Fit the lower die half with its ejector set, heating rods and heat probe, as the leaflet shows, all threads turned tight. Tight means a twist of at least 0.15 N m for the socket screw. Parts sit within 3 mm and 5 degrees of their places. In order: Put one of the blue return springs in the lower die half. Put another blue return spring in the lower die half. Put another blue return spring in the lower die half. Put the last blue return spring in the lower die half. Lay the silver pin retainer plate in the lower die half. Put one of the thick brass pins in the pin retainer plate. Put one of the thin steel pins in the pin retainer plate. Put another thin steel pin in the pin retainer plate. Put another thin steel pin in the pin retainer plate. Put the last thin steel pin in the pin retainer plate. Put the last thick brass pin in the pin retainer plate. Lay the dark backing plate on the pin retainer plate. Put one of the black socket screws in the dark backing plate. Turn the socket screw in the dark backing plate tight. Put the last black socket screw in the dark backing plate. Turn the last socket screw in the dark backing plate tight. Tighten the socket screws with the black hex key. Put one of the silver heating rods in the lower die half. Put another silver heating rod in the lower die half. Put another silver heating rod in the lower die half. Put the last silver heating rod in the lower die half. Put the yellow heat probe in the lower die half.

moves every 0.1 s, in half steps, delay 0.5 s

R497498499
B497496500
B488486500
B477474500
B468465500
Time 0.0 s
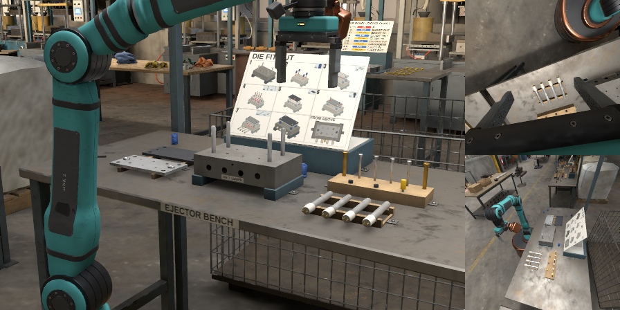C515 R539537525500600500423500564110

B465462500
B468465500
B476473500
B488486500
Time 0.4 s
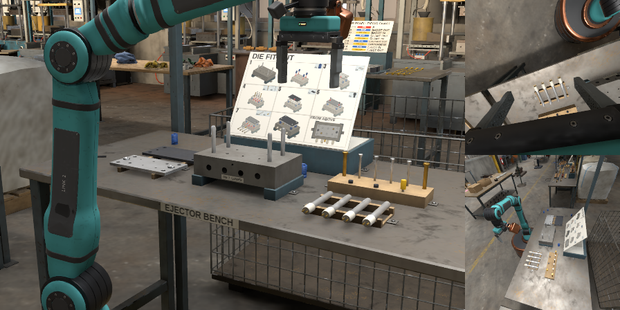C515 R540537521500600500423500564110

hold
hold
hold
hold
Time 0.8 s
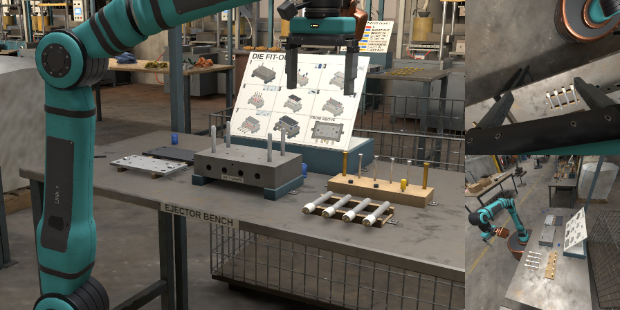C515 R543538500500600500423500564110

hold
hold
R478490517
R456484539500498500500
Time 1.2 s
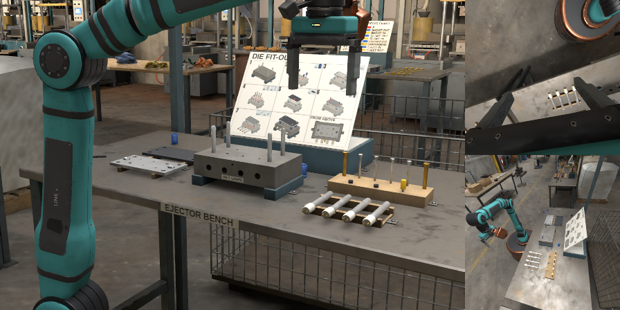C515 R543537498500600500423500564110

R427486567500496500500
R406496586500494500460
R395512598500494500460
R389520604500494500460
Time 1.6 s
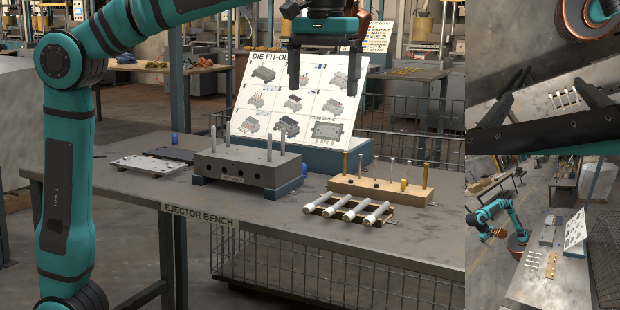C515 R543537498500600500423500564110

R388526605502494499460
R388528605502492499476
R386532604
R386534604502494499500
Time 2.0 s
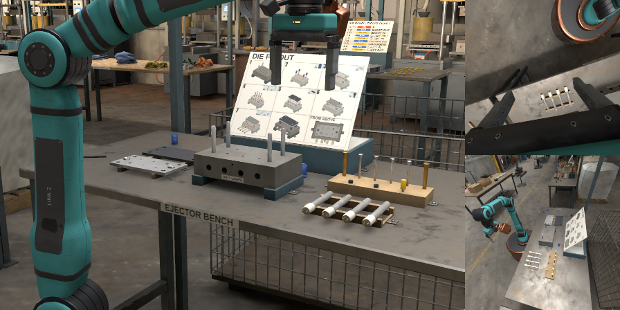C515 R531537510500600500422500562085

R386536604503494501500
R388536605503492501500
R389538604
R389538604500494500500
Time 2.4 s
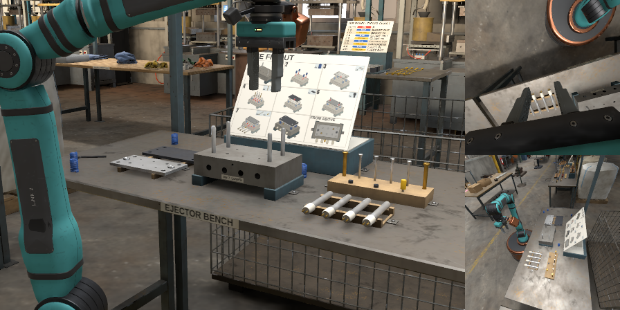C515 R514541526500600499419500559042

R389540604500494500500
R388540603502492499500
R391540601503492501500
R393540599
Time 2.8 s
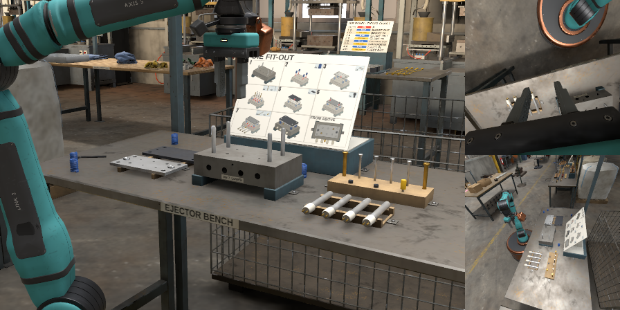C515 R498547542500600500417500556042

R398540596503494501500
R401538594503494501500
R405538589
R409536587503494501500
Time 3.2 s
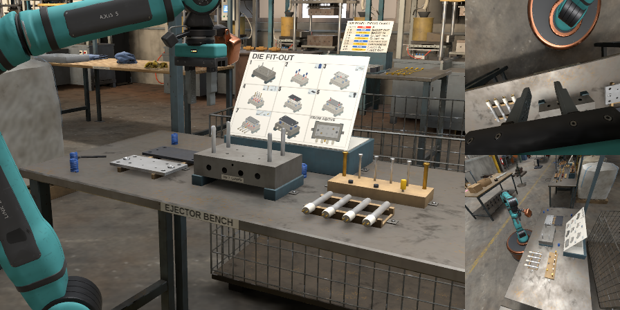C515 R481554559501600499415501553042

R412536585
R412536585503494501500
R414536583
R412536585502494503500
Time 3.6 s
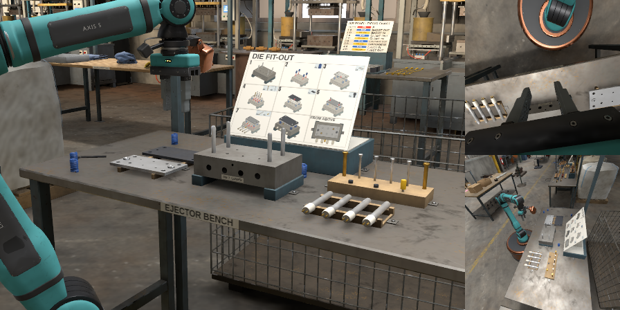C515 R465560573501600499414501551042

R412538585
R410540588502494503500
R408542589
R404544594503494501500
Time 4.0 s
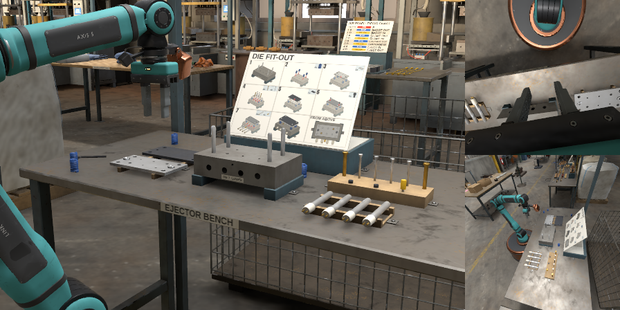C515 R452566586501600499412502548042

R399546598501494502500
R396548600501494502500
R393550602501494502500
R392552605501494502500
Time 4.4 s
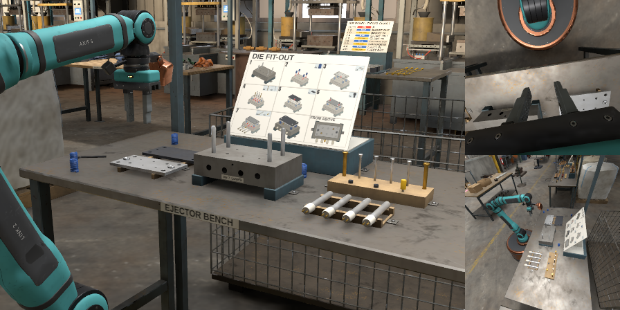C515 R439572599501600499411501546042

R392552605501494502500
R392554605502494503500
R392556605502494503500
R393558602502494503500
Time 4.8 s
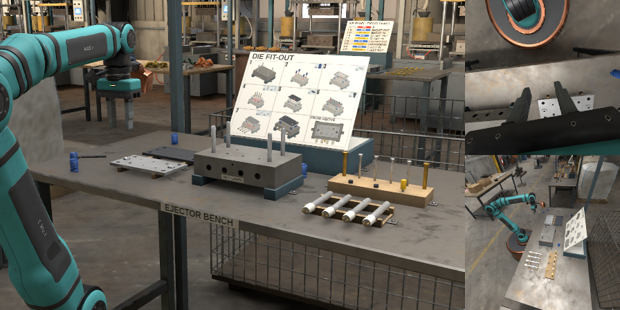C515 R425578612501600499410501543042

R393560602501494502500
R394562601501494502500
R395566598501494502500
R401568594501494502500
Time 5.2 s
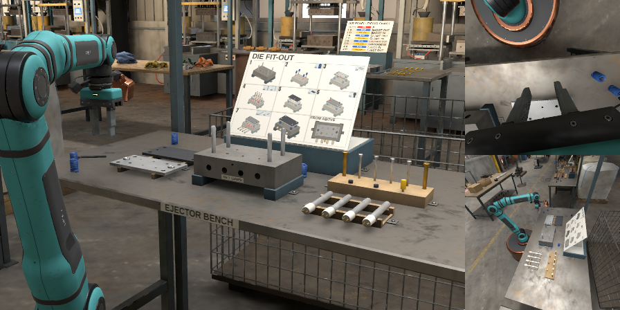C515 R409587628501600499408501540042

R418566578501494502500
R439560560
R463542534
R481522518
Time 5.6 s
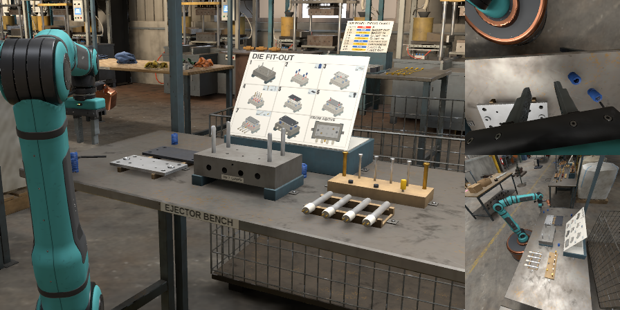C515 R392597645501600499407501537042

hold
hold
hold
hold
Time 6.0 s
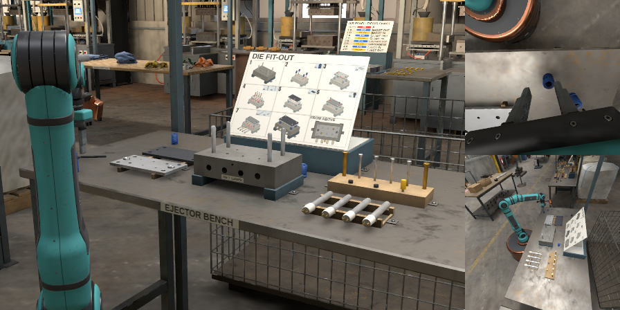C515 R381607655501600499406501534042

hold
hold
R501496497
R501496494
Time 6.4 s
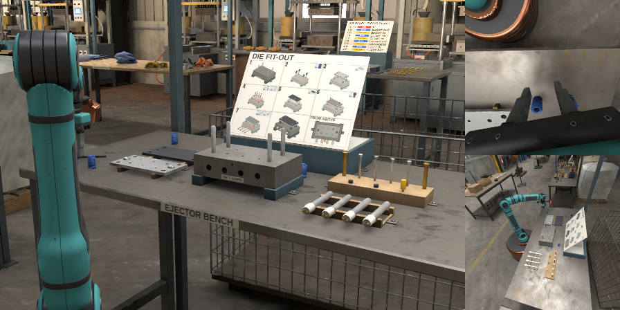C515 R380608656500600500406500534042

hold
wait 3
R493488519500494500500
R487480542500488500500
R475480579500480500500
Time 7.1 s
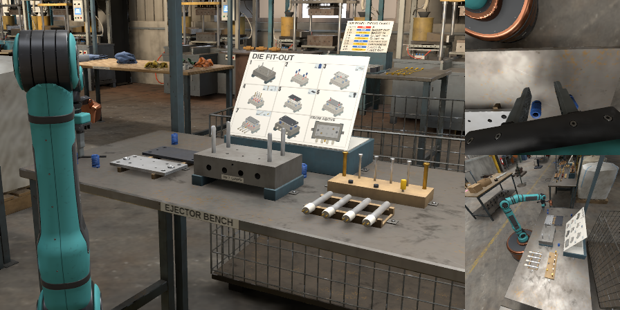C515 R380608656500600500406500534042

R467490603500476500500
R469504602502476499500
R474514584502478499500
R484514552
hold
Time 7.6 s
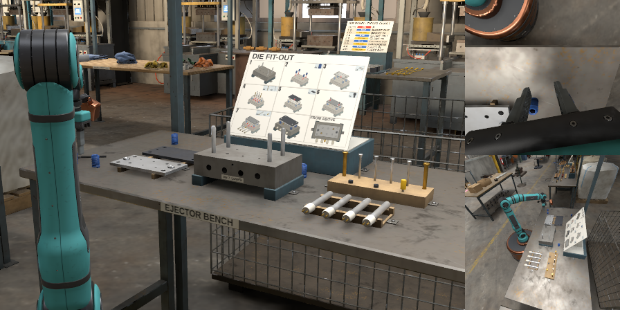C515 R378606661500600500404500530042

hold
hold
hold
R501516497
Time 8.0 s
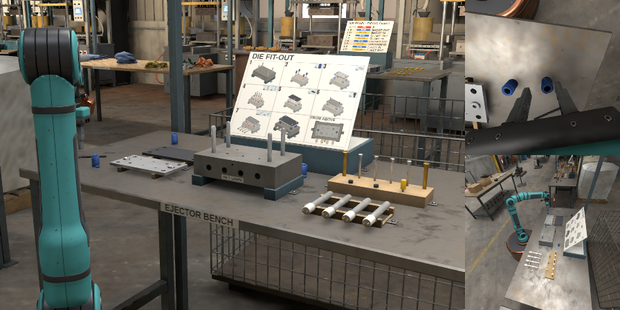C515 R374608675501600500402501518042

R499532496
R499546496
R498546497
R499532496
R499516498
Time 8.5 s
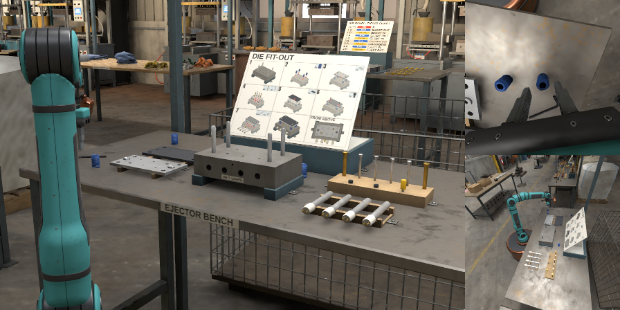C515 R374608677501600500401501517042

hold
R501500497
R501498497498500501460
R501498497498500501460
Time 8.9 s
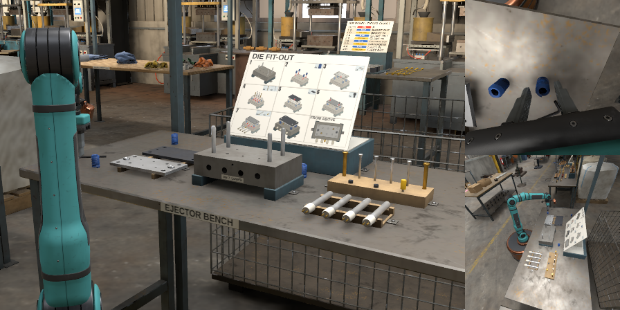C515 R373615676501600500401501517042

R501498497500500500466
hold
hold
hold
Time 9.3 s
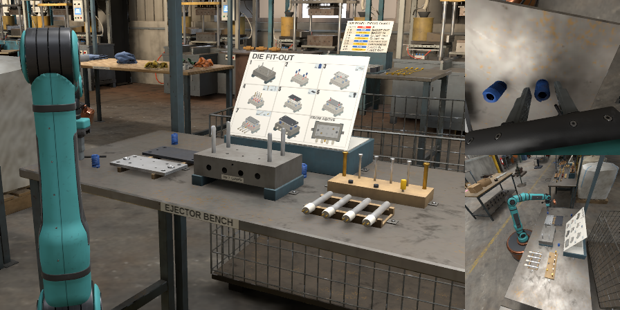C515 R373616676501600500401501517042

R508472494
R519446490500498500500
R546420479500496500500
R572408467501494502500
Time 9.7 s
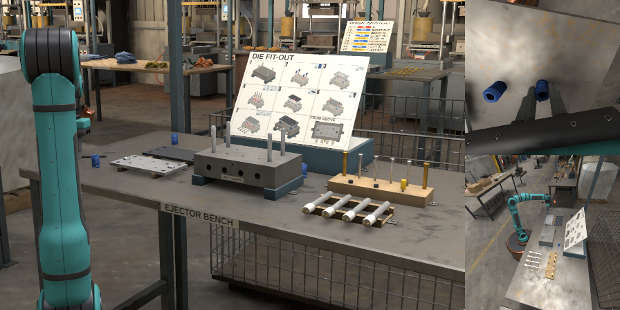C515 R373616676500600500401500517022

R595408459500492500500
R609412452500492500500
R619420448499492498500
R622426446499492498500
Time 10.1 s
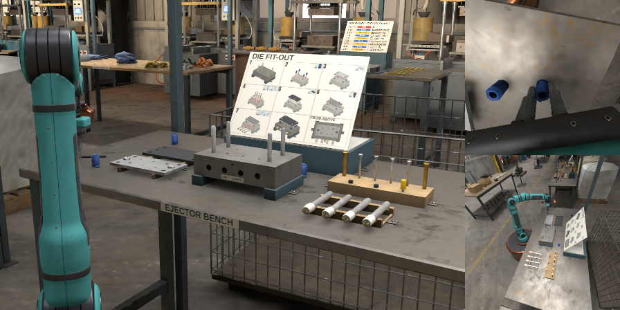C515 R375613676500600500401500517022

R626432443499492498500
R628436444500492500500
R630442443500492500500
R632444442499492498500
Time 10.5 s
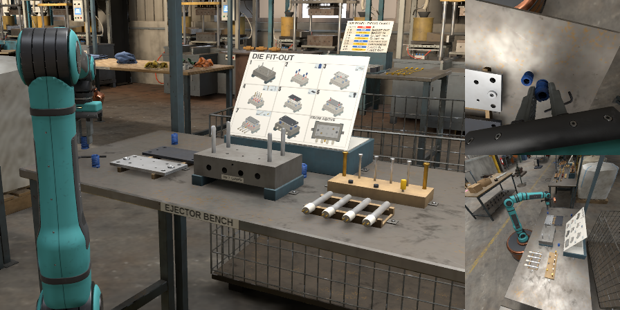C515 R387601671500600500401500513022

R633448441501492497500
R633450441501490497500
R634452442
R634454442499492498500
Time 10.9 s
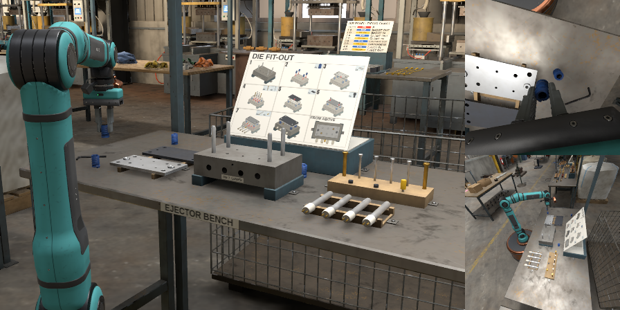C515 R408589662499600500400499508022

R636456441499492498500
R636460441499492498500
R638462440499492498500
R638466440499492498500
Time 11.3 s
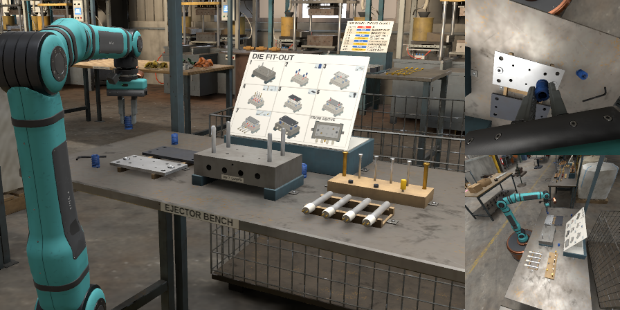C515 R428581653499600500400499504022

R638470440499492498500
R638476440499492498500
R638484440498492497500
R633492441498492497500
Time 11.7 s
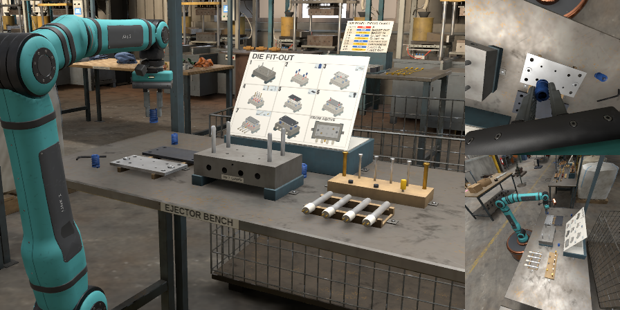C515 R446575646499600500400499500022

R611508451498492497500
R583520462499494498500
R549522477
R526514488
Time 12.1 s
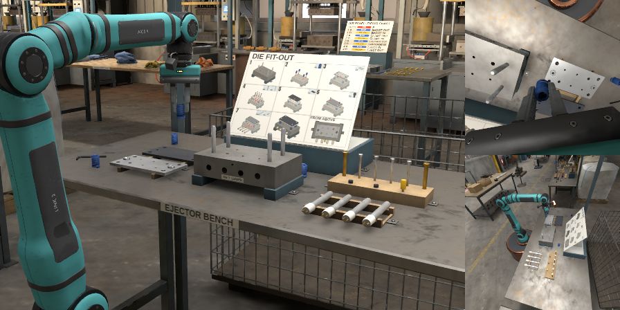C515 R467571637499600500400499496022

hold
hold
hold
hold
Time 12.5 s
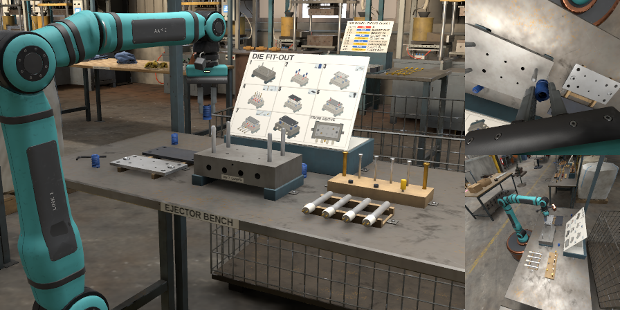C515 R486572629500600500400499492022

hold
hold
R497498499
hold
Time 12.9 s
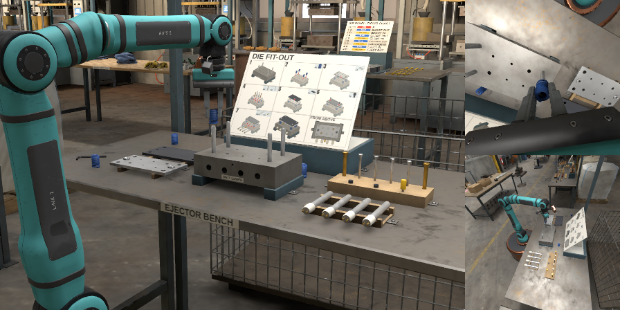C515 R488573628500600500400500491022

hold
R497500499
R497504499
R497508499
R497510499
R497510499
R499510498
R499508498
hold
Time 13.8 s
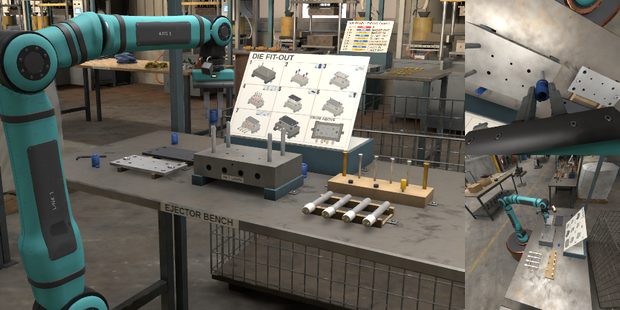C515 R488574628500600500400500491022

hold
hold
hold
R499520498
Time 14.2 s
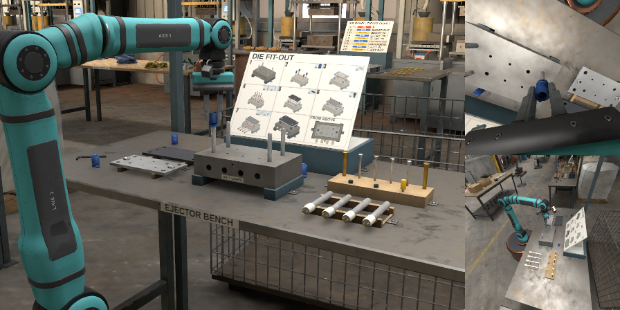C515 R488575628500600499400500491022

R499544498
R499570498
R499582498
R499578498
R497568499
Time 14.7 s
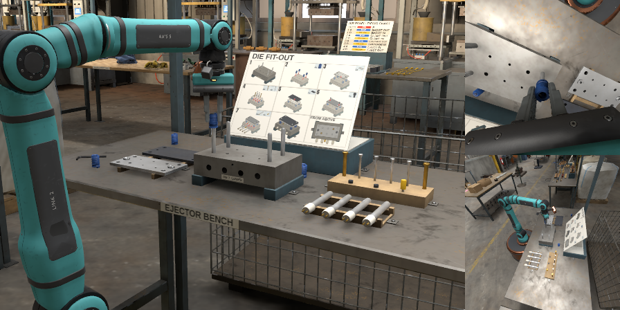C515 R488576628500600500400500491022

R497544499
R497524499500500500516
R499508498
hold
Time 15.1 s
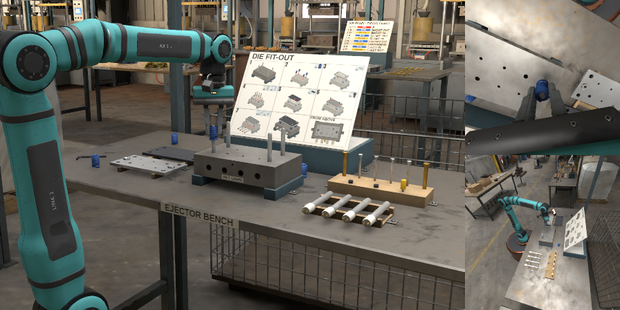C515 R488588628500600499400500491022

hold
hold
hold
R499472498
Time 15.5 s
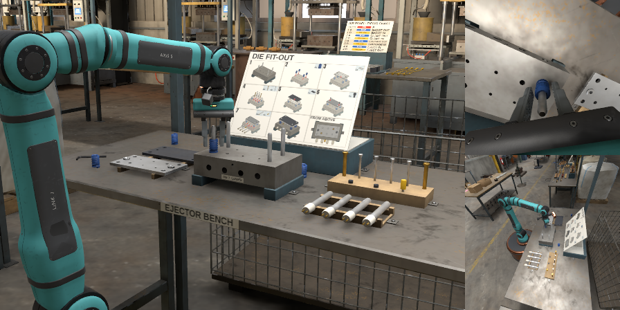C515 R488594628500600499400500491038

R499444498
R497406499502498499500
R489384502500498500504
R467382512500496500500
R439396524500494500500
R409426536500492500500
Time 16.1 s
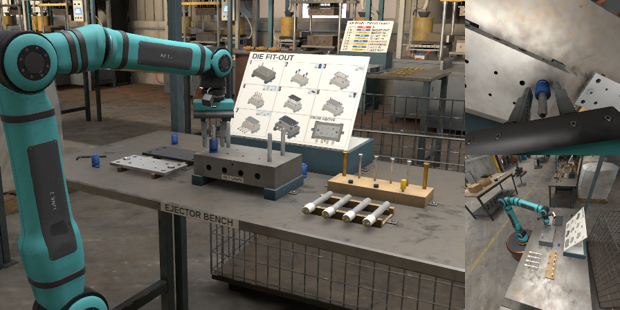C515 R488593628500600499400500491038

R387454546500490500500
R374484552500490500500
R366502555501490502500
R363518554501492502500
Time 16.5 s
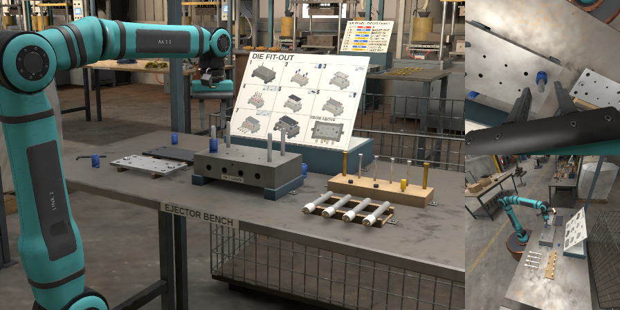C515 R486576629500600500401500490042

R363526554501492502500
R366536555501492502500
R368540554501490502500
R368546554501490502500
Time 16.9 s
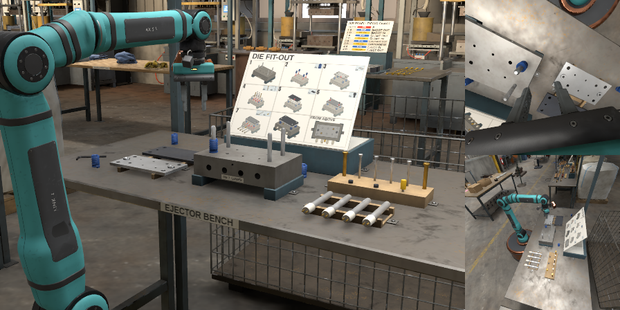C515 R470569636501600499401501485042

R369550553501490502500
R372554553501492502500
R374558552501492502500
R374562552501492502500
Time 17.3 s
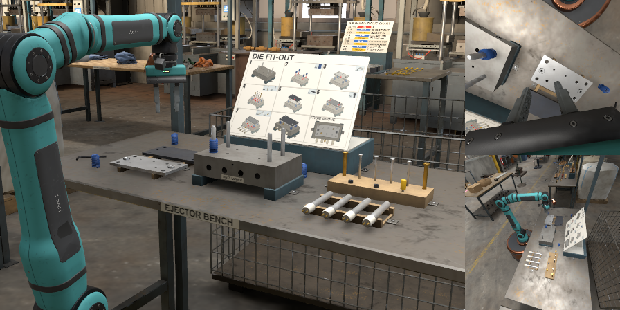C515 R449573645501600499402501481042

R376566551501490502500
R377572550501490502500
R381576548501490502500
R387580546501490502500
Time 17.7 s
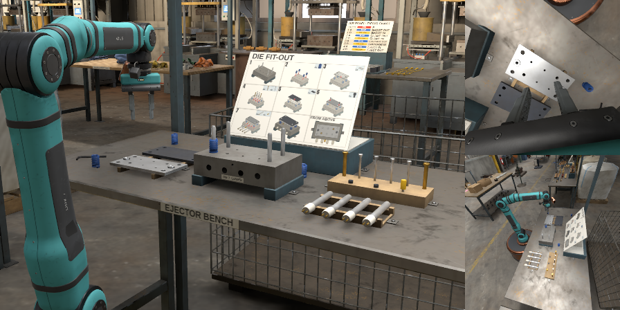C515 R432580652501600500403501476042

R395584541501492502500
R417582533501492502500
R441570522
R467548512
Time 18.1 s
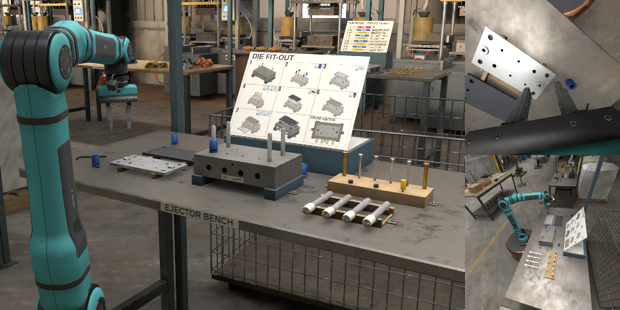C515 R413590661501600499404501471042

R485526503
hold
hold
hold
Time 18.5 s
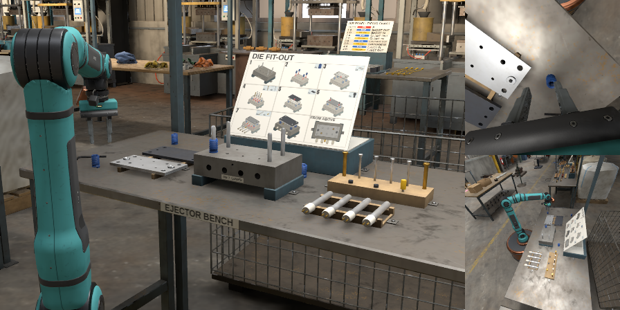C515 R396603668501600500406501467042

hold
hold
hold
hold
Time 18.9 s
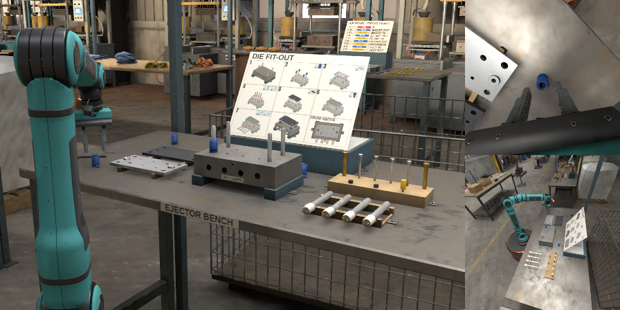C515 R393608669500600500406500466042

R502496496
hold
hold
R501498497
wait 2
R501516497
R501532497
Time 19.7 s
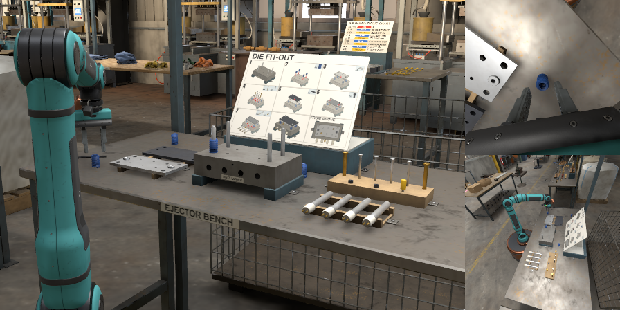C515 R393608669500600500406500466042

R501546497
R499546498
R498532497
hold
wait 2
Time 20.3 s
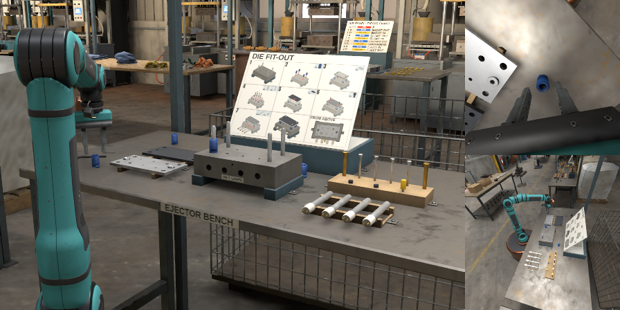C515 R393610669500600500406500466042

R501498497500500500460
R501498497500500500460
R501498497500500500460
hold
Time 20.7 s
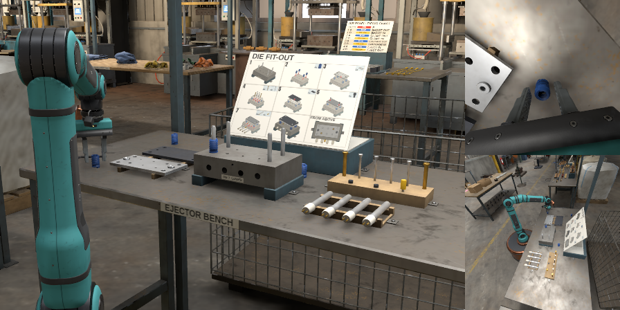C515 R393616669500600500406500466042

hold
hold
R512474492500498500500
R528450484500496500500
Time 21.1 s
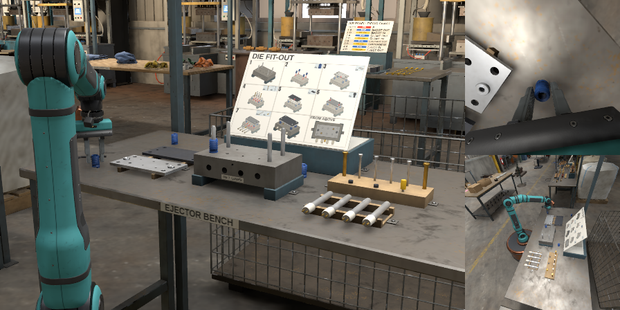C515 R393617669500600500406500466024

R558426471500494500500
R582416458500492500500
R604414448500492500500
R615416441500492500500
R621422439500492500500
R624426437499490498500
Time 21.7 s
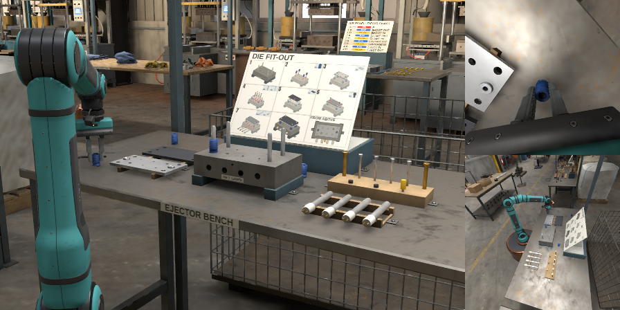C515 R394614668500600500406500465023

R626430436499490498500
R627432435499490498500
R628434437499490498500
R630438436499492498500
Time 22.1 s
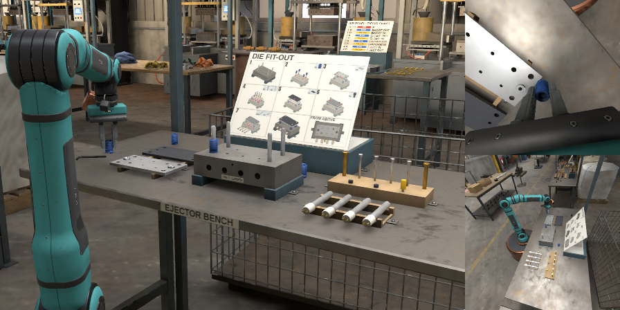C515 R408602662499600500408500461023

R630440436501492497500
R632442435501492497500
R631442433499490498500
R633446433498490497500
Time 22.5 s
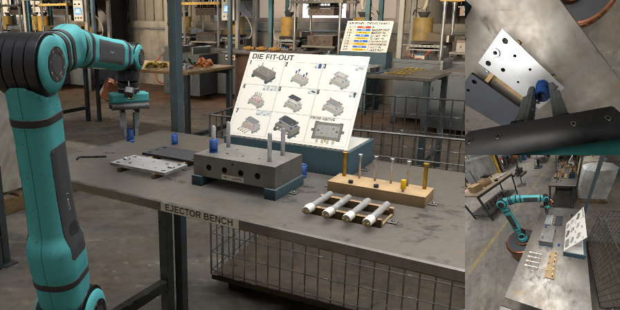C515 R429590651499600500410499456023

R633448433498490497500
R633452433498490497500
R633452433499490498500
R635456432499492498500
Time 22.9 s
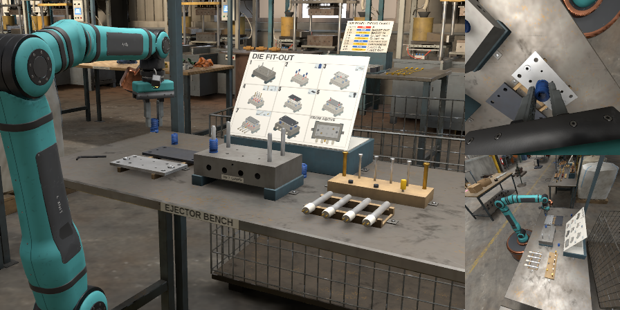C515 R449581642499600501412499452023

R637458431499492498500
R637462431499492498500
R638466430499490498500
R640472432499490498500
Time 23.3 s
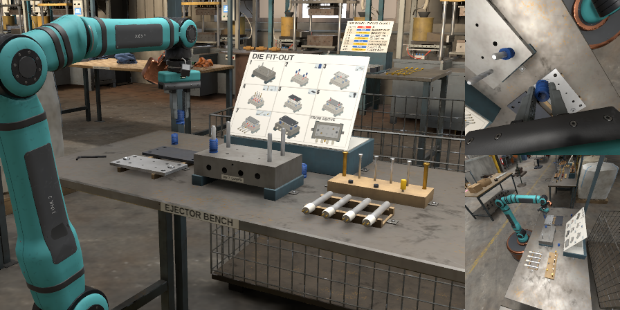C515 R467574633499600500415500448023

R641480431499490498500
R638492430498492497500
R635510432498492497500
R624530437498492497500
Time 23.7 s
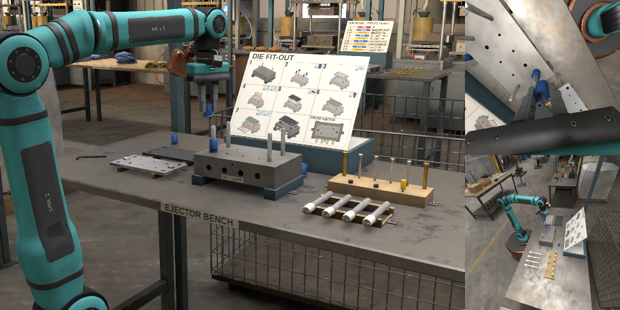C515 R487568623499600501417500444023

R595548452497492499500
R563556468
R532544483
R512526492499498498500
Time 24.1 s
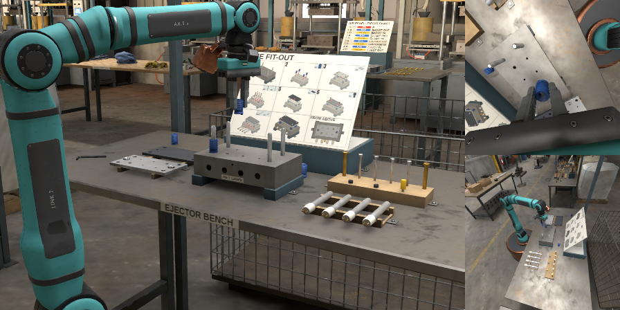C515 R508564613499600501421500439023

hold
hold
hold
hold
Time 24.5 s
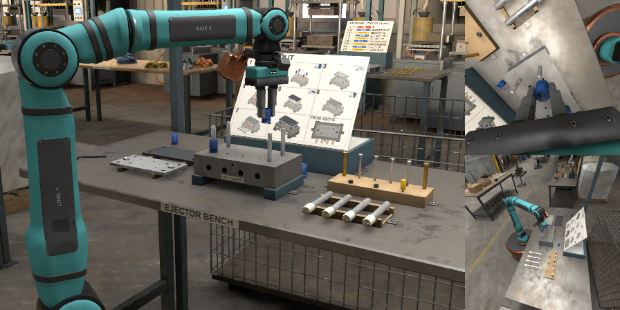C515 R526571605499600500423499436023

hold
hold
hold
R496498501
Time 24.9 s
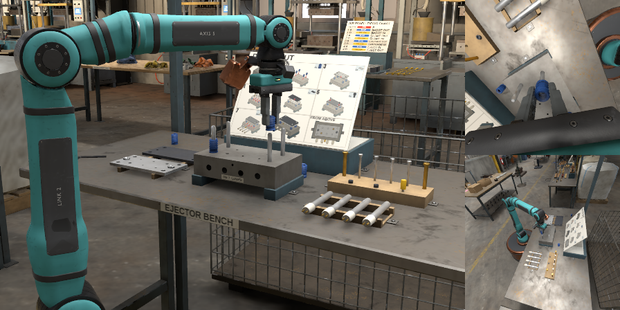C515 R527573604500600500424500436023

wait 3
R497496499
hold
hold
R497500499
R497504499
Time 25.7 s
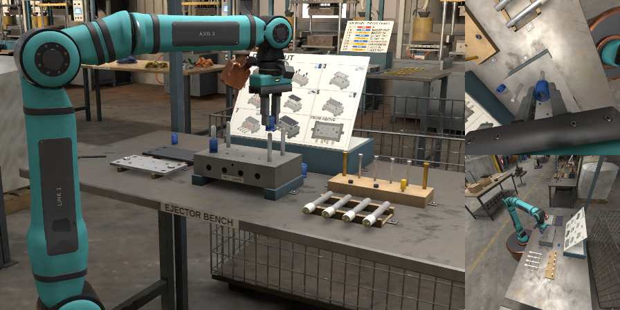C515 R526573604500600500424500436023

R499506498
R500508500
R500510500
R497510499
R497508499
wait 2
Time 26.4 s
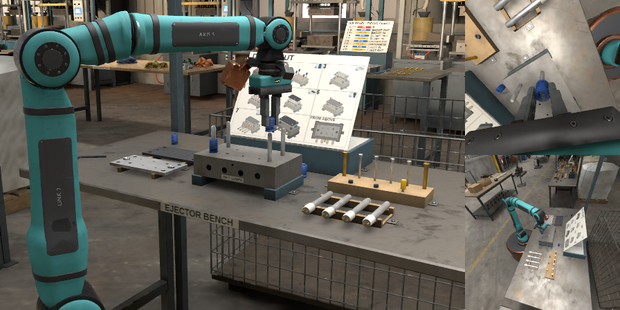C515 R526574604500600500424500436023

hold
hold
R497520499
R497544499
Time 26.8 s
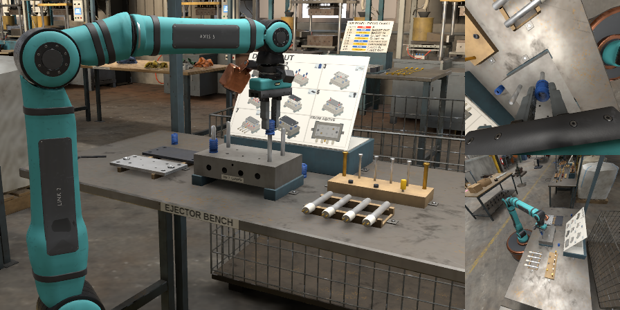C515 R526576604500600500424500436023

R497568499
R497580499
R497578499
R499568498
R497546499
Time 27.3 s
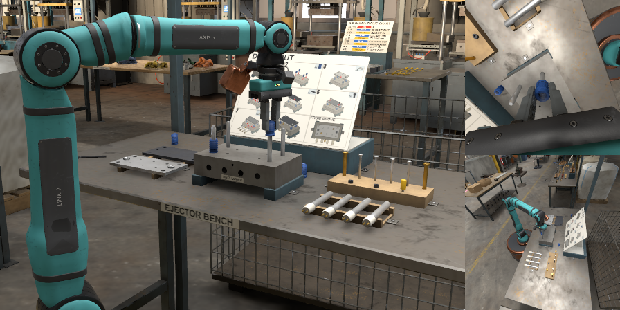C515 R526579604500600500424500436023

R497524499500500500515
R497508499
hold
hold
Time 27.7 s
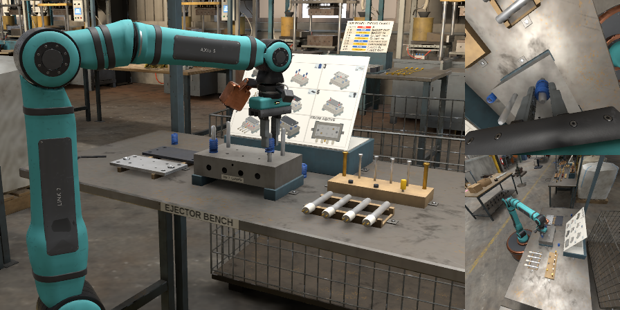C515 R526591605500600499424500436023

hold
hold
R499470498
R499440498
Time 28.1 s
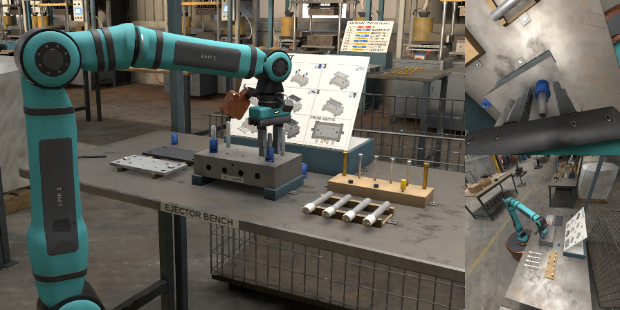C515 R526594604500600499424500436038

R500402500502498499500
R502378506500494500504
R515372526500490500500
R533382550500486500500
R555416579500484500500
R569454601500482500500
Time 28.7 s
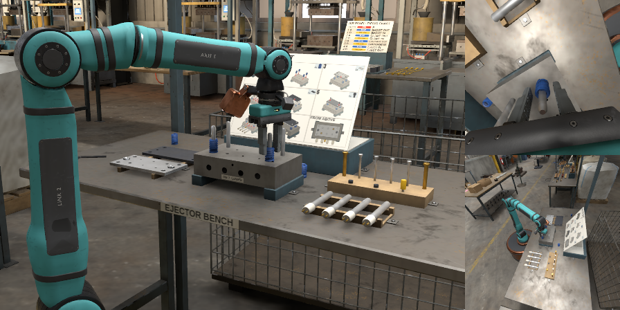C515 R526591604500600499424500436038

R577498612500480500500
R578532614500480500500
R573562607500480500500
R566582600500480500500
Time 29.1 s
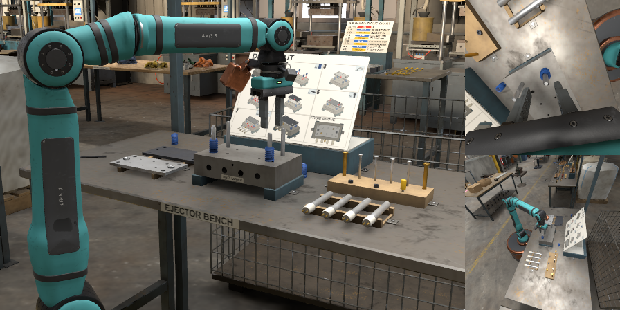C515 R528573607500600500426500432042

R557602587502480499500
R550616575502480499500
R539628558502482499500
R529630543502482499500
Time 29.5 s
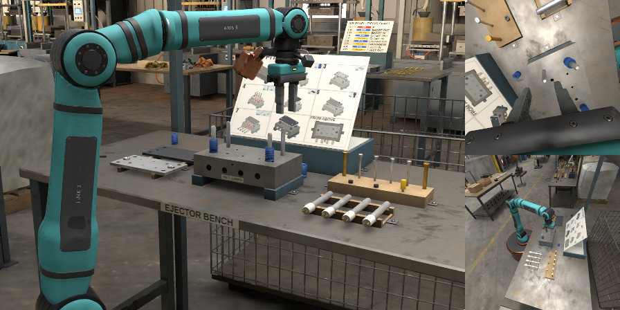C515 R541570625500600500434500425042

R516616528502484499500
R507594514502488499500
R502558506500492500500
R499530503
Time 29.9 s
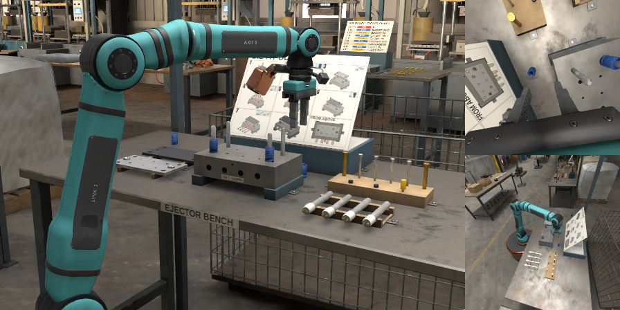C515 R550586639500600499443499418042

hold
hold
R497498499
hold
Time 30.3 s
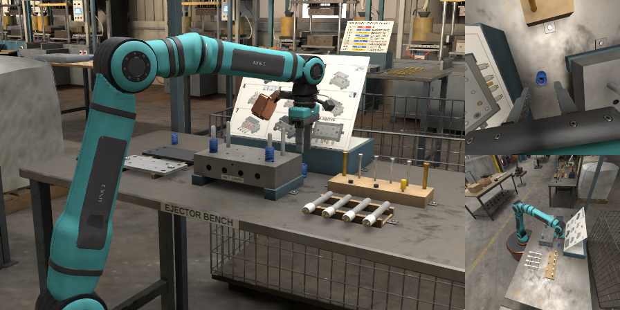C515 R553602643500600500449500414042

R497500499
R497514499
R497532499
R497544499
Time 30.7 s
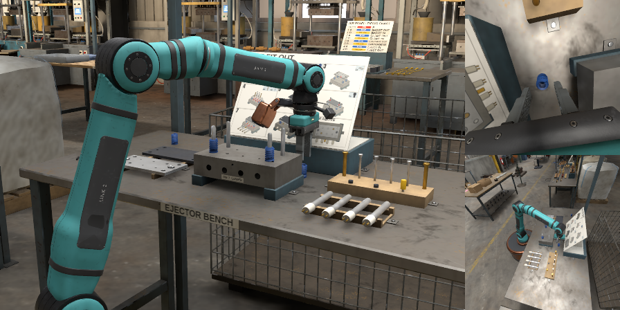C515 R554606643500600500450500413042

R497546499
R496532501
hold
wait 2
R497498499500500500460
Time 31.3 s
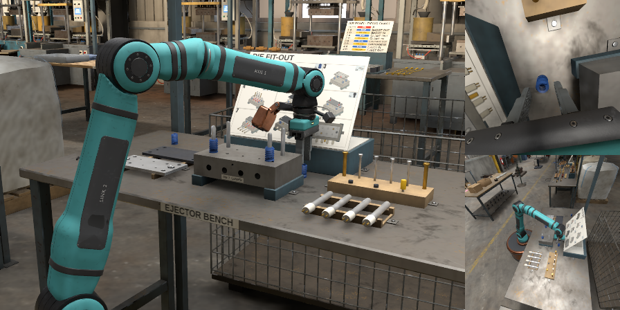C515 R554610643500600500450500413042

R499498498500500500460
R499498498500500500468
hold
hold
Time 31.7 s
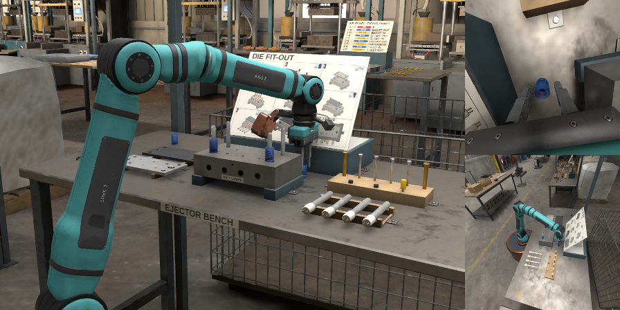C515 R553615643500600500450500413042

hold
hold
hold
R495474496
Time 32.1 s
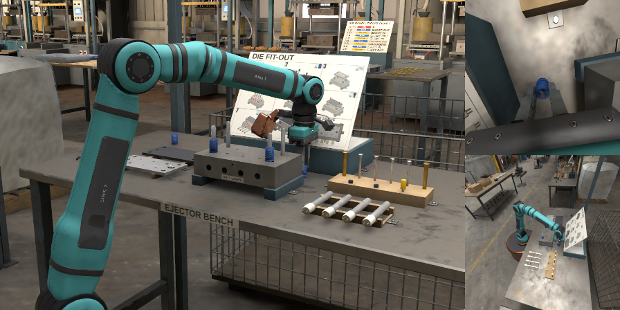C515 R553615643500600500450500413023

R492448491
R482416481
R475392469
R467380457
R462376450
R459376445
R456378445
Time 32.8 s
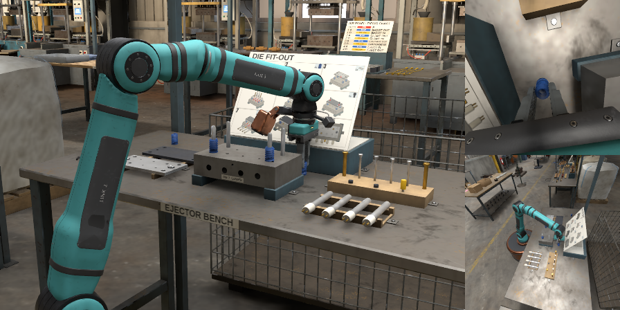C515 R553611643500600500450500413023

R454380442500500500500
R452384438
R452404438
R455428443
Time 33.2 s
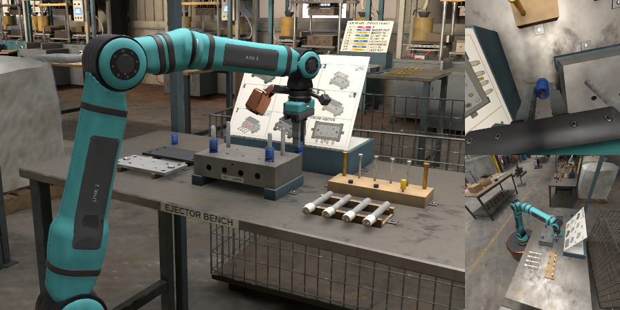C515 R548593637500600500450500413023

R466466455
R476496471
R487512484
R493510493
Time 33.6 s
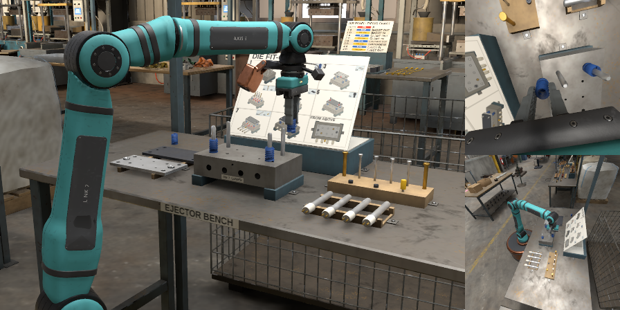C515 R541574626500600500451500413023

hold
hold
hold
R497498499
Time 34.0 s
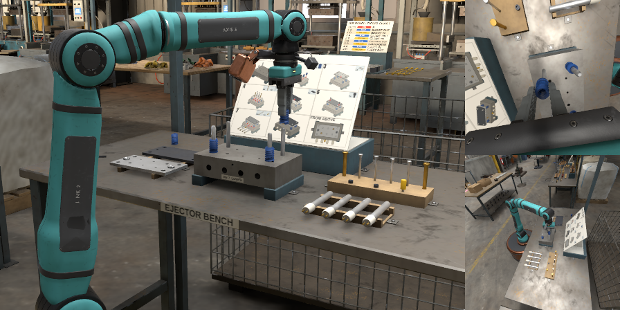C515 R537571621500600500450500413023

R497502499
R497504499
R497508499
R497510499
R497510499
R497510499
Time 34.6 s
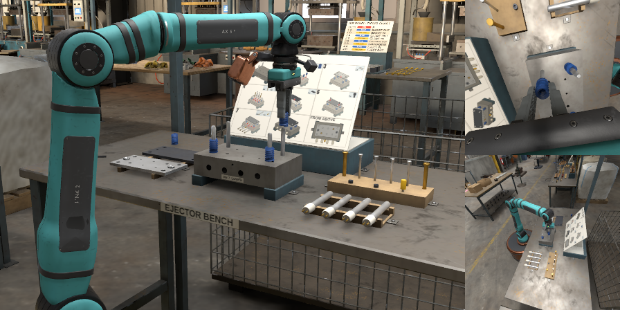C515 R536572621500600500450500413023

hold
hold
hold
R497498499
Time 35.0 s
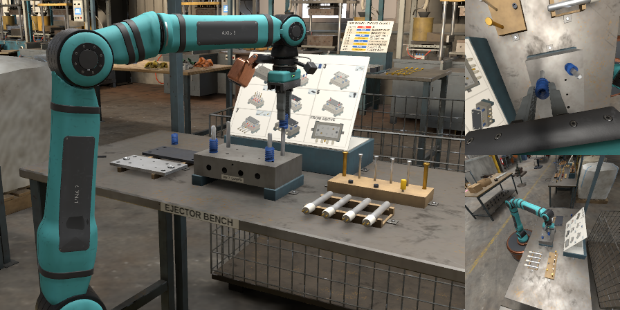C515 R536573621500600500450500413023

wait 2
R497520499
R497542499
R497568499
R497580499
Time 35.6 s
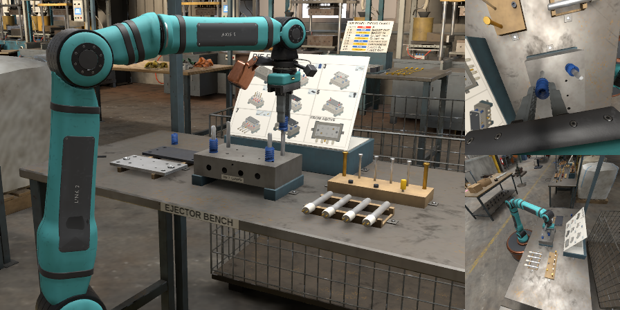C515 R536574621500600500450500413023

R497578499
R497568499
R497544499
R497524499500500500515
hold
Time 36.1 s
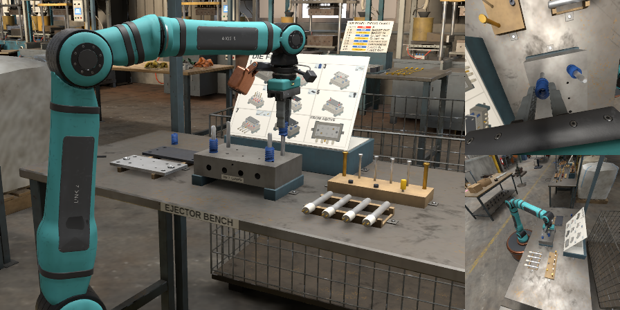C515 R536581621500600500450500413023

hold
hold
hold
hold
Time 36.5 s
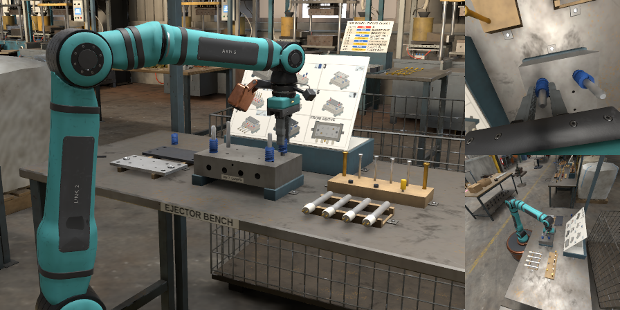C515 R536591621500600500450500413023

R499468498
R497440499
R497412502
R489404509
R473418535
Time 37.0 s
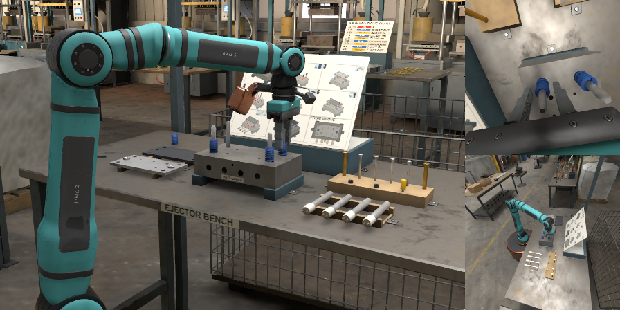C515 R536592621500600500450500413038

R452440565500500500504
R432464593
R416482613
R410496622
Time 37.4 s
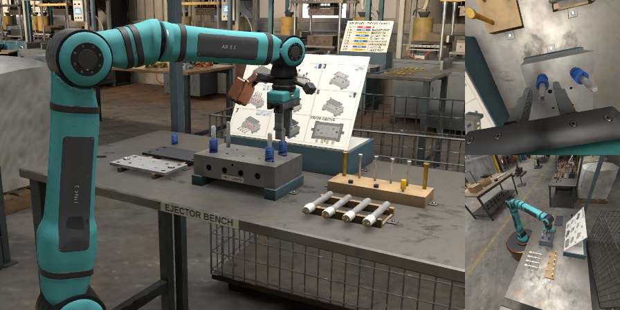C515 R536582621500600500450500413038

R406504627
R406510627
R405514628
R405516628
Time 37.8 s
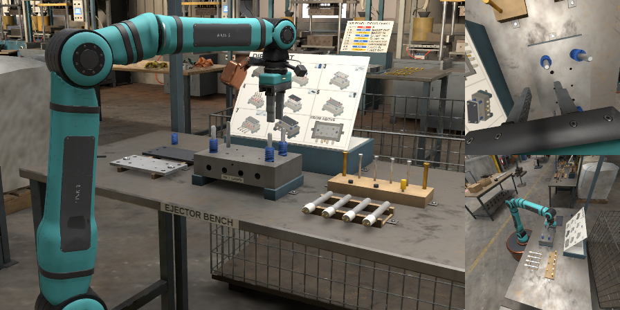C515 R530575631500600500450500413042

R406520629
R407522628
R407524628
R408524626
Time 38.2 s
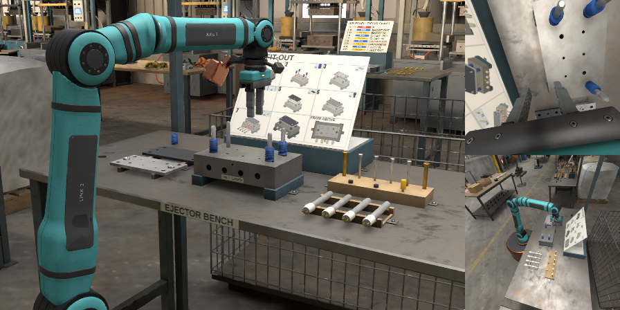C515 R516576650500600499450499413042

R408528626
R408528626
R408530626
R408532626
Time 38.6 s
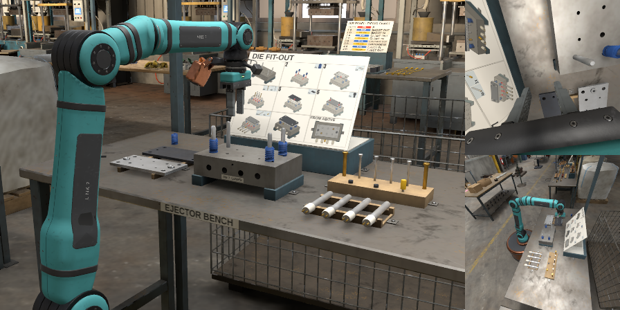C515 R500579672500600499450499413042

R408534626
R410534624
R411536626
R411538623
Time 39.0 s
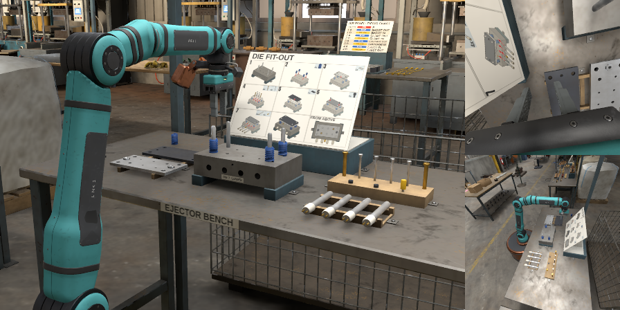C515 R488583689500600499450499413042

R411542623
R412544621
R412548621
R415554618
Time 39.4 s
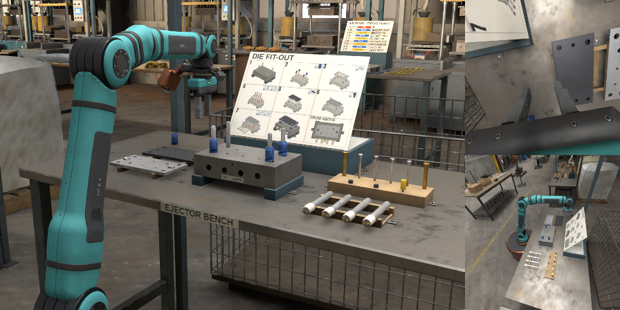C515 R472589711500600499450499413042

R421558612
R434560592
R450556566
R472538538
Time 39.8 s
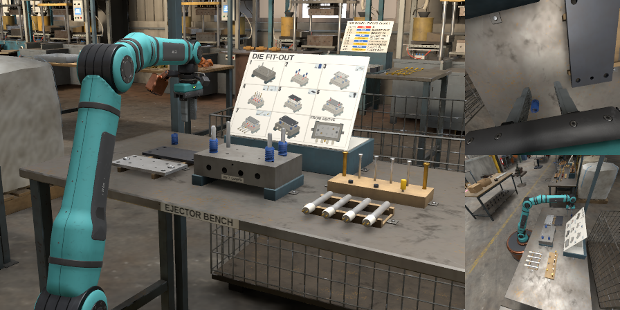C515 R461595728500600499450499413042

R487520516
R495506503
hold
hold
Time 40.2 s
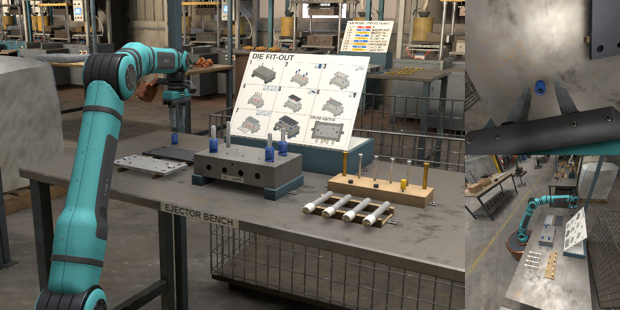C515 R448605746500600499450499413042

hold
hold
hold
R502496496
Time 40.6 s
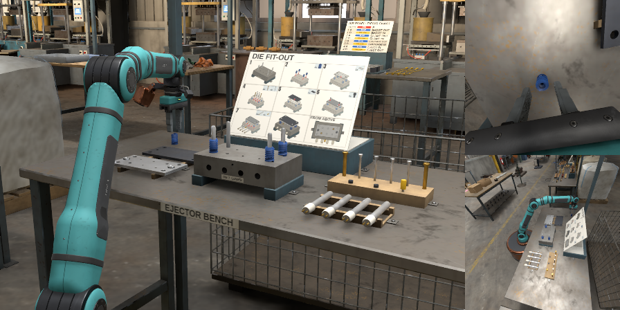C515 R446608748500600500450500413042

R502494496
hold
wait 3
R501514497
R502532499
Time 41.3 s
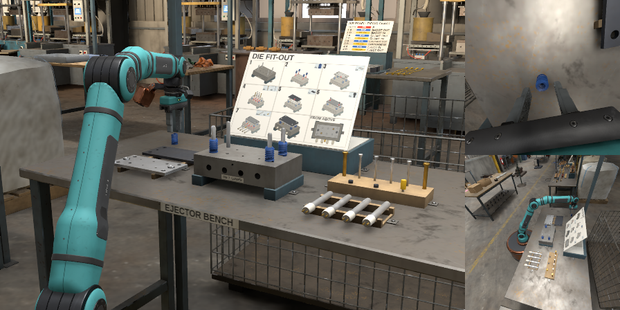C515 R446608748500600500450500413042

R500546500
R500546500
R499532498
hold
R501504497
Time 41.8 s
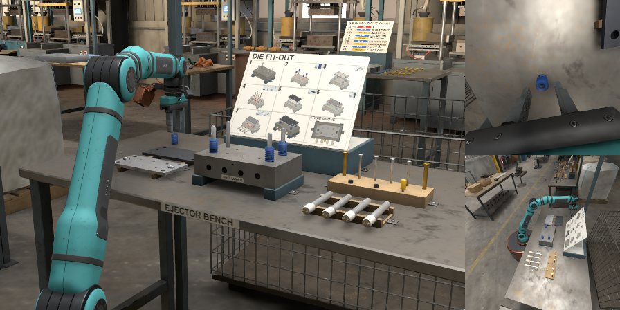C515 R446610748500600500450500413042

hold
R501498497500500500460
R501498497500500500460
R501498497500500500470
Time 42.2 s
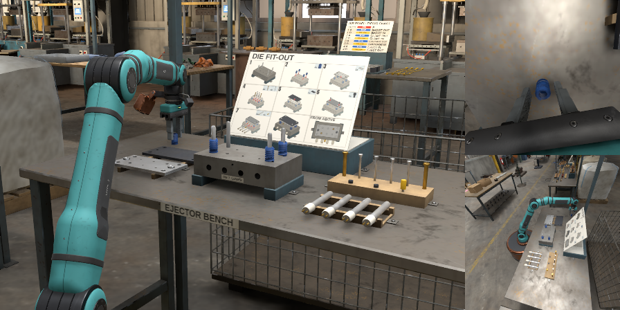C515 R446616748500600500450500413042

hold
hold
hold
R506474487
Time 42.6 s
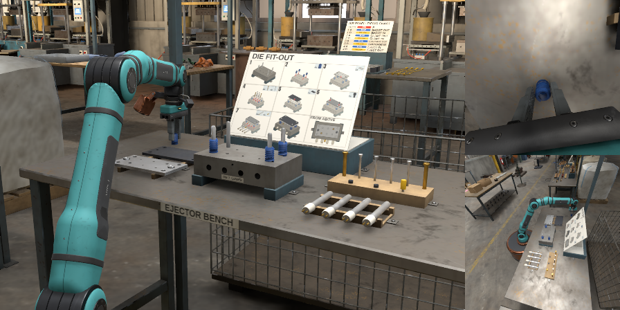C515 R446616748500600500450500413024

R513450472
R527424444
R539412417
R549412396
R555418384
R561422378
R562428375
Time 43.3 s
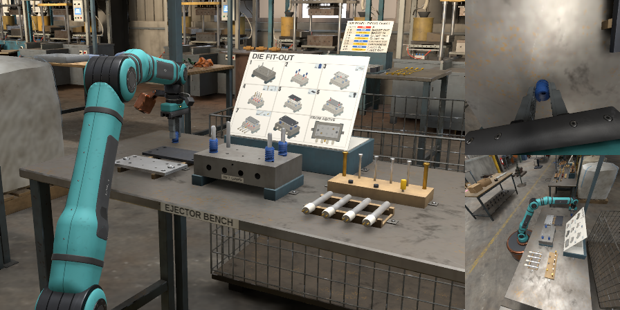C515 R448613746500600500450499413023

R562430373
R561434371
R563436370
R564440369
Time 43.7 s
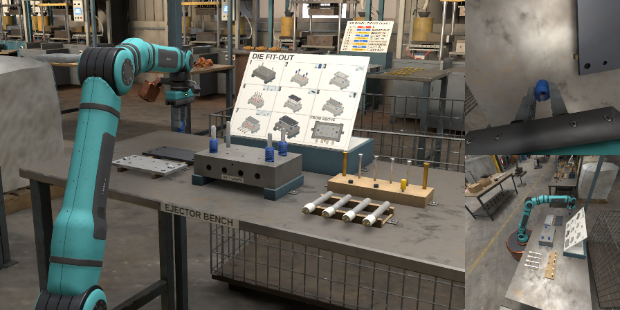C515 R456599729500600500451500413023

R564442369
R564444369
R566446368
R565448366
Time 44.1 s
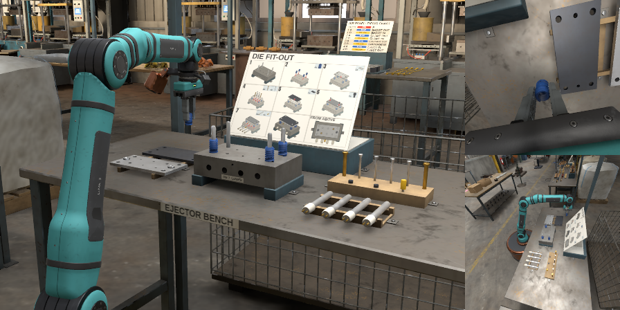C515 R464590712500600500451500413023

R567450365
R565454363
R567458365
R567462365
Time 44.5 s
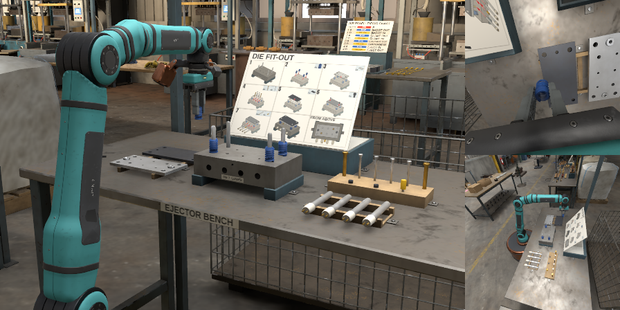C515 R474582693499600500451500413023

R567470365
R564480369
R553500391
R540514419
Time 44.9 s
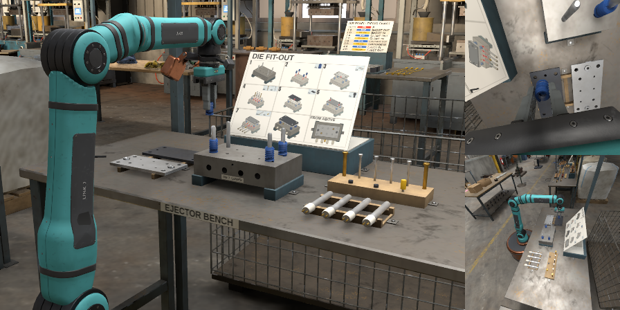C515 R486574670499600500451500413023

R523518451499500498500
hold
hold
hold
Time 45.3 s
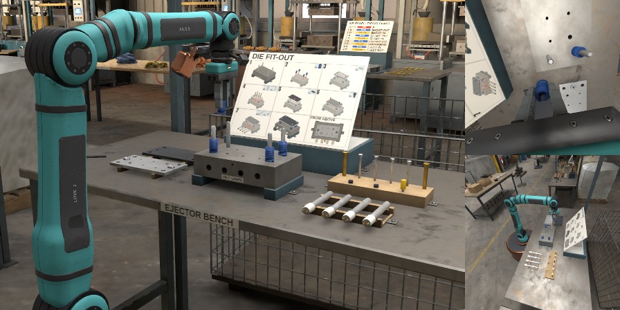C515 R495570650499600500451500413023

hold
hold
hold
R497498499
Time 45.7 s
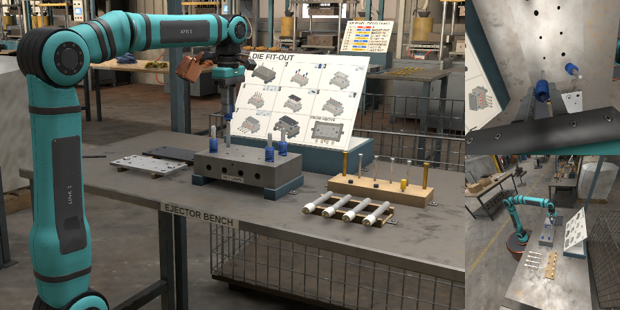C515 R498573644500600500451500413023

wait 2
R497500499
R497504499
R499508498
R499510498
R499510498
R499510498
R499508498
hold
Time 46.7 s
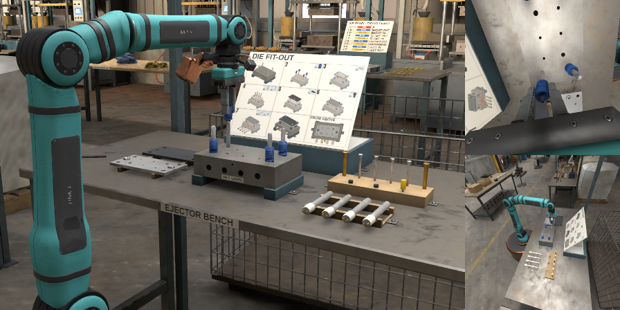C515 R498573644500600500451500413023

hold
hold
hold
R499520498
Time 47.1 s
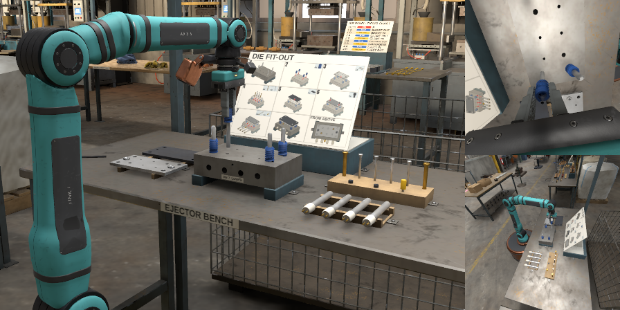C515 R498575644500600500451500413023

R499544498
R499568498
R499580498
R497578499
R497568499
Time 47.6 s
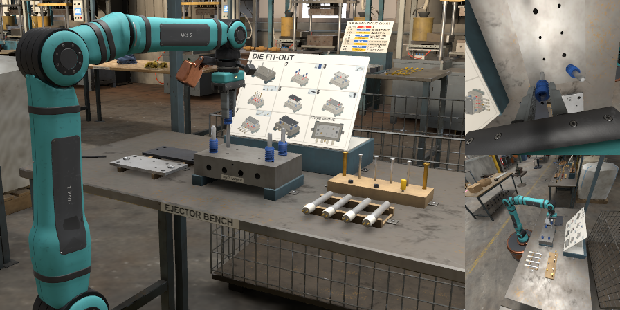C515 R498576644500600500451500413023

R499544498
R498524497500500500515
hold
hold
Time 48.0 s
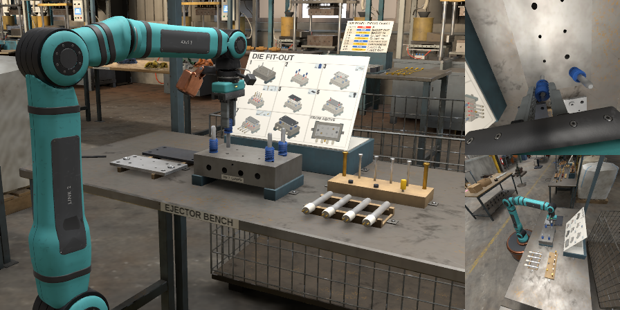C515 R498586644500600500450500413023

hold
hold
hold
R499470498
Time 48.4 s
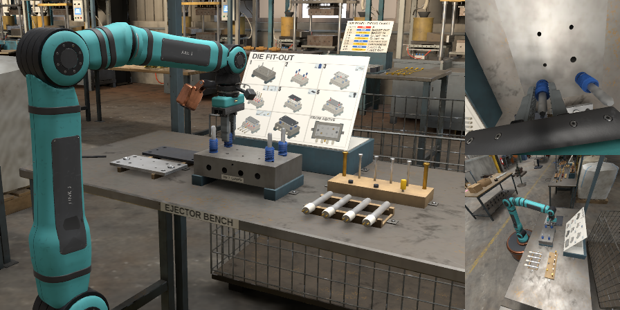C515 R498593644500600500451500413031

R499440498
R496410501
R487402502502500499540
R458422509502502499540
R423450515502502499540
R387484522502502499540
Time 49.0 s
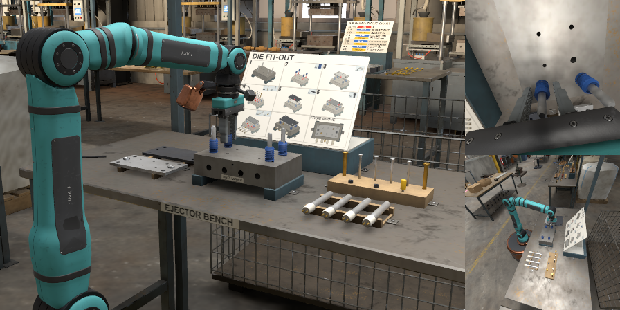C515 R498593644500600500450500413038

R366510526503502498528
R356530528
R354544529504502499500
R356556528504502499500
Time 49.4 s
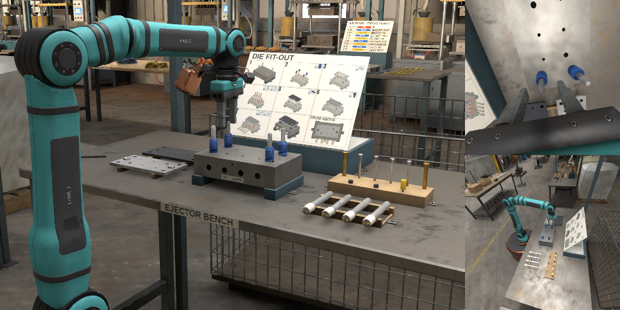C515 R495579645500600500450500413074

R358564529506502498500
R362572527
R366580526504502499500
R377592524504502499500
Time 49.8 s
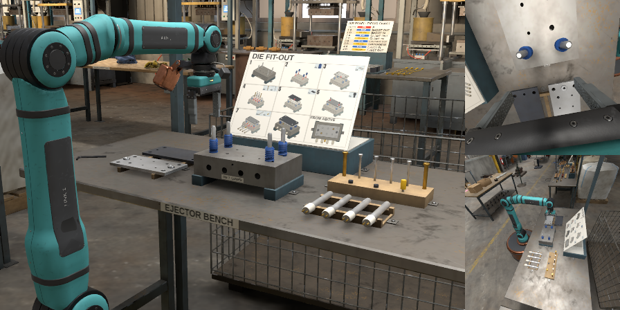C515 R479580649502600501449502414110

R390600522504502499500
R417598516
R444586510
R469558504503500501500
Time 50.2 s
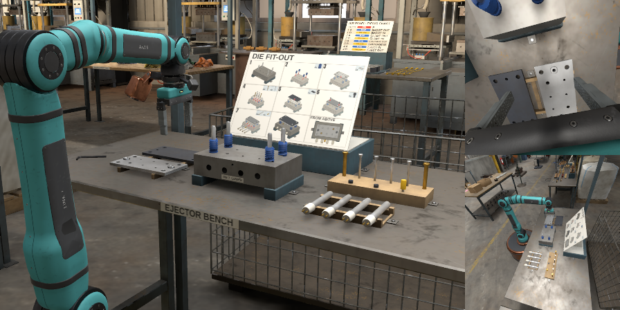C515 R457589653503600503448504415110

hold
hold
R499502498
hold
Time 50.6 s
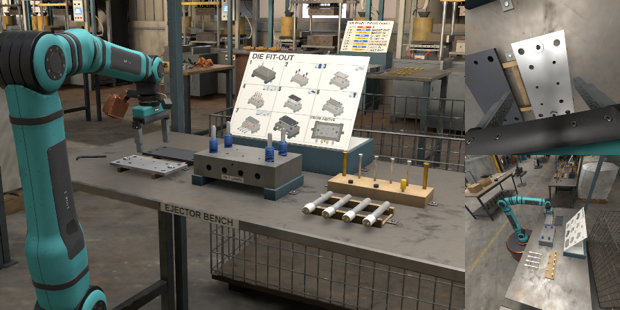C515 R440603657504600504447506415110

hold
R499498498
hold
R499500498
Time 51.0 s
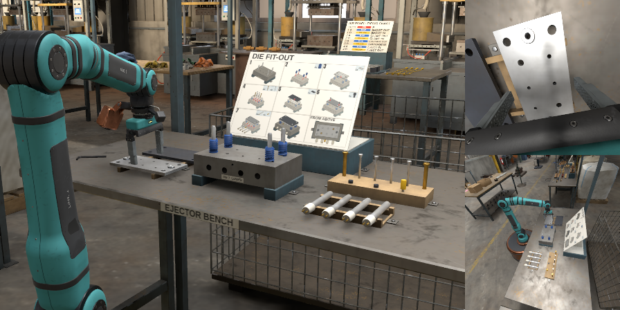C515 R436611658504600505447507415110

R499504498
R499510498
R499512498
R499514498
R499514498
R501512502
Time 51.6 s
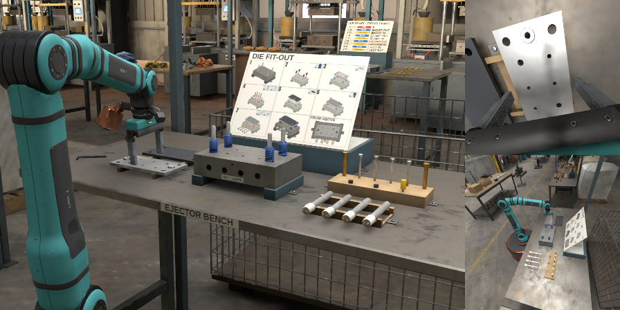C515 R436611658504600506447507415110

R503506505
R506502508
R506500508
R504500507498500501500
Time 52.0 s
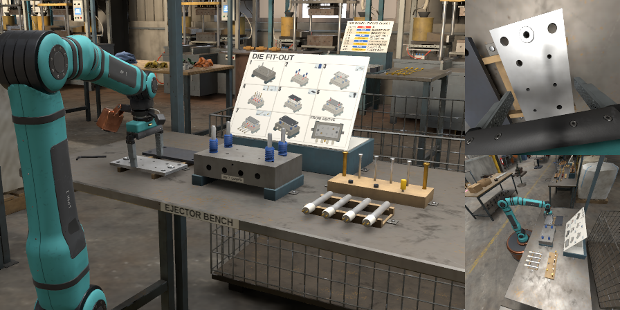C515 R436613658504600506447507415110

R504502507497500502500
R504502507495500503500
R505502504495500503500
R505504504495500503500
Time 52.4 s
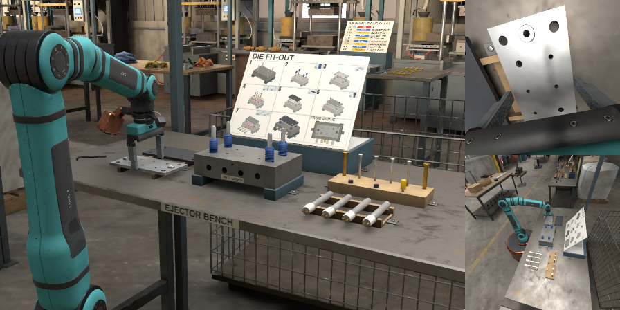C515 R436615659504600505447507415110

R504504502495500503500
R504506502495500503500
R504510502
R501510502
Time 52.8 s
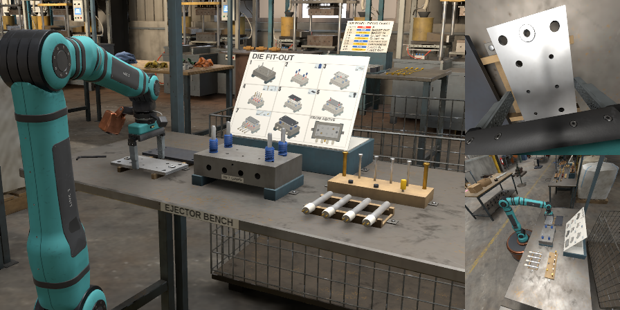C515 R437615660502600503447504415110

R501512502
R500512500
hold
hold
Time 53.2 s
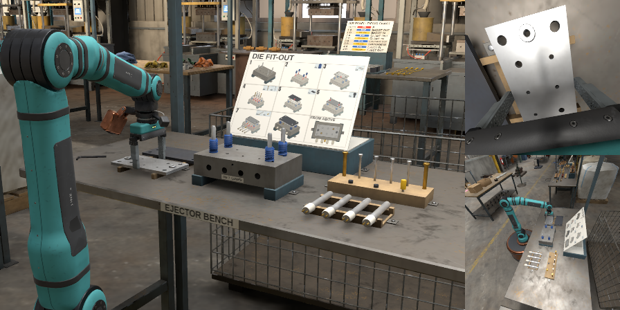C515 R437615660500600500447501415110

hold
hold
hold
R501498497500500500490
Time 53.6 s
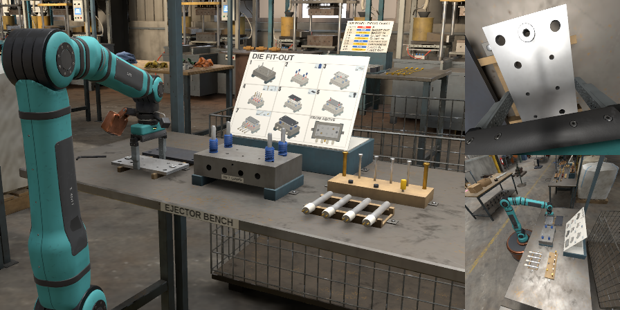C515 R437617660500600500447500415110

R501498497500500500490
R501498497500500500490
hold
hold
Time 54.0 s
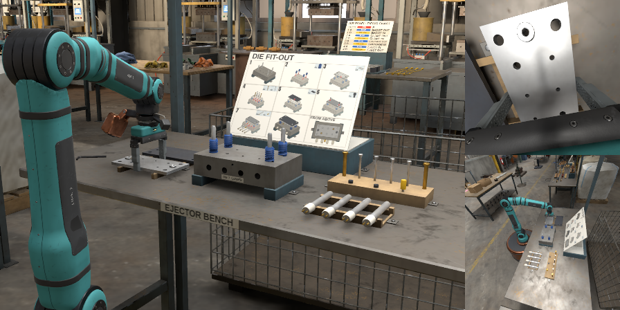C515 R437618660500600500447500415110

hold
R499480498
R500462500
R502432499
R505402497
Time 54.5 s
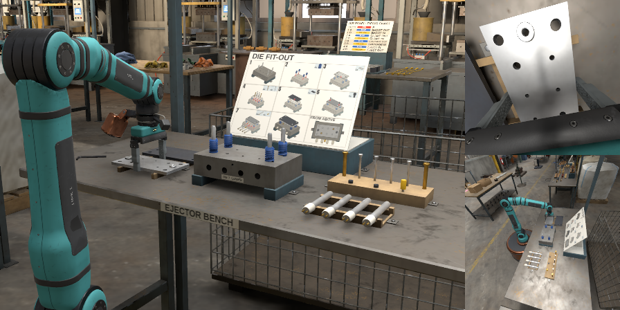C515 R437618660500600500447500415110

R513382491
R524364486
R541364478
R553370472
R568384465
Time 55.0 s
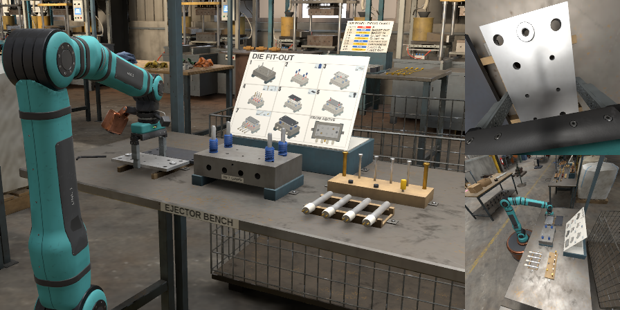C515 R437612660500600499447500415110

R579396460
R590408455
R597418450
R602428447
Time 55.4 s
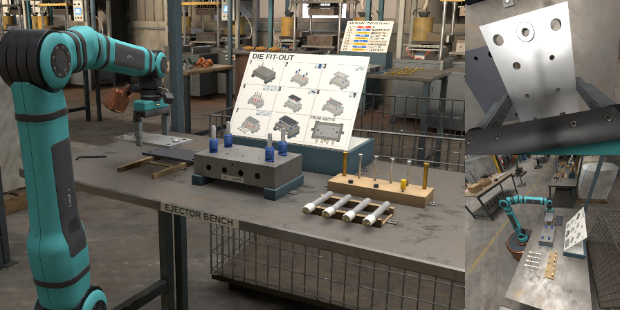C515 R442594658500600500447500415110

R606436447
R608444446
R612452445
R613460442
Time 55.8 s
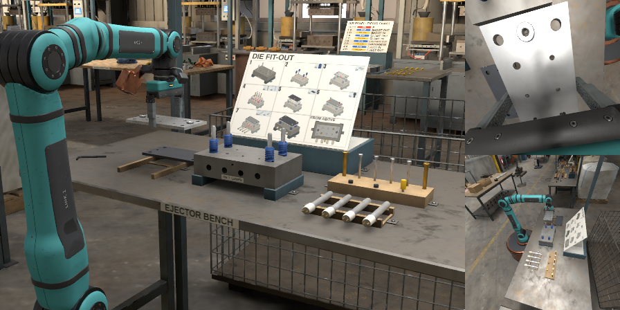C515 R455581652500600500448500415110

R615466441
R615474441
R616480443
R616488443
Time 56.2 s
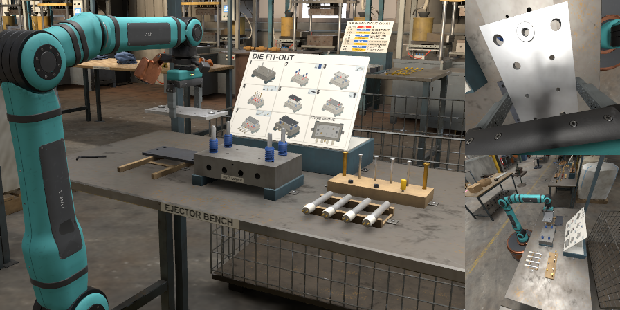C515 R469574645500600500448500415110

R614498444
R608510446
R597520450
R573528461
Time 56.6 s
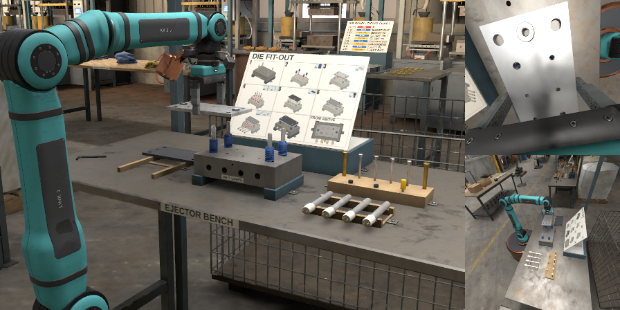C515 R487571637500600500448500415110

R547528474
R524520486
hold
hold
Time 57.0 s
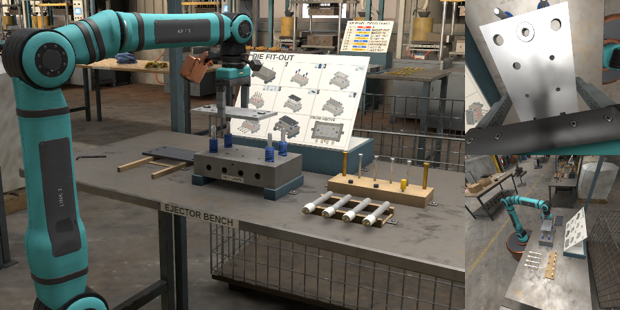C515 R504572629500600500448500415110

hold
hold
R499490498
R499494498
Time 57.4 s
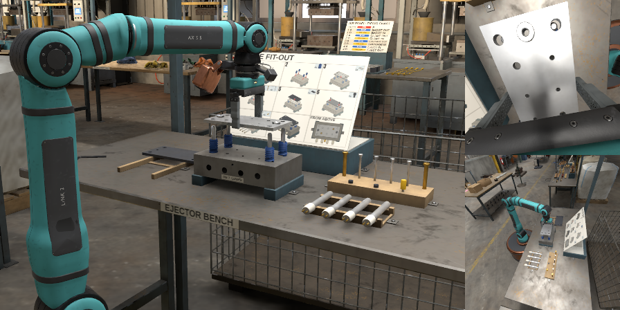C515 R512578625500600500447500415110

R499498498502500499500
R497500499
R497502499
R497502499
R497500499
hold
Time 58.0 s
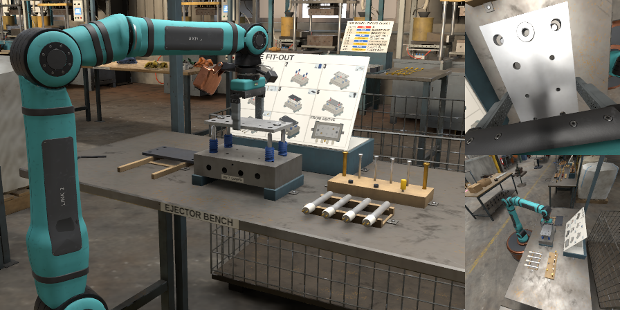C515 R512579624500600500447500415110

hold
hold
R499488498
hold
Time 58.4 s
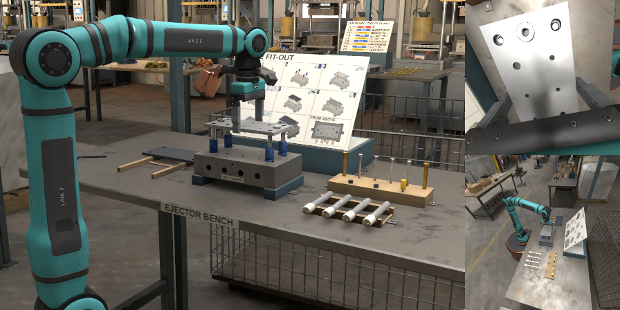C515 R512581625500600500447501415110

hold
R499498498
R497508499
R497518499
R497522499
R499520498
R498516497
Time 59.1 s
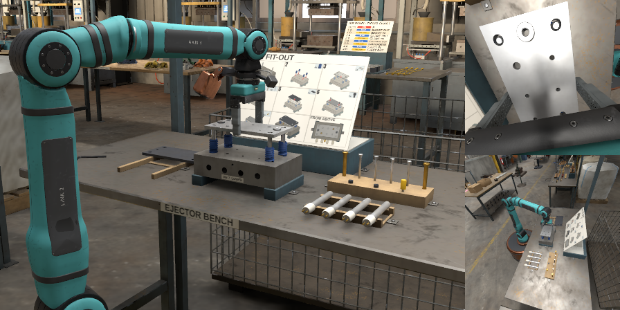C515 R512582624500600500447500415110

R499508498
hold
hold
hold
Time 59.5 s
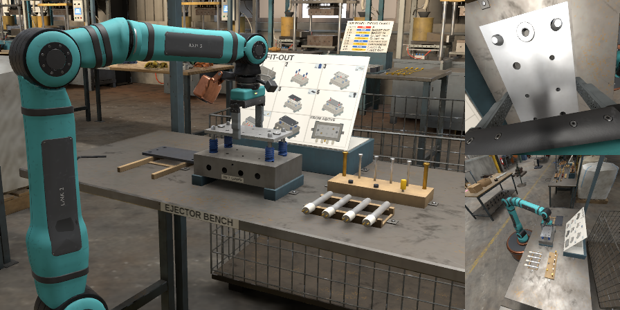C515 R512585625500600500447501415110

hold
R497498499500500500510
hold
hold
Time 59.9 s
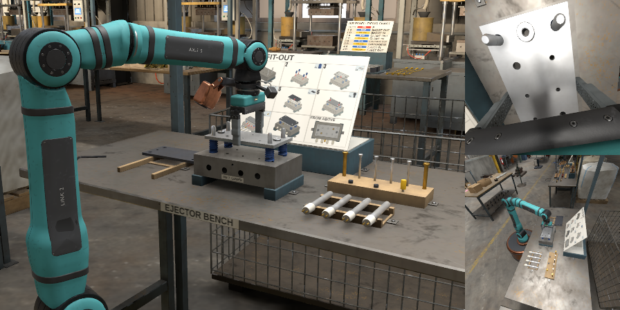C515 R512589625500600500447501415110

hold
hold
hold
hold
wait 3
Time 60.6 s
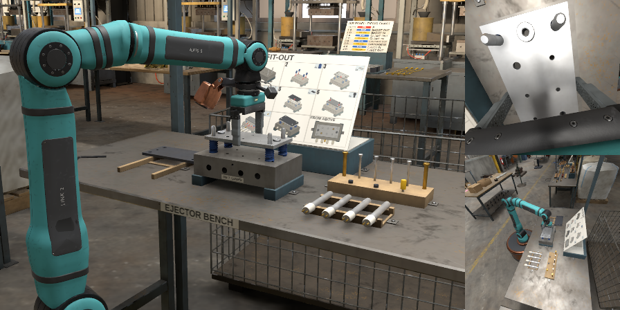C515 R512589624500600500447500415110

hold
R497490499
R497482499
R497468499
R500456500
R507442500
R523432499500500500460
R560440496500500500460
R598452495500500500460
R630470493500500500460
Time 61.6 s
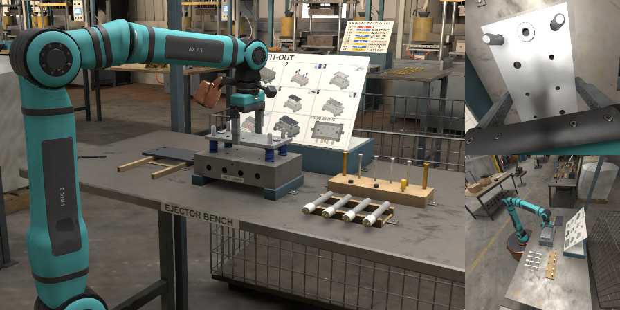C515 R512588625500600500447500415110

R647486494500500500471
R653498492
R656508493
R653518492
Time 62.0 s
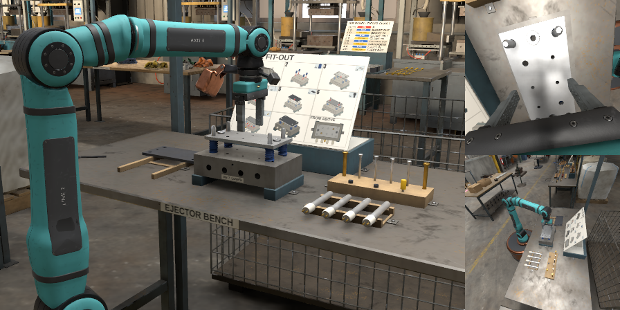C515 R517578624500600500447500415067

R653528492
R649540493
R644552493
R628572494
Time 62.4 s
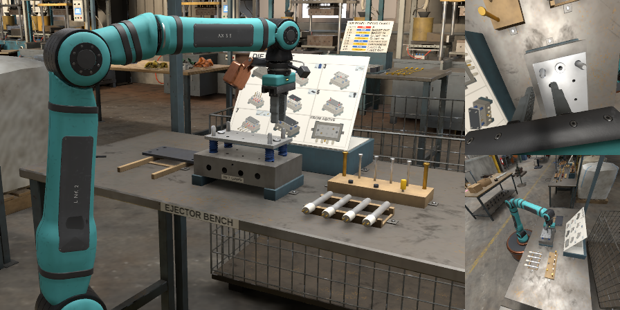C515 R536575624500600501447500415030

R608584496499500498500
R570586497
R538574499
R513550498
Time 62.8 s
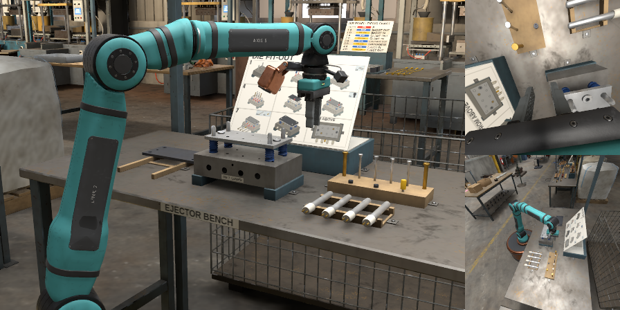C515 R563580623499600501447500415030

R502524499
hold
hold
hold
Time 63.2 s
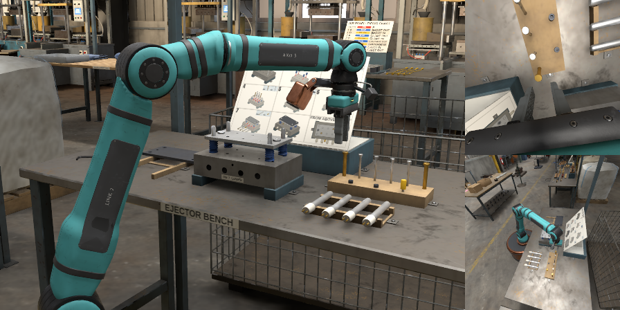C515 R578591622499600500447500415030

hold
hold
hold
R497496499
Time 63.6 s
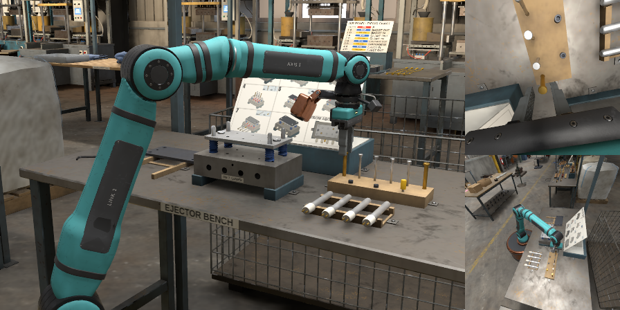C515 R580598622500600500447500415030

hold
hold
R497496499500500500470
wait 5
R496472501
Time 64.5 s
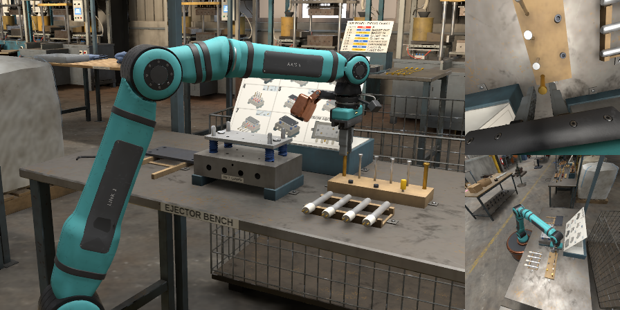C515 R580598622500600500447500415015

R496444501
R496406501
R493382500
R478366500
R460362500
R430370503
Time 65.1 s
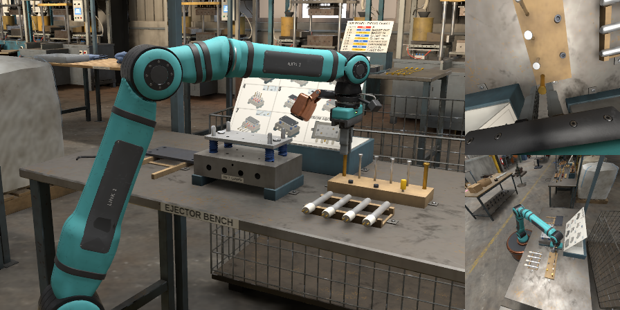C515 R580596622500600500447500415015

R406382502
R385400504
R372414506
R362430505
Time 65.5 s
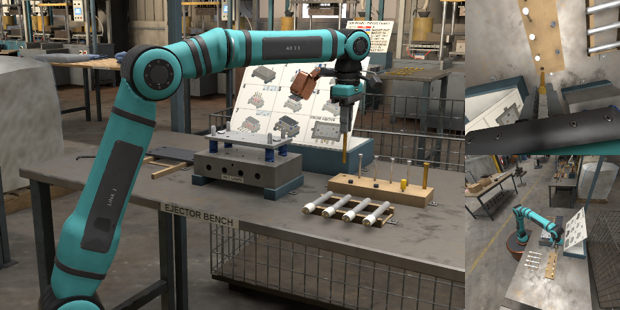C515 R579579622500600500447500415015

R355442505
R350454505
R347462505
R346474506
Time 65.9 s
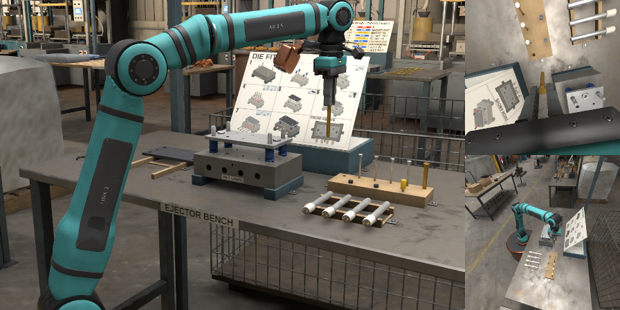C515 R563560623500600500447500415015

R346482506
R346494506
R347506505
R352526504
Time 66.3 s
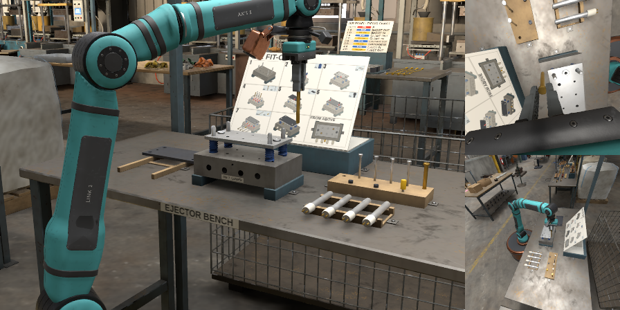C515 R543553624500600500447500415015

R364544504
R394556503
R430560503
R462544501
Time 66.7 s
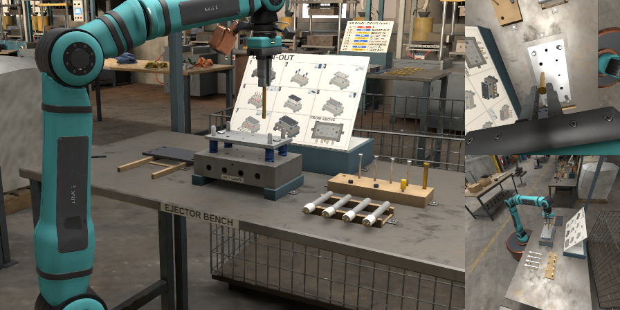C515 R517551625501600500447500415015

R483526499
hold
hold
R499498498
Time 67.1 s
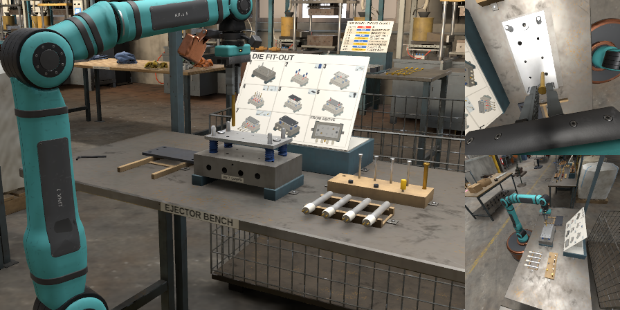C515 R499559626501600500447500415015

hold
hold
hold
hold
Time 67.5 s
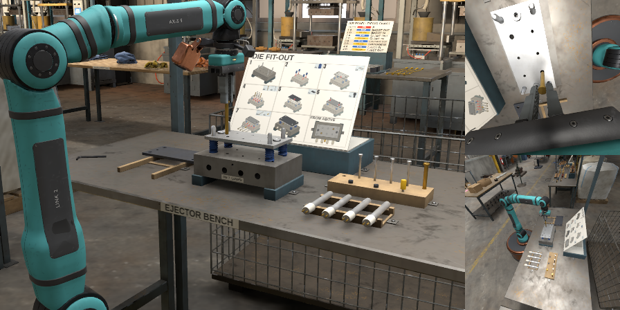C515 R498562626500600500447500415015

R501498497
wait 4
R499500498
R499502498
R499506498
R499508498
R499510498
R499510498
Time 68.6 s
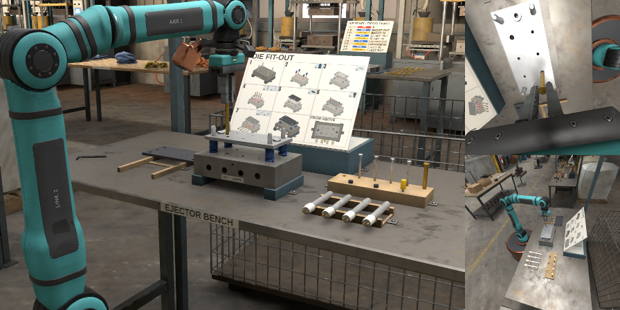C515 R498563626500600500447500415015

hold
hold
hold
hold
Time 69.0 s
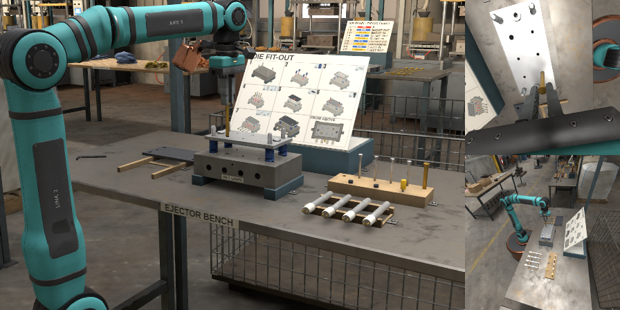C515 R498564626500600500447500415015

R498518497
R499538498
R497558499
R497566499
R497572499
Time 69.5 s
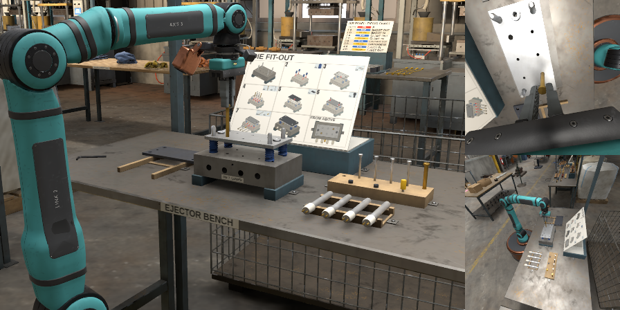C515 R498565626500600500447500415015

R499572498502500499500
R499566498
R498556497
R499536498
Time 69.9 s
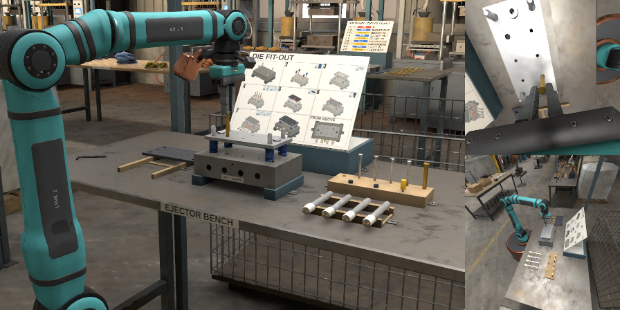C515 R498571626500600500447500415015

R499520498500500500511
hold
hold
hold
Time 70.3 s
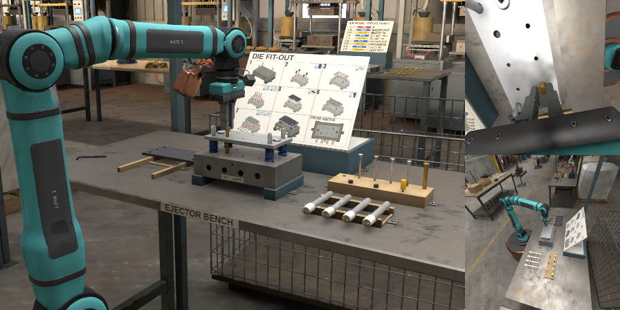C515 R498582626500600500447500415015

hold
hold
R502476499
R511456498500500500504
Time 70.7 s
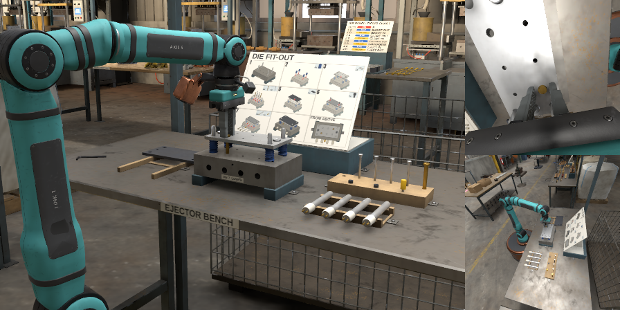C515 R498586626500600500447500415026

R539442494
R573440490
R605450488
R625462487
R636474484
R642484483
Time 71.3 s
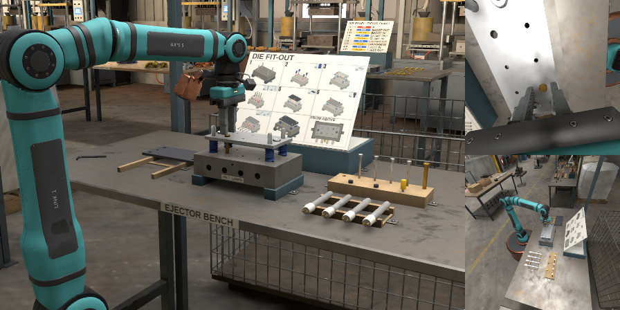C515 R500581626500600500447500415030

R644492482
R644498482
R644504482
R643510484
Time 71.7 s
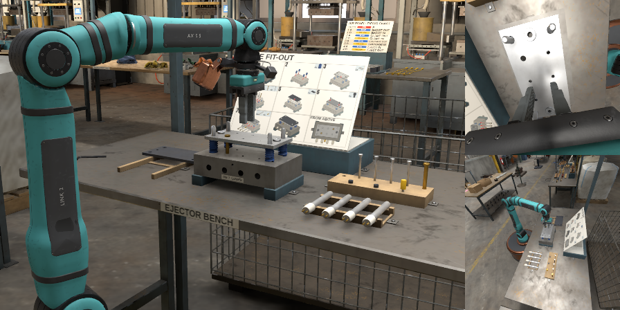C515 R514575624500600501447500415030

R643514484
R643520484
R640526484
R638532483
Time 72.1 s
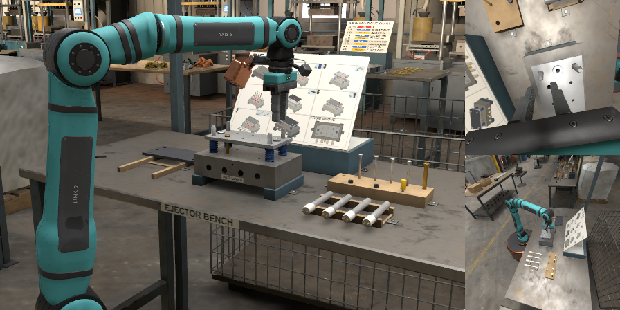C515 R539574621499600501447500415030

R633542484
R627552486
R611568487
R590580491
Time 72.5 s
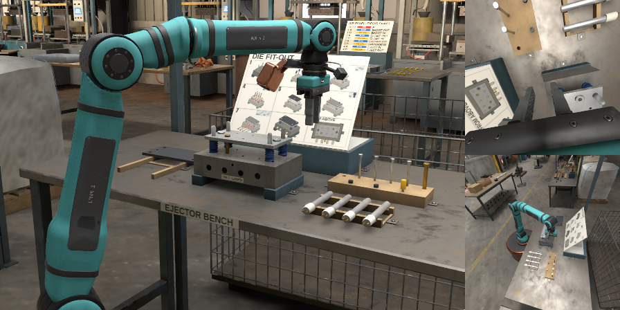C515 R559577620499600500447500415030

R558580493
R529570497
R509544499
R500522500
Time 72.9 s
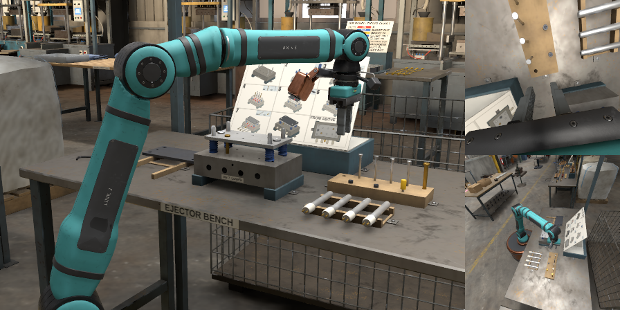C515 R579583617499600500447500415030

hold
hold
hold
hold
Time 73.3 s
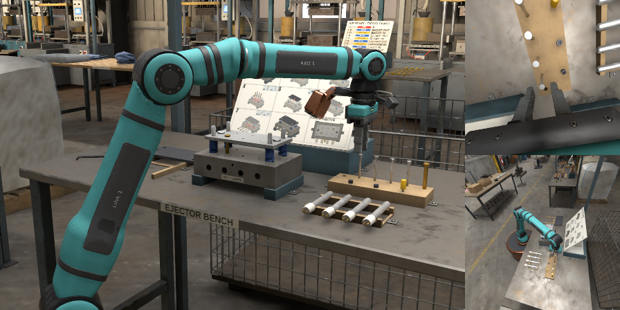C515 R589596616500600500447500415030

hold
hold
hold
R496496501
hold
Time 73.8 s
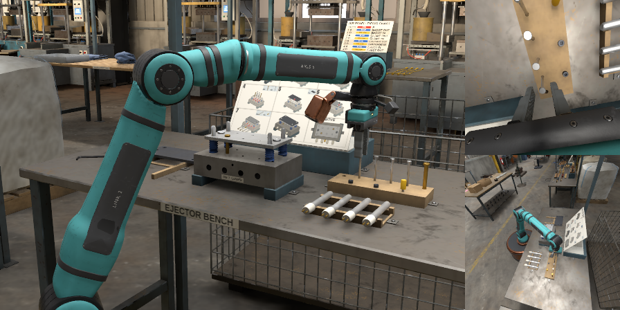C515 R589598616500600500447500415030

hold
R497496499500500500470
hold
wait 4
R497472499
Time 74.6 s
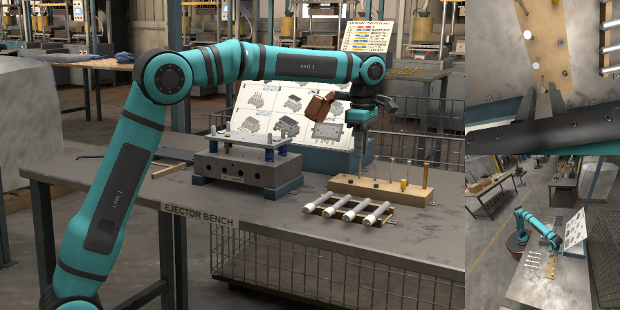C515 R589598616500600500447500415011

R497446499
R496414501
R494396502
R474392505
R450396511
R417406519
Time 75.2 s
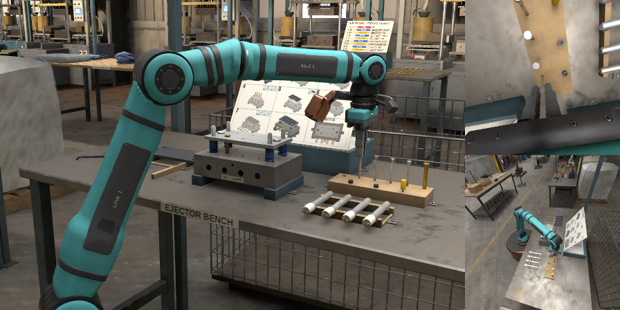C515 R589596616500600500447500415010

R392416526
R373426529
R365438532
R361446532
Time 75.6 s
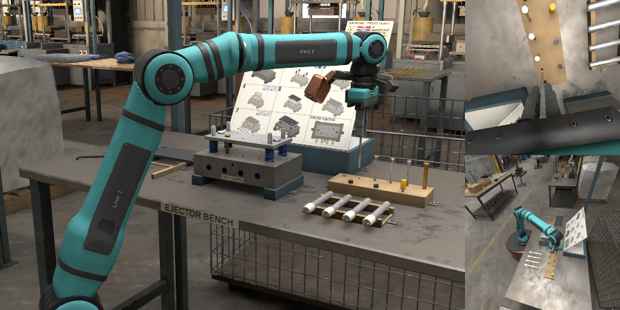C515 R588582617500600500447500415010

R359452533
R356456533
R353460532
R352464533
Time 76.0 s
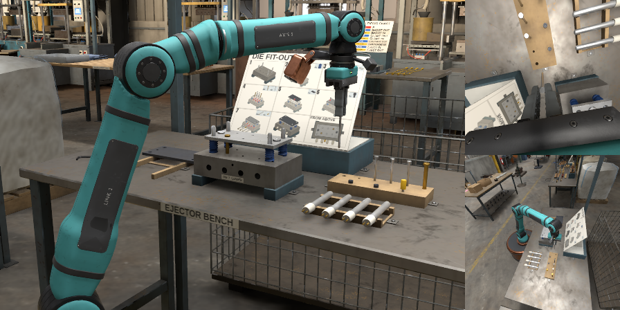C515 R570568621500600500447500415010

R353470535
R353476535
R353482535
R355492534
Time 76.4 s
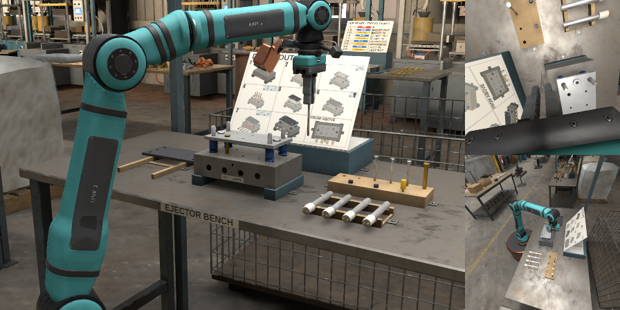C515 R551562626500600500447500415010

R360506530
R385522526
R417532519
R452528510
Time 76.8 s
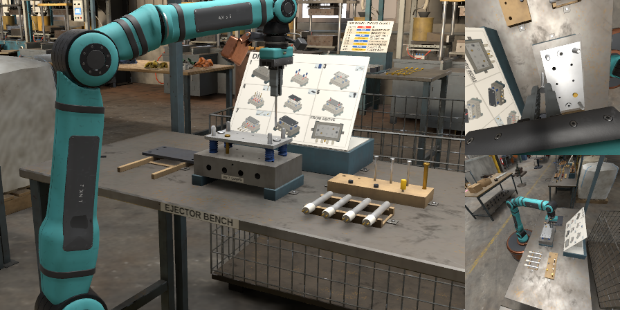C515 R529558631500600500447500415010

hold
hold
hold
hold
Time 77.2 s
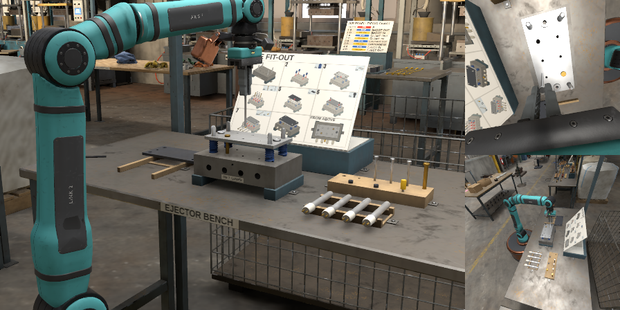C515 R507560636501600500447500415010

hold
hold
R499498498
hold
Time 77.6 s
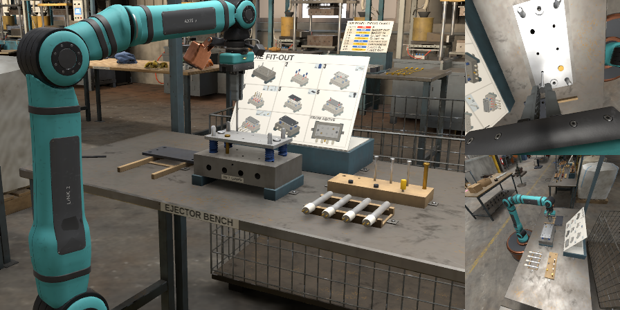C515 R504562637500600500447500415010

R501498497
hold
hold
R499498498
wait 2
R497500499
R497504499
R497506499
R499508498
R499510498
R499510498
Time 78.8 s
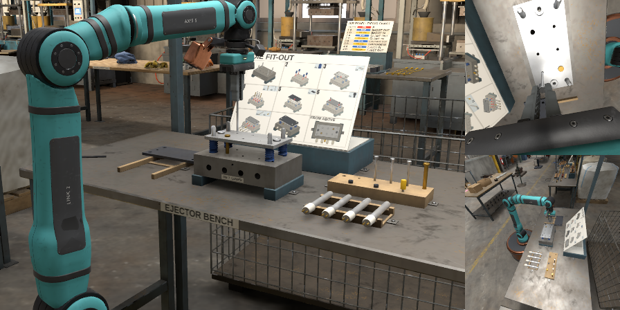C515 R505562637500600500447500415010

R499508498
hold
hold
hold
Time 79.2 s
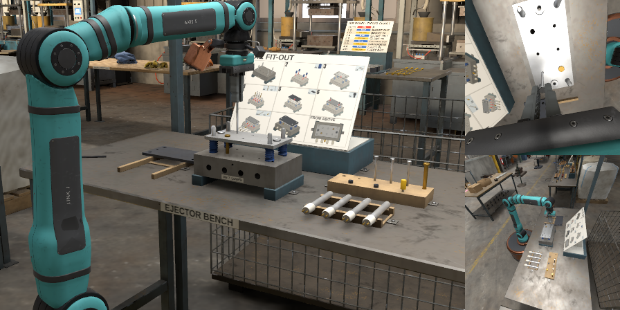C515 R505564637500600500447500415010

hold
R497516499
R497536499
R497556499
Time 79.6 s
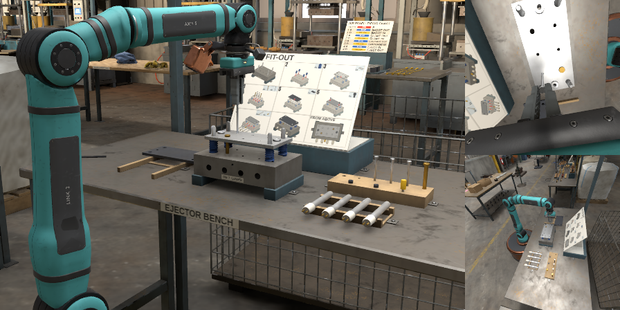C515 R505565637500600500447500415010

R499568498
R499574498
R498574497
R499568498
R499556498
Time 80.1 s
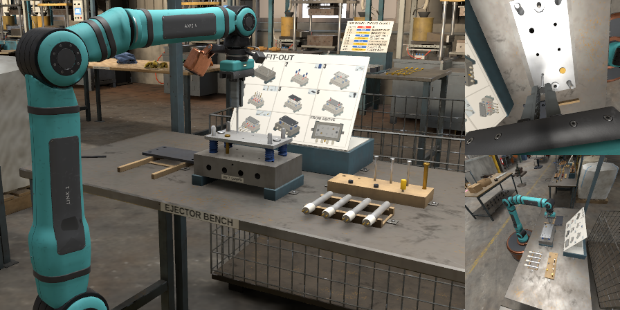C515 R505568637500600500447500415010

R499538498
R497520499500500500516
hold
hold
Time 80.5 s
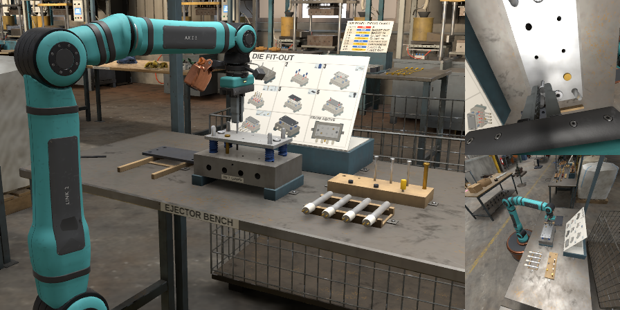C515 R505580637500600500447500415010

R499498498
hold
hold
R503476498
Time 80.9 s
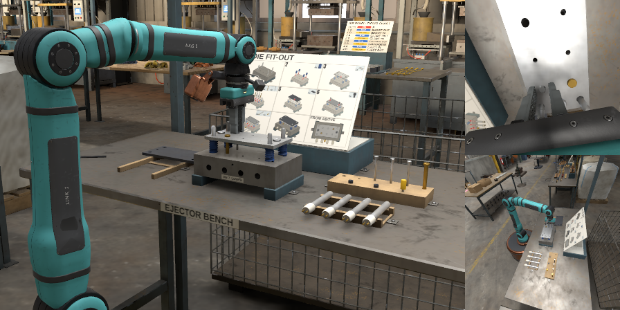C515 R505586637500600500447500415026

R513456494500500500504
R542440487
R576440476
R609450469
R631462462
R640476458
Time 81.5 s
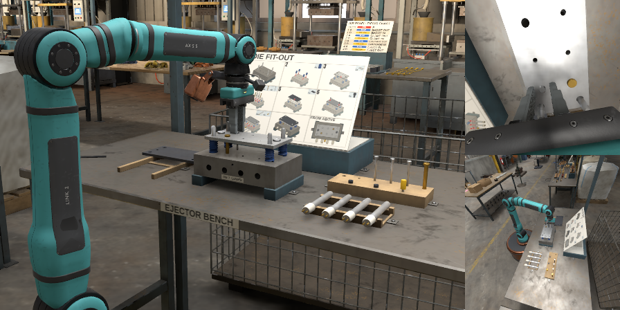C515 R505585637500600500447500415029

R643484456
R646492456
R646498456
R646504456
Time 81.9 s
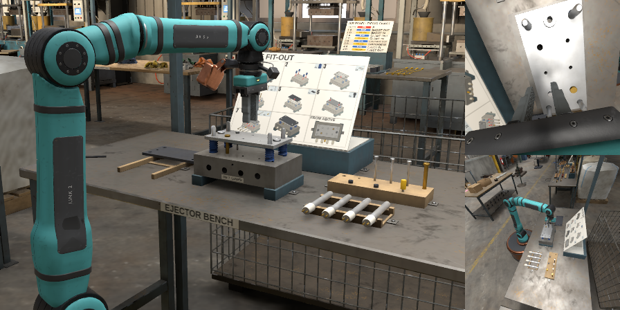C515 R519576633499600500447500415030

R644508457
R644512457
R643518458
R643524458
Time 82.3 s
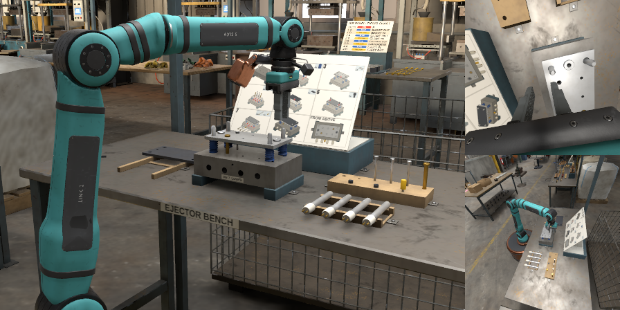C515 R541574627499600500447500415030

R641532460
R638540459
R632552461
R617568466
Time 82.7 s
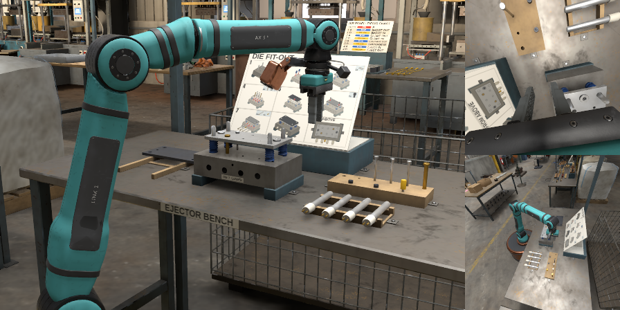C515 R564576620499600500447500415030

R597582472
R563582480
R533570488
R511546495
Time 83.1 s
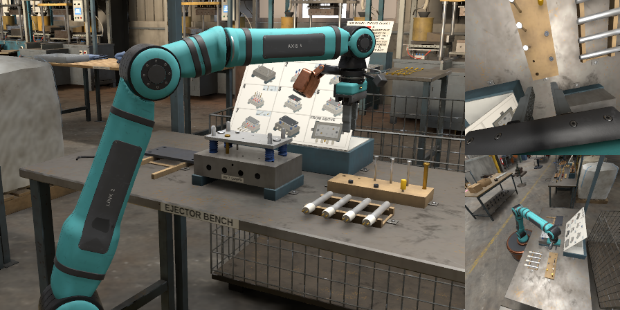C515 R583581615499600500447500415030

hold
hold
hold
hold
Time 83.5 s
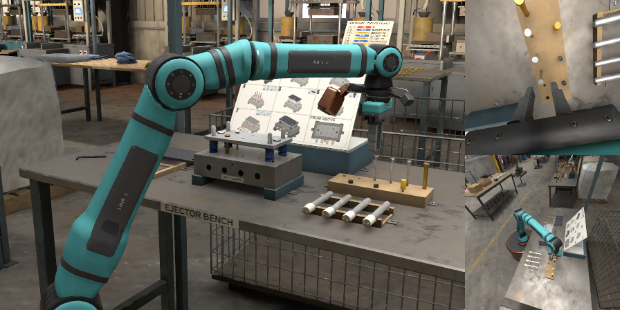C515 R598594611499600500447500415030

hold
hold
hold
R496496501
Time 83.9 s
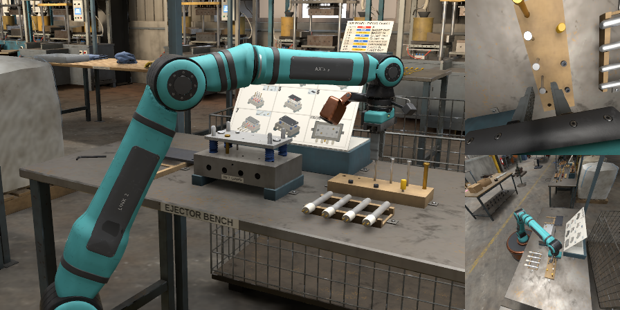C515 R599598610500600500447500415030

hold
hold
R496496501500500500470
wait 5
R497470499
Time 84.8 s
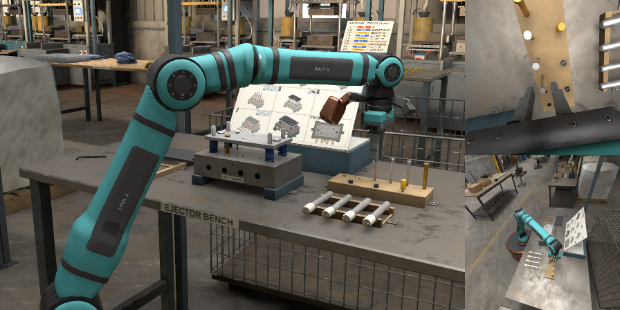C515 R599598610500600500447500415014

R497442499
R497404499
R491380501
R468372502
R438372505
R406384507
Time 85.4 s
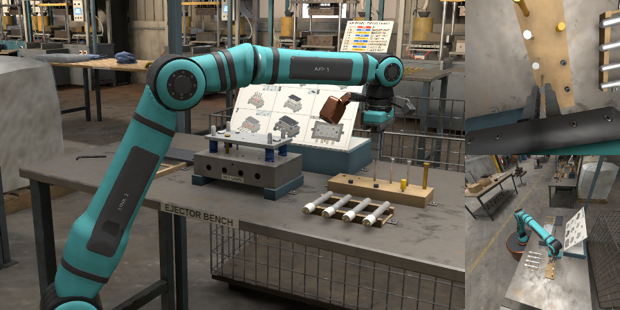C515 R598596611499600500447500415010

R382398511
R367416513
R357428513
R352438512
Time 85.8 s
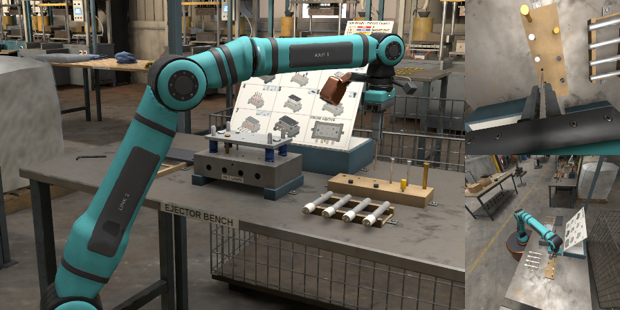C515 R597579611500600500447500415010

R347446512
R346454513
R344460514
R342468515
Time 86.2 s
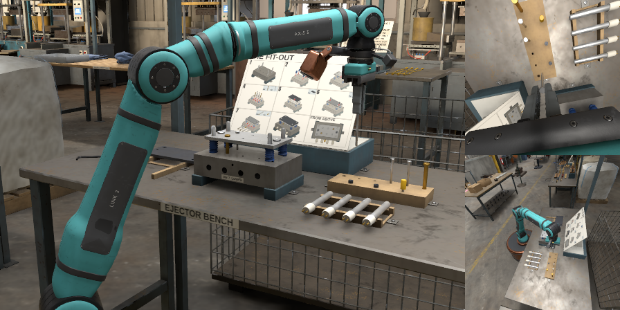C515 R580564612500600500447500415010

R341474514
R340484515
R340494512
R343514513
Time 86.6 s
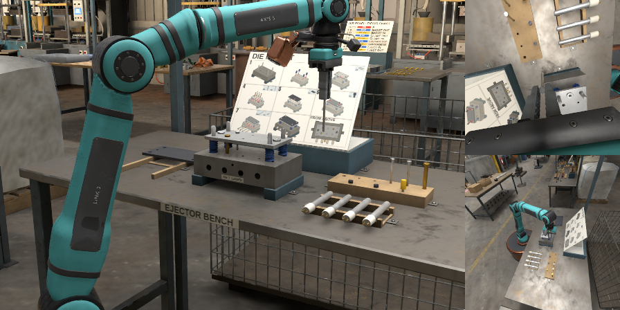C515 R557556614500600500447500415010

R355532512
R387548510
R424554505
R459544503
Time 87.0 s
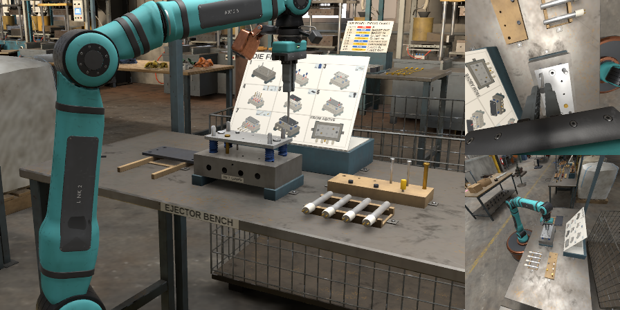C515 R533553617500600500447500415010

R481526500
hold
hold
hold
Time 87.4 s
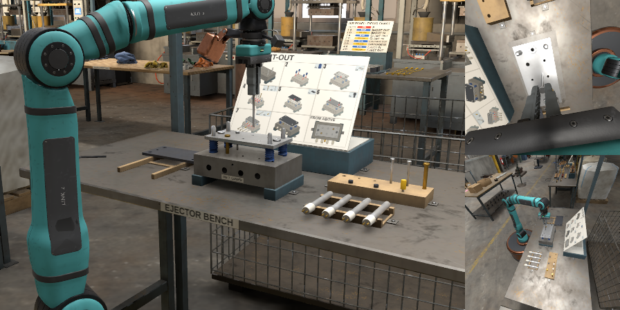C515 R512558619500600500447500415010

hold
hold
hold
R499498498
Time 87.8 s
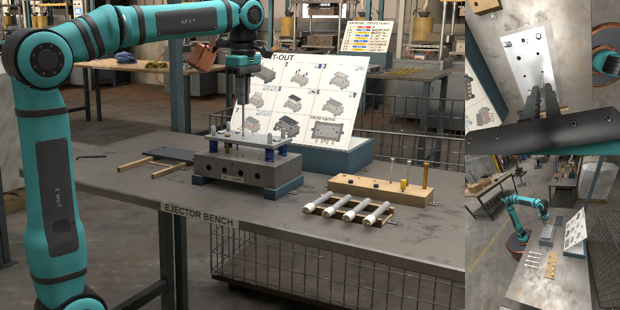C515 R509563619500600500447500415010

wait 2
R499500498
R499504498
R499506498
R499508498
R499510498
R499510498
R497508499
hold
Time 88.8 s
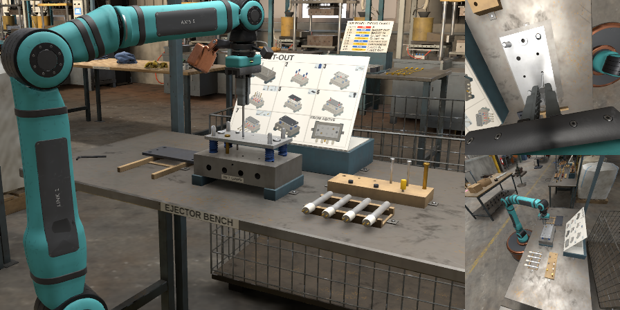C515 R509563619500600500447500415010

hold
hold
hold
R499518498
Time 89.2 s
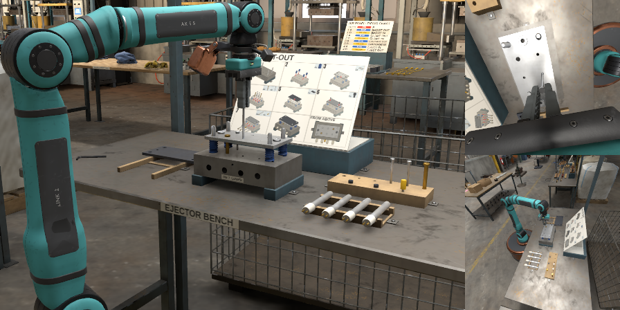C515 R509565619500600500447500415010

R499536498
R499556498
R499566498
R496572498
R497572499
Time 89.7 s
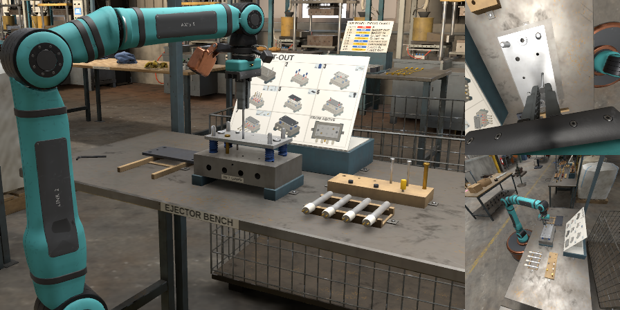C515 R509565619500600500447500415010

R497566499
R499558498
R499538498
R499520498502500499516
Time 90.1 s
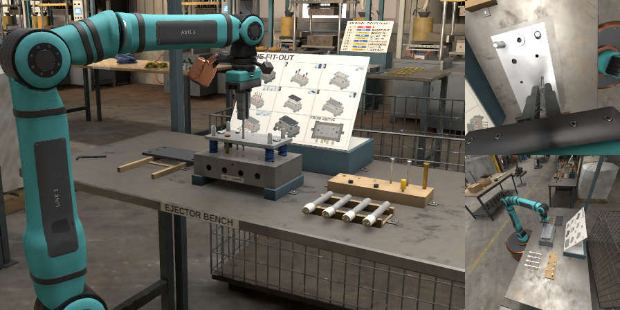C515 R509575619500600500447500415010

hold
hold
R497498499500500500500
hold
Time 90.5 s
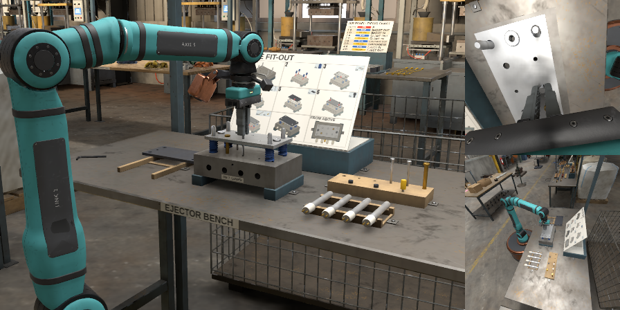C515 R509584619500600500447500415010

hold
R499498498
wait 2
R502474499
R511448498500500500504
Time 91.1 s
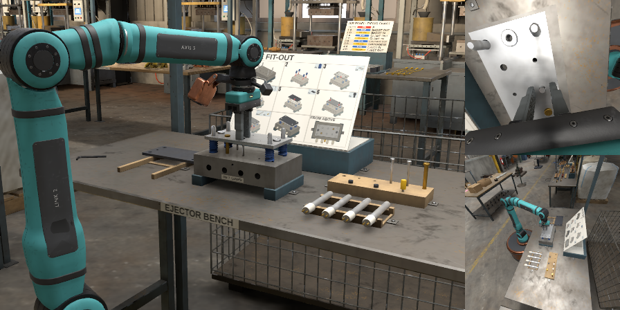C515 R509586619500600500447500415026

R541428492
R576428488
R610442482
R634460478
R646476478
R651490475
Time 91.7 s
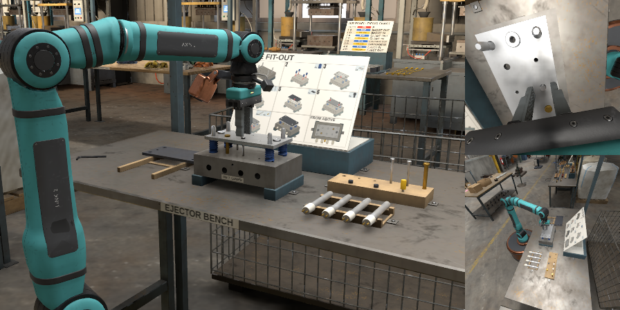C515 R511581619500600500447500415030

R652500476
R654508475
R652514476
R652520476
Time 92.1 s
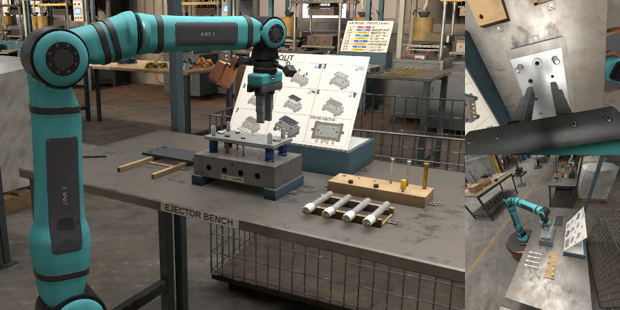C515 R529573616499600501447500415030

R649524476
R649528476
R646532478
R646536478
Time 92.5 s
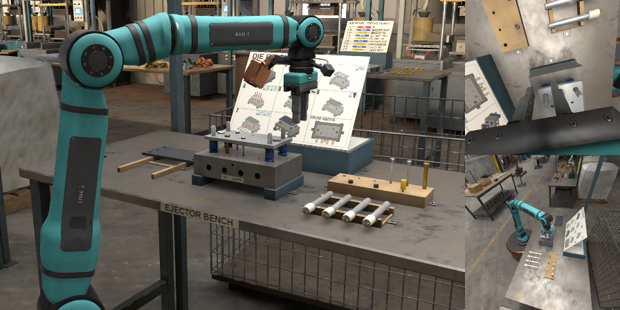C515 R549573613499600501447500415030

R644544479
R640552479
R628562480
R610570482
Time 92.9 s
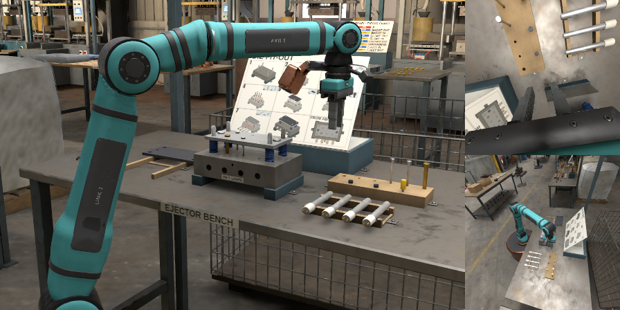C515 R576578609499600500447500415030

R576572488
R543566493
R517544496
hold
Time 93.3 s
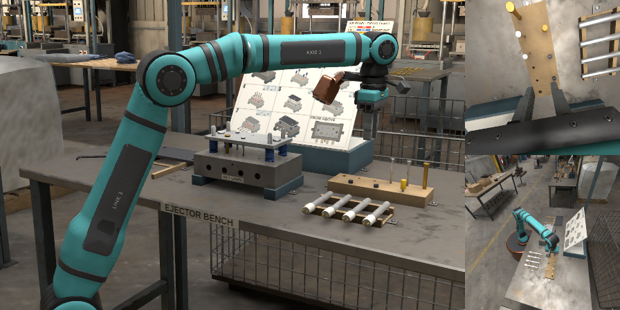C515 R598586606499600500447500415030

hold
hold
hold
hold
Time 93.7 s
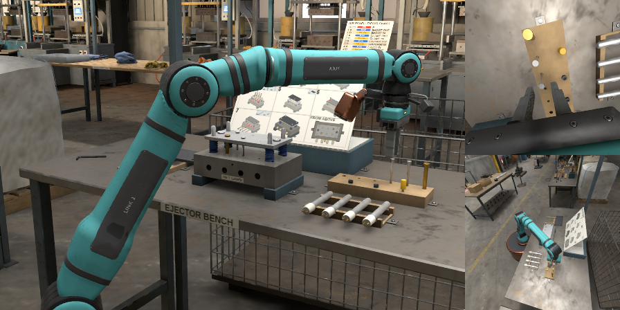C515 R608596605499600500447500415030

hold
hold
R496496501
hold
hold
R497496502499500498470
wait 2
R497496499
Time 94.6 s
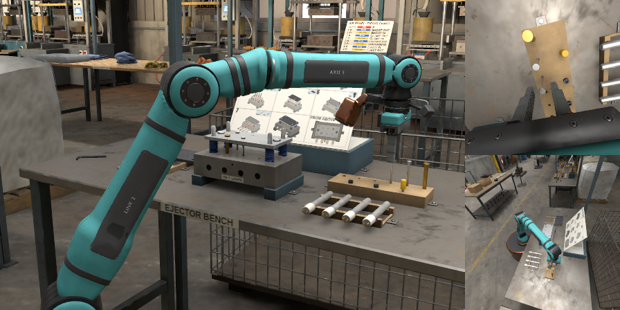C515 R608598605500600500447500415030

hold
hold
hold
R497472499
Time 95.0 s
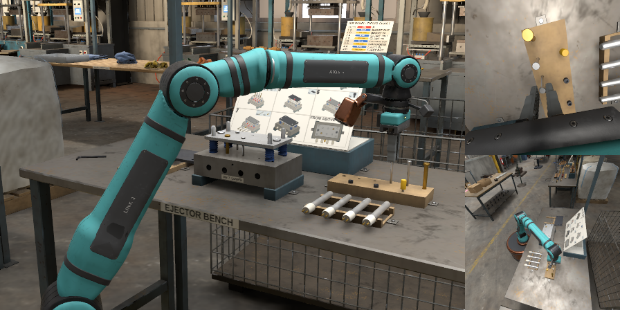C515 R608598605500600500447500415011

R497446499
R497410499
R493388500
R473378506
R448378513
R418388521
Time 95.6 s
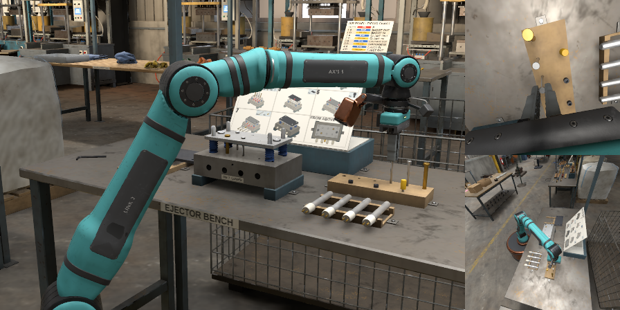C515 R608597605500600500447500415010

R395400526
R379416532
R370428536
R366438536
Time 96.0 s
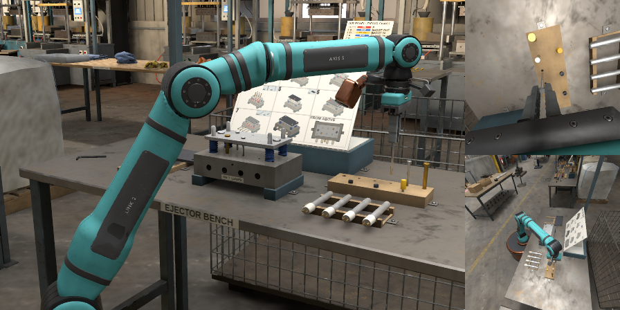C515 R607583605500600500447500415010

R361446537
R358452536
R357458537
R355464538
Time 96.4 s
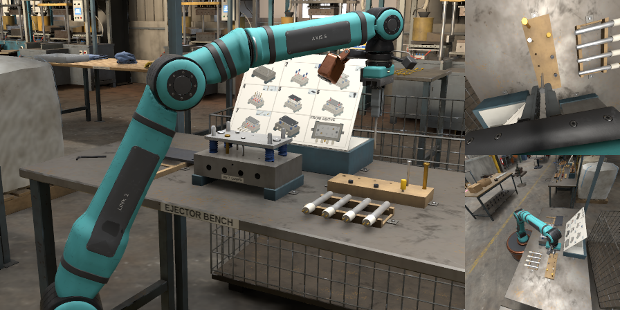C515 R594567609501600500447500415010

R353470539
R352476538
R352482538
R352490538
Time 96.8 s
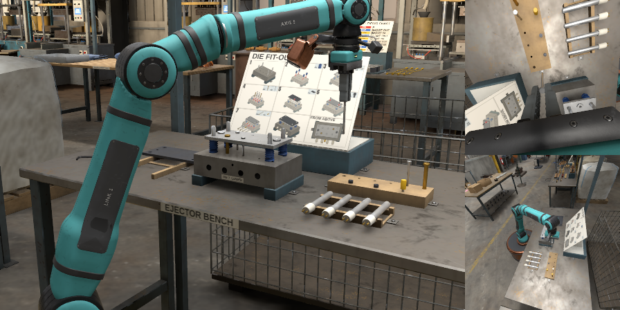C515 R571558615501600499447500415010

R353500539
R357516537
R367534535
R397548525
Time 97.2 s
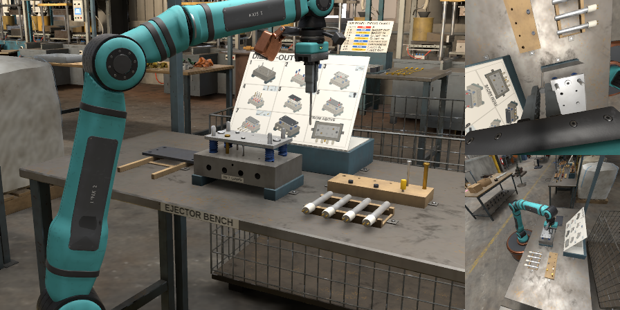C515 R552554620501600499447500415010

R430554517
R462540508
R483524504
hold
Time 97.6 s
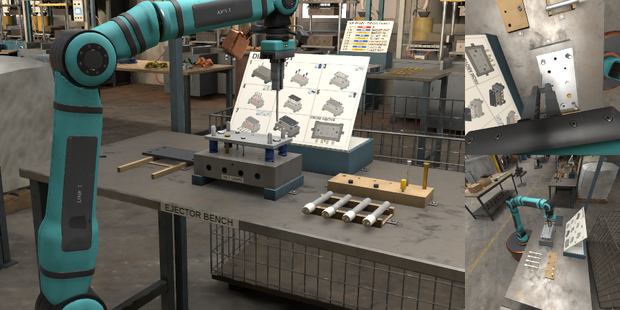C515 R529554626501600499447500415010

hold
hold
hold
hold
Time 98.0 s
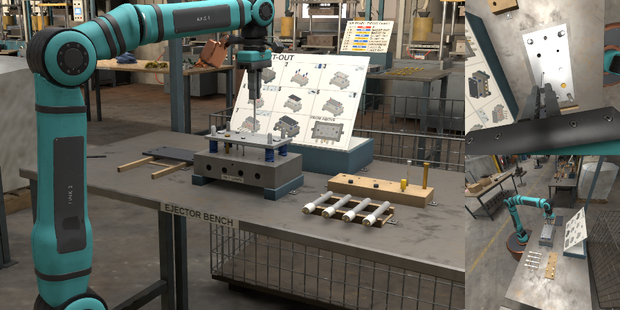C515 R516561630501600499447500415010

hold
R499498498
R501498497
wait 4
R497500499
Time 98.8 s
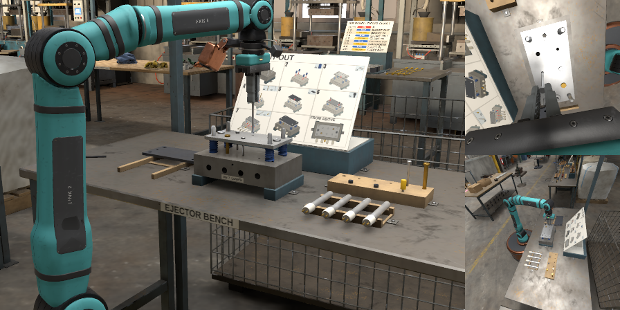C515 R516563630500600500447500415010

R497502499
R497506499
R497508499
R499510498
R499510498
hold
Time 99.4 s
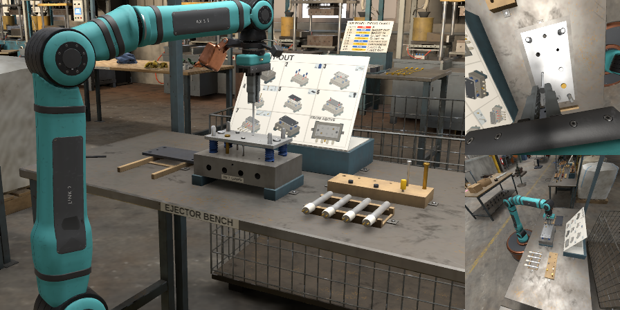C515 R516563630500600500447500415010

hold
R497500499
hold
hold
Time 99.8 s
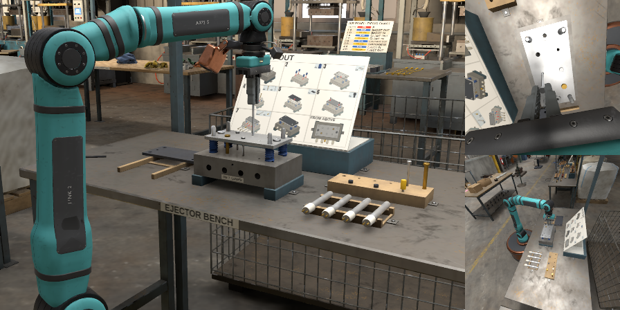C515 R516564630500600500447500415010

hold
R499516498
R499536498
R499556498
R497568499
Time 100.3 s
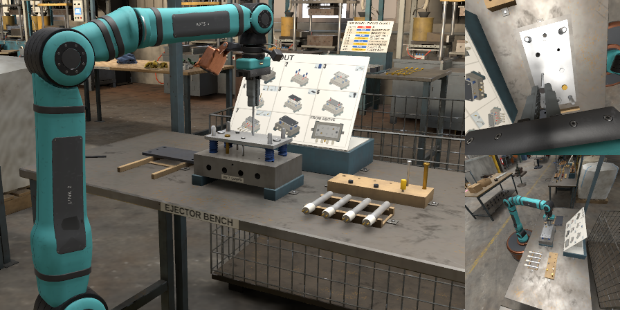C515 R516565630500600500447500415010

R496572498
R496574498
R499566498
R499556498
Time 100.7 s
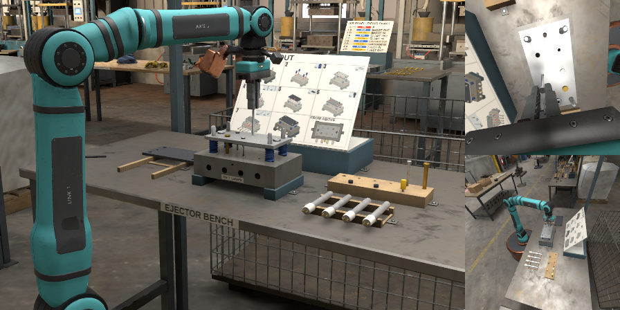C515 R516568630500600500447500415010

R499538498
R497520499500500500516
hold
hold
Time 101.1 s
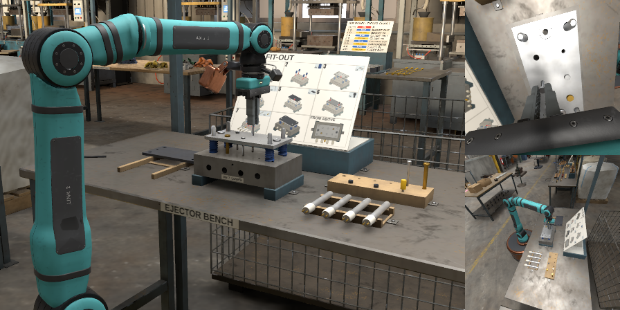C515 R516580630500600500447500415010

hold
R499498498
hold
hold
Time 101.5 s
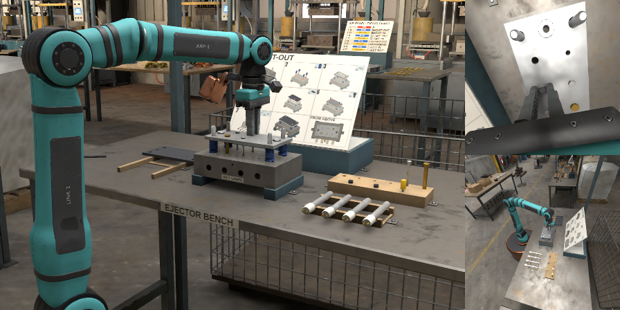C515 R516586630500600500447500415026

R501474497
R508452494500500500504
R537432487
R568430479
R602442469
R621458461
R632472456
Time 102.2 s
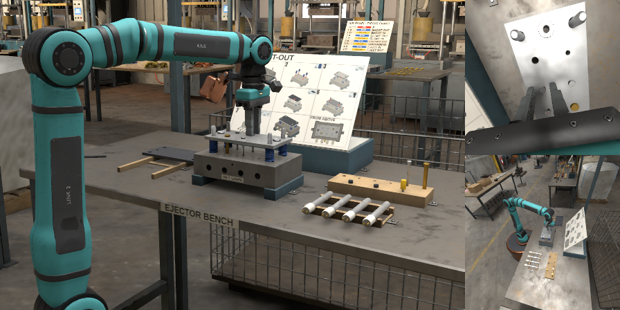C515 R516584630500600500447500415030

R638486455
R641496455
R642502454
R641508455
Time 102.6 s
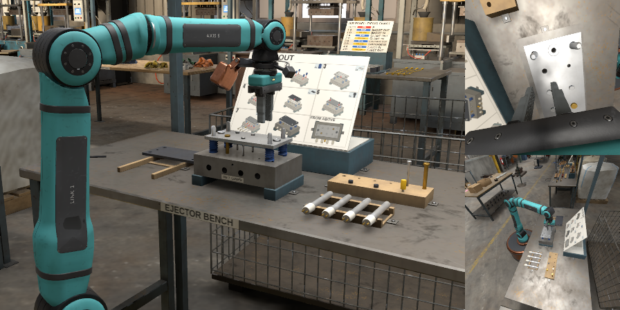C515 R526575627500600500447500415030

R641512455
R639516456
R639520456
R636524456
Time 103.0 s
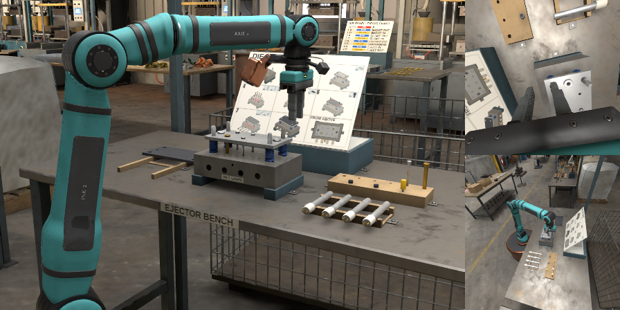C515 R550573620499600500447500415030

R636528456
R634532457
R634536457
R633542458
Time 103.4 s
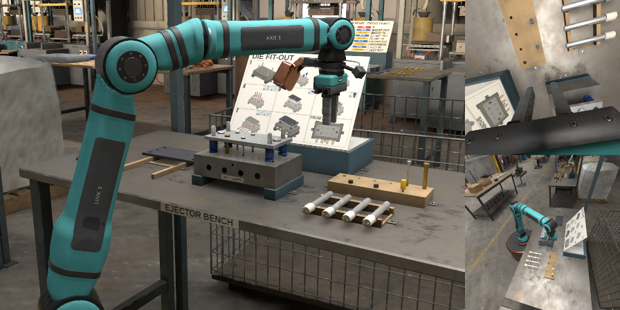C515 R569575614499600500447500415030

R628550458
R617560463
R599568468
R568568479
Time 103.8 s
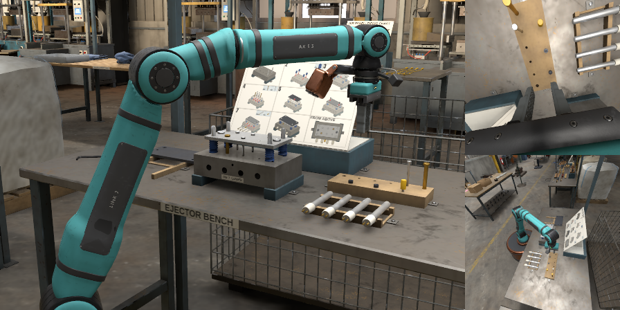C515 R591580607499600500447500415030

R537562487
R513540494
hold
R499506498502500499500
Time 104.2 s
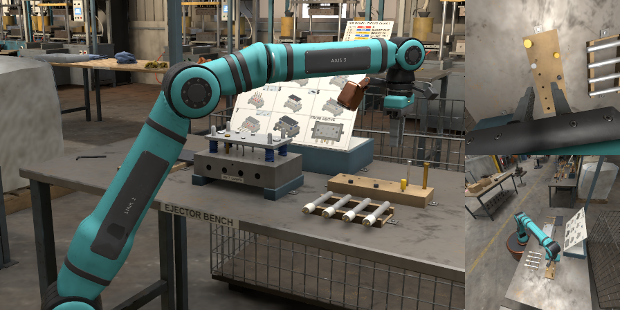C515 R611588601499600500447499415030

hold
hold
hold
hold
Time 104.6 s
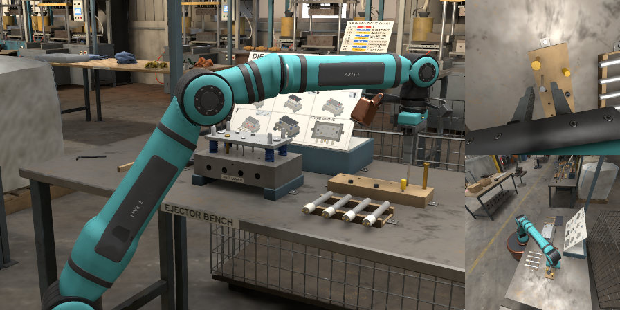C515 R617597599500600500447500415030

hold
hold
R497496502
hold
hold
R497496499500500500470
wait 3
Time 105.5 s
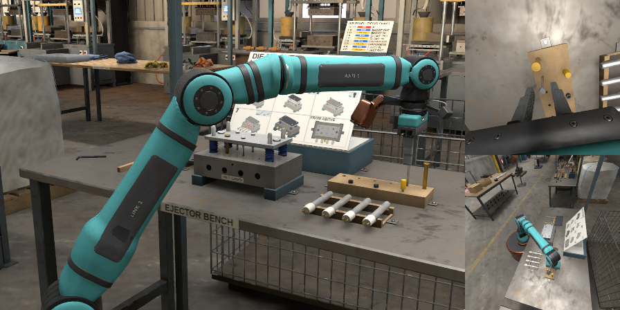C515 R617598599500600500447500415030

hold
hold
hold
hold
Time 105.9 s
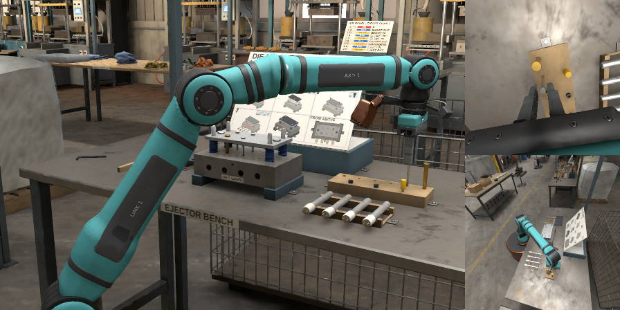C515 R617598599500600500447500415011

R496472501
R496446501
R496414501
R493398500
R475394502
R451398506
R416408510
R389418513
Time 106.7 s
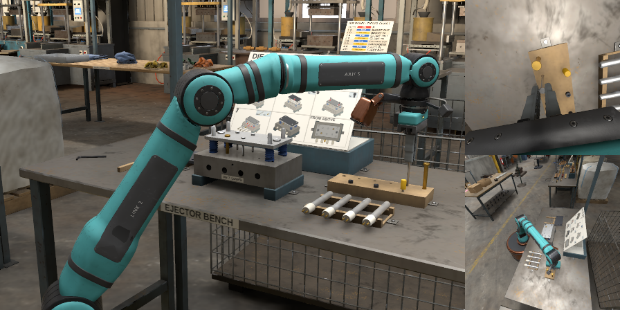C515 R617594599500600500447500415010

R371432516
R362440517
R358450517
R355454519
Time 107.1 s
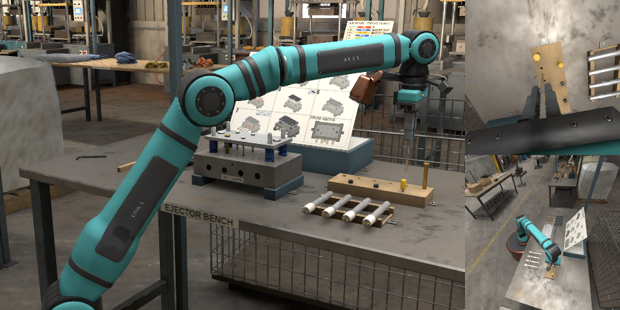C515 R614578599500600500447500415010

R353458518
R352460519
R352466519
R352468519
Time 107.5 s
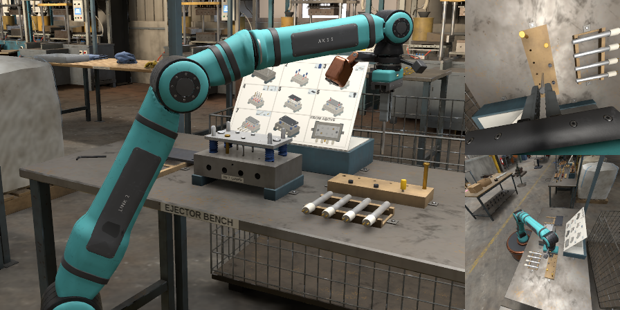C515 R595568602500600500447500415010

R350472520
R349476518
R349482518
R349488518
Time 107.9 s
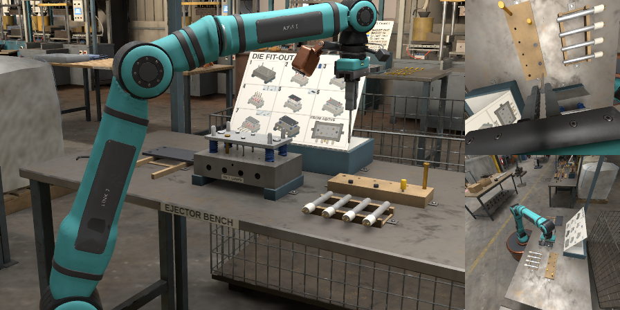C515 R576563605501600500447500415010

R352496519
R356508518
R383522515
R416532510
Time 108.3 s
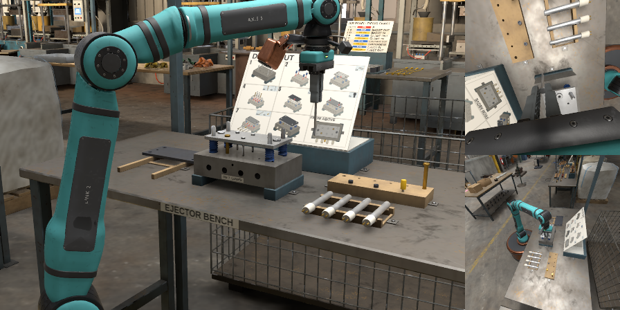C515 R553559608501600500447500415010

R451528506
R475516502
hold
hold
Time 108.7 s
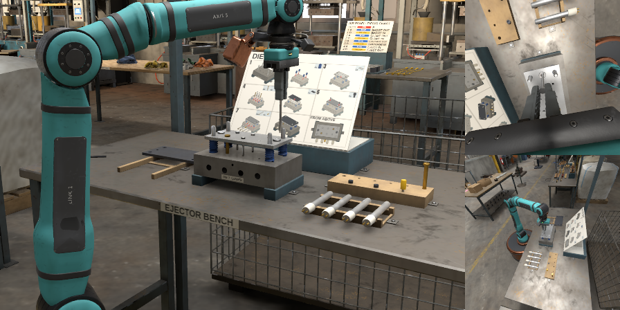C515 R531558611501600500447500415010

hold
hold
hold
hold
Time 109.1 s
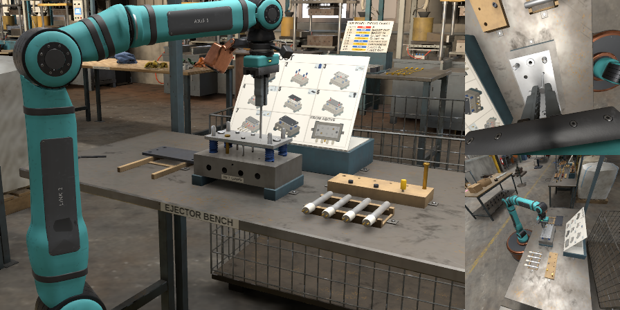C515 R520562612500600500447500415010

R499498498
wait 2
R499500498
R497504499
R497506499
R497508499
R496508498
R498510497
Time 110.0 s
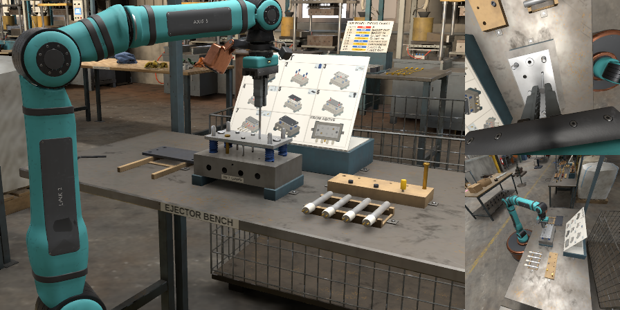C515 R520563612500600500447500415010

R498508497
hold
R497502499
hold
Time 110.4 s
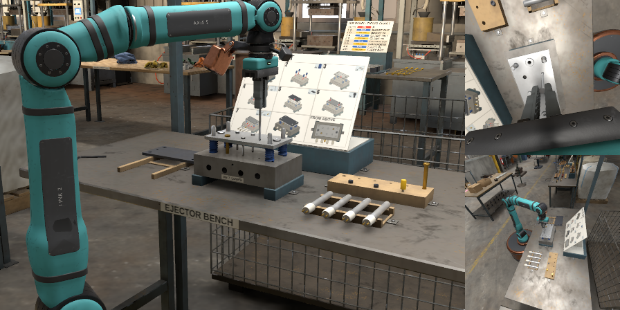C515 R520564612500600500447500415010

R497498499
hold
hold
R499516498
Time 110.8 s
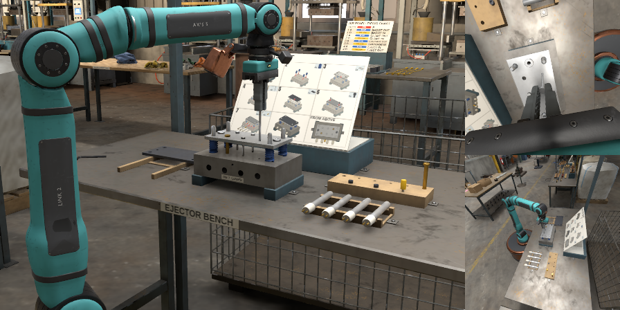C515 R520565612500600501447501415010

R497536499
R497556499
R497566499
R497572499
R497572499
R499568498
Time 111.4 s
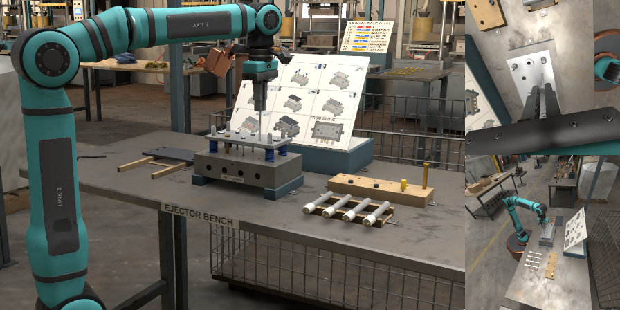C515 R520566612500600500447500415010

R499558498
R499538498
R497520499500500500516
hold
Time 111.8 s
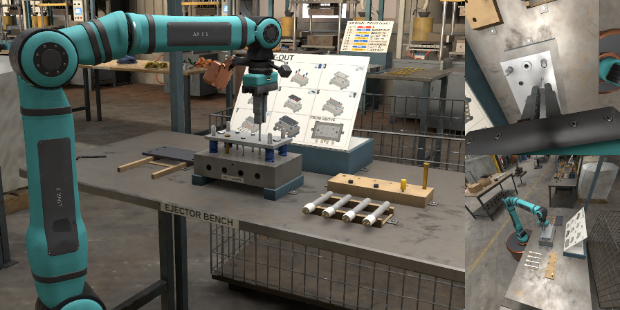C515 R520575612500600500447500415010

hold
hold
hold
hold
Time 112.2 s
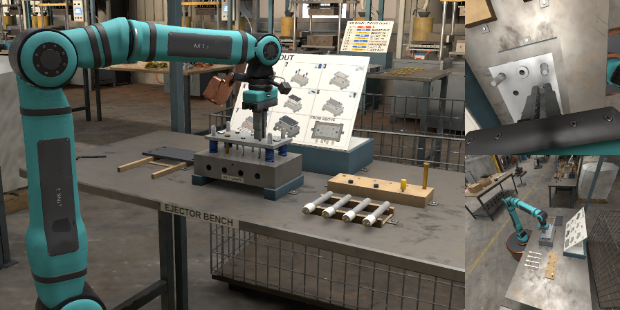C515 R520586612500600500447500415010

R501470497
R508442497500500500504
R533416492
R564408489
R599420483
R623438476
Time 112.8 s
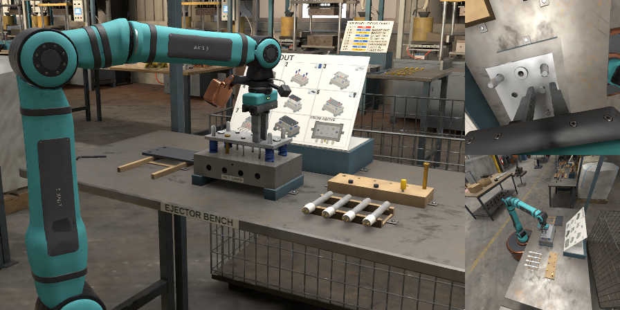C515 R520586612500600500447500415026

R640462472
R647480472
R649494471
R652504472
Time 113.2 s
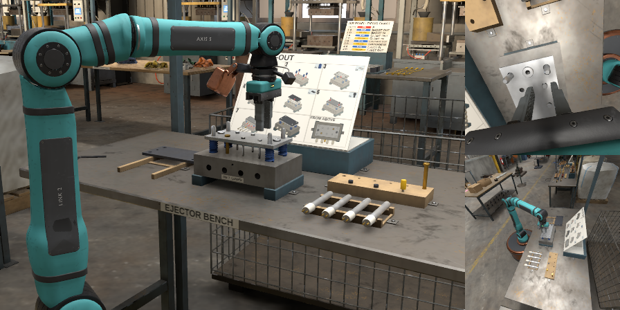C515 R526575611500600500447500415030

R650512470
R650518470
R649522471
R647526472
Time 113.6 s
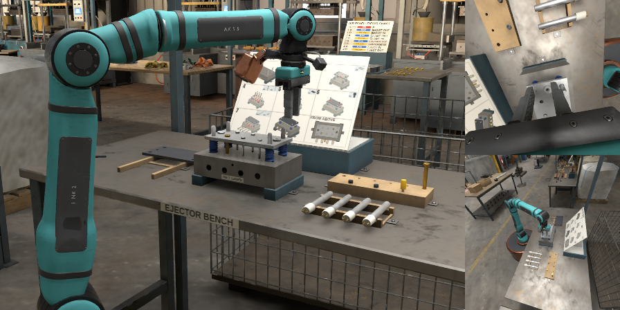C515 R544569608499600500447500415030

R645532473
R644536475
R643542473
R641546474
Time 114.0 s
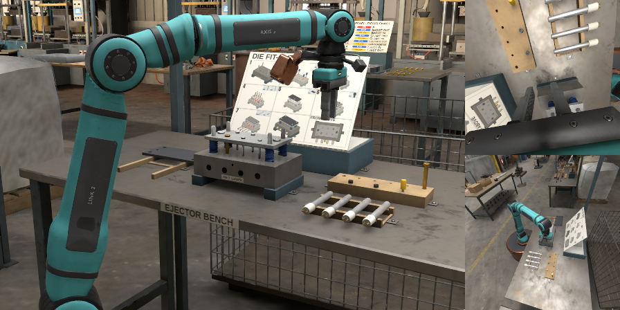C515 R570570603499600500447500415030

R639554475
R635560476
R623568476
R607576480
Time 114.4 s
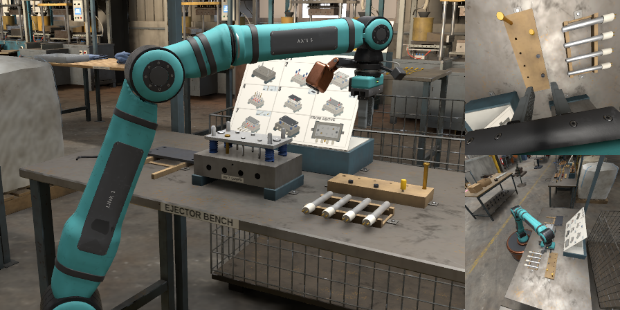C515 R590575600499600500447500415030

R574574485
R542566491
R515544497
hold
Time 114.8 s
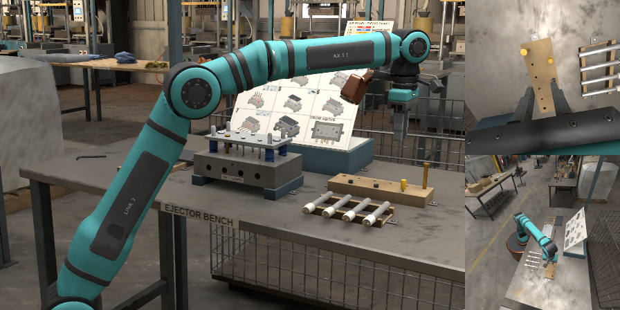C515 R612583596499600500447500415030

hold
hold
hold
R497498499
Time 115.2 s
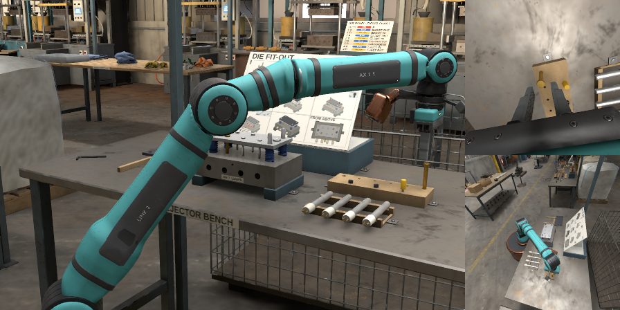C515 R626596593499600500447500415030

R497498499500500500470
hold
hold
R497496499
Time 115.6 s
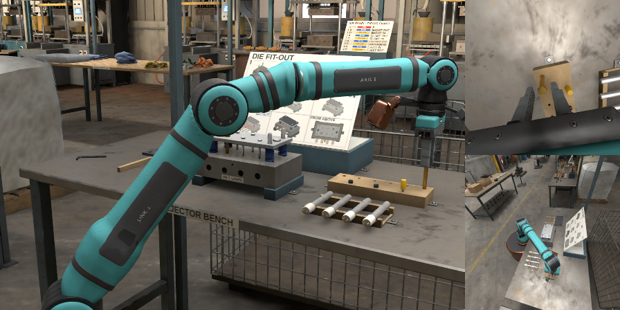C515 R627598593500600500447500415030

hold
hold
hold
hold
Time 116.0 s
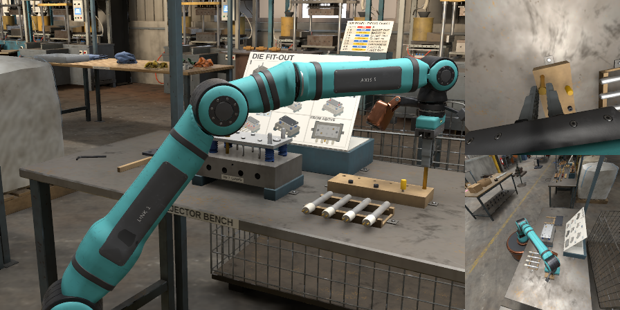C515 R627598593500600500447500415015

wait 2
R496470501
R496444501
R496412501
R493394500
R476390507
R451392513
R420400524
R396408531
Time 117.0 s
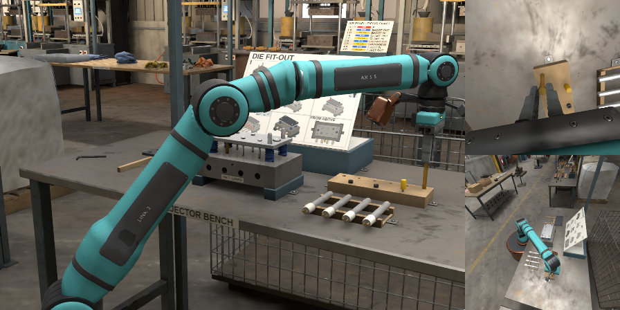C515 R627592593500600500447500415015

R379418534
R370426536
R367432538
R363436540
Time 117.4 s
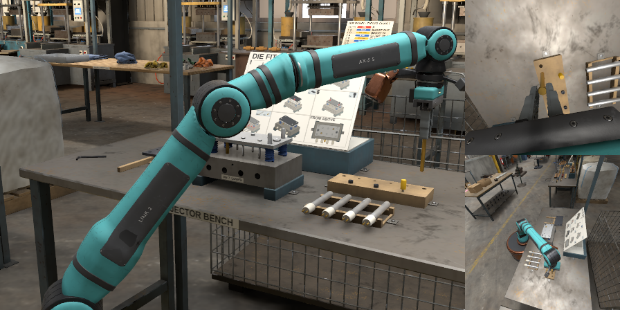C515 R621576595500600500447500415015

R361442539
R359446540
R359450540
R357454542
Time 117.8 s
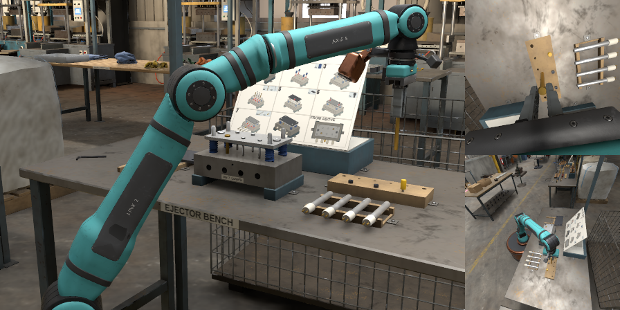C515 R603564600500600500447500415015

R357460542
R354466541
R353472542
R353480542
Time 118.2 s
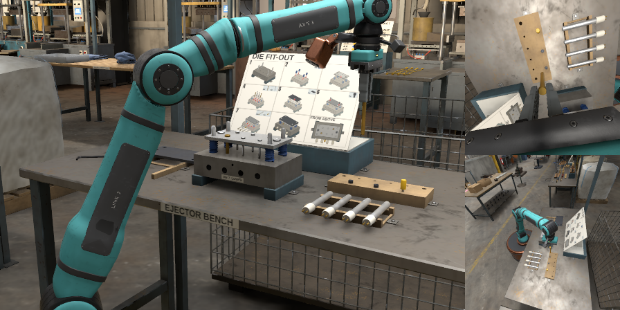C515 R582556606500600500447500415015

R353490542
R354504541
R362528538
R377550536
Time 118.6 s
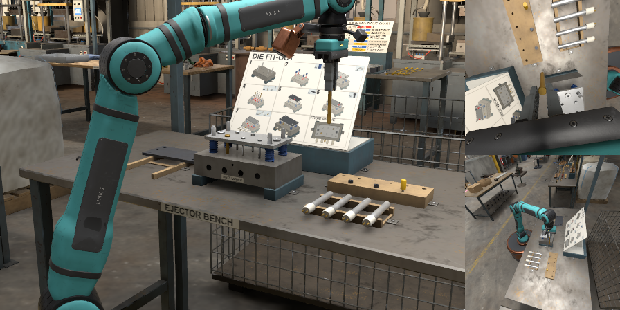C515 R560551613500600500447500415015

R409564526
R443566516
R471548507
hold
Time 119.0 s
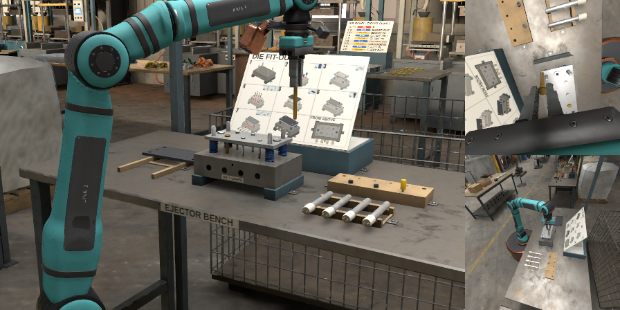C515 R538551619500600500447500415015

hold
hold
hold
hold
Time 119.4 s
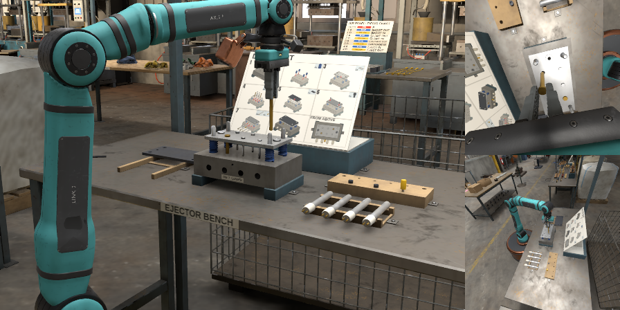C515 R528560623500600500447500415015

hold
R499498498
R499500498
hold
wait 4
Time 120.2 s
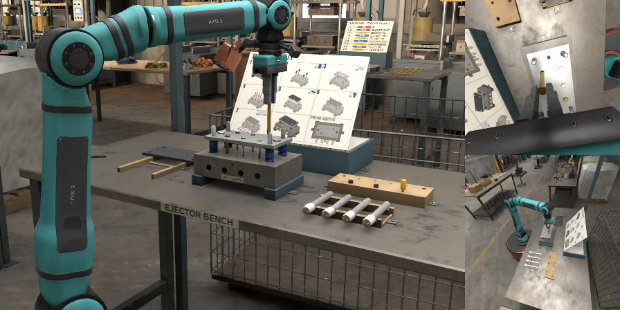C515 R527563623500600500447500415015

R497502499
R497506499
R497508499
R497508499
R497508499
R497506499
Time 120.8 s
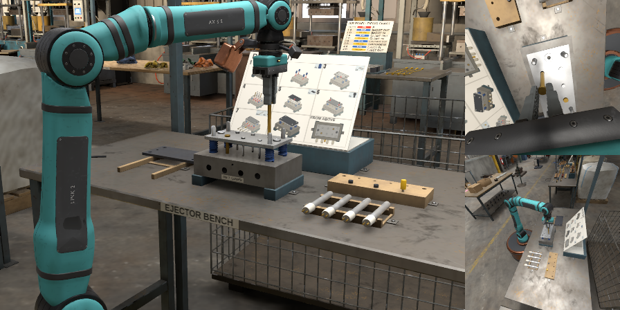C515 R527563623500600500447500415015

R499504498
hold
hold
hold
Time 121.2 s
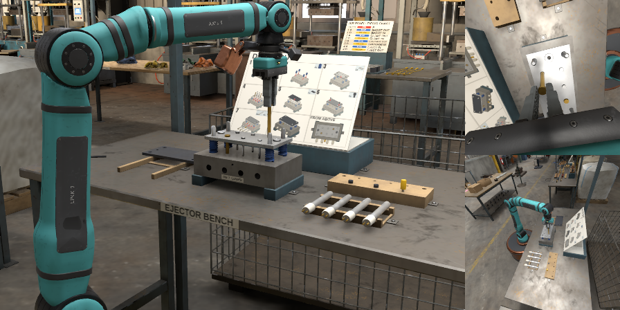C515 R527565623500600500447500415015

R497516499
R497534499
R497556499
R497566499
R497572499
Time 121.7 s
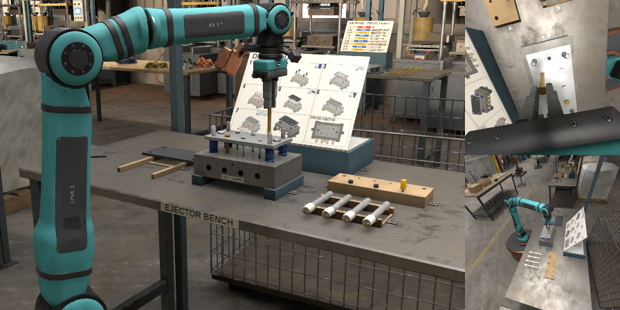C515 R527566623500600500447500415015

R497572499
R497566499
R497556499
R497536499
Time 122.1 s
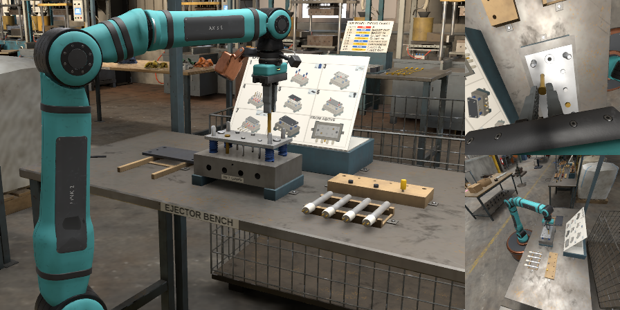C515 R527571623500600500447500415015

R497520499500500500511
hold
hold
R499498498
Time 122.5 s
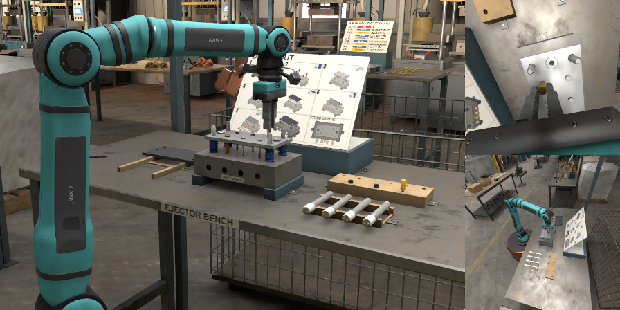C515 R527582623500600500447500415015

hold
hold
R496474501
R488450508500500500540
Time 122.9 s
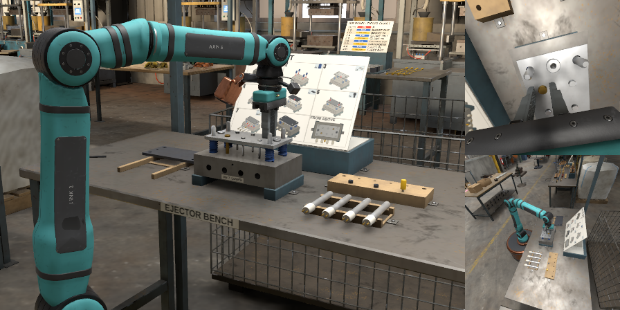C515 R527586623500600500447500415026

R467434529500500500540
R443434552498500501540
R418452576498500501540
R402472591498500501540
R391492601498500501538
R388506603
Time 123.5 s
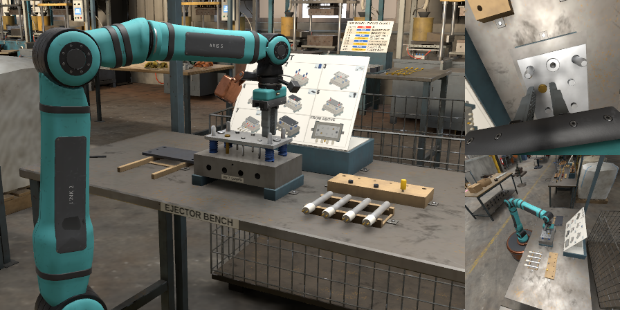C515 R526582624500600500447500415036

R388516603498500501500
R388524603
R390532602499500503500
R390538602499500503500
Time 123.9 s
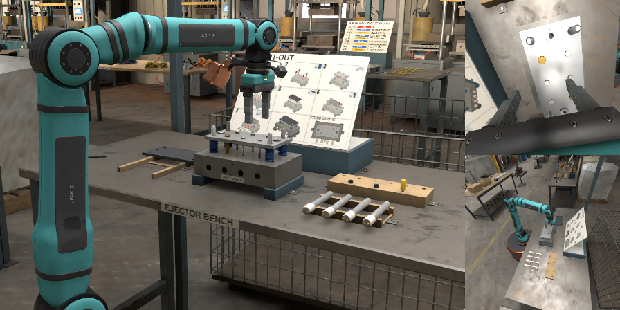C515 R517576633499600499447499415093

R391544601499500503500
R393550599499500503500
R395554598499500503500
R396560597499500503500
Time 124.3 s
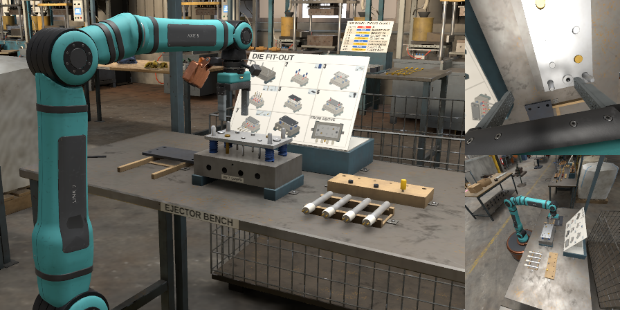C515 R498578651499600497447497415109

R400566595499500503500
R402574591
R408584585499500503500
R416592577499500503500
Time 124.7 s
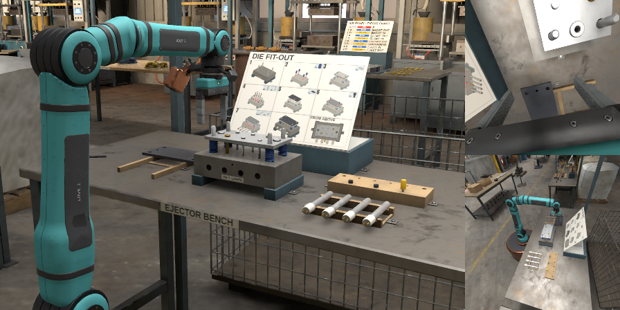C515 R484584665499600496447496415109

R438590558
R459578536499500503500
R478554517
hold
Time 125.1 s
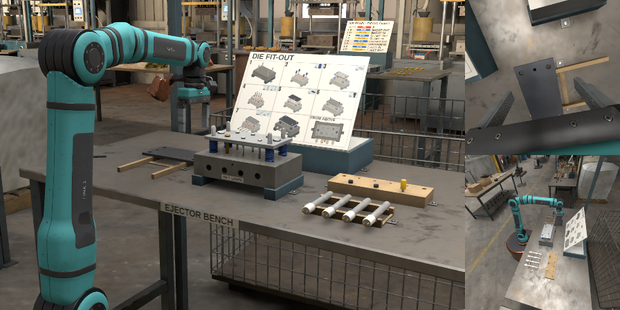C515 R467595681498600495447495415109

hold
hold
hold
hold
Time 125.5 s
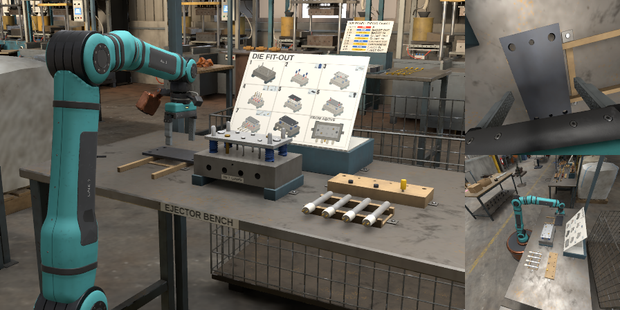C515 R457608690497600494447493416109

hold
hold
R502498499
R503498498
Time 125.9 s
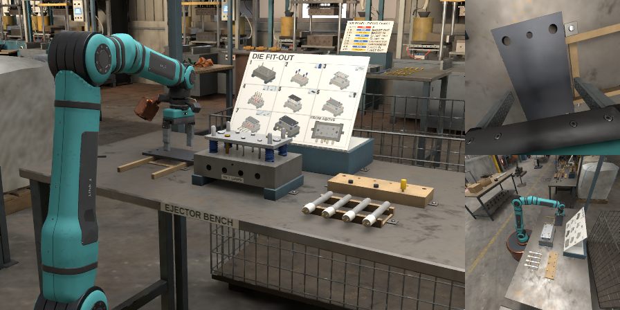C515 R456611691496600494447493416109

hold
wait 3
R501500497
R499504498
R499508498
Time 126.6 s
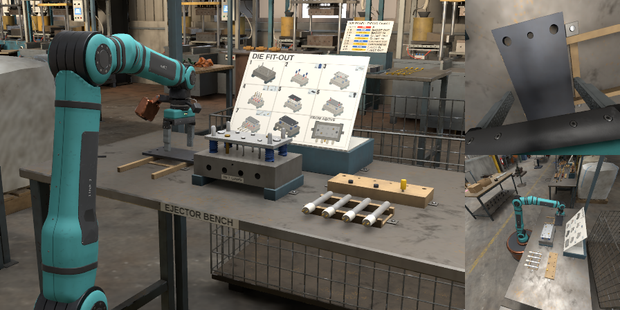C515 R457611691496600494447493416109

R499512498
R499512498
R499514498
R498510497
R496506493
R495502489
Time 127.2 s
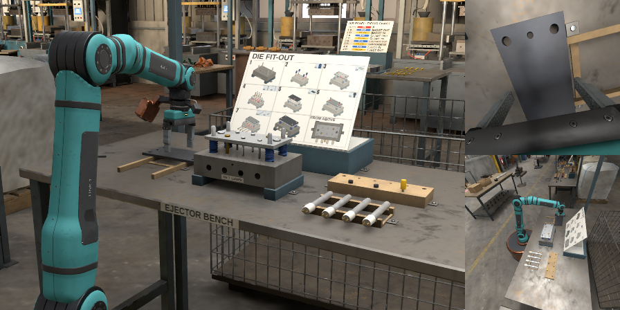C515 R457612691496600494447493416109

R494500487
R494500487502500499500
R494500487503500498500
R495502489505500497500
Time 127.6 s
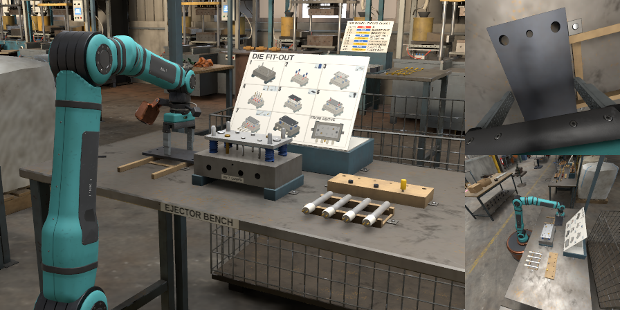C515 R456614691496600494447493416109

R495502489505500497500
R496502491507500496500
R497502492
R497504492505500497500
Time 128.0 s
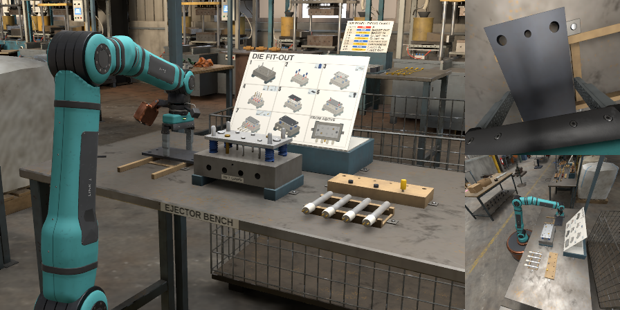C515 R456615690497600495447495415110

R498508494
R498510494
R499512496
R499512496
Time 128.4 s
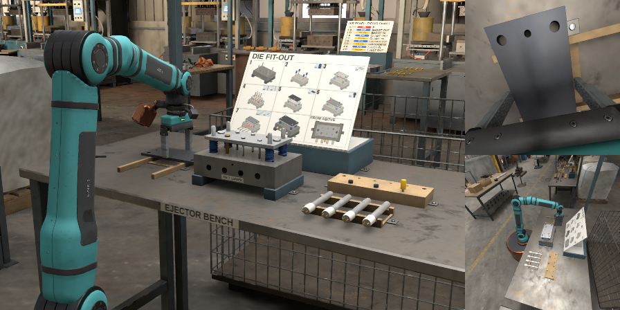C515 R455615689499600499447499415110

hold
hold
hold
hold
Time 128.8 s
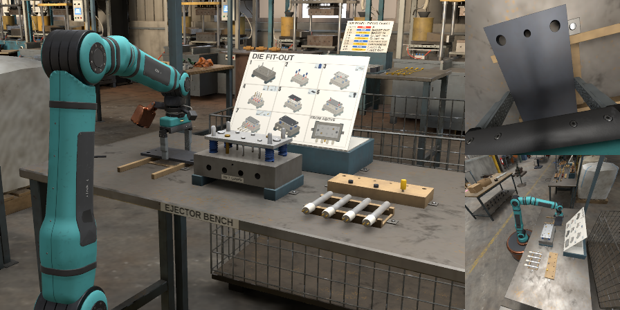C515 R455616689501600501447501415110

hold
hold
R499502496500500500460
R499502496500500500490
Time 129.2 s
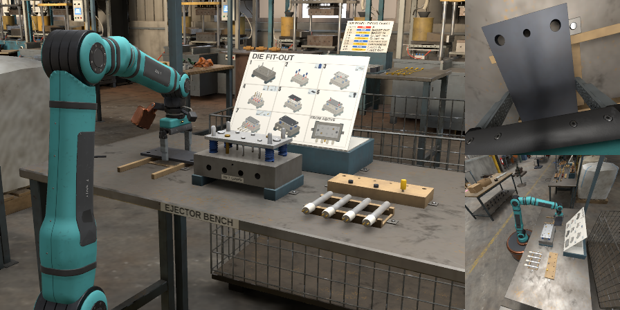C515 R455617689500600500447500415110

R499500496500500500460
R501500497500500500490
R501500497500500500490
R501500497500500500490
hold
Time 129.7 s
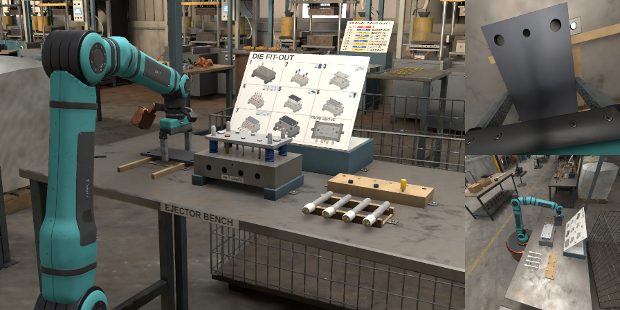C515 R455617689500600500447500415110

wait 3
R499484498
R499466498
R501440497
R503410493
R508388487
R516370480
R525368469
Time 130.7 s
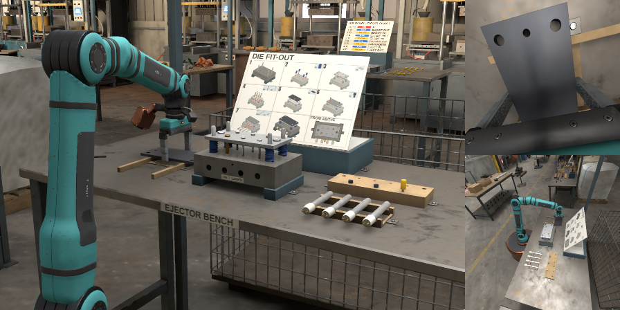C515 R455618689500600500447500415110

R536372460
R546386446
R555396438
R562406430
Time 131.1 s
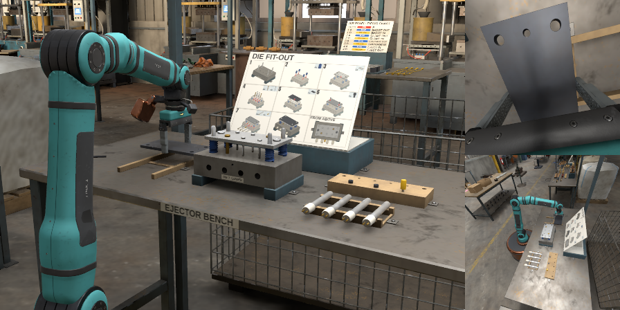C515 R455607688500600500447500415110

R566416425
R570426420
R574434415
R576442412
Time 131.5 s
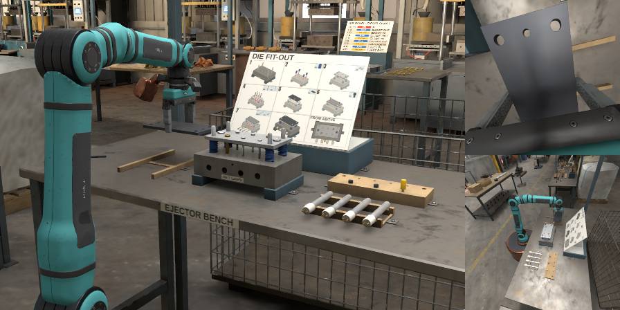C515 R461590682500600500447500415110

R577448410
R576454409
R579460409
R581466408
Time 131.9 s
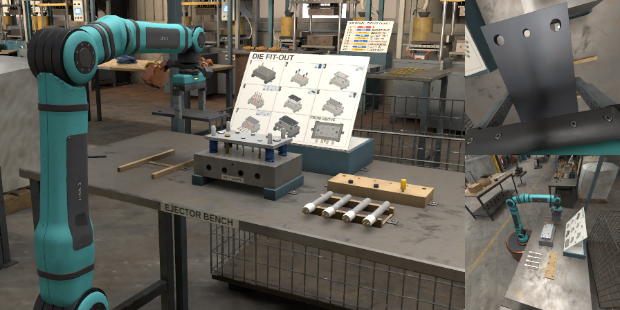C515 R469580673500600500447500415110

R580472407
R580478407
R580486407
R581492408
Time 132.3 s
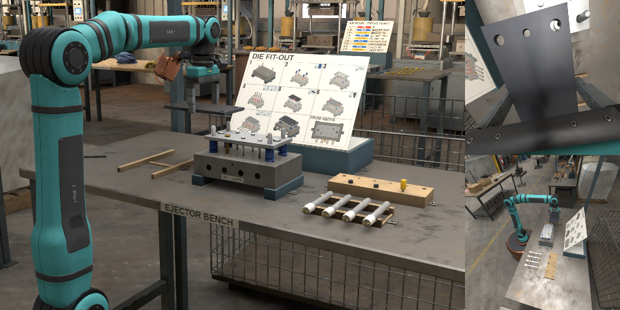C515 R481573659500600500447500415110

R581500408
R575510414
R566520423
R550526441
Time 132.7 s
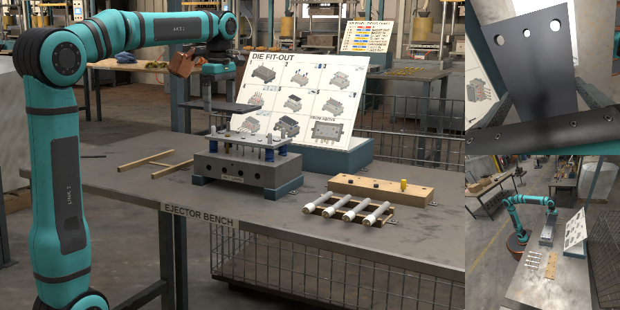C515 R493570646500600500447500415110

R531528460
R516518477
hold
hold
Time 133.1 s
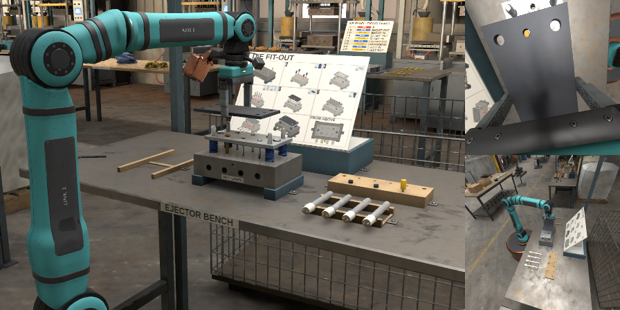C515 R507572631500600500447500415110

hold
hold
hold
hold
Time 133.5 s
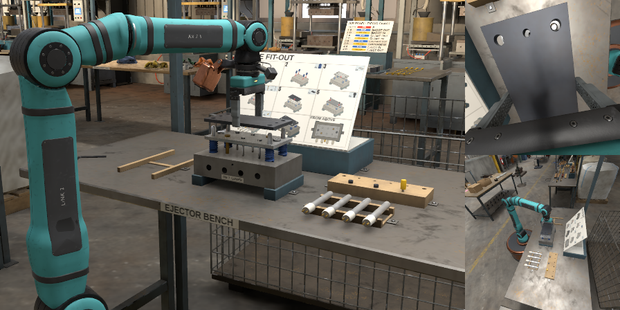C515 R512577625500600500447500415110

R496488501
hold
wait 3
R497490499
R497494499
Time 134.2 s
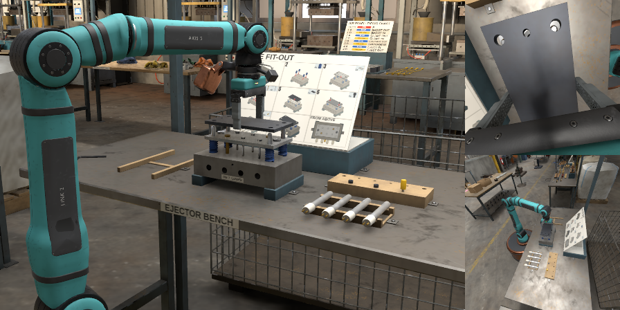C515 R513578624500600500447500415110

R497498499
R497502499
R499502498
R499502498
R499500498
hold
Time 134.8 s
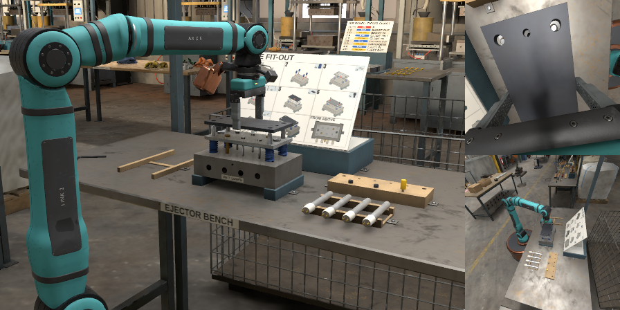C515 R512579624500600500447500415110

hold
hold
hold
R497496499
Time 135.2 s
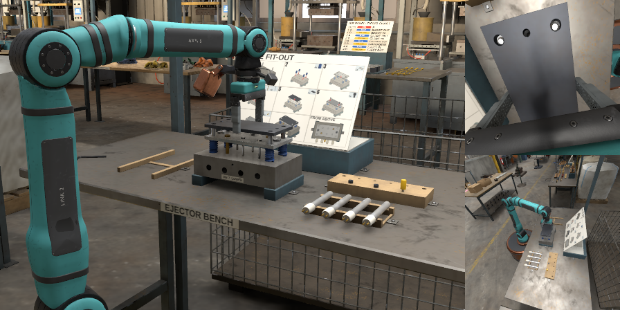C515 R512581624500600500447501415110

R497504499
R499512498
R499510498
R499504498
hold
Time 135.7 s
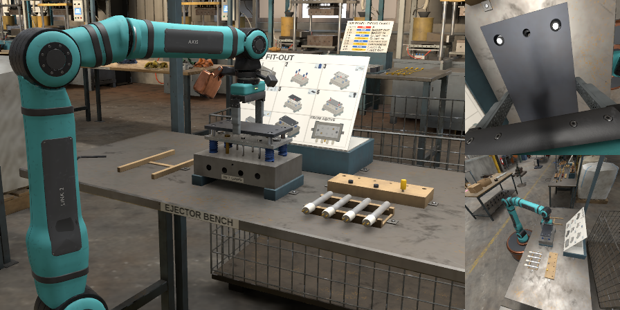C515 R512582624500600500447500415110

hold
hold
hold
R499498498500500500510
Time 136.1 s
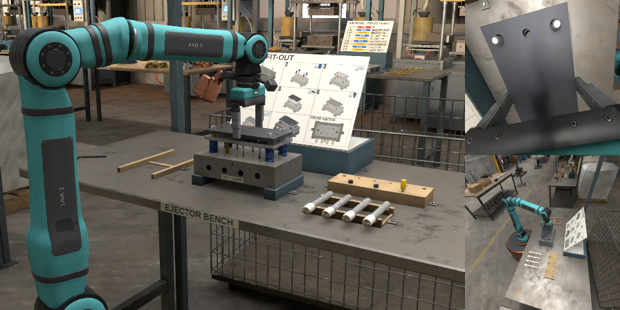C515 R512585624500600500447500415110

hold
hold
hold
hold
hold
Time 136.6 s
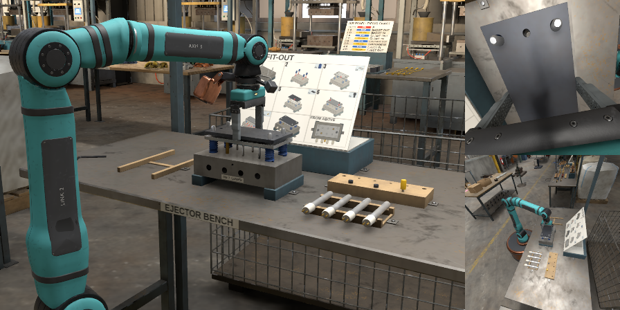C515 R512585624500600500447500415110

hold
R497490499
R497482499
R497470499
R499458498
R505446497
R516436492500500500460
R548444482500502500460
R584456471500502500460
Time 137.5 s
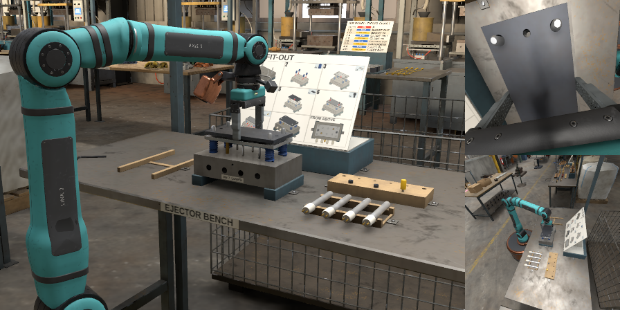C515 R512585624500600500447500415110

R615474460500502500460
R633492455500502500468
R640506451
R643518451
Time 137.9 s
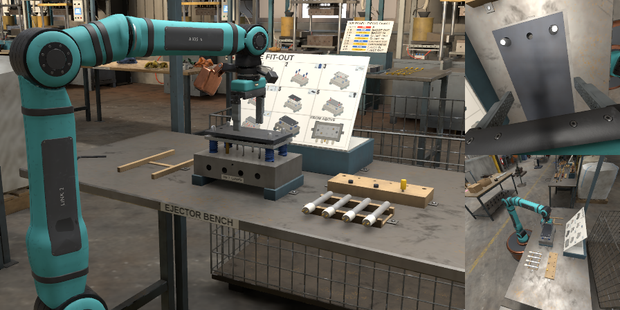C515 R514577624500600500447500415091

R641526452499502498500
R639534453
R638544455499502498500
R636552456499502498500
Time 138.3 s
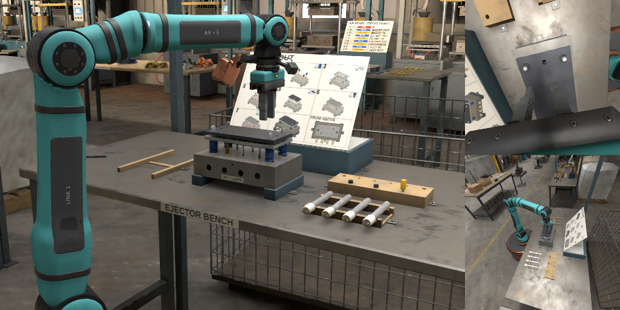C515 R528573619500600501446500416030

R631564459
R623576464499502498500
R608592472
R590608481499502498500
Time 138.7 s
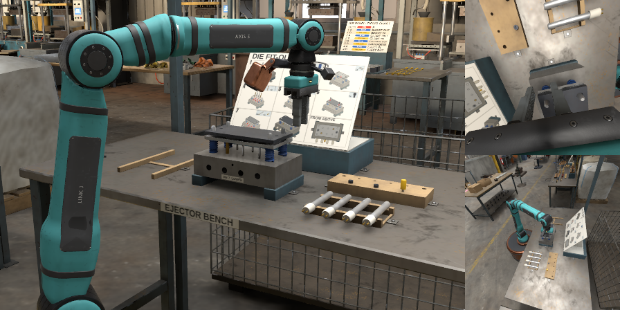C515 R550576612500600501446500416029

R556616494
R522616505499502498500
R501600509
R493576507
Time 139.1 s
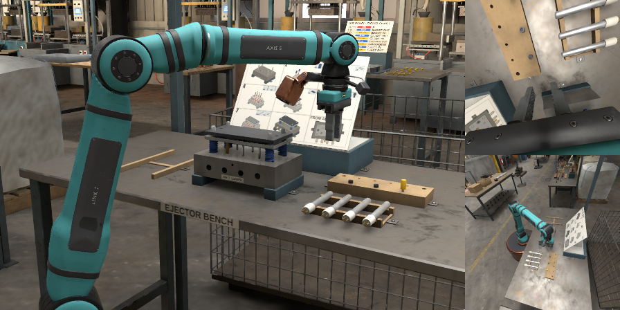C515 R570585606499600501445500417029

R493546504
hold
R496508501
hold
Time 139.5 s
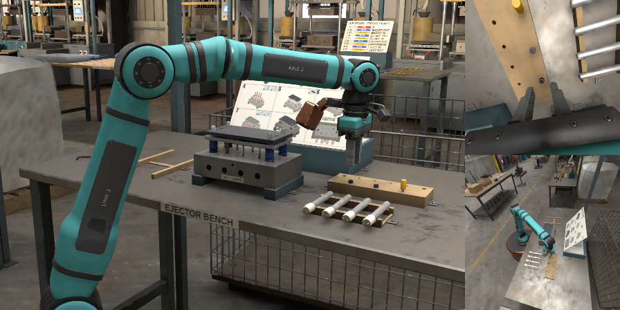C515 R582603604499600500444500417029

hold
hold
R497496499500500500470
hold
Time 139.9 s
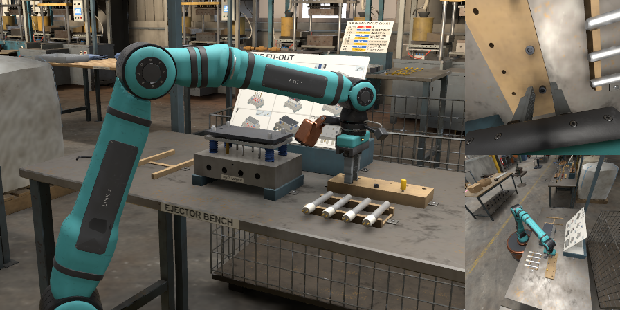C515 R581613605500600500444500417029

hold
hold
hold
hold
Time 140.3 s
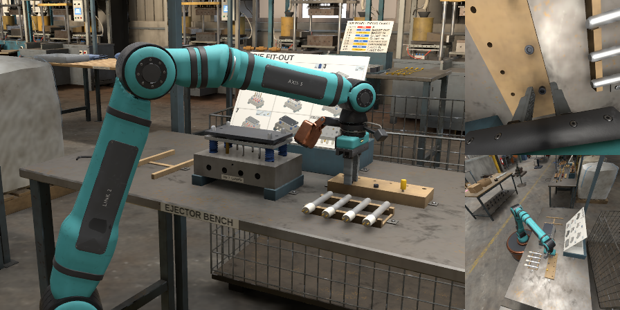C515 R581613605500600500444500417029

R498474501
R498448501
R496412501500498500500
R488386503500496500500
R469372508500492500500
R446370516500488500500
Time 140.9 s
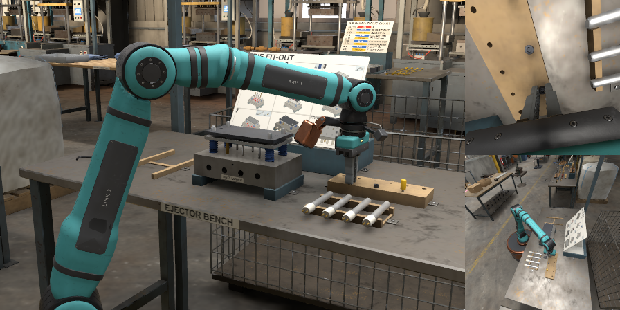C515 R581613605500600500444500417012

R421380526500486500500
R402394533500486500500
R388408538500486500500
R381422541500484500500
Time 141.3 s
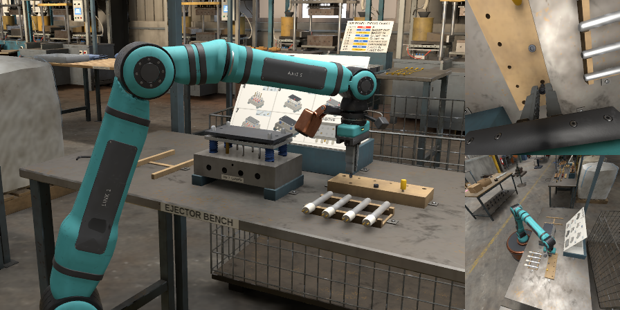C515 R581603605500600500444500417012

R373432543500484500500
R369442546500484500500
R365450546501486502500
R363458547501486502500
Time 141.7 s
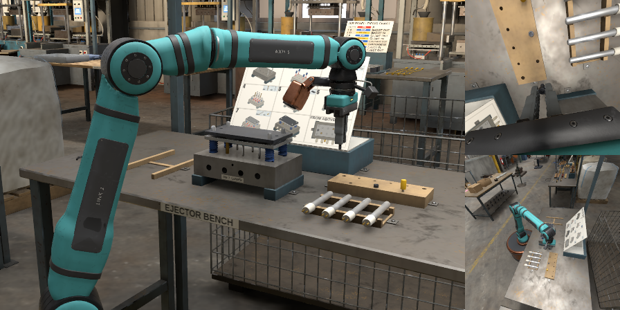C515 R571585609500600500450500413012

R362464548501486502500
R361470547500484500500
R359478548500484500500
R359484548500484500500
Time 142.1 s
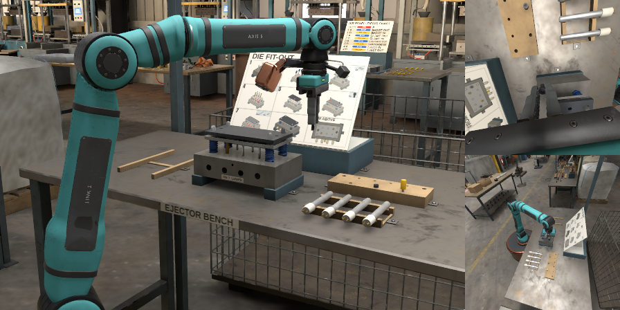C515 R551573616501600499458500409012

R359494548501486502500
R361506547501484502500
R365524546501484502500
R374540542501486502500
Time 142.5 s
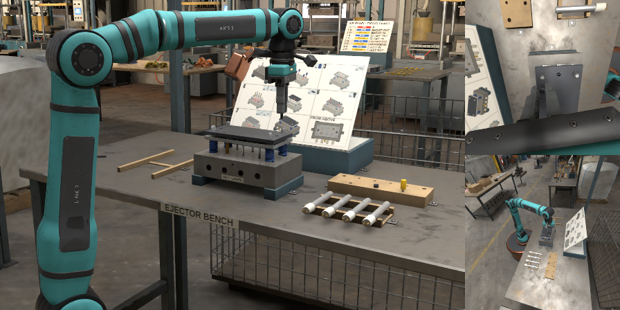C515 R530568623501600499465500406012

R404554532501488502500
R437556520501490502500
R466544510
hold
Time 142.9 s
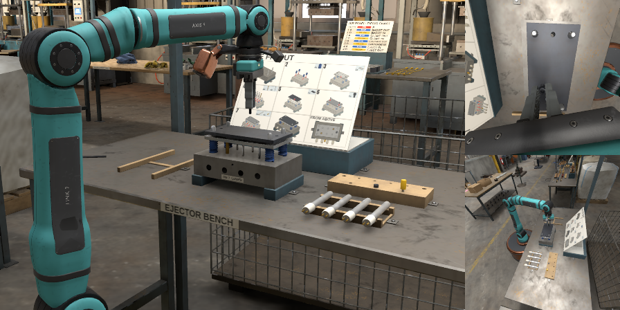C515 R509567631501600499473500404012

hold
R497502499
hold
hold
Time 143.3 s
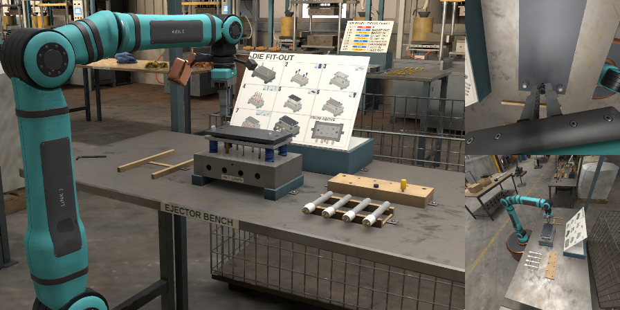C515 R494575636501600499479500402012

hold
R499502498
R499506498
R499510498
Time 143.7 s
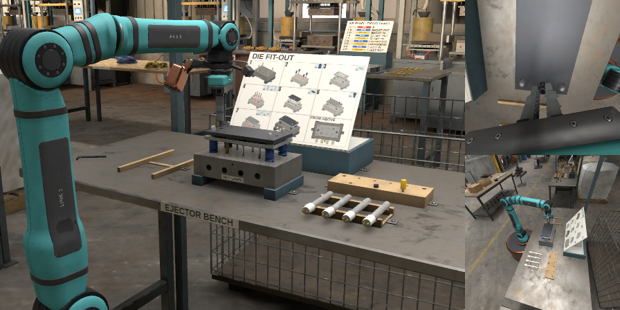C515 R493577636500600500480500402012

R499512498
R499512498
R499512498
R499512498
R499512498
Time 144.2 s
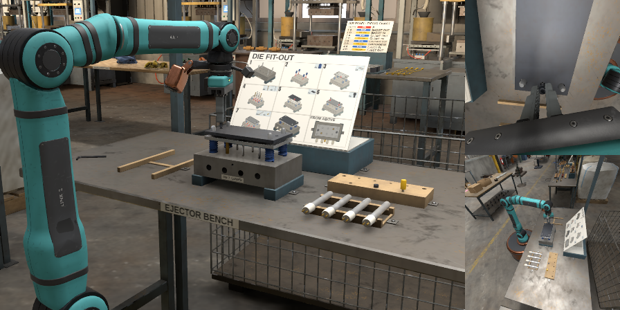C515 R493578636500600500480500402012

hold
hold
R499498498
hold
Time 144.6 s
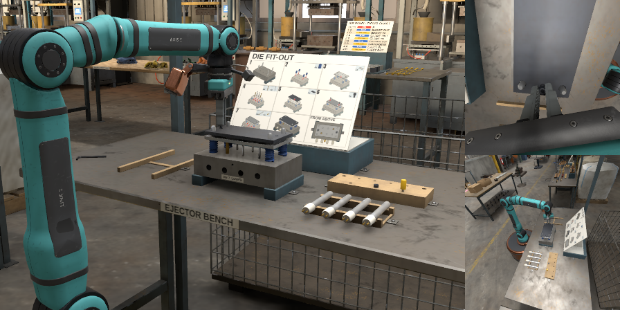C515 R493580636500600500480500402012

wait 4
R499498498500506500500
R499498498500542500500
R499498498500584500500
R499498498500620500500
R499498498502636499500
R499498498502642499500
R499498498502642499500
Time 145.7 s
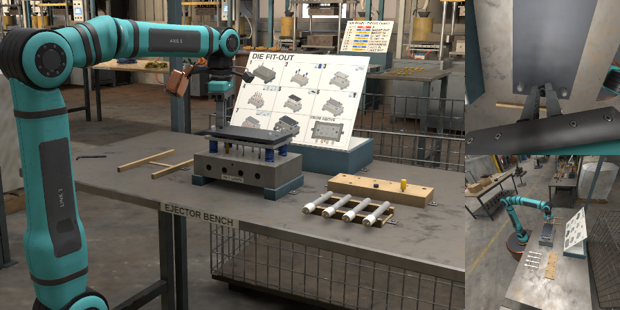C515 R493581636500600500479500402012

R499498498502644499500
R499498498502644499500
R499498498502644499500
R499498498501644497500
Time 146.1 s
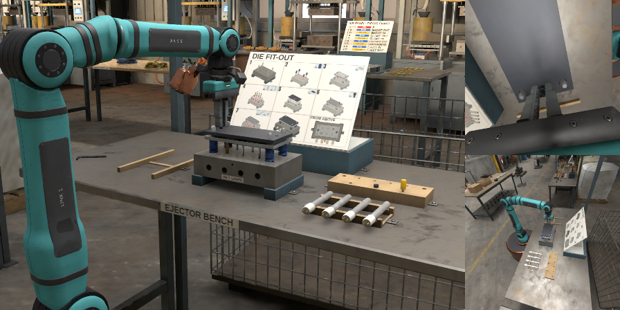C515 R493581636500600500427500431012

R499498498501644497500
R499498498501644497500
R499498498501644497500
R499498498501644497500
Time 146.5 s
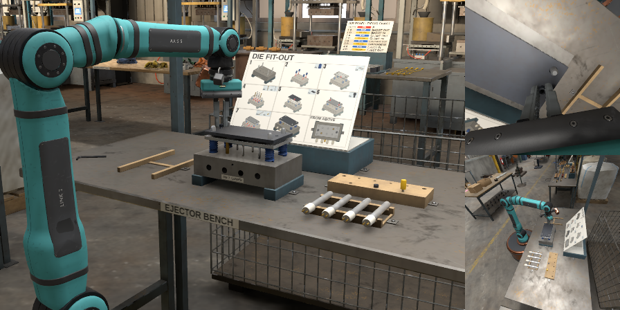C515 R493581636500600500400500491012

R497498499499644498500
R497498499500644500500
R497498499500644500500
R499498498500646500500
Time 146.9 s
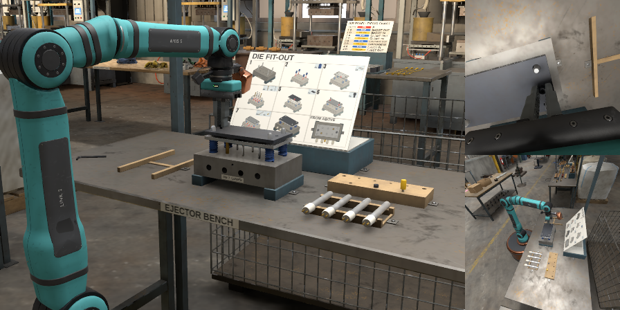C515 R493581636500600500429500570012

R499498498500646500500
R499498498500646500500
R499498498500644500500
R499498498500644500500
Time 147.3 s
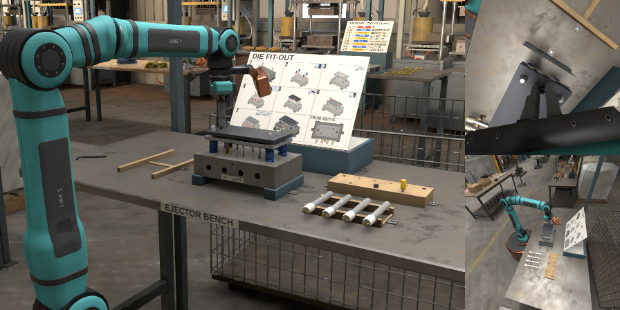C515 R493581636501600500488500599012

R499498498500644500500
R499498498500644500500
R499498498500644500500
R499498498500638500500
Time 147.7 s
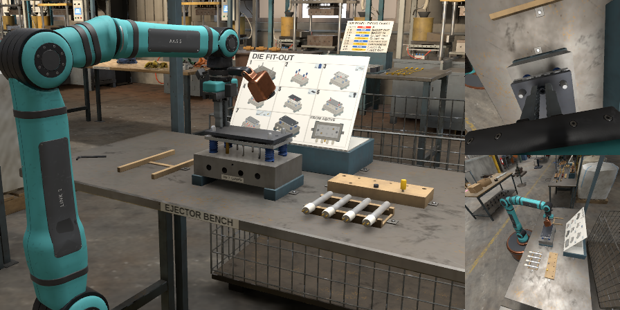C515 R493581636501600500569500573012

R499498498501602502500
R499498498501560502500
hold
hold
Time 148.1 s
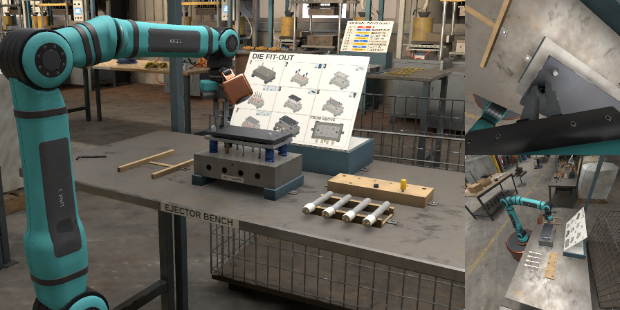C515 R493581636501600499600499504012

hold
hold
R499498498502502499512
hold
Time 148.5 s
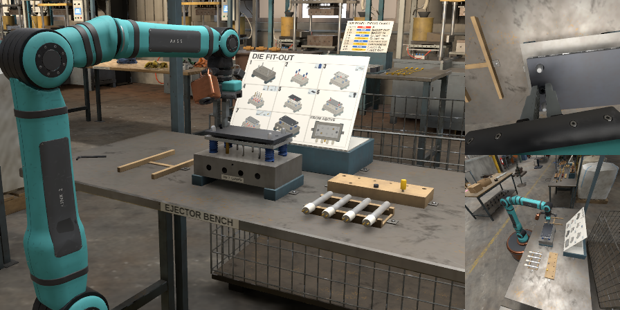C515 R493581636500600499588500453012

hold
hold
R497498499500494500500
R497498499500454500500
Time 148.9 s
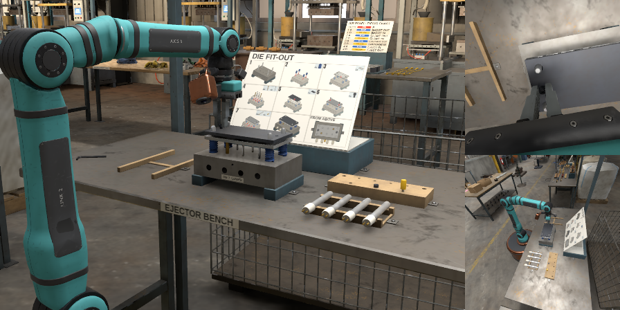C515 R493581636500600500588500452012

R497498499500408500500
R499498498500370500500
R499498498500354500500
R499498498499346498500
R499498498499344498500
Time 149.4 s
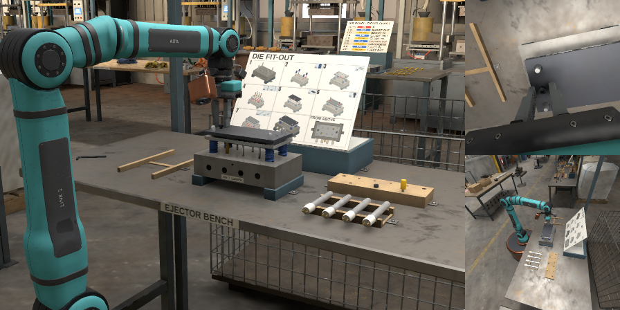C515 R493581636500600500588500452024

R499498498499344498500
R499498498500344500500
R499498498500344500500
R499498498500344500500
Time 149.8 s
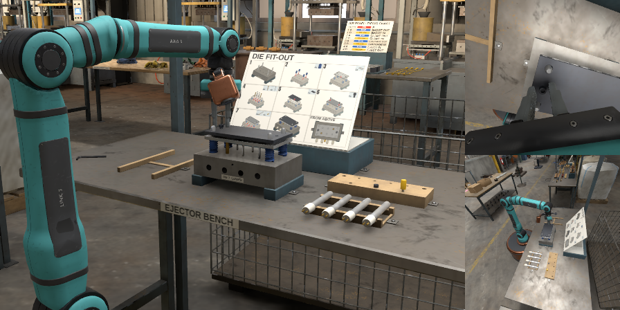C515 R493581636500600500600500505024

R499496498502344499500
R499496498502344499500
R498498497501344502500
R498498497500344500500
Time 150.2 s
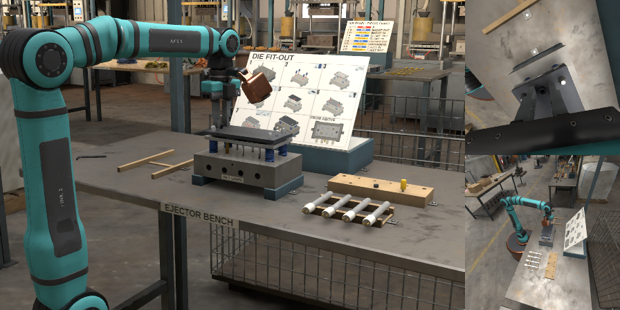C515 R493581636500600499555501583024

R499498498500344500500
R499498498500344500500
R499498498501344502500
R499498498501342502500
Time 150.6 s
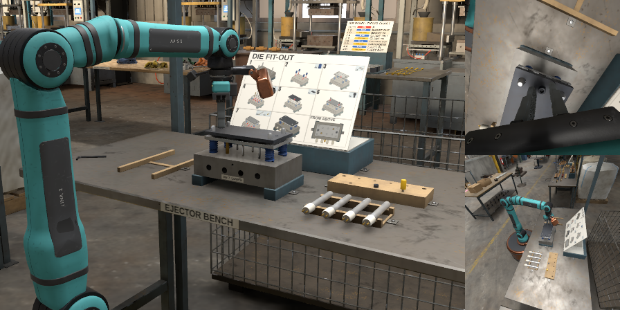C515 R493581636500600500476500597024

R499498498501342502500
R499498498500344500500
R499498498500344500500
R499498498498344501500
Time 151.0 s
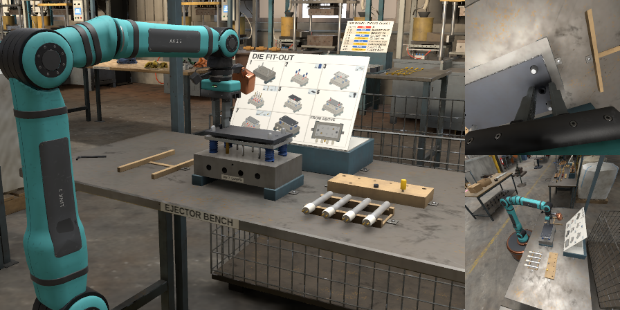C515 R493581636501600500417501556024

R499498498498344501500
R499498498498344501500
R497498499500344500500
R497498499500344500500
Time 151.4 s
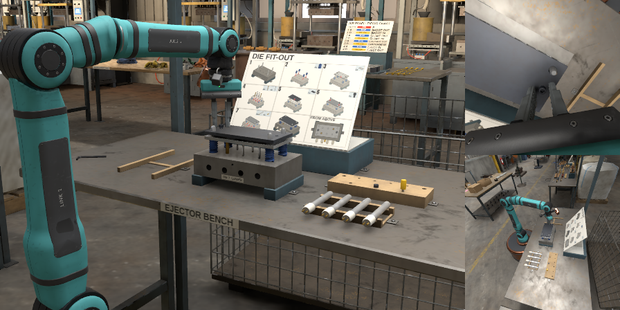C515 R493581636500600500403500476024

R499498498500344500500
R499498498498350501500
R499498498497390499500
R499498498499434498500
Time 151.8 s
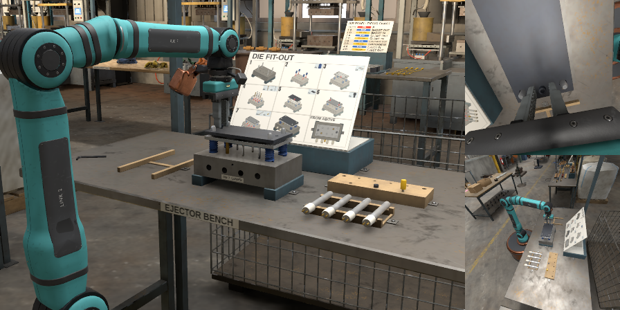C515 R493581636500600500462500407024

hold
R499498498500492500476
hold
hold
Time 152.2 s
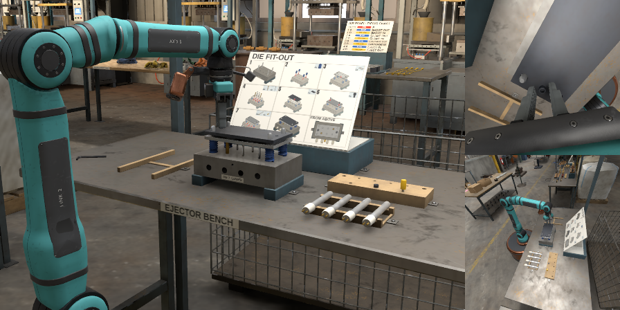C515 R493581636500600500542500409024

hold
R500498500500508500500
R500498500500546500500
R500498500500592500500
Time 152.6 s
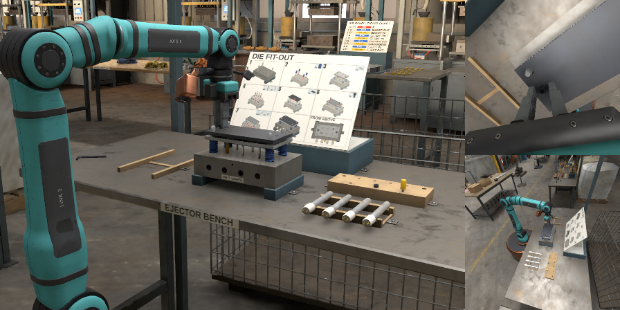C515 R493581636501600500559500419014

R500498500502630499500
R499498498502648499500
R499498498502654499500
R499498498502656499500
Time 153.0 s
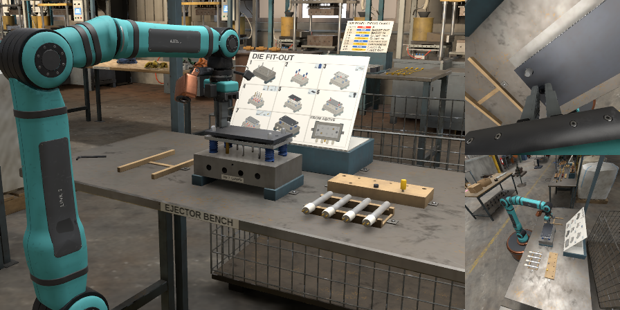C515 R493581636500600500554500416011

R499498498502656499500
R499498498502656499500
R499498498502658499500
R499498498500658500500
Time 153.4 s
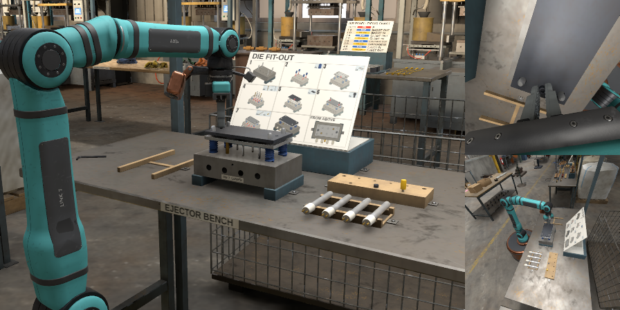C515 R493581636500600500496500400011

R499498498500658500500
R499498498500656500500
R499498498501656497500
R499498498499656498500
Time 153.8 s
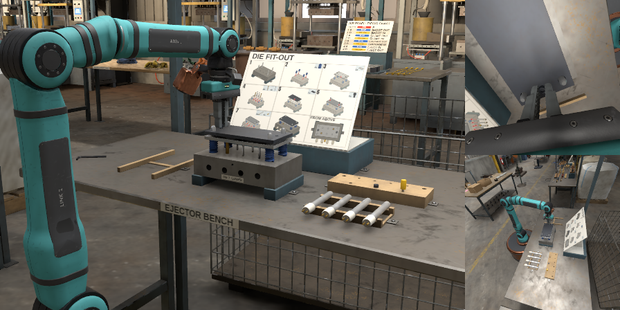C515 R493581636500600500423500436011

R499498498499656498500
R499498498500656500500
R499498498499658498500
R499498498499658498500
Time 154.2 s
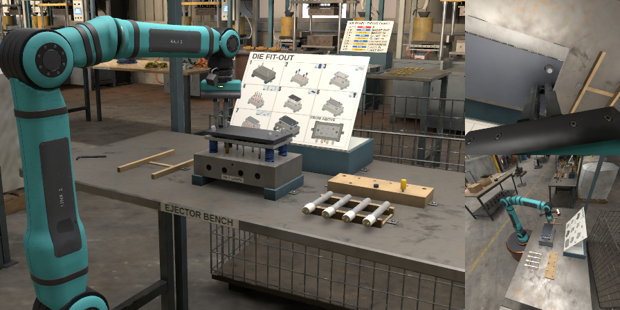C515 R493582636500600500403500525011

R499498498499658498500
R497498499499656498500
R497498499499656498500
R497498499500656500500
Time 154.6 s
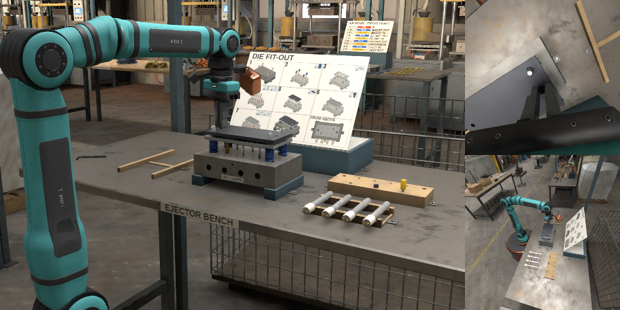C515 R493582636500600500444500583011

R497498499500656500500
R497498499500656500500
R497498499500656500500
R497498499500658500500
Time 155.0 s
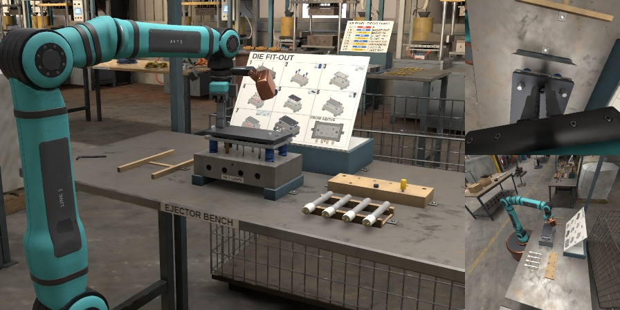C515 R493582636500600500535500594011

R497498499500658500500
R497498499500650500500
R497498499500610500500
hold
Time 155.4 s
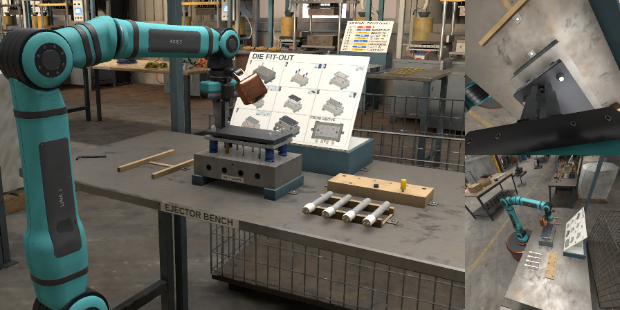C515 R493582636500600500593500537011

hold
hold
hold
R500498500502502499500
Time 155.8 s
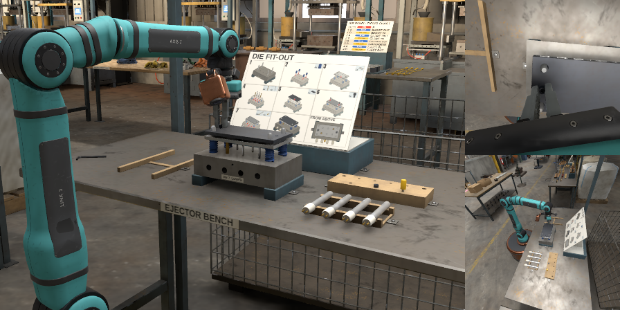C515 R493582636500600499592499460011

hold
hold
hold
R498498501500498500513
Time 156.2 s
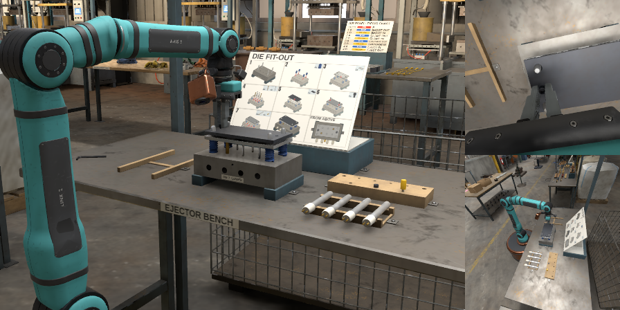C515 R493582636500600499587499450011

hold
hold
hold
R498496497500492500500
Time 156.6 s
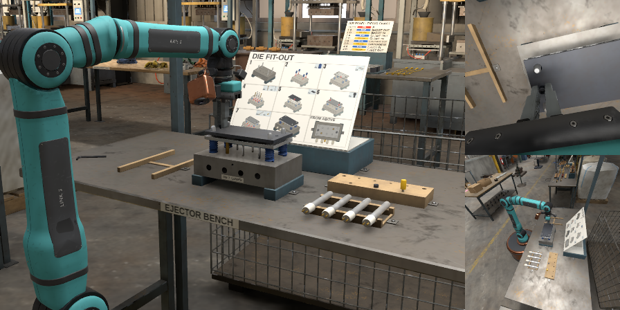C515 R493582636500600500586499449011

R498498497500454500500
R499498498500408500500
R499498498500372500500
R499498498500352500500
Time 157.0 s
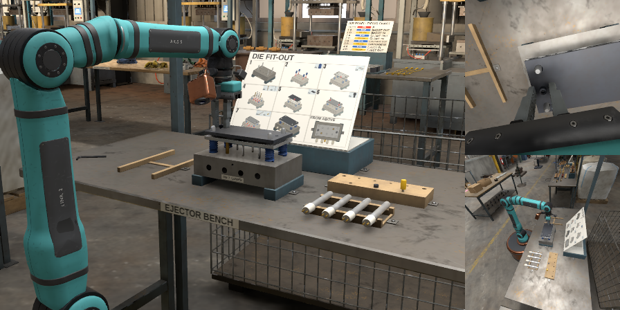C515 R493582637500600499586499450024

R499498498500346500500
R499498498500344500500
R499498498500344500500
R499498498500344500500
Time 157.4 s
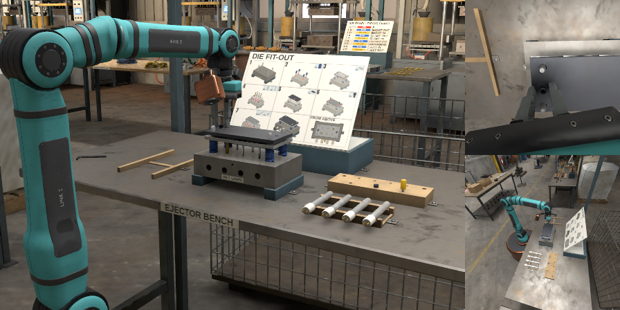C515 R493582636500600500597500474024

R499498498500344500500
R499498498502342499500
R499498498502342499500
R498496497502342499500
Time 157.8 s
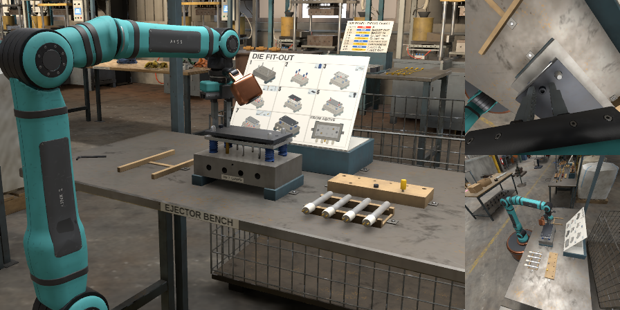C515 R493582636500600500585500553024

R498496497500344500500
R499498498500344500500
R499498498500344500500
R499498498501344502500
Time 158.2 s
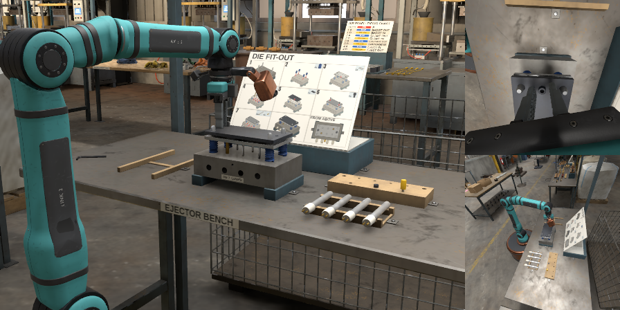C515 R493582636500600499518501598024

R499498498501344502500
R499498498500344500500
R499498498500344500500
R499498498500342500500
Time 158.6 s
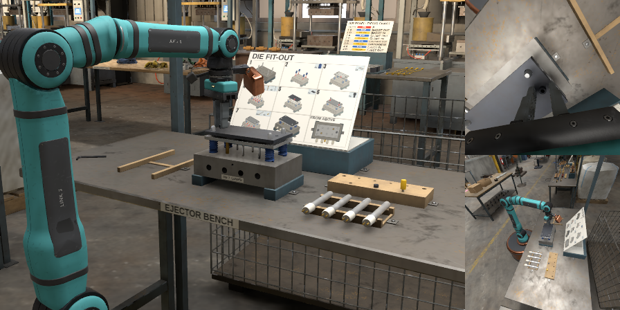C515 R493582636501600500439501579024

R499498498498342501500
R499498498498342501500
R500498500498344501500
R499498498498344501500
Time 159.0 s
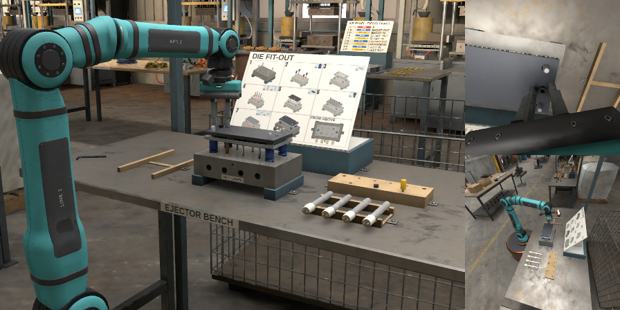C515 R493582636501600500400501508024

R499498498500344500500
R497498499500344500500
R497498499500344500500
R497498499498350501500
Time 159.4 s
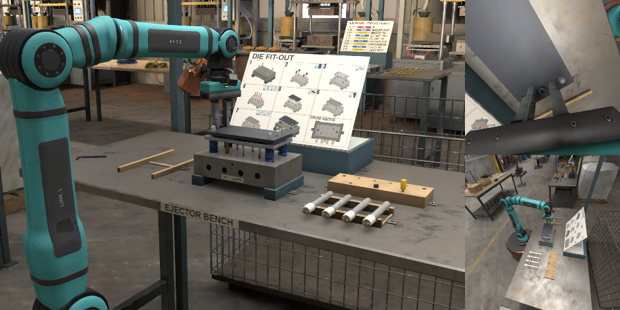C515 R493582636501600500436500423024

R499498498498390501500
R499498498498434501500
hold
R499498498499492498476
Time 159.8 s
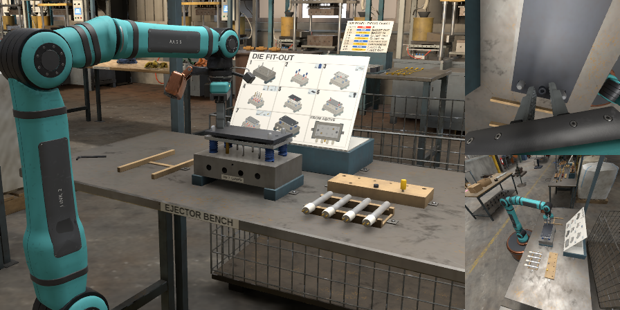C515 R493582636500600501513501401024

hold
hold
hold
R499498498500508500500
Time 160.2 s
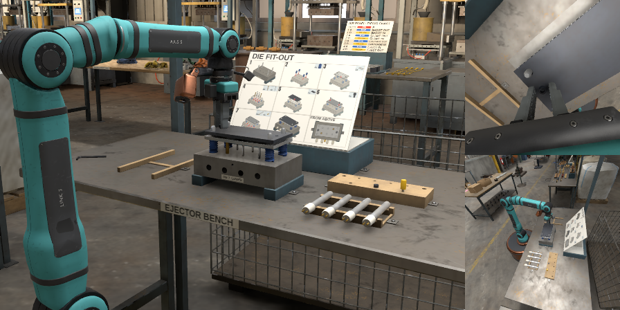C515 R493582636500600500558500418024

R499498498500546500500
R499498498500592500500
R499498498500628500500
R499498498500646500500
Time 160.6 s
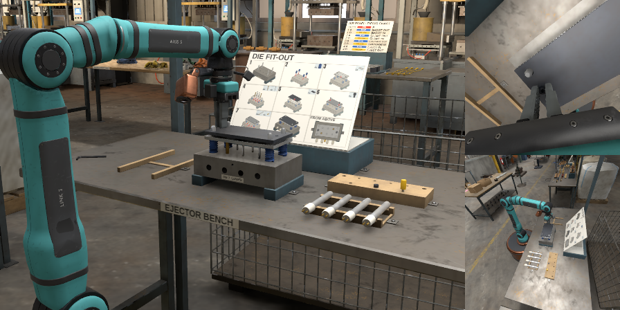C515 R493582636500600500558500419012

R499498498502654499500
R499498498502656499500
R499498498502656499500
R499498498502656499500
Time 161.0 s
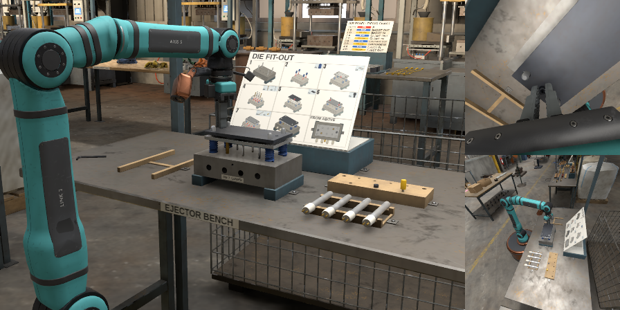C515 R493582636500600500526500403012

R499498498502656499500
R499498498502658499500
R499498498502658499500
R499498498502658499500
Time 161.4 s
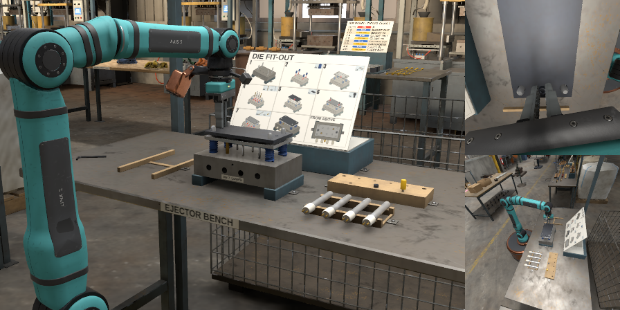C515 R493582636500600499456500410012

R499498498501656497500
R499498498501656497500
R499498498499656498500
R499498498499656498500
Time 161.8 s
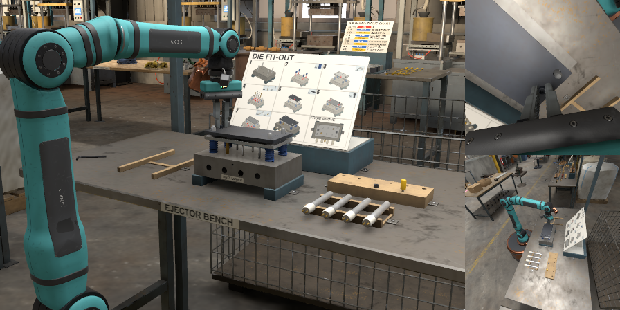C515 R493582636500600500401499483012

R499498498499656498500
R499498498499656498500
R499498498499658498500
R499498498499658498500
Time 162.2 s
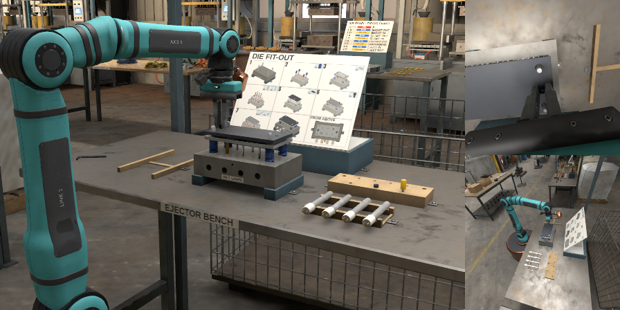C515 R493582636500600500421500562012

R499498498500658500500
R499498498500656500500
R499498498500656500500
R499498498500656500500
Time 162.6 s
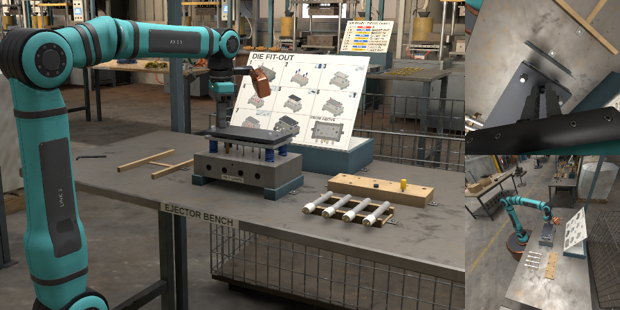C515 R493582636500600500483500599012

R499498498500656500500
R499498498500656500500
R499498498500656500500
R499498498500650500500
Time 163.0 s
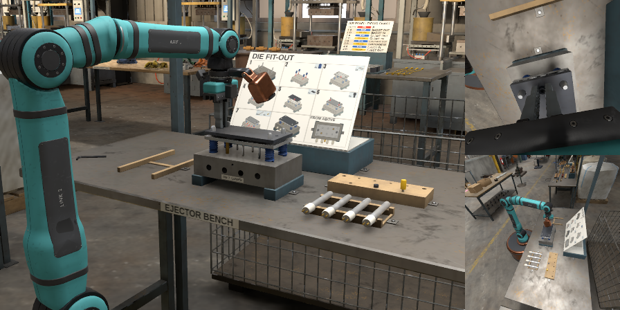C515 R493582636500600500570500572012

R499498498500612500500
hold
hold
hold
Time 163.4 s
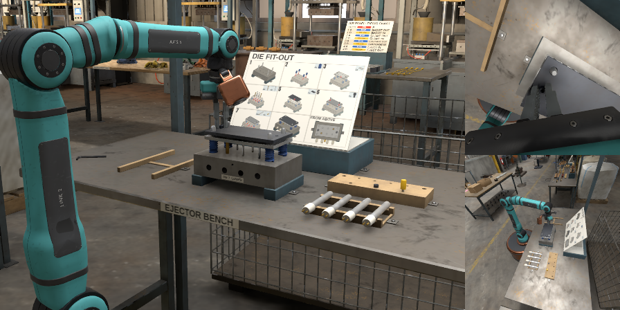C515 R493582636501600500600499496012

hold
hold
R499498498500500500512
hold
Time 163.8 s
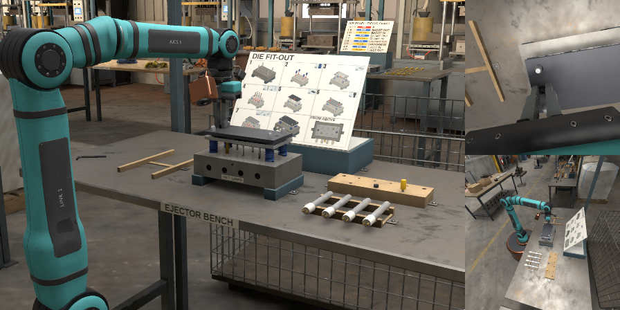C515 R493582636501600500587499452012

hold
hold
R497496499500494500500
R497496499500454500500
R497498499500408500500
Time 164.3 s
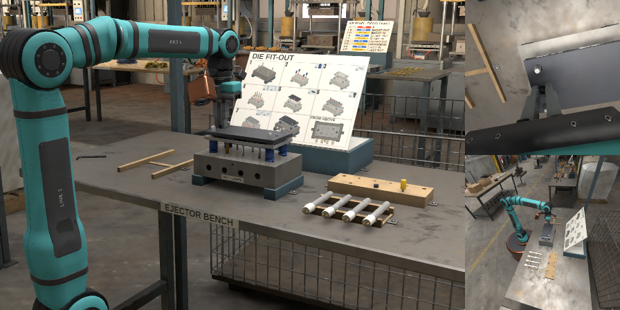C515 R493582636501600500587499450015

R499498498500370500500
R499498498500352500500
R499498498500346500500
R499498498500344500500
R499498498500344500500
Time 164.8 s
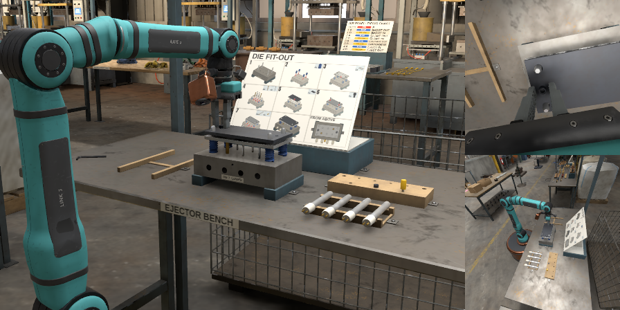C515 R493582636500600500591499459024

R499498498500344500500
R499498498500344500500
R499498498502344499500
R499498498502342499500
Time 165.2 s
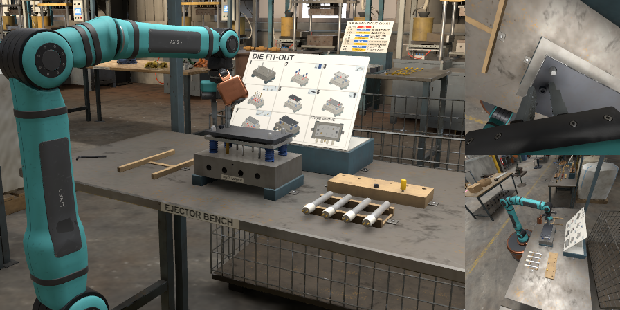C515 R493582636500600500597500524024

R499498498502342499500
R499498498500342500500
R499498498500344500500
R499498498500344500500
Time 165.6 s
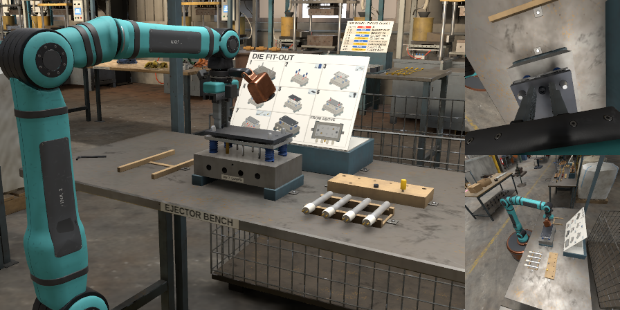C515 R493582636500600500547501588024

R498496497500344500500
R498496497500344500500
R499498498501344502500
R499498498501344502500
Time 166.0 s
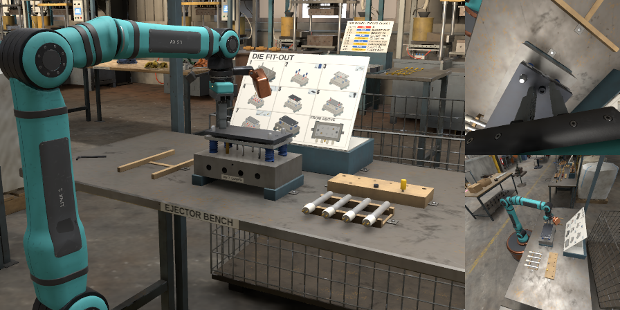C515 R493582636500600500466500594024

R500498500501344502500
R499498498500342500500
R499498498500342500500
R499498498498342501500
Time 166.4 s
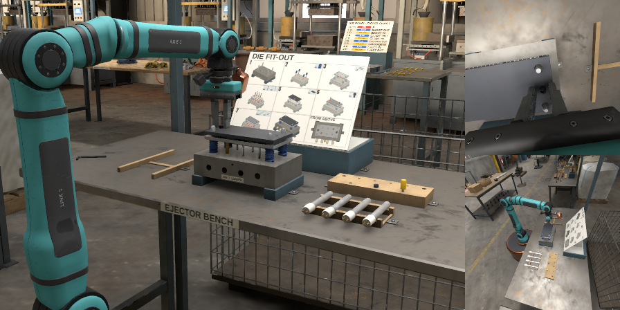C515 R493582636501600499407501538024

R499498498498344501500
R497498499498344501500
R497498499500344500500
R497498499500344500500
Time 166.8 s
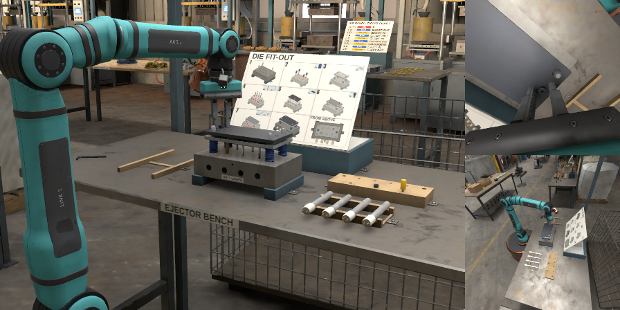C515 R493582636501600500415501447024

R499498498500350500500
R499498498499390498500
R499498498499434498500
hold
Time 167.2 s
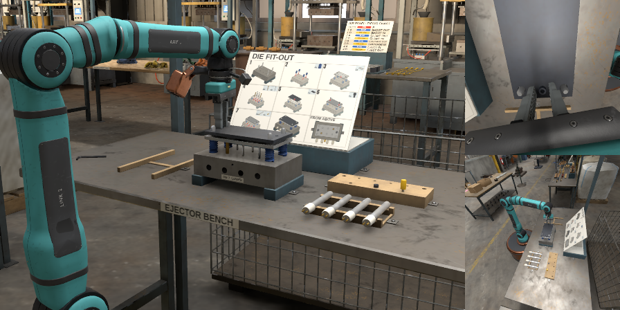C515 R493582636500600500472500404024

R499498498500492500476
hold
hold
hold
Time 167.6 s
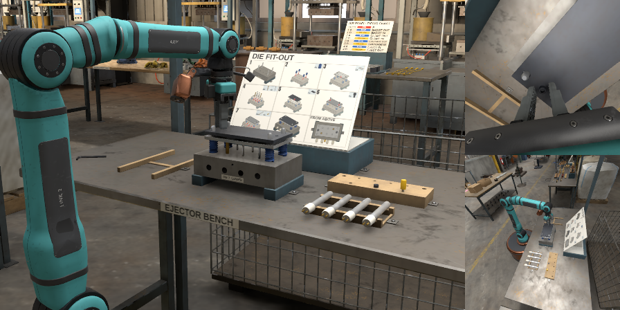C515 R493582636500600500553500415024

R499498498500508500500
R499498498500546500500
R499498498500592500500
R499498498500630500500
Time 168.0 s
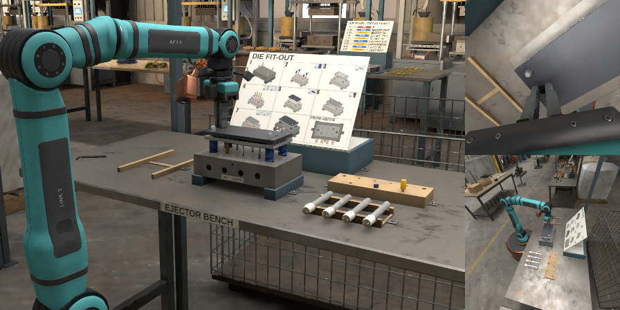C515 R493582636500600500559500419012

R499498498500648500500
R499498498500654500500
R499498498500654500500
R499498498500656500500
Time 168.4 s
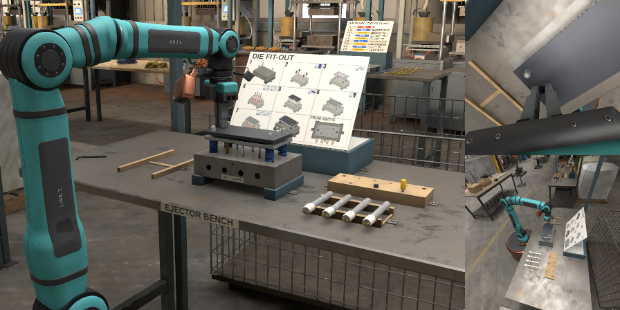C515 R493582636500600500543500410012

R499498498502656499500
R499498498502656499500
R499498498502656499500
R499498498502656499500
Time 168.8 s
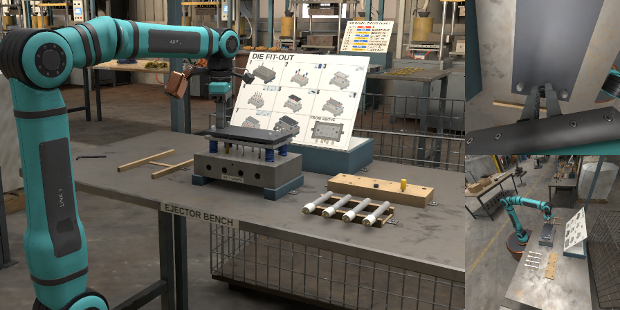C515 R493582636500600500465500406012

R499498498502658499500
R499498498502658499500
R499498498499658498500
R499498498499656498500
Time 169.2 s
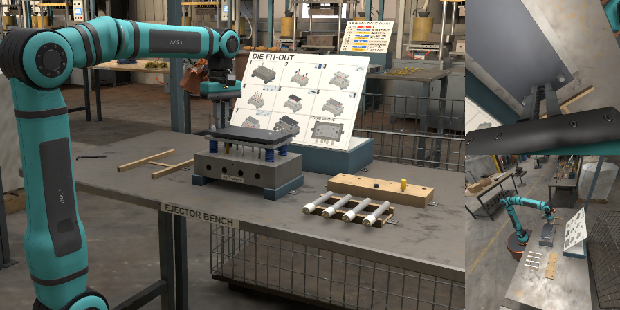C515 R493582636500600499412500453012

R499498498499656498500
R499498498499656498500
R499498498499656498500
R499498498499656498500
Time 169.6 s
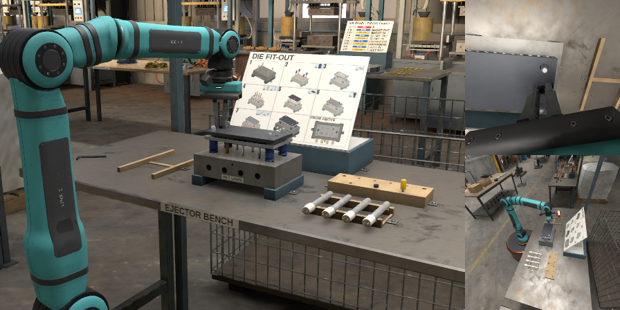C515 R493582636500600500406500535012

R499498498499656498500
R497498499499658498500
R497498499500658500500
R497498499500658500500
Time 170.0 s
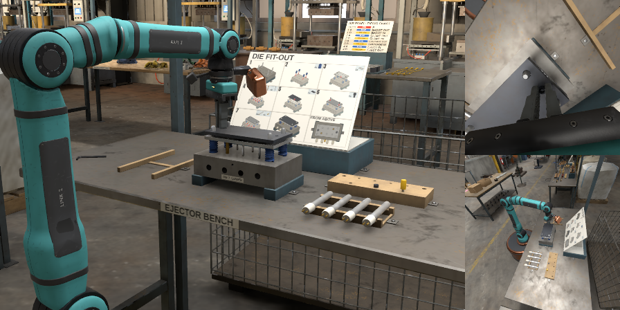C515 R493582636500600500473500596012

R497498499500656500500
R497498499500656500500
R497498499500656500500
R497498499500656500500
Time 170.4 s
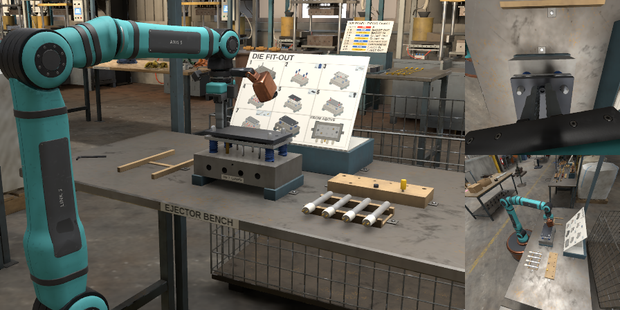C515 R493582636500600500544500590012

R497498499501650502500
R499498498501610502500
R499498498501566502500
hold
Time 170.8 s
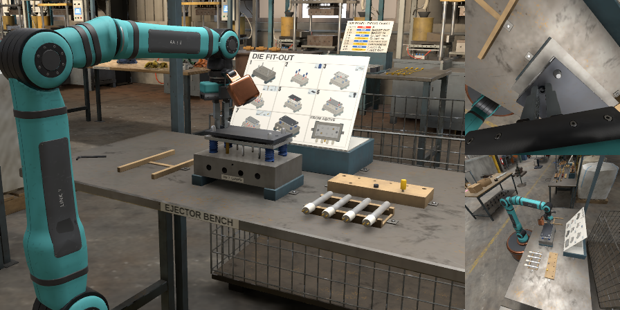C515 R493582636501600500596499527012

hold
R499498498500502500500
hold
R499498498500500500512
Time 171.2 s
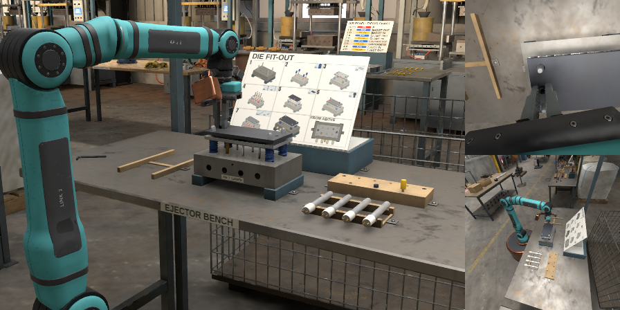C515 R493582636500600500588500453012

hold
hold
hold
R497498499500492500500
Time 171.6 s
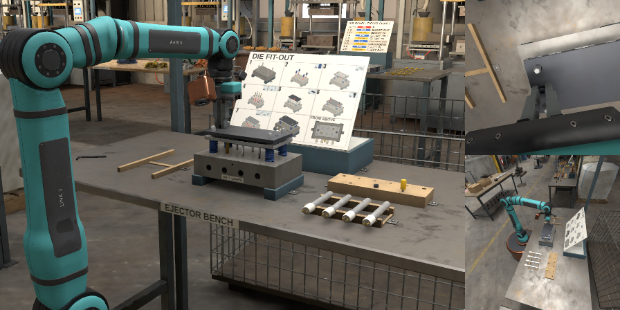C515 R493582636500600500586500450012

R497498499500456500500
R497498499500414500500
R499498498500380500500
R499498498500362500500
R499498498500356500500
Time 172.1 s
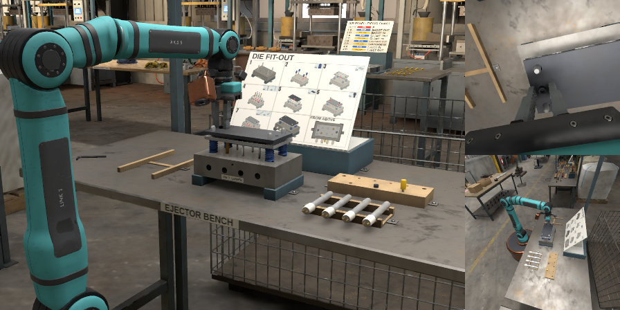C515 R493582636500600500587500450024

R499498498502354499500
R499496498502354499500
R499496498502354499500
R499496498500354500500
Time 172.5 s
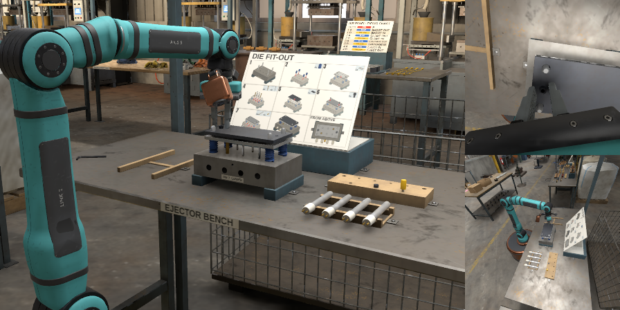C515 R493582636500600500600500490024

R499498498500354500500
R499498498500354500500
R499498498502354499500
R499498498502354499500
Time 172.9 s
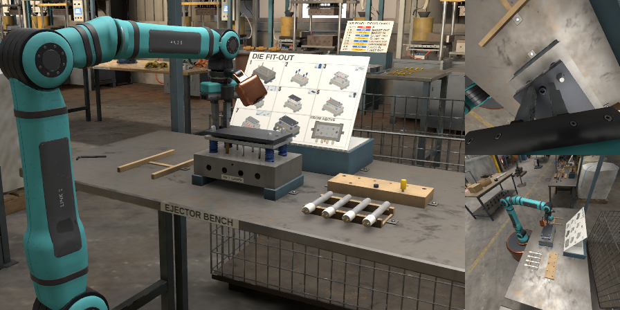C515 R493582636500600500578500563024

R499498498502356499500
R499498498500356500500
R499498498500362500500
R499498498500398500500
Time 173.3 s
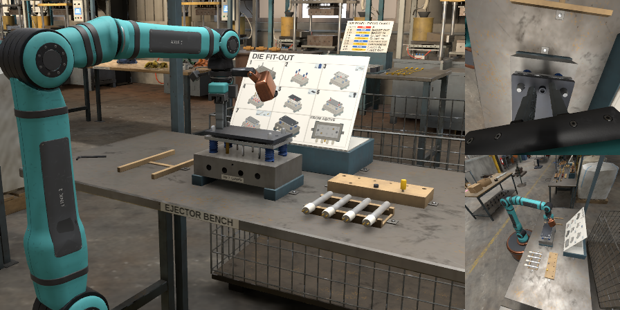C515 R493582636500600499511501599024

R499498498500440500500
hold
R499498498501492502476
hold
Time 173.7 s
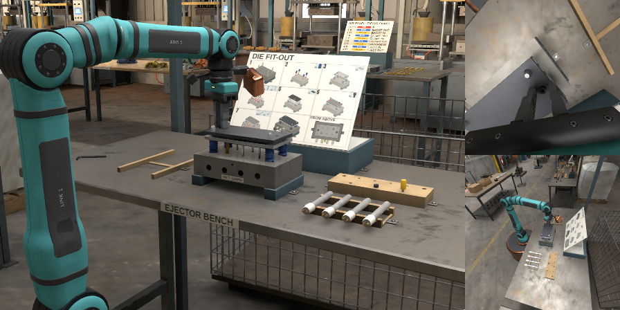C515 R493582636500600500438501579024

hold
hold
R499498498500508500500
R499498498500544500500
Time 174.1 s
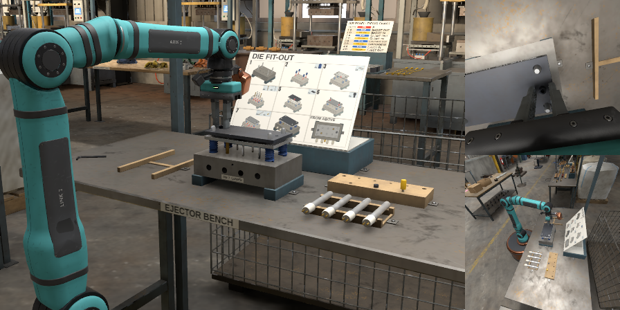C515 R493582636500600500415501552024

R499498498500586500500
R499498498500620500500
R499498498500636500500
R499498498499642498500
R499498498499644498500
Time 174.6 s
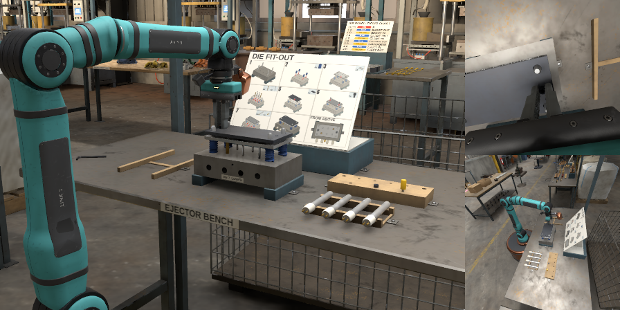C515 R493582636500600500415500553012

R499498498499646498500
R499498498499646498500
R499498498499646498500
R499498498500646500500
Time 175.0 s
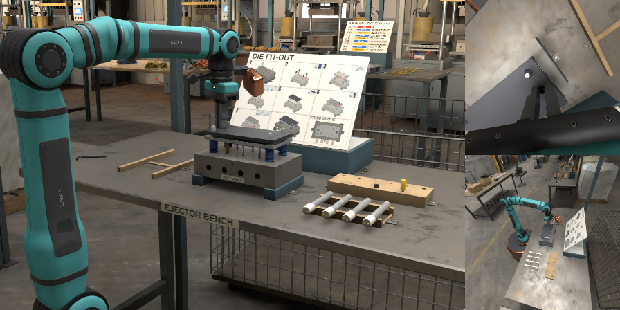C515 R493582636500600500461500592012

R499498498500646500500
R499498498500646500500
R499498498500646500500
R499498498500646500500
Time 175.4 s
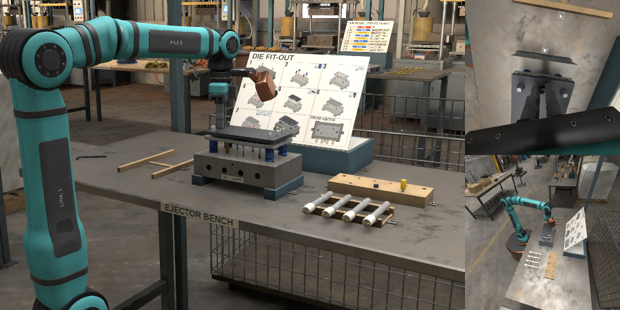C515 R493582636500600500537500593012

R499498498500646500500
R499498498500638500500
R499498498500602500500
R499498498501560502500
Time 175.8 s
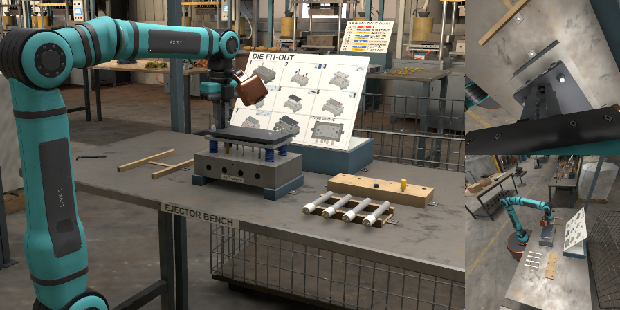C515 R493582636500600500587500549012

hold
hold
R499498498500504500500
hold
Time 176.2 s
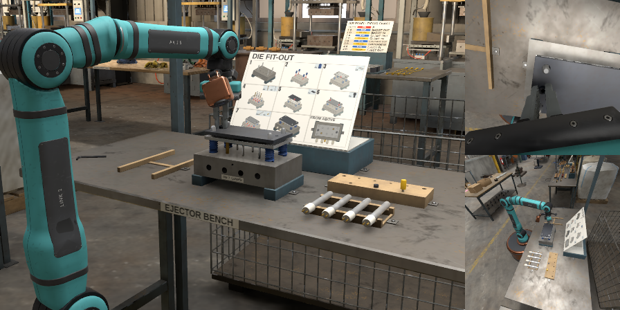C515 R493582636501600500594499466012

hold
R499498498500502500514
hold
hold
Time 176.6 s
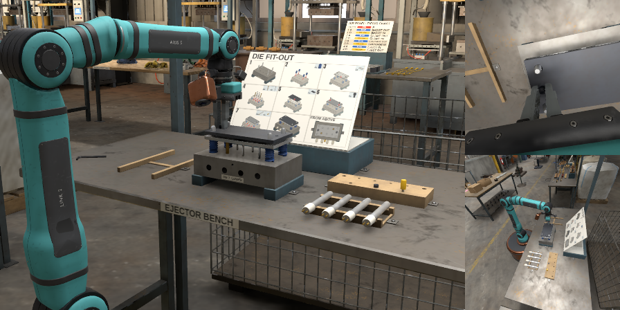C515 R493582636500600500587500450012

hold
hold
hold
R499474498500498500500
R505450497500496500500
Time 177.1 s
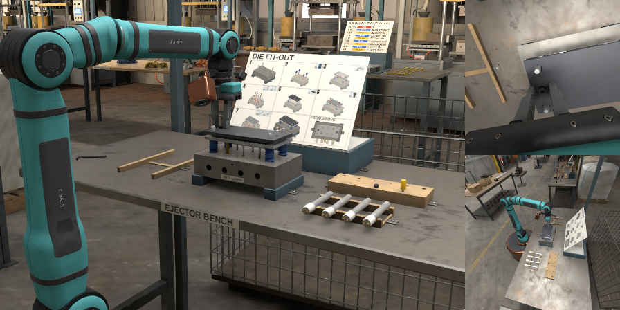C515 R493582636500600500586500449026

R527430487500488500500
R558426476500482500504
R592440461500476500500
R617456452500472500500
R632478446499470498500
R638490445499470498500
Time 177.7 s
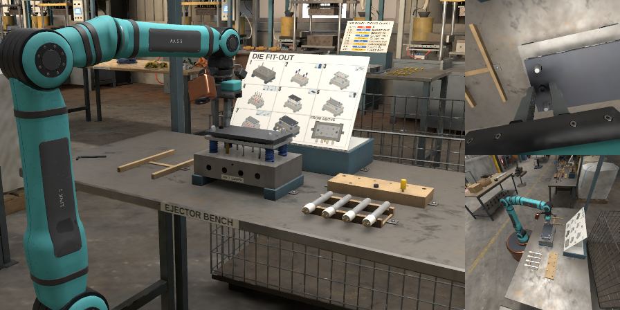C515 R494579636500600500587500450026

R642504442499470498500
R641512441499470498500
R641520441501470497500
R639524442501470497500
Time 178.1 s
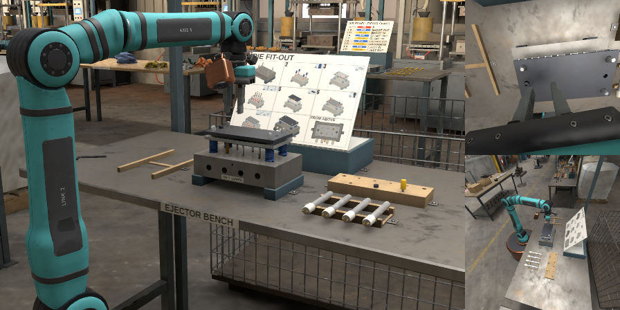C515 R505570632499600500592501460030

R637530443501470497500
R638534445499470498500
R637540446499470498500
R634546445499470498500
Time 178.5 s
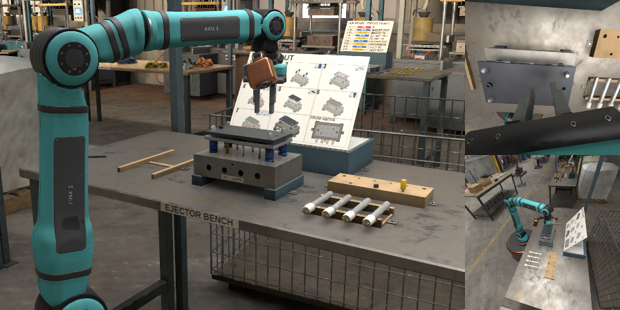C515 R529570623499600500597501477030

R632552446499470498500
R629556446499470498500
R627564449499470498500
R623572450499470498500
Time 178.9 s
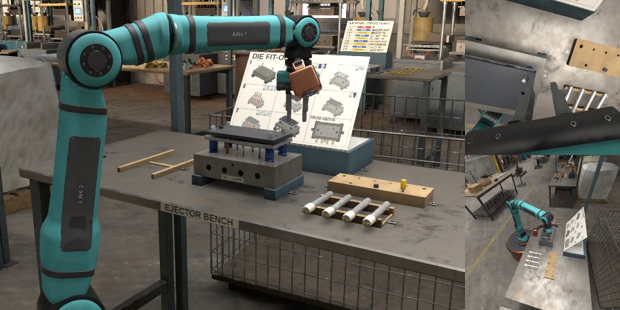C515 R547574615500600501600500491030

R617582452499470498500
R608592457501470497500
R589604465501470497500
R568612472501472497500
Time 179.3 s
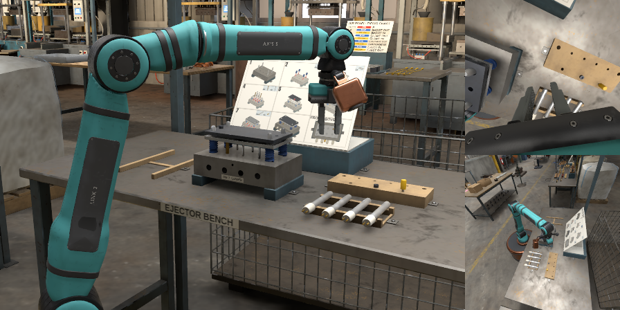C515 R571583606499600500600501510030

R541602482499478498500
R521584491
R507552496
hold
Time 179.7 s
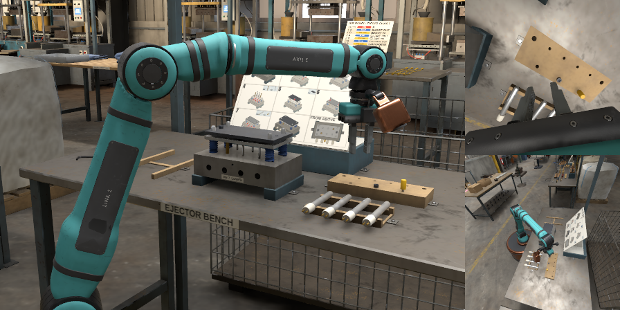C515 R589595599499600500597501526030

hold
hold
hold
R498498501500500500470
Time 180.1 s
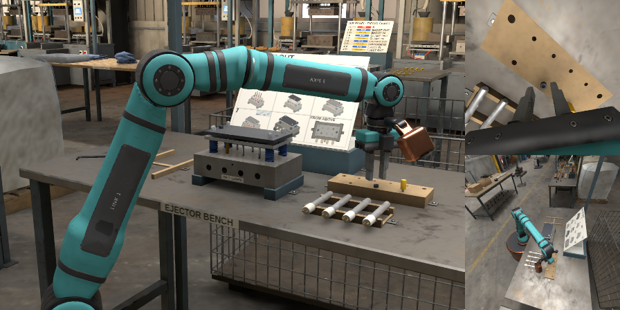C515 R596611596500600500593500536030

hold
hold
R497496499
hold
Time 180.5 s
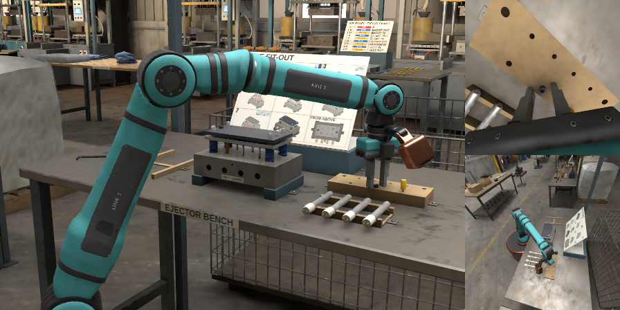C515 R596613596500600500593500537030

hold
hold
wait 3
R497470499
R496444501502498499500
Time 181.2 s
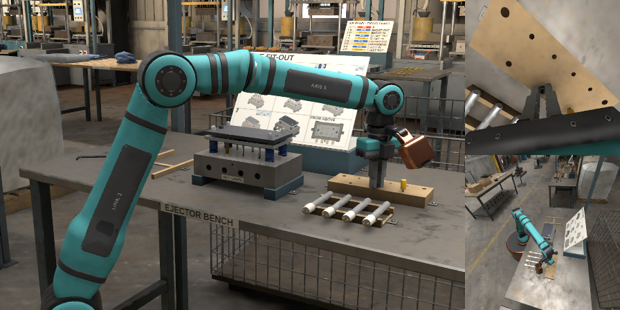C515 R596613596500600500593500537011

R494416502502494499500
R485404503500488500500
R462404508500474500500
R438408515500462500500
R413416521500452500500
R398424524500448500500
R392434528500448500500
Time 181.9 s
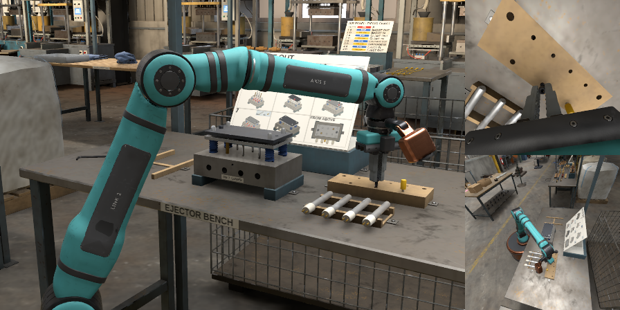C515 R596607596500600500593500537011

R388440526500446500500
R385444528500446500500
R383448529500446500500
R382452528500446500500
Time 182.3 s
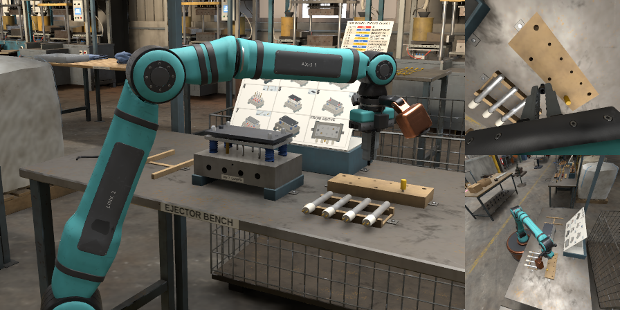C515 R589593598500600500585500552011

R380456529500446500500
R378460530501446502500
R377464531501446502500
R377474531501446502500
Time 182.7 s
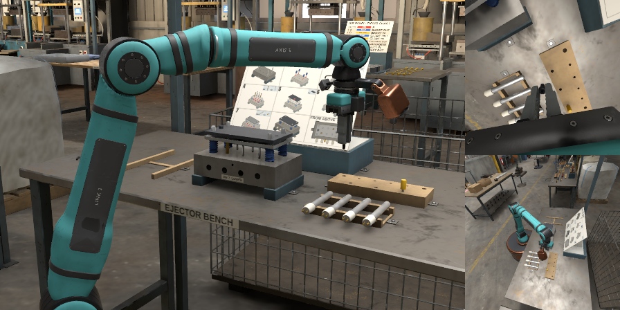C515 R570583602500600500564500577011

R380484529500448500500
R400502523500456500500
R426514518500464500500
R456518510
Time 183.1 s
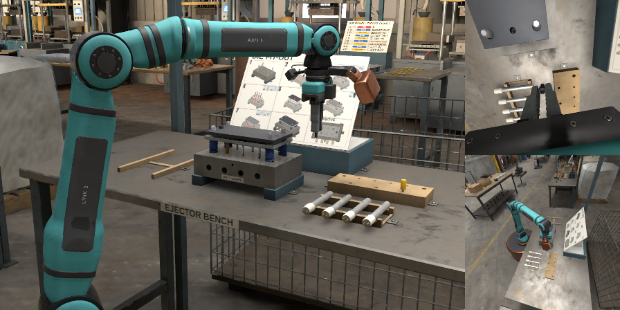C515 R552577607501600500539500592011

R479512504501488502500
hold
R494498499
hold
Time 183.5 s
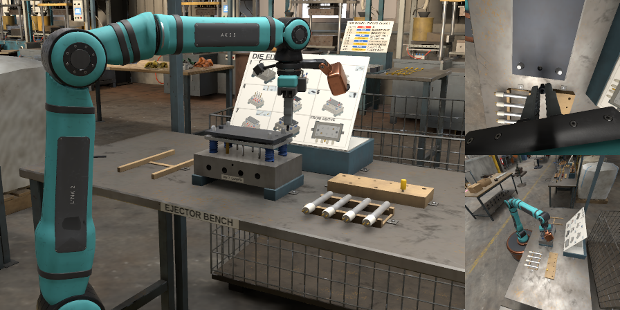C515 R535575611501600500514500599011

hold
R497500499
R497504499
R497508499
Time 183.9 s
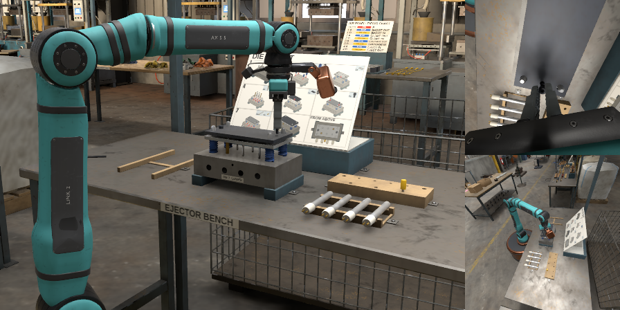C515 R532577612500600500506500600011

R497512499
R497512499
R497512499
R497512499
R499512498
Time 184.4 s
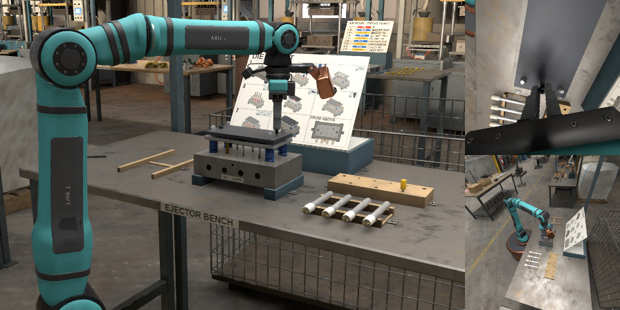C515 R531578612500600500506500600011

R499510498
hold
R497498499
hold
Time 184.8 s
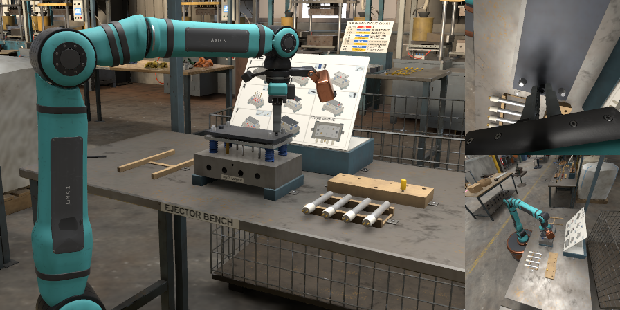C515 R531580612500600500506500600011

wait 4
R497498499500542500500
R497498499500586500500
R497498499500624500500
R497498499500638500500
R497498499500642500500
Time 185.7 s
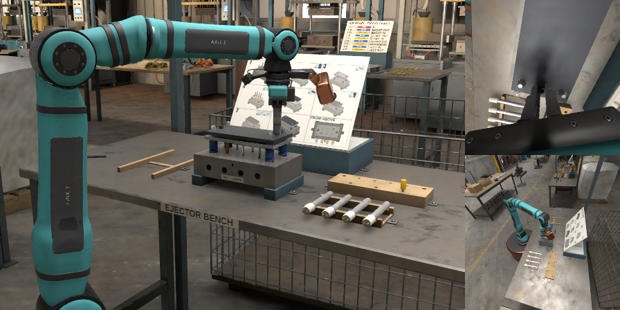C515 R531581613500600500506500600011

R497498499500644500500
R497498499500646500500
R497498499500646500500
R497498499500644500500
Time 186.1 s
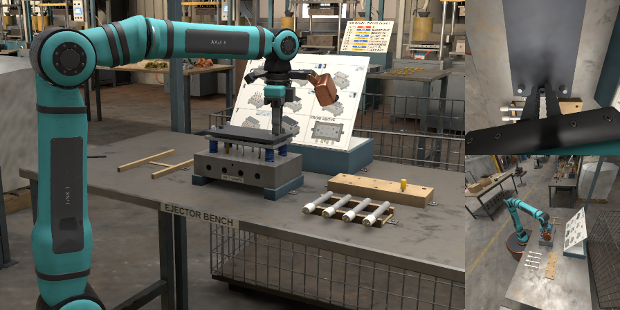C515 R531581613500600500539500592011

R497498499500644500500
R497498499500644500500
R497498499500638500500
R497498499501602502500
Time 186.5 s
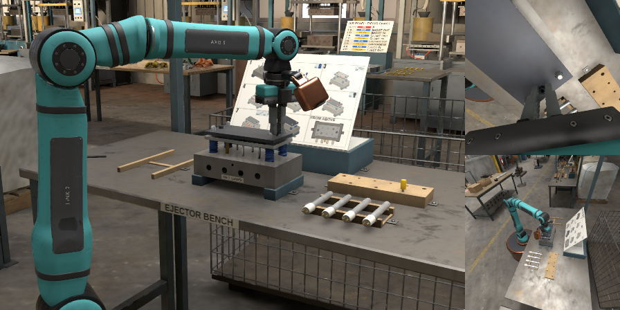C515 R531581613500600500592500540011

R497498499501560502500
hold
hold
hold
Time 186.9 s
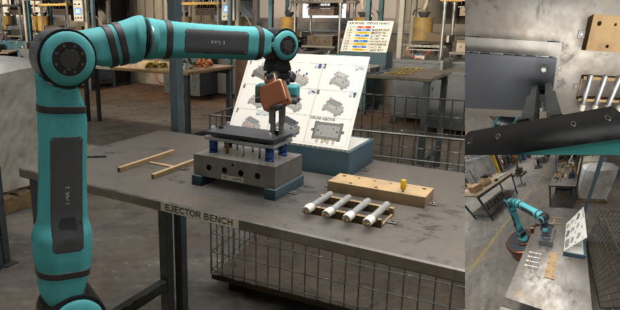C515 R531581612501600500590499455011

R497498499500502500500
hold
hold
hold
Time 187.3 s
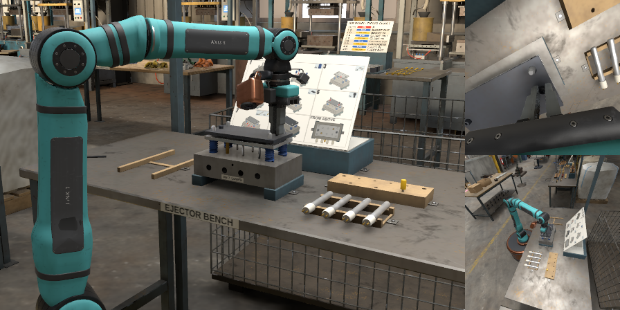C515 R531581612500600500569500428011

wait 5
R497500499500500500513
hold
hold
hold
R497496499500476500500
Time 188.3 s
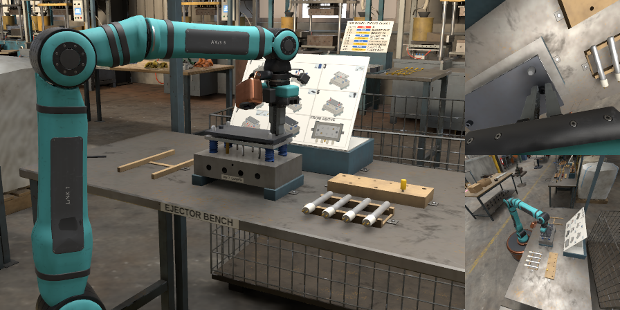C515 R531581612500600500568500427011

R497496499500432500500
R497496499500388500500
R497498499500360500500
R497498499500348500500
R497498499501344497500
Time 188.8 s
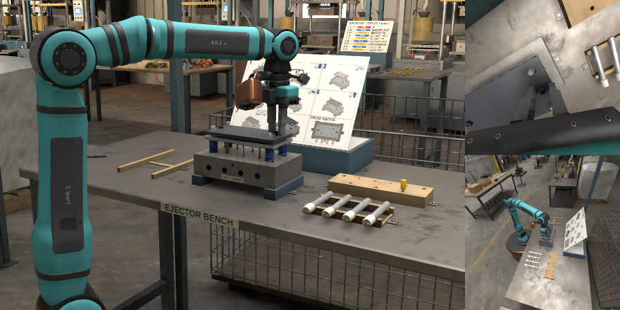C515 R531582613500600500568500427024

R499498498501344497500
R497498499501344497500
R497498499500344500500
R497498499500344500500
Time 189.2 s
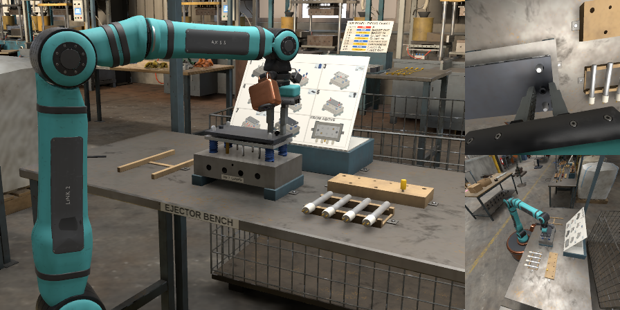C515 R531581613500600500593500464024

R499496498500342500500
R499496498502342499500
R497496499502344499500
R497498499502344499500
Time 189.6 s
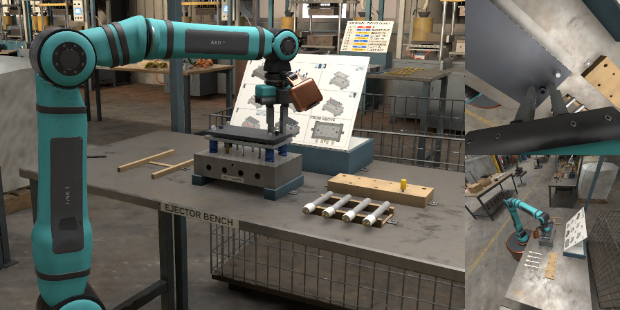C515 R531582613500600500584500554024

R497498499500344500500
R497498499500344500500
R497498499500344500500
R499498498500344500500
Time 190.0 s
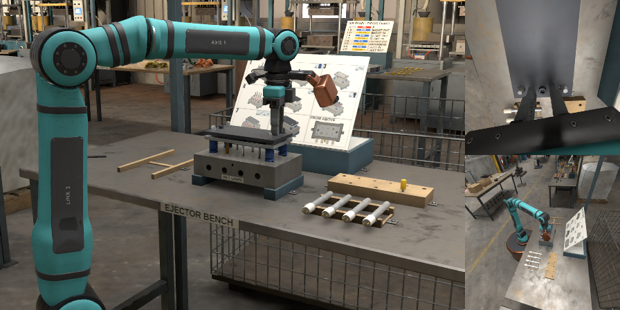C515 R531581613500600500526500596024

R499498498500342500500
R499498498500342500500
R497498499500344500500
R497496499500344500500
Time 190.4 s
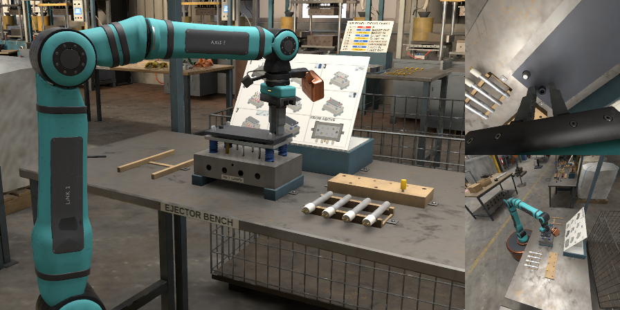C515 R531581613500600500446500584024

R497496499500344500500
R499498498500344500500
R499498498498344501500
R497498499498344501500
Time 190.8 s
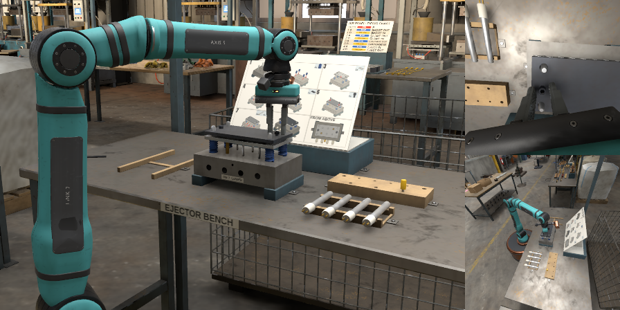C515 R531582613501600500401501516024

R498498501498342501500
R498498501498342501500
R497498499498368501500
R497498499500414500500
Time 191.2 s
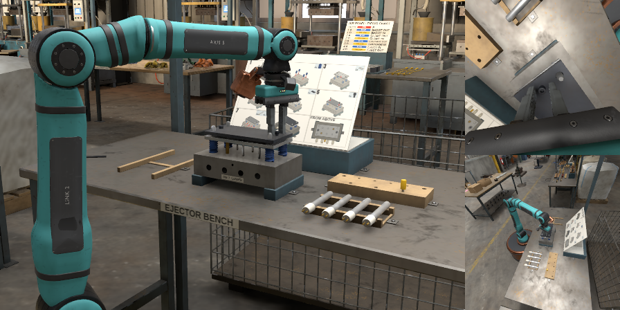C515 R531581613501600500422501438024

R497498499500456500500
hold
R497496499499496498476
hold
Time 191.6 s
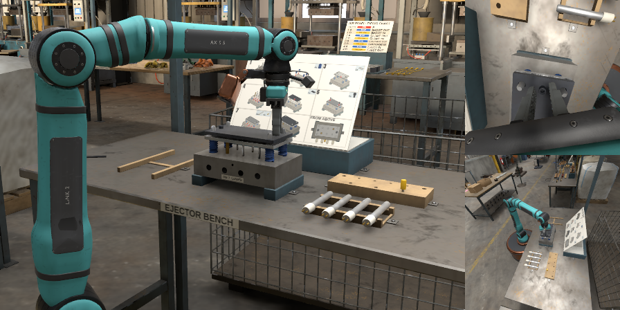C515 R531581613500600500504500400024

hold
hold
R497496499500526500500
R497496499500570500500
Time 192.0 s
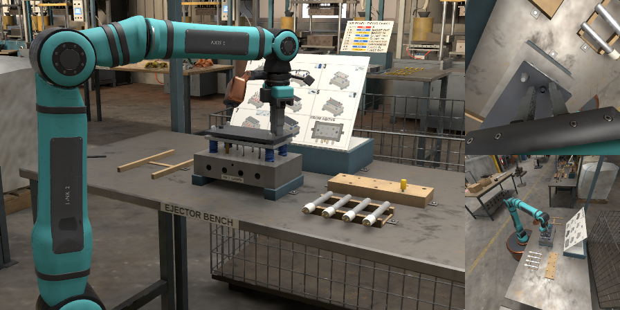C515 R531582613500600500532500405024

R497498499500612500500
R497498499500640500500
R497498499500650500500
R497498499503654501500
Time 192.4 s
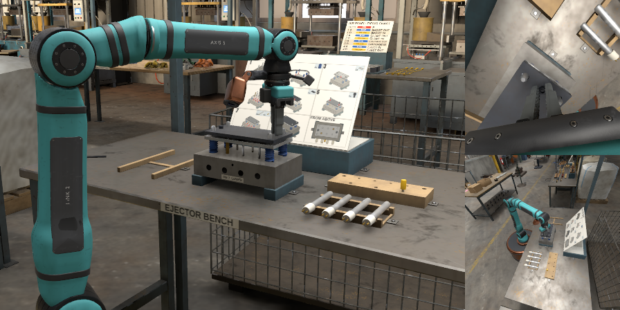C515 R531582613501600500530500404012

R497498499502656499500
R497498499502656499500
R497498499502658499500
R497498499502658499500
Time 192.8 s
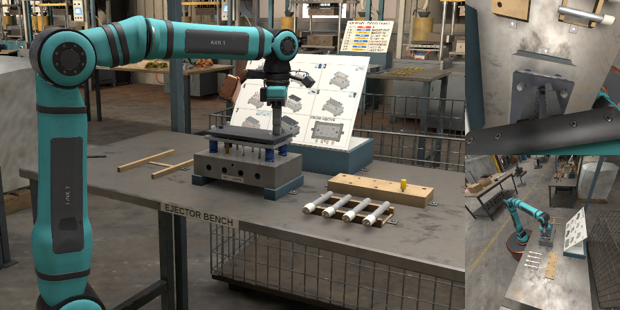C515 R531582613500600499466500406012

R497498499502658499500
R497498499502656499500
R497498499502656499500
R497498499501656497500
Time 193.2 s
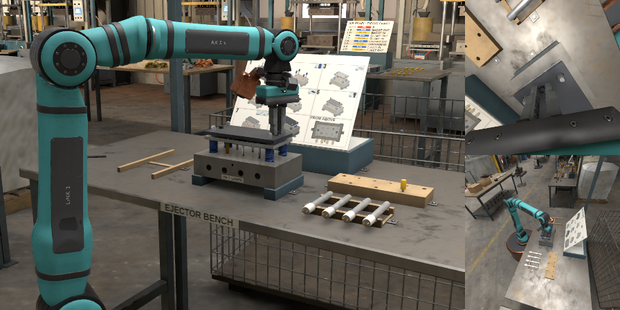C515 R531582613500600499412500452012

R497498499499656498500
R497498499499656498500
R497498499500656500500
R497498499499658498500
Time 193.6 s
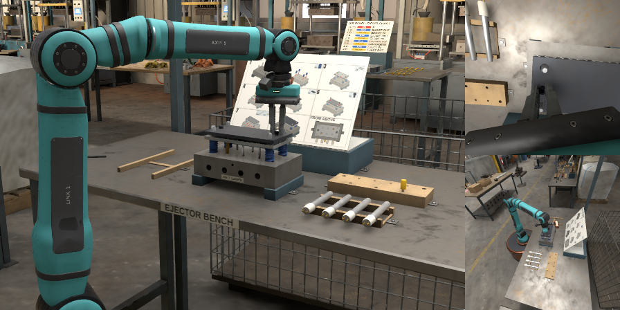C515 R531582613500600500410500543012

R497498499500658500500
R497498499500656500500
R497498499500656500500
R497498499500656500500
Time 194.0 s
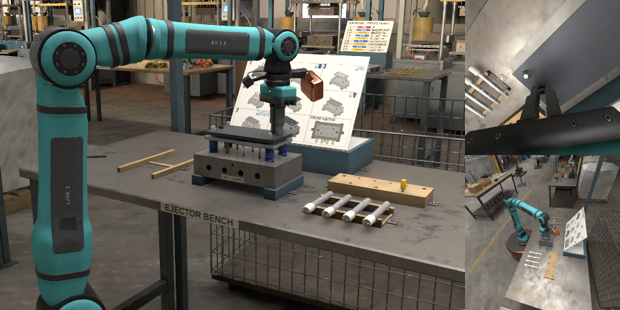C515 R531582613500600500462500592012

R497498499500658500500
R497498499500658500500
R497498499500656500500
R497498499500656500500
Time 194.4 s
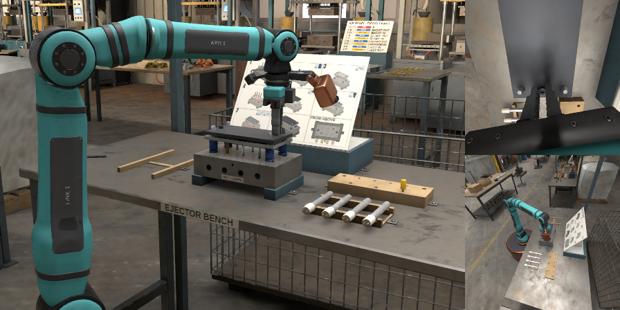C515 R531582613500600500552499585012

R497498499501656502500
R497498499501656502500
R497498499501632502500
R497498499501588502500
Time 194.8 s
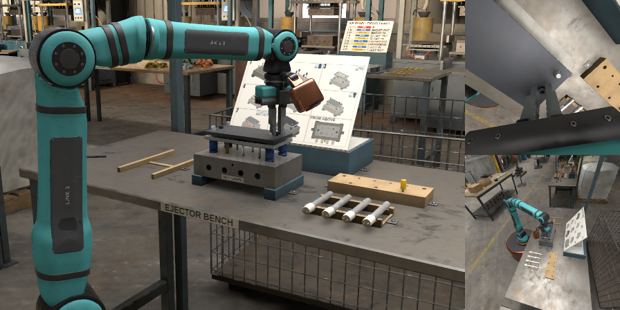C515 R531582613501600500596499528012

hold
hold
hold
hold
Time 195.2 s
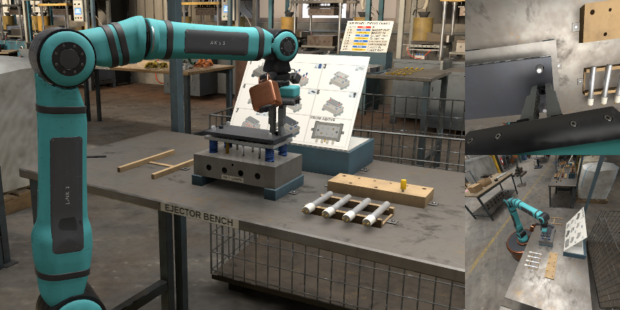C515 R531582613501600500580499441012

hold
R497496499500500500512
hold
hold
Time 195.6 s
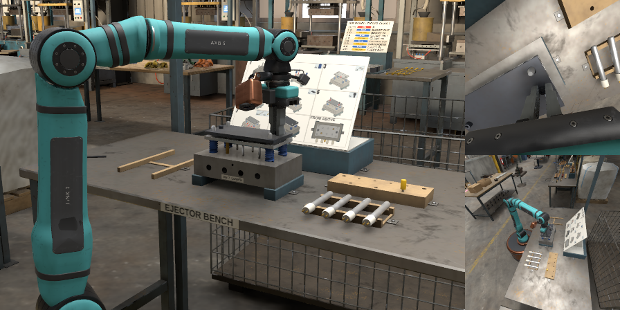C515 R531582613500600500567500426012

hold
R497498499500476500500
R497498499500430500500
R497498499500388500500
R499498498500360500500
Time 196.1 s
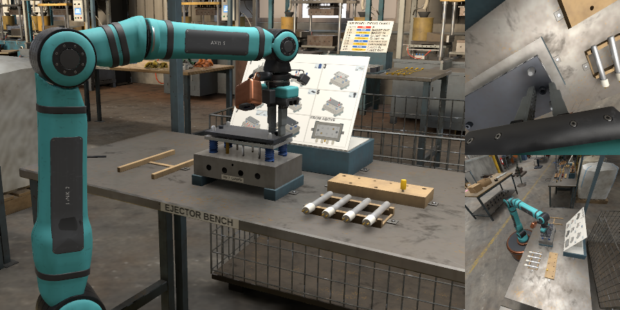C515 R531582613500600500567500426024

R499498498500348500500
R497498499499344498500
R497498499499344498500
R497498499501344497500
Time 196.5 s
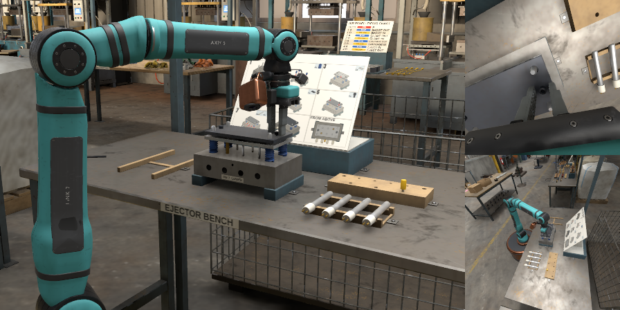C515 R531582613500600500585500447024

R497498499500344500500
R497498499500342500500
R497496499500342500500
R497496499502342499500
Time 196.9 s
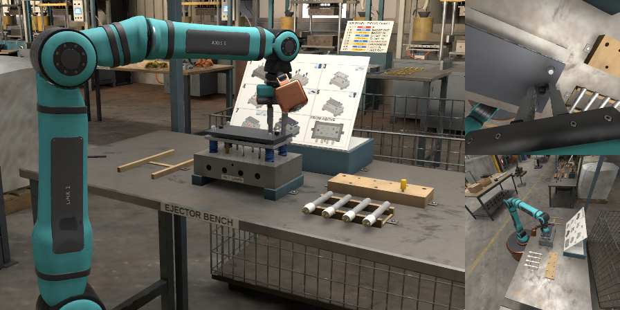C515 R531582613500600500597500525024

R497496499502344499500
R497498499502344499500
R499498498500344500500
R499498498500344500500
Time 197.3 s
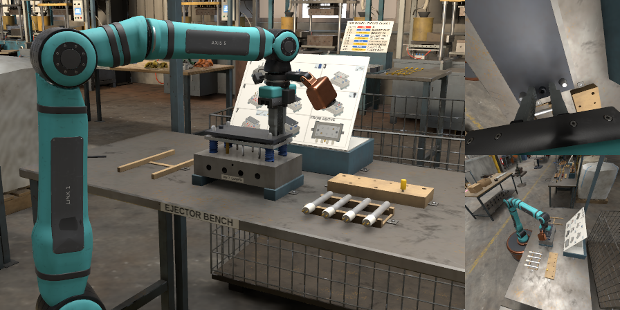C515 R531582613500600500546501589024

R499498498500344500500
R497498499500344500500
R496498498500342500500
R497498499500342500500
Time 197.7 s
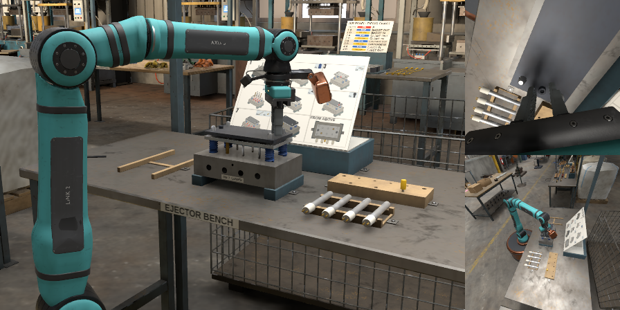C515 R531582613500600500465500594024

R499498498500342500500
R499496498500344500500
R499496498500344500500
R497496499498344501500
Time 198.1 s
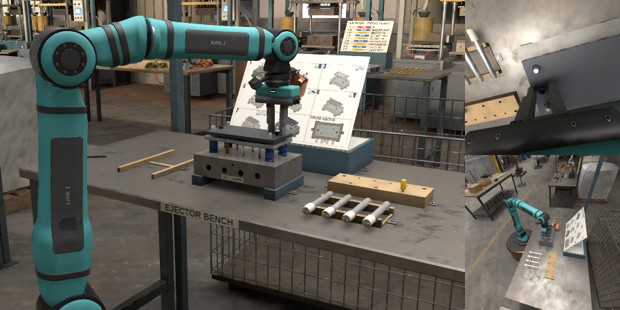C515 R531582613501600500407501537024

R497498499498344501500
R498498501498344501500
R497498499498344501500
R497498499498342501500
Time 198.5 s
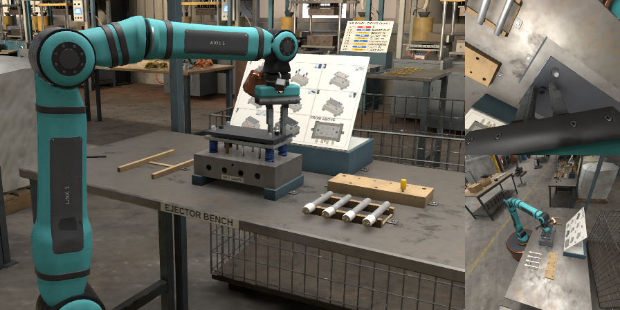C515 R531582612501600500410501456024

R497498499498368501500
R497498499500412500500
hold
hold
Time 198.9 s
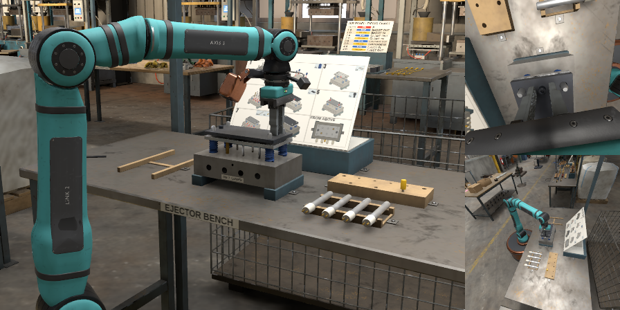C515 R531582613501600500463500407024

R497498499500496500476
hold
hold
hold
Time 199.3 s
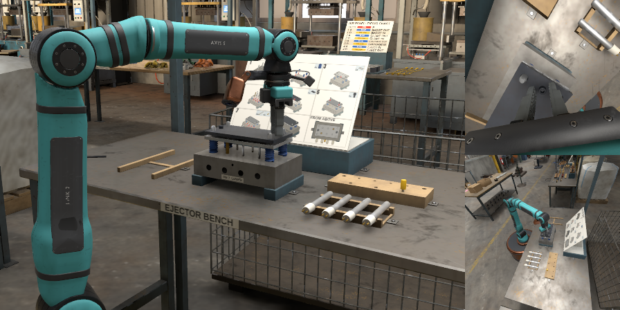C515 R531582613500600500528500404024

R499498498500526500500
R499498498500570500500
R499498498500612500500
R499498498500640500500
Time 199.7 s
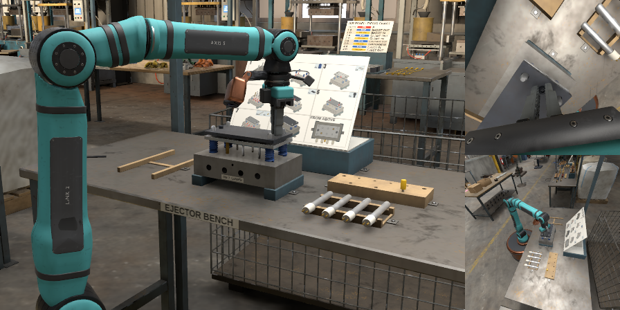C515 R531582613500600500532500405011

R499498498500652500500
R499498498500656500500
R499498498500656500500
R499498498500656500500
R499498498500658500500
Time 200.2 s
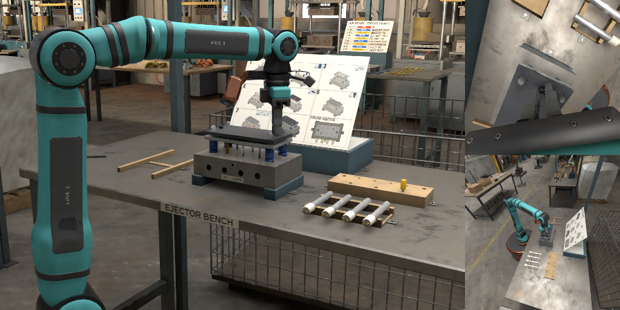C515 R531582613500600500496500400011

R499498498500658500500
R499498498502658499500
R498498497502658499500
R496498498499656498500
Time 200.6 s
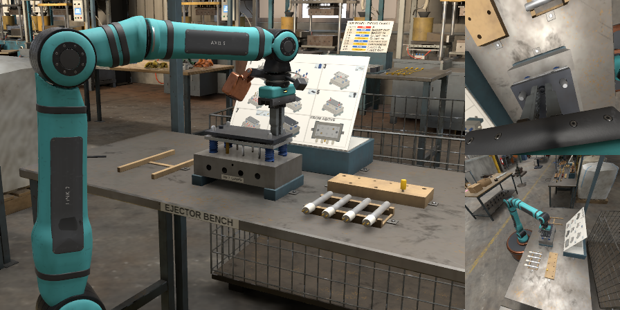C515 R531582613500600500424500435011

R496498498499656498500
R496498498499656498500
R496498498500656500500
R496498498500658500500
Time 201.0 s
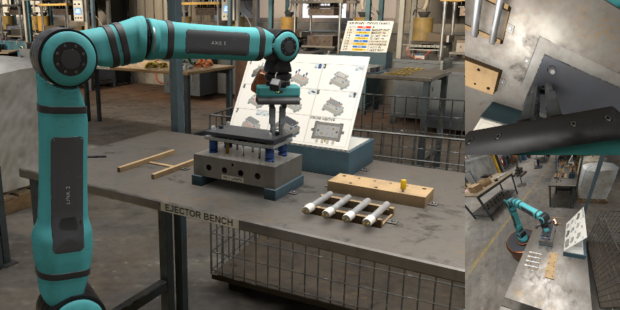C515 R531582613500600500401500513011

R496498498500658500500
R496498498500658500500
R497498499500656500500
R497498499500656500500
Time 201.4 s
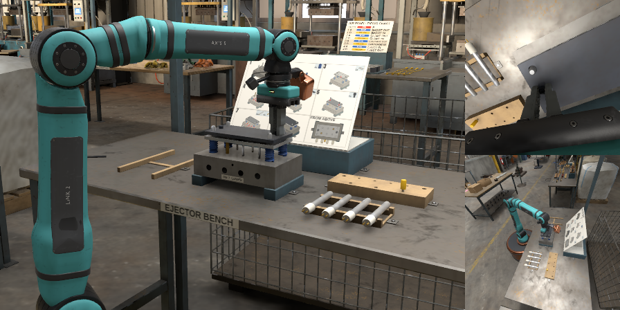C515 R532582613500600500435500576011

R497498499498656501500
R497498499500656500500
R497498499500656500500
R497498499501656502500
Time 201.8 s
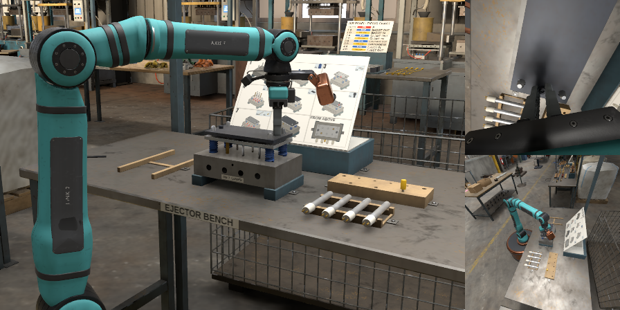C515 R532582613500600501524499597011

R497498499501658502500
R497498499501658502500
R497498499501658502500
R497498499501632502500
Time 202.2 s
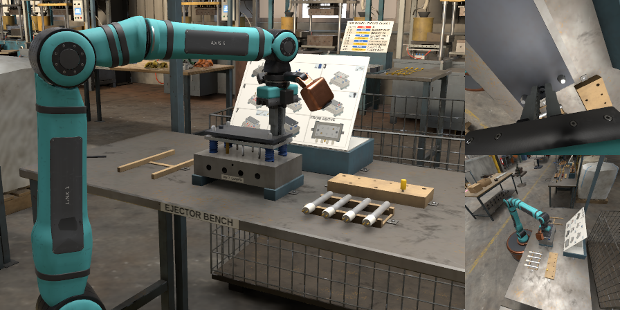C515 R532582612501600500588499548011

R497498499501586502500
hold
R497498499500516500500
hold
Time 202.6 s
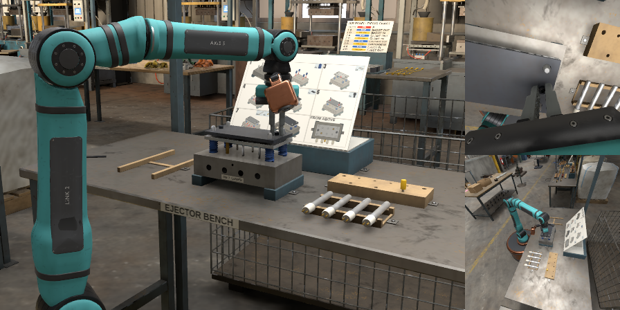C515 R531582612501600500597499476011

R497498499500502500500
hold
hold
R497498499500500500512
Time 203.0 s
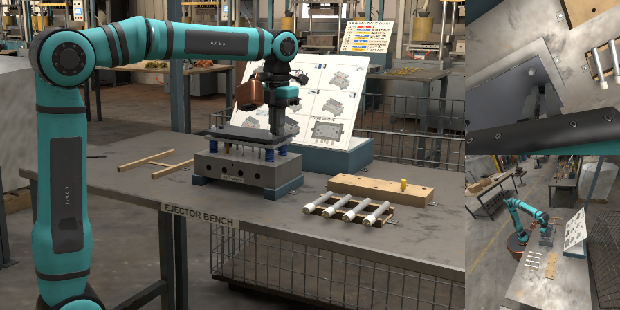C515 R531582612500600500569500427011

hold
hold
hold
R499496498500474500500
R499496498500430500500
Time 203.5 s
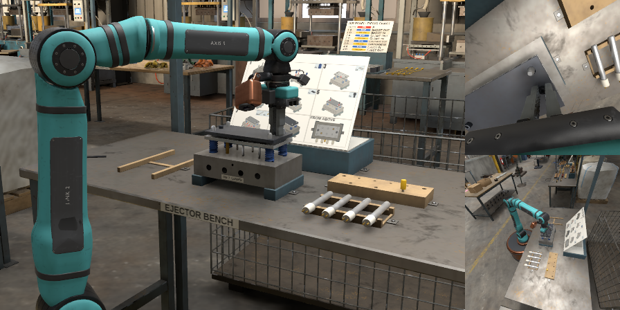C515 R531582612500600500567500426011

R500496500500388500500
R498498501500360500500
R497498499500348500500
R497498499499344498500
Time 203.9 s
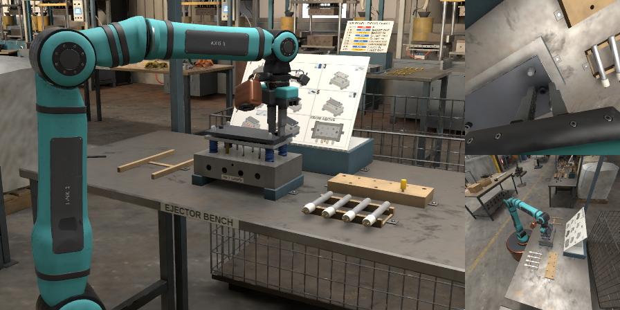C515 R531582612500600500569500427023

R497498499499344498500
R497498499501344497500
R497498499500344500500
R497498499500344500500
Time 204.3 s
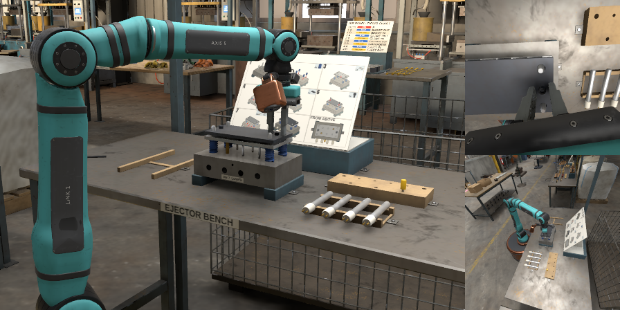C515 R532582613500600500596500473023

R497496499500342500500
R497498499502342499500
R496496498502342499500
R496498498502344499500
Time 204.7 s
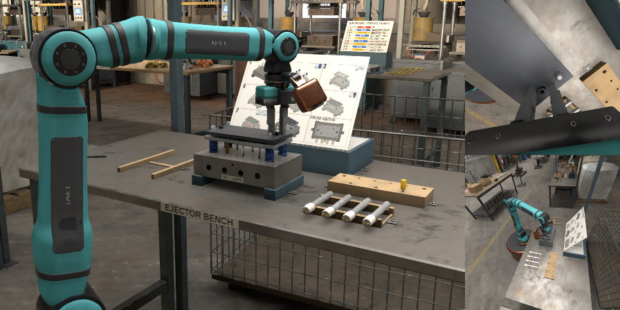C515 R531582613500600500578500562023

R497498499500344500500
R499498498500344500500
R500498500500344500500
R499496498500344500500
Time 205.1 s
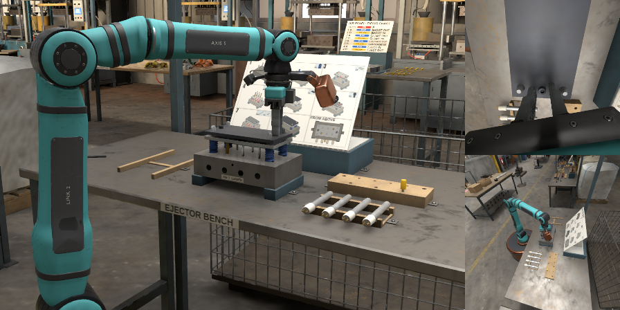C515 R531582613500600500506500600023

R497496499500344500500
R497498499500342500500
R497498499500342500500
R499498498500342500500
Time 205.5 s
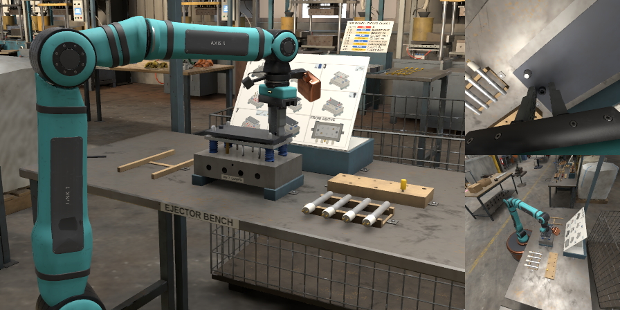C515 R531582613500600500438500578023

R499498498500344500500
R499498498498344501500
R497498499498344501500
R498498501498344501500
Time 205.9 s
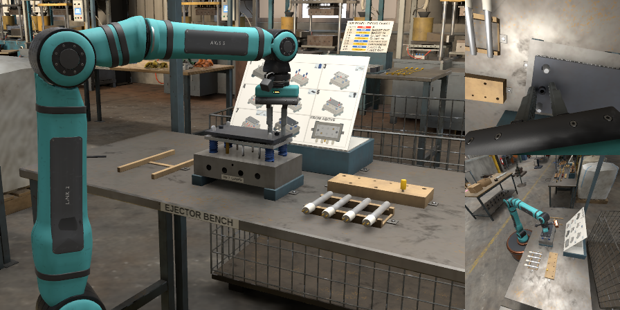C515 R531582613501600500400501506023

R498498501498344501500
R497498499498344501500
R497498499500368500500
R497496499500412500500
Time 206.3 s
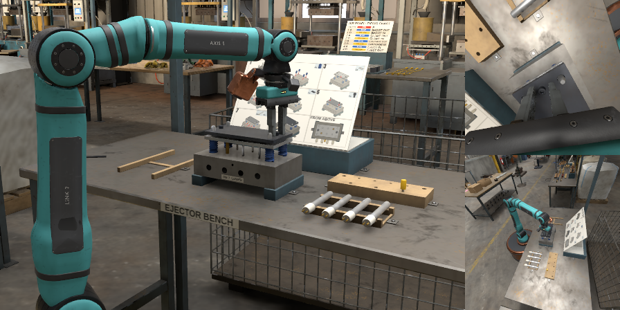C515 R531582612501600500429501430023

hold
hold
R497498499499496498476
hold
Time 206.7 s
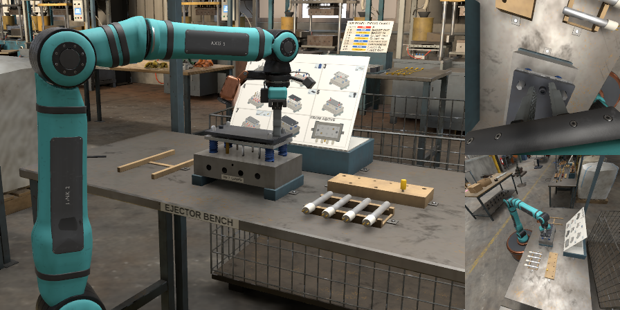C515 R531582613500600500513500401023

hold
hold
R497498499500526500500
R497498499500570500500
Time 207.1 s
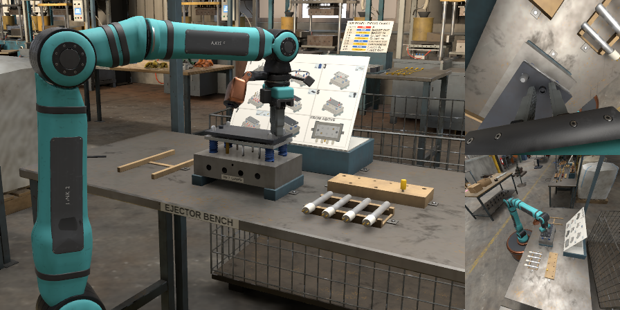C515 R531582613500600500532500405023

R497498499500612500500
R497498499501640502500
R497498499501650502500
R497498499503654501500
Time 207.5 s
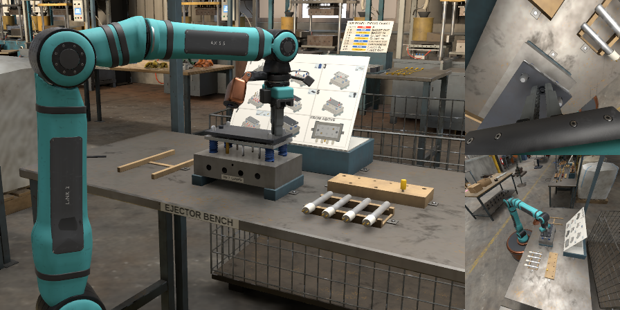C515 R531582613501600500530500405012

R497498499502656499500
R497498499502656499500
R497498499502658499500
R497498499502658499500
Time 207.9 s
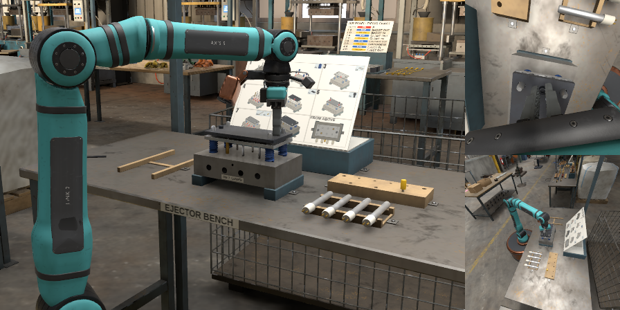C515 R531582613501600500476500403012

R497498499502658499500
R497498499502656499500
R497498499502656499500
R497498499500656500500
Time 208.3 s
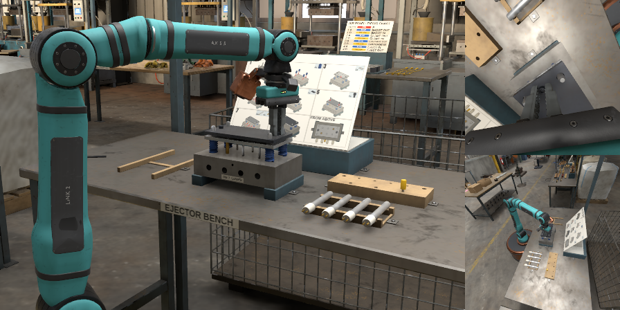C515 R531582613500600500412500452012

R497498499500656500500
R497498499500656500500
R497498499499656498500
R497498499499658498500
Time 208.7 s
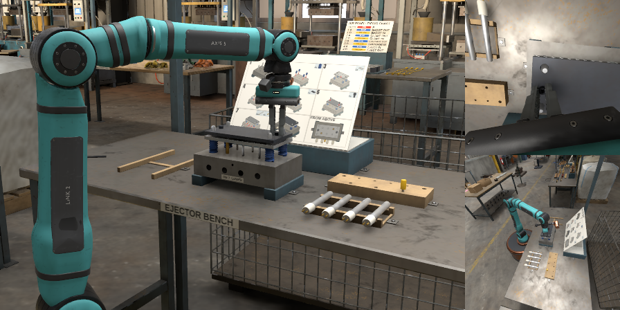C515 R531582613500600500410500543012

R497498499499658498500
R497498499500658500500
R497498499500656500500
R497498499500656500500
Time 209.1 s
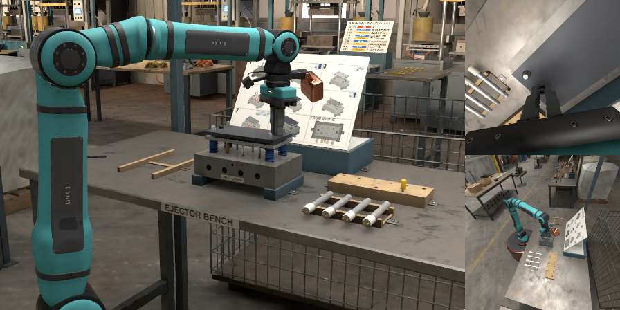C515 R531582613500600500472500596012

R497498499500656500500
R497498499500656500500
R497498499500656500500
R497498499500656500500
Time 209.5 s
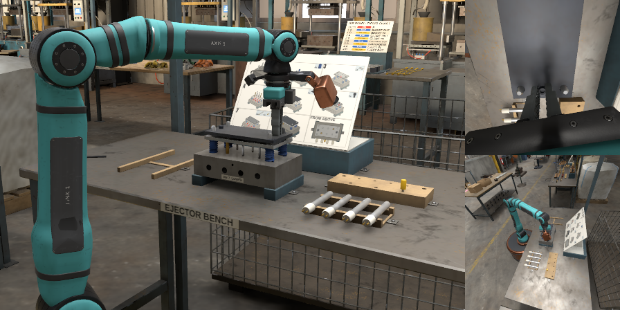C515 R531582613500600500544500590012

R497498499501658502500
R497498499501658502500
R497498499501632502500
R497498499501588502500
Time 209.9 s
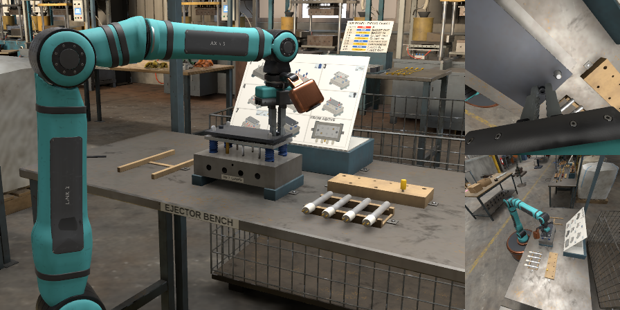C515 R531582613501600500596499528012

hold
hold
hold
hold
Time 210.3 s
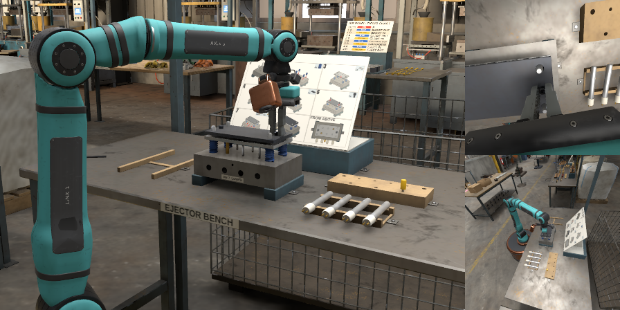C515 R531582613501600500580499440012

hold
R497498499500500500512
hold
hold
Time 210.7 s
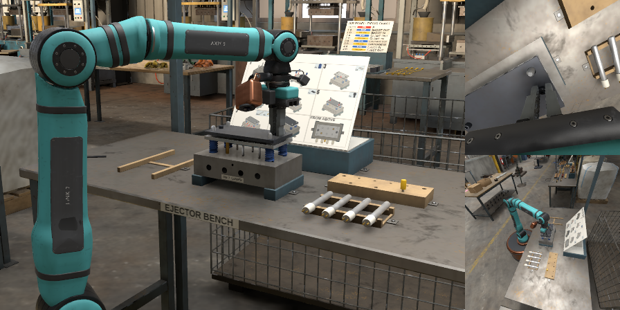C515 R531582613500600500567500426012

hold
R497498499500474500500
R497498499500430500500
R497498499500388500500
R499496498500362500500
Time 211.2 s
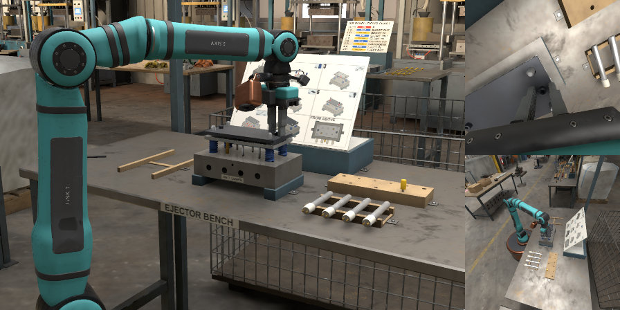C515 R531582613500600500567500426024

R499496498500350500500
R497496499499346498500
R497498499499344498500
R497498499501344497500
R497498499500344500500
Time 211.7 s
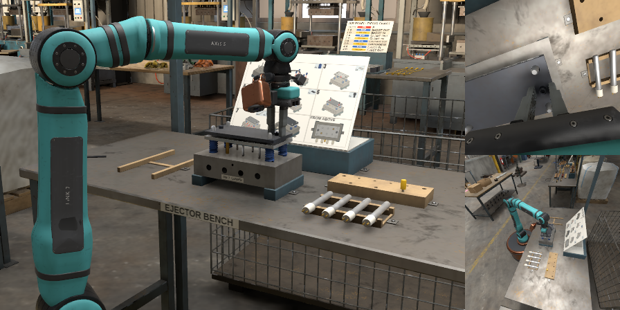C515 R531582613500600500585500447024

R497498499500346500500
R497498499500346500500
R497498499502346499500
R496498498502344499500
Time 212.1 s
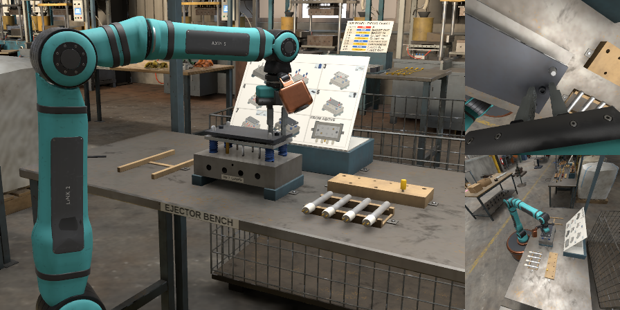C515 R531582613500600500597500524024

R499496498502344499500
R499496498500344500500
R499496498500344500500
R497498499500344500500
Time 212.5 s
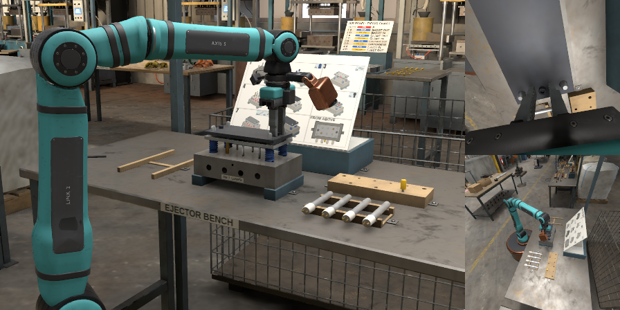C515 R531582613500600500548501588024

R497498499500344500500
R497498499500346500500
R497498499500346500500
R499498498500346500500
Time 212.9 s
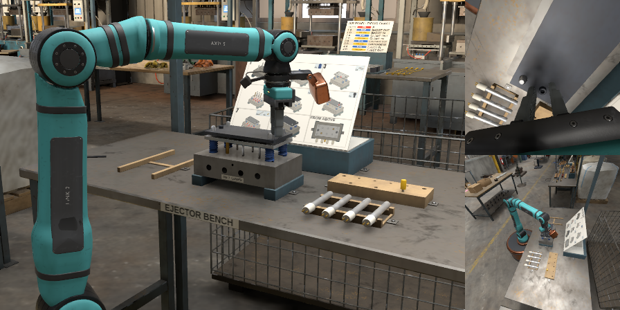C515 R531582613500600500458500591024

R499498498500344500500
R499498498500344500500
R497498499498344501500
R497498499498344501500
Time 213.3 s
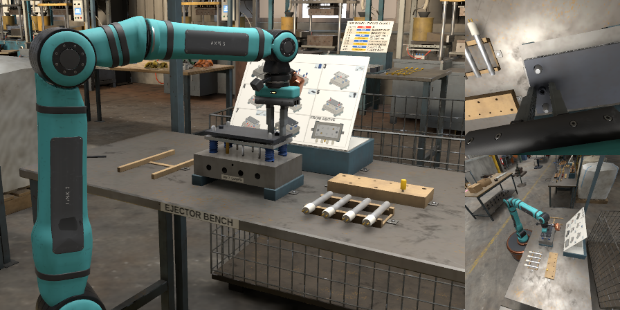C515 R531582613501600500408501539024

R498498501498344501500
R498496501498344501500
R497496499498346501500
R497496499500370500500
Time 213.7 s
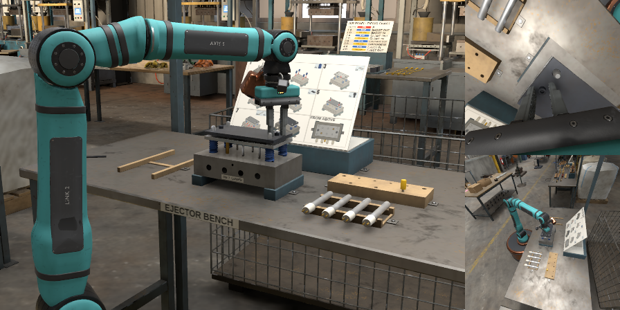C515 R531582612501600500414501450024

R497498499500414500500
hold
hold
R499498498500496500476
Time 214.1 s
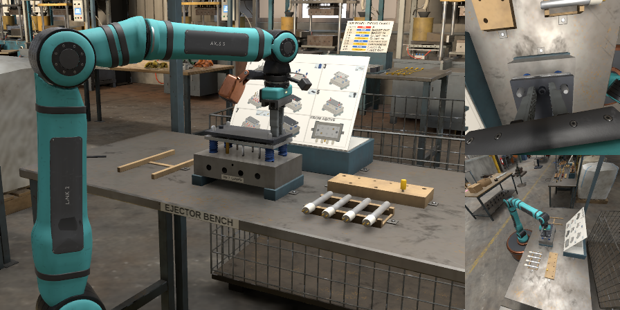C515 R531582613500600500479500402024

hold
hold
hold
R497498499500524500500
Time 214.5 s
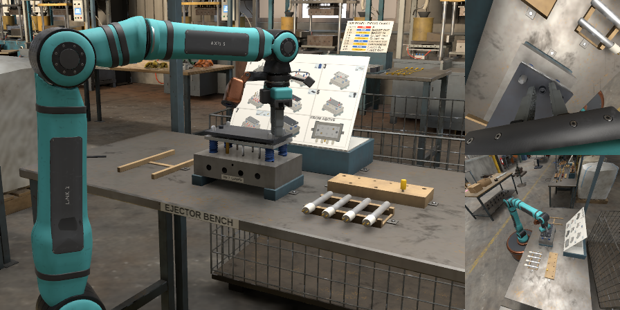C515 R531582613500600500526500403024

R497498499500568500500
R497498499500612500500
R497498499500640500500
R497498499500650500500
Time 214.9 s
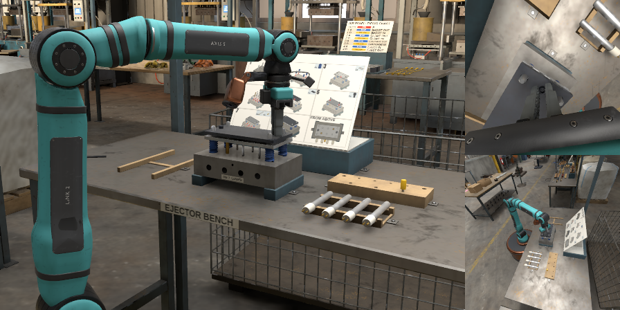C515 R531582613500600501527500404012

R497498499500654500500
R497498499500654500500
R497498499500656500500
R497498499502656499500
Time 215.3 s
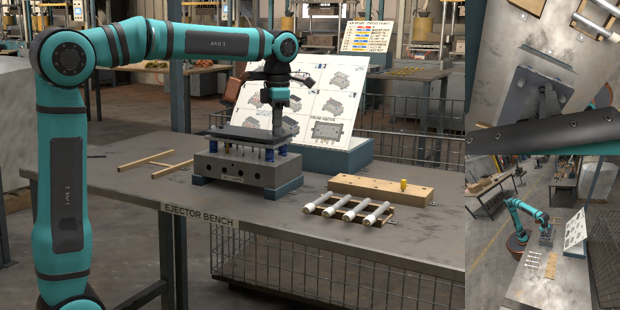C515 R531582613500600500501500400012

R497498499502656499500
R497498499502654499500
R497498499502654499500
R497498499502656499500
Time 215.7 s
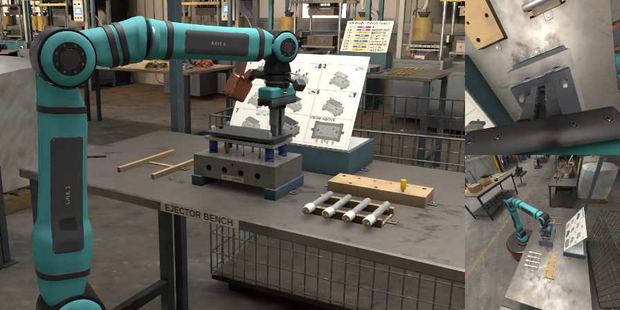C515 R531582613500600500421500438012

R497498499500656500500
R497498499500656500500
R497498499500654500500
R497498499499654498500
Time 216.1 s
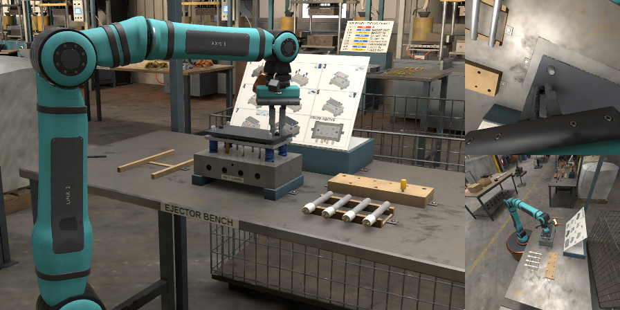C515 R531582613500600500401500517012

R497498499499656498500
R497498499500656500500
R497498499500656500500
R497498499500656500500
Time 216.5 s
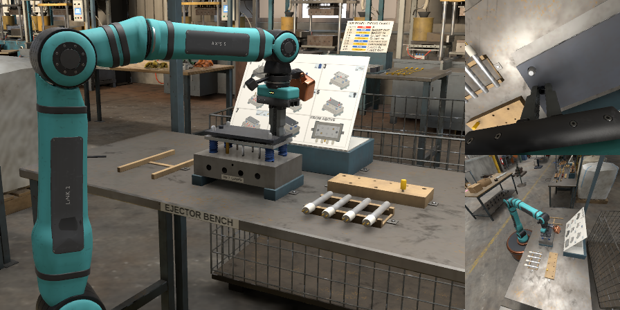C515 R532583613500600500446500584012

R497498499500656500500
R497498499500656500500
R497498499500656500500
R497498499500656500500
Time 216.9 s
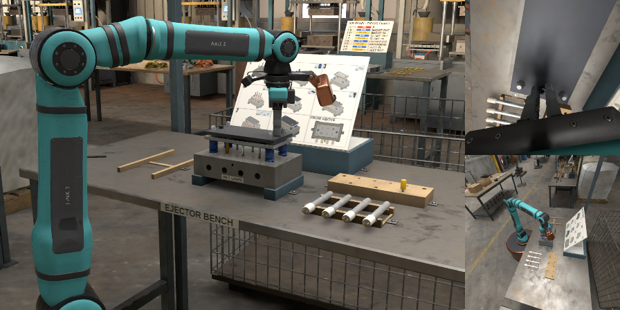C515 R532583613500600500525500597012

R497498499500656500500
R497498499500654500500
R497498499500654500500
R497498499500630500500
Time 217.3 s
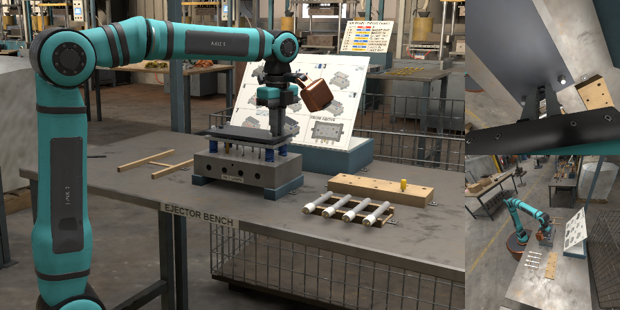C515 R531583613500600500589500546012

R497498499500588500500
hold
hold
hold
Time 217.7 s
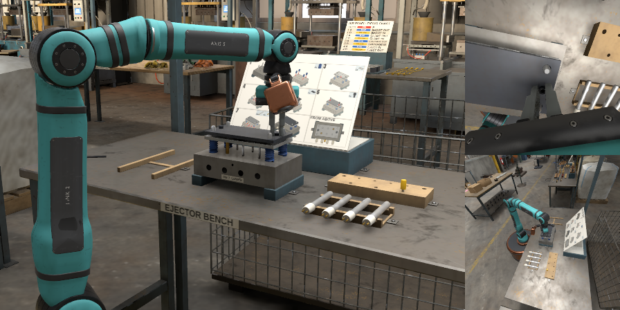C515 R531583613501600500594499466012

hold
hold
R497498499502502499514
hold
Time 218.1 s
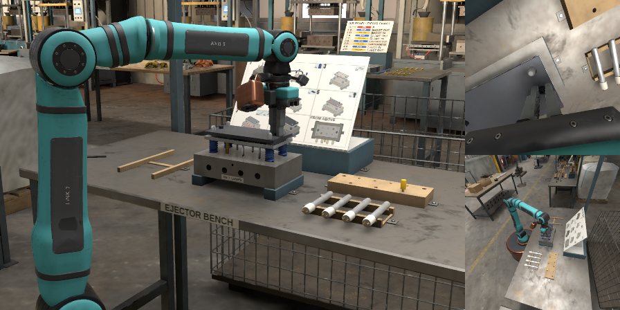C515 R531583613500600499569499428012

hold
R497498499500500500500
hold
hold
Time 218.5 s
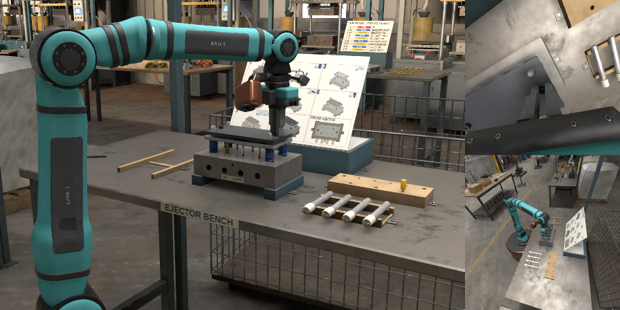C515 R531583613500600500568499426022

R496476501500496500500
R491454504500492500500
R468438517500480500500
R442438531500468500505
R417452548500458500500
R397468558500452500500
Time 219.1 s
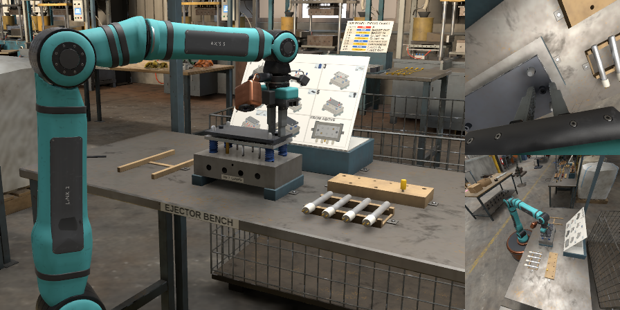C515 R531582613500600500567500426025

R387484565500450500500
R382494568500448500500
R382502568501448502500
R382506568501446502500
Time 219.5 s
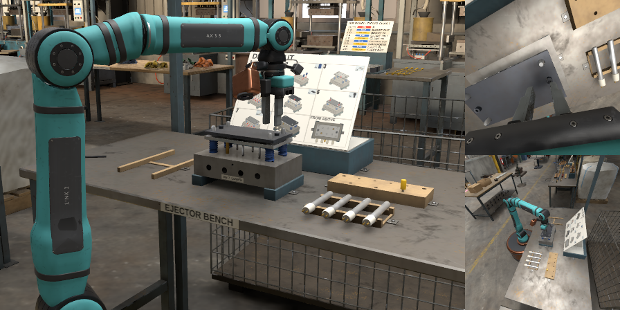C515 R525573616500600500577500436030

R381510567501446502500
R382512568501446502500
R381514567500446500500
R382518568500446500500
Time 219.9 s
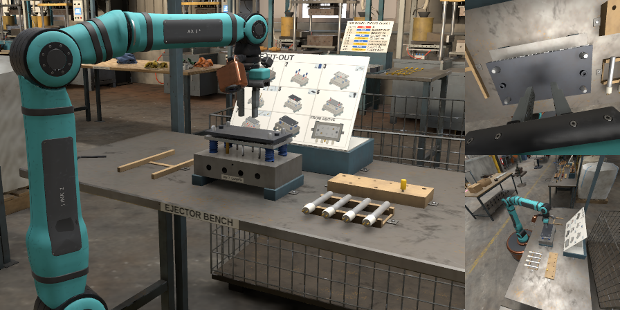C515 R510572625501600500590499456030

R382520568501446502500
R382522568501448502500
R384524567501448502500
R384524567501448502500
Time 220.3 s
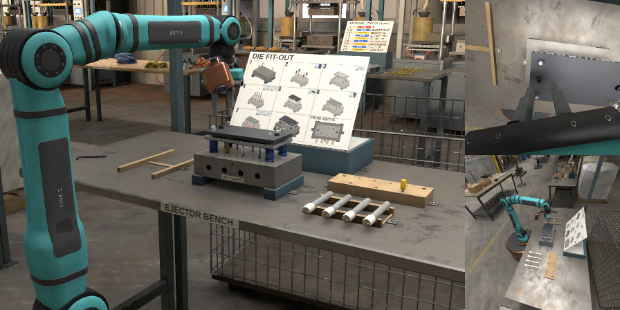C515 R490574637501600500599499486030

R384526567501446502500
R385528566501446502500
R385530566501446502500
R385532566501448502500
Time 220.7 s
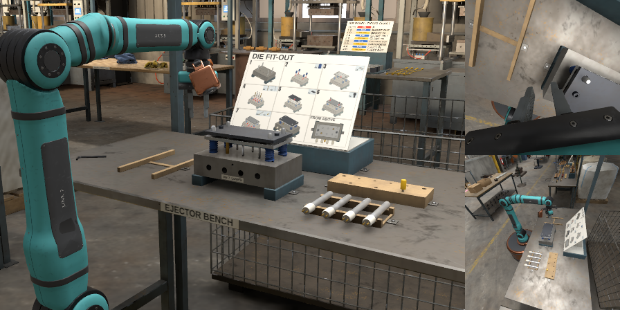C515 R472577648501600499599499515030

R385532566501448502500
R385534566501448502500
R385534566501446502500
R385536566501446502500
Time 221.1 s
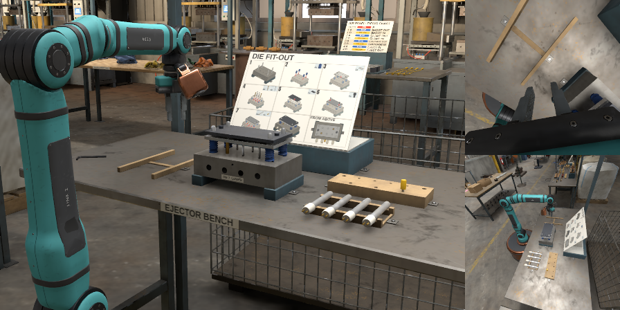C515 R455582658501600499591500542030

R387538565501446502500
R387540565501448502500
R387540565501448502500
R389544564501448502500
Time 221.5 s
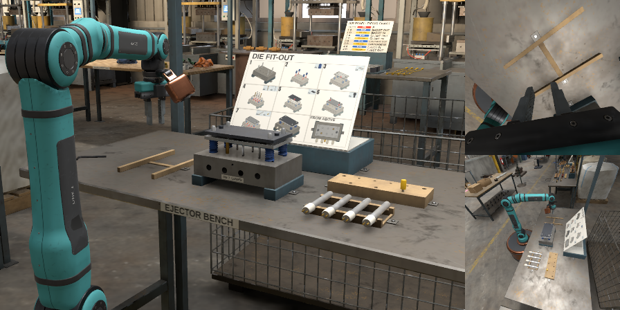C515 R440586667501600499578500563030

R390546566501446502500
R392550564501446502500
R393554563501446502500
R395558562501448502500
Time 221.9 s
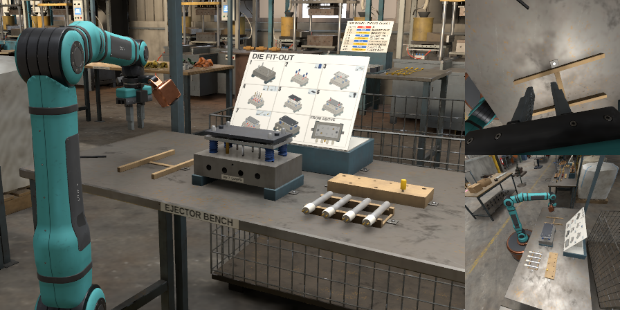C515 R420593679501600499554500584030

R399564557501448502500
R408570553501450502500
R428570540501456502500
R451562528503466501500
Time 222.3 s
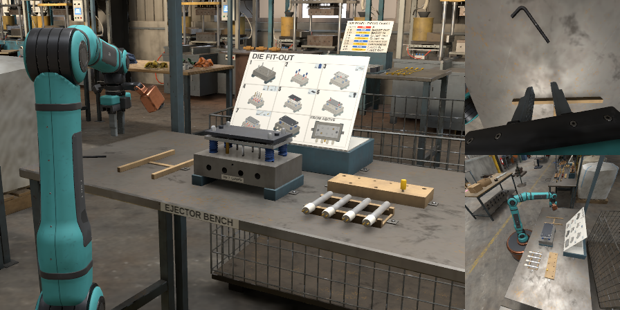C515 R404601689501600499528500596030

R474544515503478501500
hold
hold
hold
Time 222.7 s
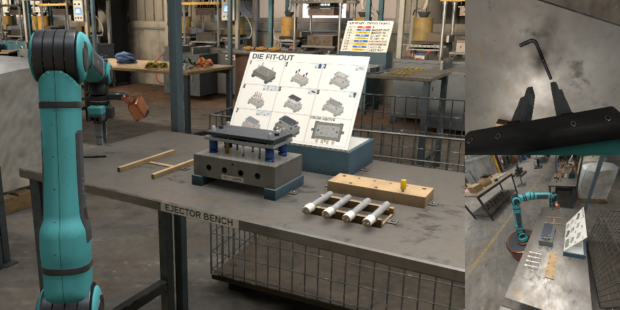C515 R390610697501600499504501600030

hold
hold
hold
hold
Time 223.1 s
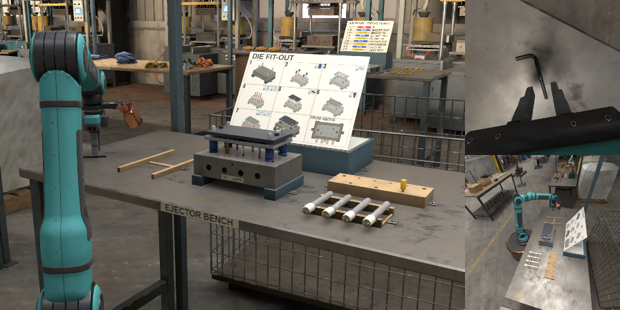C515 R386617699501600500492500600030

R502496496
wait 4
R501506497
R501514497
R500522500
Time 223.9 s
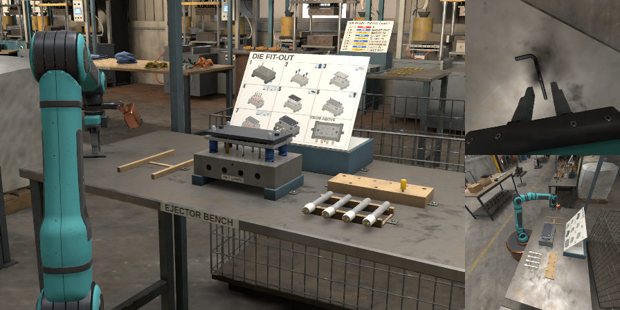C515 R386617699500600500492500600030

R500522500
hold
hold
R501502497
hold
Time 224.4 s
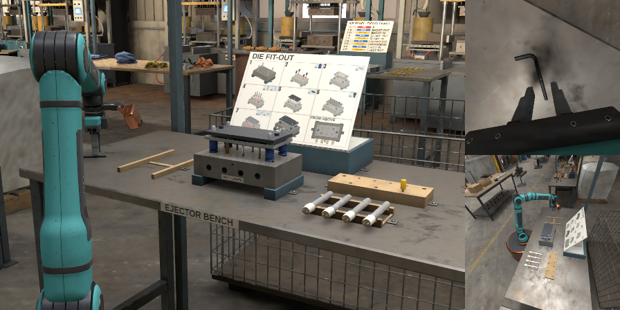C515 R386619699500600500492500600030

R501498497500500500470
hold
hold
hold
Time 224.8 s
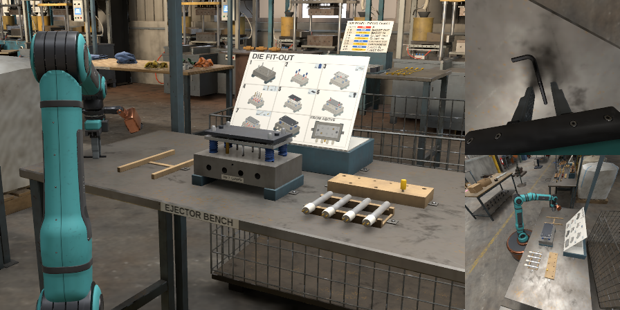C515 R386621700500600500492500600030

hold
hold
hold
hold
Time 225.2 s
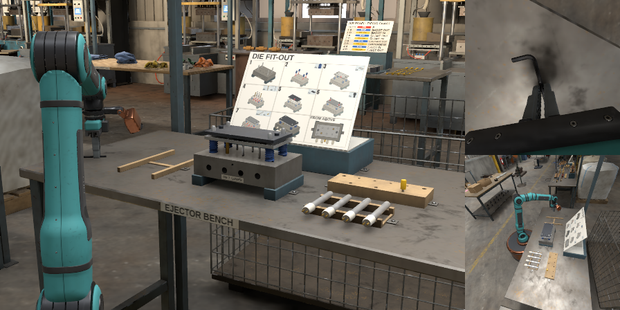C515 R386621700500600500492500600006

R501480497503500501500
R504460495508500502500
R517436489520502501500
R534422480531506503500
R557416467543510503500
R575416458547512502500
R588420449550514500500
R598426442550516500500
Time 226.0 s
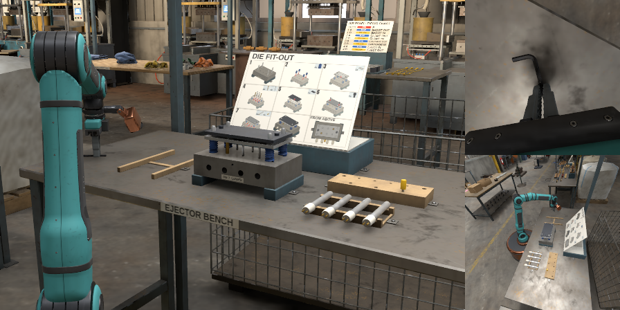C515 R386618700500600502492498600006

R605432438549518499500
R607436434551520497500
R611438432550522496500
R612440431549524494500
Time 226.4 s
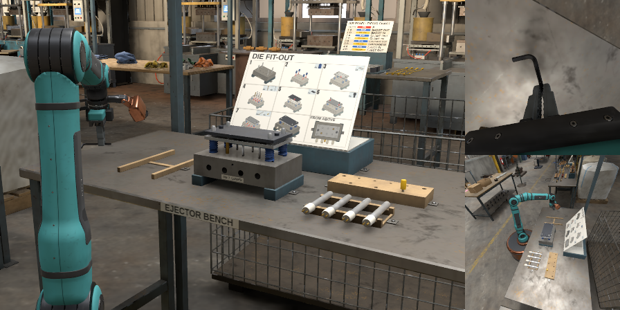C515 R393608696499598520496480598006

R614444429548524492500
R616446428548524492500
R617448427547526491500
R621448425546528489500
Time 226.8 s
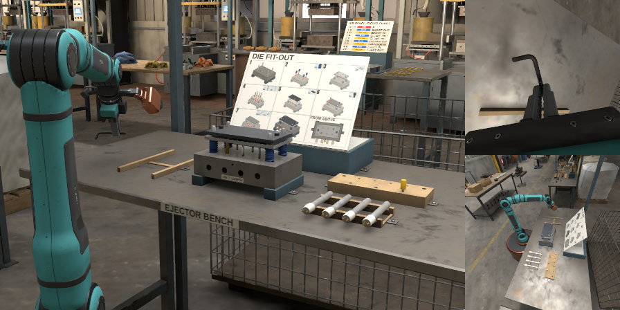C515 R410596686502588547505453588006

R622450424544528487500
R623452421543530486500
R625454420542530484500
R625454417541532482500
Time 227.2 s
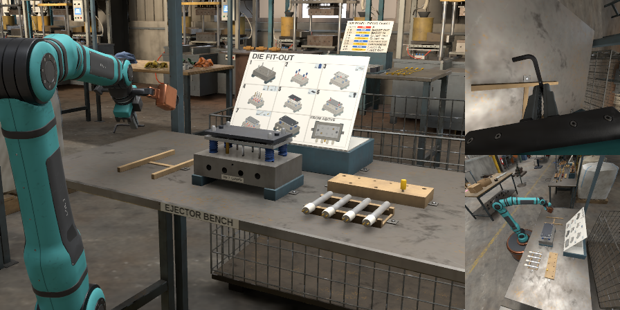C515 R428588676511573567514432572006

R628456415540532481500
R629458412539534479500
R632460410536534479500
R636464408536536479500
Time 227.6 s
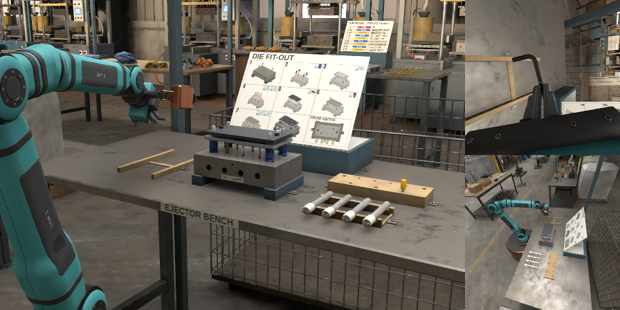C515 R446580665526555580518416552006

R639466406533536478500
R641472402531536477500
R641480402526536478500
R635492403522534478500
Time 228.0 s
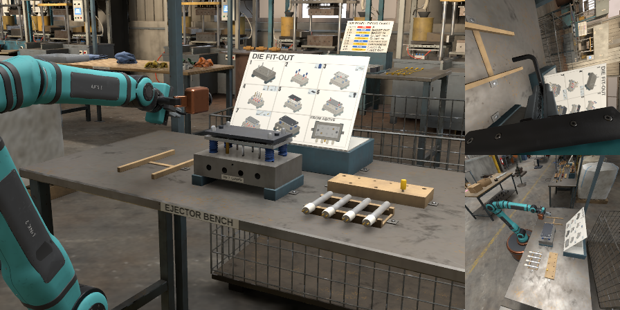C515 R465574652543534583516406530006

R613508418517528482500
R585520437513522487500
R553520460
hold
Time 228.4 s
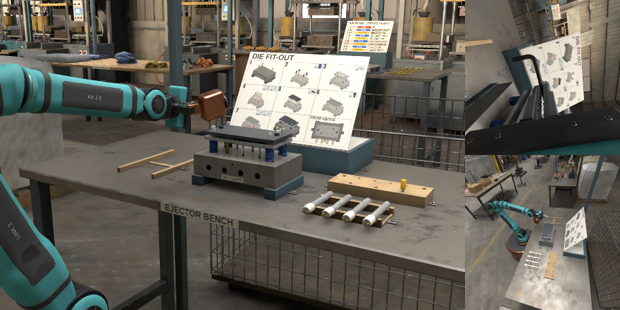C515 R483569641559516579510401513006

hold
R505500497500502500500
hold
hold
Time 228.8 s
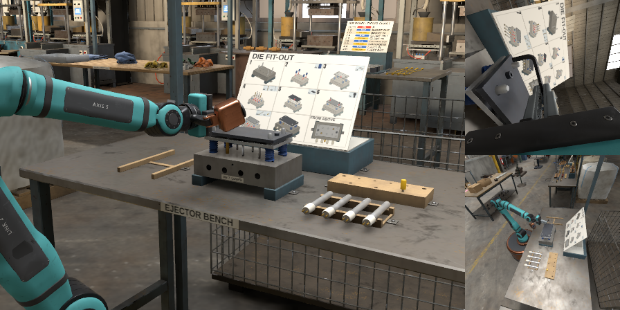C515 R502570627572501570501400501006

hold
R500502500
R500506500
hold
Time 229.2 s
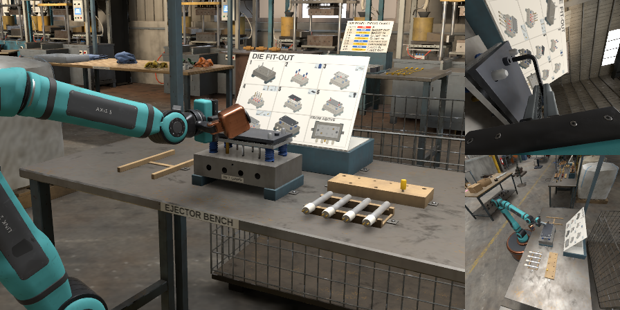C515 R504571625573500568500400500006

hold
hold
hold
hold
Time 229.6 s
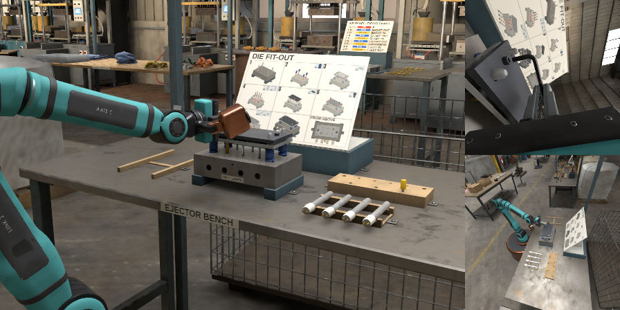C515 R504571625573500568500400500006

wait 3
R497500499
R497502499
R497504499
R499504498
R498502497500504500500
R495502496500506500500
R494500494500510500500
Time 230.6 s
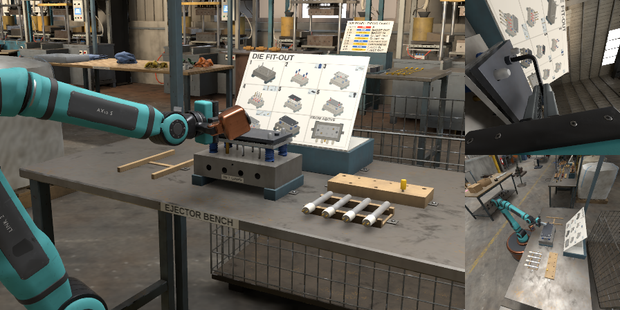C515 R504572626573500568500400500006

R494500494500508500500
R498500497500500500500
R502500503500490500500
hold
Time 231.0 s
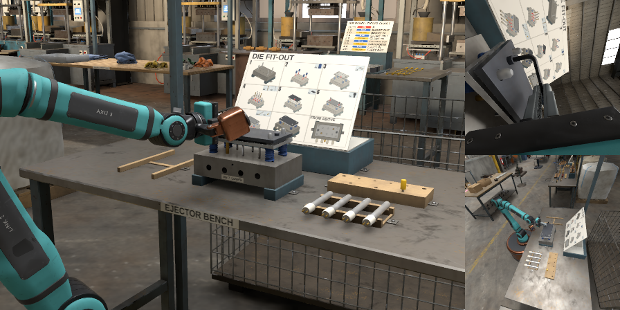C515 R504573625574500567500400500006

R501502502500496500500
R498500497500508500500
R494500494500514500500
R493500493500518500500
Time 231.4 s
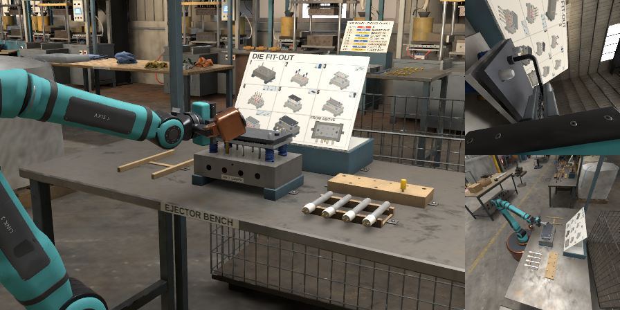C515 R504573625575500566500400499006

R491500494500518500500
R493502493500516500500
hold
hold
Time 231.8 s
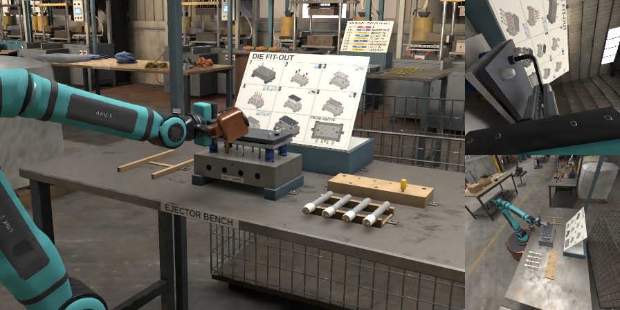C515 R504573625576500565500400500006

hold
hold
hold
R499500498
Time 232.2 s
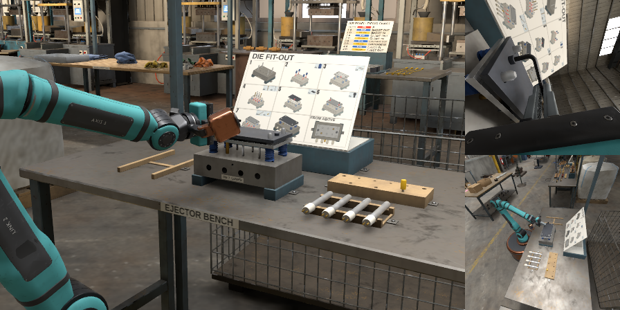C515 R503573624581499559500400499006

R496498498500508500500
R492500496498514501500
R490500492500520500500
R488500493498520501500
R491502494498516501500
R492502496
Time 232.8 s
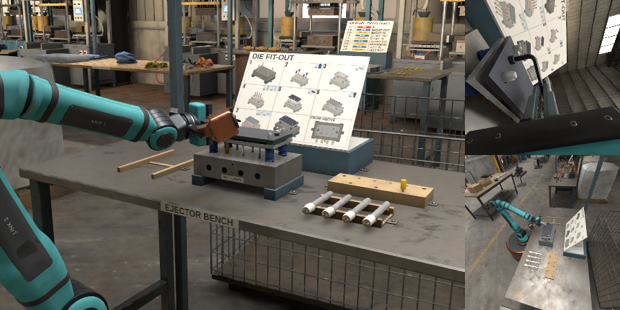C515 R503573624581499558500400499006

hold
hold
hold
hold
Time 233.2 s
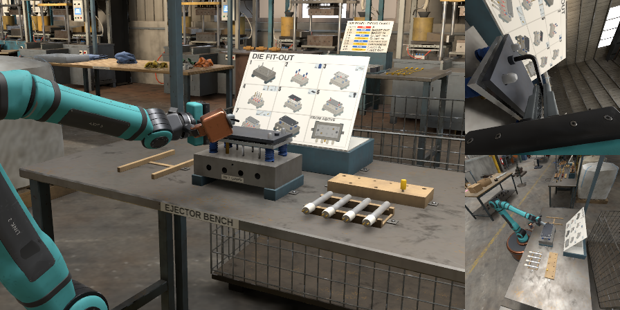C515 R502573624586499551499400499006

R501498502500490500500
R505498504500482500500
R506500506500482500500
R504500502500488500500
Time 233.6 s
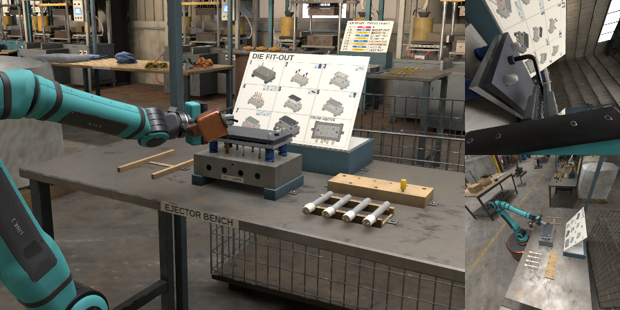C515 R501573623588500547500400499006

R500498500
R500494500
hold
hold
hold
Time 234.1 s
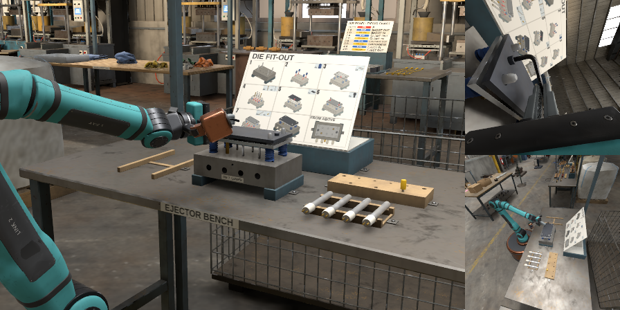C515 R502573624585500553500400499006

hold
R499492498
R499486498
R499486498
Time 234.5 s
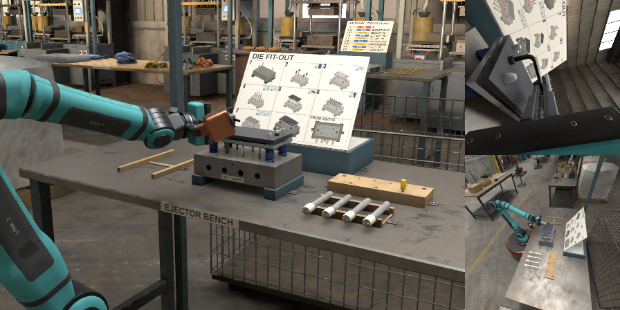C515 R502573624584500555500400500006

hold
hold
hold
hold
R516482487500502500500
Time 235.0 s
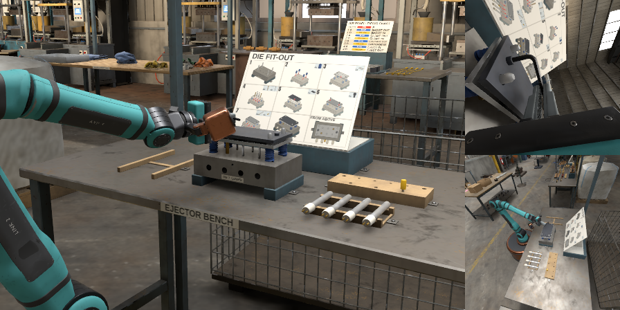C515 R502572624584500555500400499006

R536470474500506500500
R568464450500510500500
R593468434500514500500
R613480421500516500500
R620490413500518500500
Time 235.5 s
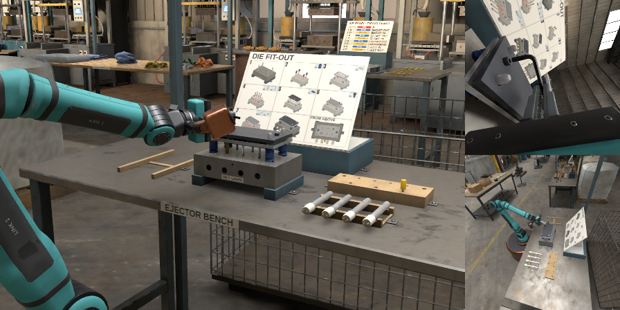C515 R502571624584500555500400499006

R624502411500518500500
R619514412500518500500
R600524427500514500500
R573532444500512500500
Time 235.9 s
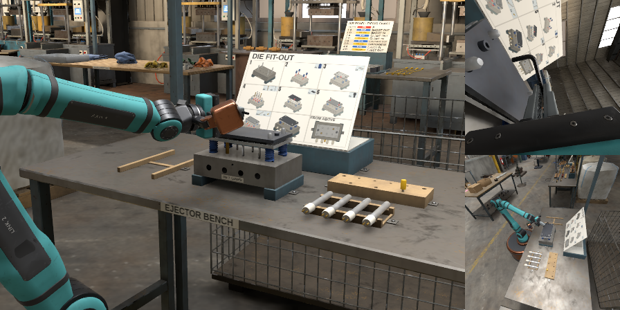C515 R510567619586500552500400500006

R543526464
hold
hold
hold
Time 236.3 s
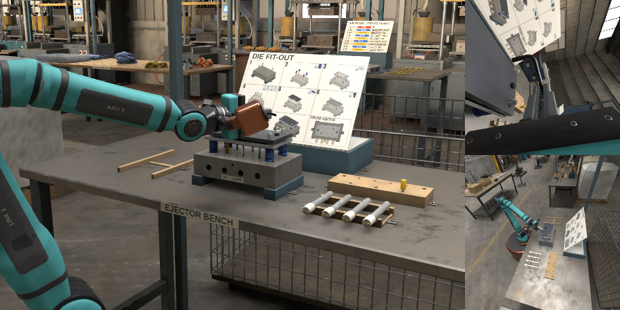C515 R531567605590500544500400500006

hold
hold
R500502500
R500504500
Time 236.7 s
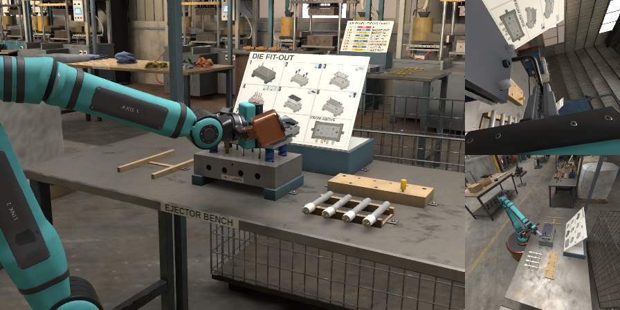C515 R538571599592500540500400500006

hold
hold
R499500498
hold
hold
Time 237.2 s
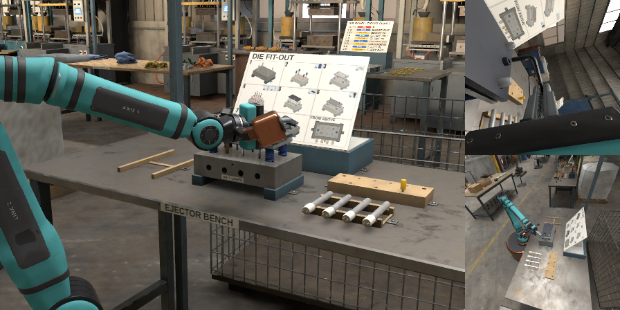C515 R539572599592500540500400500006

R499500498
hold
R499502498
R499502498
R496502498500504500500
R493502497500506500500
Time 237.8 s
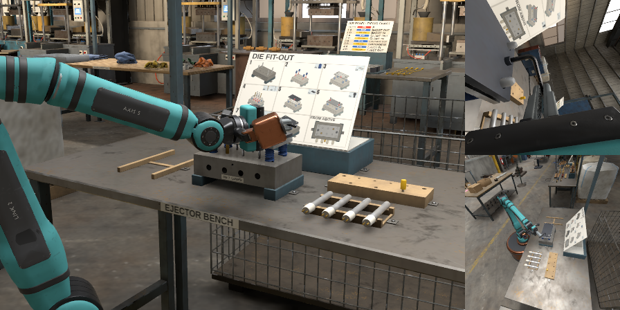C515 R539572599592500540500400500006

R491502497499510498500
R491500497
R496500498497500499500
R503502501498490501500
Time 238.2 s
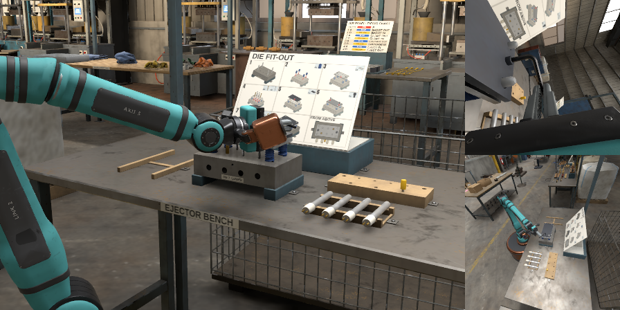C515 R539573599592500539500400499006

R506502501498492501500
R502504499498500501500
R495504496497510499500
R492504496497516499500
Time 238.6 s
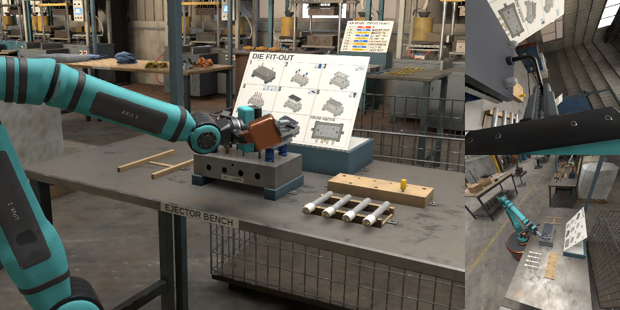C515 R538573599593499536499400499006

R489504495497518499500
R489504495497518502500
hold
R495504496497508502500
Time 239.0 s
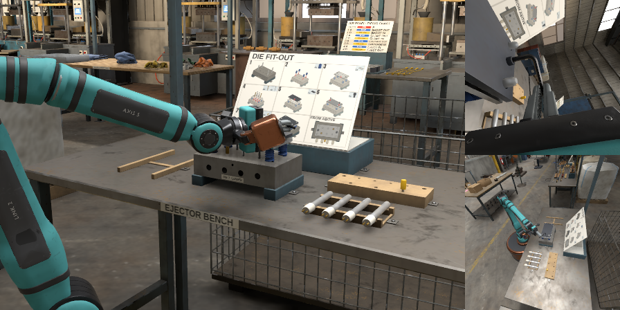C515 R538573599593499537500400499006

hold
R499504498
hold
hold
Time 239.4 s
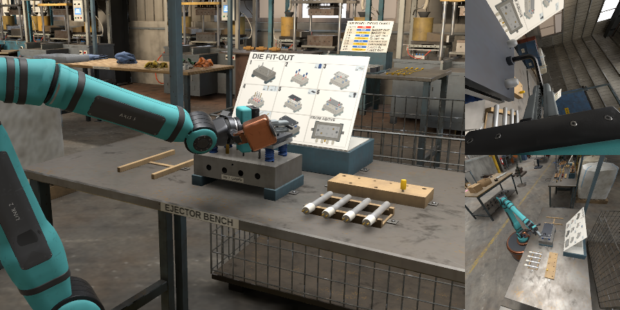C515 R537573598596499529500400499006

R499498498
R500492500497498499500
R504490502497490499500
R507490503499482498500
R509494503500476500500
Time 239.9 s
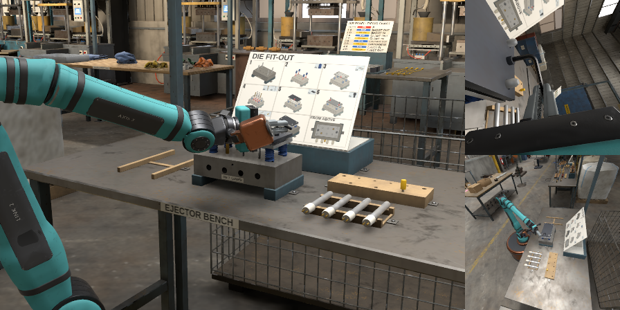C515 R537573598596499527500400498006

R508500502500478500500
R504506499
R499506498500496500500
R495504496500504500500
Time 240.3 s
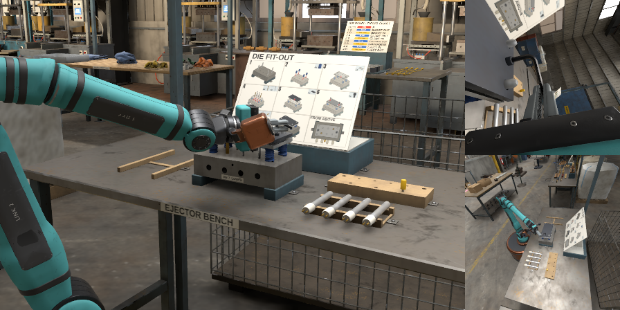C515 R537572598596500530500400500006

R492502496500510500500
R492500496498510501500
R496498498498502501500
R503498501500490500500
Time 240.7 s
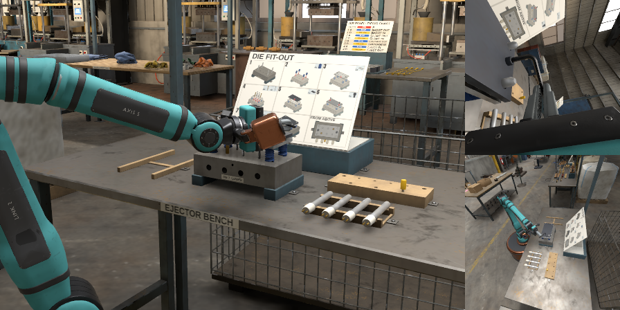C515 R539573599592500540500400500006

hold
R500500500500496500500
R495500496500508500500
R492502496500516500500
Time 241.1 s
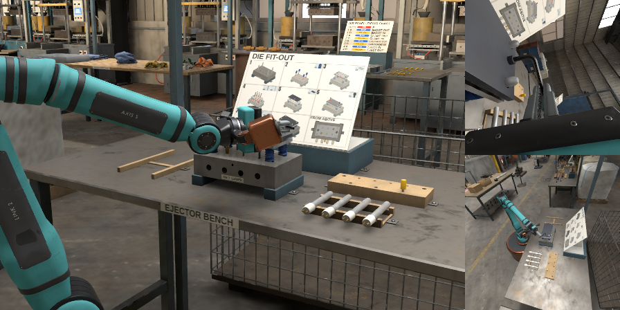C515 R538573599594500535500400500006

R489500495500518500500
R489500495500518500500
R491500497500514500500
R493500497
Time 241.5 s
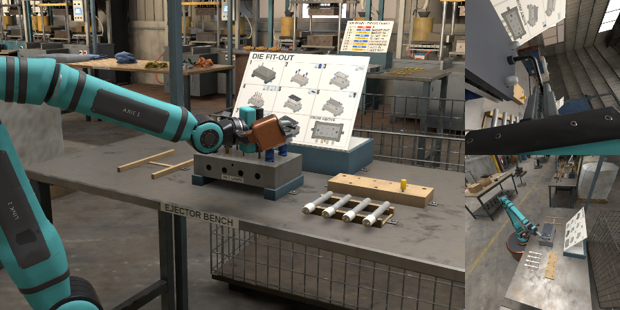C515 R538573599592500538500400500006

hold
hold
hold
hold
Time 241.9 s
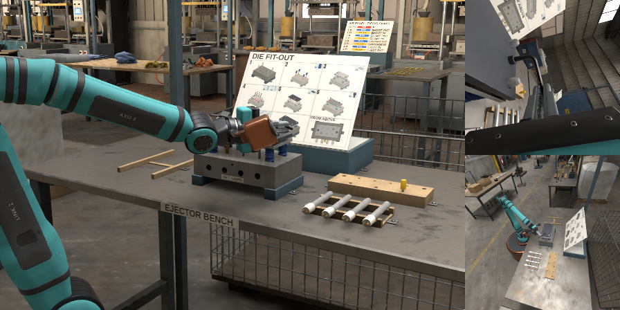C515 R537574598595500530500400500006

R496498498500506500500
R492498496500514500500
R488496496500518500500
R488498496500522500500
R486498497500520500500
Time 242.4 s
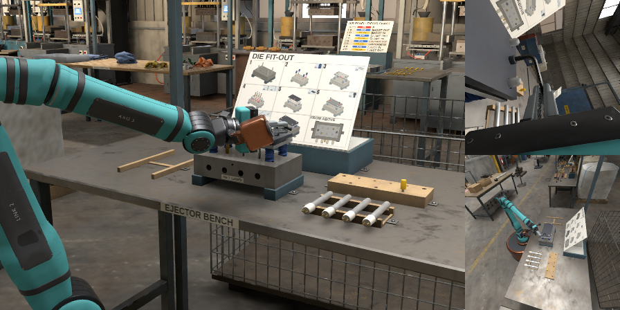C515 R537574598596500528500400500006

R486498497500518500500
R488498496500512500500
hold
hold
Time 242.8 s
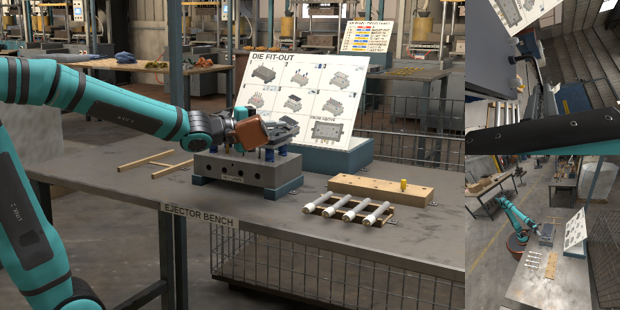C515 R536574598598500521500400500006

hold
hold
R503498501500490500500
R508498502500482500500
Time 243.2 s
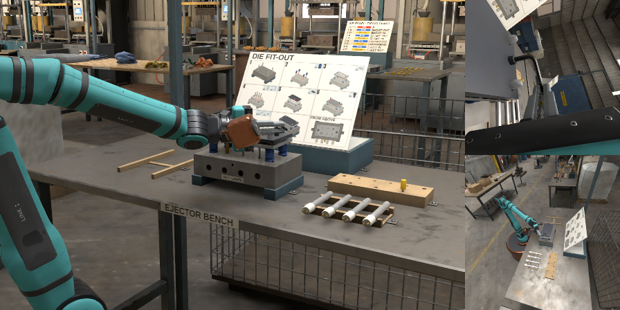C515 R535574598599500512500400500006

R508498502500482500500
R506498501500488500500
R500496500
R499494498
hold
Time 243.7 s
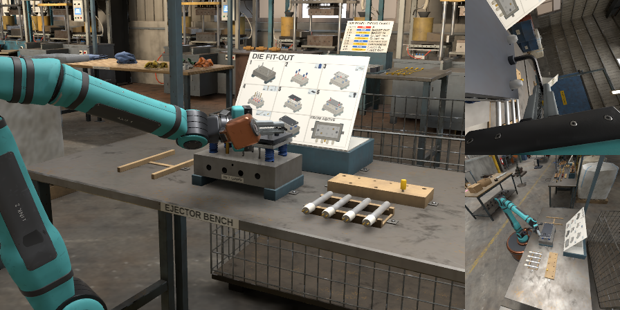C515 R535574598599500512500400500006

hold
hold
hold
R497490499
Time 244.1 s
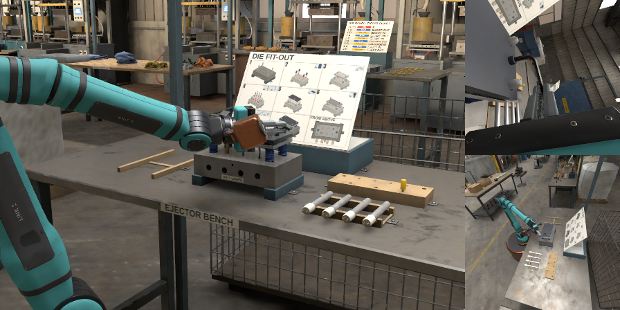C515 R536574598598500520500400500006

R497484499
R497482499
hold
hold
R499496498
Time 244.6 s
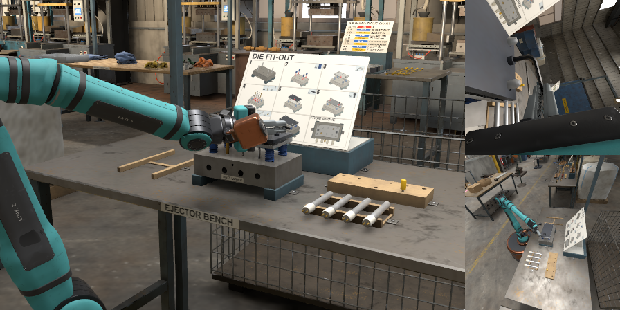C515 R536573598598500520500400500006

hold
hold
R480482513503492501500
R458468530503482501500
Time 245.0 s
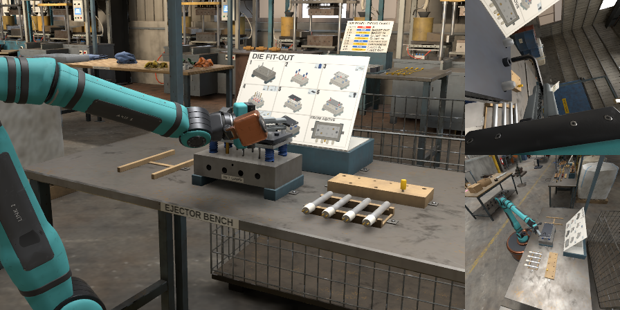C515 R536571598598500521500400500006

R427462556505468504500
R399466576504458507500
R382476590502452511500
R372484597499448513500
R369492599496448515500
R366496598494446516500
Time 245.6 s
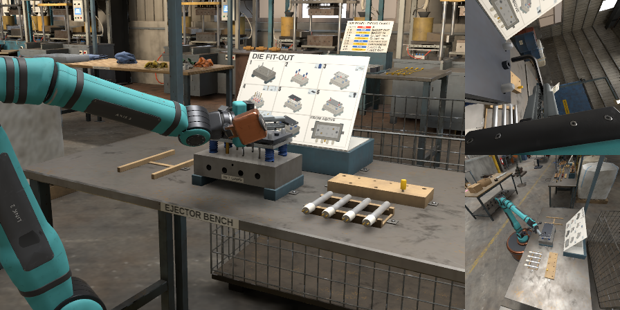C515 R534570600597500523500400499006

R366500598490448518500
R365504597488448518500
R365508597486448519500
R362510596483450518500
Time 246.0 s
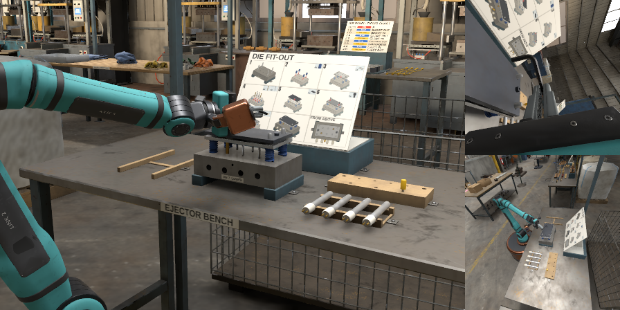C515 R516565614588504547505400498006

R362514596482450519500
R363514593479452519500
R362516592474454519500
R362520589472454519500
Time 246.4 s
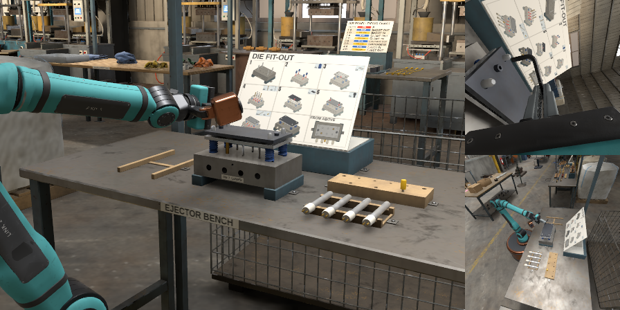C515 R497566629572514568514401506006

R364522588471456517500
R365526587469458518500
R367528585468458517500
R368530583465460516500
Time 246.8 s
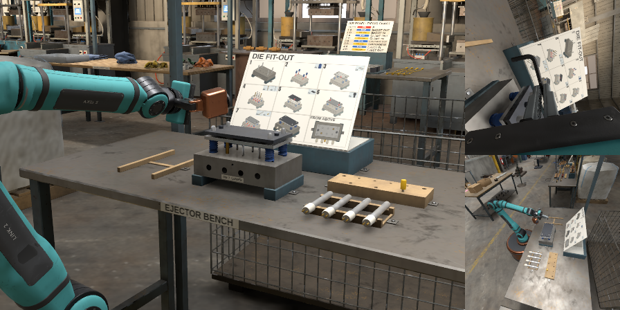C515 R477568643551527582520404519006

R369534582461462514500
R370536579460464512500
R370538579458464509500
R372542578457466507500
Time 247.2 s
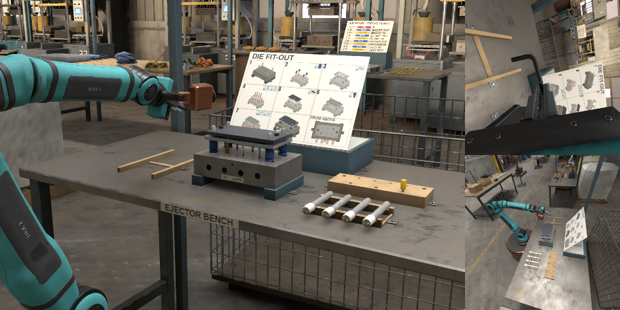C515 R457572656529543585522410538006

R373544577454468506500
R374550574452472503500
R375554573452474500500
R377558572450476497500
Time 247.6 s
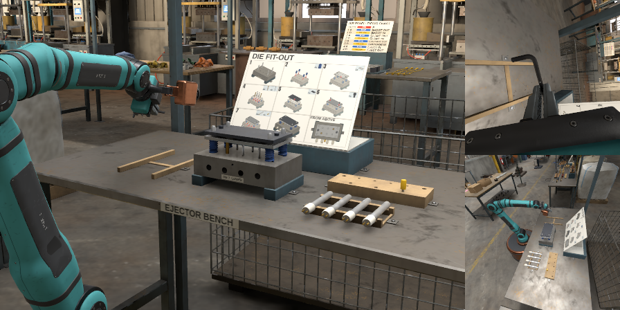C515 R440576667512559580519420556006

R382564571451480494500
R387570568448482491500
R395580562449486488500
R404586554450488485500
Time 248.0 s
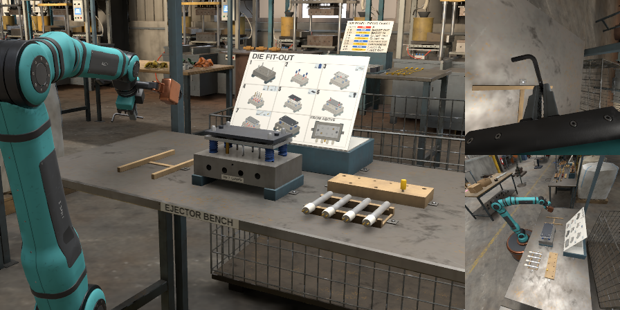C515 R418584681497578562509438578006

R419596544450492483500
R434600534452496481500
R457594521456498484500
R473582510464500485500
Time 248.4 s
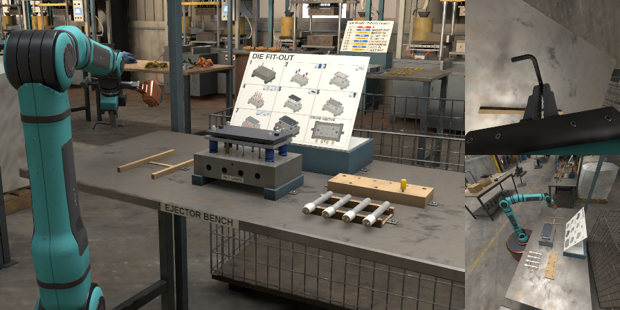C515 R401594691494592539498461592006

R489566502
R496550498487502494500
R498530497
hold
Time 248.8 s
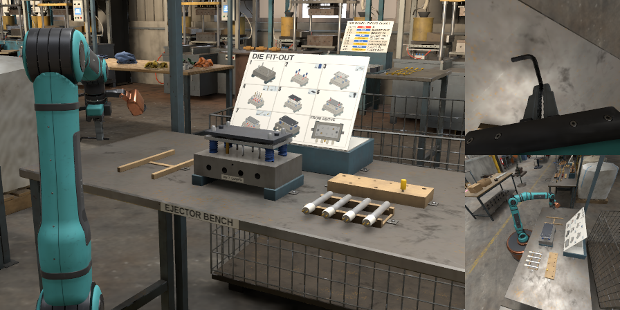C515 R388609699502599514492486599006

R501504497500500500500
hold
hold
hold
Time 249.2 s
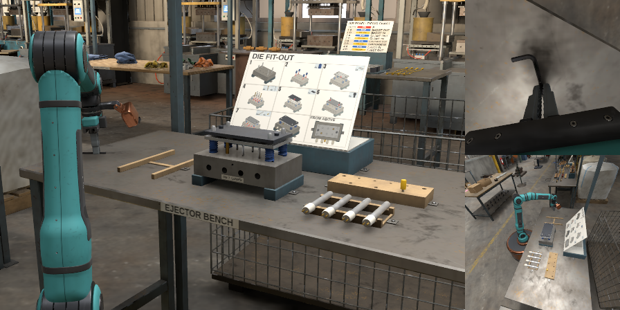C515 R386618700507600501492499600006

hold
hold
hold
hold
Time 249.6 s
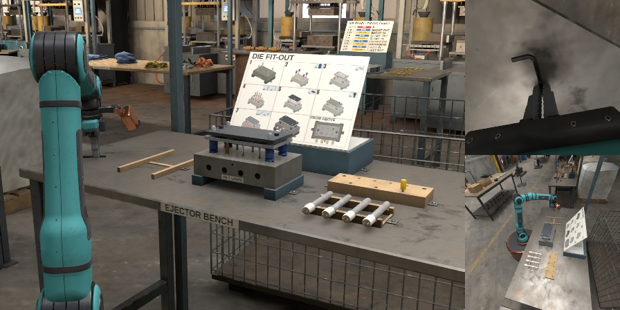C515 R386621700507600500492500600006

hold
R501496497500500500514
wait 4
R501498497
hold
hold
R504470495502498499500
R511444488502496499500
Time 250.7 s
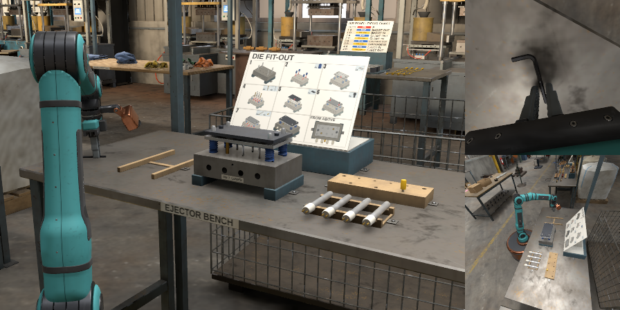C515 R386621700507600500492500600020

R533418471504492495500
R558410447504488492513
R583416426506484491500
R600428412506482491500
R610442406506482491500
R612452402505482489500
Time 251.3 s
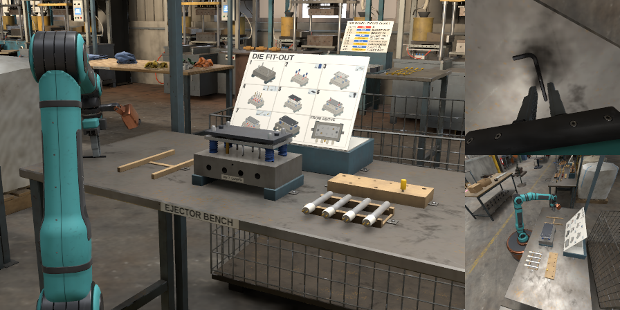C515 R386618699507600501492500600020

R615460398505482489500
R616466397505482489500
R618472396505482489500
R618474396505482489500
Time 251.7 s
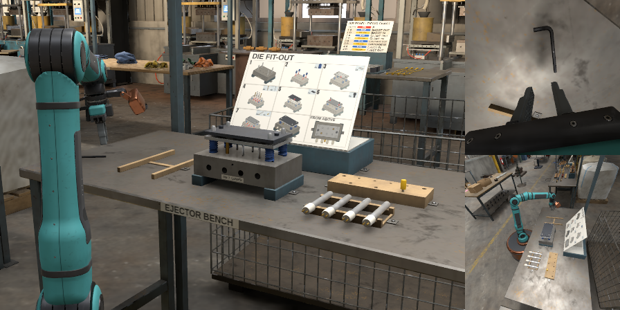C515 R397605690511599504484498599033

R618478396507482488500
R618480396507482488500
R618482396507482488500
R618484396505482489500
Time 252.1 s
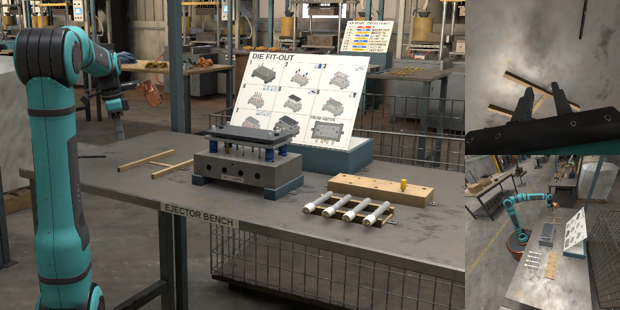C515 R417598674515598509473495596033

R618488396505482489500
R618490396505484489500
R618492396506484487500
R618492396506484487500
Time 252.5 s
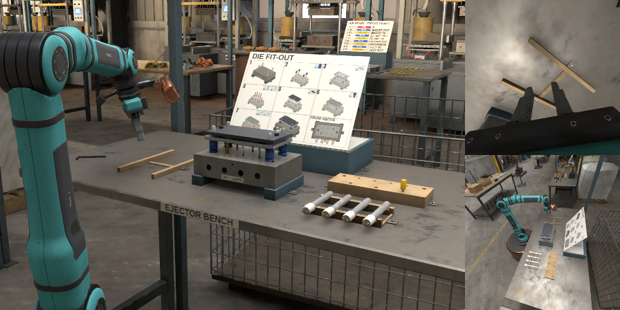C515 R435595658519597514464494593033

R618494396506482487500
R619496397507482488500
R617498398505482489500
R616498400505484489500
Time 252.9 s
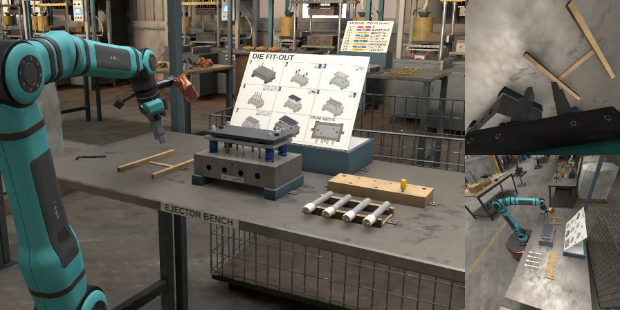C515 R451594644522596518456493589033

R613500399504484488500
R614502401504484488500
R614502401504484488500
R616504400507484488500
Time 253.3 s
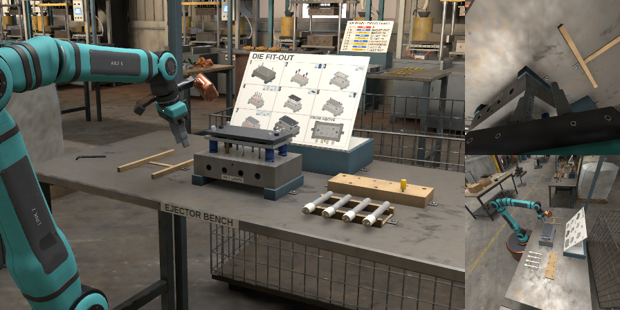C515 R469593629525594523447493585033

R617506398507482488500
R618508396505482489500
R621510396505482489500
R621512396505484489500
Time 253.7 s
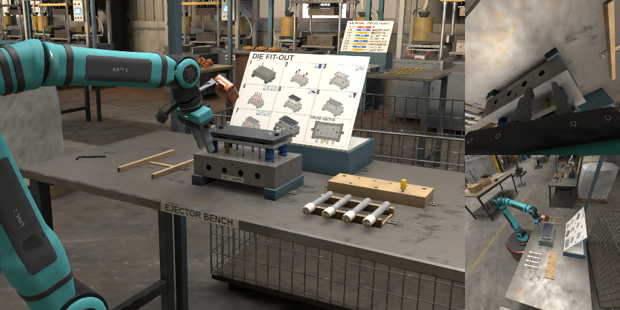C515 R486593614527592529439493579033

R621516396505484489500
R618518396505484489500
R618524396505484489500
R616528397504482488500
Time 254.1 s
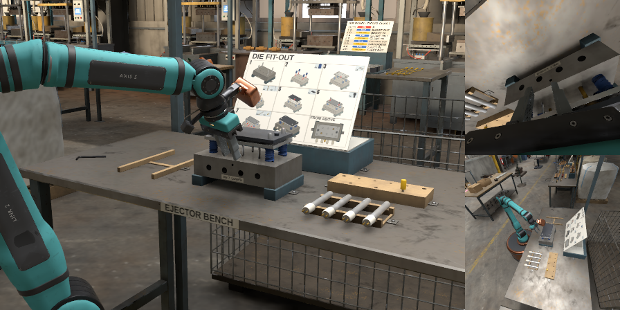C515 R504594599529589535431494573033

R614536401504482488500
R609544404505484489500
R590552419503486491500
R567554439504488492500
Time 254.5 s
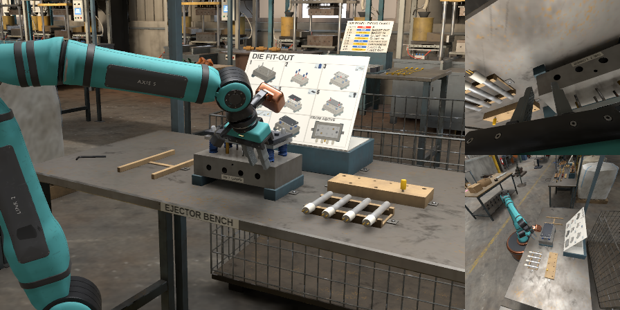C515 R524597581530586541424496565033

R538542463
R518526481
hold
hold
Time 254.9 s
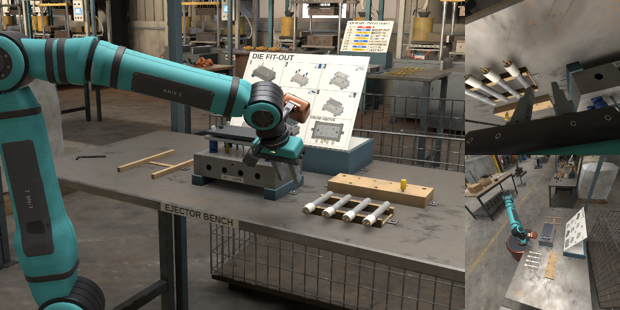C515 R539601568530584545419498558033

hold
hold
hold
hold
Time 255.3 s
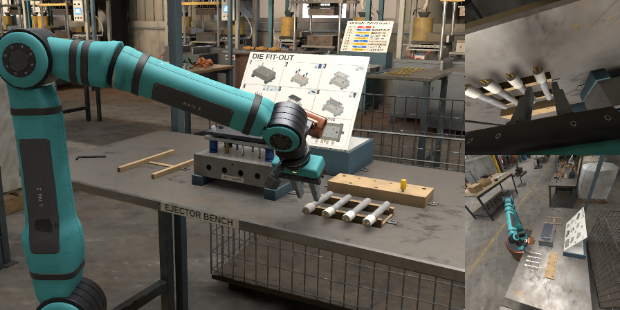C515 R548609560531582549416500553033

R497496502
R495496503
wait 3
R497516499
R497534499
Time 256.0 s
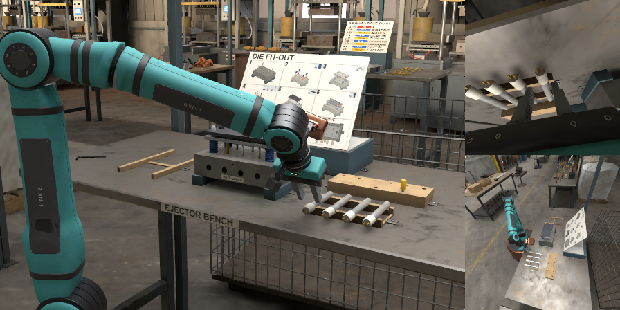C515 R548609560531582549416500554033

R497548499
R497548499500498500500
R496534501
hold
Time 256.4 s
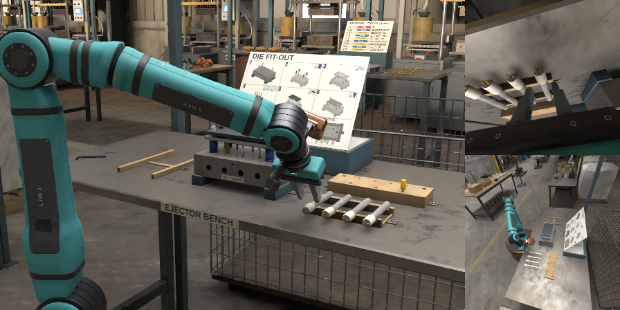C515 R548609561531582549416500554033

hold
hold
R497498499500500500467
hold
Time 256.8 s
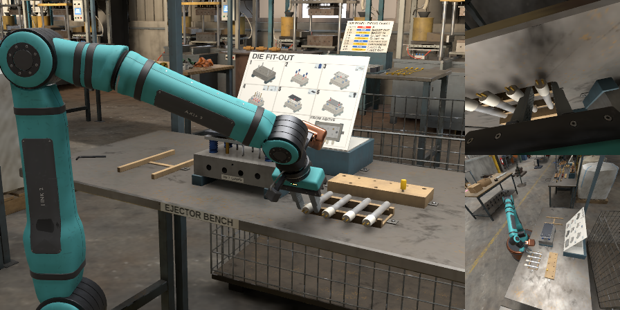C515 R548617561530582549415500553033

hold
hold
hold
hold
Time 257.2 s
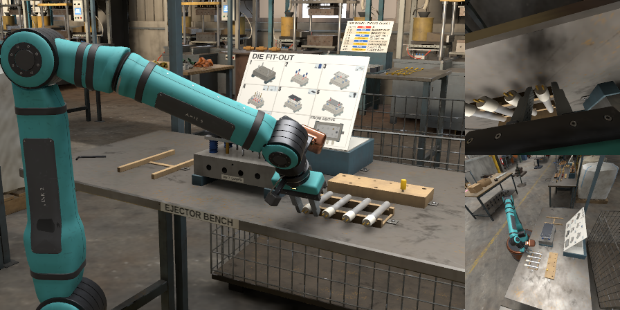C515 R548618561530582549415500553033

R500478500
R496460498
R488450489
R472452475
R441458462
R412464457
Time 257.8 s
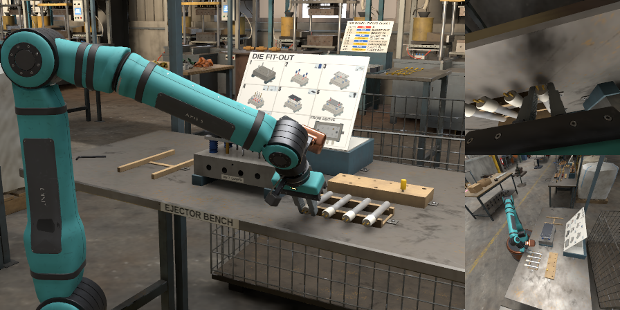C515 R548618561530582549415499553020

R384468466
R368474482
R359484500
R354488515
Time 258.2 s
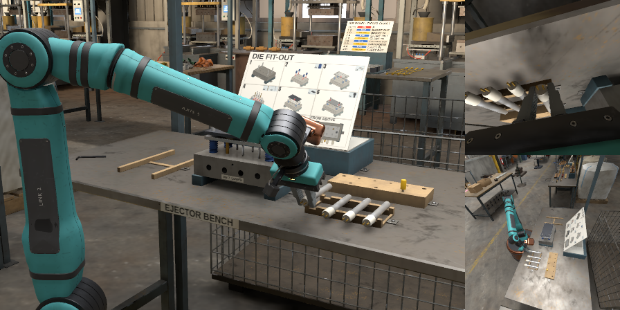C515 R545611558530582549415499553020

R356492528
R358496539500500500500
R361498547
R364502552
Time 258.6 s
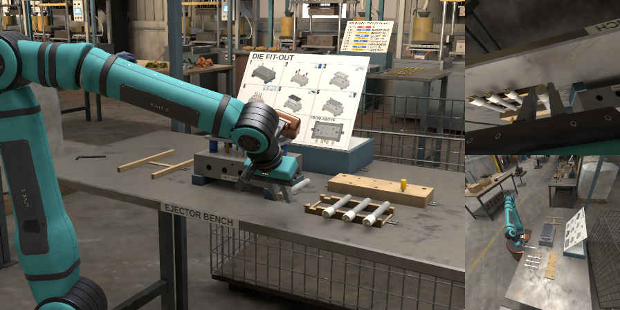C515 R529607554530582549415500553020

R366502558
R369504563
R375504568
R383506573
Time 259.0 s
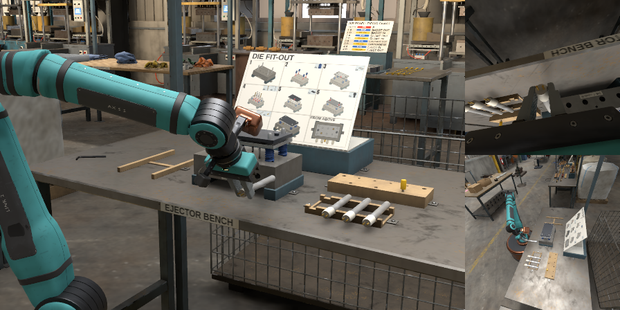C515 R505606559530582548415500553020

R399506572
R415504571
R431504570
R451502568
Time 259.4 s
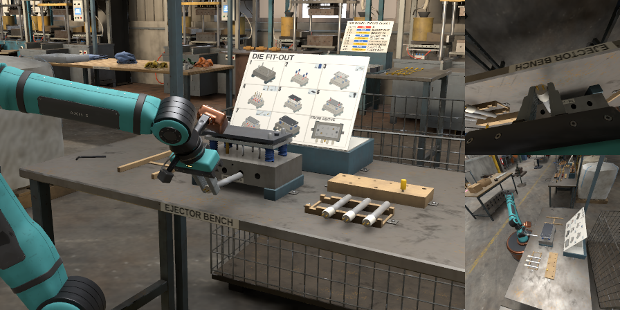C515 R485607569531582548415500553020

R471502565
R489500548
hold
R500498514
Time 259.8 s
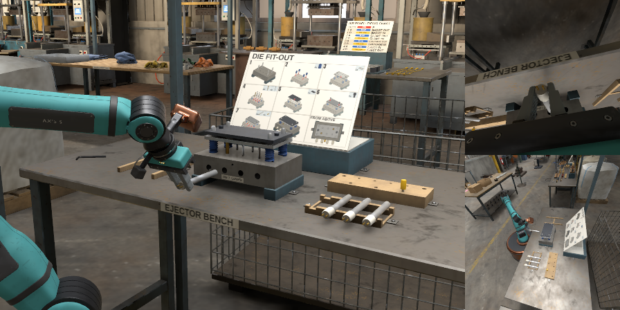C515 R470608580531582548415501553020

hold
R501498502502500499500
hold
hold
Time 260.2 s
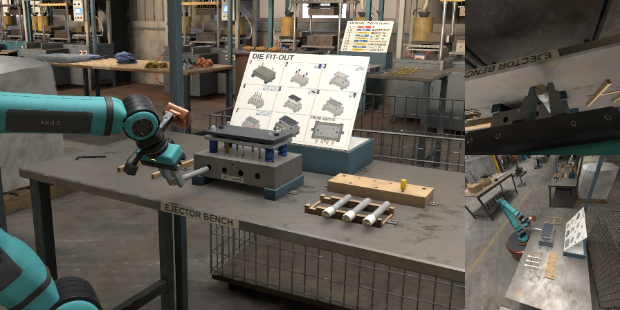C515 R467609588530582548415500553020

hold
R502500503
R504500507
R508500509
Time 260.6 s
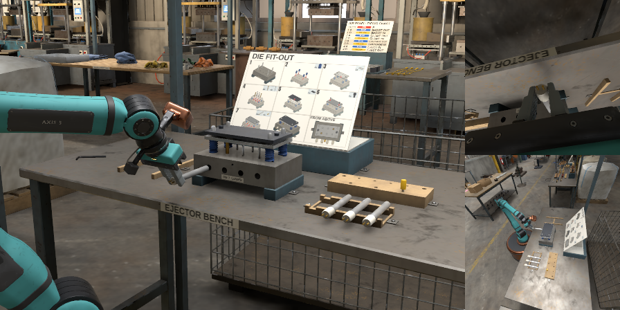C515 R467609589530582549415500553020

R509498511
R509498511
R508498512
R506498508
hold
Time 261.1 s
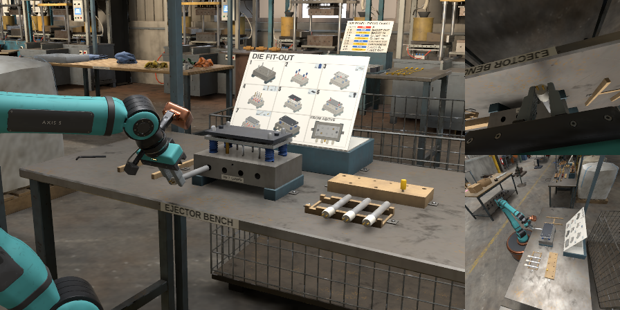C515 R467609589531582549415500553020

hold
hold
hold
hold
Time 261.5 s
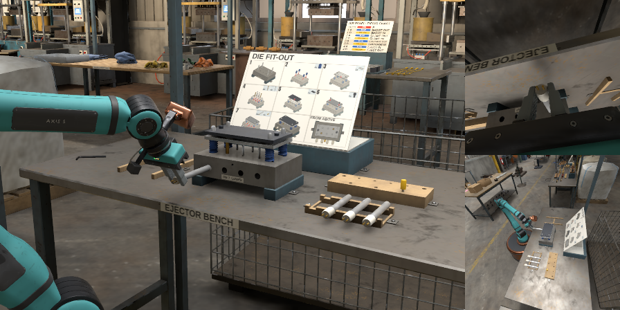C515 R468609591531582549415500553020

R503500501
R504500499
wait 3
R512498518
R525498538
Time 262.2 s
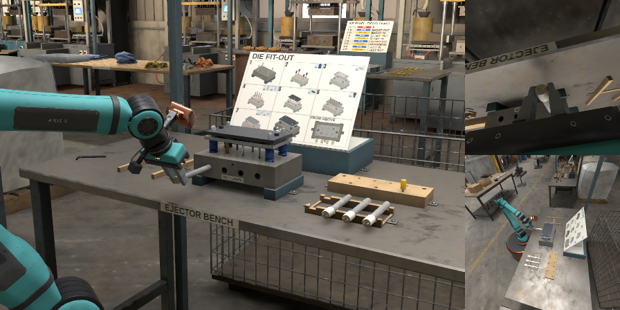C515 R468609591531582549415500553020

R542498563
R552498578
R557498590
R557500590
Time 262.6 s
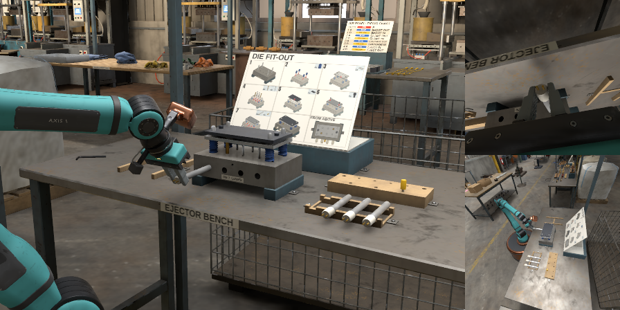C515 R469609591531582549415500553020

R550500580
R541500566
R528498542
hold
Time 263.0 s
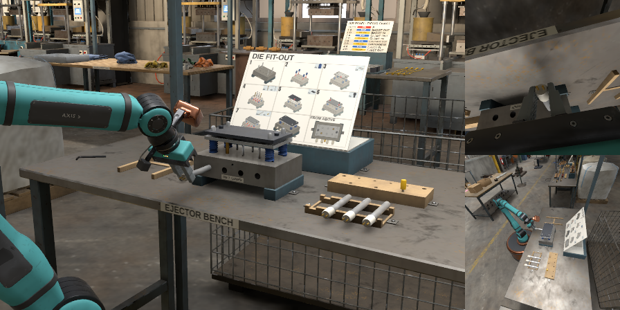C515 R473609599530582549415500553020

hold
hold
hold
R500498500
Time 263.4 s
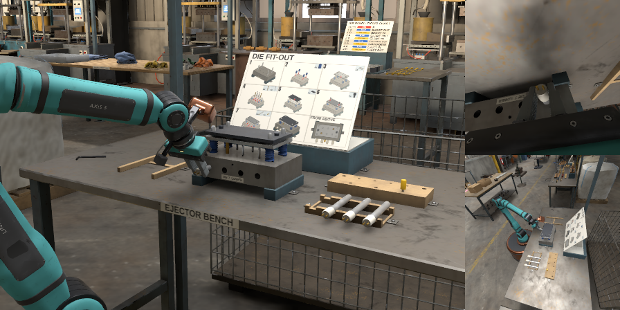C515 R482609613531582549415500553020

R501498502
R503498505
R504498507
R506498508
hold
R499498498
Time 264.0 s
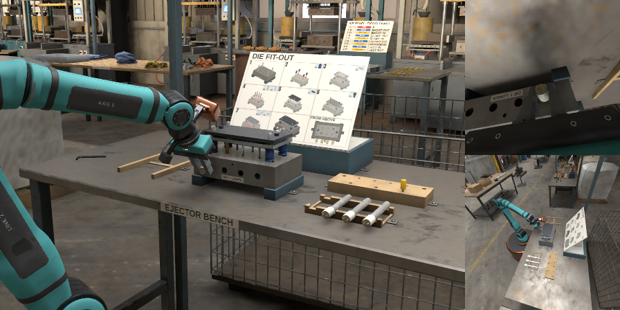C515 R483609615531582549415500553020

hold
hold
hold
hold
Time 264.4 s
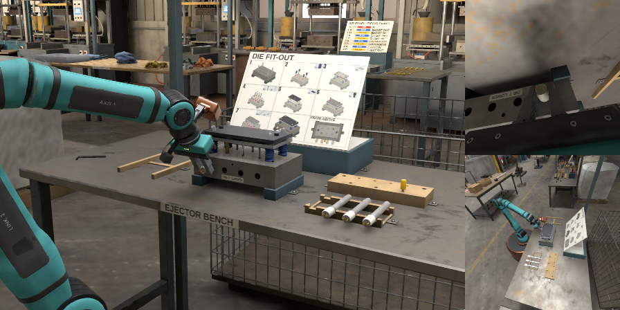C515 R484609615530582549415500553020

hold
R500500500500500500513
hold
hold
R499498498
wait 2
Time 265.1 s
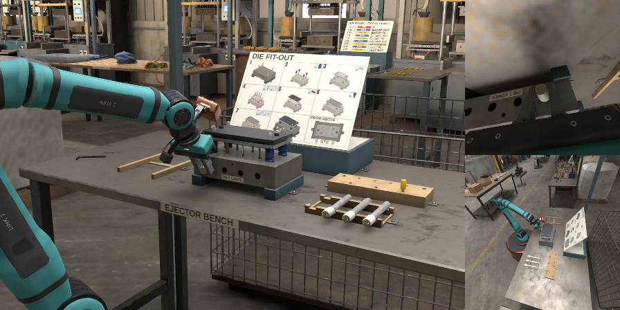C515 R484609615531582549415500553022

hold
hold
R499498498
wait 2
R491480487
R488462474
R501446454
R521442438
R550450424
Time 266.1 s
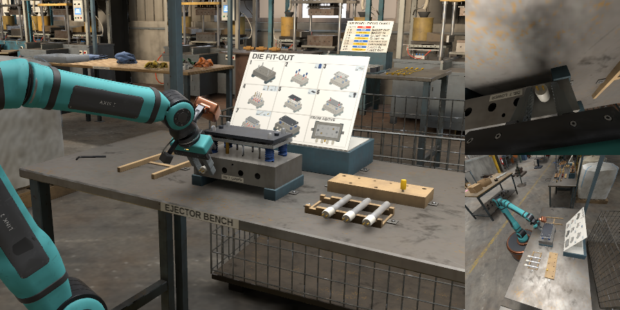C515 R484609615531582549415500553033

R574460415
R595470411
R606480411
R614486411
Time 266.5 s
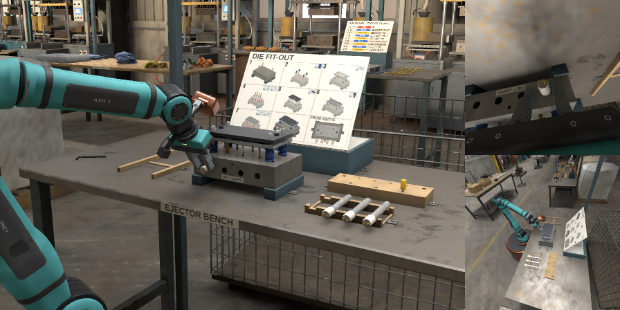C515 R483604611531582549415500553033

R618492410
R619496412
R621502411
R622504412
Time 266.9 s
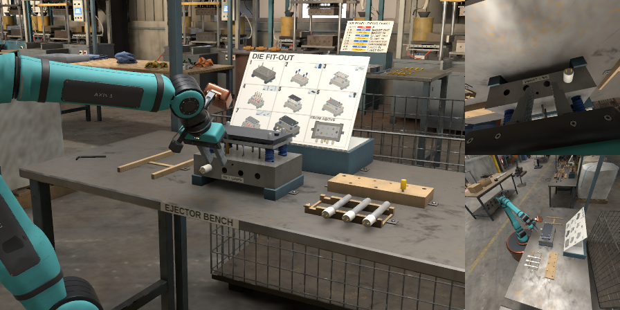C515 R494598599530582549415500553033

R620508413
R621510415
R621514415
R620518416
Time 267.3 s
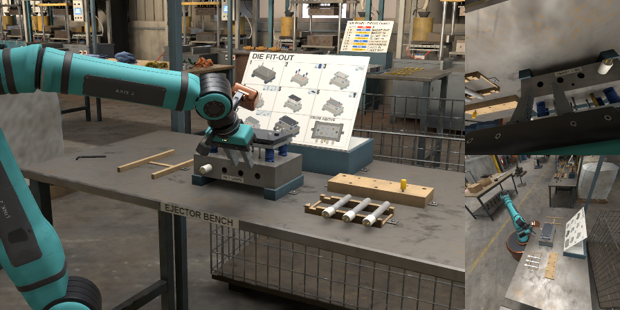C515 R514596584530581549415500553033

R621524418
R616532421
R609542426
R588548442
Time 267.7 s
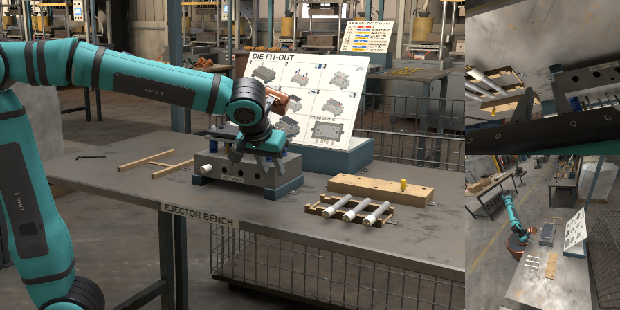C515 R532598571530582549415499553033

R563548458
R534536475
R514520488
hold
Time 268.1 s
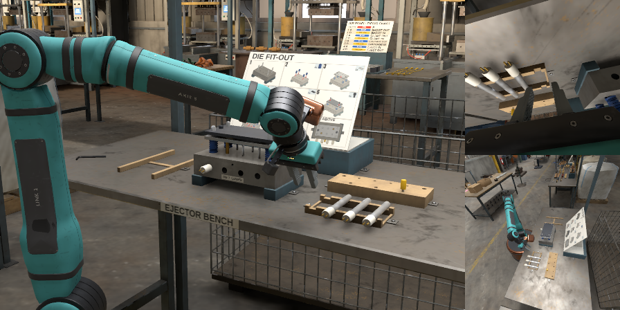C515 R548601560530582549415500553033

hold
hold
hold
hold
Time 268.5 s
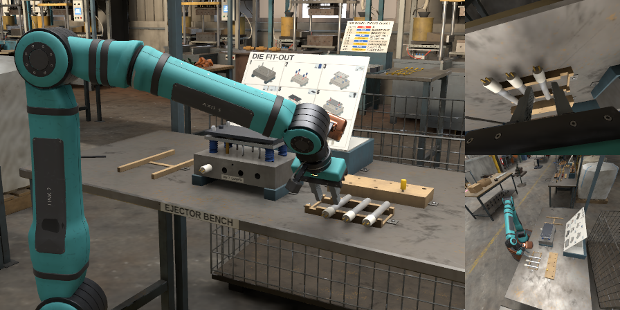C515 R558608554530582549415500553033

hold
R496496501
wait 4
R498516501
R497534502
R497546502
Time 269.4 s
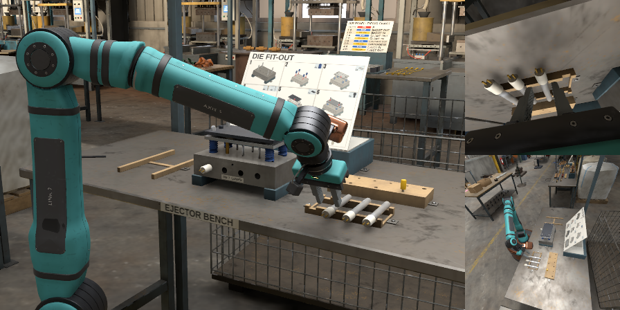C515 R559609554530582549415500553033

R498546501
R497532499
R497518499
hold
hold
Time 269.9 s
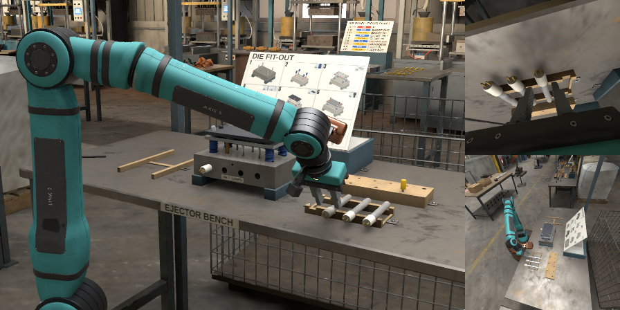C515 R559612554530582549415500553033

hold
R497498499500500500467
hold
hold
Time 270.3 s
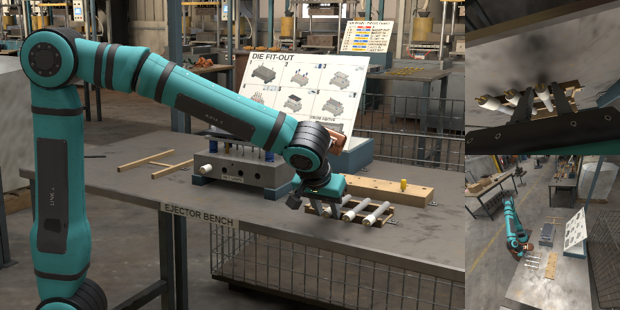C515 R559617554530582549415500553033

hold
hold
hold
R497476499
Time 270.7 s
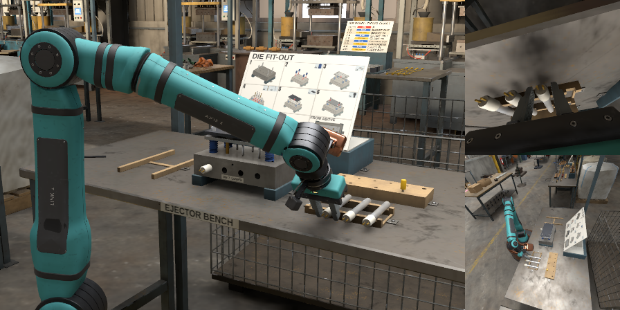C515 R559618554530582549415500553020

R494456499
R479442494
R456442488
R420448488
R387456493
R362464505
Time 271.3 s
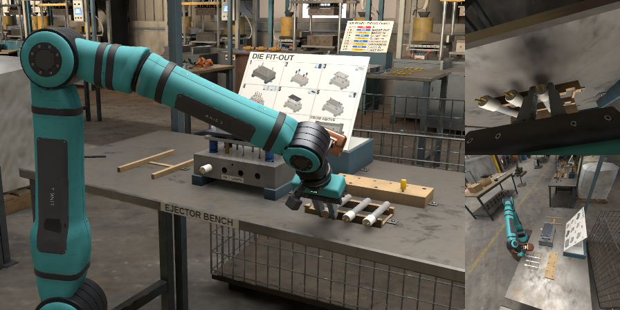C515 R559617554530582549415500553020

R351472514
R348480524
R347486529
R347490534
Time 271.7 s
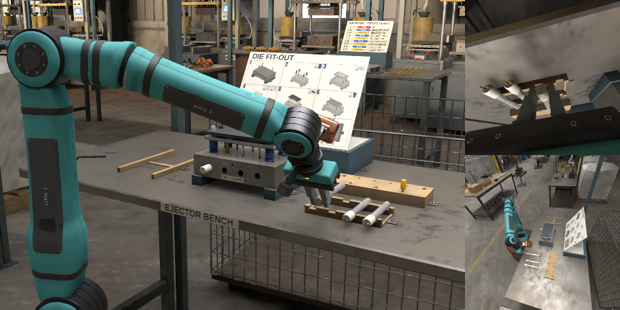C515 R552609553530582549415500553020

R348494538
R350496542
R352500548
R355502553
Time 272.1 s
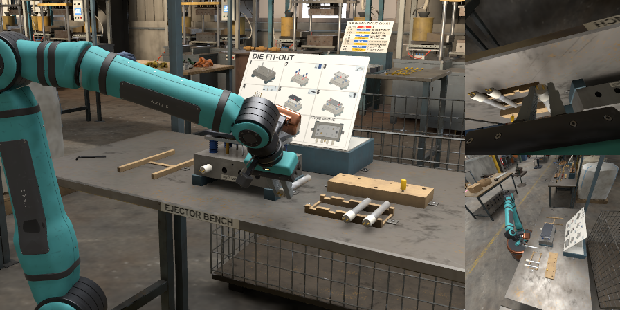C515 R527604555531582549415500553020

R359506559
R372510568
R387514575
R418518576
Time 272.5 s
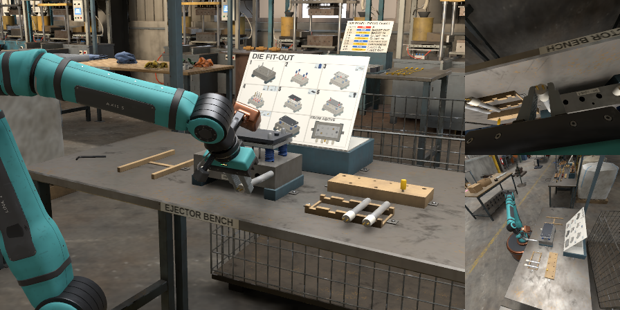C515 R507604561531582549415500553020

R452520572
R480514554
hold
R502502513
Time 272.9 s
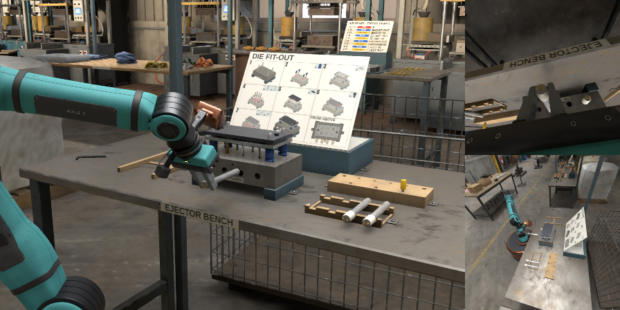C515 R486605570531582548415500553020

hold
hold
hold
hold
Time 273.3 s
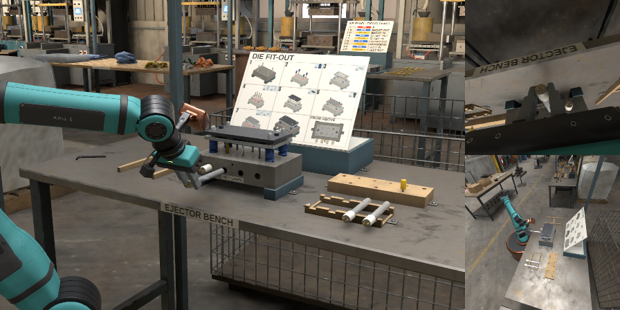C515 R477608581531582548415500553020

hold
R502500499
R503500498
hold
R503500498
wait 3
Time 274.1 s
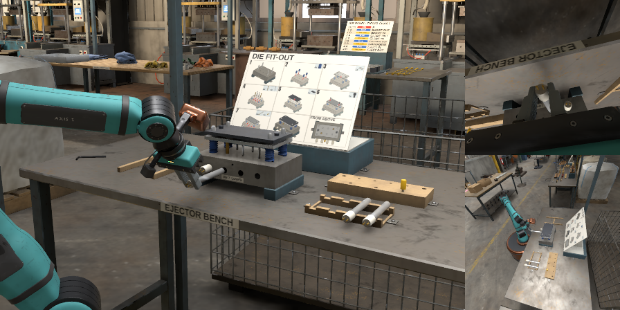C515 R478608582530582549415500553020

hold
R504498502
R504498507
R507498510
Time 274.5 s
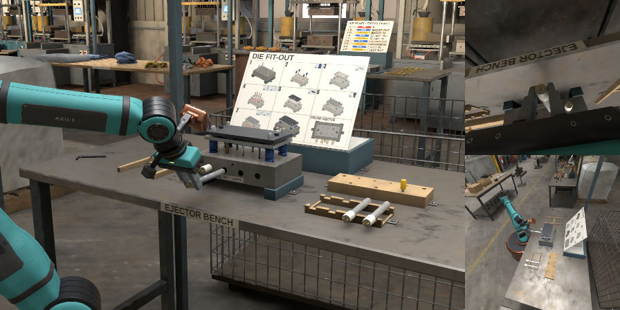C515 R478609582530582549415500553020

R508498512502500499500
R509498511
R509498511
hold
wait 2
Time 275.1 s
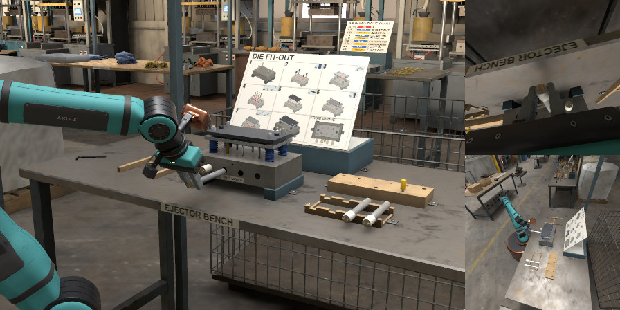C515 R479609583530582549415500553020

R500498500
hold
hold
R512498518
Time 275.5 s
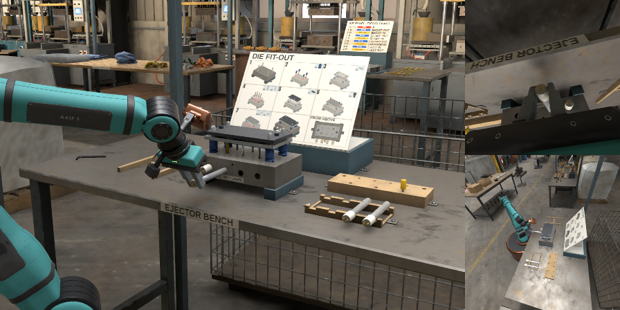C515 R480609584531582549415500553020

R525498538
R541498562
R549498578
R556498588
R557498590
R551498581
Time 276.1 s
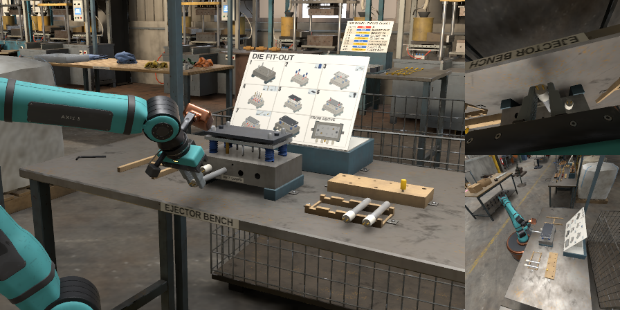C515 R481609586531582549415500553020

R541498566
R528498542
R514498522
hold
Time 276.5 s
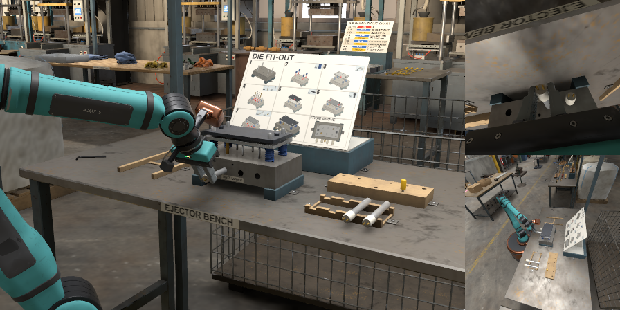C515 R488609597530582549415500553020

hold
hold
hold
R501498502
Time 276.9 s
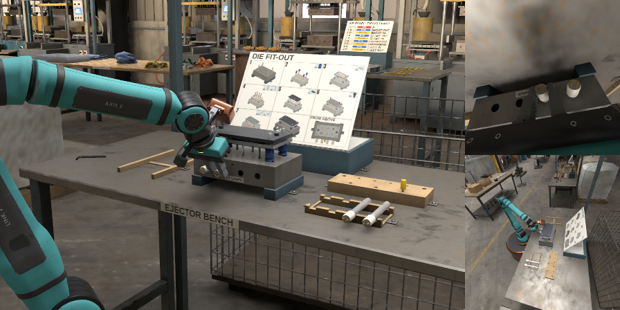C515 R494609607530582549415500553020

R503498505
R504498507
R506498508
hold
R499498498
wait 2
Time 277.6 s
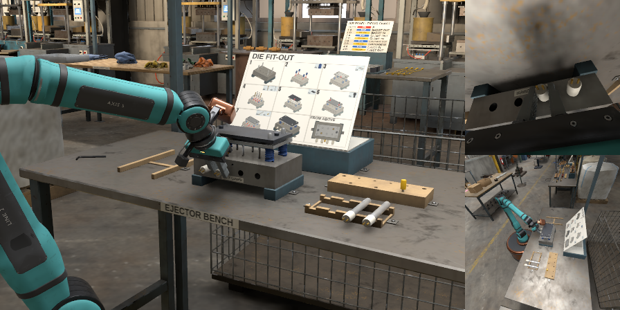C515 R494609608531582549415500553020

hold
hold
hold
R501498497500500500513
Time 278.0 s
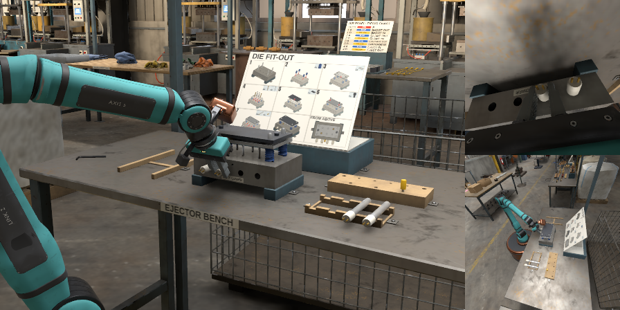C515 R495609608531582549415500553020

hold
hold
hold
hold
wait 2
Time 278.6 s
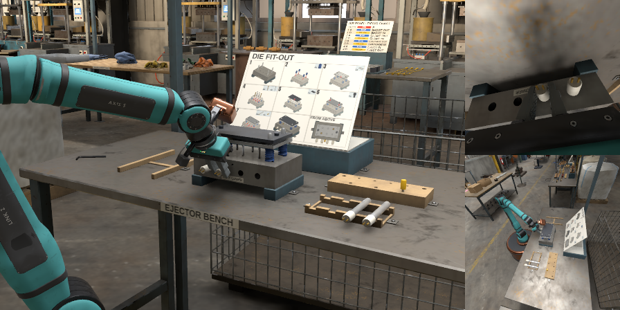C515 R495609608531582549415500553033

hold
R497498499
hold
hold
R497498499
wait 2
R493478486
R490458471
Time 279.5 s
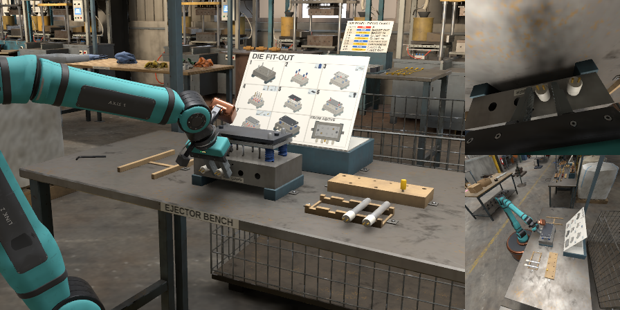C515 R495609608531582549415500553033

R505442446
R531438427
R565448414
R593462405
R612474402
R623482400
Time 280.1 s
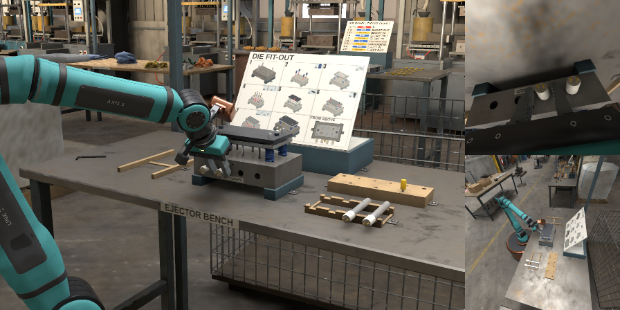C515 R494606606531582549415500553033

R629490401
R630494402
R631500404
R631504404
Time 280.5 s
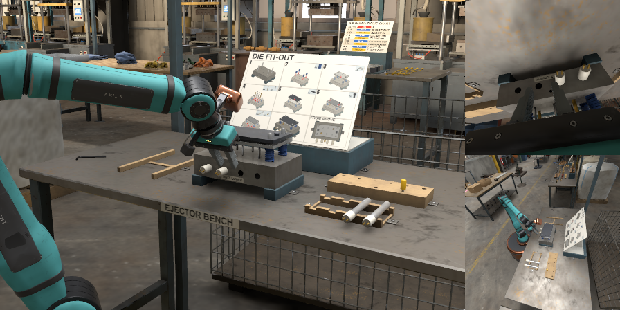C515 R503598594530581550415500553033

R632510406
R633514407
R632518410
R631524411
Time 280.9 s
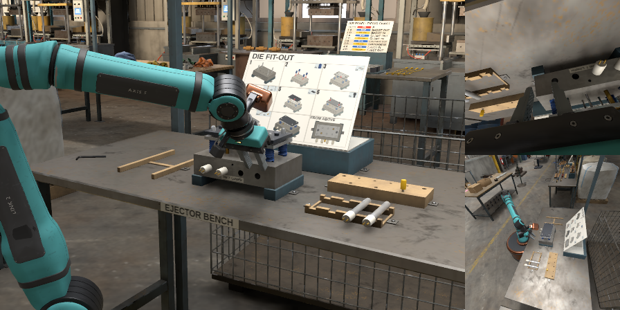C515 R520596581530581550415499553033

R627534413497502499500
R621542418
R597550433
R570552454
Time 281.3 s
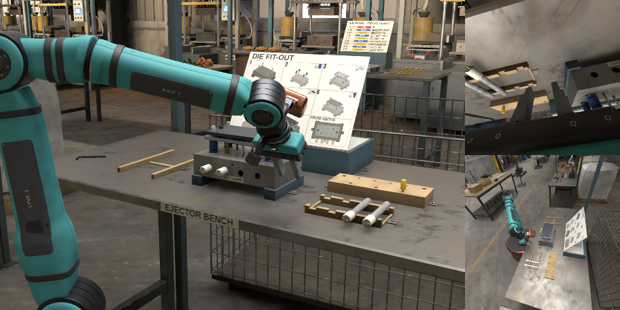C515 R540597567530581550415499553033

R537538473
hold
R504506495
hold
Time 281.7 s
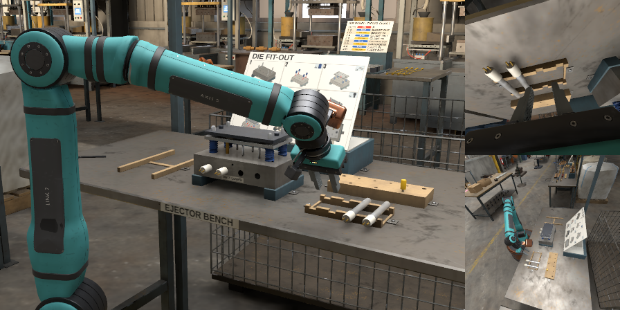C515 R560602553530582549415500553033

R499500498500500500500
hold
R499500498
R498514501
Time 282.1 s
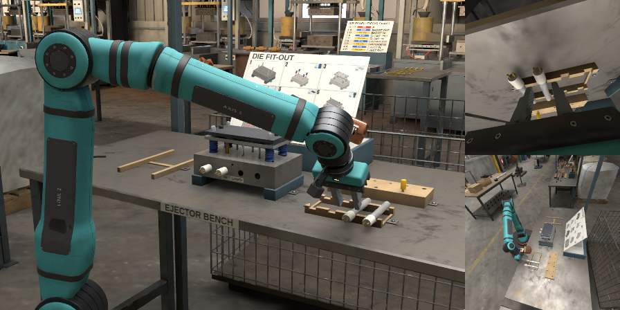C515 R569609547530582549415500553033

R498532501
R497544502
R497546502
R496534501
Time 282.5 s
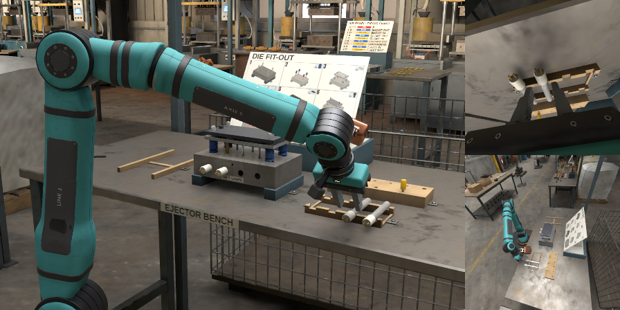C515 R569609547530582548415500553033

R497518499
R497506499
hold
hold
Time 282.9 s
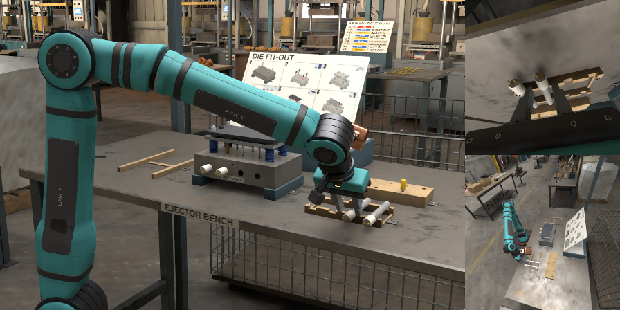C515 R569614547530582548415500553033

R497498499500498500467
hold
hold
hold
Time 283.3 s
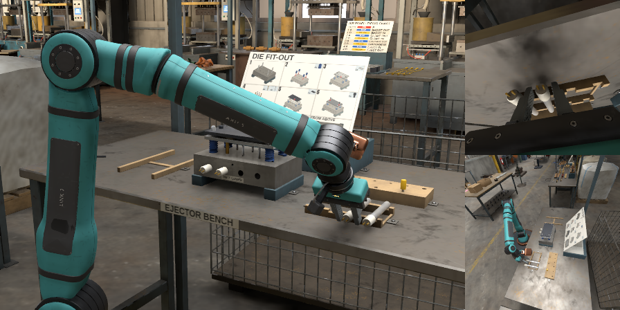C515 R569618547530582548415500553033

hold
hold
hold
hold
R497496499
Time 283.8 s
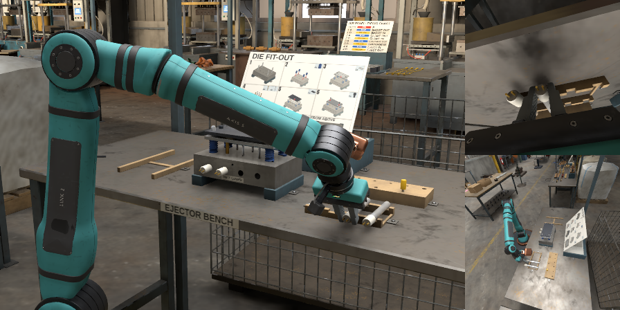C515 R569618547530582549415500553020

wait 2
R497474499
R494456499
R479442494
R459444489
R424452490
R392462497
R367472509
R355482519
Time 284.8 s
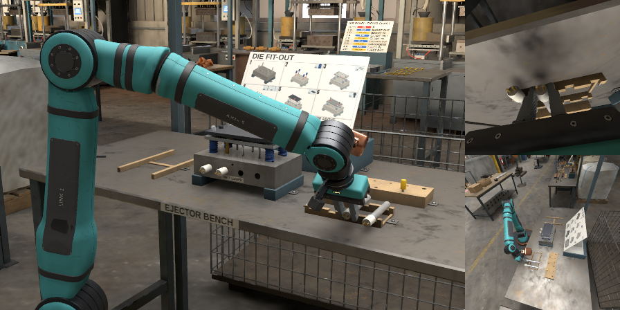C515 R569615547530582548415500553020

R352488526
R351494532
R352496538
R353500542
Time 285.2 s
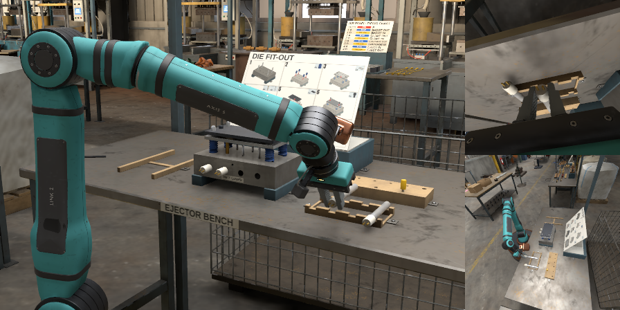C515 R558608546530582549415500553020

R355500545
R354502548
R357504552
R360506557
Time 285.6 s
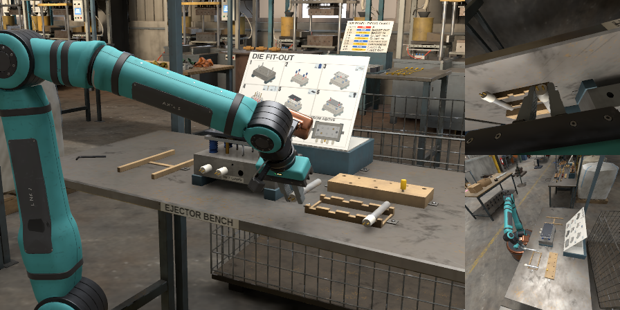C515 R533606551530582548415500553020

R368508565
R380508572
R409506572
R442504565
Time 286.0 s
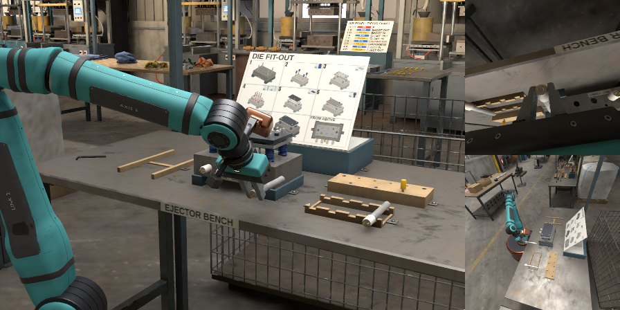C515 R511607558530582548415500553020

R473500546
hold
hold
hold
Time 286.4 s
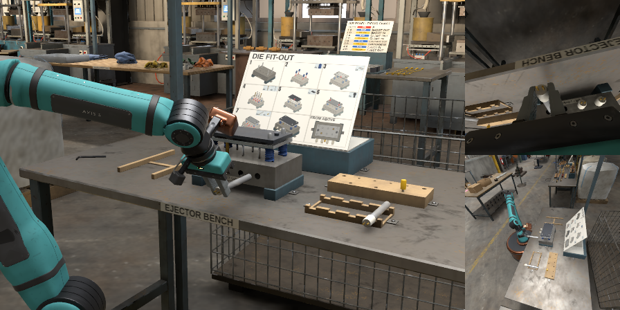C515 R494608568530582548415500553020

hold
hold
hold
hold
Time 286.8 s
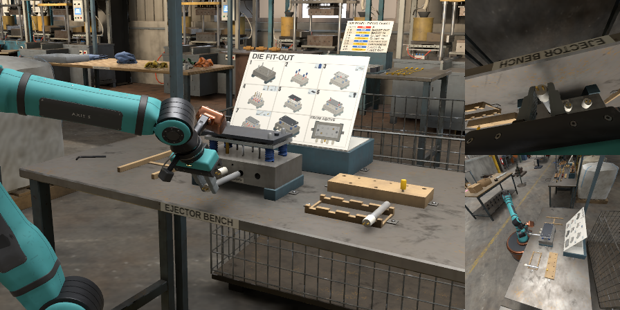C515 R489609575530582548415500553020

R503500498
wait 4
R501498502
R503498505
R506498508
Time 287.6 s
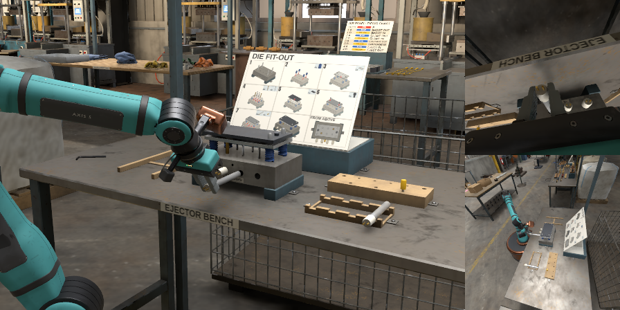C515 R489609575530582549415500553020

R507498510502500499500
R507498510
R507498510
R506498508
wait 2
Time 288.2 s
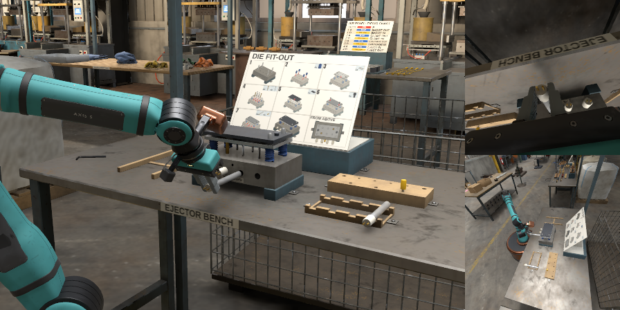C515 R490609576530582548415500553020

hold
hold
R512498518
R525498538
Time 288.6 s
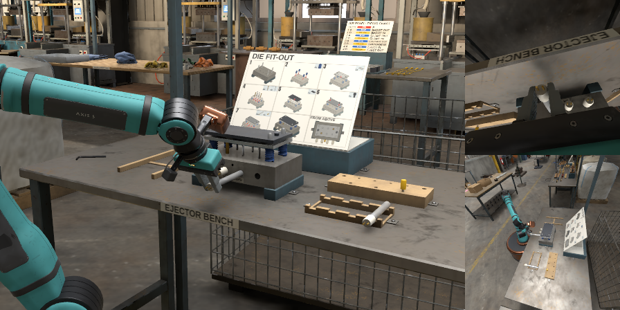C515 R490609577530582549415500553020

R539498563
R549498578
R556498588
R557498590
R550498580
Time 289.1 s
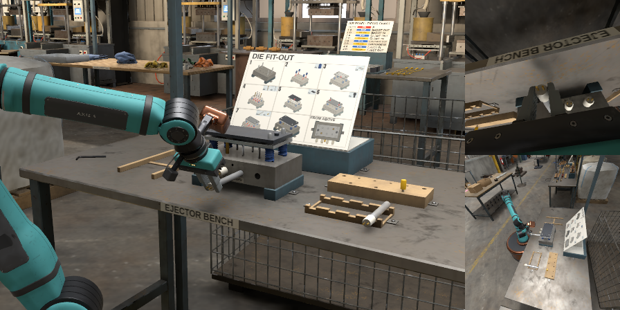C515 R491609578530582549415500553020

R539498566
R526498543
hold
hold
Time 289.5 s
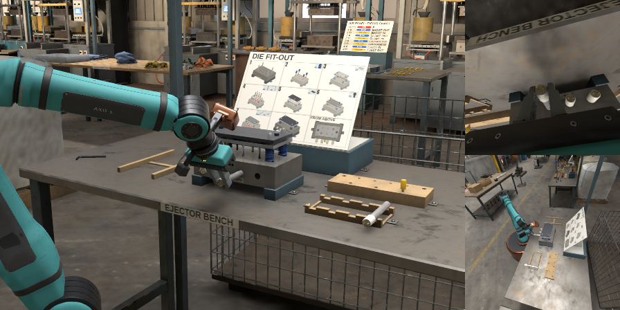C515 R498609588530582549415500553020

hold
hold
hold
R501498502
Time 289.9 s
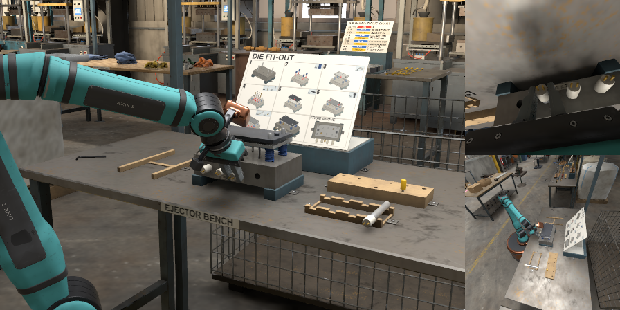C515 R505609600530582549415500553020

R502498503
R504498507
R504498507
hold
R499498498
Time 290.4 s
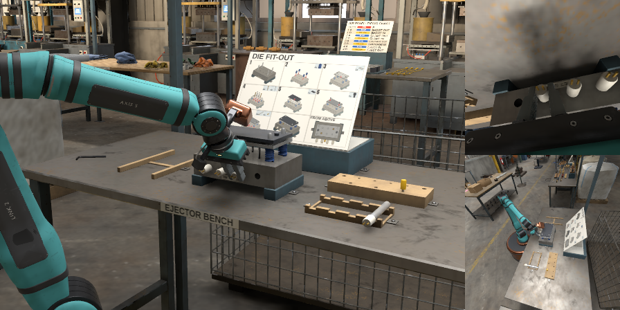C515 R505609601530582549415500553020

hold
hold
hold
hold
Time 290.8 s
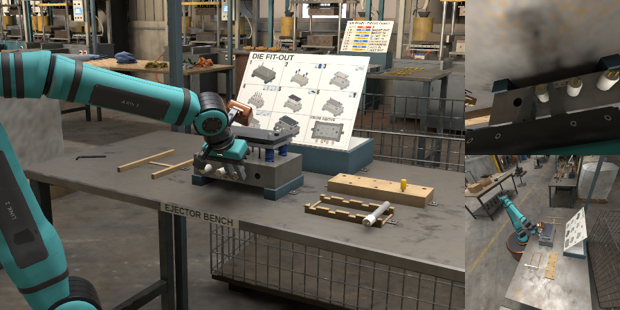C515 R506609602530582549415500553020

hold
R499498498500500500513
hold
hold
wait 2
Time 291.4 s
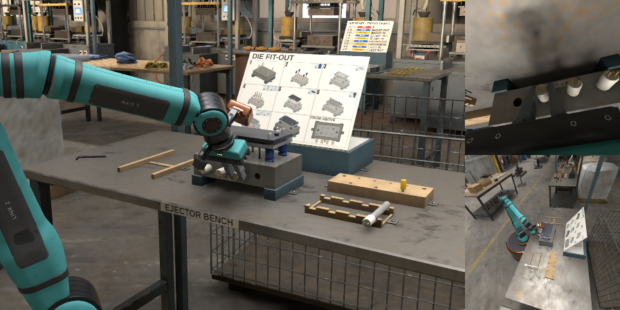C515 R506609602530582549415500553020

hold
hold
hold
R497498499
R496496498
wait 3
R498496497
R491478487
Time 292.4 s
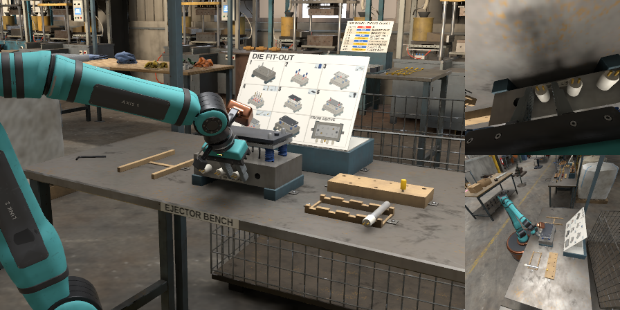C515 R506609602530582549415500553033

R488458472
R505442449
R530440430
R565450414
R593462405
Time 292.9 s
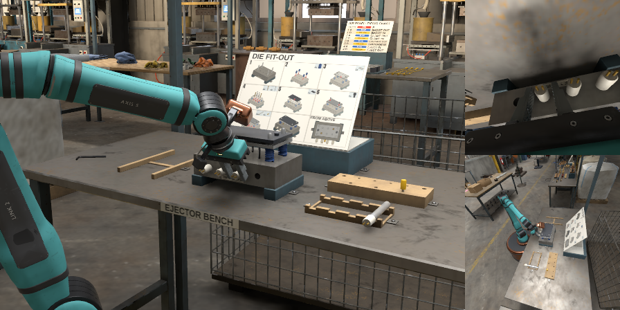C515 R505609601530582549415500553033

R611472400500502500500
R621482401
R627490402
R628496403
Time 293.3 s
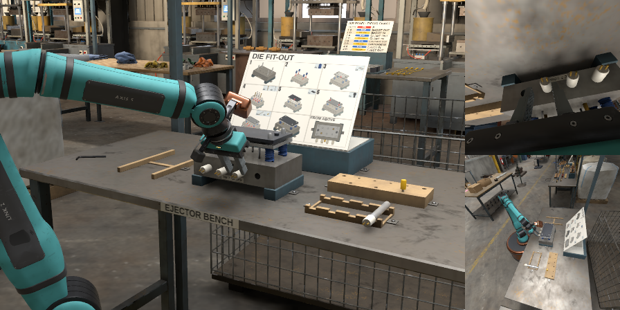C515 R507601594530582549415500553033

R631500404
R629502405
R630508407
R630512410
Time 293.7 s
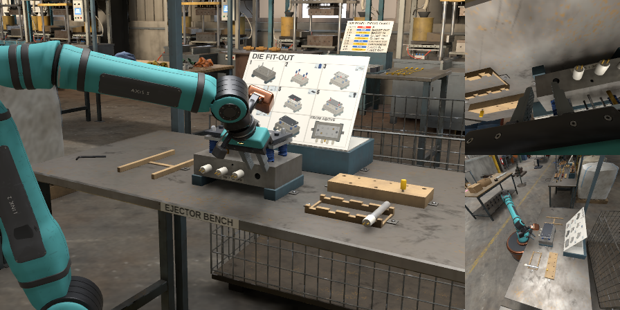C515 R523597579530582549415500553033

R630518410
R629522412
R626532415
R620542421
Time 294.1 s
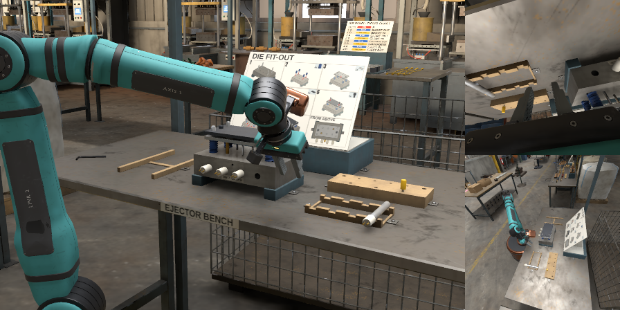C515 R543596565530582549415499553033

R597550436499502498500
R569552452
R537538473
hold
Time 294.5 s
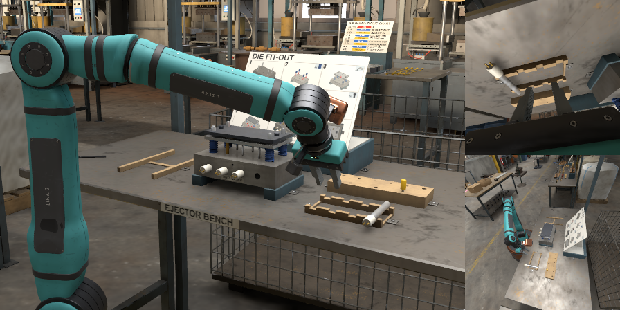C515 R563599551530582549415499553033

hold
hold
hold
hold
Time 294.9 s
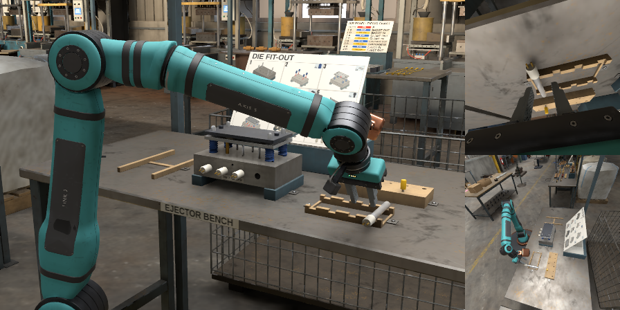C515 R578607542530582549415500553033

R497516499
R497532502500498500500
R495546503
R495546503
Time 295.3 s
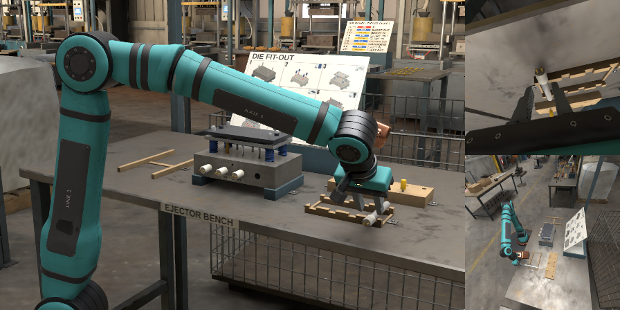C515 R580609541531582549416500554033

R496532501
R496518501
hold
hold
hold
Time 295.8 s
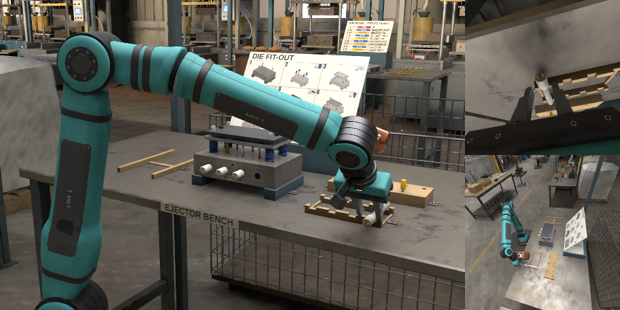C515 R580614541530582549415500553033

R497496499500500500467
hold
hold
hold
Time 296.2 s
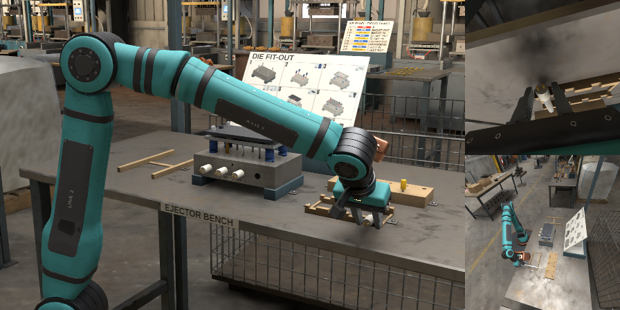C515 R579618541530582549415500553033

hold
hold
hold
hold
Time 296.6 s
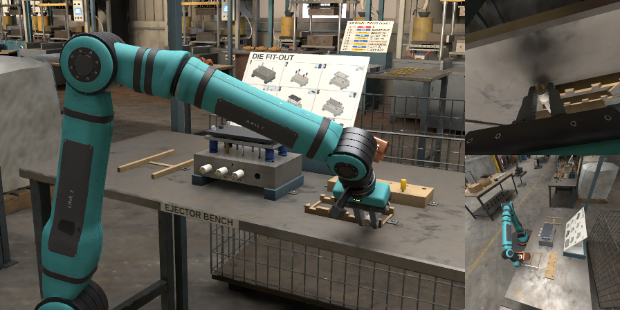C515 R579618541530582549415500553020

hold
R498494501
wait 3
R497476499
R494456499
R481444493
R459446489
R426454489
R392462497
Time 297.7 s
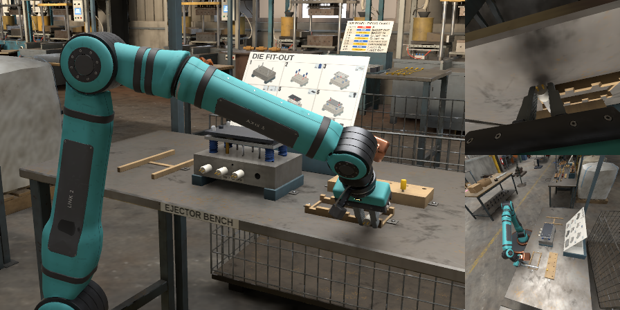C515 R579617541530582549415500553020

R369472508
R356480518
R355488527
R353492532
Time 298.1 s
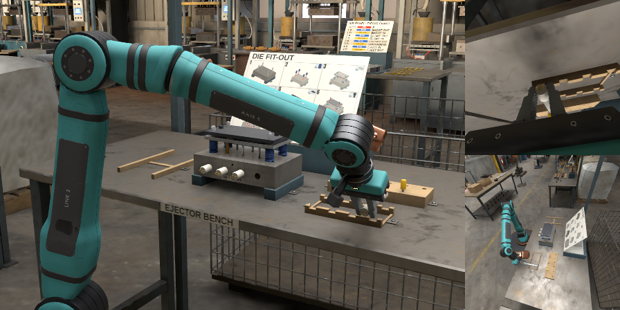C515 R575610540530582549415500553020

R354496537
R353498539
R354500544
R356502547
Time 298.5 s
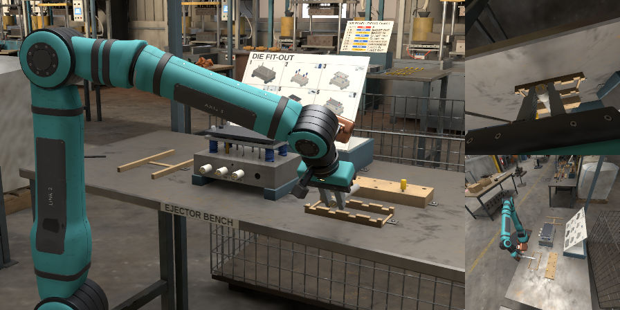C515 R557606541531582549415500553020

R359504552
R362506555
R368506565
R380506572
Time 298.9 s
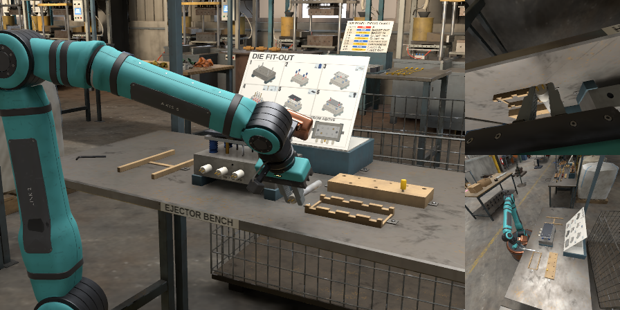C515 R533606548531582549415500553020

R409506572
R442504565
R472502545
hold
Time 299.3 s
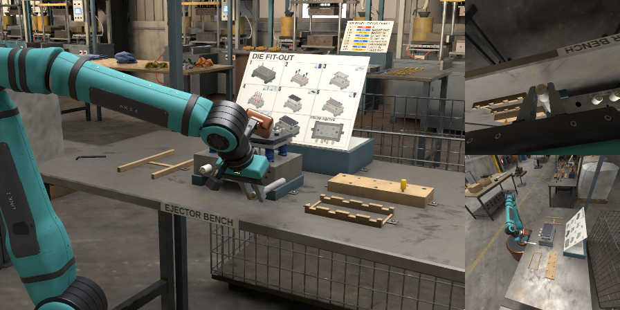C515 R514607555531582548415500553020

hold
hold
hold
hold
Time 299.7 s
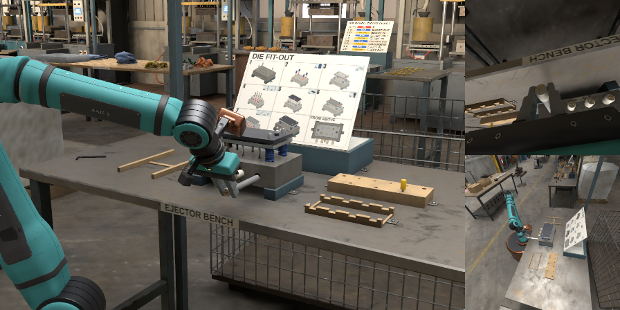C515 R500608567531582548415500553020

hold
R502498499
R503498498
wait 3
R499498498
hold
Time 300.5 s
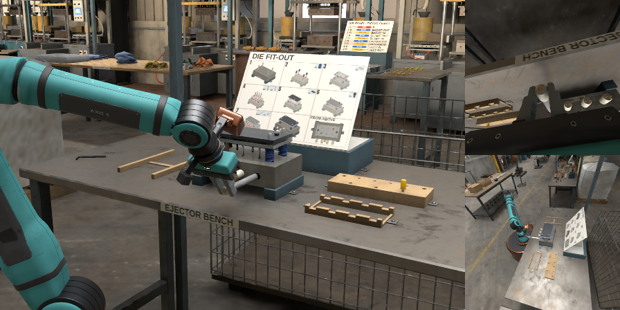C515 R500608568530582549415500553020

hold
R500498500
R502498503
R504498507
R507498510
R507498510
R507498510
R506498508
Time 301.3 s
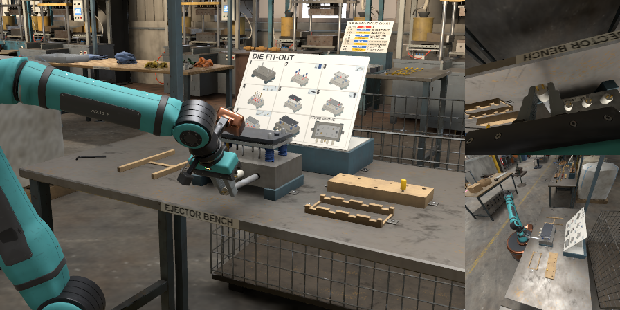C515 R500608568530582549415500553020

hold
hold
hold
hold
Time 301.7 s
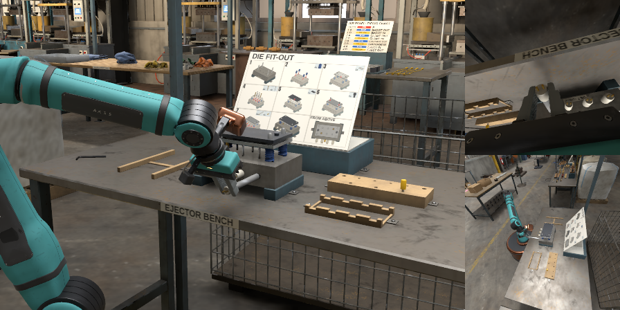C515 R501609570530582549415500553020

R510498519
R524498539
R539498563
R549498578
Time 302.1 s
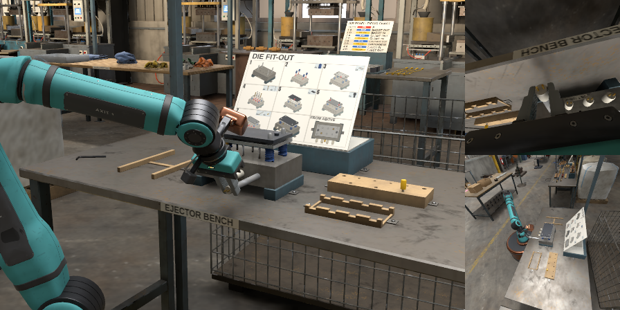C515 R502609571530582549415500553020

R555498586
R554498589
R548498581
R539498566
R525496541
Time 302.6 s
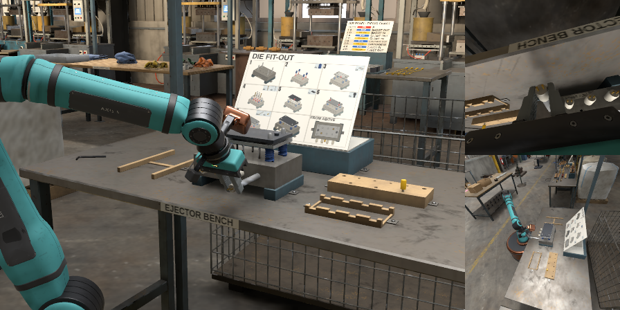C515 R505609575530582548415500553020

hold
R504498507
hold
R500498500
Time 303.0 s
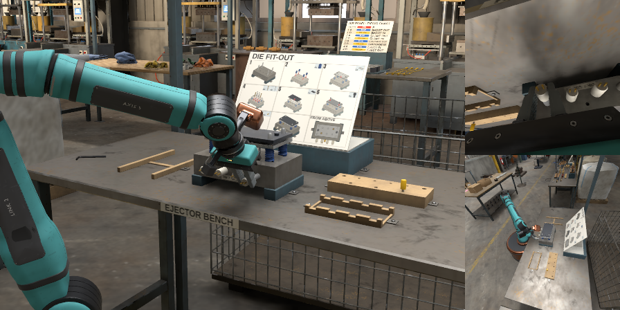C515 R514609590530582549415500553020

hold
hold
hold
R497496499
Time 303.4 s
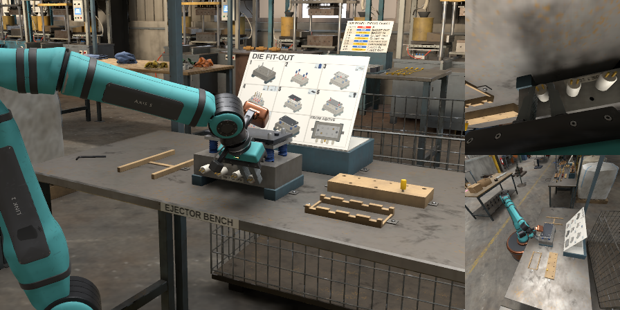C515 R516609594530582549415500553020

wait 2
R498496501
R501496502
R503496505
R504498507
R503498508
hold
R499498498
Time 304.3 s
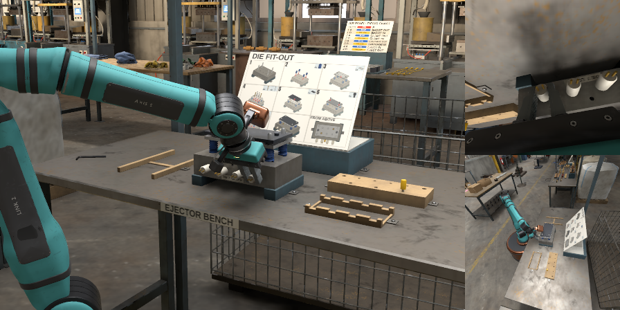C515 R516609594530582549415500553020

hold
hold
hold
hold
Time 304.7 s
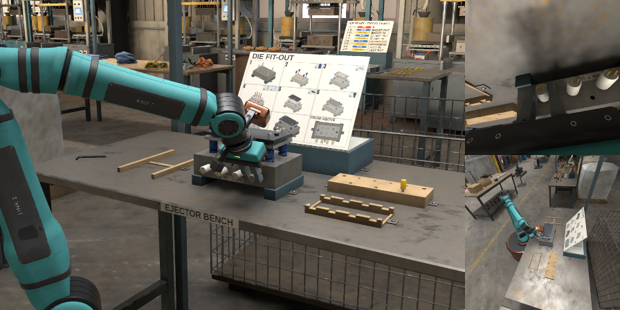C515 R517609595530582549415500553020

hold
R497496499500500500513
hold
hold
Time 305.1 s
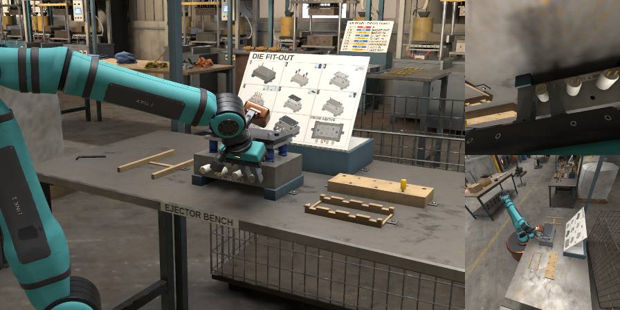C515 R517609595530582549415500553020

hold
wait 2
R491478487
R489458476497500502500
R503436465490500507500
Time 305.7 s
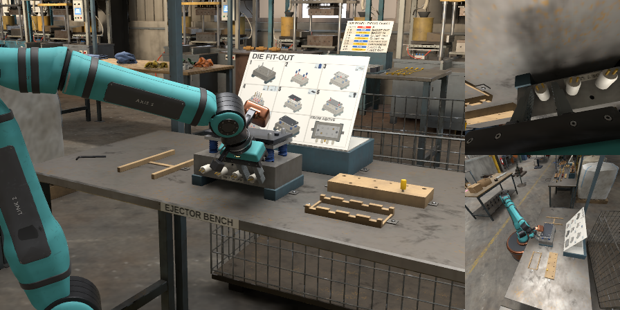C515 R517608595530582549415500553033

R526428463481500510497
R566434466472500516500
R599444473466500520500
R625458479463500524500
R639470485462500525500
R644480489461500524500
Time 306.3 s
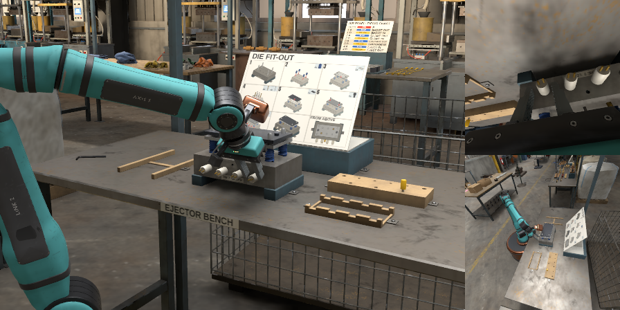C515 R516604592530583547415500553033

R643488492461500524500
R643492494462500523500
R644496496462500523500
R645500498462500523500
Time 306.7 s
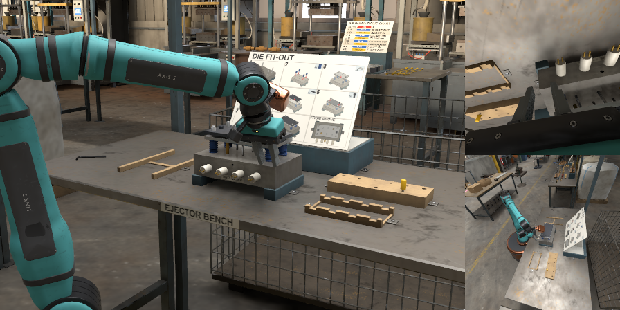C515 R531594588519593532415500553030

R643504499461500524500
R644508501461500524500
R643512502461500524500
R643514502462500523500
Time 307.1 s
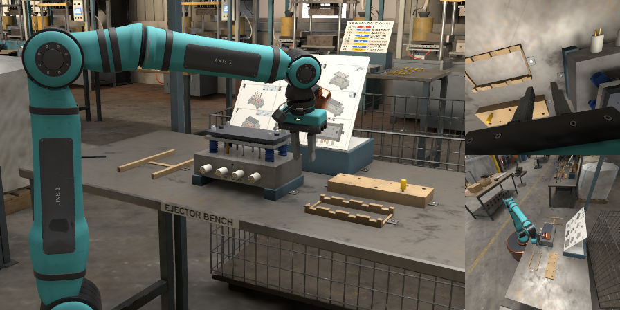C515 R553592586507599512415500553030

R640520501461500521500
R638528502461500521500
R632536504462500523500
R609548502466500520500
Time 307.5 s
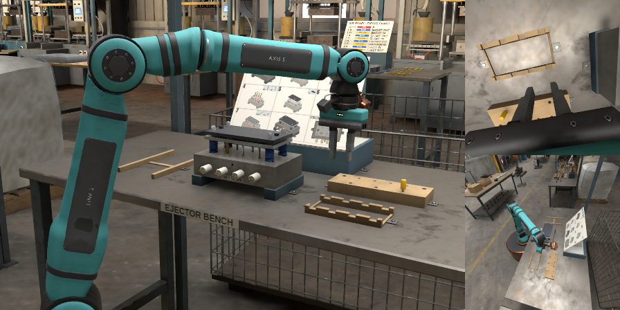C515 R575593586494599491415499553030

R580558502471500517500
R546562501481500510500
R522556500
R507540500
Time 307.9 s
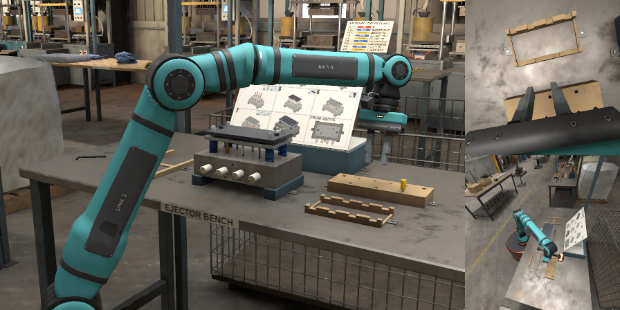C515 R597596586482594472415500553030

hold
hold
R497500499
hold
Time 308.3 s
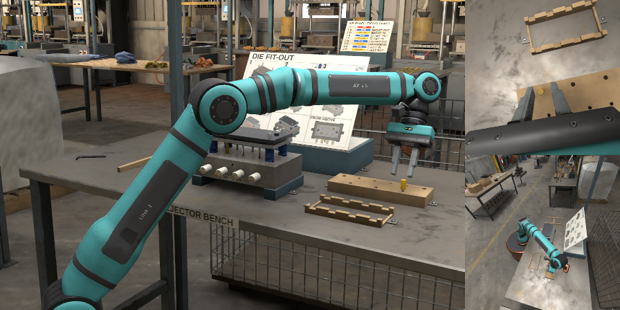C515 R610605587474587459415500553030

hold
R497496499500500500470
hold
hold
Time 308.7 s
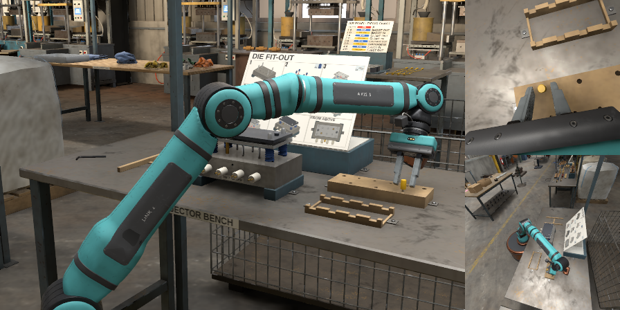C515 R611610587474587458415500553030

hold
hold
hold
hold
hold
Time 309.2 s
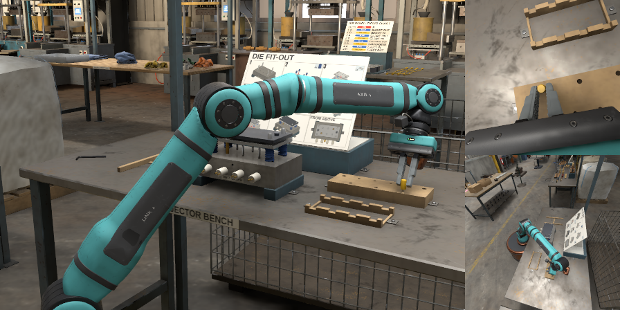C515 R611610587474587458415500553013

hold
R496496501
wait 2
R497474499
R497452499
R497430499
R493418500502500499500
R477416501510500493500
R452416500520500487500
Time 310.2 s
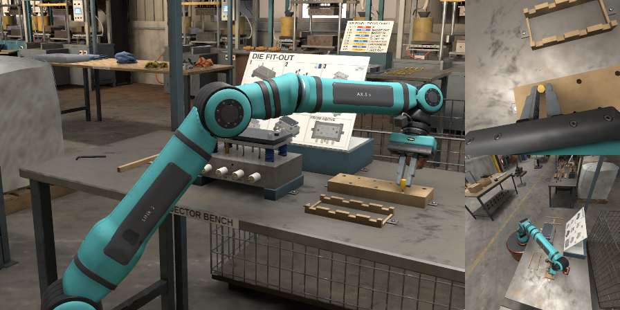C515 R611609587474587458415500553012

R419426501530500480500
R392438500537500476500
R371456501543500474500
R361468501544500473500
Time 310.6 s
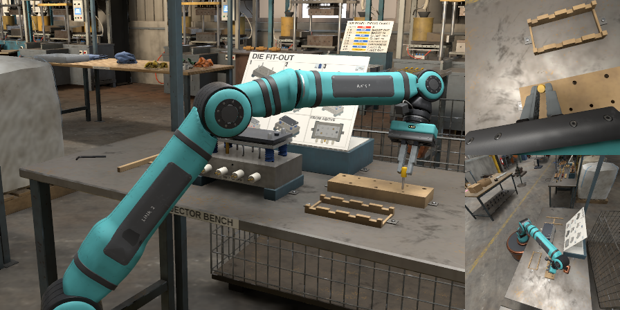C515 R611600587474587458415500553012

R357478501544500473500
R354484501544500473500
R354490501544500473500
R354494501544500473500
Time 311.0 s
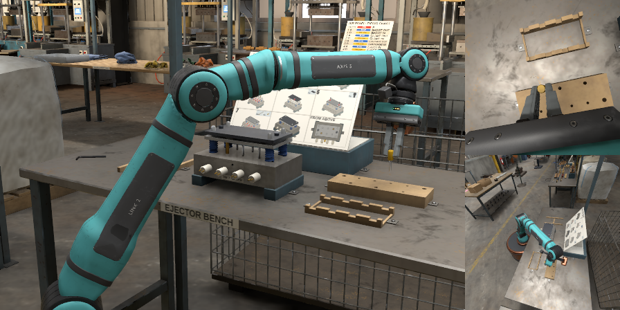C515 R597589587484595474415500553012

R355498502544500473500
R354500503544500473500
R354502503544500473500
R354504503543500474500
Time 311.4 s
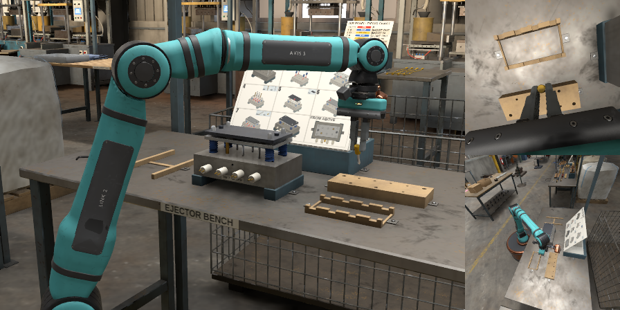C515 R575586587498600497415500553012

R354506503543500474500
R355508505543500474500
R355512505543500474500
R356514507543500474500
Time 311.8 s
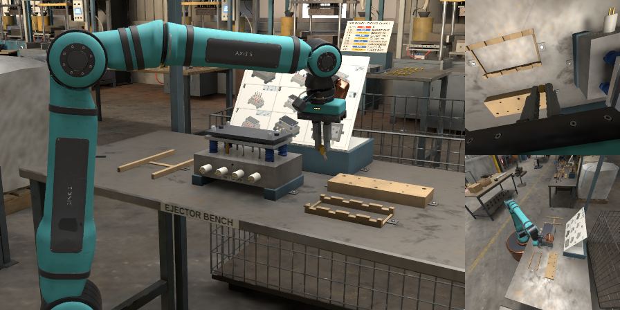C515 R553587588513597520415500552012

R356520507543500474500
R358524510544500473500
R360532513544500473500
R367538516543500474500
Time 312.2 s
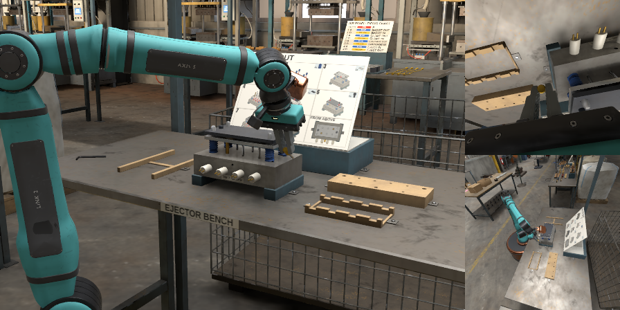C515 R534588588524589539415500552012

R390550522538500475500
R419554530533500478500
R458548535524500486500
R487532535514500493500
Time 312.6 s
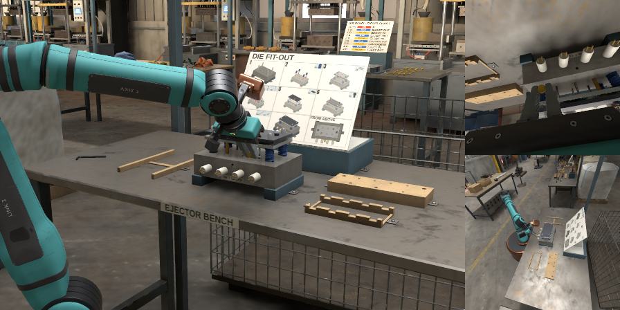C515 R512591590536573558415500552012

R503516527508500497500
hold
hold
hold
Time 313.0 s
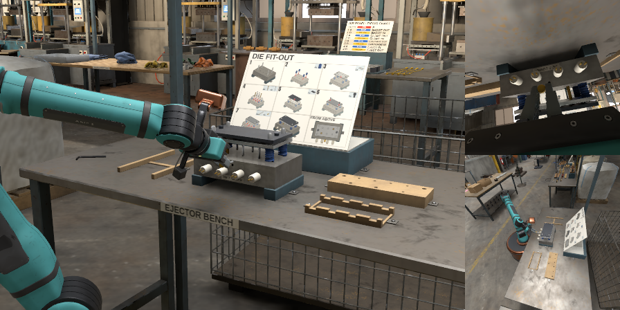C515 R495599594545553572415501552012

hold
hold
hold
R502500499
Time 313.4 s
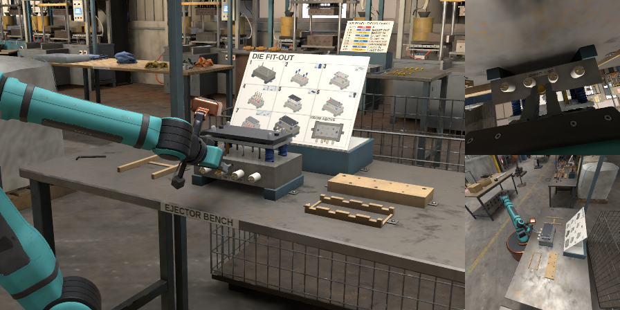C515 R495601598545550574415500552012

R503500498
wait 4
R500498500
R502500503
R506500508
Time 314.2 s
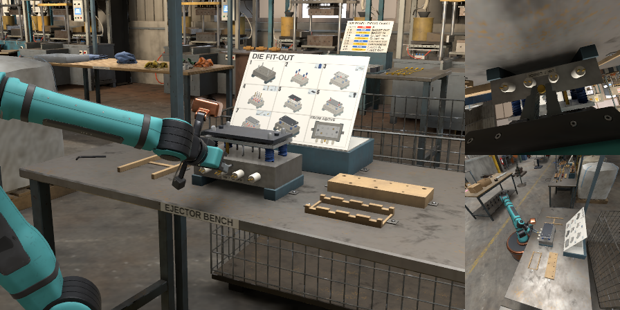C515 R496602598545550574415500552012

R507500510
R508498512
R509498511
R509498513
R508498512
R508498512
R508498512
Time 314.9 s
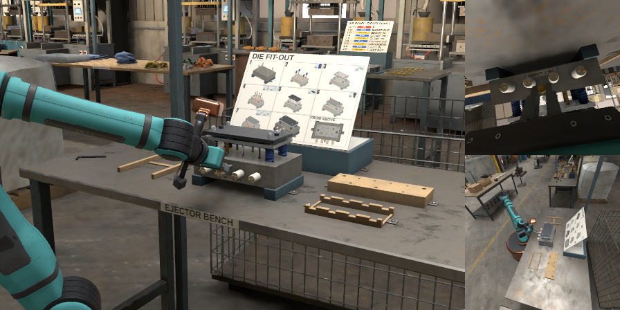C515 R496602599545550574415500552012

R508500512
R508500512
R507500510
R507498510
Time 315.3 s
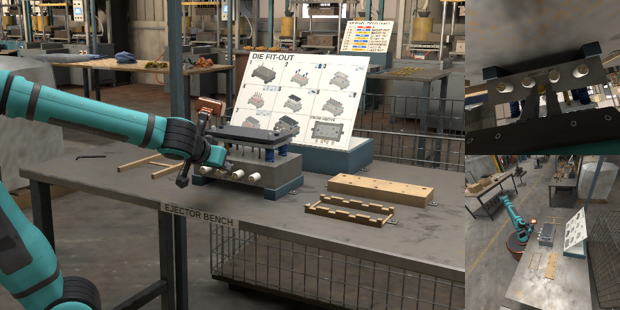C515 R498602601545550574415500552012

R508498512
R508498512
R508498512
R508498512
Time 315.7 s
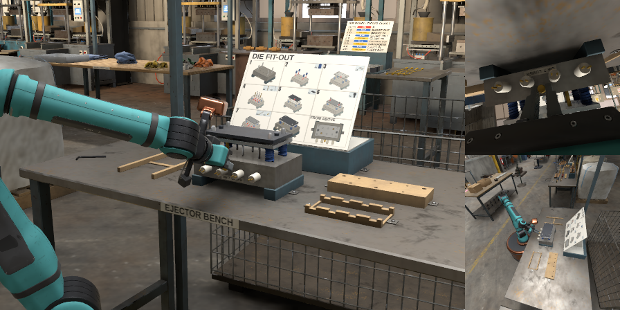C515 R499602603545550574415500552012

hold
R503498505
R502498503
hold
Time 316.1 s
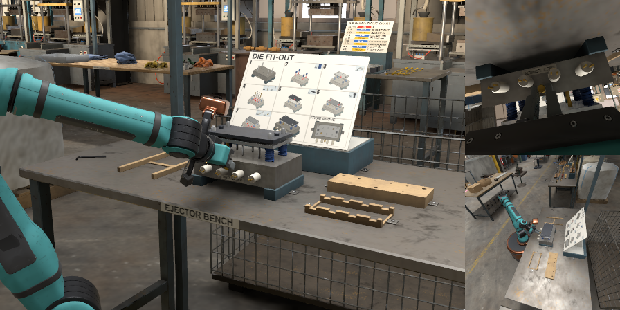C515 R500602605545550574415500552012

hold
R500498500
hold
hold
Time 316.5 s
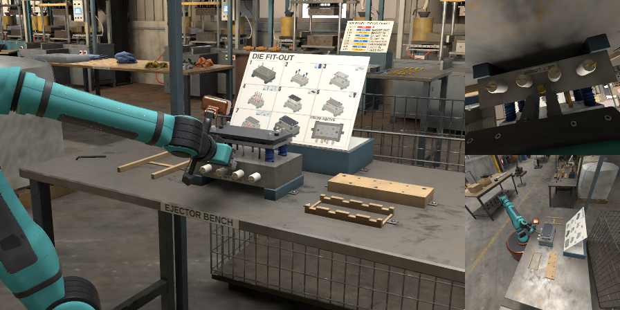C515 R501602606545550574415500552012

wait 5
R500498500500500500510
R500498500500500500508
hold
hold
hold
hold
R488484479
R475468459500500500540
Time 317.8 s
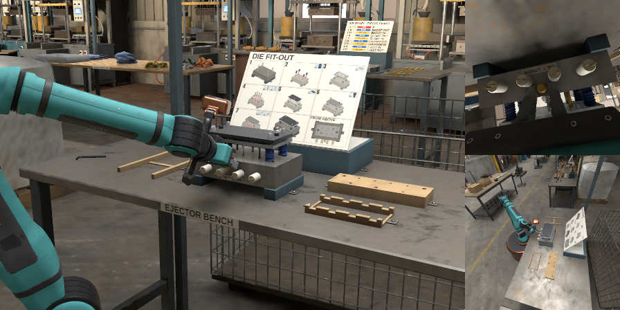C515 R501602606545550574415500552020

R463436440500500500540
R459410434500500500539
R461384437
R466372446
R476378461
R486398476
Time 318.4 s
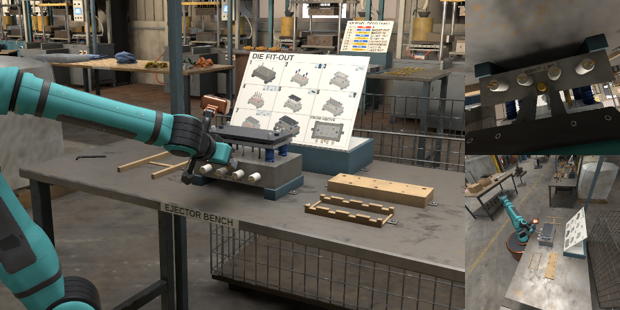C515 R499599603545550574415500552041

R494432487
hold
hold
hold
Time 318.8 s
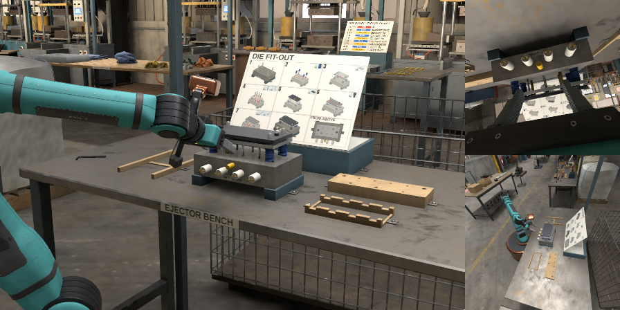C515 R494585595545550574415500552070

hold
hold
hold
hold
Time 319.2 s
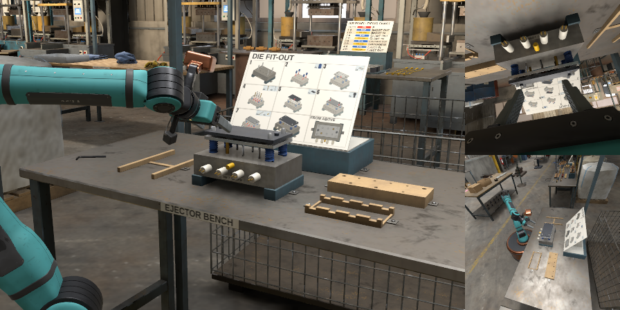C515 R492572592545550574415500552070

hold
hold
hold
hold
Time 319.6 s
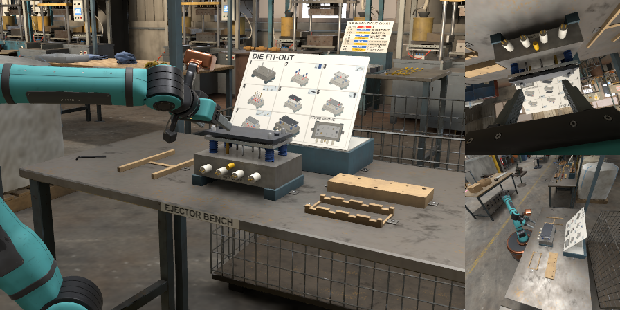C515 R492572592545550574415500552070

hold
hold
hold
hold
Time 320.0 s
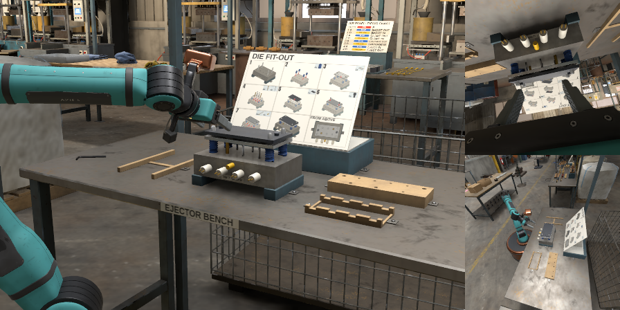C515 R492572592545550574415500552070

done
